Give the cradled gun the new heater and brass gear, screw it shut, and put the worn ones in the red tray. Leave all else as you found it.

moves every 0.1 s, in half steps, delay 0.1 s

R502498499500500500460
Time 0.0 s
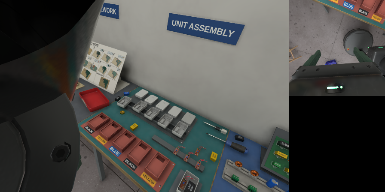C536 R449590298500600500597500477110e503481242

R513500501500504500460
R532500505501510502460
R558502511501518502500
R581502515501526502460
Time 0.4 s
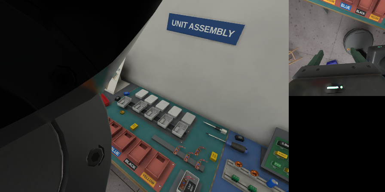C536 R455590299500600500595500470070e507480241

R594504518501532502480
R603504520501534502500
R604504519501534502500
R604504519501534502500
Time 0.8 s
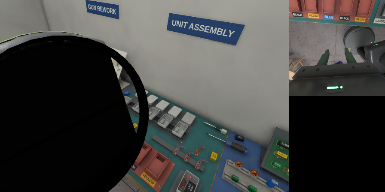C536 R476591303498600501585502447050e516478238

R604504521501534502500
R606504520501534502500
R604504519501536502500
R603504520501536502500
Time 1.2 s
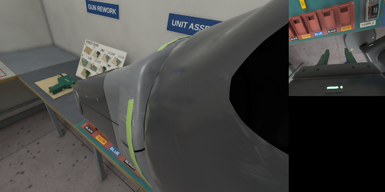C536 R499592307496600502568505427050e523477236

R604506521499534503500
R604504521499534503500
R606504520500534500500
R604504521500534500500
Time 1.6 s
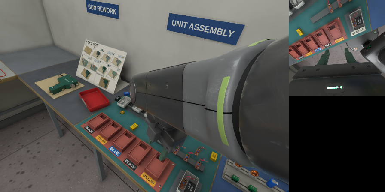C536 R521593312494600503546505412050e528477238

R604504521499534503500
R604504521499534503500
R604504521501536502500
R604506521498534501500
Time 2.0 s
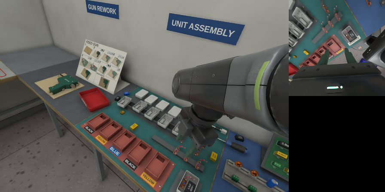C536 R544594316493600505521506403050e532478243

R604506521498534501500
R604504521499534503500
R604504521499534503500
R604504521499534503500
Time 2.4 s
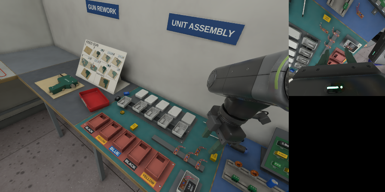C536 R566595321491599506496505400050e539480252

R603504520498534504500
R603504520497534502500
R603506520498536501500
R602504518499536503500
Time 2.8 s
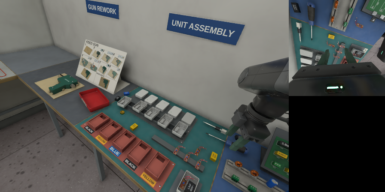C536 R589597325490599506470503405050e549484261

R599504518498532504500
R594504518498530504500
R578502515498526501500
R554500509498520501500
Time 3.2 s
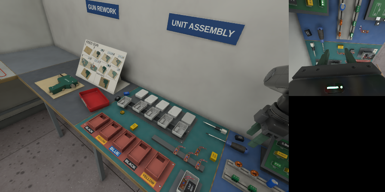C536 R609598329488599507449500414050e561490268

R529500504500512500500
hold
hold
R497498499
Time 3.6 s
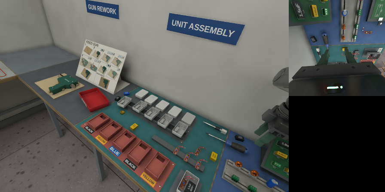C536 R613598330488599508444500417050e563492269

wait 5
R496498498
R496496498
hold
hold
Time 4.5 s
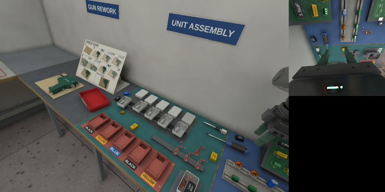C536 R613598330489599508444500417050e563491269

R499502498
R504514507
R511530517
R519552531
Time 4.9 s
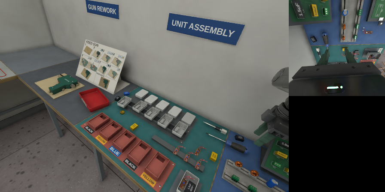C536 R614600331488599508444500417050e565494272

R525568541500502500500
R528576544
R527570540502502499500
R520554530
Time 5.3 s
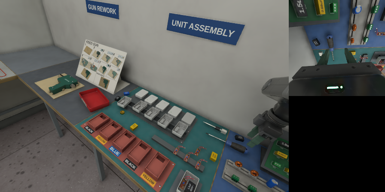C536 R620615340488599507443499418050e573505284

R513536520
R505516511
R499504503
hold
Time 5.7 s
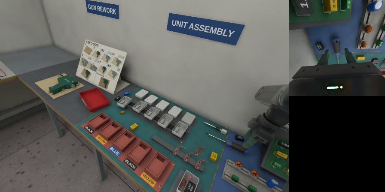C536 R622622344489599508443500418050e575509287

hold
R499498498
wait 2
R504512495
R507526493
R507536493
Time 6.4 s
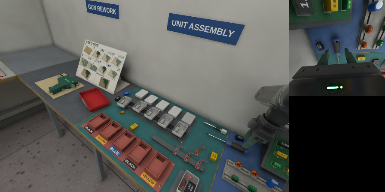C536 R623624343489599508443500418050e576510288

R505536494
R503534493
R499532496
R499528498
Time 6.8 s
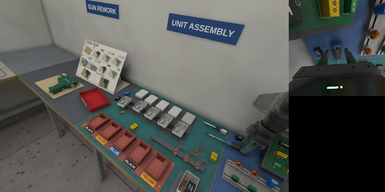C536 R624632342489599508443500418050e579514290

R497524499
R497514499
hold
R499498498
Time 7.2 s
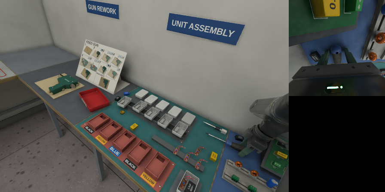C536 R624636343489599508443500418050e579516292

R499498498500500500474
hold
hold
hold
hold
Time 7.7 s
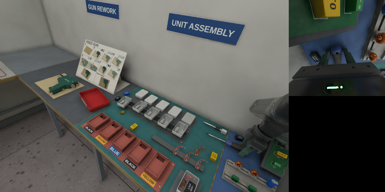C536 R624636342489599508443500418031e580516292

hold
hold
R499498498500500500493
R499498498500500500504
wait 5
R497486499
R497474499
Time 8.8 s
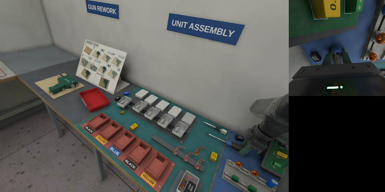C536 R624636342488599508443500418030e579515291

R499468498
R499466498
R497454499
R496436498499502498500
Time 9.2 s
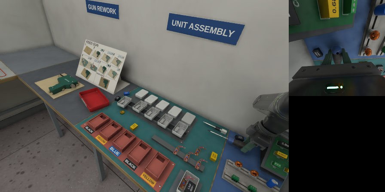C536 R624628342489599508443500418030e577511288

R492418496
R483406492499500498500
R467408486498500497500
R448420480497502495500
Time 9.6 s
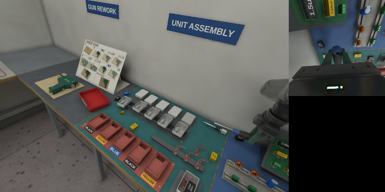C536 R621609341491599507442500418030e570502281

R425448471497502495500
R410476464
R405492463497502499500
R404496461497502499500
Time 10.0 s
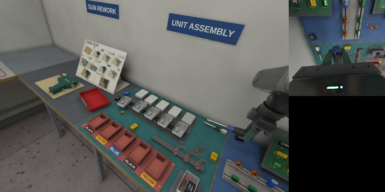C536 R603602334494600505441500419030e558491272

R402496463498500497500
R402496463498500497500
R404496461
R404496461497502499500
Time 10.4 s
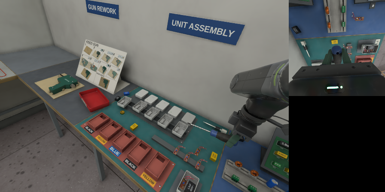C536 R582602326496600503441500419030e546485263

R404494461
R404496461499500498500
R405496460498500497500
R405496463
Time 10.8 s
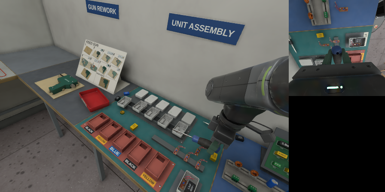C536 R561601318498600502440500420030e536480253

R409496465499502498500
R417496467497502499500
R436496473
R457498483500500500500
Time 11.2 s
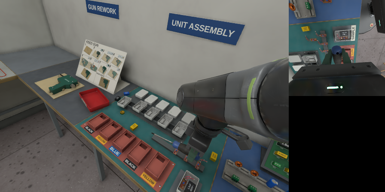C536 R544601311500600500439500420030e531478245

R480498492500500500500
hold
hold
R500500500
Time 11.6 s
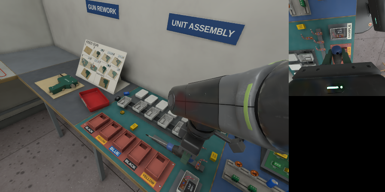C536 R541601310500600500439500420030e530478244

hold
hold
R502500499
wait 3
B500501500
B502505500
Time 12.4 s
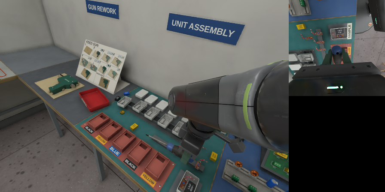C536 R541601310500600500439500420030e530478245

B504512500
B507519500
B509525500
B511530500
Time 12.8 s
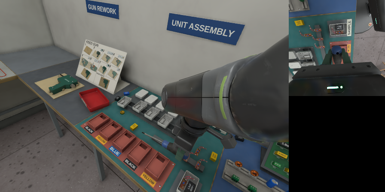C536 R535601314500600500439500420030e523478249

B513535500
B514540500
B516545501
B518550501
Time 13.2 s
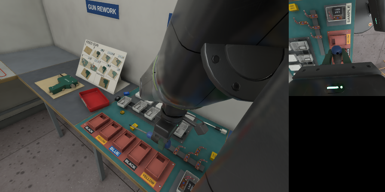C536 R519601324500600500440500420030e508478259

B520554500
B521557500
B521561500
B522564500
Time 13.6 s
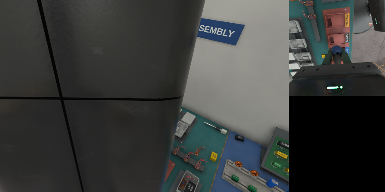C536 R497601339500600500440500420030e486478273

B524566500
B525567501
B524568501
B524568501
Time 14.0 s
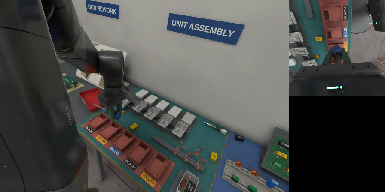C536 R471601356500600500440500420030e460478290

B524568500
B525568500
B524567500
B523565501
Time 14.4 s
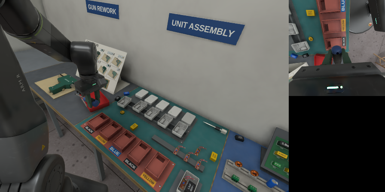C536 R444601373500600500440500420030e433478308

B522562501
B522559500
B521556500
B519553500
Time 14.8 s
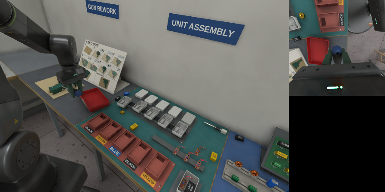C536 R421601389500600500440500420030e410478323

B517549500
B516544500
B514539501
B512533500
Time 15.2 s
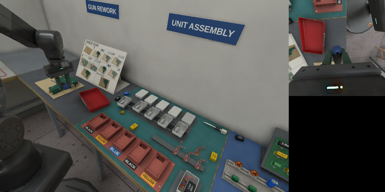C536 R403601400500600500440500420030e392478334

B510528500
B508522500
B506516500
B503510500
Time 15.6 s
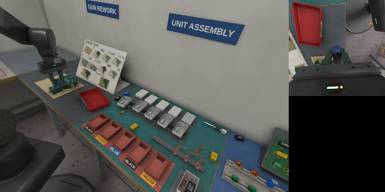C536 R394601406500600500440500420030e383478340

hold
hold
hold
hold
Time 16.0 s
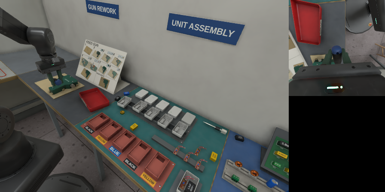C536 R393601406500600500440500420030e383478340

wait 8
R502498499
hold
hold
hold
R512506492492500488508
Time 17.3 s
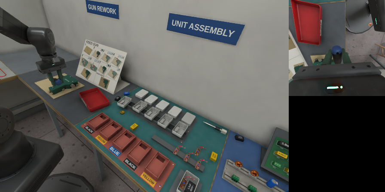C536 R393601406500600500440500420030e383478340

R524516486484500480500
R530520484481502475500
R533520485479502473500
R532518483478500471500
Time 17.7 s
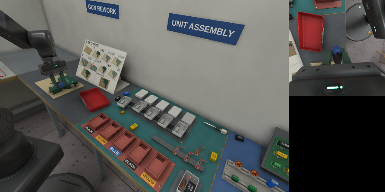C536 R400605403518597486439500421030e381480349

R530520484478500471500
R525524488482500476500
R516528492488500482500
R503528498493500490500
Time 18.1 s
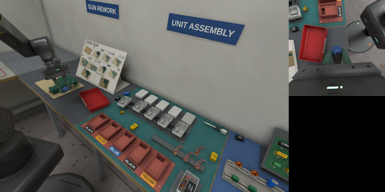C536 R405610401535590473439500421030e378485361

R495524503499500498500
R487508509502500503500
R480490513504500507500
R473474521511500512500
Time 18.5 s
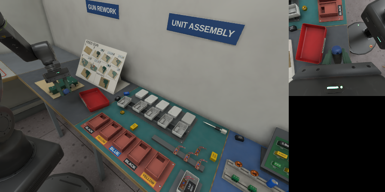C536 R402612403534590473439500421031e376486363

R463464527515500519500
R455462533517500522500
R453464534518500524500
R451468538518500524500
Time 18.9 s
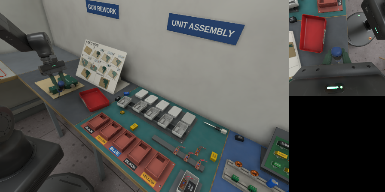C536 R394605409521597485439500421030e378482354

R449472539518500524500
R447478540517500522500
R449484539517500522500
R455492533511500517500
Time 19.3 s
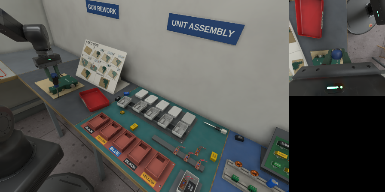C536 R382600418504600497439500421030e378481350

R466496525507500510500
R480498513
hold
hold
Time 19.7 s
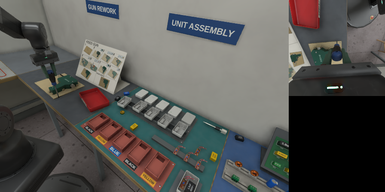C536 R378599422500600500439500421029e377481351

R502498499500500500508
hold
R502500499500500500490
hold
hold
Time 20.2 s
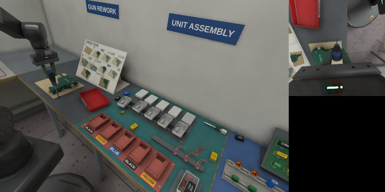C536 R378599422500600500439500421029e377481351

hold
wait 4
R502480496500498500500
R501456494500496500500
R497428499500492500500
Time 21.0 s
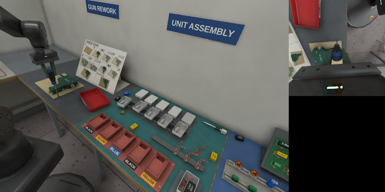C536 R378595421500600500440500420029e378480348

R489418512500486500500
R467444537500482500500
R446484553500482500500
R452514547500486500500
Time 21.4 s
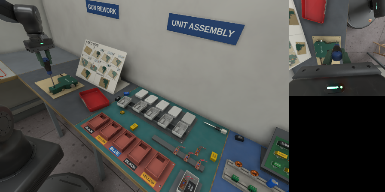C536 R371584428500600500450500413029e376480348

R473522528501490502500
R491514511
R498504501
R501500497500500500500
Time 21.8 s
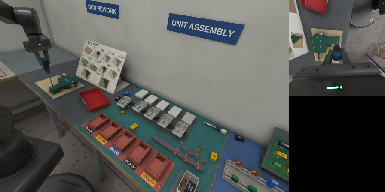C536 R367587432500600500454500411029e374482352

hold
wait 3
R497498499
R494500502
R494502502
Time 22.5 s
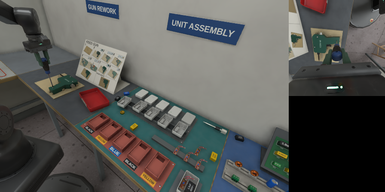C536 R367587432500600500454500411029e374482353

R496502501
R497502499
R499504498
R501506497
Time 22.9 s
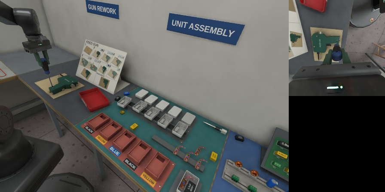C536 R366588433500600500454500411029e373482354

R502506499500492500500
R502504499500454500500
R503504501500412500500
R501504502500392500500
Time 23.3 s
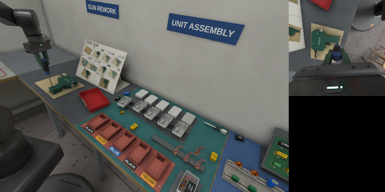C536 R366589433500600500486500401029e373482354

R501504502500390500500
R500504500500390500500
R500504500500388500500
R498504501500388500500
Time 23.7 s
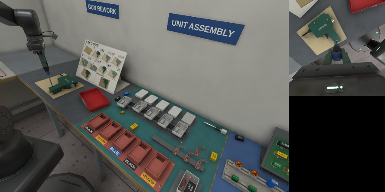C536 R366589434500600500563500422029e373482354

R498504501500388500500
R497502499500388500500
R499502498500390500500
R498502497500390500500
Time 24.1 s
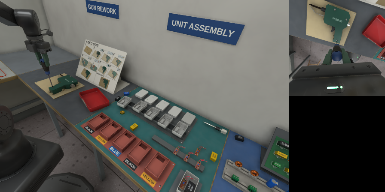C536 R365589434500600500600500494029e373483355

R498502497500388500500
R498502497499388498500
R498502497499390498500
R499502496499390498500
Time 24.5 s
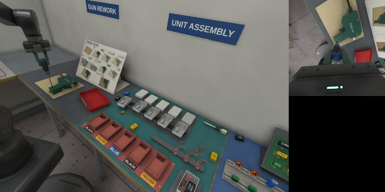C536 R365589434500600500572500570029e373483355

R499502496500396500500
R502502496500434500500
hold
hold
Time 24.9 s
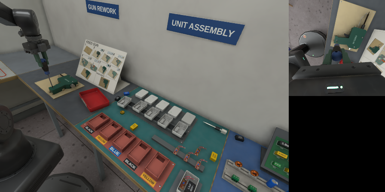C536 R364589434500600500530500595029e373483354

hold
R501498497
R502494499499506498500
R502494499500546500500
R503496501500588500500
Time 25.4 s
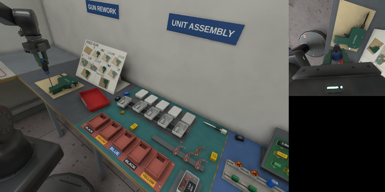C536 R364588434500600500543500590029e373482354

R503498501500606500500
R503498501500608500500
R504498499500610500500
R504498499501610502500
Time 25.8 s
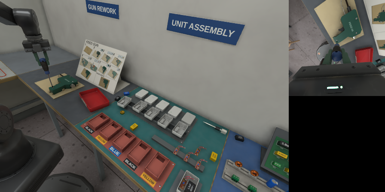C536 R365588434501600500595500531029e373483355

R503498498501610502500
R503498498500610500500
R503498498500610500500
R502498496500610500500
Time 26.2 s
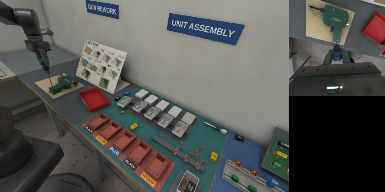C536 R366588434500600500587500451029e373483355

R504498495500610500500
R504498495501610502500
R502498496501610502500
R501498494500610500500
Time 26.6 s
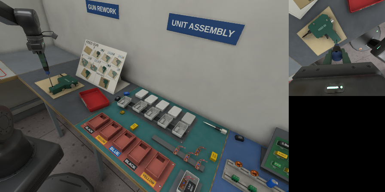C536 R366588433500600500523500403029e374482354

R501500494500610500500
R499500496500602500500
R499502496500564500500
R501504497500516500500
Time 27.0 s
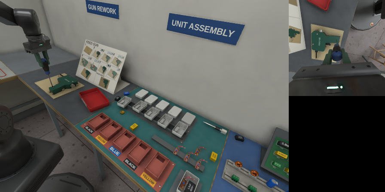C536 R366589433500600500456500410029e373482354

R502504499500456500500
R501502502500406500500
R501502502500384500500
R501502502500380500500
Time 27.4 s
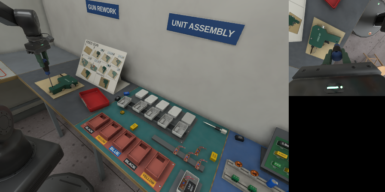C536 R366589433500600500510500401029e373482354

R500502500500380500500
R498502501500380500500
R498502501500380500500
R498502501500380500500
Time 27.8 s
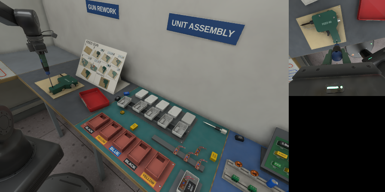C536 R366589434500600500584500445029e373483355

R497502499500380500500
R497502499500380500500
R498502497500380500500
R498502497500380500500
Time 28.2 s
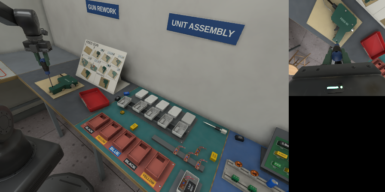C536 R365589434500600500595500530029e373483355

R498502497500380500500
R498502497500380500500
R499502496500380500500
R499502496500380500500
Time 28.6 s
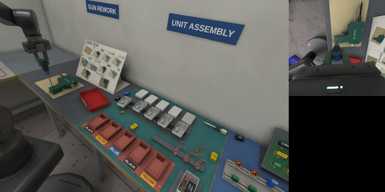C536 R365589434500600500537500593029e373483354

R499502496500380500500
R501502494500380500500
R501502494500380500500
R504502495500380500500
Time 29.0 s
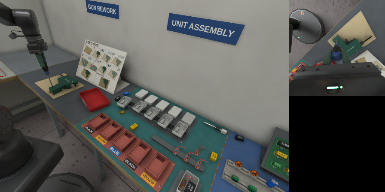C536 R364589433500600500451500587029e373482354

R504502495500380500500
R504502495500390500500
R502502496500430500500
R502502499500472500500
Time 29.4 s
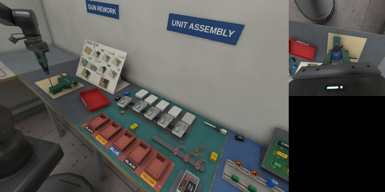C536 R365589432500600500405500532029e373482353

hold
hold
R502498499
R501494497500508500500
R499494498500550500500
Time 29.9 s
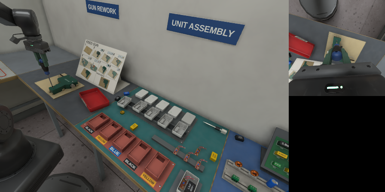C536 R365589432500600500405500530029e373482353

R500496500500594500500
R500498500500614500500
R498498501500618500500
R498498501500618500500
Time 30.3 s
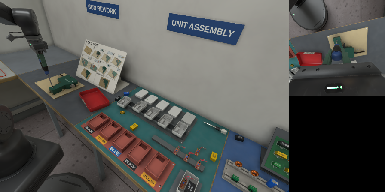C536 R365588433500600500446500584029e373482354

R501498502500618500500
R501498502500618500500
R501500502500618500500
R503500501500618500500
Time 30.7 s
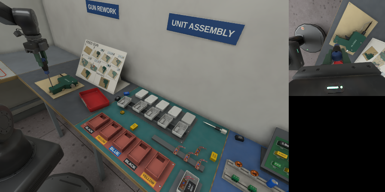C536 R364588433500600500531500595029e373482354

R504498502500618500500
R504498499500618500500
R504498499500618500500
R504498499500618500500
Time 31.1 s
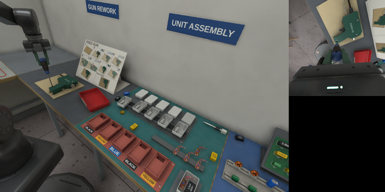C536 R365588434500600500593500536029e373483355

R503498498500618500500
R502498496500618500500
R502498496500618500500
R504498495501618502500
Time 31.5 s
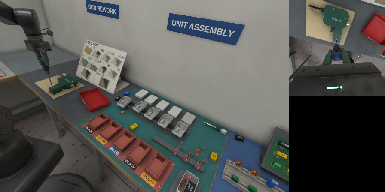C536 R366588434500600499587500451029e373483355

R504498495501618502500
R502498496500618500500
R502500496499618498500
R501500494500618500500
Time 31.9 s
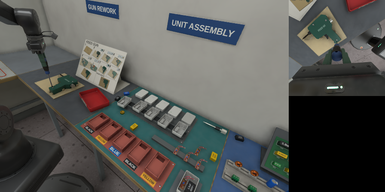C536 R366588433500600500517500401029e373482354

R499498496500610500500
R499500496500570500500
R501506497500516500500
R502504499502454499500
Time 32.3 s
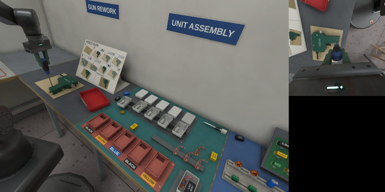C536 R366589433500600500455500411029e373482354

R501502502500406500500
R501502502500386500500
R501500502500382500500
R500500500500382500500
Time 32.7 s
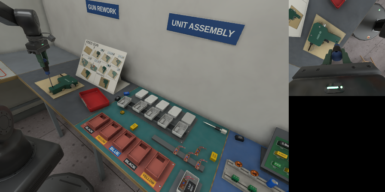C536 R366589433500600500521500402029e373482354

R498500501500382500500
R498500501500382500500
R497500499500382500500
R499500498500382500500
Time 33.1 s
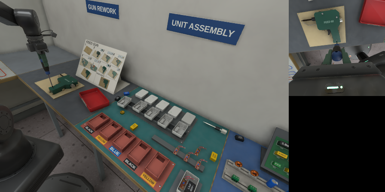C536 R366589434500600500589500455029e373483355

R499500498500380500500
R499500498500382500500
R498502497500382500500
R498500497500382500500
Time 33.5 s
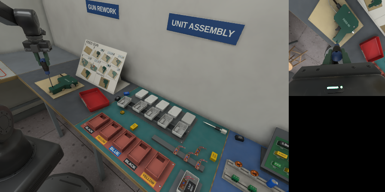C536 R365589434500600500591500541029e373483355

R498500497499382498500
R499500496499382498500
R499502496500382500500
R501500494500382500500
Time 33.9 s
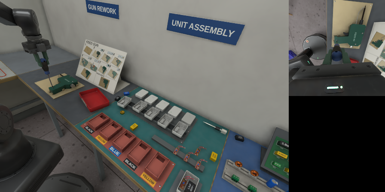C536 R364589434500600500526500597029e373483354

R501500494500382500500
R503500493500382500500
R504502495500382500500
R504500495500382500500
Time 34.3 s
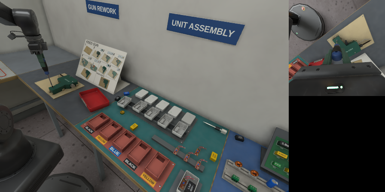C536 R365589433500600500441500581029e373482354

R502500496500390500500
R503500498500430500500
R502502499500474500500
hold
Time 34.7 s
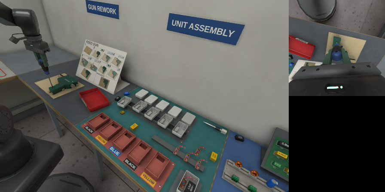C536 R365589432500600500405500530029e373482354

hold
R501498497
R501494497500508500500
R500494500500550500500
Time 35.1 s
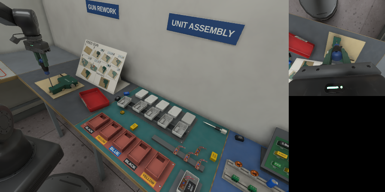C536 R365588432500600500405500531029e373482353

R498496501500596500500
R498498501500614500500
R498498501500616500500
R500498500500618500500
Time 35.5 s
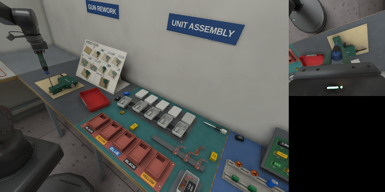C536 R364588433500600500455500589029e373482354

R501498502500618500500
R501498502500618500500
R501498502500618500500
R503498501500618500500
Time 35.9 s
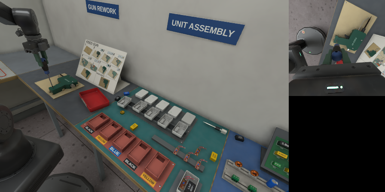C536 R364588434500600500540500591029e373482354

R503498501500618500500
R503498501500618500500
R504498499501618502500
R504498499501620502500
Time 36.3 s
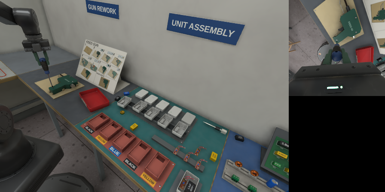C536 R365588434500600500596500526029e373483354

R503498498500620500500
R503500498500618500500
R505500497500616500500
R504498495500618500500
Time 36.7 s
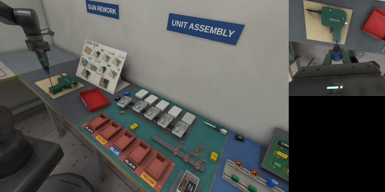C536 R366588434500600500581500442029e373483354

R502498496500618500500
R501498494501618502500
R501498494501618502500
R501498494500618500500
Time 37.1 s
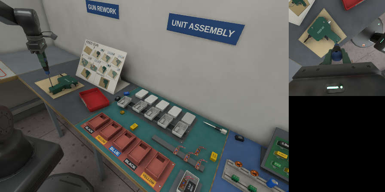C536 R366588433500600500506500400029e374482354

R501500494500610500500
R499502496500570500500
R501504497500518500500
R502504499500454500500
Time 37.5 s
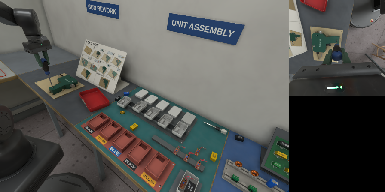C536 R366588433500600500456500410029e373482354

R501502502500406500500
R501502502500386500500
R501502502500382500500
R500500500500382500500
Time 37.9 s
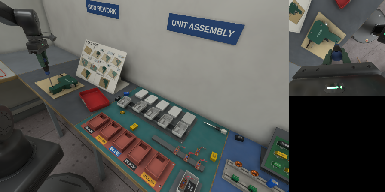C536 R366589433500600500532500405029e373482354

R498500501500380500500
R498502501500380500500
R498502501500382500500
R497502499500382500500
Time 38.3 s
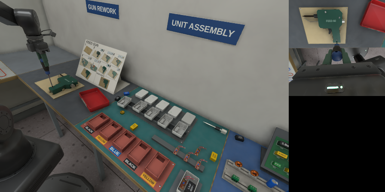C536 R366589434500600500594500465029e373483355

R497500499500382500500
R498502497500382500500
R498502497500382500500
R498502497500382500500
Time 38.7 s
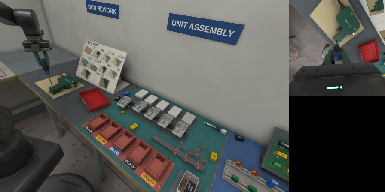C536 R365589434500600500586500551029e373483355

R498502497500382500500
R499502496500382500500
R499502496500382500500
R501502494500382500500
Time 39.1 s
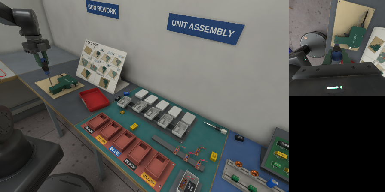C536 R364589433500600500515500599029e373482354

R501502494500382500500
R502502496500382500500
R502502496500382500500
R504502495500382500500
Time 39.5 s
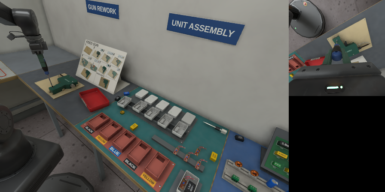C536 R364589433500600500433500574029e373482354

R504502495500390500500
R503502498500430500500
hold
hold
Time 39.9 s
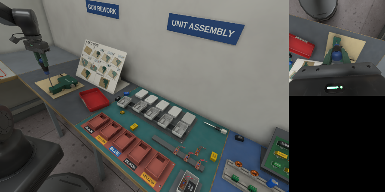C536 R365589433500600500404500529029e373482354

hold
R502498499
R502494499500508500500
R501494497500550500500
R499496498500594500500
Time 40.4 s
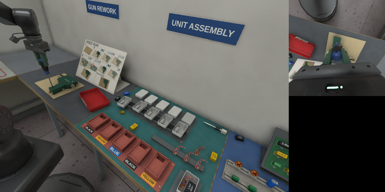C536 R365588432500600500410500544029e373482353

R498498501500614500500
R499498503500618500500
R501498502500618500500
R501498502500618500500
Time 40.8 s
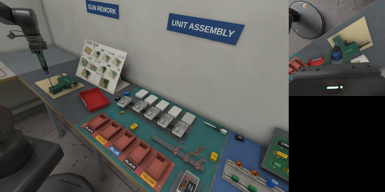C536 R365588433500600500475500597029e373482354

R501498502500618500500
R501498502500618500500
R503498501500618500500
R503498501500618500500
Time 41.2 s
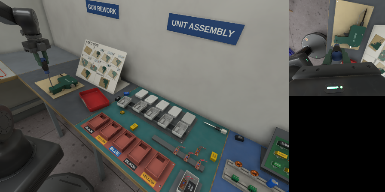C536 R365588434500600500560500580029e373482354

R503498501500618500500
R504500499500618500500
R503500498500618500500
R503498498500618500500
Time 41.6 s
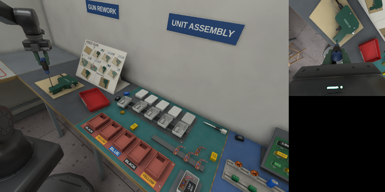C536 R365588434500600500600500504029e373483355

R503498498500618500500
R505498497500618500500
R504498495500618500500
R501498494500618500500
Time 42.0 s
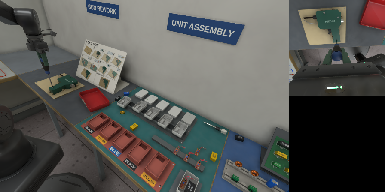C536 R366588434500600500567500425029e373482354

R501498494500618500500
R501498494500618500500
R501498494501620502500
R499500496502612499500
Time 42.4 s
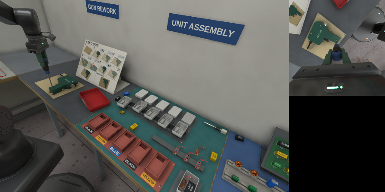C536 R366588433500600500484500401029e374482354

R501502497500568500500
R501506497500516500500
R502504499500456500500
R501502502500408500500
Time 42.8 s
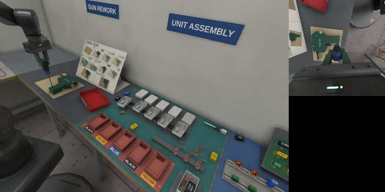C536 R366589433500600500468500405029e373482354

R501502502500384500500
R501502502500380500500
R500502500500380500500
R500502500500380500500
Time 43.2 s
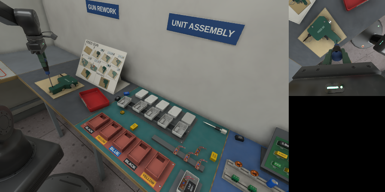C536 R366588434500600500551500414029e373482354

R498502501500380500500
R498502501500380500500
R497502499500380500500
R497502499500380500500
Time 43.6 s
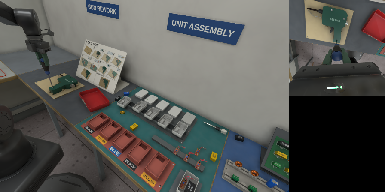C536 R365588434500600500599500486029e373483355

R498502497500380500500
R498502497500380500500
R498502497500378500500
R498502497500378500500
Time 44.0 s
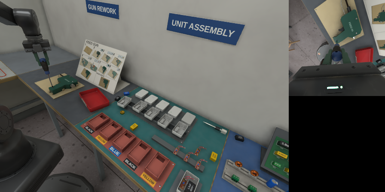C536 R365588434500600500573500568029e373483354

R499502496500380500500
R499502496500380500500
R501502494500380500500
R501502494500380500500
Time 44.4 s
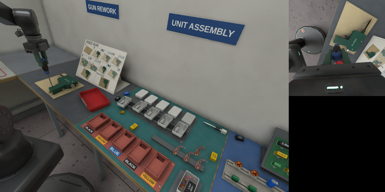C536 R364588433500600500493500600029e373482354

R501502494500380500500
R502502496500380500500
R504502495500380500500
R504502495500388500500
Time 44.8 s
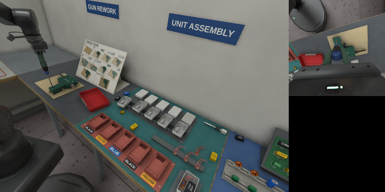C536 R365588433500600500418500558029e373482354

R502502496500430500500
R502502499500474500500
R502502499500494500500
hold
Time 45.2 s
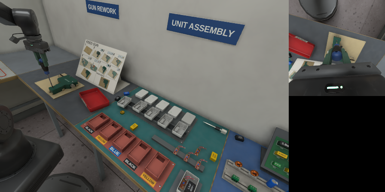C536 R365588432500600500405500530029e373482354

hold
R502498499
R502494499500508500500
R501494497500548500500
R499496498500592500500
R498498501500614500500
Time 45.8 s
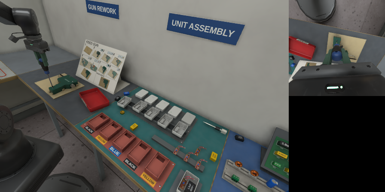C536 R365588432500600500415500553029e373482353

R499498503500618500500
R499498503500618500500
R500498500500618500500
R500498500500618500500
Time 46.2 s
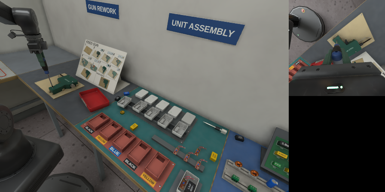C536 R364588433500600500487500599029e373482354

R501498502500618500500
R504500502500618500500
R506500501500618500500
R504498499500618500500
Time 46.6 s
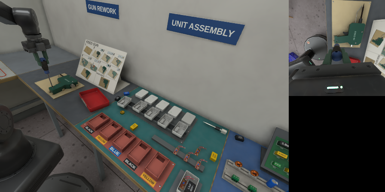C536 R365588434500600500568500573029e373482354

R502498499500618500500
R503498498500618500500
R503498498500618500500
R505498497500618500500
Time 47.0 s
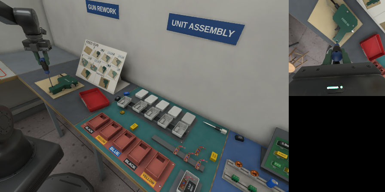C536 R365588434500600500600500493029e373482354

R503498498500618500500
R502498496501618502500
R502498496501618502500
R503498493500618500500
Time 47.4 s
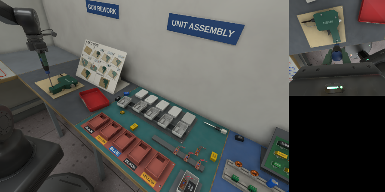C536 R366588434500600500558500418029e374482354

R501498494500618500500
R501498494500618500500
R499500496500610500500
R501504497500570500500
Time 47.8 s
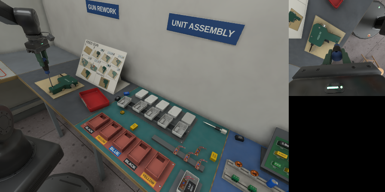C536 R366588433500600500474500404029e374482353

R501506497500518500500
R502504499500454500500
R501502502500406500500
R501502502500384500500
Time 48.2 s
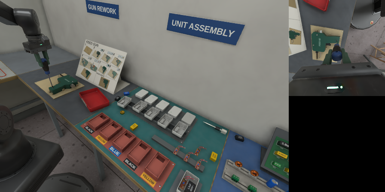C536 R366588433500600500478500403029e373482354

R501500502500382500500
R500500500500382500500
R500500500500380500500
R498500501500382500500
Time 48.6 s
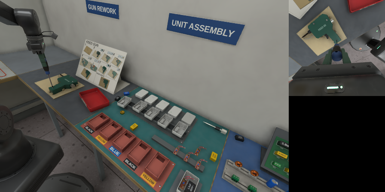C536 R366588434500600500561500421029e373482354

R498500501500382500500
R497500499500382500500
R498500497500382500500
R498500497500382500500
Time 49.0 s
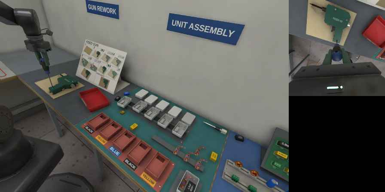C536 R365588434500600500600500498029e373483355

R498502497500382500500
R498500497500382500500
R498500497500382500500
R499500496500382500500
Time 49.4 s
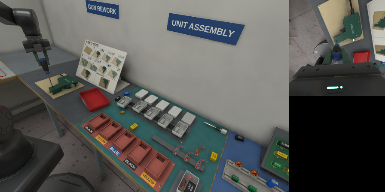C536 R365588434500600500565500576029e373482354

R499502496500382500500
R501500494500382500500
R501500494500380500500
R502500496500382500500
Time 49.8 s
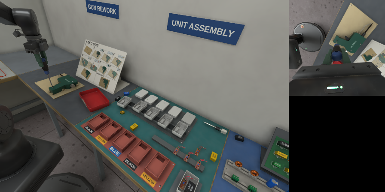C536 R364588433500600500482500598029e373482354

R502502496500382500500
R504500495500382500500
R504500495502390499500
R502502496500430500500
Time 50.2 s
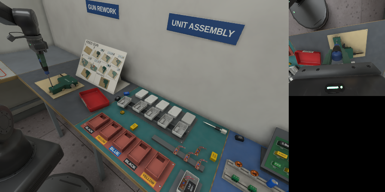C536 R365588433500600500413500548029e373482353

hold
hold
R502502499500500500500
hold
R502500499
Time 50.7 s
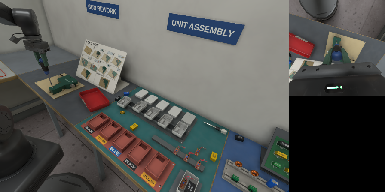C536 R365588432500600500404500529029e373482353

R502498499
R500494500500510500500
R499494498500550500500
R499496498500594500500
R498498501500614500500
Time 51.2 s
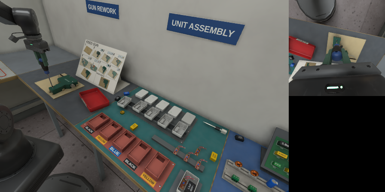C536 R365588432500600500415500552029e373482353

R499498503500618500500
R499498503500618500500
R500498500500618500500
R501498502500618500500
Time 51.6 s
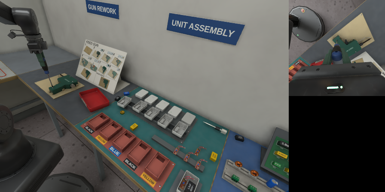C536 R364588433500600500486500599029e373482354

R501498502500618500500
R503498501500618500500
R503498501500618500500
R504498499500618500500
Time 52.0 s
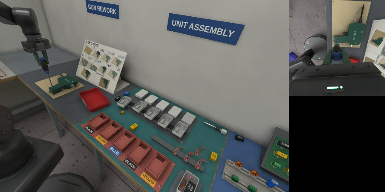C536 R365588434500600500568500573029e373482354

R504498499500618500500
R504498499501618502500
R503500498501618502500
R505500497500618500500
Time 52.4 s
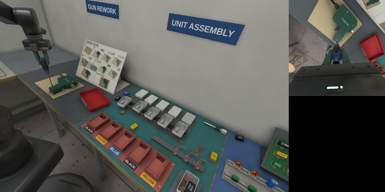C536 R365588434500600500600500493029e373482354

R502498496500618500500
R502498496500618500500
R502498496500618500500
R502498496501618502500
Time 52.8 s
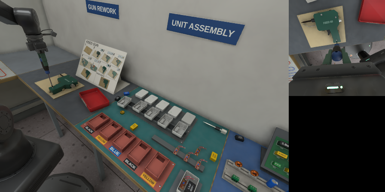C536 R366588434500600500558500418029e373482354

R501498494501618502500
R501498494500618500500
R501500494500610500500
R499502496500570500500
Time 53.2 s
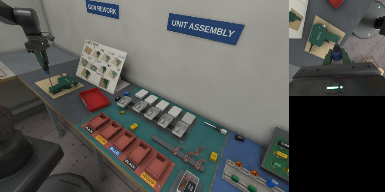C536 R366588433500600500474500403029e374482353

R501504497500518500500
R502504499500456500500
R503502501500406500500
R501502502500384500500
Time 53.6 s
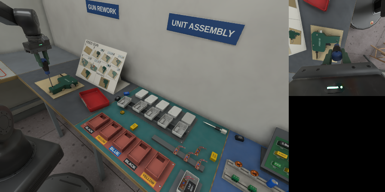C536 R366588433500600500477500403029e374482354

R501502502500380500500
R498502501500380500500
R498502501500380500500
R498502501500380500500
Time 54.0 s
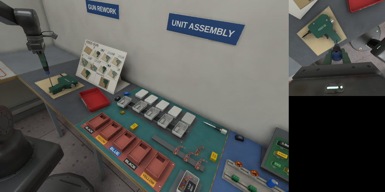C536 R366588434500600500561500421029e373482354

R498502501500380500500
R497502499500380500500
R497502499500380500500
R498502497500380500500
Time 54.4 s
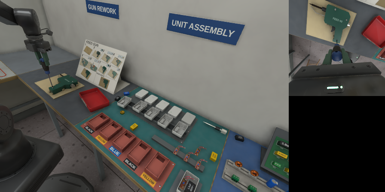C536 R365588434500600500600500498029e373483355

R498502497500382500500
R498502497500382500500
R498502497500380500500
R499502496500380500500
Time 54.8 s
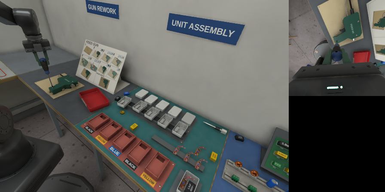C536 R365588434500600500565500576029e373482354

R499502496500380500500
R501500494500380500500
R501500494500380500500
R501500494500380500500
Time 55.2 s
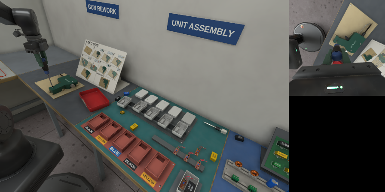C536 R364588433500600500482500598029e373482354

R502500496500382500500
R504500495500382500500
R504500495500390500500
R502500496500430500500
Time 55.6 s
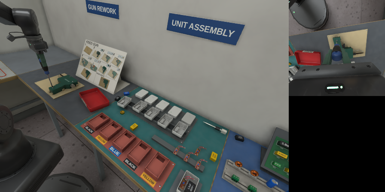C536 R365588433500600500412500548029e373482353

hold
hold
R502500499500500500500
hold
R502494499
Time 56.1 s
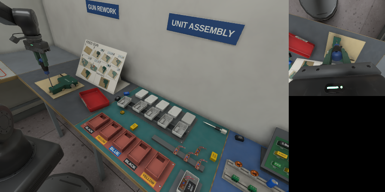C536 R365588432500600500404500529029e373482353

R502488499500504500500
R502484499500526500500
R502486499500550500500
R504488502500572500500
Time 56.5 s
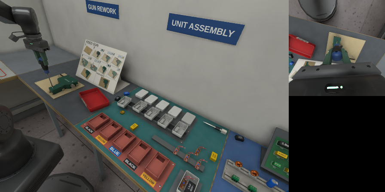C536 R365586433500600500409500542029e374482352

R509488506500588500500
R514490510500594500500
R518494512500596500500
R519496514500596500500
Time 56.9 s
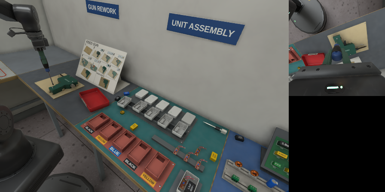C536 R367584434500600500453500588029e374482353

R520498515500596500500
R520498515500596500500
R520498515500596500500
R519498514500596500500
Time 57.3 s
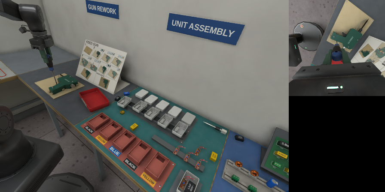C536 R371584438500600500524500597029e375483356

R519500514500596500500
R519500514500596500500
R520498515500596500500
R519496514500596500500
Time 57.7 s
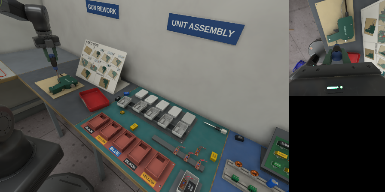C536 R375584442500600500582500557029e376484359

R519498514500596500500
R519500514500596500500
R519498514500596500500
R519498514500596500500
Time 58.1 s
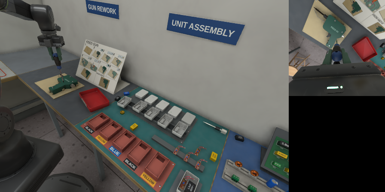C536 R379584445500600500599500488029e377485362

R519498514500596500500
R519498514500596500500
R519498514500596500500
R520498515502596499500
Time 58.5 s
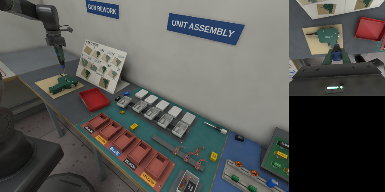C536 R383584449500600500566500425029e378487365

R520500515502596499500
R518502512501596502500
R516504509501596502500
R512506507500594500500
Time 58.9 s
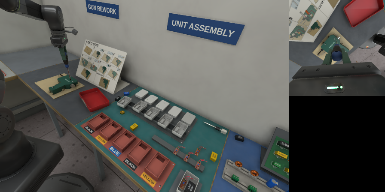C536 R387585452500600500500500400029e380488368

R508508504500590500500
R504510502500574500500
R503508501500552500500
R502504499500528500500
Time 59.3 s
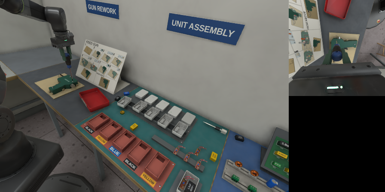C536 R389587454500600500443500418029e380489370

hold
hold
hold
hold
hold
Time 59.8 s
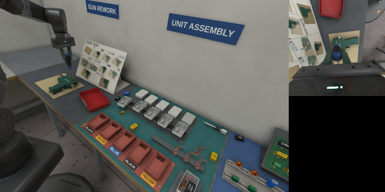C536 R389587454500600500437500422029e380489370

hold
R496498501
R492498503
R492500503
R495502503
R498502501
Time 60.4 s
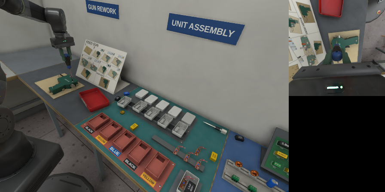C536 R388588454500600500437500422029e379490371

R499504498
R501506497
R502506499500492500500
R502502499500454500500
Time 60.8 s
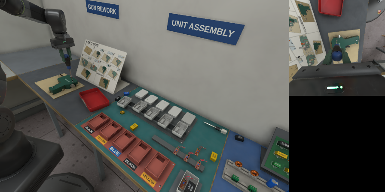C536 R387589455500600500438500422029e379490372

R502500499500414500500
R502500499500394500500
R500500500500390500500
R500500500500390500500
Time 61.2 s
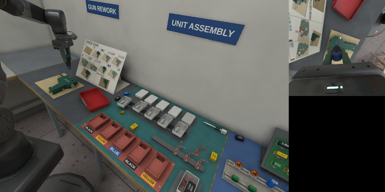C536 R388589455500600500497500400029e379490372

R500500500500390500500
R500500500500390500500
R498500501500390500500
R498500501500390500500
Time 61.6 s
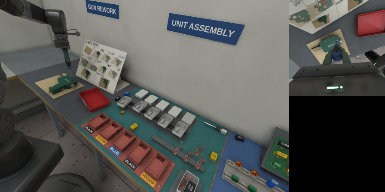C536 R387589456500600500571500430029e379490372

R497500499500390500500
R497500499500390500500
R498500497500390500500
R498500497500390500500
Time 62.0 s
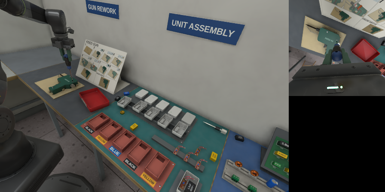C536 R387589456500600500600500505029e379491373

R498500497500390500500
R498500497500390500500
R498500497500396500500
R499500496500434500500
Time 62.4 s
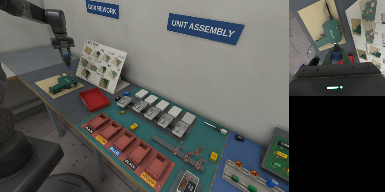C536 R386589456500600500564500576029e379490373

hold
hold
hold
R501496497
R501494497500508500500
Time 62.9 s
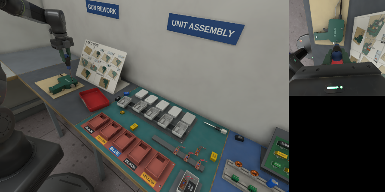C536 R386589456500600500548500588029e379490372

R501494497500546500500
R502496499500588500500
R503498501500606500500
R504498499500610500500
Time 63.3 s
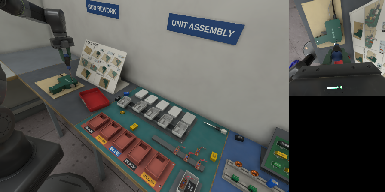C536 R386588456500600500581500558029e379490372

R503498498500610500500
R503498498500610500500
R503498498500610500500
R503498498500610500500
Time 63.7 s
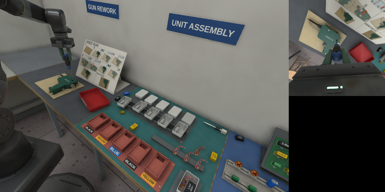C536 R387588456500600500598500480029e379490372

R502498496500610500500
R502498496500610500500
R501498494501610502500
R501498494501610502500
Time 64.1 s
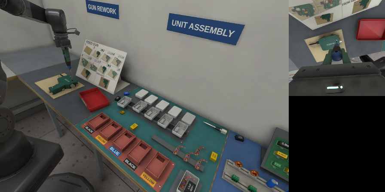C536 R387588456500600500552500414029e379490372

R501498494500610500500
R501498494500610500500
R499498496500610500500
R499498496500602500500
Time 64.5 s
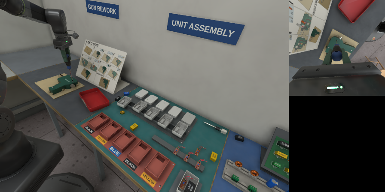C536 R387588455500600500472500404029e379490372

R499502498500564500500
R501504497500516500500
R502504499500454500500
R502502499502406499500
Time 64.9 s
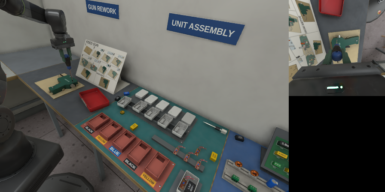C536 R387589455500600500443500418029e379490372

R501500502502386499500
R501500502500382500500
R501500502500380500500
R500500500500380500500
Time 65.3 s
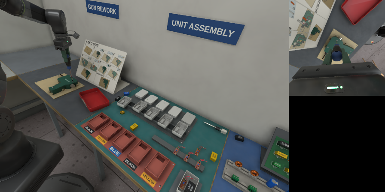C536 R388589455500600500523500403029e379490372

R498500501500382500500
R497500499500382500500
R497500499500382500500
R499500498500382500500
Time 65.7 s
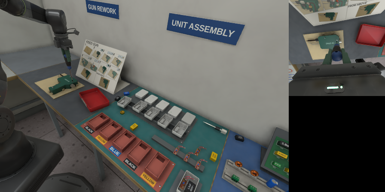C536 R387589456500600500590500457029e379491373

R498500497500382500500
R498500497500382500500
R498500497500382500500
R498500497500382500500
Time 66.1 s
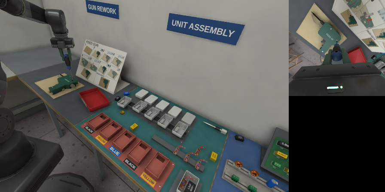C536 R387589456500600500590500543029e379490373

R497500495500382500500
R498500494500382500500
R499500496500382500500
R499500496500382500500
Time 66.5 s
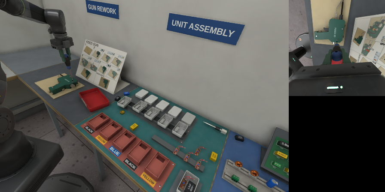C536 R386589456500600500524500597029e379490372

R501500494500382500500
R501502494502380499500
R501500494502380499500
R502500496500390500500
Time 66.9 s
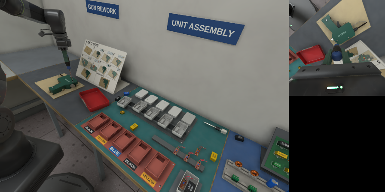C536 R386589455500600500439500580029e379490372

R502500496500432500500
R501502497500476500500
hold
hold
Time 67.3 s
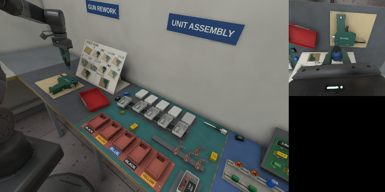C536 R386589455500600500412500548029e379490372

R501498497
R501494497500508500500
R499494498500550500500
R500494500500594500500
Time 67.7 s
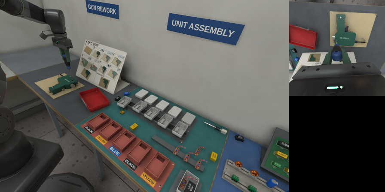C536 R386588455500600500421500561029e379490371

R498496501500614500500
R498498501500618500500
R501498502500618500500
R501498502500618500500
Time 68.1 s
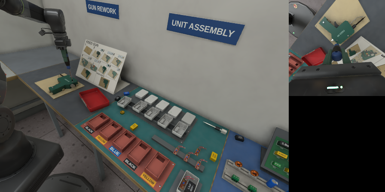C536 R386588455500600500496500600029e379490372

R503498501500618500500
R502498499500618500500
R503498501500618500500
R503498501500618500500
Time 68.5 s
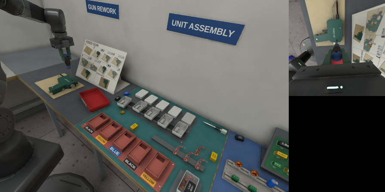C536 R386588456500600500575500566029e379490372

R503500498500618500500
R503500498500618500500
R503498498500618500500
R505498497500618500500
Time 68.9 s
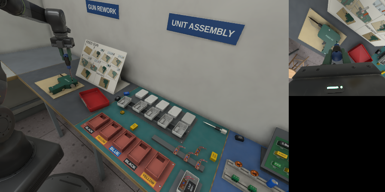C536 R387588456500600500599500484029e379490373

R504498495500618500500
R502498496501618502500
R502498496501618502500
R501498494500620500500
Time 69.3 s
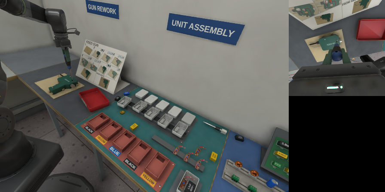C536 R387588456500600500550500413029e379490372

R501498494500620500500
R499498496500618500500
R499498496500618500500
R499498496500610500500
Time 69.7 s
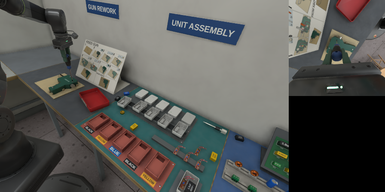C536 R387588455500600500464500407029e379490372

R499500496500568500500
R501504497500516500500
R502504499500456500500
R503500501500408500500
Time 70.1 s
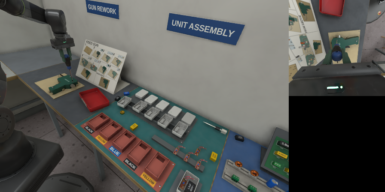C536 R387589455500600500450500414029e379490372

R501502502500386500500
R500502500502380499500
R500502500502380499500
R500500500500382500500
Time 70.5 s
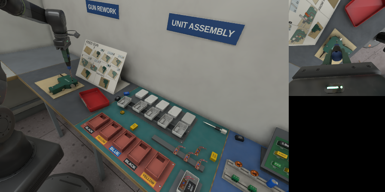C536 R387589455500600500534500406029e379490372

R499502503500382500500
R498502501500382500500
R497502499500382500500
R497500499500382500500
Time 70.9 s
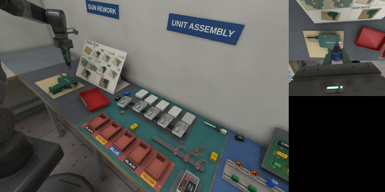C536 R387589456500600500594500467029e379491373

R499502498500382500500
R498502497500382500500
R498502497500382500500
R498500497500380500500
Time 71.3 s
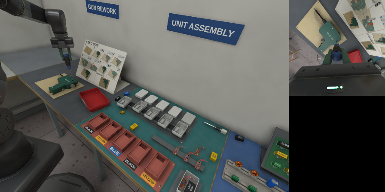C536 R387589456500600500585500552029e379491373

R497502495500380500500
R498502494500382500500
R498502494500382500500
R501502494500382500500
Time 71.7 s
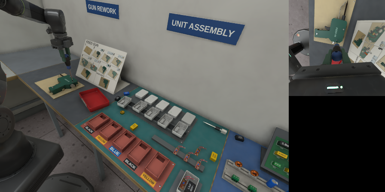C536 R386589456500600500513500599029e379490372

R501502494500382500500
R501502494500382500500
R501502494502382499500
R501502494502390499500
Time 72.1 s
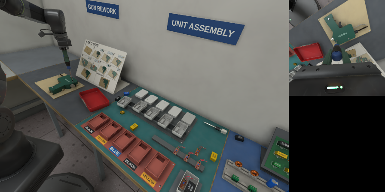C536 R386589455500600500431500573029e379490372

R502502496500430500500
hold
R501502497500496500500
hold
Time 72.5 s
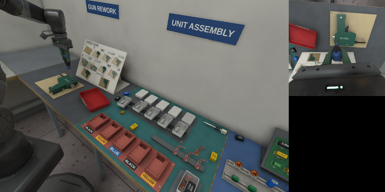C536 R386589455500600500412500548029e379490372

R501500497
R501498497
R501494497500510500500
R499494498500550500500
R498494501500594500500
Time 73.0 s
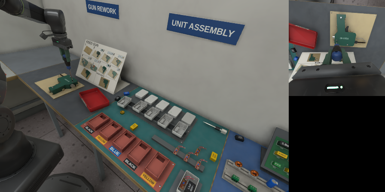C536 R386588455500600500416500554029e379490371

R498496501500614500500
R500498500500618500500
R501498502500618500500
R501498502500618500500
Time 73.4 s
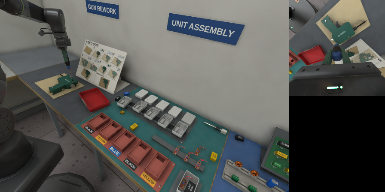C536 R386588455500600500485500599029e379490372

R501500502500618500500
R502500499500618500500
R503498501500618500500
R504498499500618500500
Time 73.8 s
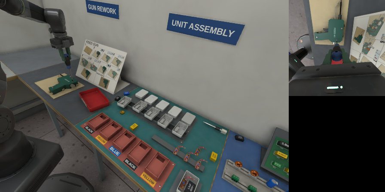C536 R386588456500600500567500574029e379490372

R503498498500618500500
R503498498500618500500
R503498498500618500500
R503498498501618502500
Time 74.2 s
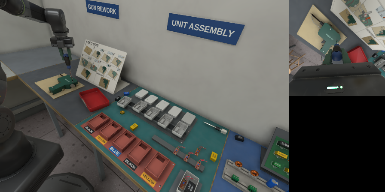C536 R387588456500600500600500495029e379490372

R502498496501618502500
R504498495500618500500
R504498495500618500500
R501498494500620500500
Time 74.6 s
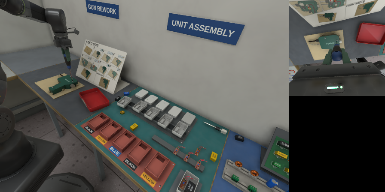C536 R388588456500600500559500419029e379490372

R499498496500620500500
R499498496500618500500
R499498496501618502500
R499498496501610502500
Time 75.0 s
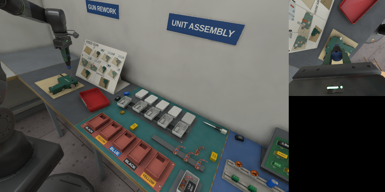C536 R387588455500600500474500403029e379490372

R499502496500568500500
R501506497500516500500
R502504499500456500500
R503502501500408500500
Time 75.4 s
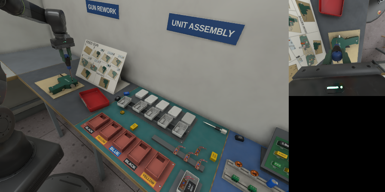C536 R387589455500600500443500418029e379490372

R501502502502384499500
R500502500502380499500
R500502500500380500500
R501502502500380500500
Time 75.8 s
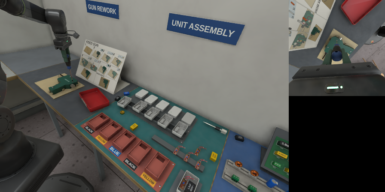C536 R387589455500600500522500402029e379490372

R498502501500380500500
R498502501500380500500
R497502499500378500500
R497502499500378500500
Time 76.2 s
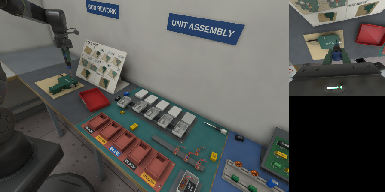C536 R387589456500600500590500456029e379491373

R496502498500380500500
R498502497500380500500
R498502497501380502500
R498502497500380500500
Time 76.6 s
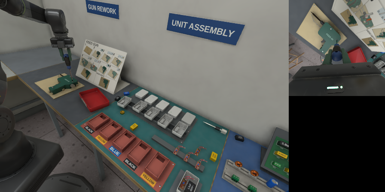C536 R387589456500600500591500542029e379490373

R497502495500380500500
R498502494500380500500
R498502494500378500500
R499502496500378500500
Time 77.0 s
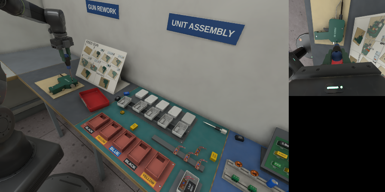C536 R386589456500600500525500597029e379490372

R501502494500380500500
R501502494500380500500
R501502494500380500500
R501502494500388500500
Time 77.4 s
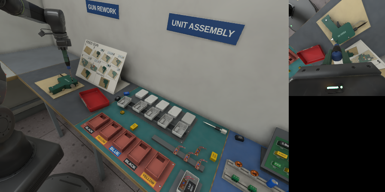C536 R386589455500600500440500580029e379490372

R502502496500428500500
hold
R501502497500494500500
hold
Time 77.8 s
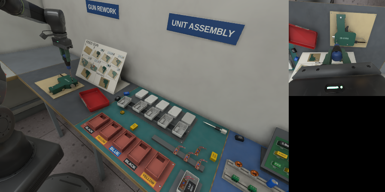C536 R386588455500600500413500549029e379490372

hold
R501498497
R501494497500508500500
R499494498500548500500
R500496500500592500500
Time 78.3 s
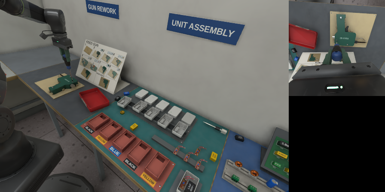C536 R386588455500600500416500555029e379490371

R498498501500614500500
R498498501500618500500
R500498500500618500500
R501498502500618500500
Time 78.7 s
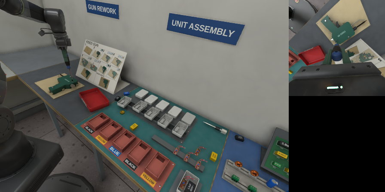C536 R386588455500600500485500599029e379490372

R501498502500618500500
R503498501500618500500
R503498498500618500500
R503498498500618500500
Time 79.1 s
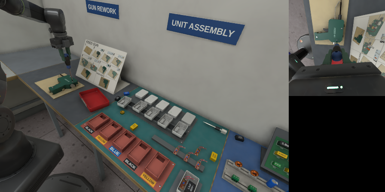C536 R386588456500600500567500574029e379490372

R503498498500618500500
R504498499500618500500
R503498498500618500500
R503500498500618500500
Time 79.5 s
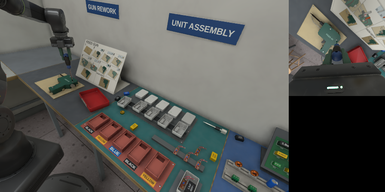C536 R387588456500600500600500495029e379490372

R502498496501618502500
R502498496501618502500
R504498495500618500500
R501498494500618500500
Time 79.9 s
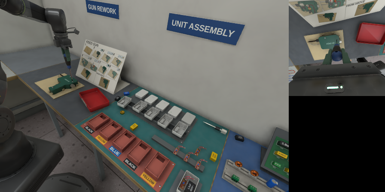C536 R387588456500600500559500419029e379490372

R501498494500618500500
R499498496500618500500
R499498496500618500500
R499498496500610500500
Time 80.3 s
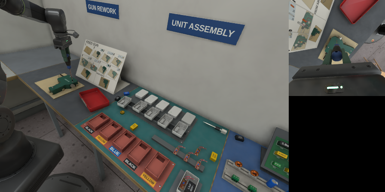C536 R387588455500600500475500403029e379490372

R499502496500570500500
R501504497502518499500
R502504499502456499500
R503502501500406500500
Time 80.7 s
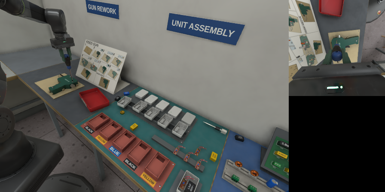C536 R387588455500600500442500418029e379490372

R501500502500384500500
R501502502500380500500
R501500502500380500500
R500500500501382502500
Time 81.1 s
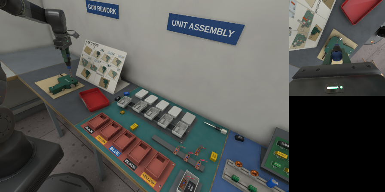C536 R388588455500600500523500403029e379490372

R498500501501382502500
R497502499500382500500
R497500499500382500500
R497500499500382500500
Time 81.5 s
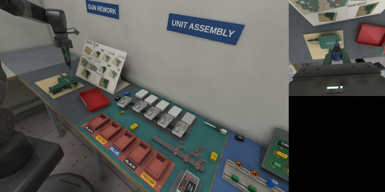C536 R387588456500600500590500457029e379490373

R496500498500382500500
R498502497500382500500
R498500497501382502500
R498500497500382500500
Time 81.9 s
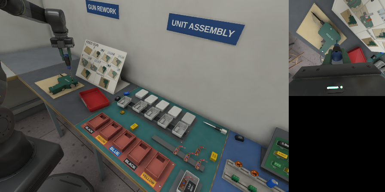C536 R387588456500600500591500542029e379490373

R497500495500382500500
R498502494500382500500
R499500496500380500500
R499500496500380500500
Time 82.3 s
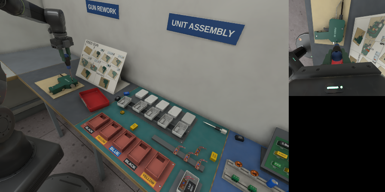C536 R386588456500600500524500597029e379490372

R501502494500382500500
R501502494500382500500
R501500494500382500500
R502500496500390500500
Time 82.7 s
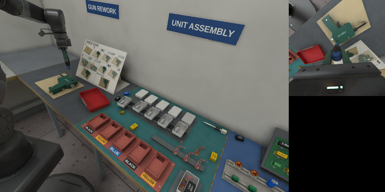C536 R386588455500600500440500580029e379490372

R502502496500432500500
R501502497500476500500
hold
hold
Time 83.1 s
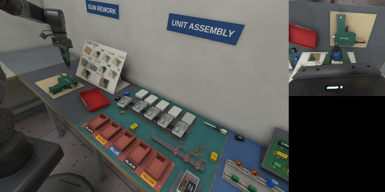C536 R386588455500600500412500548029e379490372

R501498497
R501494497500508500500
R501494497500550500500
R500494500500594500500
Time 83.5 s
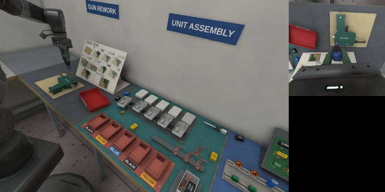C536 R386588455500600500421500561029e379490371

R498496501500614500500
R498498501500618500500
R500498500500618500500
R501498502500618500500
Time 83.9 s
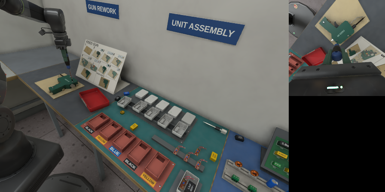C536 R386588455500600500496500600029e379490372

R503498501500618500500
R503498501500618500500
R503498501500618500500
R504500499500618500500
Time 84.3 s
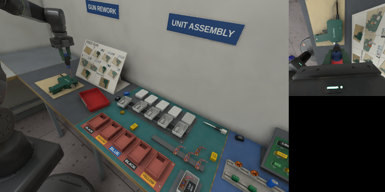C536 R386588456500600500575500566029e379490372

R503500498500618500500
R503498498500618500500
R503498498500618500500
R503498498500618500500
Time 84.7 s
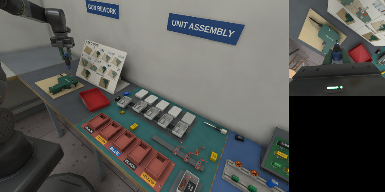C536 R387588456500600500599500484029e379490372

R502498496500618500500
R504498495500618500500
R503498493500618500500
R501498494501618502500
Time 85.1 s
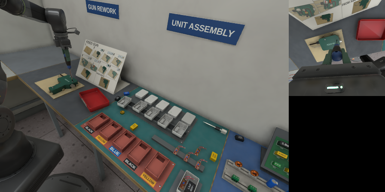C536 R388588456500600500550500413029e379490372

R499498496501618502500
R499498496500618500500
R499498496500618500500
R499498496500610500500
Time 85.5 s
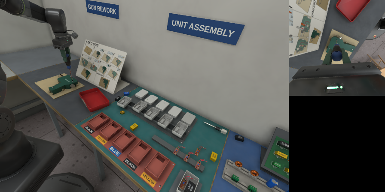C536 R387588455500600500464500407029e379490371

R501500497500570500500
R501504497500518500500
R502504499502456499500
R503502501502406499500
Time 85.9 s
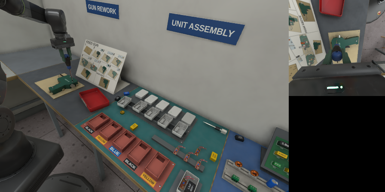C536 R387588455500600500449500414029e379490372

R501502502500384500500
R501502502500380500500
R501502502502380499500
R500502500501380502500
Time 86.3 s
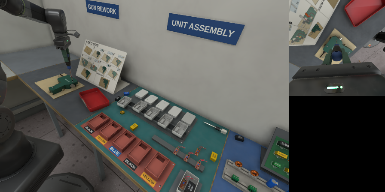C536 R388588455500600500533500406029e379490372

R498502501500380500500
R498502501500380500500
R497502499500380500500
R497502499501380502500
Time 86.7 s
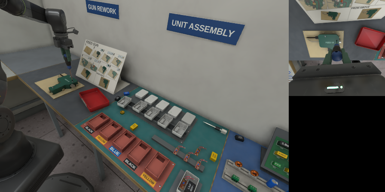C536 R387588456500600500594500466028e379490373

R496502498500380500500
R496502498500380500500
R498502497500380500500
R498502497501380502500
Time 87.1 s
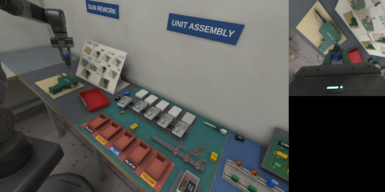C536 R386588456500600500586500551028e379491373

R497502495500380500500
R498502494502380499500
R498502494500380500500
R501502494500378500500
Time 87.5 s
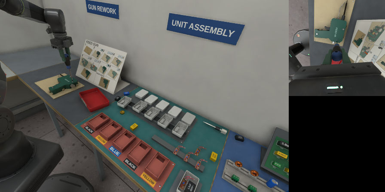C536 R386588456500600500514500599028e379490372

R501502494500378500500
R501502494500380500500
R501502494502380499500
R502502496502388499500
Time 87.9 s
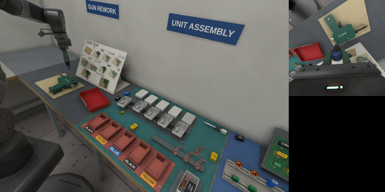C536 R386588455500600500432500573028e379490371

R502502496500428500500
hold
hold
hold
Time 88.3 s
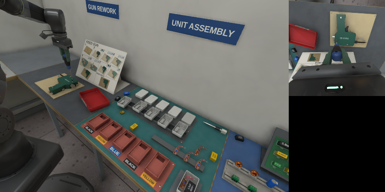C536 R386588455500600500413500549029e379490371

R499498498
R499494498500506500500
R499494498500548500500
R500496500500594500500
R500496500500614500500
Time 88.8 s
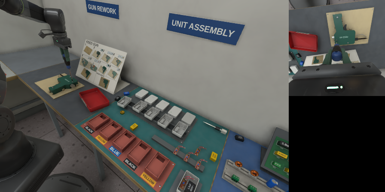C536 R386588455500600500435500576029e379490371

R500498500500616500500
R500498500500618500500
R501498502500618500500
R501498502500618500500
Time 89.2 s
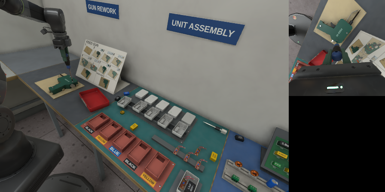C536 R386588456500600500518500598029e379490372

R503500501500618500500
R503500501500618500500
R502498499500618500500
R503498498500618500500
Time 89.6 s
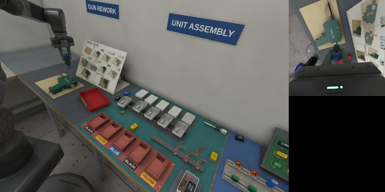C536 R386588456500600500588500548029e379490372

R503498498500618500500
R503498498500618500500
R503498498500618500500
R504498495501618502500
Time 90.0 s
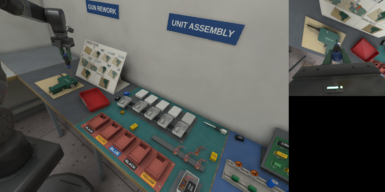C536 R387588456500600500593500463029e379490372

R504498495501618502500
R502498496500618500500
R502498496500618500500
R501498494500618500500
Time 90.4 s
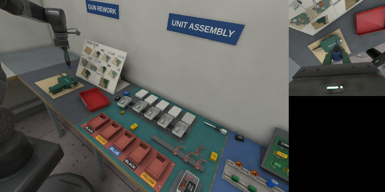C536 R388588456500600500530500404029e379490372

R500498493500618500500
R499498496500618500500
R498498497500610500500
R498502497500570500500
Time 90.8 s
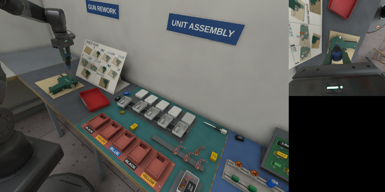C536 R387588455500600500447500415029e379490371

R501504497500518500500
R502504499501456502500
R503502501501406502500
R501500502502384499500
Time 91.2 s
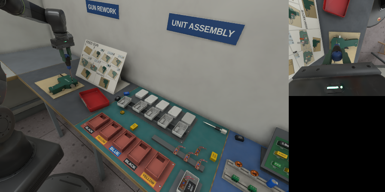C536 R388588455500600500468500405029e379490372

R501500502502380499500
R501500502500382500500
R501500502500382500500
R498500501502382499500
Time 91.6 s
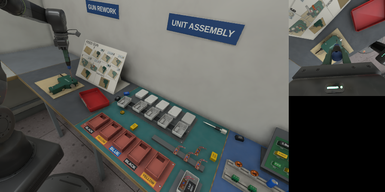C536 R388588456500600499554500416028e379490372

R497500499503382501500
R497500499500382500500
R497500499500382500500
R497500499500382500500
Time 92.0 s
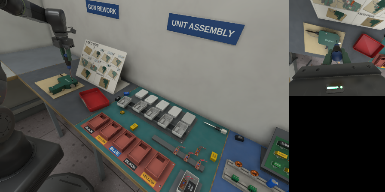C536 R387588456500600500599500488028e379490373

R498500497500382500500
R498500497500382500500
R497500495500382500500
R497500495500382500500
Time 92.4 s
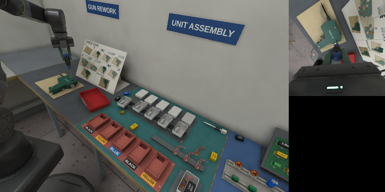C536 R386588456500600500572500570028e379490372

R498500494500382500500
R499500496500380500500
R499500496500380500500
R501500494500382500500
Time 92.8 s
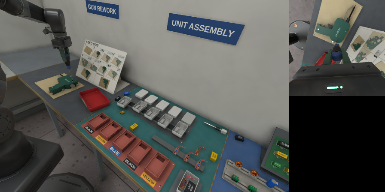C536 R386588456500600500490500600028e379490372

R501500494500382500500
R501500494500382500500
R502500496500390500500
R502500496500432500500
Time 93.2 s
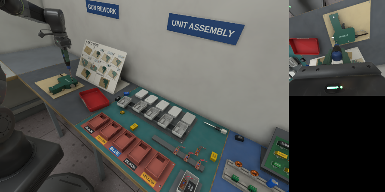C536 R386588455500600500418500557028e379490372

R502500496500476500500
R501500497
R501500497500500500500
hold
hold
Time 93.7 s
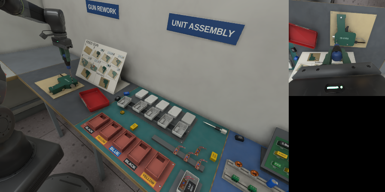C536 R386588455500600500412500548028e379490371

R501494497
R501488497500506500500
R502484499500524500500
R500488500500546500500
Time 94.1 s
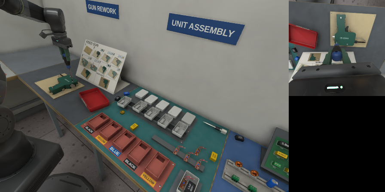C536 R386587455500600500416500554028e379489371

R500490500500568500500
R498492501500584500500
R497490502500590500500
R496492505500590500500
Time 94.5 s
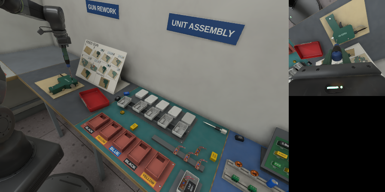C536 R386585455500600500460500592029e379489371

R496494508500592500500
R496494508500592500500
R494496509500592500500
R492496510500590500500
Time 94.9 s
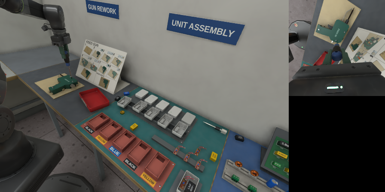C536 R385584458500600500528500596029e378490372

R492498513500590500500
R493498512500592500500
R493498512500592500500
R493498512500592500500
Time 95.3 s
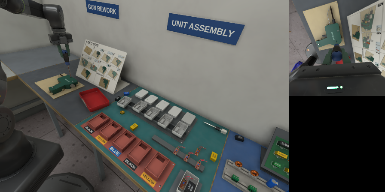C536 R383584461500600500582500557029e377492375

R495498511500592500500
R495498511500592500500
R494498509500590500500
R492498510500590500500
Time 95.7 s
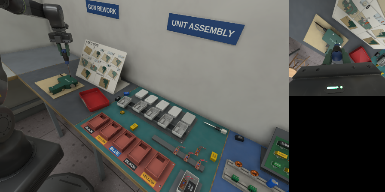C536 R382584463500600499600500492029e377493377

R493498512500592500500
R493498512500592500500
R493500512502592499500
R493500512503592501500
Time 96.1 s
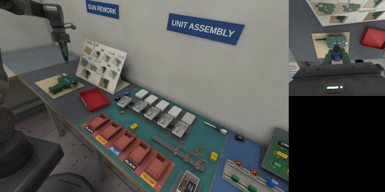C536 R380584467500600500571499430029e376495379

R494502509501592502500
R497502507500590500500
R496504505500590500500
R498504504500592500500
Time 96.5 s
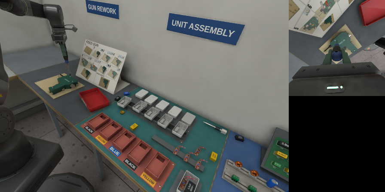C536 R379585469500600500511500401028e375496381

R499506503500590500500
R498506501500584500500
R499506498500568500500
R499504498500550500500
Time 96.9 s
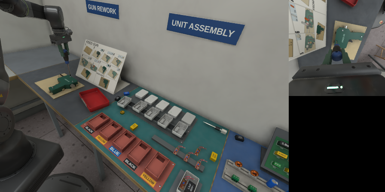C536 R378587469500600500452500412028e375497382

R502500499503526501500
R502498499503508501500
hold
R501498497
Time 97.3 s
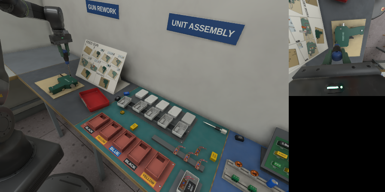C536 R378587469500600501442500419028e375497382

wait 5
R501496497
hold
hold
hold
R499500498
R496500501
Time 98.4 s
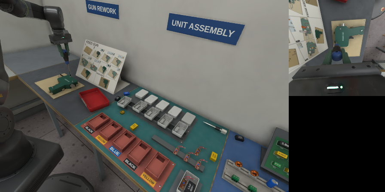C536 R378587469500600501442500419028e375497382

R494502502
R496502501
R499504498
R501504497
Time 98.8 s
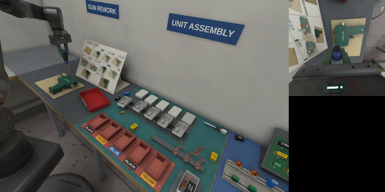C536 R377588470500600501442500419028e374497382

R501506497
R502506499500494500500
R502502499499454498500
R503500501499412498500
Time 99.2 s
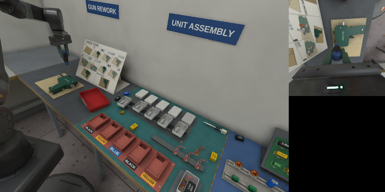C536 R377589470500600501447500415029e374498383

R503500501500394500500
R503500501500392500500
R502500499500390500500
R500500500500390500500
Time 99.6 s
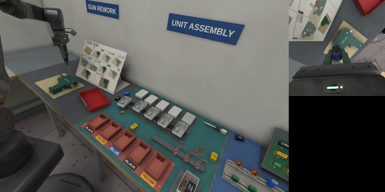C536 R377589471500600500522500403028e374498384

R499500498500390500500
R499500498499390498500
R499500498499390498500
R499500498497390499500
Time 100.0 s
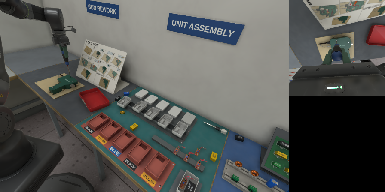C536 R377589471500600501587500451028e374498384

R499500498498388501500
R498500497500388500500
R499500496500390500500
R499500496499390498500
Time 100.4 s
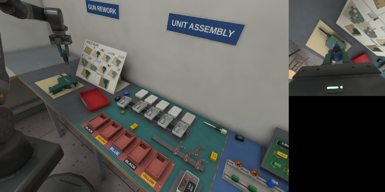C536 R376589471500600501595500531028e374498384

R499500496499390498500
R498500494499398498500
R499500496499436498500
R502500496497476499500
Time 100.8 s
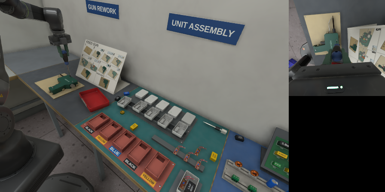C536 R376589471500600501547499588028e374498384

hold
hold
R501496494
R502494496499508498500
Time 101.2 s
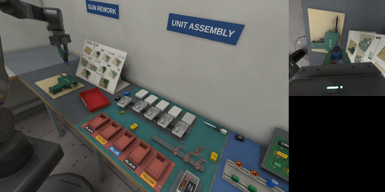C536 R376589471500600500543500590028e374498384

R502492496499546498500
R503494498497588499500
R503498501498608501500
R503498501500610500500
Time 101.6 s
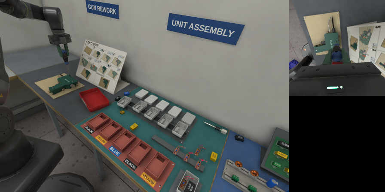C536 R376588471500600499577500563029e374499384

R504498499502610499500
R503498498502610499500
R503498498501610502500
R503498498501610502500
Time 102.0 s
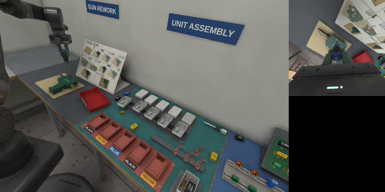C536 R377588471500600500599500486028e374498384

R502498496500610500500
R502498496500610500500
R501498494500610500500
R501498494500610500500
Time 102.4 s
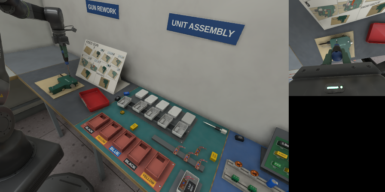C536 R377588471500600500556500417028e374498384

R501498494500610500500
R501498494500610500500
R501498494500610500500
R499498496500602500500
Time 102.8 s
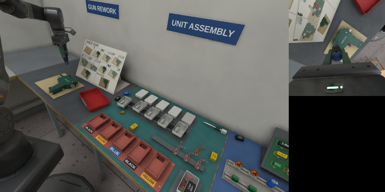C536 R377588470500600500477500403028e374498383

R501502497500564500500
R501504497502516499500
R502504499500454500500
R502500499499406498500
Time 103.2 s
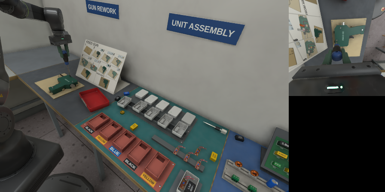C536 R377589470500600501447501415028e374498383

R503500501499386498500
R502500499500382500500
R503500501500382500500
R500500500500382500500
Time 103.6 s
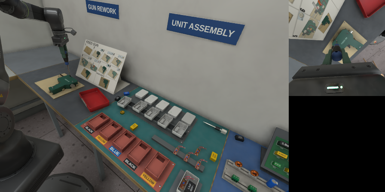C536 R377589471500600501529501404028e374498383

R498500501499382498500
R497500499499382498500
R499500498500382500500
R499500498498382501500
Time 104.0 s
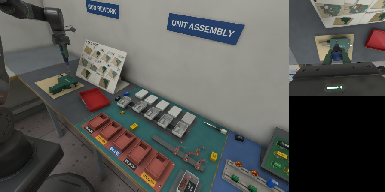C536 R377589471500600500592500462028e374498384

R498500497498382501500
R498500497499382498500
R498500494499382498500
R498500494499382498500
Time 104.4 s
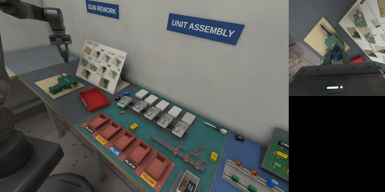C536 R376589471500600500588500548028e374498384

R498500494497382499500
R501500494497380499500
R501500494497380499500
R502500492499382498500
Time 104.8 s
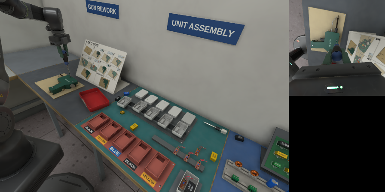C536 R376589471500600500518500598028e374498384

R502500492499382498500
R503500493499382498500
R504500495497382499500
R504500495497390499500
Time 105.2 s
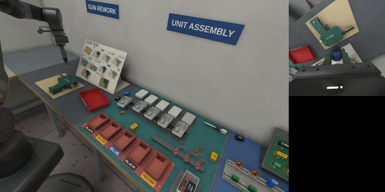C536 R376589470500600501435499576028e374498383

R502500496499432498500
R502500496499476498500
hold
hold
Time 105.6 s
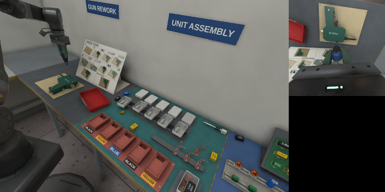C536 R376589470500600501410500543028e374498383

R502496496
R501494497499508498500
R501492497499550498500
R500494500497594499500
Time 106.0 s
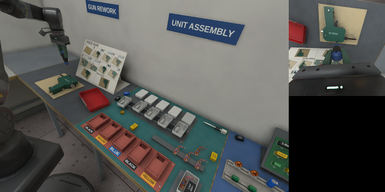C536 R376588470500600500418500557028e374498383

R500498500500614500500
R501498502500618500500
R500498500500618500500
R501498502500618500500
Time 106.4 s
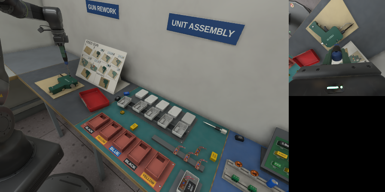C536 R376588471500600499490501600028e374498383

R501498502502618499500
R503498501500618500500
R502498499500618500500
R504498499500618500500
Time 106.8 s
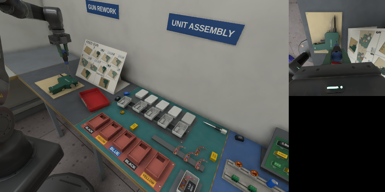C536 R376588471500600499571500571028e374499384

R503498498500618500500
R503498498501618502500
R503498498500618500500
R503498498500618500500
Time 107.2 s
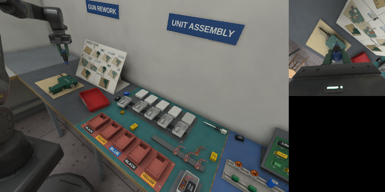C536 R377588471500600499599500490028e374498384

R503498498500618500500
R504498495502618499500
R504498495500618500500
R501498494500618500500
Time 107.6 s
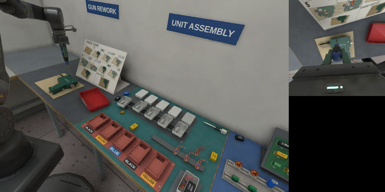C536 R377588471500600500555500416028e374498384

R501498494500618500500
R499498496500618500500
R499498496500618500500
R499500496500610500500
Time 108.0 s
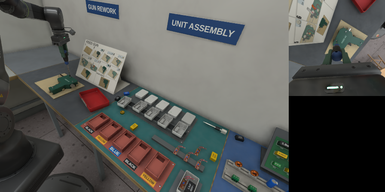C536 R377588470500600499470499405028e374498383

R499502496502570499500
R501504497502518499500
R503502498500456500500
R504500499498406501500
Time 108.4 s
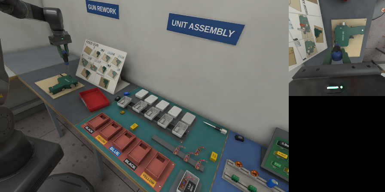C536 R377589470500600500455500411028e374498383

R503500501500386500500
R500500500499382498500
R500500500499382498500
R500500500500382500500
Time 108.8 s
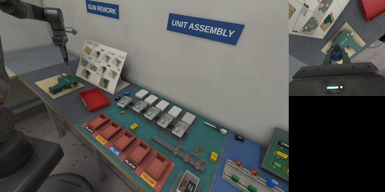C536 R377589471500600500539500408028e374498384

R499500498500382500500
R499500498500382500500
R499500498499382498500
R499500498497382499500
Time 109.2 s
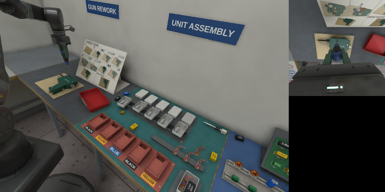C536 R377589471500600501596500472028e374498384

R499500498497382499500
R499500496498382501500
R498500494500382500500
R498500494499382498500
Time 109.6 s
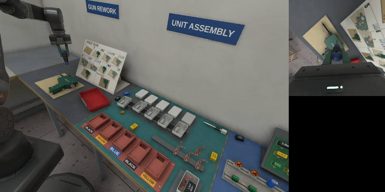C536 R376589471500600501582500557028e374498384

R498500494499380498500
R499500496497382499500
R501500494497382499500
R501500494499382498500
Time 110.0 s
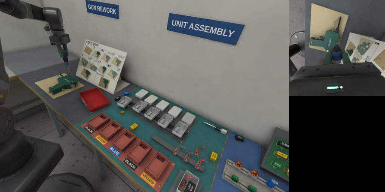C536 R376589471500600500507500600028e374498384

R502500492499382498500
R503500493499382498500
R504500495499382498500
R504500495497390499500
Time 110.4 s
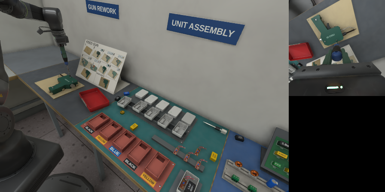C536 R376589470500600501427500569028e374498383

R504500495499430498500
R502500496
hold
R501500497497500499500
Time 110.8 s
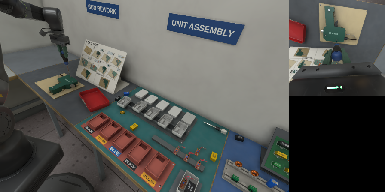C536 R376589470500600501410500543028e374498383

hold
R502500496
hold
R502496496
R502494496499510498500
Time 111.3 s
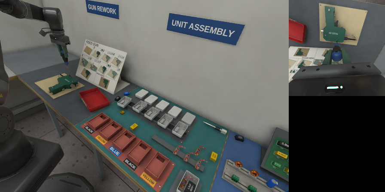C536 R376589470500600500410500543028e374498383

R501492497499550498500
R500494500499594498500
R500496500500614500500
R500498500500618500500
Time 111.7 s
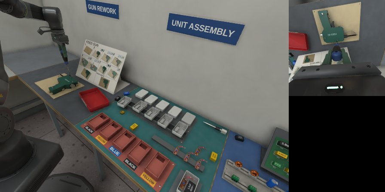C536 R376588470501600500439501579028e374498383

R500498500500618500500
R501498502500618500500
R501498502501618502500
R503498501501618502500
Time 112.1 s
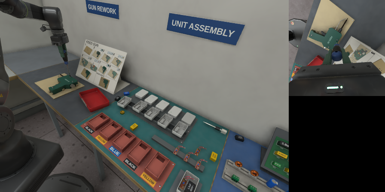C536 R376588471500600499523500597028e374498384

R504498499500618500500
R504498499500618500500
R502498499500618500500
R503498498500618500500
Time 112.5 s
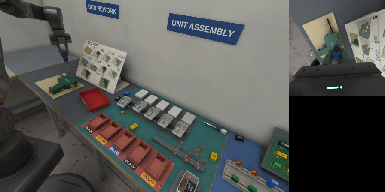C536 R376588471500600500590500543028e374498384

R503498498500618500500
R505498497500618500500
R503498498500618500500
R502498496500618500500
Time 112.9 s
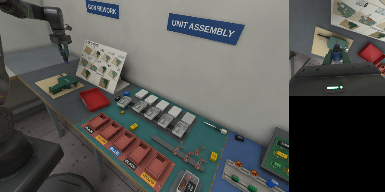C536 R377588471500600500591500458028e374498384

R502498496500618500500
R503498493500618500500
R501498494500618500500
R501498494500618500500
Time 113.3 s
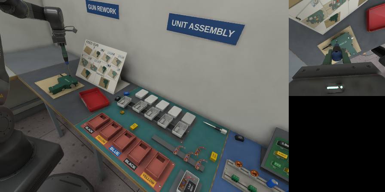C536 R377588471500600500524500403028e374498383

R499498496500618500500
R499498496502610499500
R499502496502570499500
R501504497500518500500
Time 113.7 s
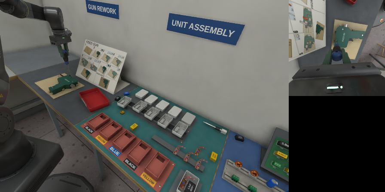C536 R377588470500600500446500416028e374498383

R502504499500454500500
R503502501500406500500
R503500501500386500500
R503500501500382500500
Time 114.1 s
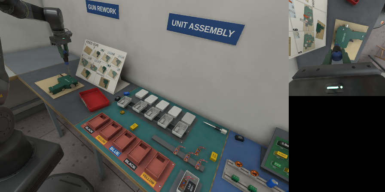C536 R377589470500600500485500401028e374498383

R500500500500382500500
R500500500500382500500
R499500498500382500500
R499500498500382500500
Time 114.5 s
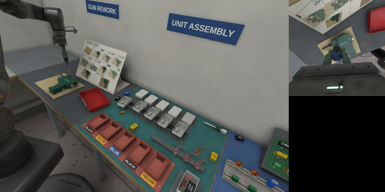C536 R377589471500600500567500426028e374498384

R499500498499382498500
R499500498499382498500
R498500497499382498500
R498500497499382498500
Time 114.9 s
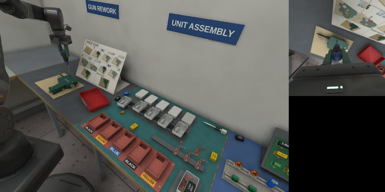C536 R377589471500600501600500505028e374498384

R498500497497380499500
R499500496497380499500
R500500493500382500500
R500500493500382500500
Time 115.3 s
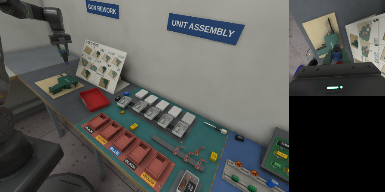C536 R376589471500600500558500581028e374498383

R501500494499382498500
R501500494499382498500
R501500494499382498500
R503500493499382498500
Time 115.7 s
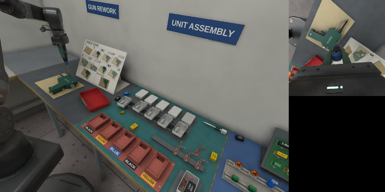C536 R376589471500600501474499597028e374498383

R503500493499382498500
R504500495499390498500
R502500496499432498500
R502500496499476498500
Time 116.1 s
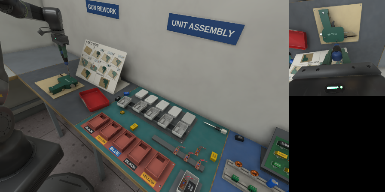C536 R376589470500600501412500547028e374498383

hold
hold
R503496498
R503494498497508499500
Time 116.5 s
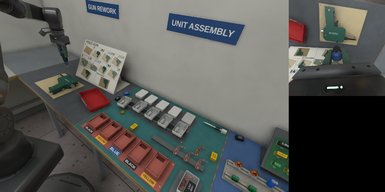C536 R376589470500600501410500543028e374497383

R502492499498550501500
R501494497500594500500
R500496500499614498500
R498498501499618498500
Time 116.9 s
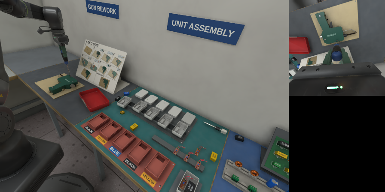C536 R376588470500600500448500585028e374498383

R499498503500618500500
R500498500500618500500
R503498501500618500500
R503498501500618500500
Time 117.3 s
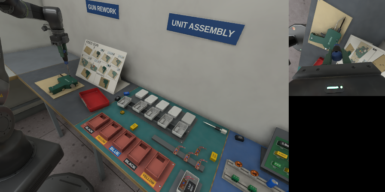C536 R376588471500600499534501594028e374498384

R503498501500618500500
R503498498500618500500
R503498498502618499500
R503498498500618500500
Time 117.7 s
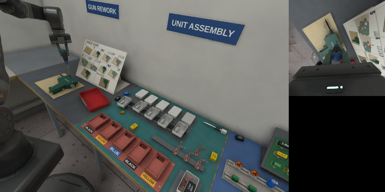C536 R376588471500600500594500533028e374498384

R503498498500618500500
R505498497500618500500
R505498497500618500500
R502498496500618500500
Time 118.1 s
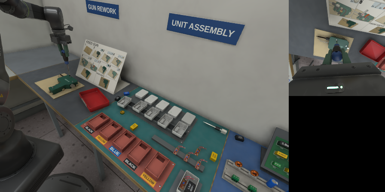C536 R377588471500600499585500448028e374498384

R502498496502618499500
R501498494502618499500
R501498494501620502500
R501498494501620502500
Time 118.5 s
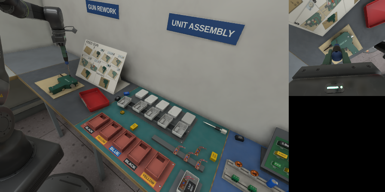C536 R377588470500600500513500401028e374498383

R501498494500618500500
R499498496500610500500
R499502498500568500500
R501504497500516500500
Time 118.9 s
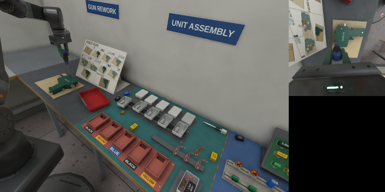C536 R377588470500600500443500418028e374498383

R502504499500456500500
R502500499500408500500
R503500501500386500500
R502500499500382500500
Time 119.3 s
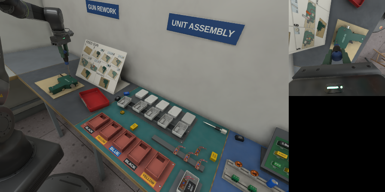C536 R377589470500600500496500400028e374498383

R500500500500382500500
R500500500499382498500
R500500500499382498500
R499500498500382500500
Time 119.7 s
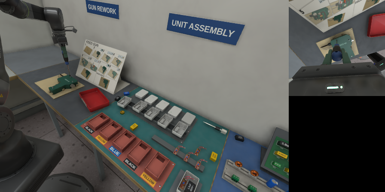C536 R377588471500600500575500434028e374498384

R499500498500380500500
R499500498499380498500
R498500497497382499500
R498500497497382499500
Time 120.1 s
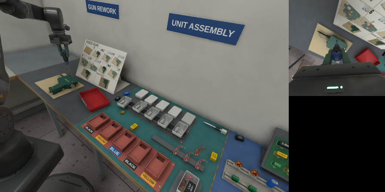C536 R377588471500600500599500517028e374498384

R499500496499382498500
R498500494499382498500
R499500496497382499500
R501500494497382499500
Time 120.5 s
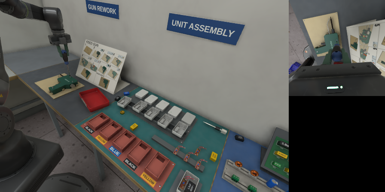C536 R376588471500600500549500587028e374498384

R500500493499382498500
R502500492499382498500
R503500493499382498500
R504500495497382499500
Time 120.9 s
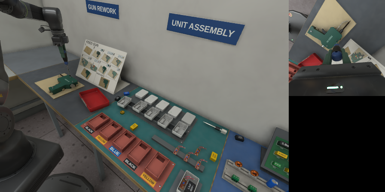C536 R376588470500600501464499593028e374498383

R504500495499382498500
R504500495499390498500
R504500495499430498500
R502500496
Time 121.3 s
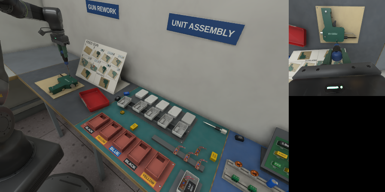C536 R376588470500600500410500544028e374498383

hold
hold
R502496496
R502494496499508498500
R502492499499550498500
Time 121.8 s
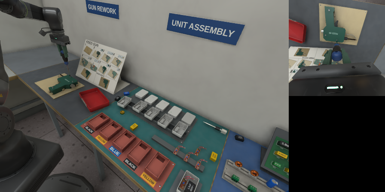C536 R376588470500600500410500544028e374497382

R500494500497594499500
R500496500500614500500
R500498500500618500500
R500498500500618500500
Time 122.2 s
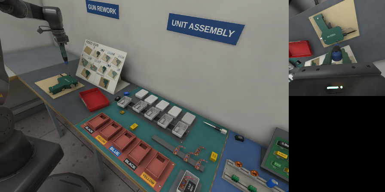C536 R376588470500600500458500591028e374498383

R501498502500618500500
R501498502500618500500
R503498501500618500500
R504498499500618500500
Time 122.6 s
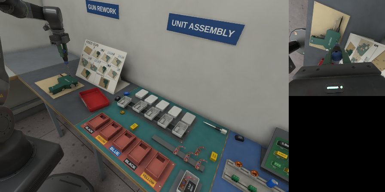C536 R376588471500600499544501590028e374498384

R504498499502618499500
R503498498502618499500
R503498498500618500500
R503498498501618502500
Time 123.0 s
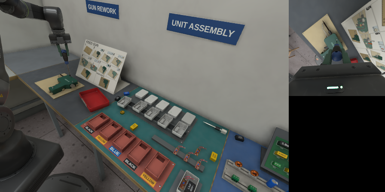C536 R377588471500600500597500523028e374498384

R503498498501618502500
R502498496500618500500
R502498496500618500500
R502498496500618500500
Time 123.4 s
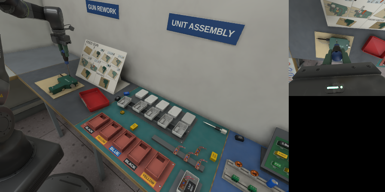C536 R377588471500600500579500439028e374498383

R504498495500618500500
R501498494500618500500
R501498494501618502500
R499498496501618502500
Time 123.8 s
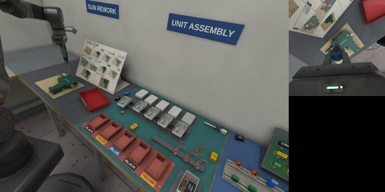C536 R377588470500600500503500400028e374498383

R499498496500612500500
R499502496500570500500
R501504497500516500500
R502502499500454500500
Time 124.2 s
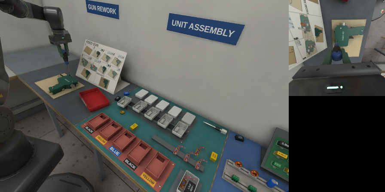C536 R377588470500600500443500418028e374498383

R502500499499408498500
R502500499500386500500
R503500501500382500500
R501500502500382500500
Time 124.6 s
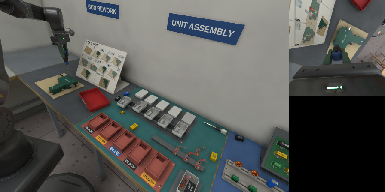C536 R377588470500600501507501400028e374498383

R500500500499382498500
R499500498500382500500
R499500498500382500500
R499500498500382500500
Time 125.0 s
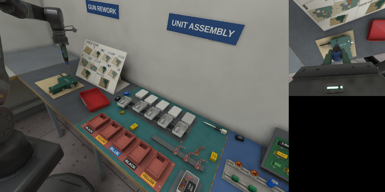C536 R377588471500600501582501442028e374498383

R499500498499382498500
R498500497499382498500
R498500497499382498500
R498500497497382499500
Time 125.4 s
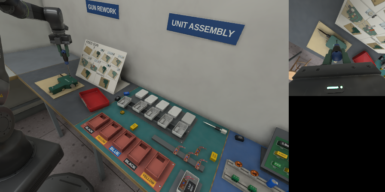C536 R376588471500600501596500527028e374498383

R499500496497380499500
R498500494499380498500
R500500493499382498500
R501500494497382499500
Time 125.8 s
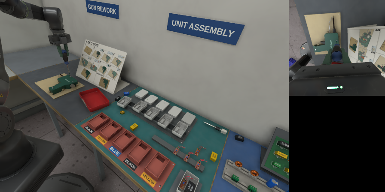C536 R376588471500600501539499592028e374498383

R503500493497382499500
R503500493499382498500
R503500493499382498500
R503500493499382498500
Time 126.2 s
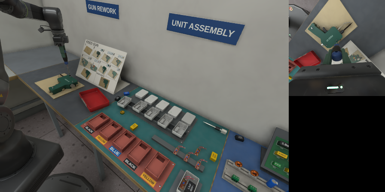C536 R376588470500600501453499588028e374498383

R504500495499390498500
R504500495499432498500
R502500496499476498500
hold
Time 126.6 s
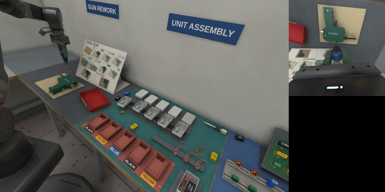C536 R376588470500600501410500544028e374497382

hold
R503496498
R503494498497508499500
R502492499497550499500
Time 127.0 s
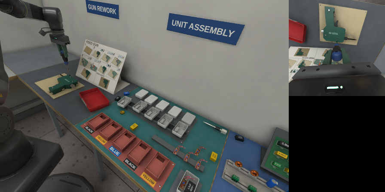C536 R376588470500600500411500545028e374498383

R499494498499594498500
R499496498499614498500
R500498500500618500500
R501498502502618499500
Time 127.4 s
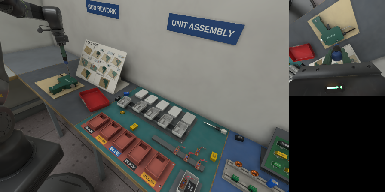C536 R376587470500600499468501595028e374498383

R501498502502618499500
R501498502500618500500
R503498501501618502500
R503498501501618502500
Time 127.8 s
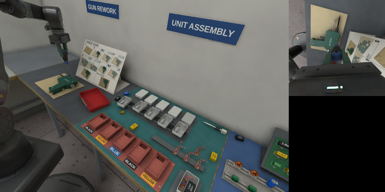C536 R376588471500600500554500584028e374498384

R503498498500618500500
R503498498500618500500
R503498498500618500500
R503498498500618500500
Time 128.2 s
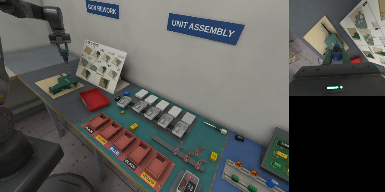C536 R377588471500600500599500512028e374498384

R503498498500618500500
R503498498500618500500
R504498495501618502500
R504498495501618502500
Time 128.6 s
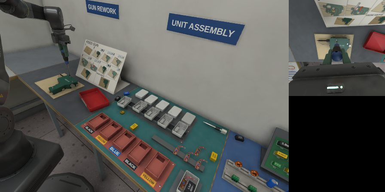C536 R377588471500600500572500430028e374498383

R502498496500618500500
R499498496500618500500
R499498496500618500500
R501498494500618500500
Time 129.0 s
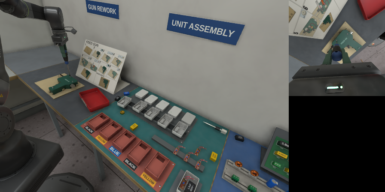C536 R377587470500600500491500400028e374498383

R501498494500610500500
R499502496500570500500
R501504497500518500500
R502504499500456500500
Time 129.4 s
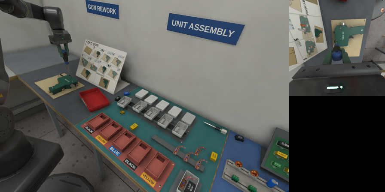C536 R377588470500600500444500417028e374498383

R502500499500406500500
R502500499500386500500
R502500499500382500500
R500500500500382500500
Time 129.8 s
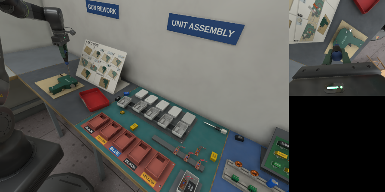C536 R377588471500600501518501402028e374498383

R500500500499382498500
R500500500499382498500
R500500500500382500500
R499500498500382500500
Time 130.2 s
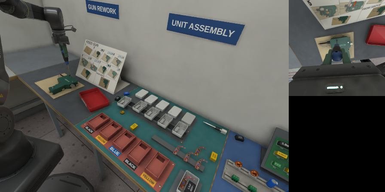C536 R377588471500600500588500452028e374498384

R499500498500382500500
R498500497499380498500
R498500497499382498500
R498500497499382498500
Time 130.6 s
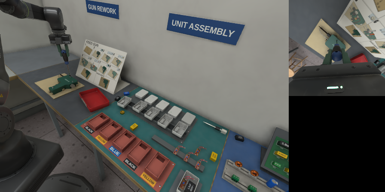C536 R376588471500600501593500538028e374498384

R499500496499382498500
R499500496499382498500
R499500496499382498500
R501500494499382498500
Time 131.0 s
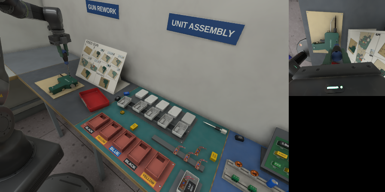C536 R376588471500600500529500596028e374498383

R501500494500382500500
R503500493500382500500
R503500493499382498500
R503500493499382498500
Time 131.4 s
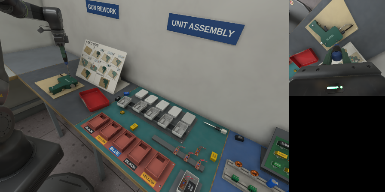C536 R376588470500600500444499583028e374498383

R504500495499390498500
R502500496499430498500
hold
R502500496500496500500
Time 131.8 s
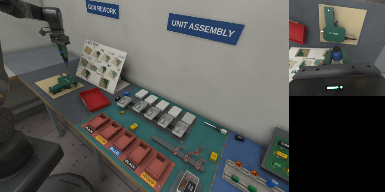C536 R376588470500600500410500543028e374498383

hold
hold
R502492499
R501484497499506498500
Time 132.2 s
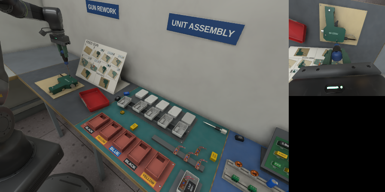C536 R376588470500600500410500543028e374497382

R501482494501530502500
R504486488502556503500
R508490473502576506500
R511492459503586508500
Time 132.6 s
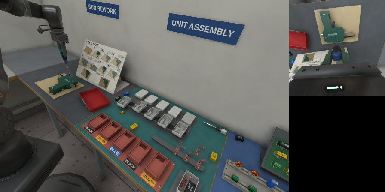C536 R377585467498600502431497573028e375495379

R514496445501590509500
R517498438499590510500
R516498441498590511500
R513498448498590511500
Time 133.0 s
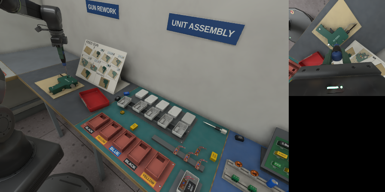C536 R380585455493600505493494600028e378488368

R513500451496590512500
R513500451494590513500
R512500449494590513500
R512498449492590513500
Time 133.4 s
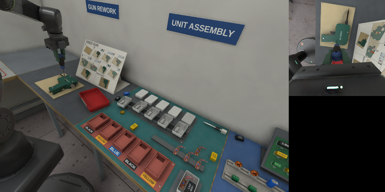C536 R383586445488599509557499582028e381483358

R513498451493590514500
R513500451491590516500
R512500449489590517500
R513498451489588517500
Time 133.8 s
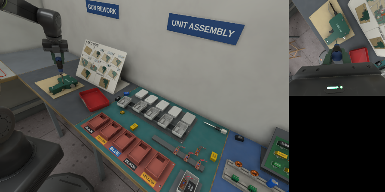C536 R385586434484598512595512527028e383480349

R513498451488588518500
R513500451487588521500
R513500451487588521500
R513500451485588520500
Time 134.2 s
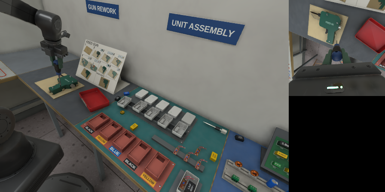C536 R388586424479596516589526462028e384478339

R510502454483588521500
R510506462484586523500
R509510467484586523500
R507516471481586522500
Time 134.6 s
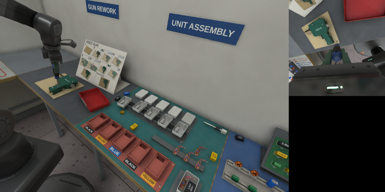C536 R390587415475595520541529414028e385476331

R505524475480586523500
R503530479479584526500
R503534486479584526500
R503538491479582526500
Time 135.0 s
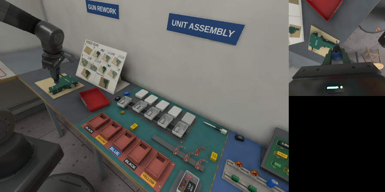C536 R391594411470593523476515404028e386477332

R501536494481568522500
R501532497485552517500
R499526498492528510500
R499522498
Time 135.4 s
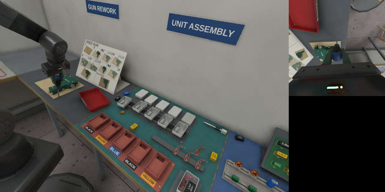C536 R391601410467591525439500420028e387477338

R501512497500500500500
hold
hold
hold
hold
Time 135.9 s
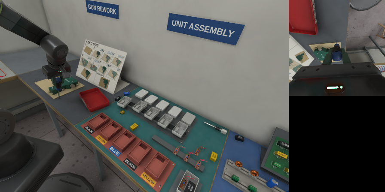C536 R391603410468591525439500420028e388478339

hold
R498500501
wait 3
R511508491500502500508
R525518481
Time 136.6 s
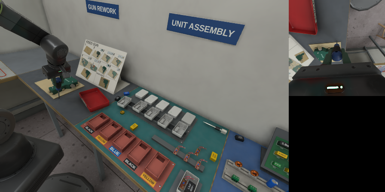C536 R391603410468591525439500420029e388478340

R536528471499500498500
R541538468
R543548467496500493500
R541552468497500495508
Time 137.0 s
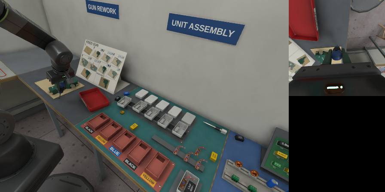C536 R399609405468591525439500421030e392479344

R538558470497500495500
R533560473
R526562478
R521560481499500498500
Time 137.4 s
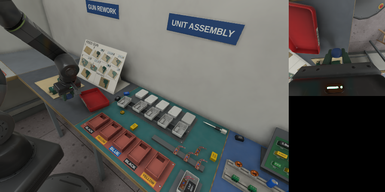C536 R406622399470592524439500421030e400484356

R516552487
R511542491
R506534494
R504528495
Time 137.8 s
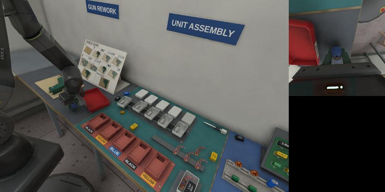C536 R410633396470593523439500421030e407489366

R502516496
hold
hold
hold
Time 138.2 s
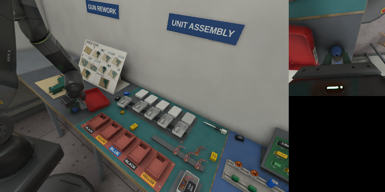C536 R410636396470593523439500421029e408491368

R500498500499500498515
hold
R497500499500500500500
R499500498
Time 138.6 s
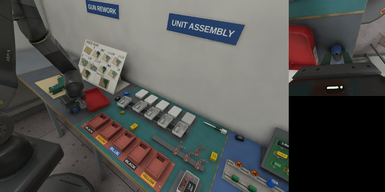C536 R410636396470593523439500421044e408490368

hold
hold
hold
hold
R499488498
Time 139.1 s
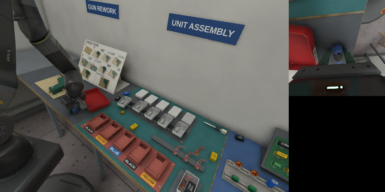C536 R410636396470593523439500421044e408491368

R498472501501496497512
R493450507504472488500
R482436519507446478500
R464448543509432474500
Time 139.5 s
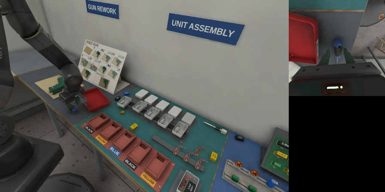C536 R408626398474595520457507410053e399485359

R446470567508426473500
R438488580507426474500
R435496582504428478500
R435500582503430479500
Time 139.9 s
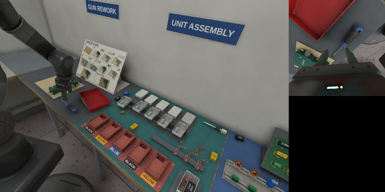C536 R396622414484598512513514402056e387485362

R435500582501430480500
R435500582498430482500
R436500581497432485500
R437500578498438487500
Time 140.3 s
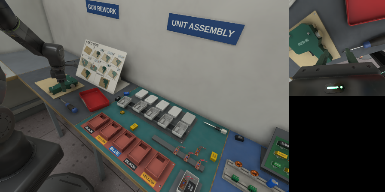C536 R382622432493600504563508422056e377491373

R442500572498448489500
R460502551496456491500
R478502529496462493500
R491500511498478497500
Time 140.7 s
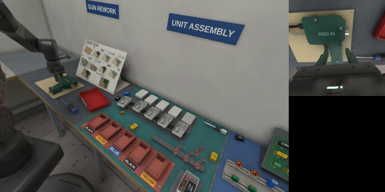C536 R372623444500600500586500449056e370497381

R498500501500494500500
hold
hold
hold
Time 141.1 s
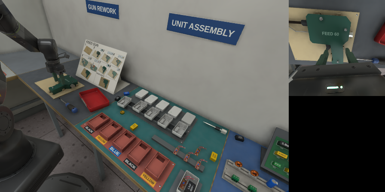C536 R372623445500600500587500451056e370497381

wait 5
R502498496
hold
hold
hold
R502508499
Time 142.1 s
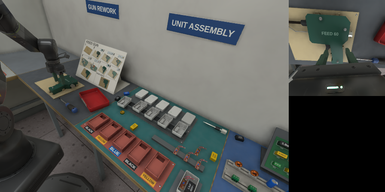C536 R372623445500600500587500451056e370497381

R502520499
R502524499
R502522499
R501512497
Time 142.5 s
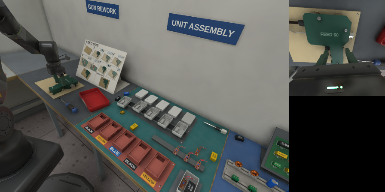C536 R372627445500600500587500451056e369499384

hold
hold
R502498499500500500482
hold
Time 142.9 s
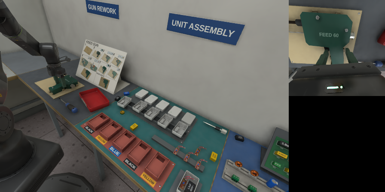C536 R372628445500600500587500451056e369500384

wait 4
R501500497500500500493
R501500497500500500504
hold
hold
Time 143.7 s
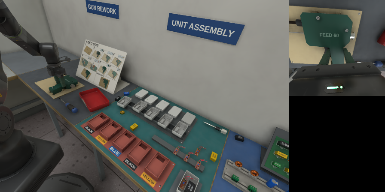C536 R372628445500600500587500451044e369500384

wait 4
R501496497
R501492497
R502488499
R502484499
R502480499
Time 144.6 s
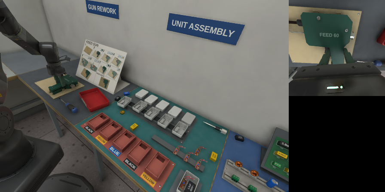C536 R372627445500600500587500451044e370499383

R501480497
hold
R502496499
R502498499
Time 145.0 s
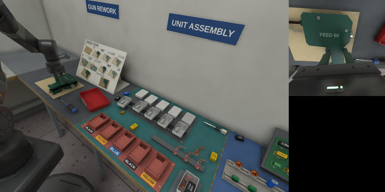C536 R372624445500600500587500451044e370498382

hold
R498496497
R491490497
R482484495
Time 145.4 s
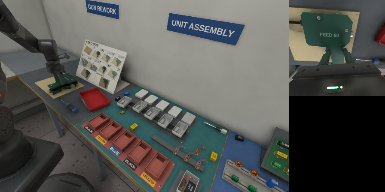C536 R371623445500600500587500451044e370497381

R465484495
R447488492
R428492490
R415496487
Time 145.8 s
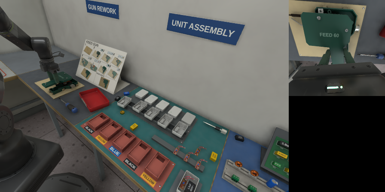C536 R360621443500600500587500451044e364496379

R409500486
R412506487
R429522487
R448536491
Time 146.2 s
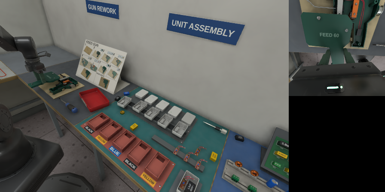C536 R342623441501600500587499451044e355498378

R472540495
R489534498
R498526497
R501518497
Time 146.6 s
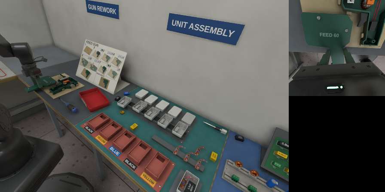C536 R338631440500600500587500451044e351503381

hold
R502502499
hold
hold
R502498499500500500513
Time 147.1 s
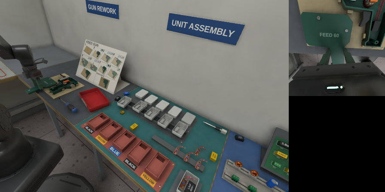C536 R338633440500600500587500451044e350503382

hold
hold
R501498497
hold
hold
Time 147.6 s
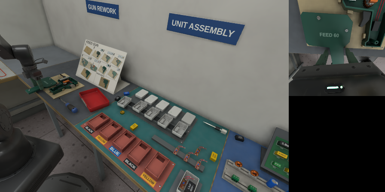C536 R338633440500600500587500451057e350503382

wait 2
R502486499
R503472501500500500464
R515456512501504502500
R531450525500508500500
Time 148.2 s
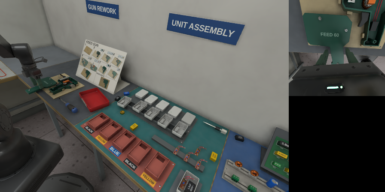C536 R338629441500600500587500451053e353501380

R552462545500510500500
R567482561500508500500
R576494570500508500500
R574498568500508500500
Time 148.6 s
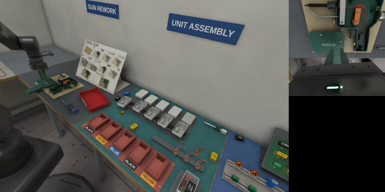C536 R350622452500600500584500445021e360502385

R572500565500508500500
R566500559502508499500
R551504543502506499500
R532506527502504499500
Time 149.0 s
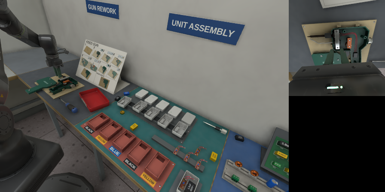C536 R365623466500600500580500440021e367508393

R516504513
R505500504500502500500
hold
hold
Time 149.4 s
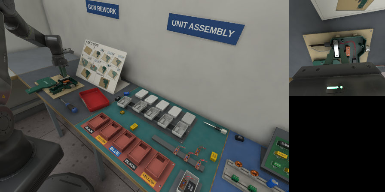C536 R367624469500600500579500439021e367509395

hold
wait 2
R499510498
R497520499
R499524498
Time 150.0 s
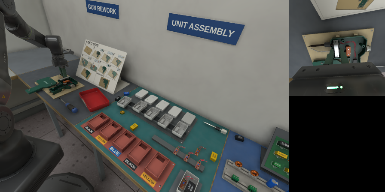C536 R367626469500600499579500439021e367511396

R502520499
R501512497
hold
hold
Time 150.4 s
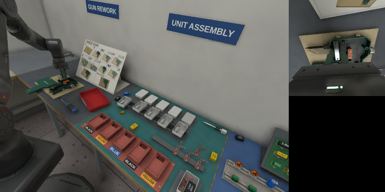C536 R367629469500600499579500439021e367512397

R502498499500500500488
hold
hold
hold
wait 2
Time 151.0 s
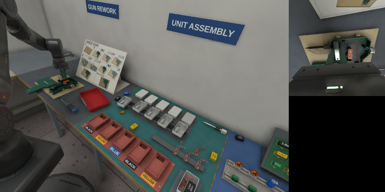C536 R367629469500600499579499439014e367512397

hold
R501498497501500502495
hold
hold
R502498499
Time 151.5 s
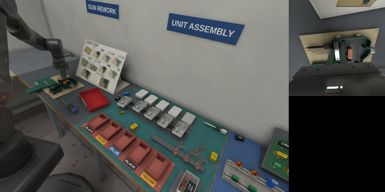C536 R367629469500600500579500439014e367512397

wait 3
R501496497
R501492497
R502488499
R502486499
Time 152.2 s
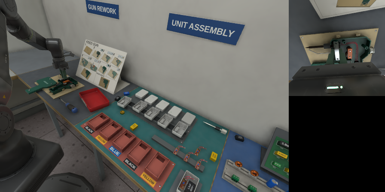C536 R367628469500600500579500439014e367511397

R502484499
R501484497
R501488497
hold
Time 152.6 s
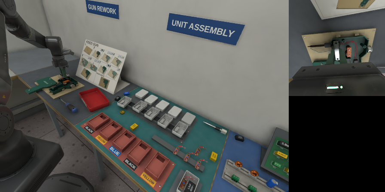C536 R367626469500600500579500439014e367510395

hold
hold
R488490496
R472482495
R447482490
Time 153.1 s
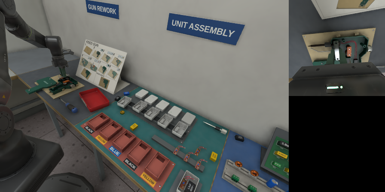C536 R365624469499600500579500439014e366509394

R426490487
R412494484
R407498483
R410504484
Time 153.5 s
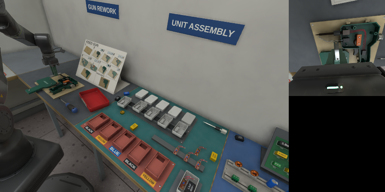C536 R348622466500600500579500439014e357509391

R418512485
R442524488
R468530492
R491526497
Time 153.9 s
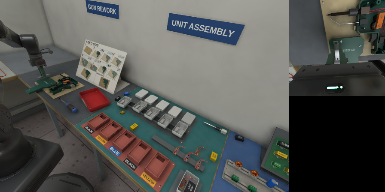C536 R333627464500600500579500439014e349513392

R499518498
R502508499
hold
hold
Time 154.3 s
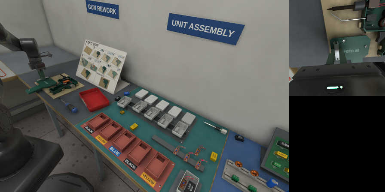C536 R332630464500600500579500439014e349514393

R501498497502500499510
R501498497502500499507
R501498497500500500500
hold
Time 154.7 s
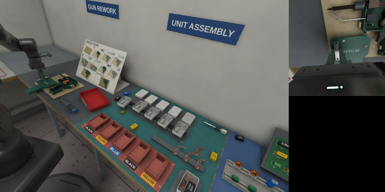C536 R332630464500600500579500439020e348514392

hold
hold
hold
hold
R502486499
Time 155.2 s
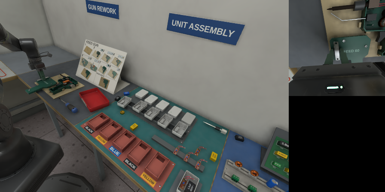C536 R332630464500600500579500439021e348514393

R506474498
R526464495500500500503
R550462493
R578472491
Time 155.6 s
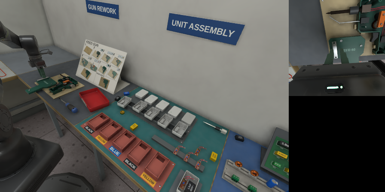C536 R338624463500600500579500439021e352510390

R593486488
R602496487
R600498488
R596500489
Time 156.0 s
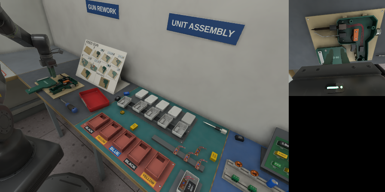C536 R359622461500600500579500439024e363505389

R586502488
R565506490
R542508494
R519506497
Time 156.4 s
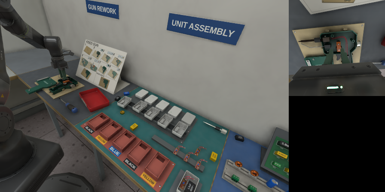C536 R373624459500600500579500439024e370504390

R508502497
hold
hold
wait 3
R499510498
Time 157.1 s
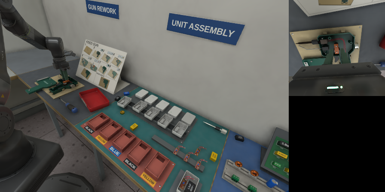C536 R374624459500600500579500439024e371504390

R499520498
R499524498
R502522499
R502512499
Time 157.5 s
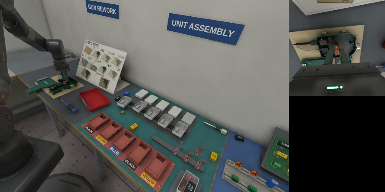C536 R373629459500600500579500439024e370506392

hold
hold
R501500497500500500485
hold
hold
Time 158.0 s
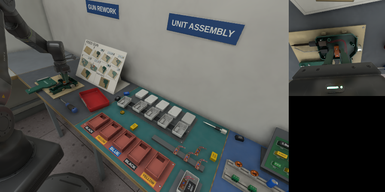C536 R374630459500600500579500439024e370507393

hold
hold
hold
R502498499500500500495
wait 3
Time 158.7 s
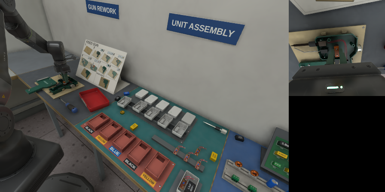C536 R374630459500600500579500439014e370507393

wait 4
R501494497
R501492497
R501488497
R501486497
R502484499
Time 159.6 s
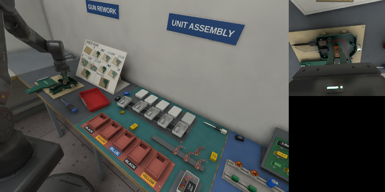C536 R374628459500600500579500439014e370506392

R502484499
hold
hold
R499498498
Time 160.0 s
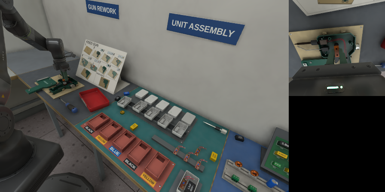C536 R374626459500600500579500439014e370505391

hold
hold
hold
R489490495
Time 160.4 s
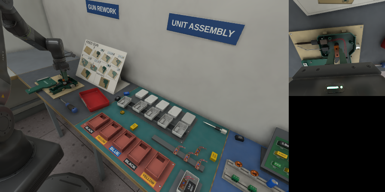C536 R373626459500600500579500439014e370505391

R474482493
R447482490
R425490485
R411496482
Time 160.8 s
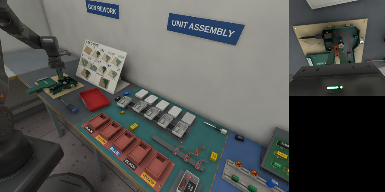C536 R363623457500600500579499439014e365503388

R408498482
R410504484
R417512484
R442524488
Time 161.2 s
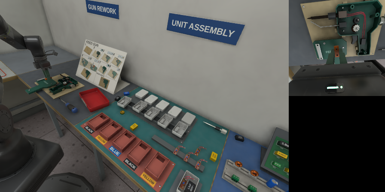C536 R343624454501600500579499439014e355505386

R470530491
R489528495
R498518497
R502508499
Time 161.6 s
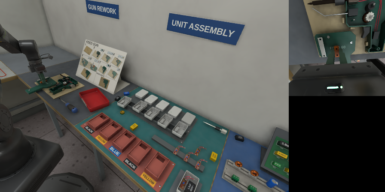C536 R339630453500600500579500439014e352508388

R502502499
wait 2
R502498499500500500510
R502498499500500500509
hold
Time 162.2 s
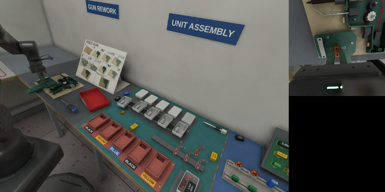C536 R339631453500600499579500439014e352508388

hold
hold
hold
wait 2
R501486497
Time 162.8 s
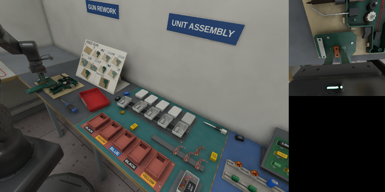C536 R339631453500600499579499439023e352508388

R505472497501500502506
R527460501
R555458504
R582472508
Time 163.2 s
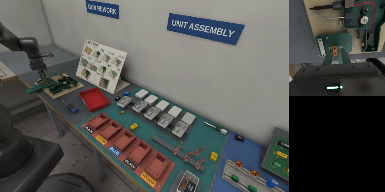C536 R345624454499600500579500439029e356504385

R599488508
R603498510
R597502508
R573508504
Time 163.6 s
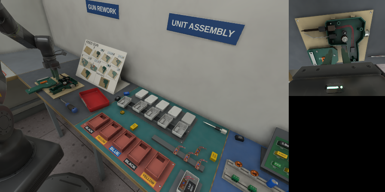C536 R366623456499600500579501439029e367502387

R545512503
R520510501
R507502500
hold
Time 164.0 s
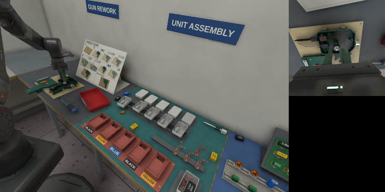C536 R372625457499600500579500439029e370503389

hold
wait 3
R499512498
R499526498
R501534497
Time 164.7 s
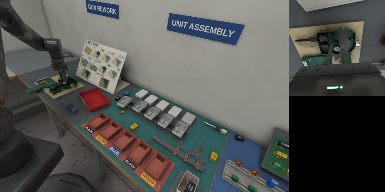C536 R372628457500600500579500439029e369505390

R501530497
R502516499
hold
hold
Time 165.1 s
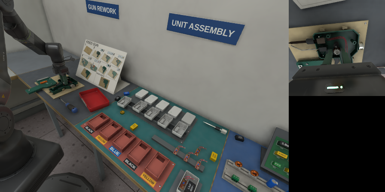C536 R372632457500600500579500439029e369507392

R501498497500500500486
hold
hold
hold
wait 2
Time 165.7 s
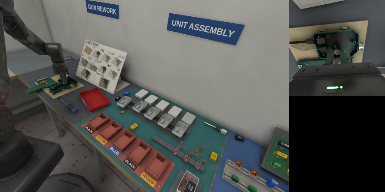C536 R372632457500600500579500439020e369507392

R502500499502500499494
hold
R501500497500500500500
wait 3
R501496497
R501492497
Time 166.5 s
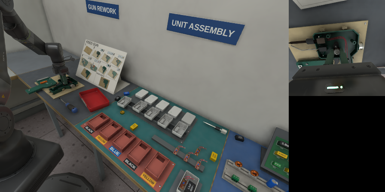C536 R372632457500600500579500439019e369507392

R500488500
R500484500
R501482497
R501482497
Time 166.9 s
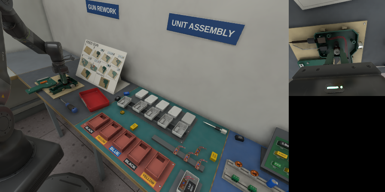C536 R372629457500600500579500439019e369505391

R502482499
R502484499
R502490499
hold
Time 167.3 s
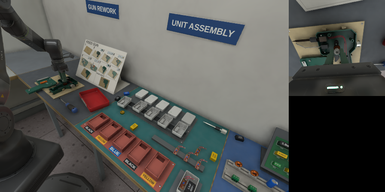C536 R372626457500600500579500439019e369504390

R501498497
R501498497
R499496498
R490488499
R474482501
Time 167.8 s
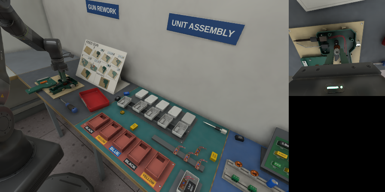C536 R371625457500600500579500439019e369503389

R451482502
R430490503
R420502506
R422512506
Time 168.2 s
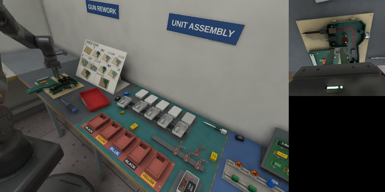C536 R357623458500600500579500439019e362504388

R445524503
R469530501
R490526499
R498518497
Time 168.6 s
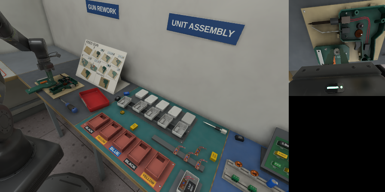C536 R349629459500600500579500439019e357508391

R501508497
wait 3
R501498497500500500510
R501498497500500500509
hold
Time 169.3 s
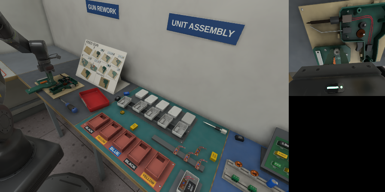C536 R348631459500600500579500439019e357509391

hold
hold
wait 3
R502488499
R502476499500494500496
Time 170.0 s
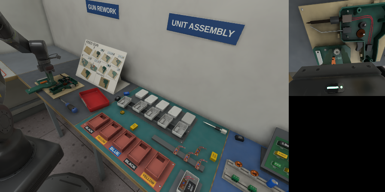C536 R348630459500600500579500439028e357509391

R507468503500464500500
R511468509500432500500
R522474522500412500500
R531480535500406500500
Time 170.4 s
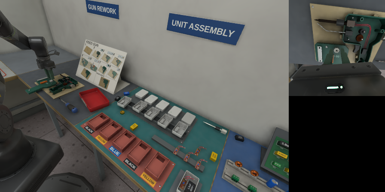C536 R350624461500600500595500470024e359507390

R543490550500404500500
R551496558500404500500
R549502551500406500500
R537506540501410502500
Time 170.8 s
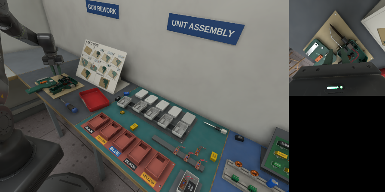C536 R359623472500600499592500540024e364512397

R520508523503426501500
R510508508502446499500
R503504501502472499500
R502500499500492500500
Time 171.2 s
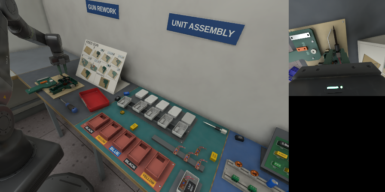C536 R363625477500600500562500579024e365515399

hold
R502498499500500500500
hold
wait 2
R501510497
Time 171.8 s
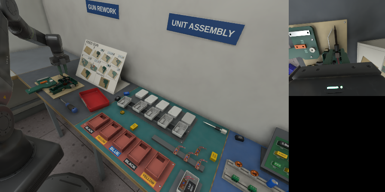C536 R363625477500600500561500579024e365515399

R500520500
R500528500
R502528499
R501526497
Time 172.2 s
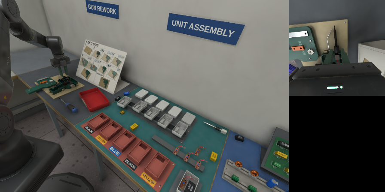C536 R363630477500600500561500579024e365518402

R501522497
R501512497
hold
hold
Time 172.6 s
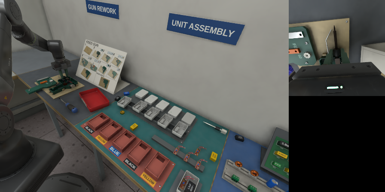C536 R363634477500600500561500579024e364519403

R502498499500500500487
hold
hold
hold
hold
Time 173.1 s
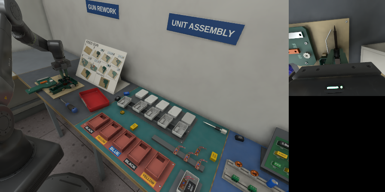C536 R363634477500600500561500579017e364520403

hold
R501498497500500500494
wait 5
R502496499
R502492499
R501484497
R501478497
R501476497
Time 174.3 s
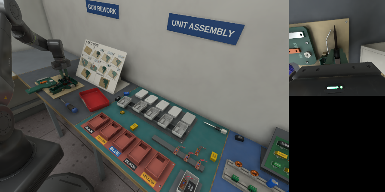C536 R363632477500600499561500579017e364518402

R502474499
R502474499
R502478499
R502486499
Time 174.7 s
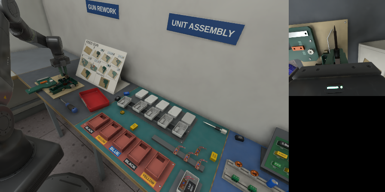C536 R363627477500600500561500579017e365516400

hold
hold
R501498497
R502496496
R512486489500502500500
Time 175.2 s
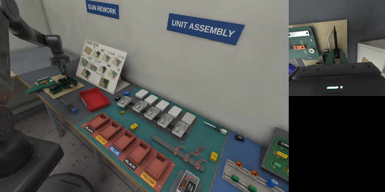C536 R363626477500600499561500579017e365516400

R525478481500506500500
R548480463501506502500
R568488447500506500500
R579494438500506500500
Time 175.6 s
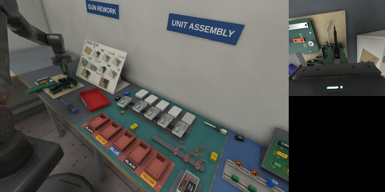C536 R373622470500600500564500577017e370509395

R582498435500506500500
R583498437500508500500
R583496437499508498500
R582498436499506498500
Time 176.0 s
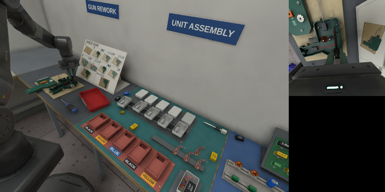C536 R391622456500600500568500573017e379502388

R582498436500506500500
R582498436500508500500
R584498434499508498500
R584500434499506498500
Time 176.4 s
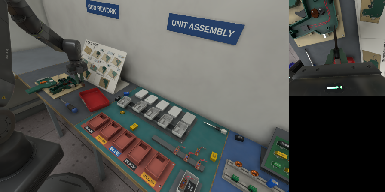C536 R409622442500600500572500569017e389496382

R583498437500506500500
R583498437500508500500
R581498438501508497500
R577500439499506498500
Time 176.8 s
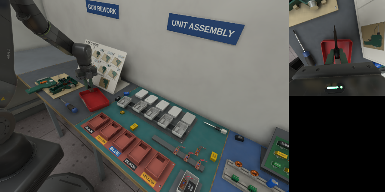C536 R427622429500600500576500565017e398493376

R569504444500504500500
R552510458500504500500
R533512473499504498500
R514508488499504498500
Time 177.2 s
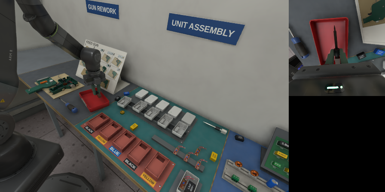C536 R439624420500600500578500563017e404493374

R504502495
hold
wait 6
R497498499
hold
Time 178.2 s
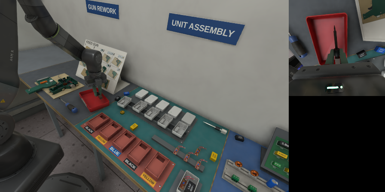C536 R439625420500600500578500562017e405493374

hold
hold
R497514495
R496530491
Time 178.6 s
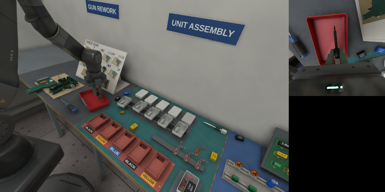C536 R439626420500600500578500562017e405494375

R497540492500502500500
R498540497
R499530498
R499518498
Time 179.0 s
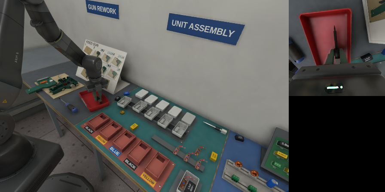C536 R438634419500600499579500562017e407498380

hold
R499502498
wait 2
R499500498500500500510
R499500498500500500508
hold
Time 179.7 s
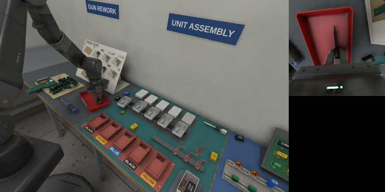C536 R438635419500600500579500562017e407498380

hold
hold
hold
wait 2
R500486500
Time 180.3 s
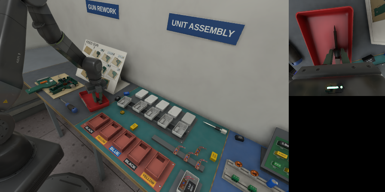C536 R438635419500600499579500562025e407498381

R497472499502502499507
R486450504502520499500
R471436514500538500500
R443450531500548500500
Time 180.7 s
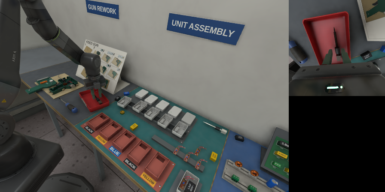C536 R435626420500600500587500549032e403493374

R419474545500550500500
R407490552498548501500
R406496553501546502500
R405498552501546502500
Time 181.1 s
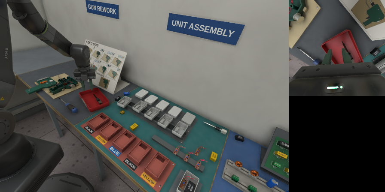C536 R417622431500600500599500515032e392493377

R406498551501546502500
R407498552500546500500
R407500552500546500500
R406500553501546502500
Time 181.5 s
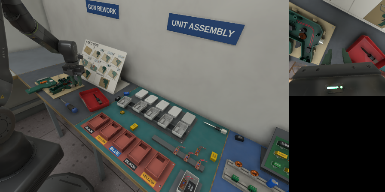C536 R396622443501600499598499481032e382496381

R406500551501546502500
R411500550501542502500
R419502545501538502500
R438508534501534502500
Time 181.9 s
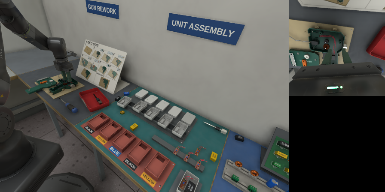C536 R377623454500600500587500451032e372501387

R463512520500528500500
R484508508501518502500
hold
hold
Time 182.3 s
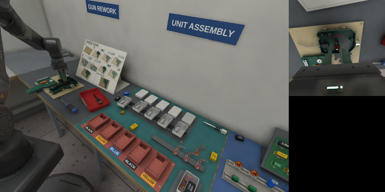C536 R372625457500600500579500439032e370503389

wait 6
R502498499
hold
hold
hold
R502510499
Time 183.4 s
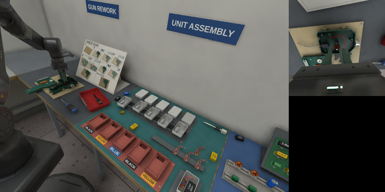C536 R372625457500600500579500439032e370503389

R502522499
R501528497
R501530497
R501528497
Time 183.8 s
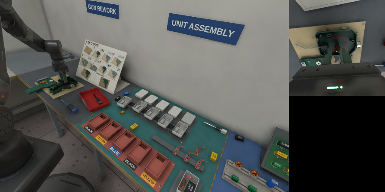C536 R372630457500600500579500439032e369506392

R501522497
R501512497
R502504499
hold
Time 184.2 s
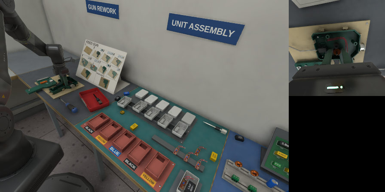C536 R372634457500600500579500439032e369508394

R501498497500500500487
R501498497
hold
hold
hold
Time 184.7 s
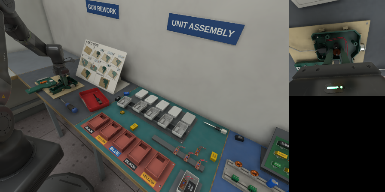C536 R372634457500600500579500439024e369508394

hold
R502498499500500500494
hold
hold
R501498497
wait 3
R502494499
R502490499
R501484497
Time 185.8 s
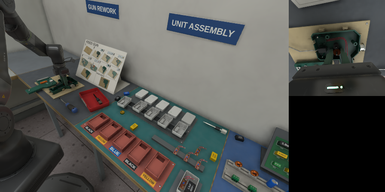C536 R372633457500600500579500439024e369507393

R501480497
R501478497
R502476499
R502476499
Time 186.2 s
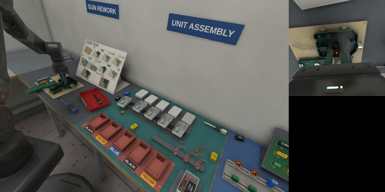C536 R372629457500600500579500439024e369505391

R500478500
R499486498
R501494497
hold
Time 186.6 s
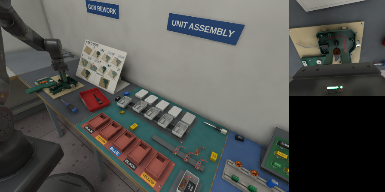C536 R372626457500600500579500439024e370504390

hold
R512486489500504500500
R527476479500506500500
R552480463502508499500
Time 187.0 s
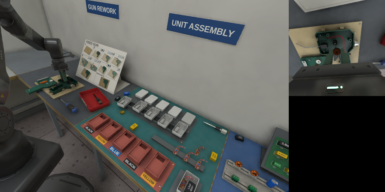C536 R374624455500600500578500437024e371502387

R571490448500510500500
R583494440500510500500
R586496438500510500500
R588498437499512498500
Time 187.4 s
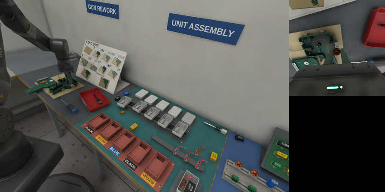C536 R391622443499600500573501432024e380496381

R588500437499512498500
R588500437500512500500
R585498436500512500500
R583498440499510498500
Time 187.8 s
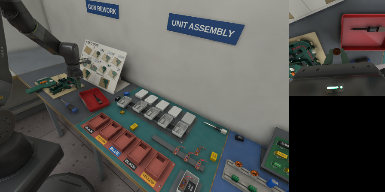C536 R410622430499600500566501425024e389492375

R576504444499508498500
R557510459500508500500
R534512472500508500500
R516508487
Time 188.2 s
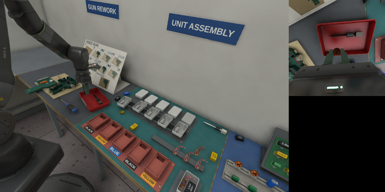C536 R423624421499600500562500421024e396491373

hold
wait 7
R499500498
hold
hold
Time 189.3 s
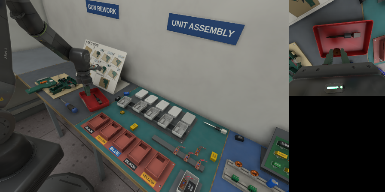C536 R423625420500600500561500421024e397491373

hold
R495514496
R494530494
R495540496
R499540498
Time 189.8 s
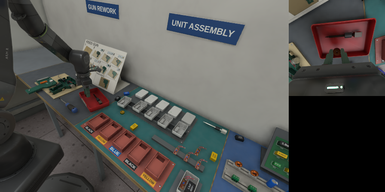C536 R423629420500600500561500421024e397494377

R499530498
R499518498
hold
hold
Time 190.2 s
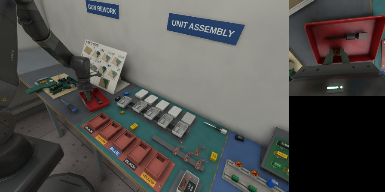C536 R422635420500600500561500421024e398497381

hold
R500500500502500499510
R500500500502500499508
R501500497500500500500
hold
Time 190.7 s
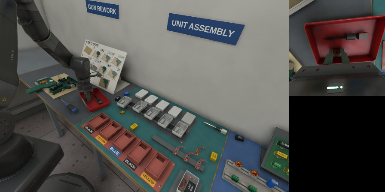C536 R423635420500600500561500421024e398497381

hold
hold
hold
R499498498
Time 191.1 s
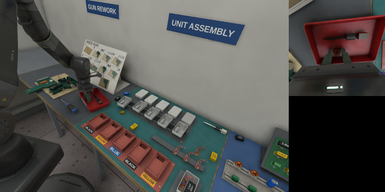C536 R423636420500600500561500421032e398497381

hold
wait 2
R500490500
R500480500
R499470498
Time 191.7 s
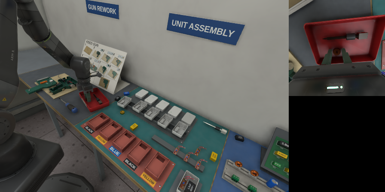C536 R423634420500600500561500421032e397496379

R501462497500496500493
R506444498502484499500
R515430497503468498500
R538430492504454495500
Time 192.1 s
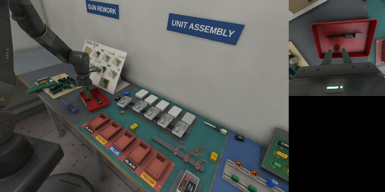C536 R424624420500600501568500427031e396490370

R566440487504444495500
R587462485501444494500
R597484483501450494500
R600496481501454494500
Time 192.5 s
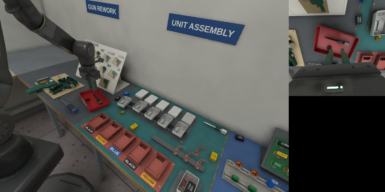C536 R439614417503600504591499459025e402487364

R602496480503454493500
R600496481503452493500
R600494481502454492500
R600496481502454492500
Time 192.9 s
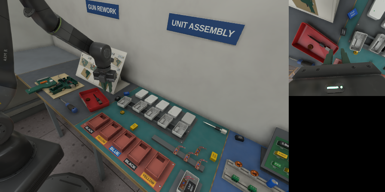C536 R461613414505600507600496493025e413490363

R600494481502454492500
R600496481500454493500
R599494482499454491500
R599494482501454490500
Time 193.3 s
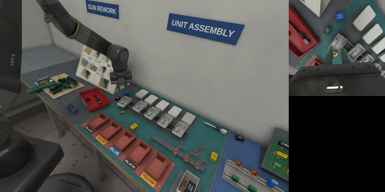C536 R483612410507599510596491527025e424494363

R598494480501454490500
R599494479501454490500
R599494482501454490500
R594494483499458491500
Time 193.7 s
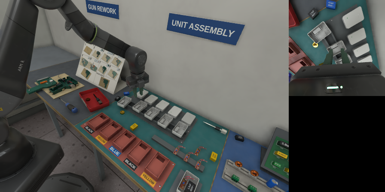C536 R505611406509599513580485558025e436499362

R585494484499462491500
R563496487499470491500
R542496491500478493500
R521496496
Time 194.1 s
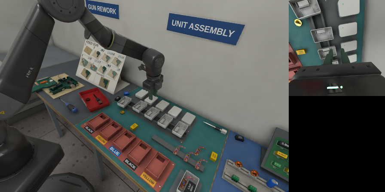C536 R522611403511598515562482576025e444504361

hold
R497498499500500500500
hold
hold
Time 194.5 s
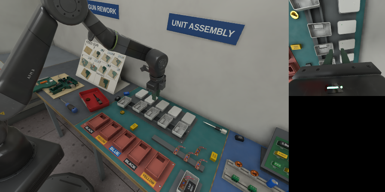C536 R524611403511598515559481578025e444505361

hold
hold
R496498498
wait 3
B499497500
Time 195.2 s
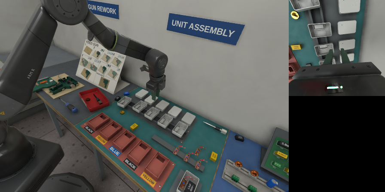C536 R524611403511598515559481578025e444505361

B497490500
B494480500
B490470500
B487461500
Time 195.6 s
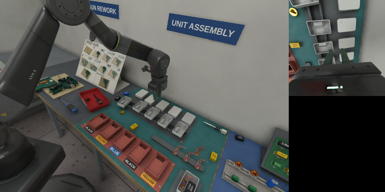C536 R529610400512598515559481578025e451505357

B485453499
B483446499
B482441499
B481438500
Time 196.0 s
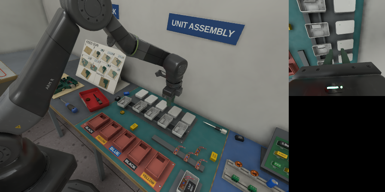C536 R548611388511598515560481578025e472505345

B480437500
B480437500
B480439499
B482442499
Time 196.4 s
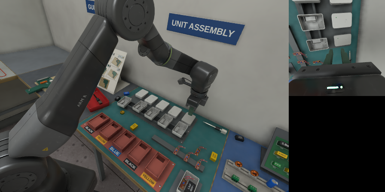C536 R573611373511598515560481578025e497505330

B484448499
B486455500
B488463500
B491472500
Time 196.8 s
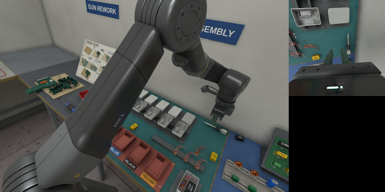C536 R593611361511598515560481578025e515505319

B494482500
hold
hold
hold
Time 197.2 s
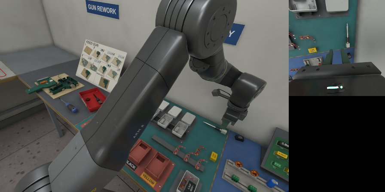C536 R599611357511598515560481578025e519505317

hold
hold
hold
hold
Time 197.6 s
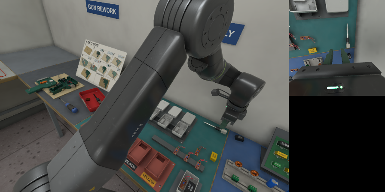C536 R599611358511598515560481578025e519505317

R503506508
R511518517
R519528528500498500500
R524534535
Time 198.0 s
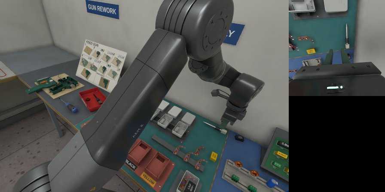C536 R601613360511598515560481578025e522509320

R523536538500498500500
R522534536
R519526528502498499500
R513518520
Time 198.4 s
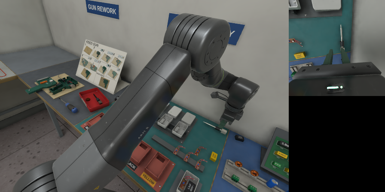C536 R606621368511598515559482579025e527518325

R506508508
hold
R497498499
hold
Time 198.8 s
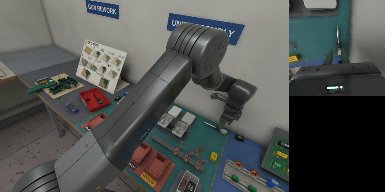C536 R607623370511598516558481579025e528519326

hold
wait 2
R501510504
R505522511
R506530513
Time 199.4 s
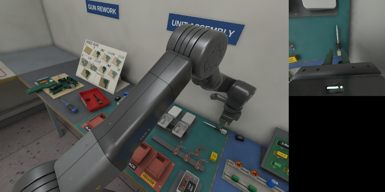C536 R608626372511598516558481579025e529522327

R505530511
R503528508
R502524506
R502522503
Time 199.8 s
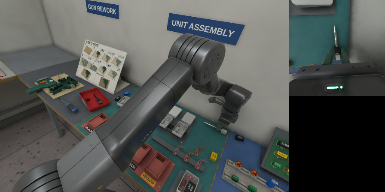C536 R609633374511598516558481579025e532526330

R501520502
R500510500
R497502499
hold
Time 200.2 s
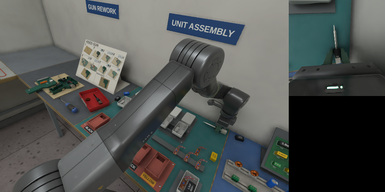C536 R610636374511598516558481579025e532528331

R497498499500498500487
hold
R499498498
hold
hold
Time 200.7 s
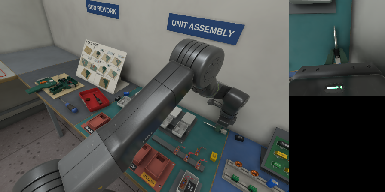C536 R610636374511598516557481580017e533528331

R499496498499500498493
R499496498499500498504
hold
R497498499
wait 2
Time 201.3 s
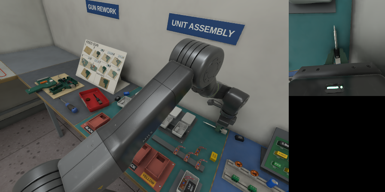C536 R610636374511598515557481580017e532528331

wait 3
R498492497
R497484495
R495480496
R495478496
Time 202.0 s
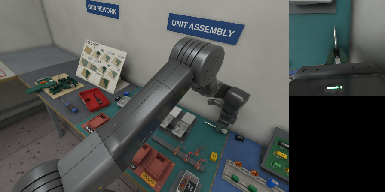C536 R609633374511598515557481580017e532527330

R494464494
R487444492
R474424494
R459414496500502500500
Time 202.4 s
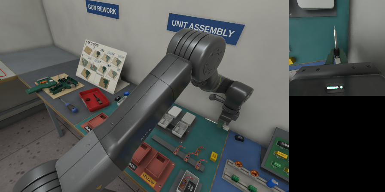C536 R607623373511598515557481580017e527519327

R433432509
R414458522
R402480530
R398492535
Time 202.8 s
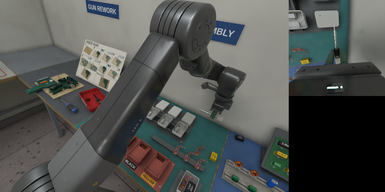C536 R590612377512598515558481579017e515507326

R396498536
R398500535
R398498535
R398498535501500502500
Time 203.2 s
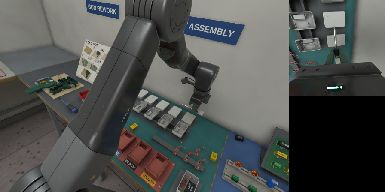C536 R568612385512598515558481579017e502501328

R396498536
R397498533
R398498535500502500500
R398500535
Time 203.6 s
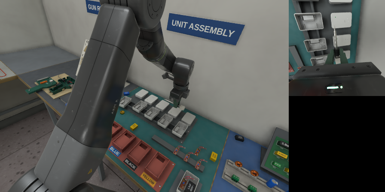C536 R546613393512598515559481579017e490497330

R396500536
R398498535
R398498535
R398498535
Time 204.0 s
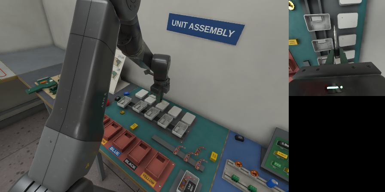C536 R524613401512598515559481578017e479495332

R398498535
R400500534
R400500534
R398498535
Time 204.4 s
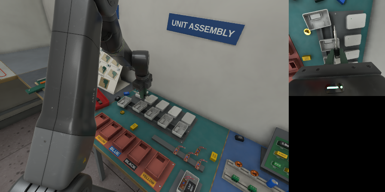C536 R502613409512598515559481578017e468495335

R398498535
R400498534
R401500536
R401500536501502502500
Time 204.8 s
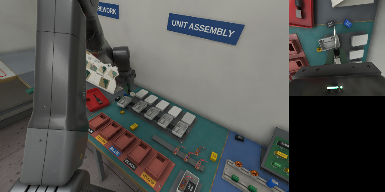C536 R480613417512598515559481578017e458497338

R400500534
R400498534
R398498535
R401498536
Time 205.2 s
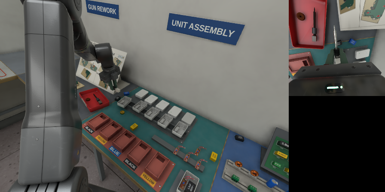C536 R457613425512598515560481578017e447500342

R406500532
R412498530
R431498523
R454498514
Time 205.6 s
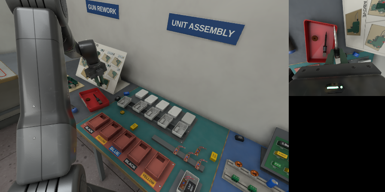C536 R439613431512598515560481578017e438505345

R480498506
hold
hold
hold
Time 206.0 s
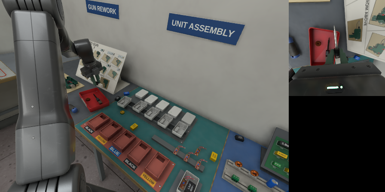C536 R436613432511598515560481578017e437506346

hold
hold
R503498498
hold
R503498498500502500500
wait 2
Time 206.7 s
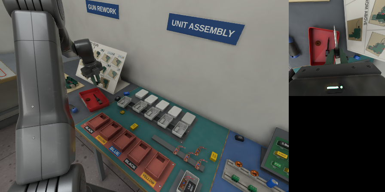C536 R436613432512598515560481577017e437506346

B501503500
B503510500
B506520500
B510530500
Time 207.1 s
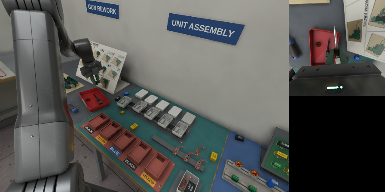C536 R433613434511598515560481577017e433506348

B513539500
B516547500
B518554500
B519559500
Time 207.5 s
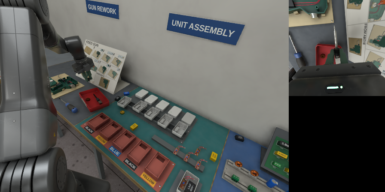C536 R415613446511598515560481577017e415506359

B520562500
B521563500
B521562500
B520560500
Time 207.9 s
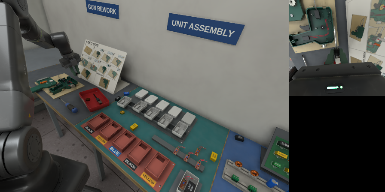C536 R390613461512598515560481577017e391506374

B518557500
B516551500
B514544500
R503496498 B512535500
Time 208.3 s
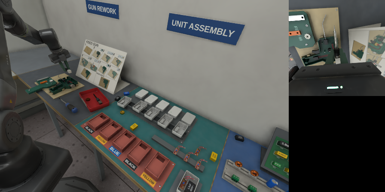C536 R370613473512598515560481577017e371506386

B509526499
B505516500
hold
hold
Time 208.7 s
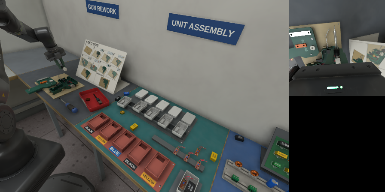C536 R363613478512598515560481577017e364506391

hold
hold
hold
hold
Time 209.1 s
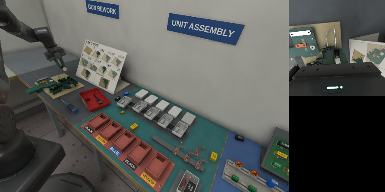C536 R363613477512598515560481577017e364506390

hold
R502510499
R502526499
R503540498
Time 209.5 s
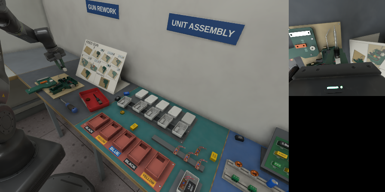C536 R363616477512598515560481577017e363508392

R503542498
R501536497
R501528497
R501514497
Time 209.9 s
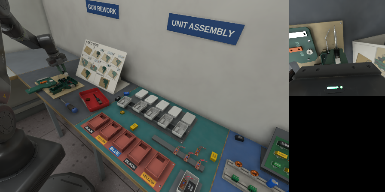C536 R363624477512598515561481577017e362511395

hold
hold
R502498499
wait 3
R501500497
R501504497500498500500
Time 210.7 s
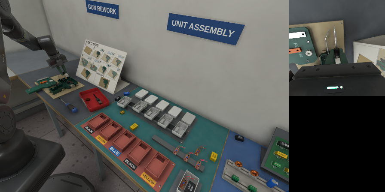C536 R363625478512598515560481577017e362511395

R501508497
R501510497
R501510497
R501510497
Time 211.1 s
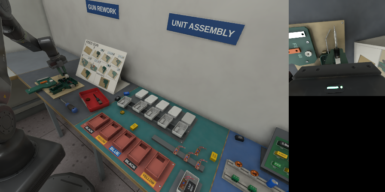C536 R363627477512598515560481578017e362513396

R502508499
R502508499
R502508499
R501510497
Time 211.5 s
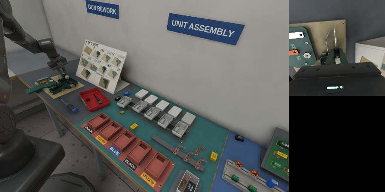C536 R363630477512598515560481578017e362514397

R501510497
R502510499
R502508499
R502506499
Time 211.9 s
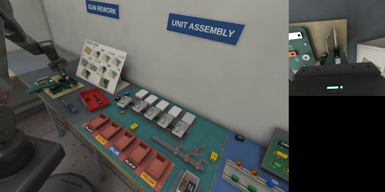C536 R363632477512598515560481578017e361515398

R501502497
hold
hold
hold
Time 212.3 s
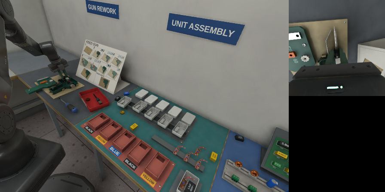C536 R363633477512598515560481578017e361515398

R502498499500500500510
R502498499500500500507
hold
hold
hold
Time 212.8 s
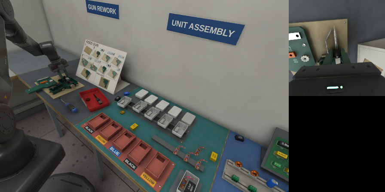C536 R363633477512598515560481578024e361515399

hold
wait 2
R501486497
R504472495501502502511
R519454485501516504500
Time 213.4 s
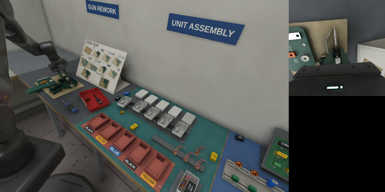C536 R363631477512598515560481578024e362514397

R537446473500530507500
R564458455500534507500
R582478442500532507500
R590492437499532506500
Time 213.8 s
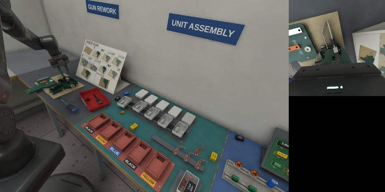C536 R373622470510599513575484564035e370505390

R590496437499534506500
R589498435499534506500
R589498435499532506500
R589498435499532506500
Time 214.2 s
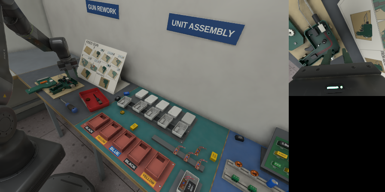C536 R393622457508599511590488543035e380498384

R590496437501534504500
R592496436499534506500
R589498435499532506500
R589498435498532504500
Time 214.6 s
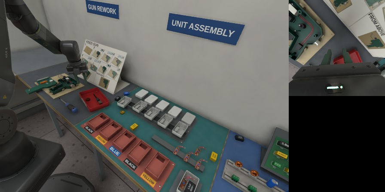C536 R412622443506599509598493519035e391494379

R590498437498534504500
R590498437498534504500
R589498435498534504500
R589496435498532504500
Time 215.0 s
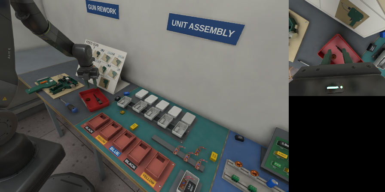C536 R432621429504600506600496494035e401492373

R590498437497532502500
R587498436497534502500
R587498436497534502500
R589496435497532502500
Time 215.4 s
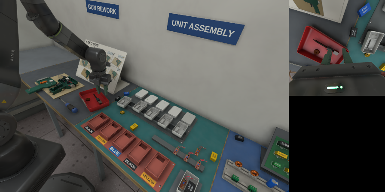C536 R451621416502600504595499469035e412492369

R587498436497532502500
R585498440497532502500
R577498443497530502500
R561498454498524501500
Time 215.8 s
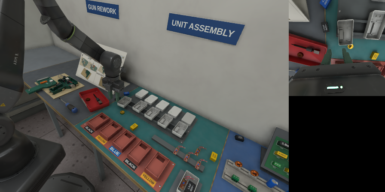C536 R471621402500600501585501447035e423493364

R539496469499516498500
R519496485
hold
hold
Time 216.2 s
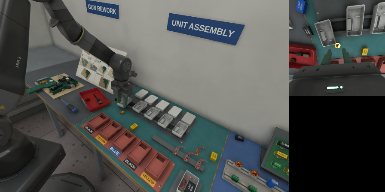C536 R478621397500600500579500439035e426493363

R497500499500500500500
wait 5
R497498499
hold
R497498499
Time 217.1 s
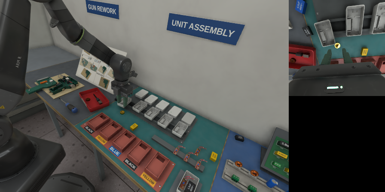C536 R478621397500600500579500439035e426493363

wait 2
R499512496
R500528493
R498536494
R499536498
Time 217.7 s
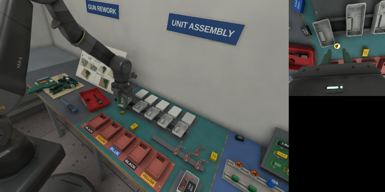C536 R478625396500600500579500439035e428496365

R497536499
R497536499
R497534499
R499530498
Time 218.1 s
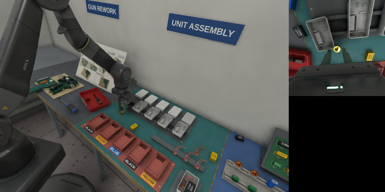C536 R478633396500600500579500439035e432500369

R499518498
hold
hold
R497498499500500500484
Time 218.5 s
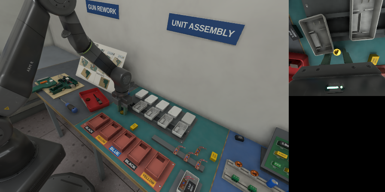C536 R478637396500600500579500439035e433501370

R499498498
hold
hold
hold
hold
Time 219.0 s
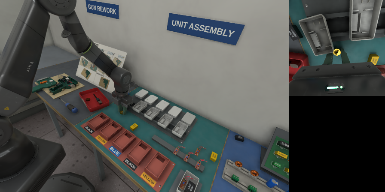C536 R478637396500600500579500439024e433501370

R497498499500500500494
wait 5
R499488498
R497476499
R489456502
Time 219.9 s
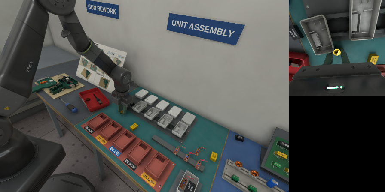C536 R478634396500600500579500439024e432500369

R478442510
R451448524
R424464542
R409480552
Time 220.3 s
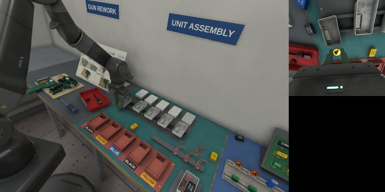C536 R469624402500600500579500439024e422494366

R405492552
R403498553
R403500553
R405500552
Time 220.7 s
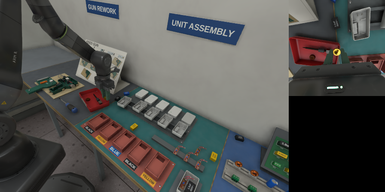C536 R448624414500600500579500439024e410492371

R405498552
R405498552
R405498552
R405500552
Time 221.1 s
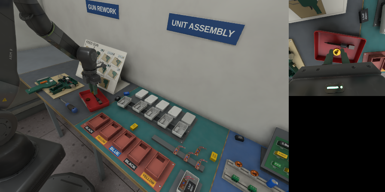C536 R427624425500600500579500439024e399492375

R405500552
R406498554
R406498554
R405498552
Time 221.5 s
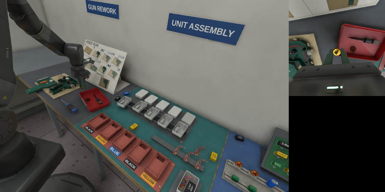C536 R407624437500600500579500439024e388495380

R405498552
R405498552
R407500551
R411500550
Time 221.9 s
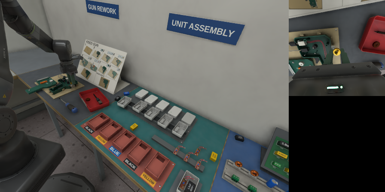C536 R386624449500600500579500439024e377499385

R418504546
R440512533
R463516520
R484510508
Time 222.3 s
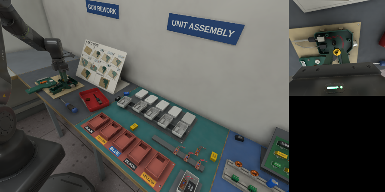C536 R372626457500600500579500439024e370504390

hold
hold
hold
hold
hold
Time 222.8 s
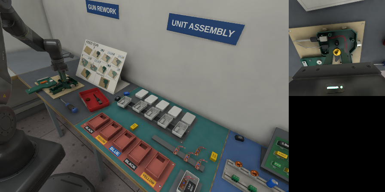C536 R371627457500600500579500439024e370504390

hold
hold
hold
R503498498
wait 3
R502500496
R504502495
R502506496
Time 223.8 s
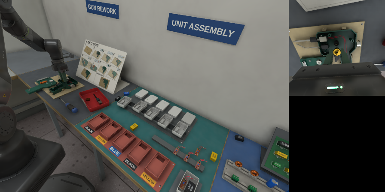C536 R372627457500600500579500439024e370504390

R501508497
R501510497
R503512498
R503510498
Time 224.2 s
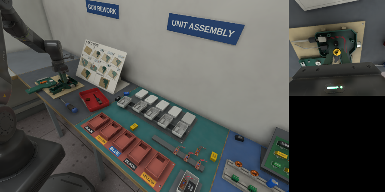C536 R372629457500600500579500439024e370505391

R502508496
R502510496
R503510498
R503510498
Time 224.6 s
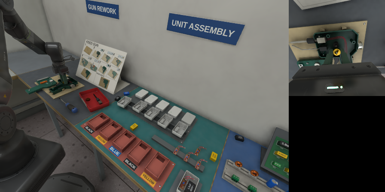C536 R372632457500600500579500439024e370506392

R502510496
R502510496
R503506498
hold
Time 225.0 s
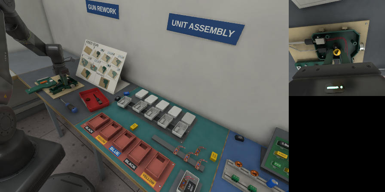C536 R372634457500600500579500439024e369508393

hold
R502500496500500500510
R502500496500500500507
hold
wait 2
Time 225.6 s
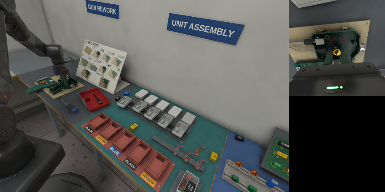C536 R372634457500600500579500439033e370508394

hold
hold
hold
R500486500
R499472498
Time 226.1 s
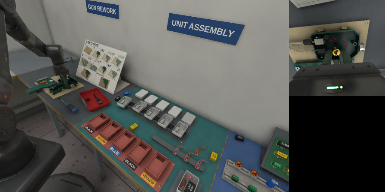C536 R372633457500600500579500439031e370507393

R490454500
R474446501
R449456503
R426474504
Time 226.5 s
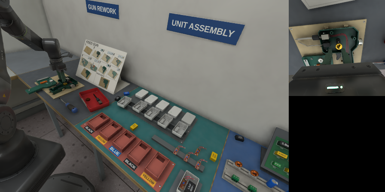C536 R366624457500600500579500439031e368503388

R420490506
R426502504
R446510503500500500500
R469514501
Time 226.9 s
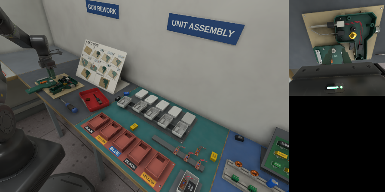C536 R350624459500600500579500439031e360505388

R487508499
hold
hold
R503500498
hold
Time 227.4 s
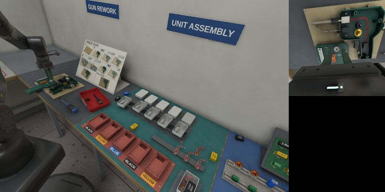C536 R349625459500600500579500439031e359506389

hold
hold
R501508497
R499520498
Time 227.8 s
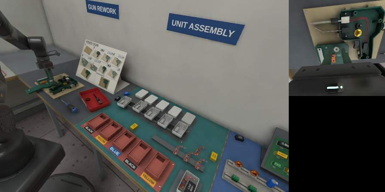C536 R349626459500600500579500439031e358507389

R499524498
R501520497
R503512498
R502504499
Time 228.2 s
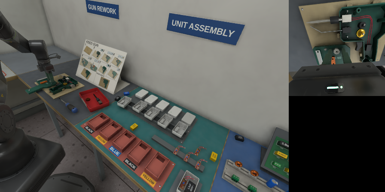C536 R349631459500600500579500439031e358509391

hold
R501496497500500500483
hold
R502498499
hold
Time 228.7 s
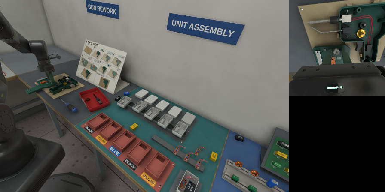C536 R349631459500600500579500439031e358509391

hold
hold
hold
R501498497500500500494
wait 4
R502488499
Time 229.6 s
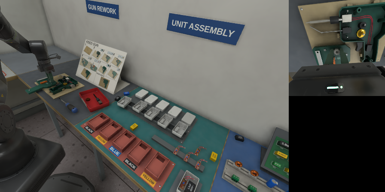C536 R349631459500600500579500439019e357509391

R503478498
R517470496
R533466495
R559474494
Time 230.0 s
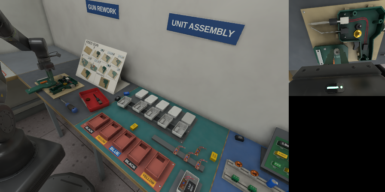C536 R352625459500600500579500439019e360506389

R576486492
R581498491
R572504492
R552510494
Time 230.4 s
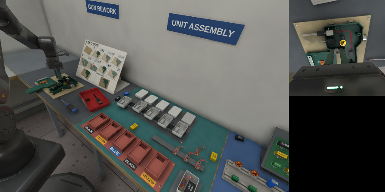C536 R368624457500600500579500439019e369503389

R531514496
R513510498
hold
R501498497
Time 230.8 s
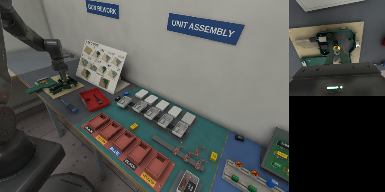C536 R372626457500600500579500439019e370504390

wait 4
R501500497
R499504498
R499506498
R500508500
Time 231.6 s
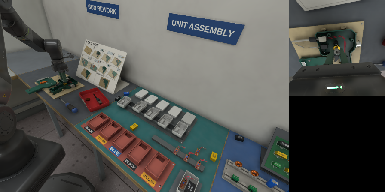C536 R372627457500600500579500439019e370504390

R502510499
R501510497
R501510497
R501510497
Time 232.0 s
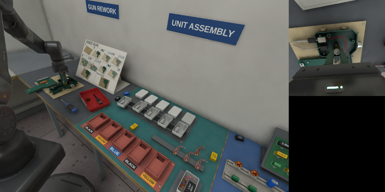C536 R372630457500600500579500439019e370506392

R502510499
R502508499
hold
R501500497
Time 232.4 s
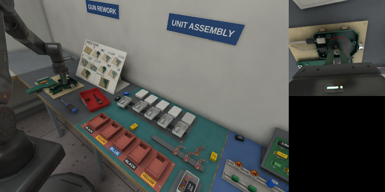C536 R372632457500600500579500439019e369507392

hold
hold
R501500497500500500510
R501500497500500500508
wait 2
R502498499
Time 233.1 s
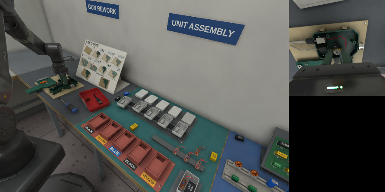C536 R372632457500600500579499439029e369507393

hold
hold
hold
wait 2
R501486497
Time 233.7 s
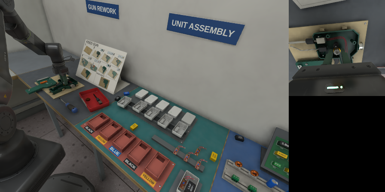C536 R372632457500600500579499439027e369507393

R496472498
R478458496
R451452492
R420464489
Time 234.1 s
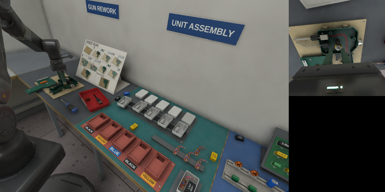C536 R367624456500600500579500439027e368503388

R400484488
R397498487
R405504487
R427510489501500502500
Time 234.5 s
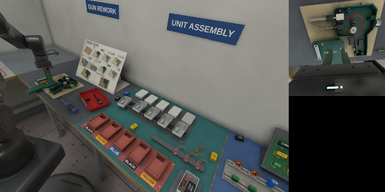C536 R345623454501600500579499439027e357504385

R456514491
R481510496
hold
hold
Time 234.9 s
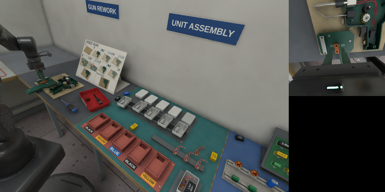C536 R339625453500600500579500439027e354505385

hold
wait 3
R503510498
R503520498
R502524499
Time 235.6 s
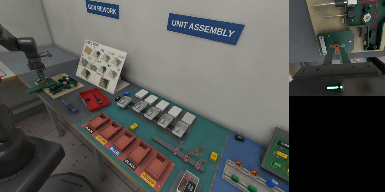C536 R339628453500600500579500439027e353506386

R500520500
R502512499
hold
hold
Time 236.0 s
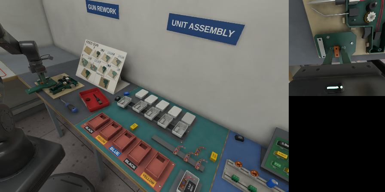C536 R339631453500600500579500439027e353508388

R501498497500500500482
hold
hold
hold
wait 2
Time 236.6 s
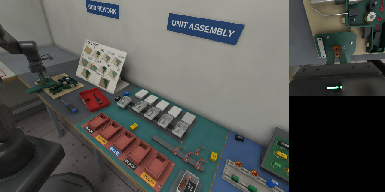C536 R339631453500600500579500439014e353508388

R502498499500500500495
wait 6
R501496497
R501488497
R503478498
R517470500
R535468505
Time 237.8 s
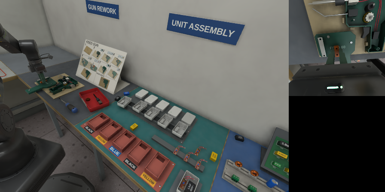C536 R339628453500600500579500439014e354506386

R560476510
R581486513
R591494513
R593498512
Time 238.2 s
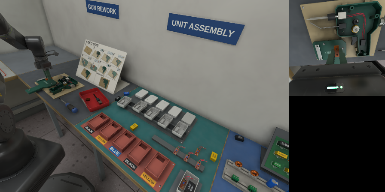C536 R354624456500600500579500439014e363504387

R587502511
R576504509
R553510507
R532514505
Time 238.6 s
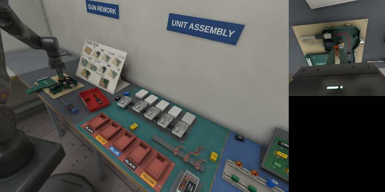C536 R371625459500600500579500439014e370504390

R514510500
hold
hold
hold
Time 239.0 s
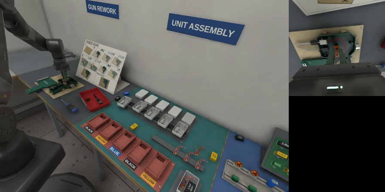C536 R374626459500600500579500439014e371505391

R502500499
hold
hold
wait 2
R500504500
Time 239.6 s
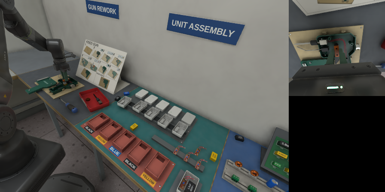C536 R374627459500600500579500439014e371505391

R500508500
R501510497
R501510497
R501510497
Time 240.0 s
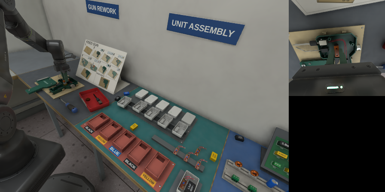C536 R374629459500600500579500439014e371506392

R501506497
hold
R502500499
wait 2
R501500497500500500510
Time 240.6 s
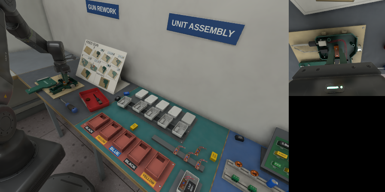C536 R374630459500600500579500439014e371507393

R501500497500500500508
hold
hold
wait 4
R502488499
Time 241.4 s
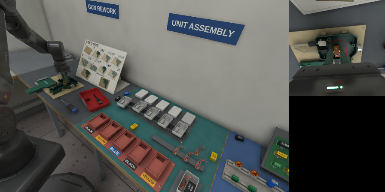C536 R374630459500600500579499439022e371507393

R497474499503500501503
R477464501
R449464503500500500500
R422476507
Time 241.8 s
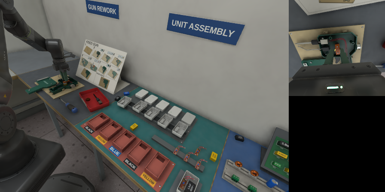C536 R370625460500600501579500439025e368504390

R407490509
R402498508
R402498508
R406500508
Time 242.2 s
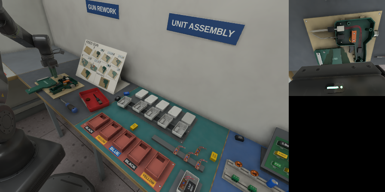C536 R350623462501600500579500439025e358507390

R415504507
R438508505
R462510501
R483506500
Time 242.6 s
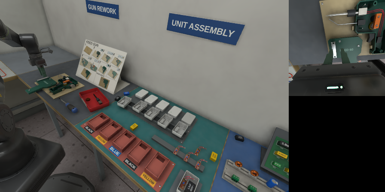C536 R334624464501600500579499439025e351511391

hold
hold
hold
hold
hold
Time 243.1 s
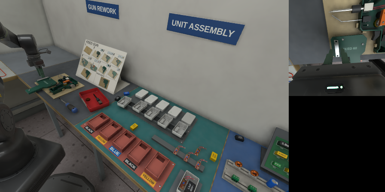C536 R332625464500600500579500439025e350512391

hold
R502510499
R501522497
R502526496
R501522497
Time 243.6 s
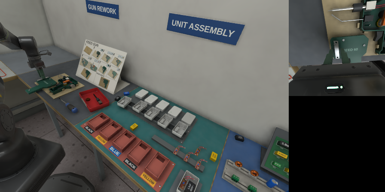C536 R332629464500600500579500439025e349513392

R502512499
hold
hold
R501498497500500500484
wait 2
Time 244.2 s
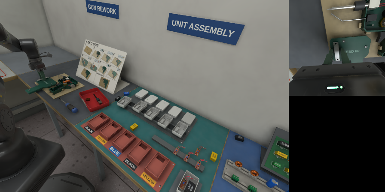C536 R332631464500600500579500439025e349514393

hold
hold
hold
hold
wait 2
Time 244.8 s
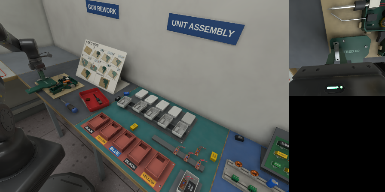C536 R332631464500600500579500439014e349514393

hold
R502498499500500500495
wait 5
R501488497
R503478498
R517468500
R537466504
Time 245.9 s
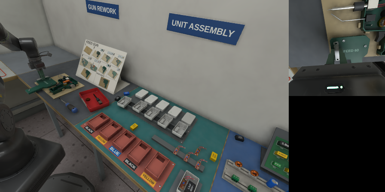C536 R333628464500600500579500439014e350513392

R561474507
R582486510
R593494512
R593498512
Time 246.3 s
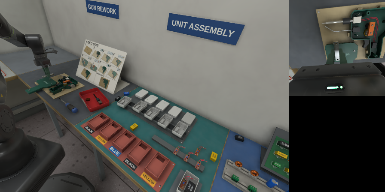C536 R347624466500600500579500439014e359510392

R587502511
R576504509
R555510506
R533514502
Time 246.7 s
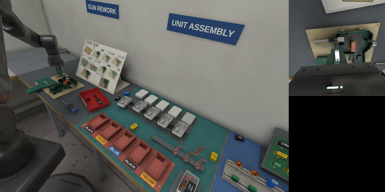C536 R364625469500600500579500439014e367510395

R516510499
hold
hold
hold
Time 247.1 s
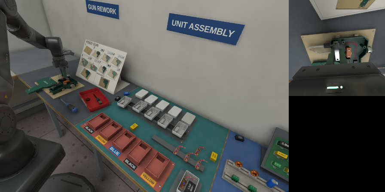C536 R367627469500600500579500439014e368511396

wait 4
R499500498
R499502498
R500506500
R502510499
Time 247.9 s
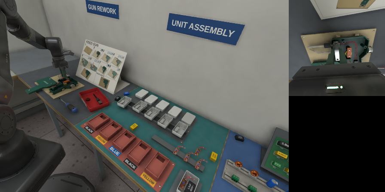C536 R367627469500600500579500439014e367511396

R501510497
R501508497
hold
hold
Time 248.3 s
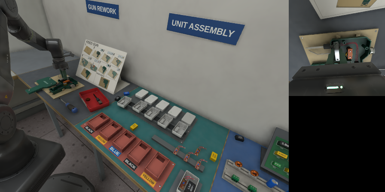C536 R367630469500600500579500439014e367512397

hold
R502498499500500500510
R502498499500500500506
hold
R501498497
hold
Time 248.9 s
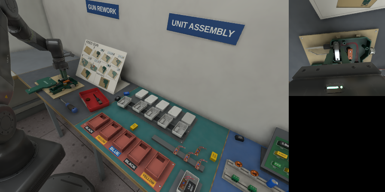C536 R367629469500600500579499439020e367512397

hold
hold
hold
R502486499
R498474494501500502540
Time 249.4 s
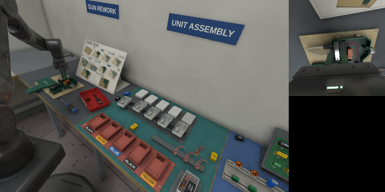C536 R367629469500600500579499439020e367512397

R483466478501496502500
R461466461500492500500
R443476444500492500500
R432490432500492500500
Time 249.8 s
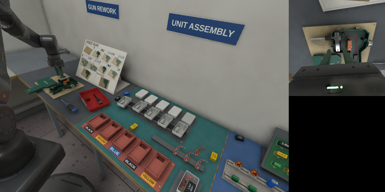C536 R359623462500600500582500443059e364505390

R429498427500492500500
R427500428500492500500
R431504431500492500500
R439510438500492500500
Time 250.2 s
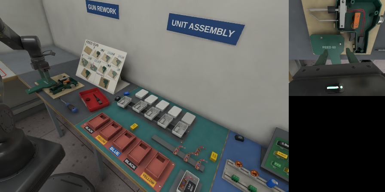C536 R344623446501600501585500448060e357500380

R459520458498492501500
R480524477498494501500
R493516490
hold
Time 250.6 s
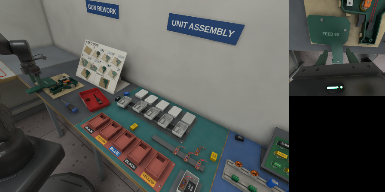C536 R337627440500600500587500451060e353501379

hold
R502498499
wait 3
R503510498
R504520499
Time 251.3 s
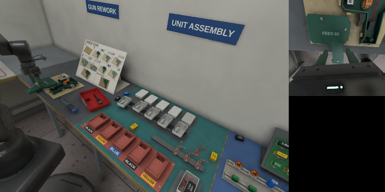C536 R337627440500600500587500451060e352501380

R504524499
R502522499
R501514497
hold
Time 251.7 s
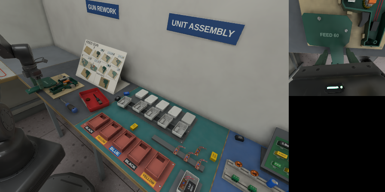C536 R338633441500600500587500451060e351504382

hold
R502496499500500500478
hold
hold
hold
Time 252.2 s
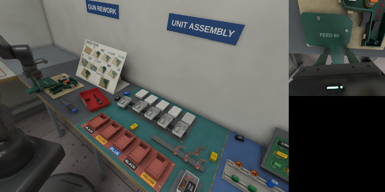C536 R338633441500600500587499451060e351504382

hold
hold
hold
R501498497501500502493
R501498497501500502504
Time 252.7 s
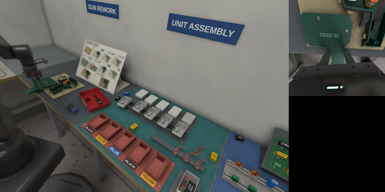C536 R338633441500600500587500451044e351503382

hold
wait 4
R502490499
R503478498
R506464498
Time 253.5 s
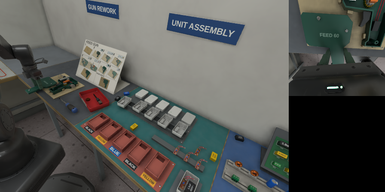C536 R338632441500600500587500451044e352502381

R514456500
R536458503
R557466505
R576478509
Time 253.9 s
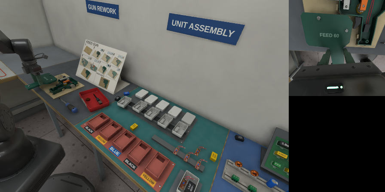C536 R343623441500600500587500451044e358498378

R586490509
R588498508
R579500507
R567500506
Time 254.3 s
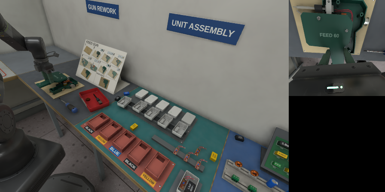C536 R361622443499600500587501451044e367496379

R554502505
R538506503
R524508500
R512506499
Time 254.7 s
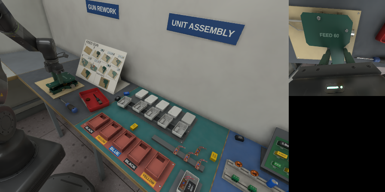C536 R371623445499600500587500451044e371497381

R504502499502500499500
hold
hold
hold
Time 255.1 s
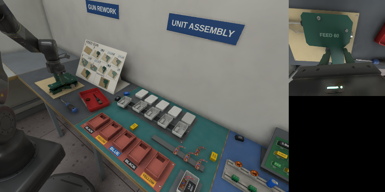C536 R372624445500600500587500451044e371497382

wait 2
R499504498
R499510498
R499508498
hold
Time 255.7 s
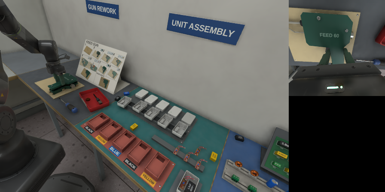C536 R372625445500600500587500451044e370498383

hold
hold
R502500499
R502504499
R502504499
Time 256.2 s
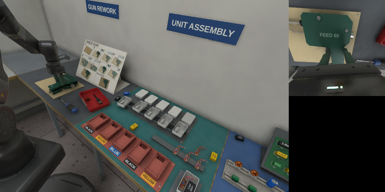C536 R372626445500600500587500451044e370498383

R501504497
hold
R501496497
hold
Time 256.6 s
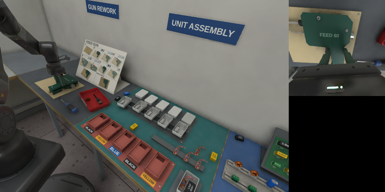C536 R372626445500600500587500451044e370499383

R502500499
hold
R502496499
R501494497
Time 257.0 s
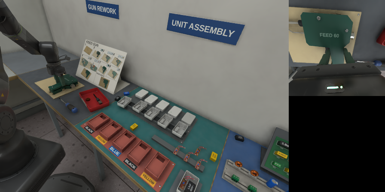C536 R372626445500600500587500451044e370499383

R501500497
hold
R501502497
R501502497
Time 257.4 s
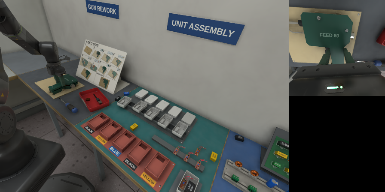C536 R372627445500600500587500451044e370499383

R502504499
R502504499
R502504499
R501502497
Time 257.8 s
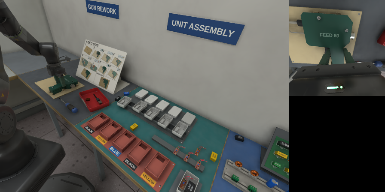C536 R372628445500600500587500451044e370499384

hold
hold
R501500497500500500512
hold
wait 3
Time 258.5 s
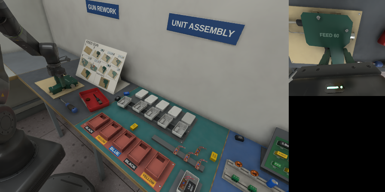C536 R372629445500600500587500452056e370499384

R500498500
hold
hold
hold
R502480499
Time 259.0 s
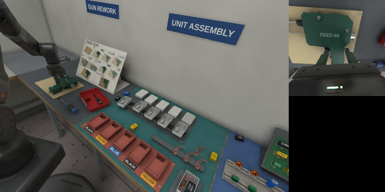C536 R372628445500600500587500452056e370500384

R503462501
R506442506
R508434509
R508440509
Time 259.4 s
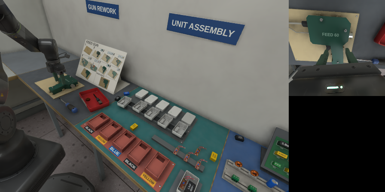C536 R373619446500600500587500451056e372495379

R506458506
R502478503
hold
R501498497
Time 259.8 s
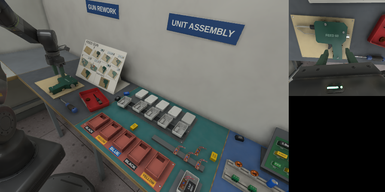C536 R374612448500600500587500451056e373493377

hold
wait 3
R501480497
R504464495500504500494
R516470477503526505500
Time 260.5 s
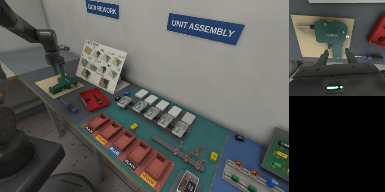C536 R374609447500600500587500451056e373492374

R531490457507550510500
R546504435506560513500
R554512423505560514500
R557516420503564515500
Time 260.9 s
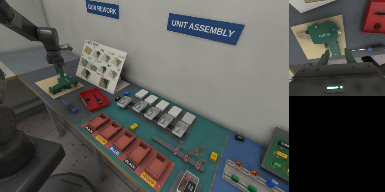C536 R381608437494600505564508424050e380486364

R557518420502566518500
R556518419501568519500
R558518418498568518500
R556516419496566519500
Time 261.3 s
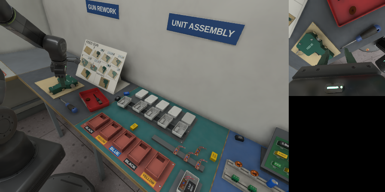C536 R393612420484598512517515403050e387482355

R557516420496566522500
R557520420496562522500
R552524424493560522500
R540530442491558523500
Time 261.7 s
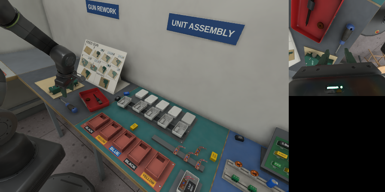C536 R406616402476595519467510406050e395481350

R528536462490552521500
R514536481495532513500
R503530493498512504500
R499516498
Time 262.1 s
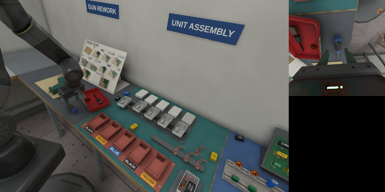C536 R411624395470593523439500421050e403484356

R499504498
hold
hold
hold
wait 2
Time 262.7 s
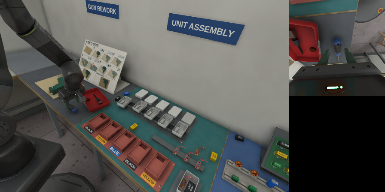C536 R411625395470593523439500421050e403484356

hold
hold
R498500501
R497500502
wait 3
R498512497500502500500
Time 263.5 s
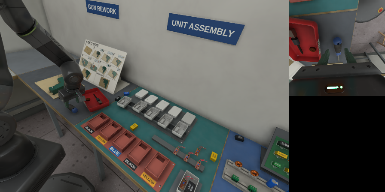C536 R411625396470593523439500421050e403484357

R494526494500504500500
R495534496
R497534499
R500532500
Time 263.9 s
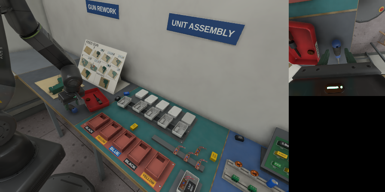C536 R410631395471593523438500422050e406487363

R499528498
R499516498
hold
R499500498
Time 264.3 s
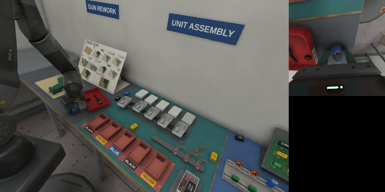C536 R410636395471593523438500422050e408490368

R499500498500500500475
hold
hold
hold
hold
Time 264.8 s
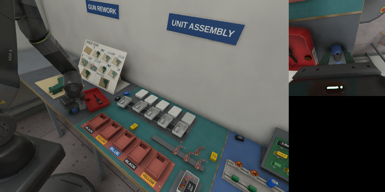C536 R410636395471593523438500422030e408490368

hold
hold
R500498500500500500493
R500498500500500500504
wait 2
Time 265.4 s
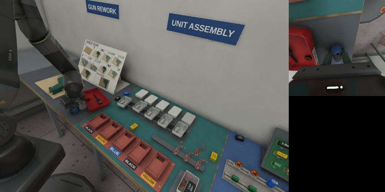C536 R410636395471593523438500422030e408490368

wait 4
R496484501492500491508
R491466504485500481500
R487454509482500473500
R486450512480498470500
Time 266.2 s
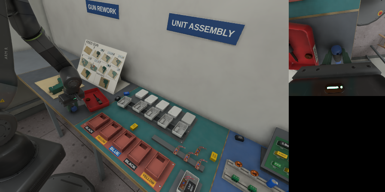C536 R409631396479597516438499422030e397486362

R486448512477498470500
R489446512477500470500
R491446511478500471500
R491448511478500471500
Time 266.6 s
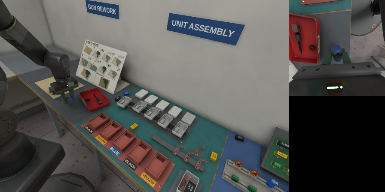C536 R406620399502600499439500421030e386482354

R489464512482500476500
R486482512487500485500
R485492510
R482492512
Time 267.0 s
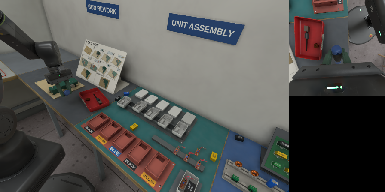C536 R403613401517598487439500421030e382482355

R473478518503500505500
R465464526507500507500
R460458530509500510500
R455462533509500513500
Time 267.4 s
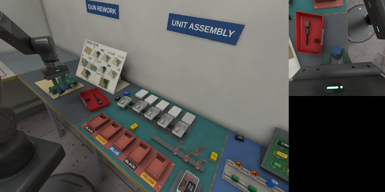C536 R397608406514598490439500421030e381481351

R453466537509500513500
R452470540509500510500
R448476540509500510500
R446482539508500512500
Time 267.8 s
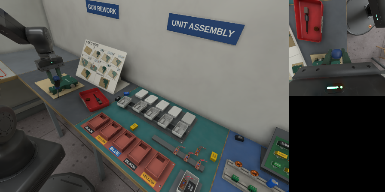C536 R386601414506600496439500421030e380480348

R455490533507500510500
R465496526
R480498516
R493500504501500502500
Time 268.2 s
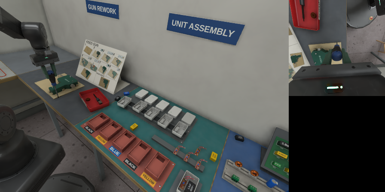C536 R377599421501600500439500421030e378481351

hold
R502498496501500502508
R501498497500500500490
hold
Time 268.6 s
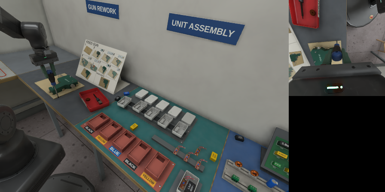C536 R377599421500600500439500421029e378481350

hold
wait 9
R502498499
R503498498
hold
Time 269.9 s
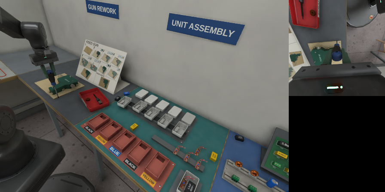C536 R377599421500600500439500421029e378481350

hold
hold
R501484497500494500500
R501470494500480500500
R501468494500450500500
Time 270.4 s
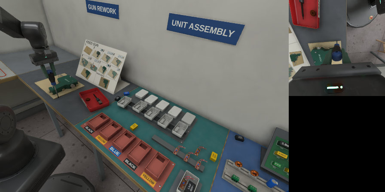C536 R377597421500600500442500418029e379480348

R501474497500422500500
R500478500500410500500
R500478500500406500500
R500476500500404500500
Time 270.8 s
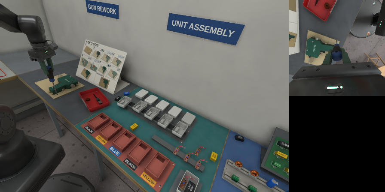C536 R377592421500600500496500400029e379479345

R500476500500404500500
R500476500500404500500
R498476501500404500500
R497480502500406500500
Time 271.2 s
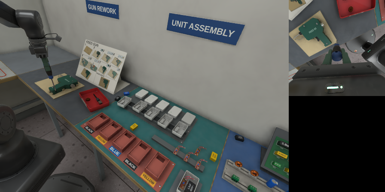C536 R377587421500600500563500423029e380478342

R495482503500406500500
R495486503500404500500
R493490504500404500500
R493494507500404500500
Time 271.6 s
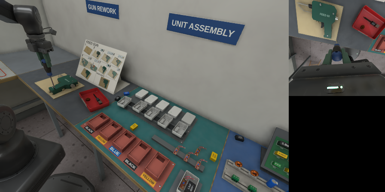C536 R376583422500600500599500483029e380478342

R490496509500404500500
R487500509500404500500
R485500510500404500500
R483500511500404500500
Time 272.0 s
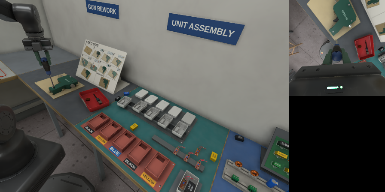C536 R373583424500600500585500553029e379479344

R485500513500404500500
R485500513501404502500
R485500513501406502500
R483500511502406499500
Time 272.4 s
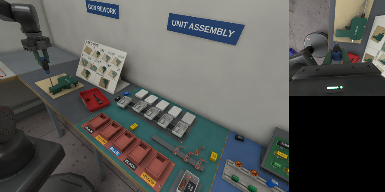C536 R370583427499600500529500596029e377480347

R482502512502404499500
R483504511500404500500
R488504511500404500500
R490506507500406500500
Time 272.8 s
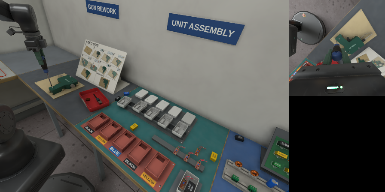C536 R366584430500600500459500591029e375481350

R493508504500410500500
R497506502501428502500
R500504500501448502500
R501502497500472500500
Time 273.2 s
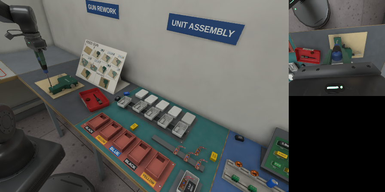C536 R365586431500600500415500552029e375481351

hold
hold
R502498499500500500500
hold
hold
R501498497
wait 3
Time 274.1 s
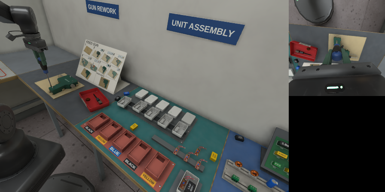C536 R365586431500600500411500545029e375481352

R502498503
R504500507
R504502507
R503502505
R501502502
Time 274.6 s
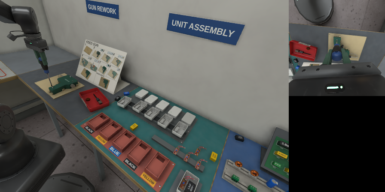C536 R365586433500600500411500545029e374482353

R502504499
R502506499
R502508499500506500500
R501504497500546500500
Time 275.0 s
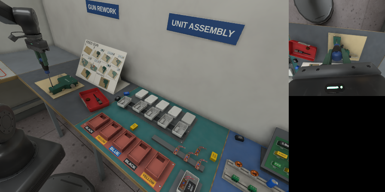C536 R365588433500600499411500545029e374482354

R500502500500588500500
R500502500500606500500
R500502500500610500500
R502502499500610500500
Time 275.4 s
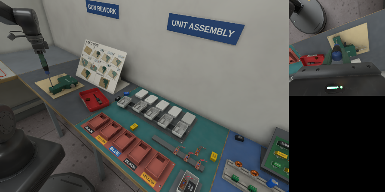C536 R365588433500600500455500589029e374482354

R502502499500610500500
R502502499500612500500
R500502500500612500500
R502502499500610500500
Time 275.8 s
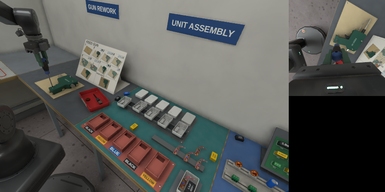C536 R365588433500600500536500593029e374482354

R502502499500610500500
R502502499500612500500
R502502499500612500500
R502502499500610500500
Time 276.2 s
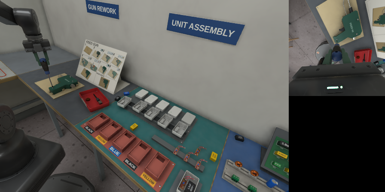C536 R365588434500600500593500536029e374482354

R502502499500610500500
R502502499500610500500
R502502499500604500500
R502502499500566500500
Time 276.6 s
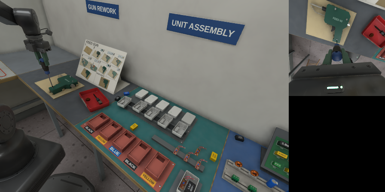C536 R365588434500600500590500457029e374482354

hold
hold
hold
R501498497
R501494497501492502500
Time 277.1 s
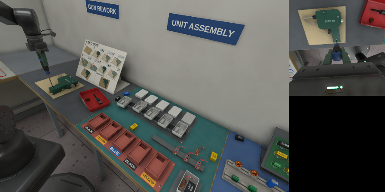C536 R365588434500600500580500441029e374482354

R501494497500454500500
R502496499500414500500
R500498500500394500500
R500498500500390500500
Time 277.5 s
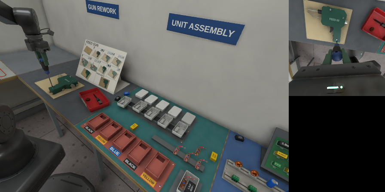C536 R365587434500600500598500480029e374482354

R499498498500390500500
R501498497500390500500
R501498497501390502500
R501498497501390502500
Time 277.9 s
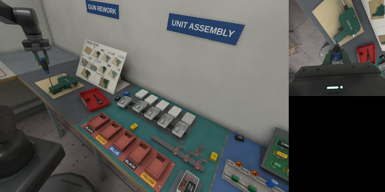C536 R365587434500600500581500559029e374482354

R501498497502390499500
R501498497502390499500
R501498497500390500500
R501500497500390500500
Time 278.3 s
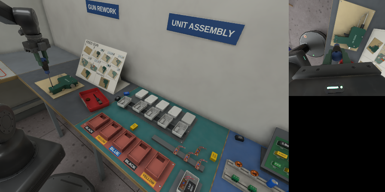C536 R365587433500600500511500599029e374482354

R501500497500390500500
R501498497500390500500
R502498499500390500500
R502498499500398500500
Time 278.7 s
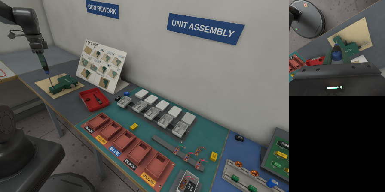C536 R365587433500600500435500576029e374482354

R501502497500436500500
R501506497501484502500
R502504499500546500500
R502502499500594500500
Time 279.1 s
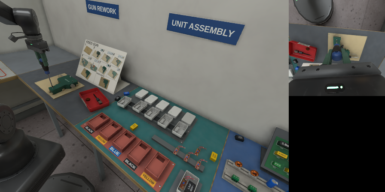C536 R365588433500600500414500551029e374482354

R502502499502616499500
R502502499502620499500
R500502500500620500500
R501502502500620500500
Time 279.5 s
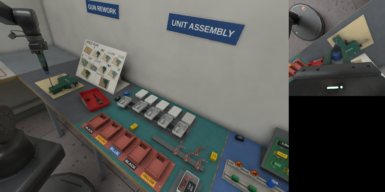C536 R365588433500600500480500598029e374482354

R502502499500620500500
R502502499500620500500
R502502499500620500500
R502502499500620500500
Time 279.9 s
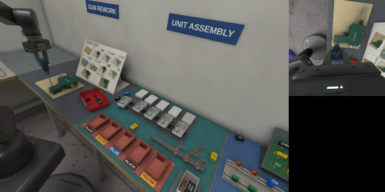C536 R365588433500600500563500577029e374482354

R502502499500622500500
R502502499500622500500
R502502499500620500500
R503502498500620500500
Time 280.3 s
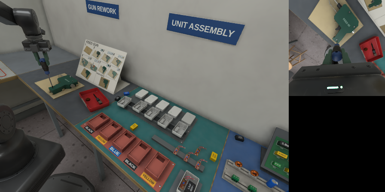C536 R365588434500600500600500499029e374482354

R503502498500620500500
R503502498500620500500
R502502499500620500500
R501502497500622500500
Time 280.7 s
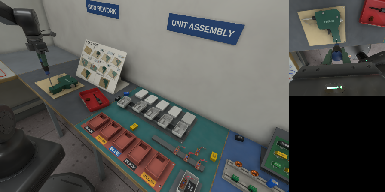C536 R365588433500600500563500422029e374482354

R501502497502622499500
R501502497502620499500
R502502499500620500500
R502502499500612500500
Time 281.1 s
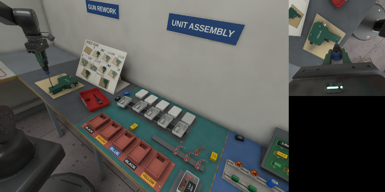C536 R365588433500600500479500402029e374482354

R501502497502572499500
hold
hold
R502502499500502500500
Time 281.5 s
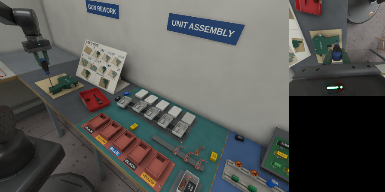C536 R365588433500600500441500419029e374482354

hold
R502498499
R502494499500492500500
R502494499500452500500
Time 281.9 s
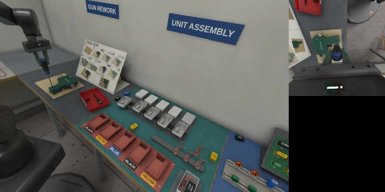C536 R365588433500600500441500419029e374482354

R502496499500408500500
R502498499500386500500
R502498499501382502500
R502498499501382502500
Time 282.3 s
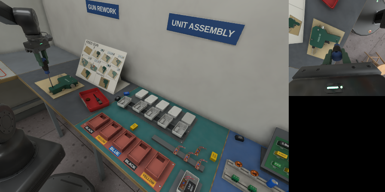C536 R365588433501600500505500400029e374482354

R502498499500382500500
R500500500500382500500
R500500500500382500500
R499498498500382500500
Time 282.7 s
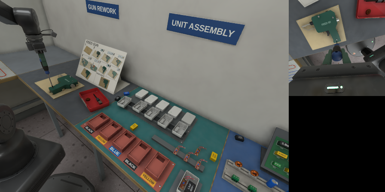C536 R365588434500600500581500441029e374482354

R499498498500382500500
R501498497500382500500
R502498499500382500500
R501498497500382500500
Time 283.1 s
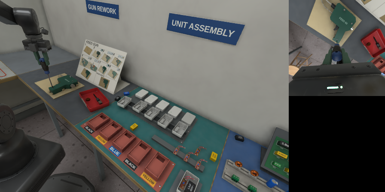C536 R365588433500600500597500525029e374482354

R499498498500382500500
R501498497500382500500
R501498497501382502500
R501498497501382502500
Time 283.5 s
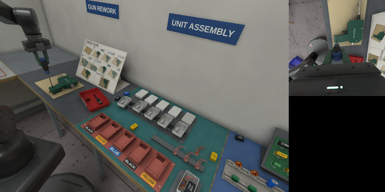C536 R365588433500600499541501591029e374482354

R501498497502382499500
R501498497502382499500
R501498497500382500500
R501500497500382500500
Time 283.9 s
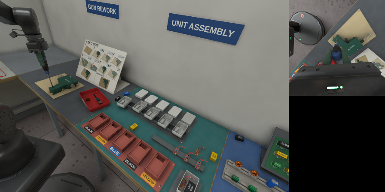C536 R365587433500600500456500590029e374482354

R501500497500390500500
R502502496500430500500
R502504499501482502500
R502504499501546502500
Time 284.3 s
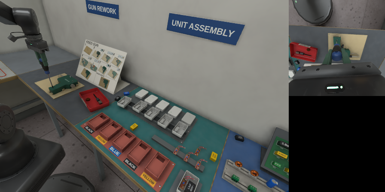C536 R365588433500600500411500546029e374482354

R500504500500594500500
R500502500500614500500
R500502500500620500500
R502502499500620500500
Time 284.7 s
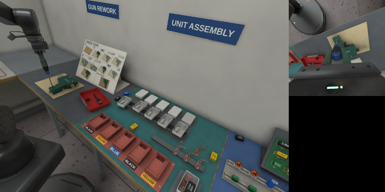C536 R365588433500600500459500591029e374482354

R502502499500620500500
R502502499500620500500
R502502499500620500500
R502502499500620500500
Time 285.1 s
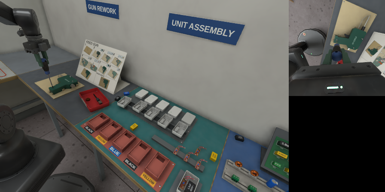C536 R365588433500600500545500589029e374482354

R502502499500620500500
R502502499500620500500
R502502499500620500500
R502502499500620500500
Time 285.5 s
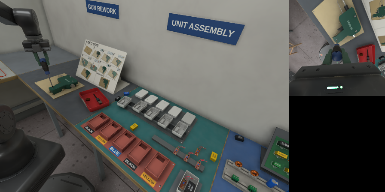C536 R365588434500600500598500521029e374482354

R502502499501620502500
R503502498501620502500
R502502499500620500500
R501502497500620500500
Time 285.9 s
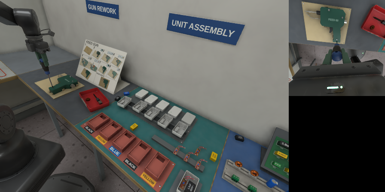C536 R366588433500600500578500438029e374482354

R501502497500620500500
R501502497501620502500
R501502497500620500500
R501502497500620500500
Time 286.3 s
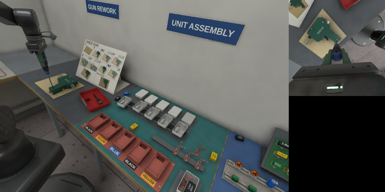C536 R366588433500600500501500400029e374482354

R501502497500612500500
R501502497500572500500
hold
R502502499500506500500
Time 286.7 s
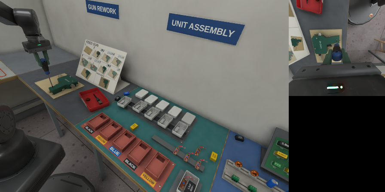C536 R365588433500600500441500419029e374482354

hold
hold
R502498499
R502494499502492499500
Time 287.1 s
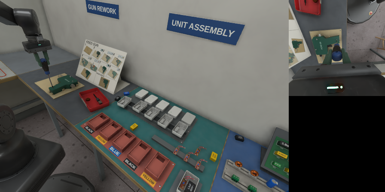C536 R365588433500600499440500420029e374482354

R502494499502450499500
R502496499500406500500
R502498499500388500500
R502498499500384500500
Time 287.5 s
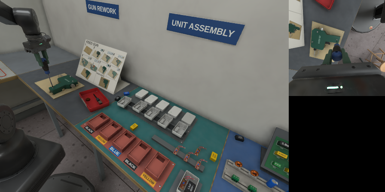C536 R366588433501600500494500400029e374482354

R499498498500382500500
R500498500500382500500
R500500500500382500500
R502500499500382500500
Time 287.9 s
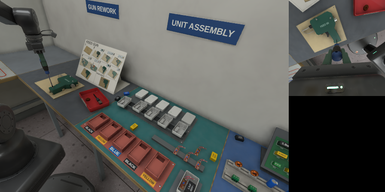C536 R365588434500600500573500432029e374482354

R501498497500382500500
R501498497500382500500
R499498498500382500500
R499498498500382500500
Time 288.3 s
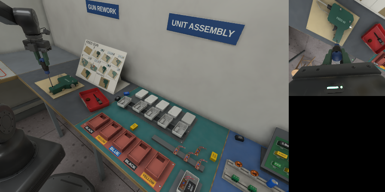C536 R365588434500600500599500514029e374482354

R501498497500382500500
R501498497500382500500
R501498497500382500500
R499498498500382500500
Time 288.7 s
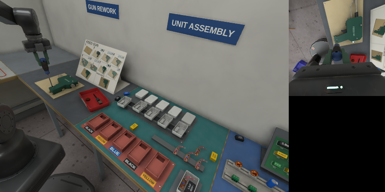C536 R365588433500600500552500586029e374482354

R501498497502382499500
R501500497502380499500
R501498497500380500500
R502498499500382500500
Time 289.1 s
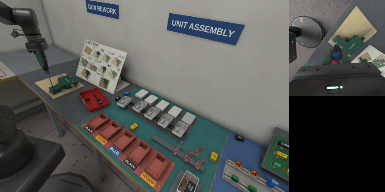C536 R365588433500600500465500594029e374482354

R502498499500382500500
R502500496500390500500
R501502497500432500500
R501504497501484502500
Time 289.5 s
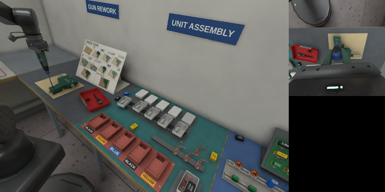C536 R365588433500600500412500547029e374482354

R502504499500544500500
R502504499500594500500
R500502500500616500500
R502502499500620500500
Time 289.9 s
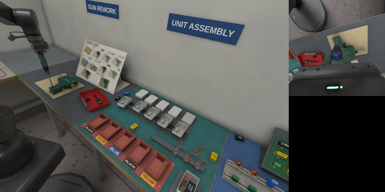C536 R365588433500600500450500586029e374482354

R502502499500620500500
R502502499500620500500
R502502499500618500500
R502502499500618500500
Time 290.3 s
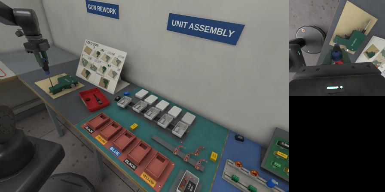C536 R365588433500600500535500594029e374482354

R502502499500620500500
R502502499500620500500
R502502499500620500500
R502502499500620500500
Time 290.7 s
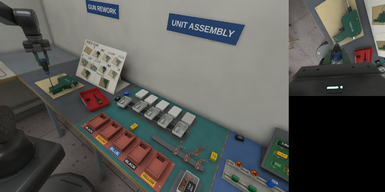C536 R365588434500600500595500532029e374482354

R502502499500620500500
R503502498501620502500
R502502496501620502500
R501502497500620500500
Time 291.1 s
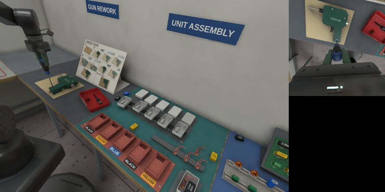C536 R366588433500600500585500447029e374482354

R501502497500620500500
R501502497500620500500
R501502497501620502500
R501502497501620502500
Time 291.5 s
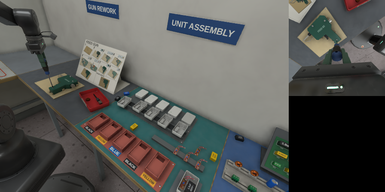C536 R365588433501600500512500401029e374482354

R501502497500620500500
R501502497500612500500
R501502497500570500500
R502502499500526500500
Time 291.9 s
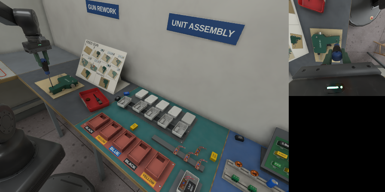C536 R365588433500600500442500418029e374482354

hold
hold
R501498497
R501494497500492500500
R502494499500452500500
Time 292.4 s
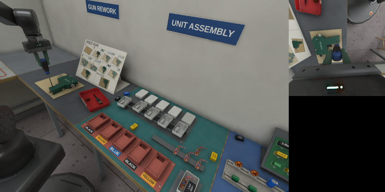C536 R365588433500600500441500419029e374482354

R502496499501408502500
R502498499501386502500
R502498499500382500500
R502498499500382500500
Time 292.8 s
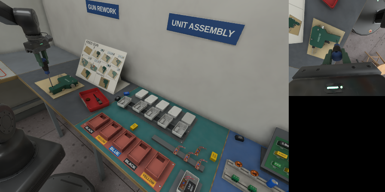C536 R366588433500600500505500400029e374482354

R500498500500382500500
R500498500500382500500
R500500500500382500500
R501500497500382500500
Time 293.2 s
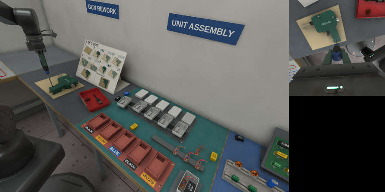C536 R365588434500600500581500441029e374482354

R501498497500382500500
R499498498500382500500
R500498500500382500500
R501498497500382500500
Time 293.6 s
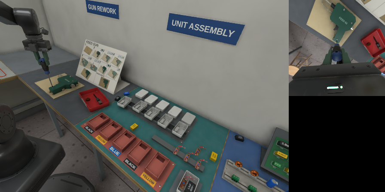C536 R365588434500600500597500525029e374482354

R501498497501382502500
R501498497501382502500
R501498497502382499500
R501498497502382499500
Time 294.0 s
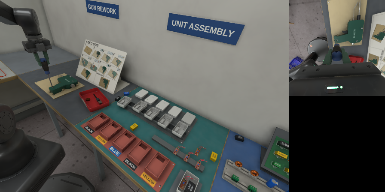C536 R365588433500600500542500591029e374482354

R501498497500382500500
R501498497500382500500
R501500497500382500500
R501498497500382500500
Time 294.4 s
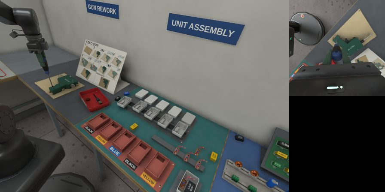C536 R365588433500600500456500590029e374482354

R501500497500390500500
R502502499500430500500
R502504499500482500500
R501504497501544502500
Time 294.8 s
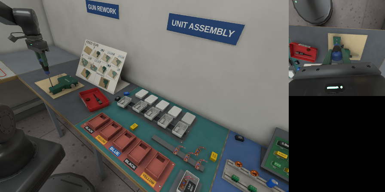C536 R365588433500600499411500546029e374482354

R501504497501594502500
R502502499500616500500
R500502500500620500500
R500502500500620500500
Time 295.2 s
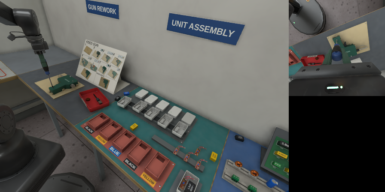C536 R365588433500600500459500591029e374482354

R502502499500620500500
R502502499500620500500
R502502499500620500500
R502502499500620500500
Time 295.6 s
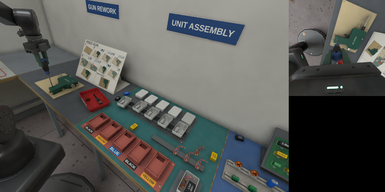C536 R365589433500600500545500589029e374482354

R502502499500620500500
R502502499501620502500
R503502498501620502500
R502502499500620500500
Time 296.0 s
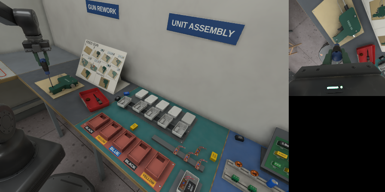C536 R365589434500600500598500521029e374482354

R502502499500620500500
R502502499500620500500
R502502496501620502500
R502502496501620502500
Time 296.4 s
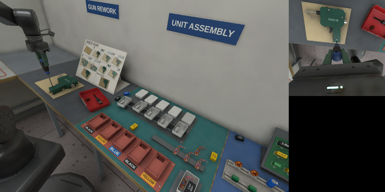C536 R365589434500600500578500438029e374482354

R501502497500620500500
R501502497500620500500
R501502497500620500500
R501502497500620500500
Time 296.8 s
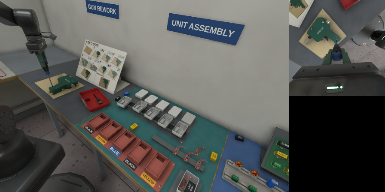C536 R365589433500600500501500400029e374482354

R501502497500612500500
R501502497500572500500
hold
R502502499500506500500
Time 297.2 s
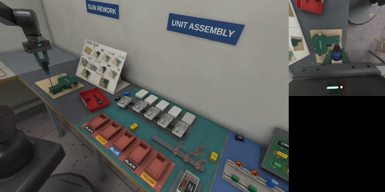C536 R365589433500600500441500419029e374482354

hold
hold
R501498497
R501494497500492500500
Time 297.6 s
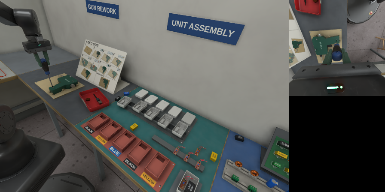C536 R365589433500600500440500420029e374482354

R502494499500450500500
R502496499500406500500
R502498499501388502500
R502498499501384502500
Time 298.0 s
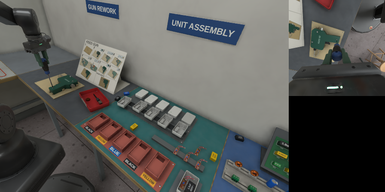C536 R365588433500600500494500400029e374482354

R502498499500382500500
R502498499500382500500
R500500500500382500500
R500498500500382500500
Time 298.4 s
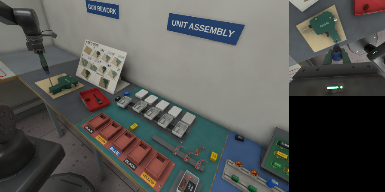C536 R366588433500600500573500432029e374482354

R499498498500382500500
R501498497500382500500
R501498497500382500500
R500498500500382500500
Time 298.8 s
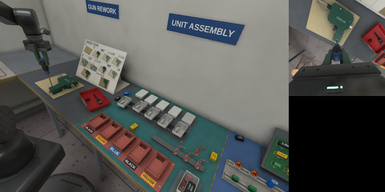C536 R365588433500600500599500514029e374482354

R500498500500382500500
R501500497500380500500
R501500497501380502500
R501498497501382502500
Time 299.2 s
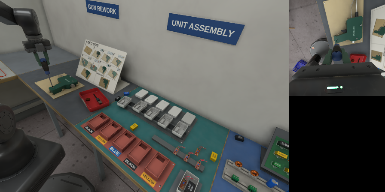C536 R365588434500600500551501586029e374482354

R501498497502382499500
R501498497502382499500
R501498497500382500500
R501498497500382500500
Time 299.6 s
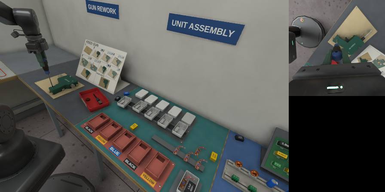C536 R365588433500600500465500594029e374482354

R501498497500382500500
R502498496500390500500
R501502497500432500500
R502506499501476502500
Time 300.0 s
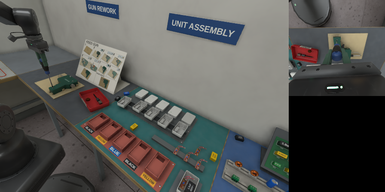C536 R365588433500600500412500547029e374482354

hold
R501504497500500500500
hold
hold
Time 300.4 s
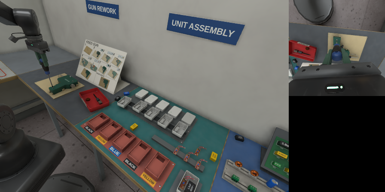C536 R365588433500600500411500545029e374482354

R502504499500540500500
R502504499500578500500
R502502499500592500500
R502502499500594500500
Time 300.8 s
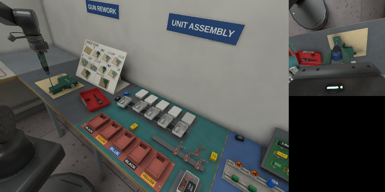C536 R365589433500600500439500579029e374482354

R500502500500594500500
R500502500500594500500
R502502499500594500500
R502502499500596500500
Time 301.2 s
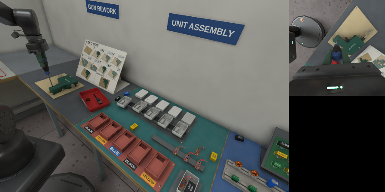C536 R365589433500600500504500600029e374483355

R502502499500596500500
R502502499500594500500
R502502499500594500500
R502502499500594500500
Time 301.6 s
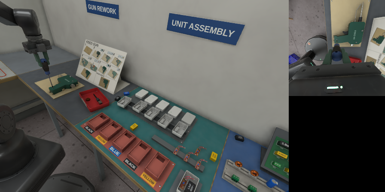C536 R365589434500600500568500574029e374483355

R502502499500594500500
R502502499500594500500
R502502499500594500500
R502502499500596500500
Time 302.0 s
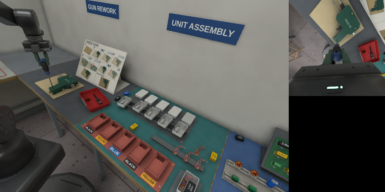C536 R365589434500600500599500514029e374483355

R502502499501596502500
R502502496501594502500
R501502497500594500500
R501502497500594500500
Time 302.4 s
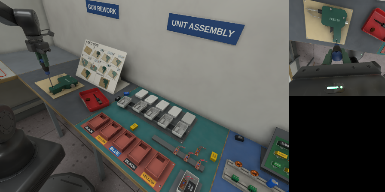C536 R365589433500600500584500446029e374482354

R502502499500594500500
R502502496500594500500
R501502497500594500500
R501502497500594500500
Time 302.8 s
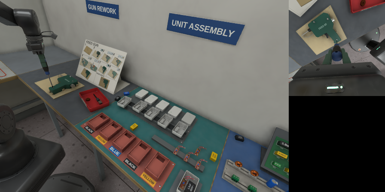C536 R365589433500600500531500405029e374482354

R501502497500596500500
R501502497500596500500
R501502497500594500500
R501502497500588500500
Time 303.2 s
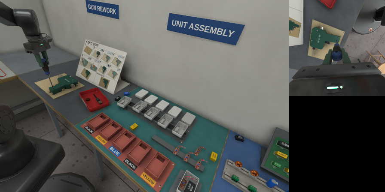C536 R365589433500600500462500408029e374482354

R501502497500556500500
hold
hold
hold
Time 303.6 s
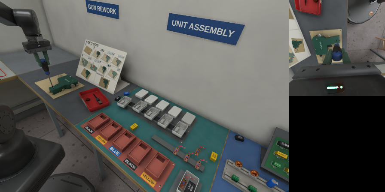C536 R365589433500600500441500419029e374482354

R502498499
R502494499500494500500
R502494499500452500500
R502496499501406502500
R502498499501386502500
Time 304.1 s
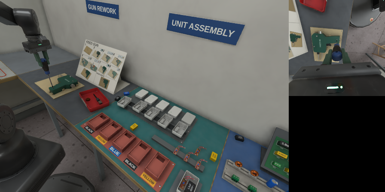C536 R365588433500600500473500404029e374482354

R502498499500384500500
R502498499500382500500
R502498499500382500500
R500498500500382500500
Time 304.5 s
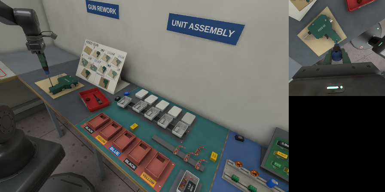C536 R366588433500600500557500418029e374482354

R499498498500382500500
R499500498500382500500
R501500497500382500500
R501498497500382500500
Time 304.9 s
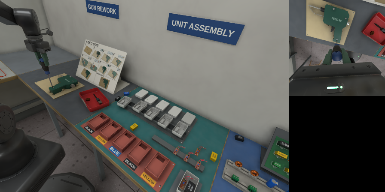C536 R365588434500600500600500492029e374482354

R499498498500382500500
R500498500500382500500
R502498499500382500500
R501498497501382502500
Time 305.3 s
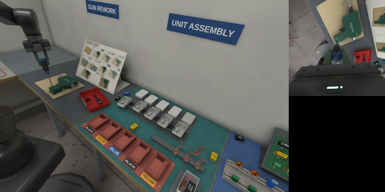C536 R365588434500600499569500572029e374482355

R499498496501382502500
R501498497502382499500
R501498497502380499500
R501498497500380500500
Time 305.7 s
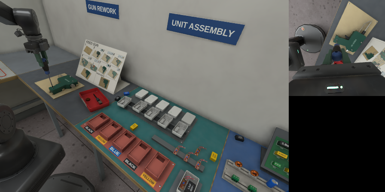C536 R365588433500600500487500599029e374482354

R501498497500382500500
R501500497500382500500
R502500496500390500500
R503502498500432500500
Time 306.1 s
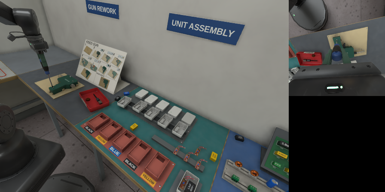C536 R365588433500600500416500554029e374482354

R502504499500476500500
hold
R501504497500500500500
hold
hold
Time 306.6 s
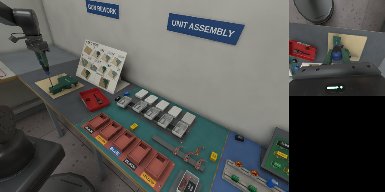C536 R365589433500600500410500545029e374482354

R502504499500540500500
R502504499500578500500
R500502500500592500500
R499502498500594500500
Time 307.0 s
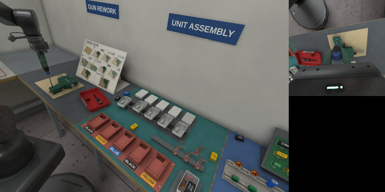C536 R365589433500600500439500579029e374482354

R499502498500596500500
R502502499501594502500
R502502499501594502500
R500502500500596500500
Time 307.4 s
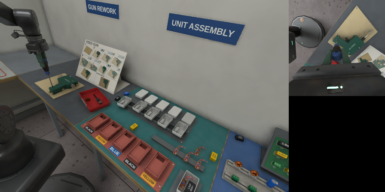C536 R365589433500600500504500600029e374482354

R500502500500596500500
R502502499500590500500
R502502499501570502500
R502502499500548500500
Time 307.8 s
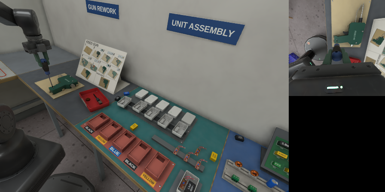C536 R365589434500600500561500579029e374482354

R502498499500492500500
hold
hold
hold
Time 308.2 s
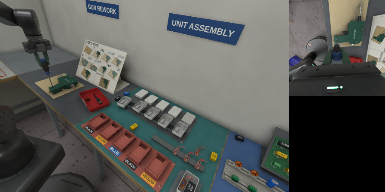C536 R365589434500600500558500582029e374483355

hold
R501500497500516500500
R501500497502532499500
R502500499500536500500
R502500499500534500500
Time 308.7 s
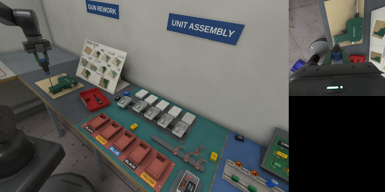C536 R365589434500600500571500570029e374482354

R502500499500524500500
hold
hold
R502500499500490500500
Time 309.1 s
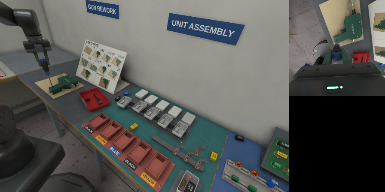C536 R365589434500600500578500563029e374482354

R502500499500482500500
R502498499502486499500
R501496497
hold
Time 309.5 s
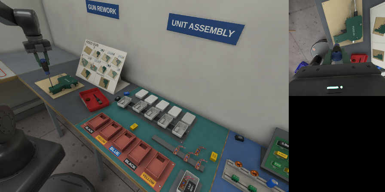C536 R365589434500600500572500570029e374482354

R502496499500500500500
hold
hold
R501492497
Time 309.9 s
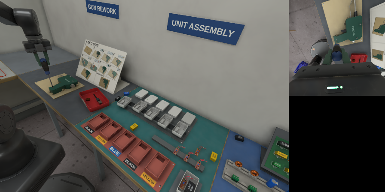C536 R365588434500600500572500570029e374482354

R502486499500496500500
R504480502500478500500
R510478508500456500500
R523484520500434500500
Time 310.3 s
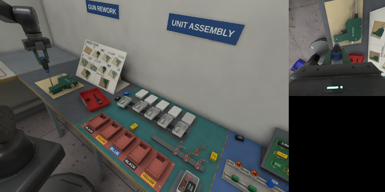C536 R366585434500600500559500581029e375482353

R537490533500418500500
R544496540502412499500
R545498542502410499500
R545498542502408499500
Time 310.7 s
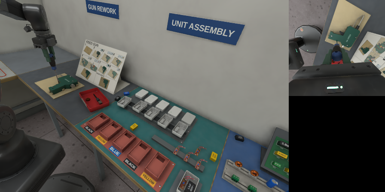C536 R375584443500600500499500600029e377484360

R545498542502410499500
R544502540500412500500
R539506536500416500500
R526508524502432499500
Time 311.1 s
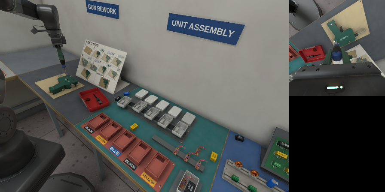C536 R384585452500600500438500578029e379488368

R513508508502452499500
R504504499500474500500
R502502499
hold
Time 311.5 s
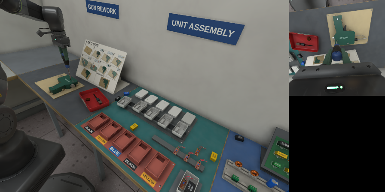C536 R386586454500600500422500562029e380489370

hold
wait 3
R504498502
R507500507
R510502508
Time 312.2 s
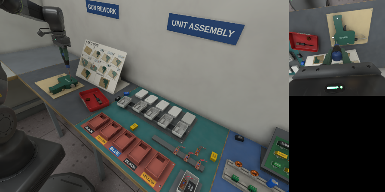C536 R386586455500600500422500562029e380489371

hold
R503500501
R500504500
R501506497
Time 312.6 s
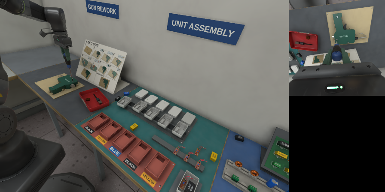C536 R387587456500600500422500562029e380490372

R501506497500508500500
R501502497502546499500
R500502500502586499500
R500502500502606499500
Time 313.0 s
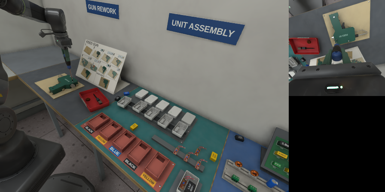C536 R387588455500600500446500584029e380490372

R502502499500612500500
R502502499502612499500
R502502499502612499500
R502502499499610498500
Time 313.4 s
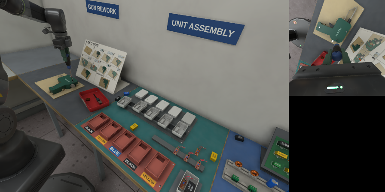C536 R387588455500600500526500597029e380490372

R502502499500610500500
R502502499500612500500
R501502497499612498500
R502502499499612498500
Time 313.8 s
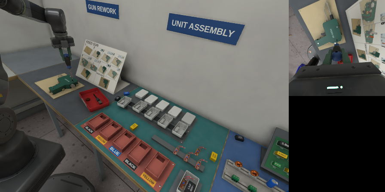C536 R387588456500600500589500546029e380490372

R501502497500612500500
R501502497500612500500
R501502497500610500500
R501502497500610500500
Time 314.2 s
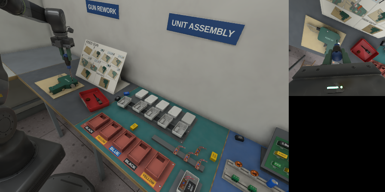C536 R387588456500600500594500466029e380490372

R501502497500604500500
R501502497500566500500
R501502497500524500500
hold
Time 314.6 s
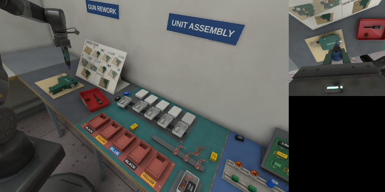C536 R387588456500600500567500425029e380490372

hold
R501498497
R501496497500492500500
R501494497500454500500
R499496498500414500500
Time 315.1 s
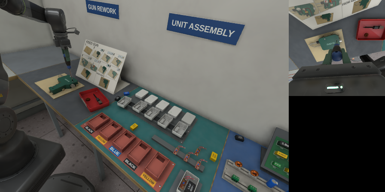C536 R387587456500600500577500436029e380490372

R499498498500394500500
R501498497500390500500
R501498497500390500500
R501498497500390500500
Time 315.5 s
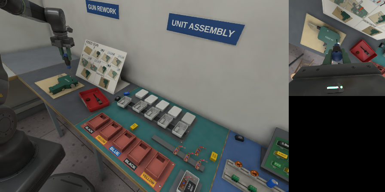C536 R387587456500600500599500511029e380490372

R501498497500390500500
R501498497500390500500
R501498497502390499500
R501498497502390499500
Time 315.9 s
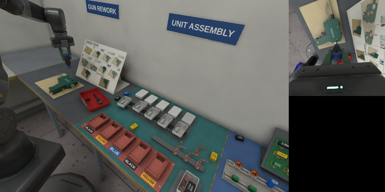C536 R387587455500600500559500581029e380490372

R501498497500390500500
R502498499500390500500
R502498499500390500500
R501498497500390500500
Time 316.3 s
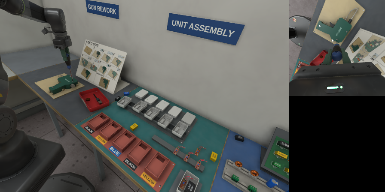C536 R387587455500600500480500598029e380490371

R501498497500390500500
R501498497500398500500
R502502499501436502500
R501504497501484502500
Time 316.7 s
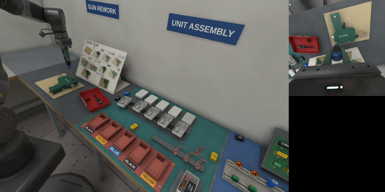C536 R387588455500600500423500564029e380490372

R501504497500546500500
R499500498502594499500
R500500500500614500500
R500500500500618500500
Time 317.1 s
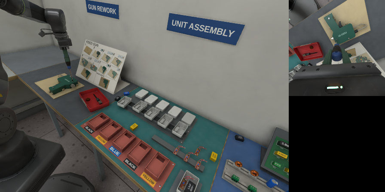C536 R387588455500600500469500595029e380490372

R502500499500618500500
R501500497502618499500
R502500499502618499500
R502500499500618500500
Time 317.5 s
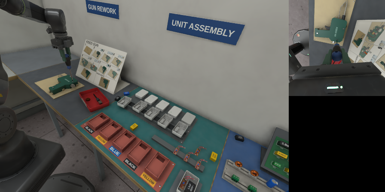C536 R387588456500600500554500584029e380490372

R502500499500618500500
R501500497500618500500
R501500497499618498500
R502500499500618500500
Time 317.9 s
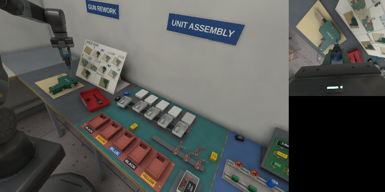C536 R387588456500600500599500511029e380490372

R502500499500618500500
R502500499500620500500
R501500497500620500500
R501500497500618500500
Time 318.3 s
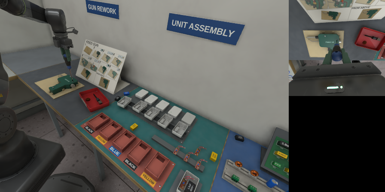C536 R387588456500600499571500430029e380490372

R501500497500618500500
R501500497500618500500
R501500497500618500500
R501500497500618500500
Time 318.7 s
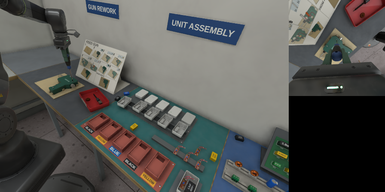C536 R387588456500600499490499400029e380490372

R501500497501618502500
R501500497503610501500
R501500497502570499500
hold
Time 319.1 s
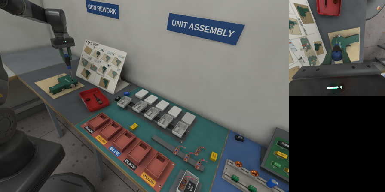C536 R387588455500600500426500433029e380490372

hold
hold
R501498497
R501494497500492500500
R502494499500450500500
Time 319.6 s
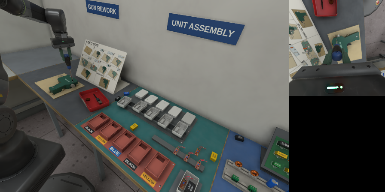C536 R387588455500600500426500432029e380490372

R500496500500406500500
R499498498500386500500
R501498497500382500500
R501498497500382500500
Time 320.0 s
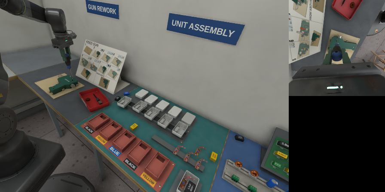C536 R387588456500600499496499400029e380490372

R501498497500382500500
R499498498500382500500
R500498500500382500500
R502498499500382500500
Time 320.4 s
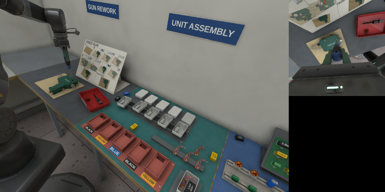C536 R387588456501600500575499433029e380490372

R501498497500382500500
R501498497500382500500
R499498498500382500500
R501498497500382500500
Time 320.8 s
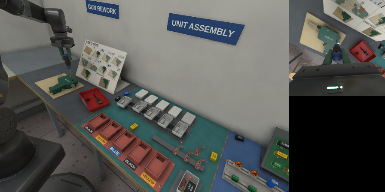C536 R387588456500600500599500516029e380490372

R501498497500382500500
R501498497500382500500
R501498497500382500500
R501498497500382500500
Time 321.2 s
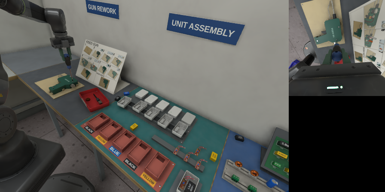C536 R387588456500600500550500587029e380490372

R501498497502382499500
R501498497502382499500
R501498497500382500500
R502498499500382500500
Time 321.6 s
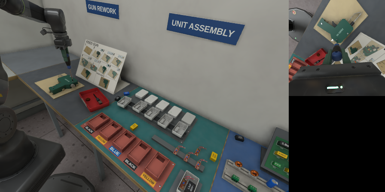C536 R387588455500600500465500593029e380490372

R502498499500390500500
R501502497500430500500
R501504497500482500500
R502504499502546499500
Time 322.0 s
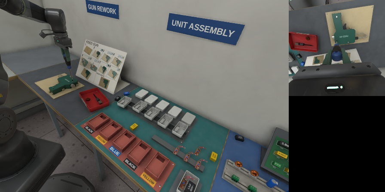C536 R387588455500600500423500564029e380490372

R501502497502594499500
R502502499502614499500
R502502499500620500500
R502502499500620500500
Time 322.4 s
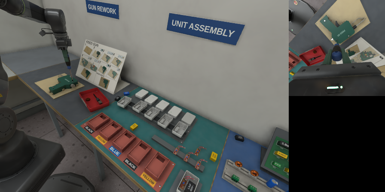C536 R387588455500600500490500599029e380490372

R500502500502620499500
R499502498502620499500
R502502499500620500500
R502502499500620500500
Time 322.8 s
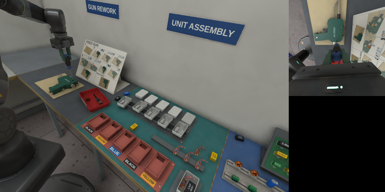C536 R387588456500600500570500571029e380490372

R502502499500622500500
R501502497500622500500
R502502499500620500500
R502502499500620500500
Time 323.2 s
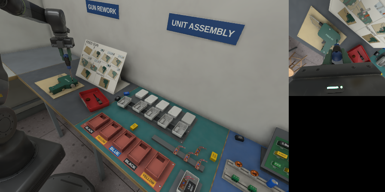C536 R387588456500600500599500490029e380490372

R501502497500620500500
R501502497500620500500
R501502497500620500500
R501502497500620500500
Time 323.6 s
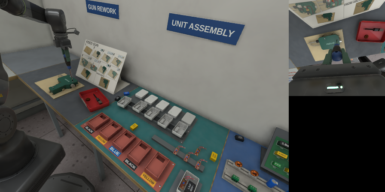C536 R387588456500600499555499416029e380490372

R501502497500620500500
R501502497500620500500
R501502497500620500500
R501502497500622500500
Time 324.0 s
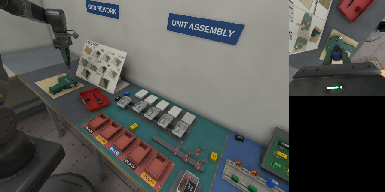C536 R387588456500600499470499405029e380490373

R501502497502614499500
R501502497502572499500
R501502497
hold
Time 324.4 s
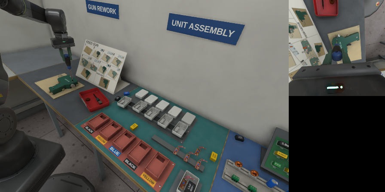C536 R387588456500600499425500433029e380490372

hold
R501498497
R501496497500494500500
R501494497500452500500
R501496497500406500500
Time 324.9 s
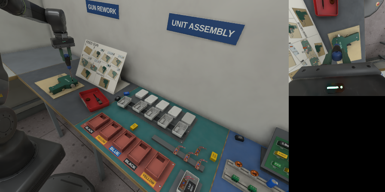C536 R387588456500600499436500423029e380490372

R501498497501386502500
R500498500501384502500
R500498500500382500500
R499498498500382500500
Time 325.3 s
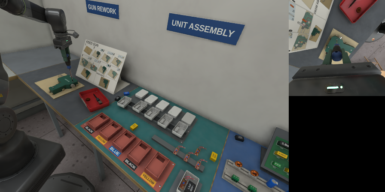C536 R387588456500600500518500402029e380490372

R501498497500382500500
R501498497500382500500
R501498497500382500500
R499498498500382500500
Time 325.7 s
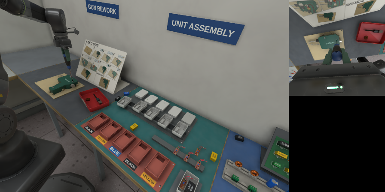C536 R387588456500600500587500451029e380490372

R501498497500382500500
R501498497500382500500
R501498497500382500500
R501498497502382499500
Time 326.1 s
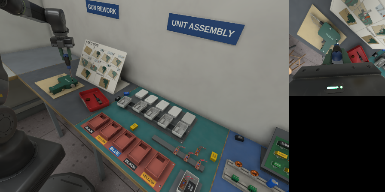C536 R387588456500600499593500537029e380490372

R501498497502382499500
R501498497500382500500
R502498499500382500500
R502498499500382500500
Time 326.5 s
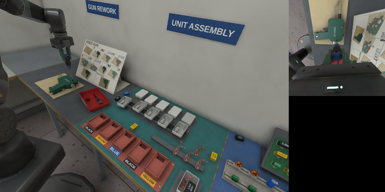C536 R387588456500600500530500595029e380490372

R501498497500382500500
R501498497500380500500
R501498497500380500500
R501498497502390499500
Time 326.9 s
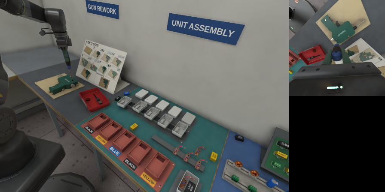C536 R387588455500600500444500583029e380490372

R501502497501432502500
R501504497501484502500
R502504499500546500500
R500504500500594500500
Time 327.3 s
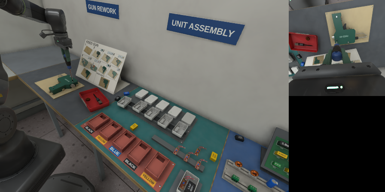C536 R387588455500600500432500574029e380490372

R500502500500614500500
R499502498502618499500
R499502498502620499500
R502502499500620500500
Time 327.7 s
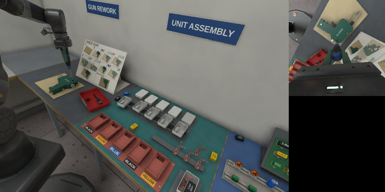C536 R387588455500600500512500599029e380490372

R502502499500620500500
R502502499500620500500
R501502497500620500500
R502502499500622500500
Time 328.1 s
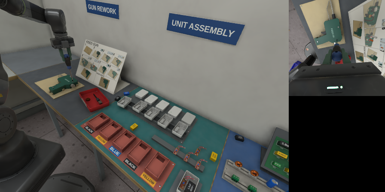C536 R387588456500600500584500554029e380490372

R501502497500620500500
R501502497500620500500
R501502497500620500500
R502502499500620500500
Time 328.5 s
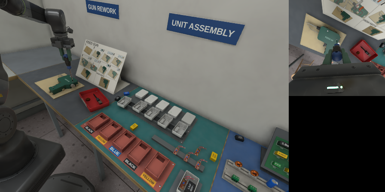C536 R387588456500600500595500468029e380490372

R502502499500620500500
R501502497500620500500
R501502497500620500500
R501502497500620500500
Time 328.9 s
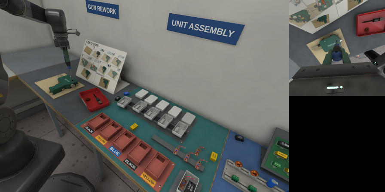C536 R387588456500600499535499406029e380490372

R501502497500620500500
R501502497500620500500
R501502497500620500500
R501502497500614500500
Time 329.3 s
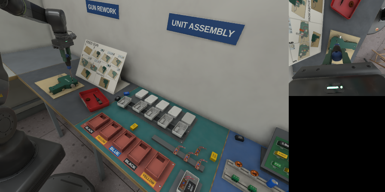C536 R387588456500600499450499414029e380490373

R501502497502572499500
R501502497502526499500
R501502497
hold
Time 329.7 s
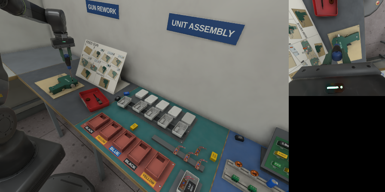C536 R387588455500600500425500433029e380490372

hold
R501498497
R501496497500494500500
R501494497500452500500
R502494499500406500500
R500496500500386500500
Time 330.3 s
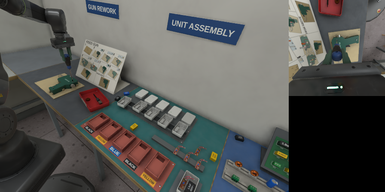C536 R387588456500600500453500411029e380490372

R499498498500384500500
R501500497500382500500
R501498497500382500500
R502498499500382500500
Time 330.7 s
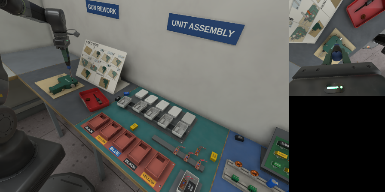C536 R387588456500600500539500408029e380490372

R499498498500382500500
R499498498500382500500
R501498497500382500500
R501498497500382500500
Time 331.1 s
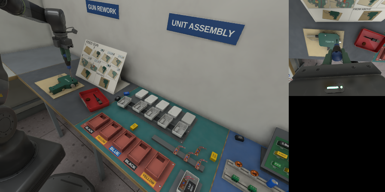C536 R387588456500600500596500472029e380490372

R501498497500382500500
R501498497500382500500
R501498497500382500500
R501498497500382500500
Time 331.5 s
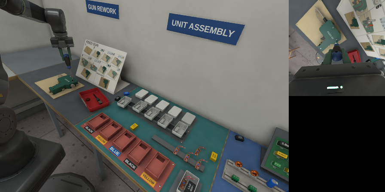C536 R387588456500600500582500557029e380490372

R501498497500382500500
R501498497502382499500
R501498497502382499500
R501498497500382500500
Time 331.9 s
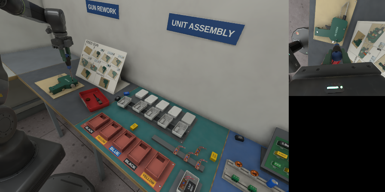C536 R387588455500600501508499600029e380490371

R502498499500382500500
R502498499500382500500
R501498497500388500500
R501502497500430500500
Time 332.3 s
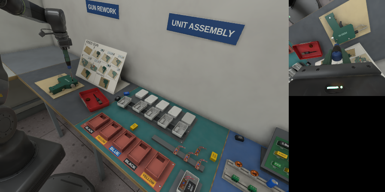C536 R387588455500600500429500571029e380490372

R501506497500484500500
R501504497500546500500
R502504499500594500500
R500502500500614500500
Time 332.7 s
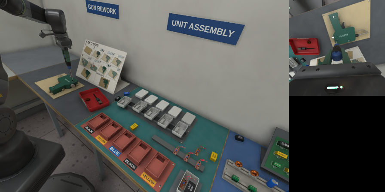C536 R387588455500600500448500586029e380490372

R499502498502618499500
R499502498502620499500
R502502499500620500500
R502502499500620500500
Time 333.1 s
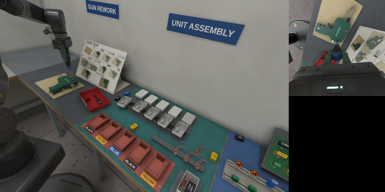C536 R387589456500600500533500594029e380490372

R502502499500620500500
R501502497502620499500
R502502499500620500500
R502502499500620500500
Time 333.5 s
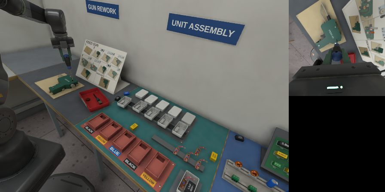C536 R387589456500600500594500534029e380490372

R502502499500620500500
R501502497500620500500
R501502497500620500500
R501502497500620500500
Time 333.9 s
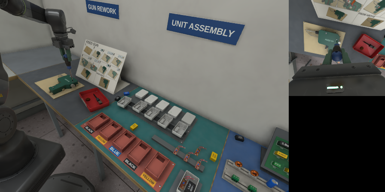C536 R387589456500600500585500448029e380490372

R501502497500620500500
R501502497500620500500
R501502497500620500500
R501502497500620500500
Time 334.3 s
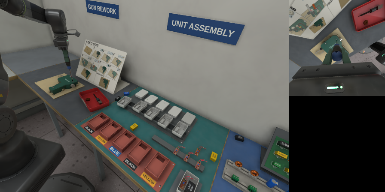C536 R387589456500600500514500401029e380490372

R501502497500620500500
R501502497500620500500
R501502497500612500500
R501502497500572500500
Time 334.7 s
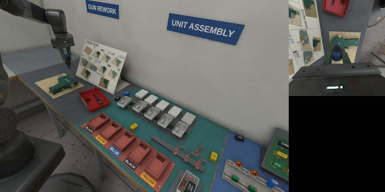C536 R387589456500600499433499425029e380490372

hold
hold
hold
R501498497
R501496497500494500500
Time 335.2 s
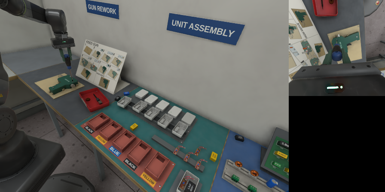C536 R387589456500600499425499433029e380490372

R501494497500452500500
R501494497500406500500
R499498498500386500500
R500498500501382502500
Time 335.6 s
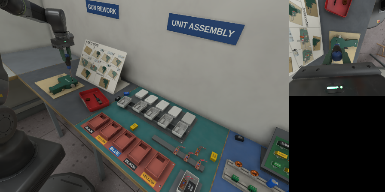C536 R387588456500600499474499404029e380490372

R502498499501382502500
R501498497500382500500
R501498497500382500500
R499498498500382500500
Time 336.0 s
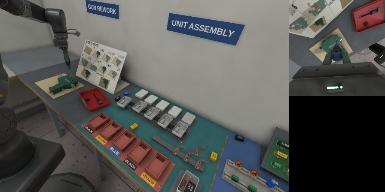C536 R387588456500600499558500419029e380490372

R501498497500382500500
R499500498500382500500
R501498497500382500500
R501498497500382500500
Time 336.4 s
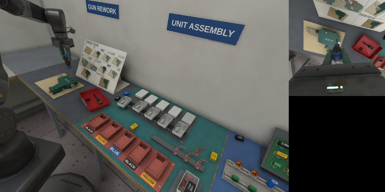C536 R387588456500600499600500494029e380490372

R501498497500382500500
R499498498502382499500
R501498497502382499500
R501498497500382500500
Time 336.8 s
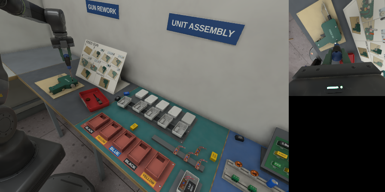C536 R387588456501600500568499574029e380490372

R502498499500382500500
R502498499500382500500
R501498497500382500500
R501498497500382500500
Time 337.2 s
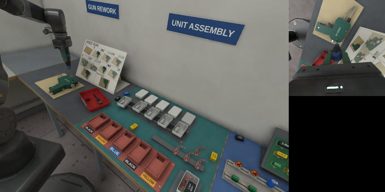C536 R387588456500600500486500599029e380490372

R501498497500382500500
R501498497500390500500
R501502497501430502500
R501504497
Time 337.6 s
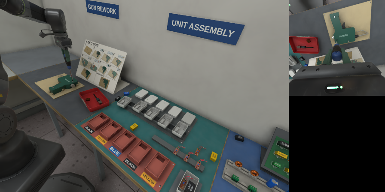C536 R387588455500600500423500564029e380490372

R502504499
R500504500500500500500
hold
R501504497
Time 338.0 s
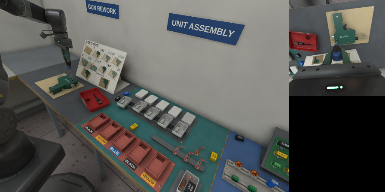C536 R387588455500600500422500562029e380490372

R501504497502508499500
R501504497502540499500
R499504498500574500500
R500502500500590500500
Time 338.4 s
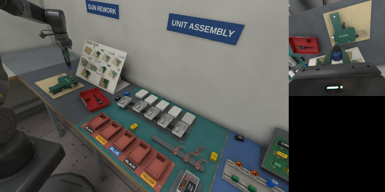C536 R387589455500600500442500581029e380490372

R500502500500594500500
R501502497500596500500
R501502497502596499500
R501502497502594499500
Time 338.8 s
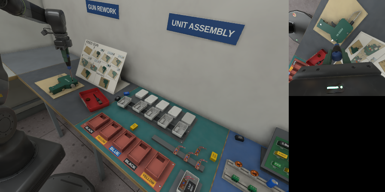C536 R387589455500600500508500600029e380490372

R502502499500594500500
R502502499500594500500
R502502499500594500500
R502502499500594500500
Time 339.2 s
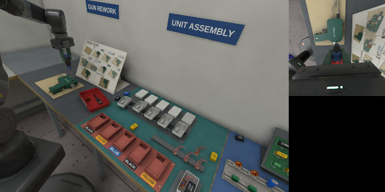C536 R387589456500600500570500572029e380490372

R502502499500596500500
R501502497500596500500
R501502497501594497500
R501502497499594498500
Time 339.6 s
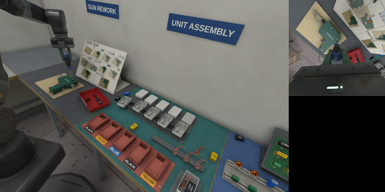C536 R387589456500600500599500510029e380490372

R502502499500594500500
R502502499500594500500
R501502497500596500500
R501502497500596500500
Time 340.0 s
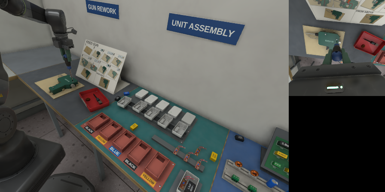C536 R387589456500600500583500444029e380490373

R501502497500594500500
R501502497500594500500
R501502497500594500500
R501502497500594500500
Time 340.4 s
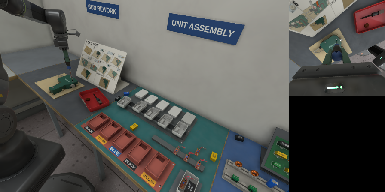C536 R387589456500600500527500404029e380490373

R501502497500596500500
R501502497500596500500
R501502497500594500500
R501502497500594500500
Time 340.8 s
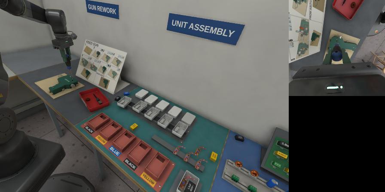C536 R387589456500600500459499409029e380490373

R501502497500588500500
R501502497500556500500
R501502497500522500500
hold
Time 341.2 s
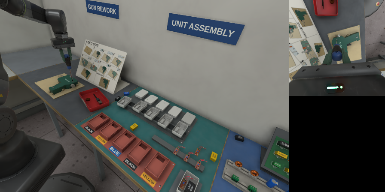C536 R387589456500600500425499433029e380490372

hold
R501498497
R501496497500492500500
R501494497500452500500
R501494497500408500500
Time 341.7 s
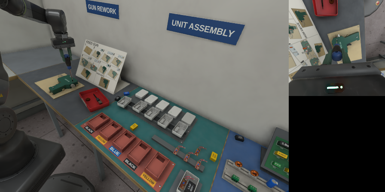C536 R387589456500600499430499428029e380490372

R499498498500386500500
R499498498500382500500
R502498499500382500500
R502498499501382502500
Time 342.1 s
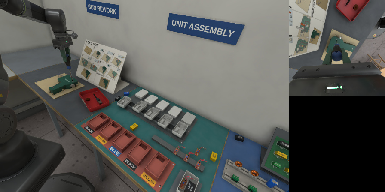C536 R387588456500600499507499400029e380490372

R501500497501382502500
R499498498500382500500
R499498498500382500500
R499498498500382500500
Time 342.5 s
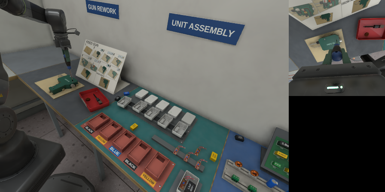C536 R387588456500600500582500442029e380490372

R501498497500382500500
R501498497502382499500
R501498497502382499500
R501498497500382500500
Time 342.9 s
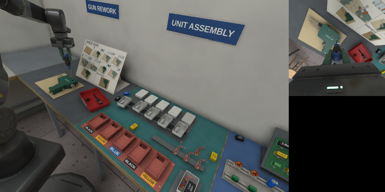C536 R387588456500600500596500527029e380490372

R501498497500382500500
R501498497500382500500
R501498497500382500500
R501498497500382500500
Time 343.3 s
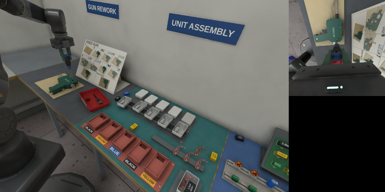C536 R387588455500600500540500592029e380490372

R501498497500382500500
R501498497502382499500
R502498499502380499500
R502498499500388500500
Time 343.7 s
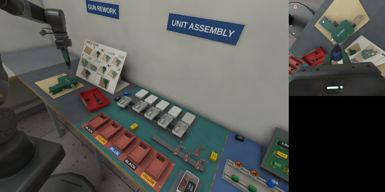C536 R387588455500600500454500589029e380490372

R501502497500432500500
R501506497501476502500
hold
hold
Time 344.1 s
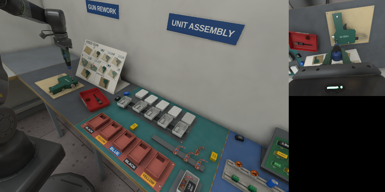C536 R387589455500600500422500562029e380490372

hold
R499504498500540500500
R499504498500578500500
R499502498500592500500
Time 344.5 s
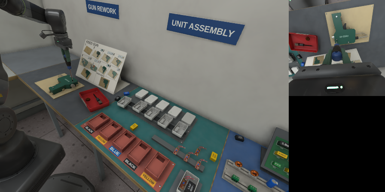C536 R387589455500600500435500576029e380490372

R501502497500594500500
R502502499500596500500
R502502499500596500500
R499502498502594499500
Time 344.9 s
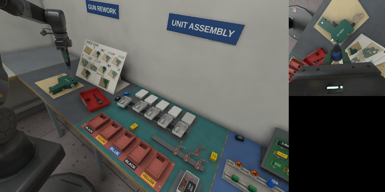C536 R387589455500600500499500600029e380490372

R499502498502594499500
R502502499500594500500
R502502499500596500500
R502502499500596500500
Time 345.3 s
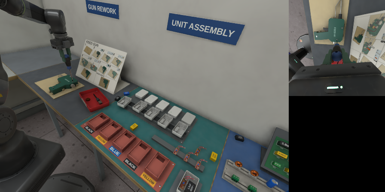C536 R387589456500600500563500578029e380490372

R502502499502592499500
R502502499502572499500
R502502499502548499500
R501498497500482500500
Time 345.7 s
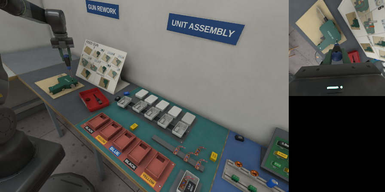C536 R387589456500600500595500532029e380490372

hold
hold
hold
hold
R502498499500516500500
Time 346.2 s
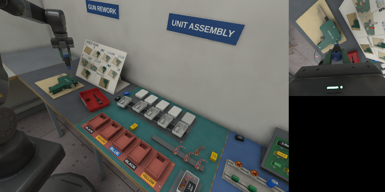C536 R387589455500600500590500543029e380490372

R502500499500532500500
R502500499500538500500
R501500497500534500500
R501500497500522500500
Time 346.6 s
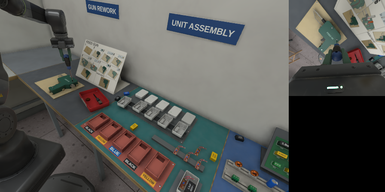C536 R387589456500600499597500523029e380490372

hold
hold
R501500497500492500500
R501500497500484500500
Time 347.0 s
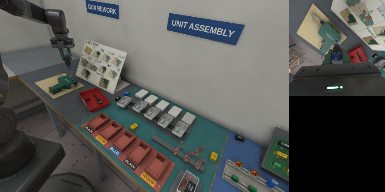C536 R387589456500600499598500519029e380490372

R501498497500486500500
R501496497
hold
hold
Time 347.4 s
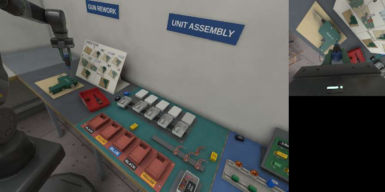C536 R387589456500600500597500526029e380490372

hold
hold
R502490499
R502484499500496500500
R499482498500480500500
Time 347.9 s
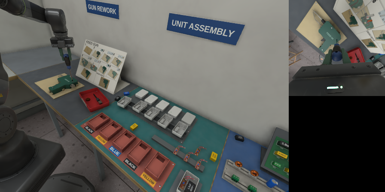C536 R387587456500600499596500527029e380490372

R497486499500458500500
R493486504500436500500
R491486511500422500500
R487490516501416502500
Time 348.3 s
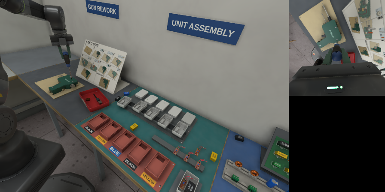C536 R386584457500600499575500566029e379490372

R483494518501416502500
R481496522502414499500
R481498522502414499500
R480498521500414500500
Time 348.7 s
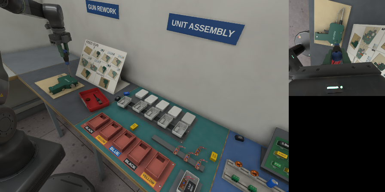C536 R382584462500600500521500598029e378492375

R480498521501414502500
R480500523501414502500
R481500522503414501500
R483504518502416499500
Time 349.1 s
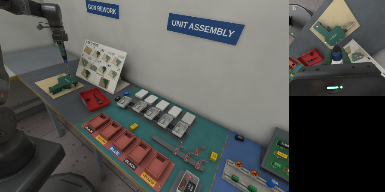C536 R377584467500600500457500590029e376495380

R488506511500422500500
R493508504500438500500
R498506501500456500500
R502502499500476500500
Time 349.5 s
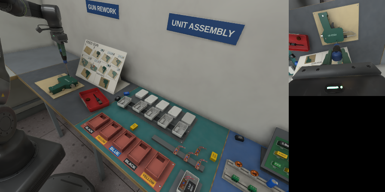C536 R375586469500600500421500561029e375497382

hold
hold
R501498497
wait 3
R504498502
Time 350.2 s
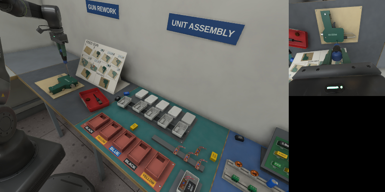C536 R375586469500600500419500558029e375497382

R509498506
R509500506
R505502504
R503502501
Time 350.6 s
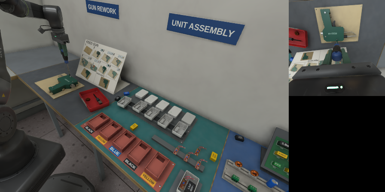C536 R377586471500600500419500558029e375498383

R502504499
R501506497
R501506497500506500500
R501502497500544500500
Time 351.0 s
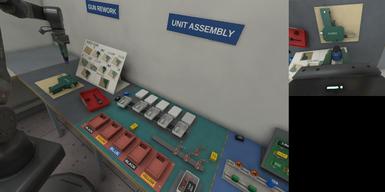C536 R377588471500600500420500560029e375498384

R501500497500586500500
R501500497500606500500
R501500497500610500500
R501500497500610500500
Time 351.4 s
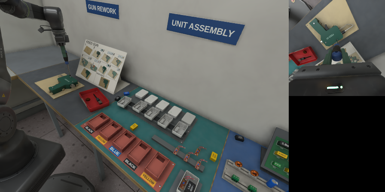C536 R377588471500600500479500598029e375498384

R501502497500610500500
R501502497500610500500
R501500497500610500500
R501500497500610500500
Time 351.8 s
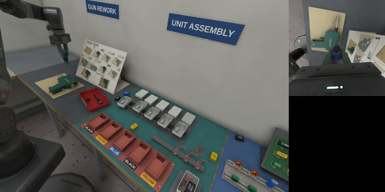C536 R377588471500600500558500581029e375498384

R501500497500610500500
R501500497500612500500
R501500497500612500500
R501500497500610500500
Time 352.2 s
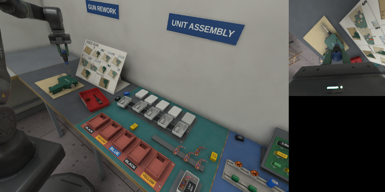C536 R376588471500600500599500511029e375498383

R501500497500610500500
R502500499500610500500
R502500499501602502500
R501500497501564502500
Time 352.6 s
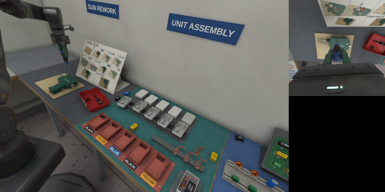C536 R376588471500600500577500436029e375498384

R501500497500524500500
hold
hold
R501496497
R501494497500492500500
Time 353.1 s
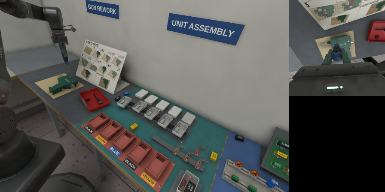C536 R376588471501600500570500428029e375498383

R501494497500452500500
R501496497498412501500
R502496499500394500500
R502498499500390500500
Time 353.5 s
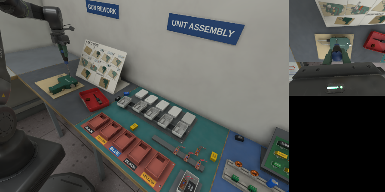C536 R376588471500600500594500465029e375498383

R501498497500390500500
R501498497500390500500
R502498499500390500500
R503498498500390500500
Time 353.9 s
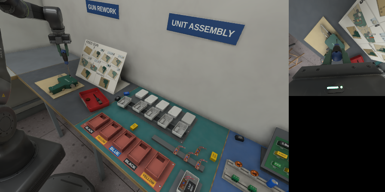C536 R376587471500600500589500546029e375498383

R502498496500390500500
R501496497500390500500
R501498497500390500500
R502498499500390500500
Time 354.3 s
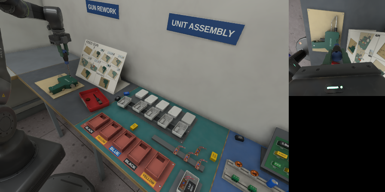C536 R377587471500600500526500596029e375498383

R502498499501390502500
R502498499501390502500
R501498497500390500500
R501498497502398499500
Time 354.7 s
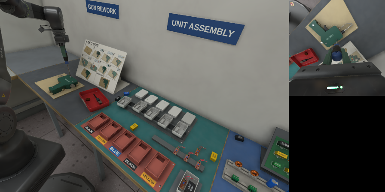C536 R377588471500600500447500585029e375498384

R501502497500436500500
R501504497500484500500
R502504499500546500500
R501502497500594500500
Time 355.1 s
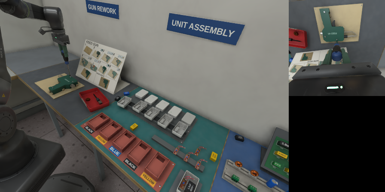C536 R377588471500600500423500563029e375498384

R501502497500614500500
R501502497500620500500
R501502497500620500500
R501502497500620500500
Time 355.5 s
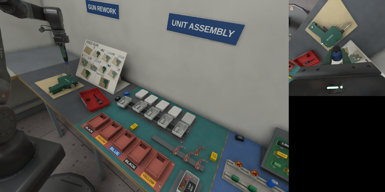C536 R377588471500600500495500600029e375498384

R501502497500620500500
R501502497500620500500
R501502497500620500500
R501502497500622500500
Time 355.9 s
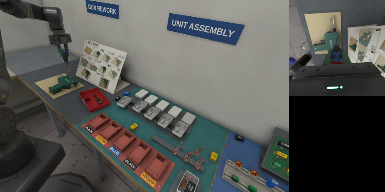C536 R376588471500600500574500567029e375498384

R501502497500622500500
R501502497500620500500
R501502497500620500500
R501502497500620500500
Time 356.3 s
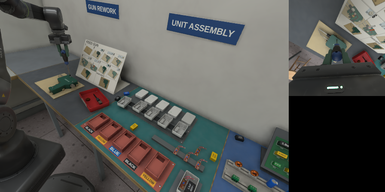C536 R376588471500600500599500484029e375498384

R502502499500620500500
R502502499500620500500
R501502497501620502500
R501502497501620502500
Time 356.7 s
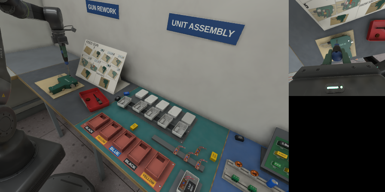C536 R376588471500600500550500413029e375498384

R501502497500620500500
R500502500500620500500
R502502499500620500500
R501502497501612502500
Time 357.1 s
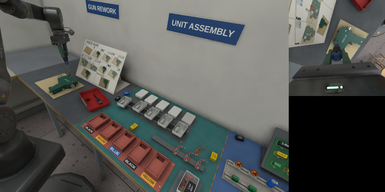C536 R376588471501600499465500406029e375499384

R501502497501572502500
R501502497500528500500
hold
hold
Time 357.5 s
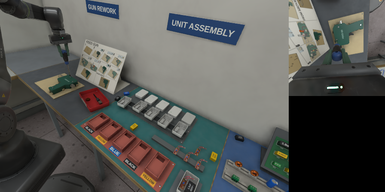C536 R377588471500600500429500430029e375498384

R501498497
R501494497500492500500
R501494497500452500500
R501494497501408502500
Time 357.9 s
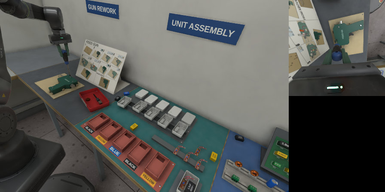C536 R377588471500600500440500420029e375498384

R501498497501386502500
R501498497500382500500
R501498497500382500500
R501498497500382500500
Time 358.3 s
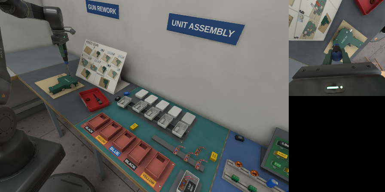C536 R376588471500600500523500403029e375498384

R502498499500382500500
R501498497500382500500
R501498497500382500500
R501498497500382500500
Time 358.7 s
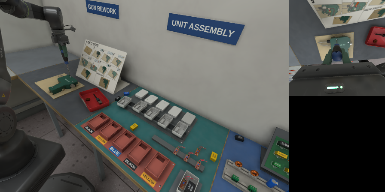C536 R376588471500600500590500456029e375498383

R501498497500382500500
R502498499500382500500
R502498499500382500500
R501498497500382500500
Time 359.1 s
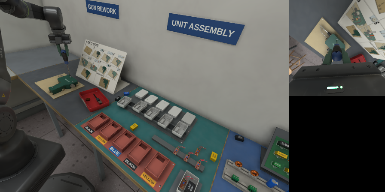C536 R376588471500600500591500542029e375498384

R501498497501382502500
R501498497501382502500
R503498498502382499500
R502498499502382499500
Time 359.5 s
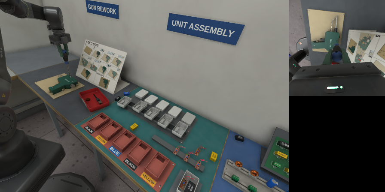C536 R377588471500600500525500597029e375498383

R501498497500382500500
R501498497500382500500
R502498499500382500500
R502498499500390500500
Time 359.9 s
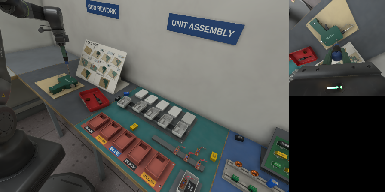C536 R377588471500600500440500580029e375498384

R502502499500430500500
R501504497501482502500
R501504497501546502500
R501504497500594500500
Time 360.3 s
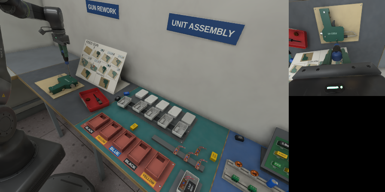C536 R377588471500600500428500570029e375498384

R501502497500616500500
R501502497500620500500
R501502497500620500500
R501502497500620500500
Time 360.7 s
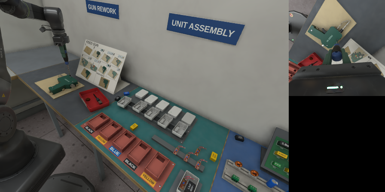C536 R377588471500600500507500600029e375498384

R501502497500620500500
R501502497500620500500
R501502497500620500500
R501502497500620500500
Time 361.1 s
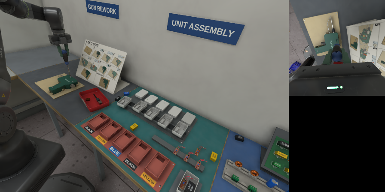C536 R377588471500600500582500558029e375498384

R501502497500620500500
R499502498500620500500
R501502497500620500500
R501502497500620500500
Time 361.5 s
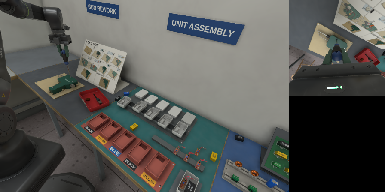C536 R376588471500600500596500473029e375498384

R502502499500620500500
R502502499500620500500
R501502497501620502500
R501502497501620502500
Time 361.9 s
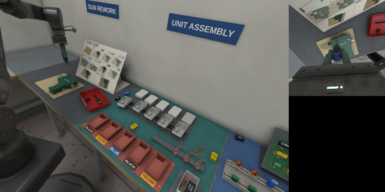C536 R376588471500600500540500408029e375498384

R501502497500620500500
R502502499500620500500
R501502497500620500500
R501502497500612500500
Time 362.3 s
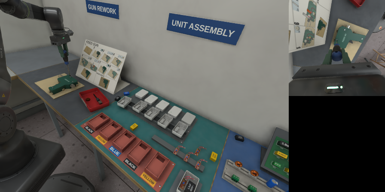C536 R377588471500600500454500411029e375498384

R501502497500572500500
hold
hold
hold
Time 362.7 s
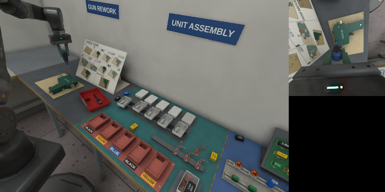C536 R377588471500600500429500429029e375498384

R501498497500502500500
R501494497500494500500
R501494497500452500500
R501496497501406502500
R501498497501386502500
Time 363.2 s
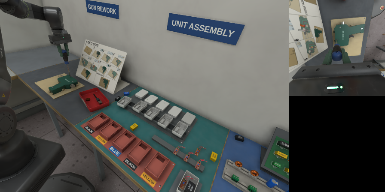C536 R376588471500600500458500409029e375498384

R501498497500382500500
R501498497500382500500
R501498497500382500500
R501498497500382500500
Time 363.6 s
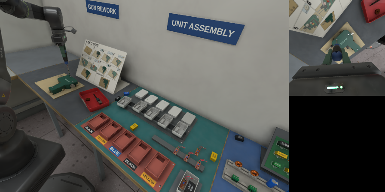C536 R376588471500600500544500410029e375498384

R501498497500382500500
R502498499500382500500
R502498499500382500500
R501498497500382500500
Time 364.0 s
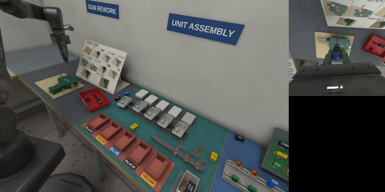C536 R376588471500600500597500477029e375498384

R501498497500382500500
R501496497500382500500
R501498497500382500500
R501498497500382500500
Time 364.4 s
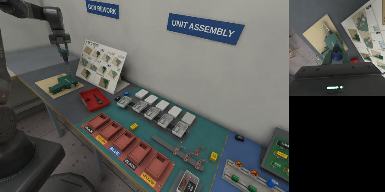C536 R376588471500600500579500561029e375498384

R502498499501382502500
R503498498501382502500
R503498498502382499500
R501498497502382499500
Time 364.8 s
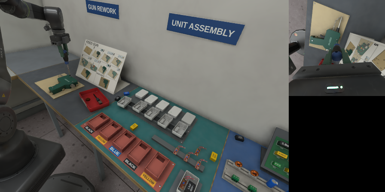C536 R377588471500600500503500600029e375498383

R501498497500382500500
R502498499500382500500
R502498499500390500500
R501502497500430500500
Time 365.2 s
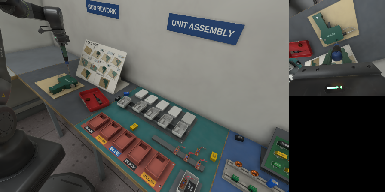C536 R377588471500600500426500567029e375498384

R501504497500482500500
R502504499500546500500
R502504499500594500500
R501502497500614500500
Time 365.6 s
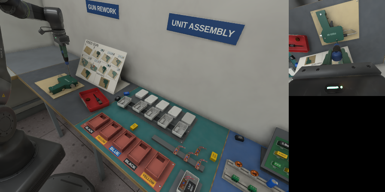C536 R377588471500600499444500583029e375498384

R501502497502620499500
R501502497502620499500
R501502497500620500500
R501502497500620500500
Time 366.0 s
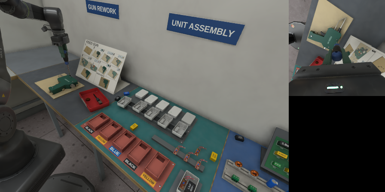C536 R377588471500600500528500596029e375498384

R501502497500620500500
R501502497500620500500
R501502497500622500500
R501502497500620500500
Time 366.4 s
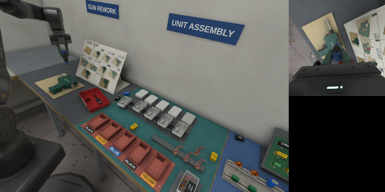C536 R376588471500600500592500538029e375498384

R501502497500620500500
R501502497500620500500
R501502497500620500500
R501502497500620500500
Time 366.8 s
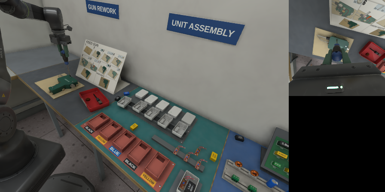C536 R376588471500600500588500453029e375498384

R502502499500620500500
R502502499500620500500
R501502497500620500500
R501502497500620500500
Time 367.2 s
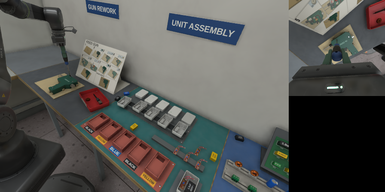C536 R376588471500600500519500402029e375498384

R501502497500620500500
R501502497500622500500
R501502497500614500500
R501502497500570500500
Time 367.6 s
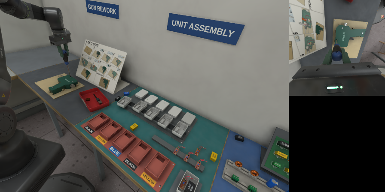C536 R376588471500600500437500422029e375499384

R501502497500526500500
hold
hold
R501498497
R501494497501494502500
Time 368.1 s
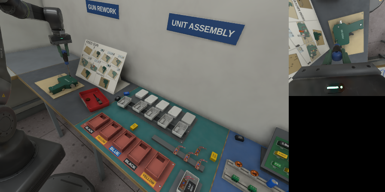C536 R376588471500600500429500430029e375499384

R501494497501452502500
R501496497500406500500
R501498497500386500500
R501498497500382500500
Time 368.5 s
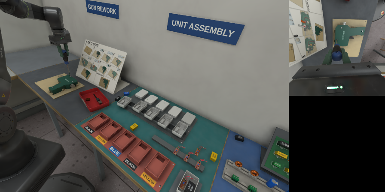C536 R376588471500600500468500405029e375498384

R502496499500382500500
R501498497500382500500
R501498497500382500500
R501498497500382500500
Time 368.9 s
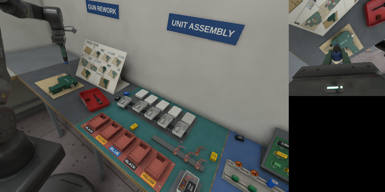C536 R376588471500600500554500416029e375498384

R501498497500382500500
R501498497500382500500
R501498497500382500500
R502498499500382500500
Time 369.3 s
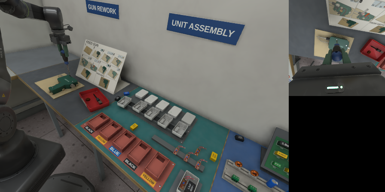C536 R376588471500600500599500488029e375498384

R502498499500382500500
R502498496500382500500
R502498496500382500500
R502498499500382500500
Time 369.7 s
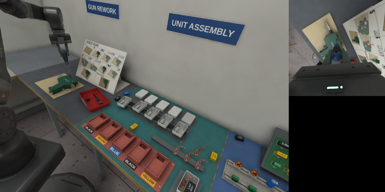C536 R376588471500600500572500570029e375498384

R502498499500382500500
R501498497501382502500
R501498497501382502500
R502498499502382499500
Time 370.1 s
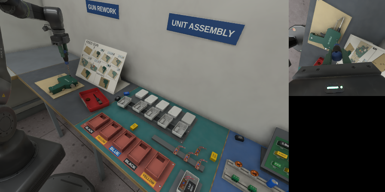C536 R376588471500600500491500600029e375498384

R502498499502382499500
R501498497500390500500
R501502497500430500500
R502504499500482500500
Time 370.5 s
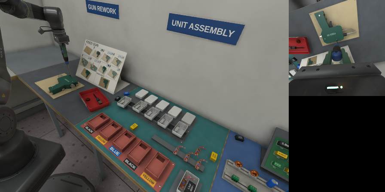C536 R377588471500600500421500562029e375498384

R502504499500546500500
R501504497500594500500
R501502497500614500500
R501502497500620500500
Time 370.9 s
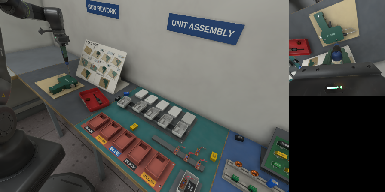C536 R377589471500600500453500588029e375498384

R501502497500622500500
R501502497500620500500
R501502497500620500500
R501502497500620500500
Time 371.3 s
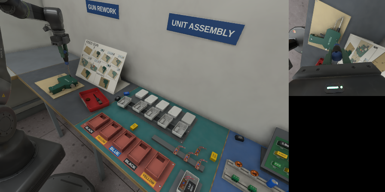C536 R376589471500600500538500592029e375498384

R501502497500620500500
R501502497500620500500
R501502497500620500500
R501502497500620500500
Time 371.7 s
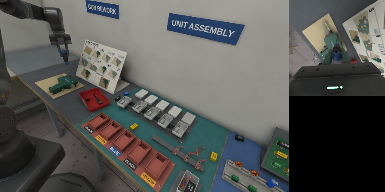C536 R376589471500600500596500528029e375498384

R501502497500622500500
R501502497500622500500
R502502499500620500500
R502502499500620500500
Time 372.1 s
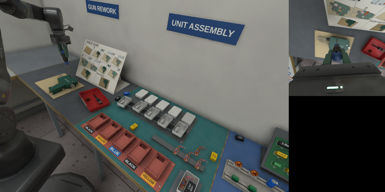C536 R376589471500600500582500443029e375498384

R501502497500620500500
R501502497500620500500
R501502497500620500500
R502502499500620500500
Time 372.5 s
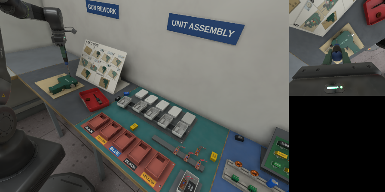C536 R376589471500600500508500400029e375498384

R501502497500620500500
R501502497500612500500
R501502497500572500500
R501502497500528500500
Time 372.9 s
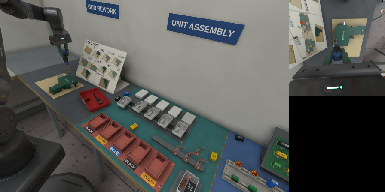C536 R376589471500600500433500426029e375499384

hold
hold
R501498497
R501494497500492500500
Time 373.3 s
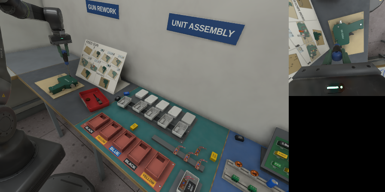C536 R376589471500600500429500430029e375498384

R501494497500452500500
R501496497500408500500
R501498497500386500500
R501498497500382500500
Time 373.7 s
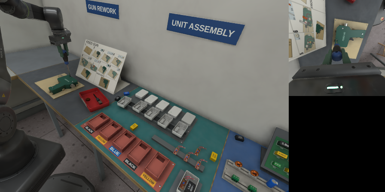C536 R376588471501600500479500402029e375498384

R501496497500382500500
R502498499500382500500
R502498499500382500500
R501498497500382500500
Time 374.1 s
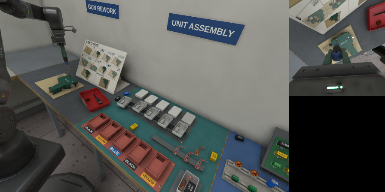C536 R376588471501600500563500422029e375498384

R502498496500382500500
R502498496500382500500
R501498497500382500500
R501498497500382500500
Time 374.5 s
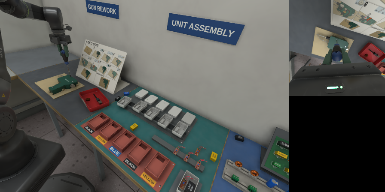C536 R376588471500600500600500499029e375498383

R501498497500382500500
R502498499500382500500
R502498499500382500500
R501498497500382500500
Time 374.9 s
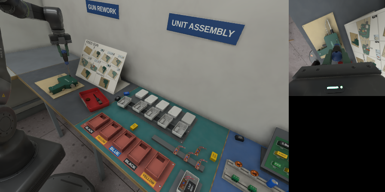C536 R376588471500600500564500577029e375498384

R501498497500382500500
R502498499502382499500
R502498499502382499500
R501498497500382500500
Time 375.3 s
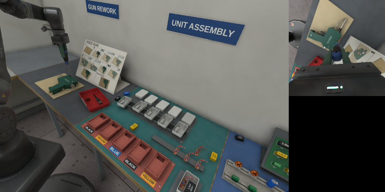C536 R377588471500600500481500598029e375498384

R501498497500382500500
R502498499500390500500
R502500499500430500500
R501504497
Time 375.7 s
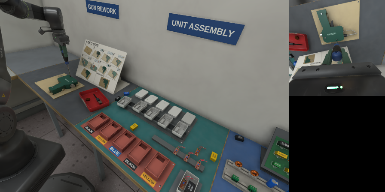C536 R377588471500600500420500560029e375498384

R501504497501496502500
hold
hold
hold
R501504497500540500500
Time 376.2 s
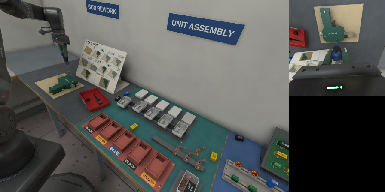C536 R377588471500600500418500558029e375498384

R501504497500578500500
R501502497500592500500
R501502497500594500500
R501502497500596500500
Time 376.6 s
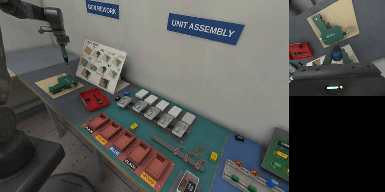C536 R377589471500600500459500591029e375498384

R501502497500596500500
R501502497500594500500
R501502497500594500500
R501502497500596500500
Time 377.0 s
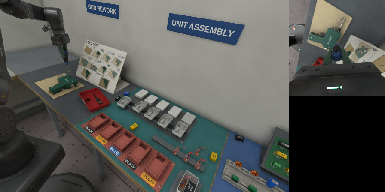C536 R377589471500600500528500596029e375498384

R501502497500596500500
R501502497500594500500
R501502497500594500500
R501502497500594500500
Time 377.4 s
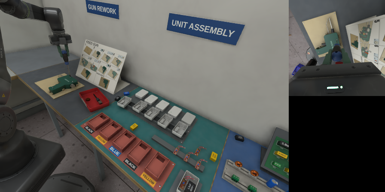C536 R376589471500600500583500556029e375498384

R501502497500594500500
R501502497500594500500
R501502497500596500500
R501502497500596500500
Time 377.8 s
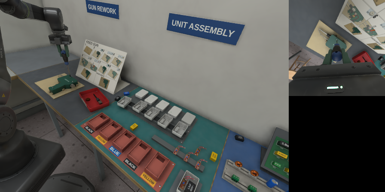C536 R376589471500600500599500489029e375498384

R501502497500594500500
R502502499500594500500
R502502499500594500500
R501502497500596500500
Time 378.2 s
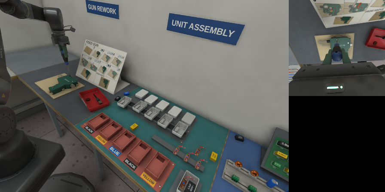C536 R376589471500600500569500428029e375499384

R501502497500596500500
R501502497500594500500
R501502497500594500500
R501502497500596500500
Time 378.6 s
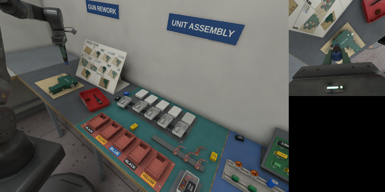C536 R376589471500600500507500400029e375498384

R501502497500596500500
R501502497500594500500
R501502497500588500500
R501502497500556500500
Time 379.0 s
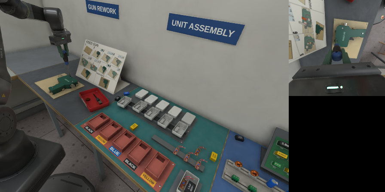C536 R376589471500600500441500419029e375499384

hold
hold
R501502497500502500500
hold
hold
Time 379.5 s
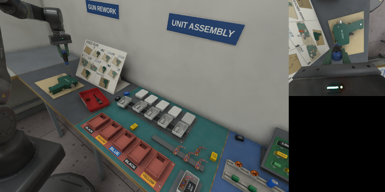C536 R376589471500600500429500430029e375499384

R502498499
R501494497500492500500
R501494497500452500500
R501494497500408500500
R501498497500386500500
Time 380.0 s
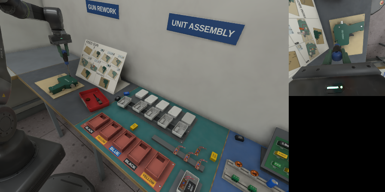C536 R376588471500600500448500414029e375498384

R501498497501382502500
R501498497501382502500
R502498496500382500500
R501498497499382498500
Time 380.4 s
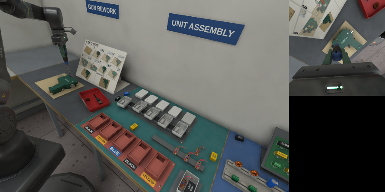C536 R376588471500600500533500406029e375498384

R501498497500382500500
R501498497500382500500
R503498498500382500500
R502498499500382500500
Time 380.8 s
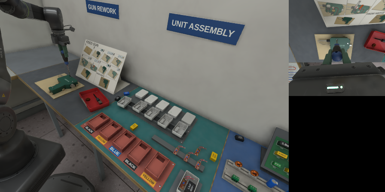C536 R376588471500600500594500466029e375498384

R501498497500382500500
R501498497500382500500
R501498497500382500500
R502498499500382500500
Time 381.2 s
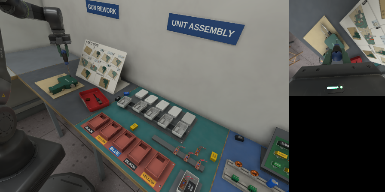C536 R376588471500600500586500552029e375498384

R502498499500382500500
R502498496500382500500
R501498497501382502500
R502498499501382502500
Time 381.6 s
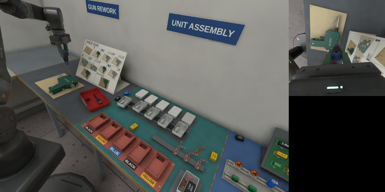C536 R377588471500600499514500599029e375498384

R502498499502382499500
R502498499502382499500
R501498497500390500500
R501502497500430500500
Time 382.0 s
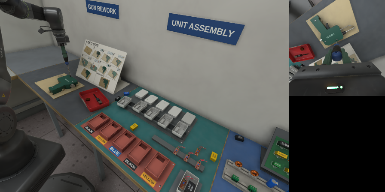C536 R377588471500600500433500574029e375498384

R501504497500474500500
hold
hold
R502504499500540500500
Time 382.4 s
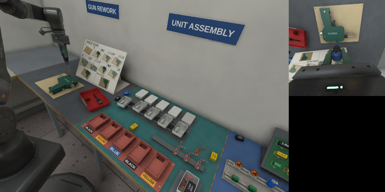C536 R377589471500600500419500558029e375498384

R501504497500578500500
R501502497500592500500
R501502497500594500500
R501502497500596500500
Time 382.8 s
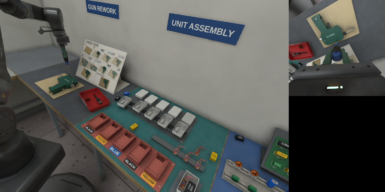C536 R377589471500600500460500591029e375498384

R501502497500596500500
R501502497500594500500
R501502497500594500500
R501502497500594500500
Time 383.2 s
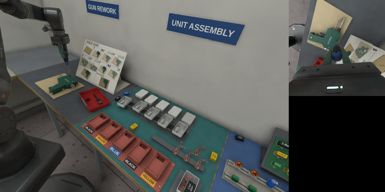C536 R376589471500600500528500596029e375498384

R501502497500594500500
R501502497500596500500
R501502497500596500500
R501502497500594500500
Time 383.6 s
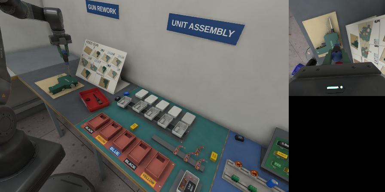C536 R376589471500600500583500555029e375498384

R501502497500594500500
R501502497500596500500
R501502497500596500500
R501502497500594500500
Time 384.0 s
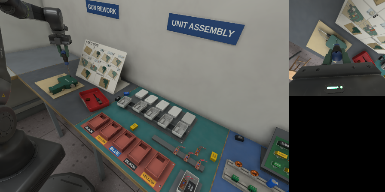C536 R376589471500600500599500489029e375498384

R501502497500590500500
R502502499500570500500
R502502499500548500500
R501498497500496500500
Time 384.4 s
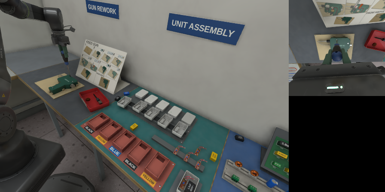C536 R376589471500600500578500438029e375499384

R501498497
hold
hold
hold
R501498497500516500500
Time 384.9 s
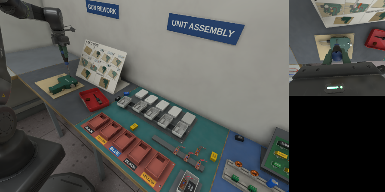C536 R376589471500600500582500442029e375498384

R501498497500532500500
R501500497500536500500
R501500497500534500500
R502500499501524502500
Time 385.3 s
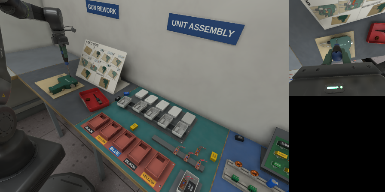C536 R376589471500600500568500427029e375498384

hold
hold
hold
R501500497500492500500
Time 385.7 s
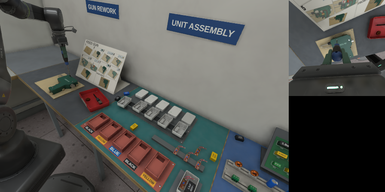C536 R376589471500600500563500422029e375498384

R501500497500482500500
R501498497500486500500
R501496497
hold
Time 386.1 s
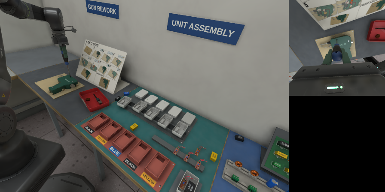C536 R376589471500600500569500428029e375498384

hold
hold
hold
R501486497
R501472497
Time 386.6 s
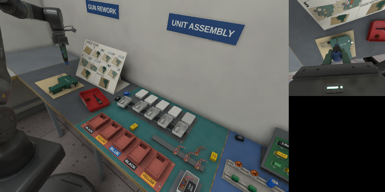C536 R376588471500600500569500428029e375498384

R508458494502510503500
R519452489503520505500
R546456476506528508500
R574470462506534508500
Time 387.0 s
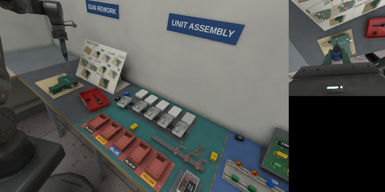C536 R381579469497600502559504420029e378494378

R589482457504534509500
R592494454502532511500
R593498452502532511500
R593498452501534509500
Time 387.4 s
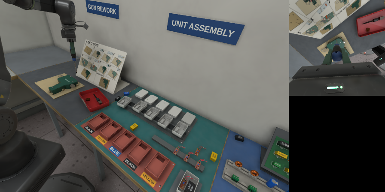C536 R401577459490599507537510408029e388488370

R591498453501532509500
R591498453502532511500
R591498453502532511500
R591496453500532510500
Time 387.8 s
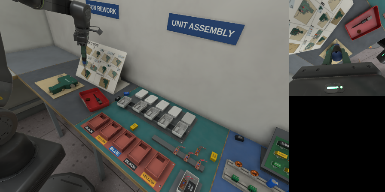C536 R421577449484598511512513402029e396486363

R591498453498532511500
R591498453499532513500
R591498453501532512500
R591498453499532513500
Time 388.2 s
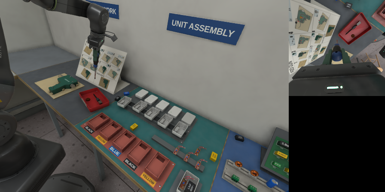C536 R441577439478596515486513402029e404485359

R591498453497530514500
R590498454496530512500
R590496454496530512500
R590496454497530514500
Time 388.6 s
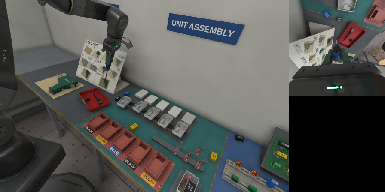C536 R461577430472594519463508407029e415487358

R585498455497530514500
R579498459496528512500
R561498469497520509500
R540498478497512507500
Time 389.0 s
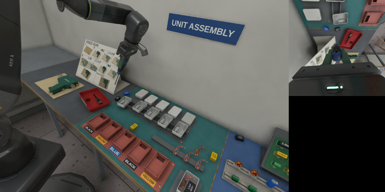C536 R478577421467592523445501416029e425491357

R517498489499506503500
R502496496
hold
hold
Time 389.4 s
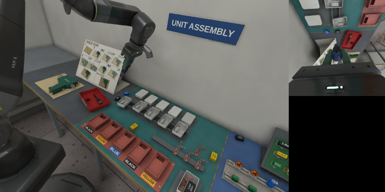C536 R481576420467591523443500418029e427491357

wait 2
R494498499
hold
R494496499
hold
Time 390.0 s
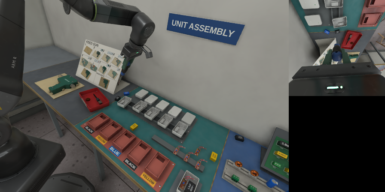C536 R480576420467591523443500418029e427491357

R496498498
hold
B500499500
B498494500
B495487500
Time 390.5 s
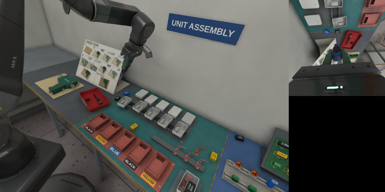C536 R481576420467591523443500418029e427491357

B492479500
B490471500
B487464500
B485459500
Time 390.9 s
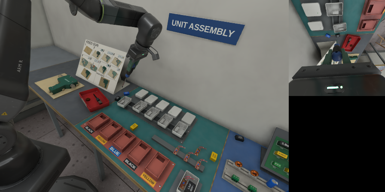C536 R491576413467591523443500418029e438491350

B483454500
B481448500
B479443500
B478440500
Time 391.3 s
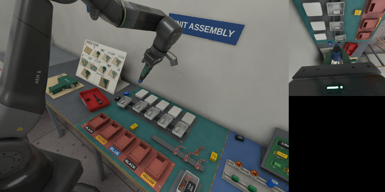C536 R511576400467591523443500418029e457491337

B477438500
B477435500
B476433500
B476433500
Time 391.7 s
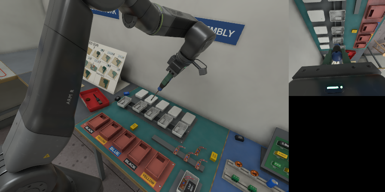C536 R536576383467591523443500418029e483491320

B476434500
B476435500
B477437500
B478440499
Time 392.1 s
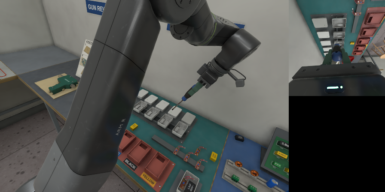C536 R562576366467591523443500418029e508491303

B479443499
B481448500
B483453501
B485459500
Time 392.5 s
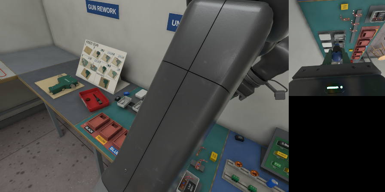C536 R582576353467591523443500418029e528491290

B487465500
B490471500
B492478500
B495486500
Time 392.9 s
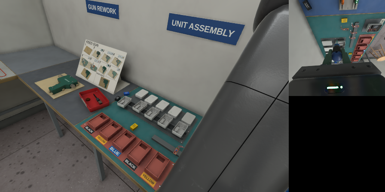C536 R594576345467591523443500418029e540491282

B497494500
hold
hold
hold
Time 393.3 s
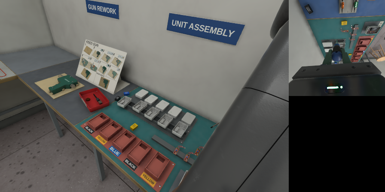C536 R595576344467591523443500418029e541491281

hold
hold
hold
R505506511
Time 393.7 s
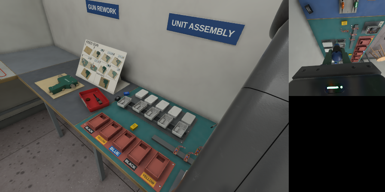C536 R595576344467591523443500418029e541491281

R515518526
R524536542
R529552550
R526568545
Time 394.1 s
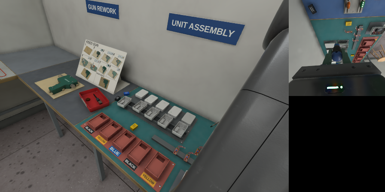C536 R600584352467591523443500418029e548498289

R517576532
R507568514
R502552503
R499534498
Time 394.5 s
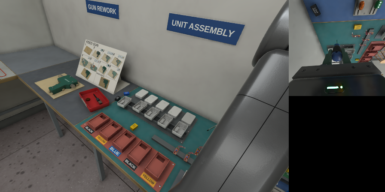C536 R603599357467591523443500418029e553505295

R497524499
hold
R499502498
hold
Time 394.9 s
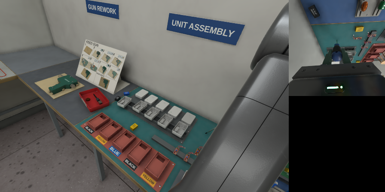C536 R603602357467591523443500418029e554506296

hold
R509506489499500498508
R523516480
R536530471496500493500
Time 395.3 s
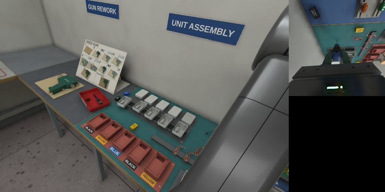C536 R606604355466591524443500418029e556507295

R540538470492500488500
R540546470488500482500
R541552468484500477508
R538558470483500475500
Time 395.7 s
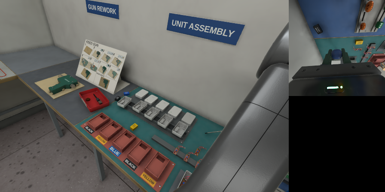C536 R615614349477596516443500418030e559511297

R534560472484500477500
R526562478490502485500
R520558484494502492500
R514548488498500497500
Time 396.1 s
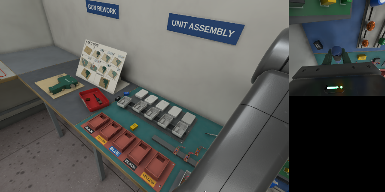C536 R622627344488599508442500418030e563516300

R507538493
R504532495
R502528496
R501516497
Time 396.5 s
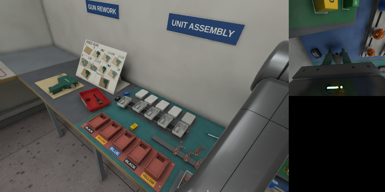C536 R623635343488599508443500418030e566520302

hold
hold
hold
R497498499500500500515
hold
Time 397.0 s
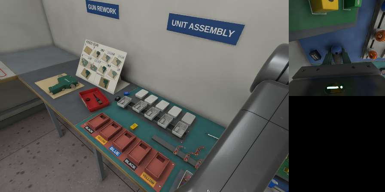C536 R623636343489599508443500418029e566521302

hold
hold
hold
hold
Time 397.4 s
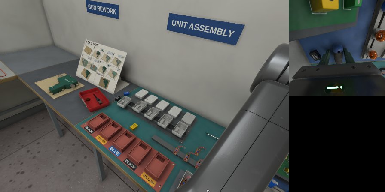C536 R623636343488599508443500418044e566521302

R498476497
R498452497
R495424496
R490408490
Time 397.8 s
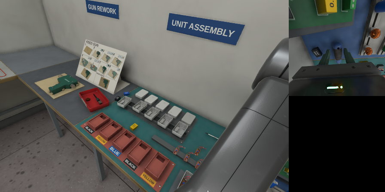C536 R623627343489599508443500418044e563516299

R475404471
R462412451
R450424437
R445436429
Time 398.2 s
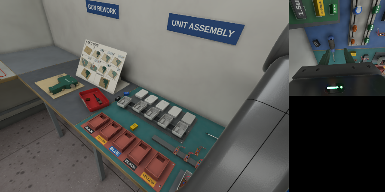C536 R616608334489599508443500418044e553501289

R443444427
R447450432
R457460447
R470472462
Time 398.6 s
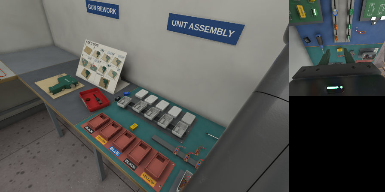C536 R605597320489599508443501418044e542490277

R485486481
hold
hold
hold
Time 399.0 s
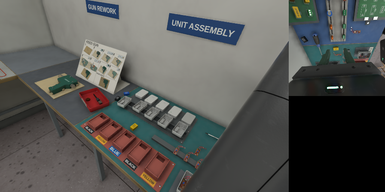C536 R603596317489599508443500418044e540489275

hold
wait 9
R496498498
hold
hold
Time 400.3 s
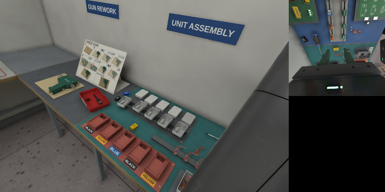C536 R603596317488599508443500418044e540489275

done
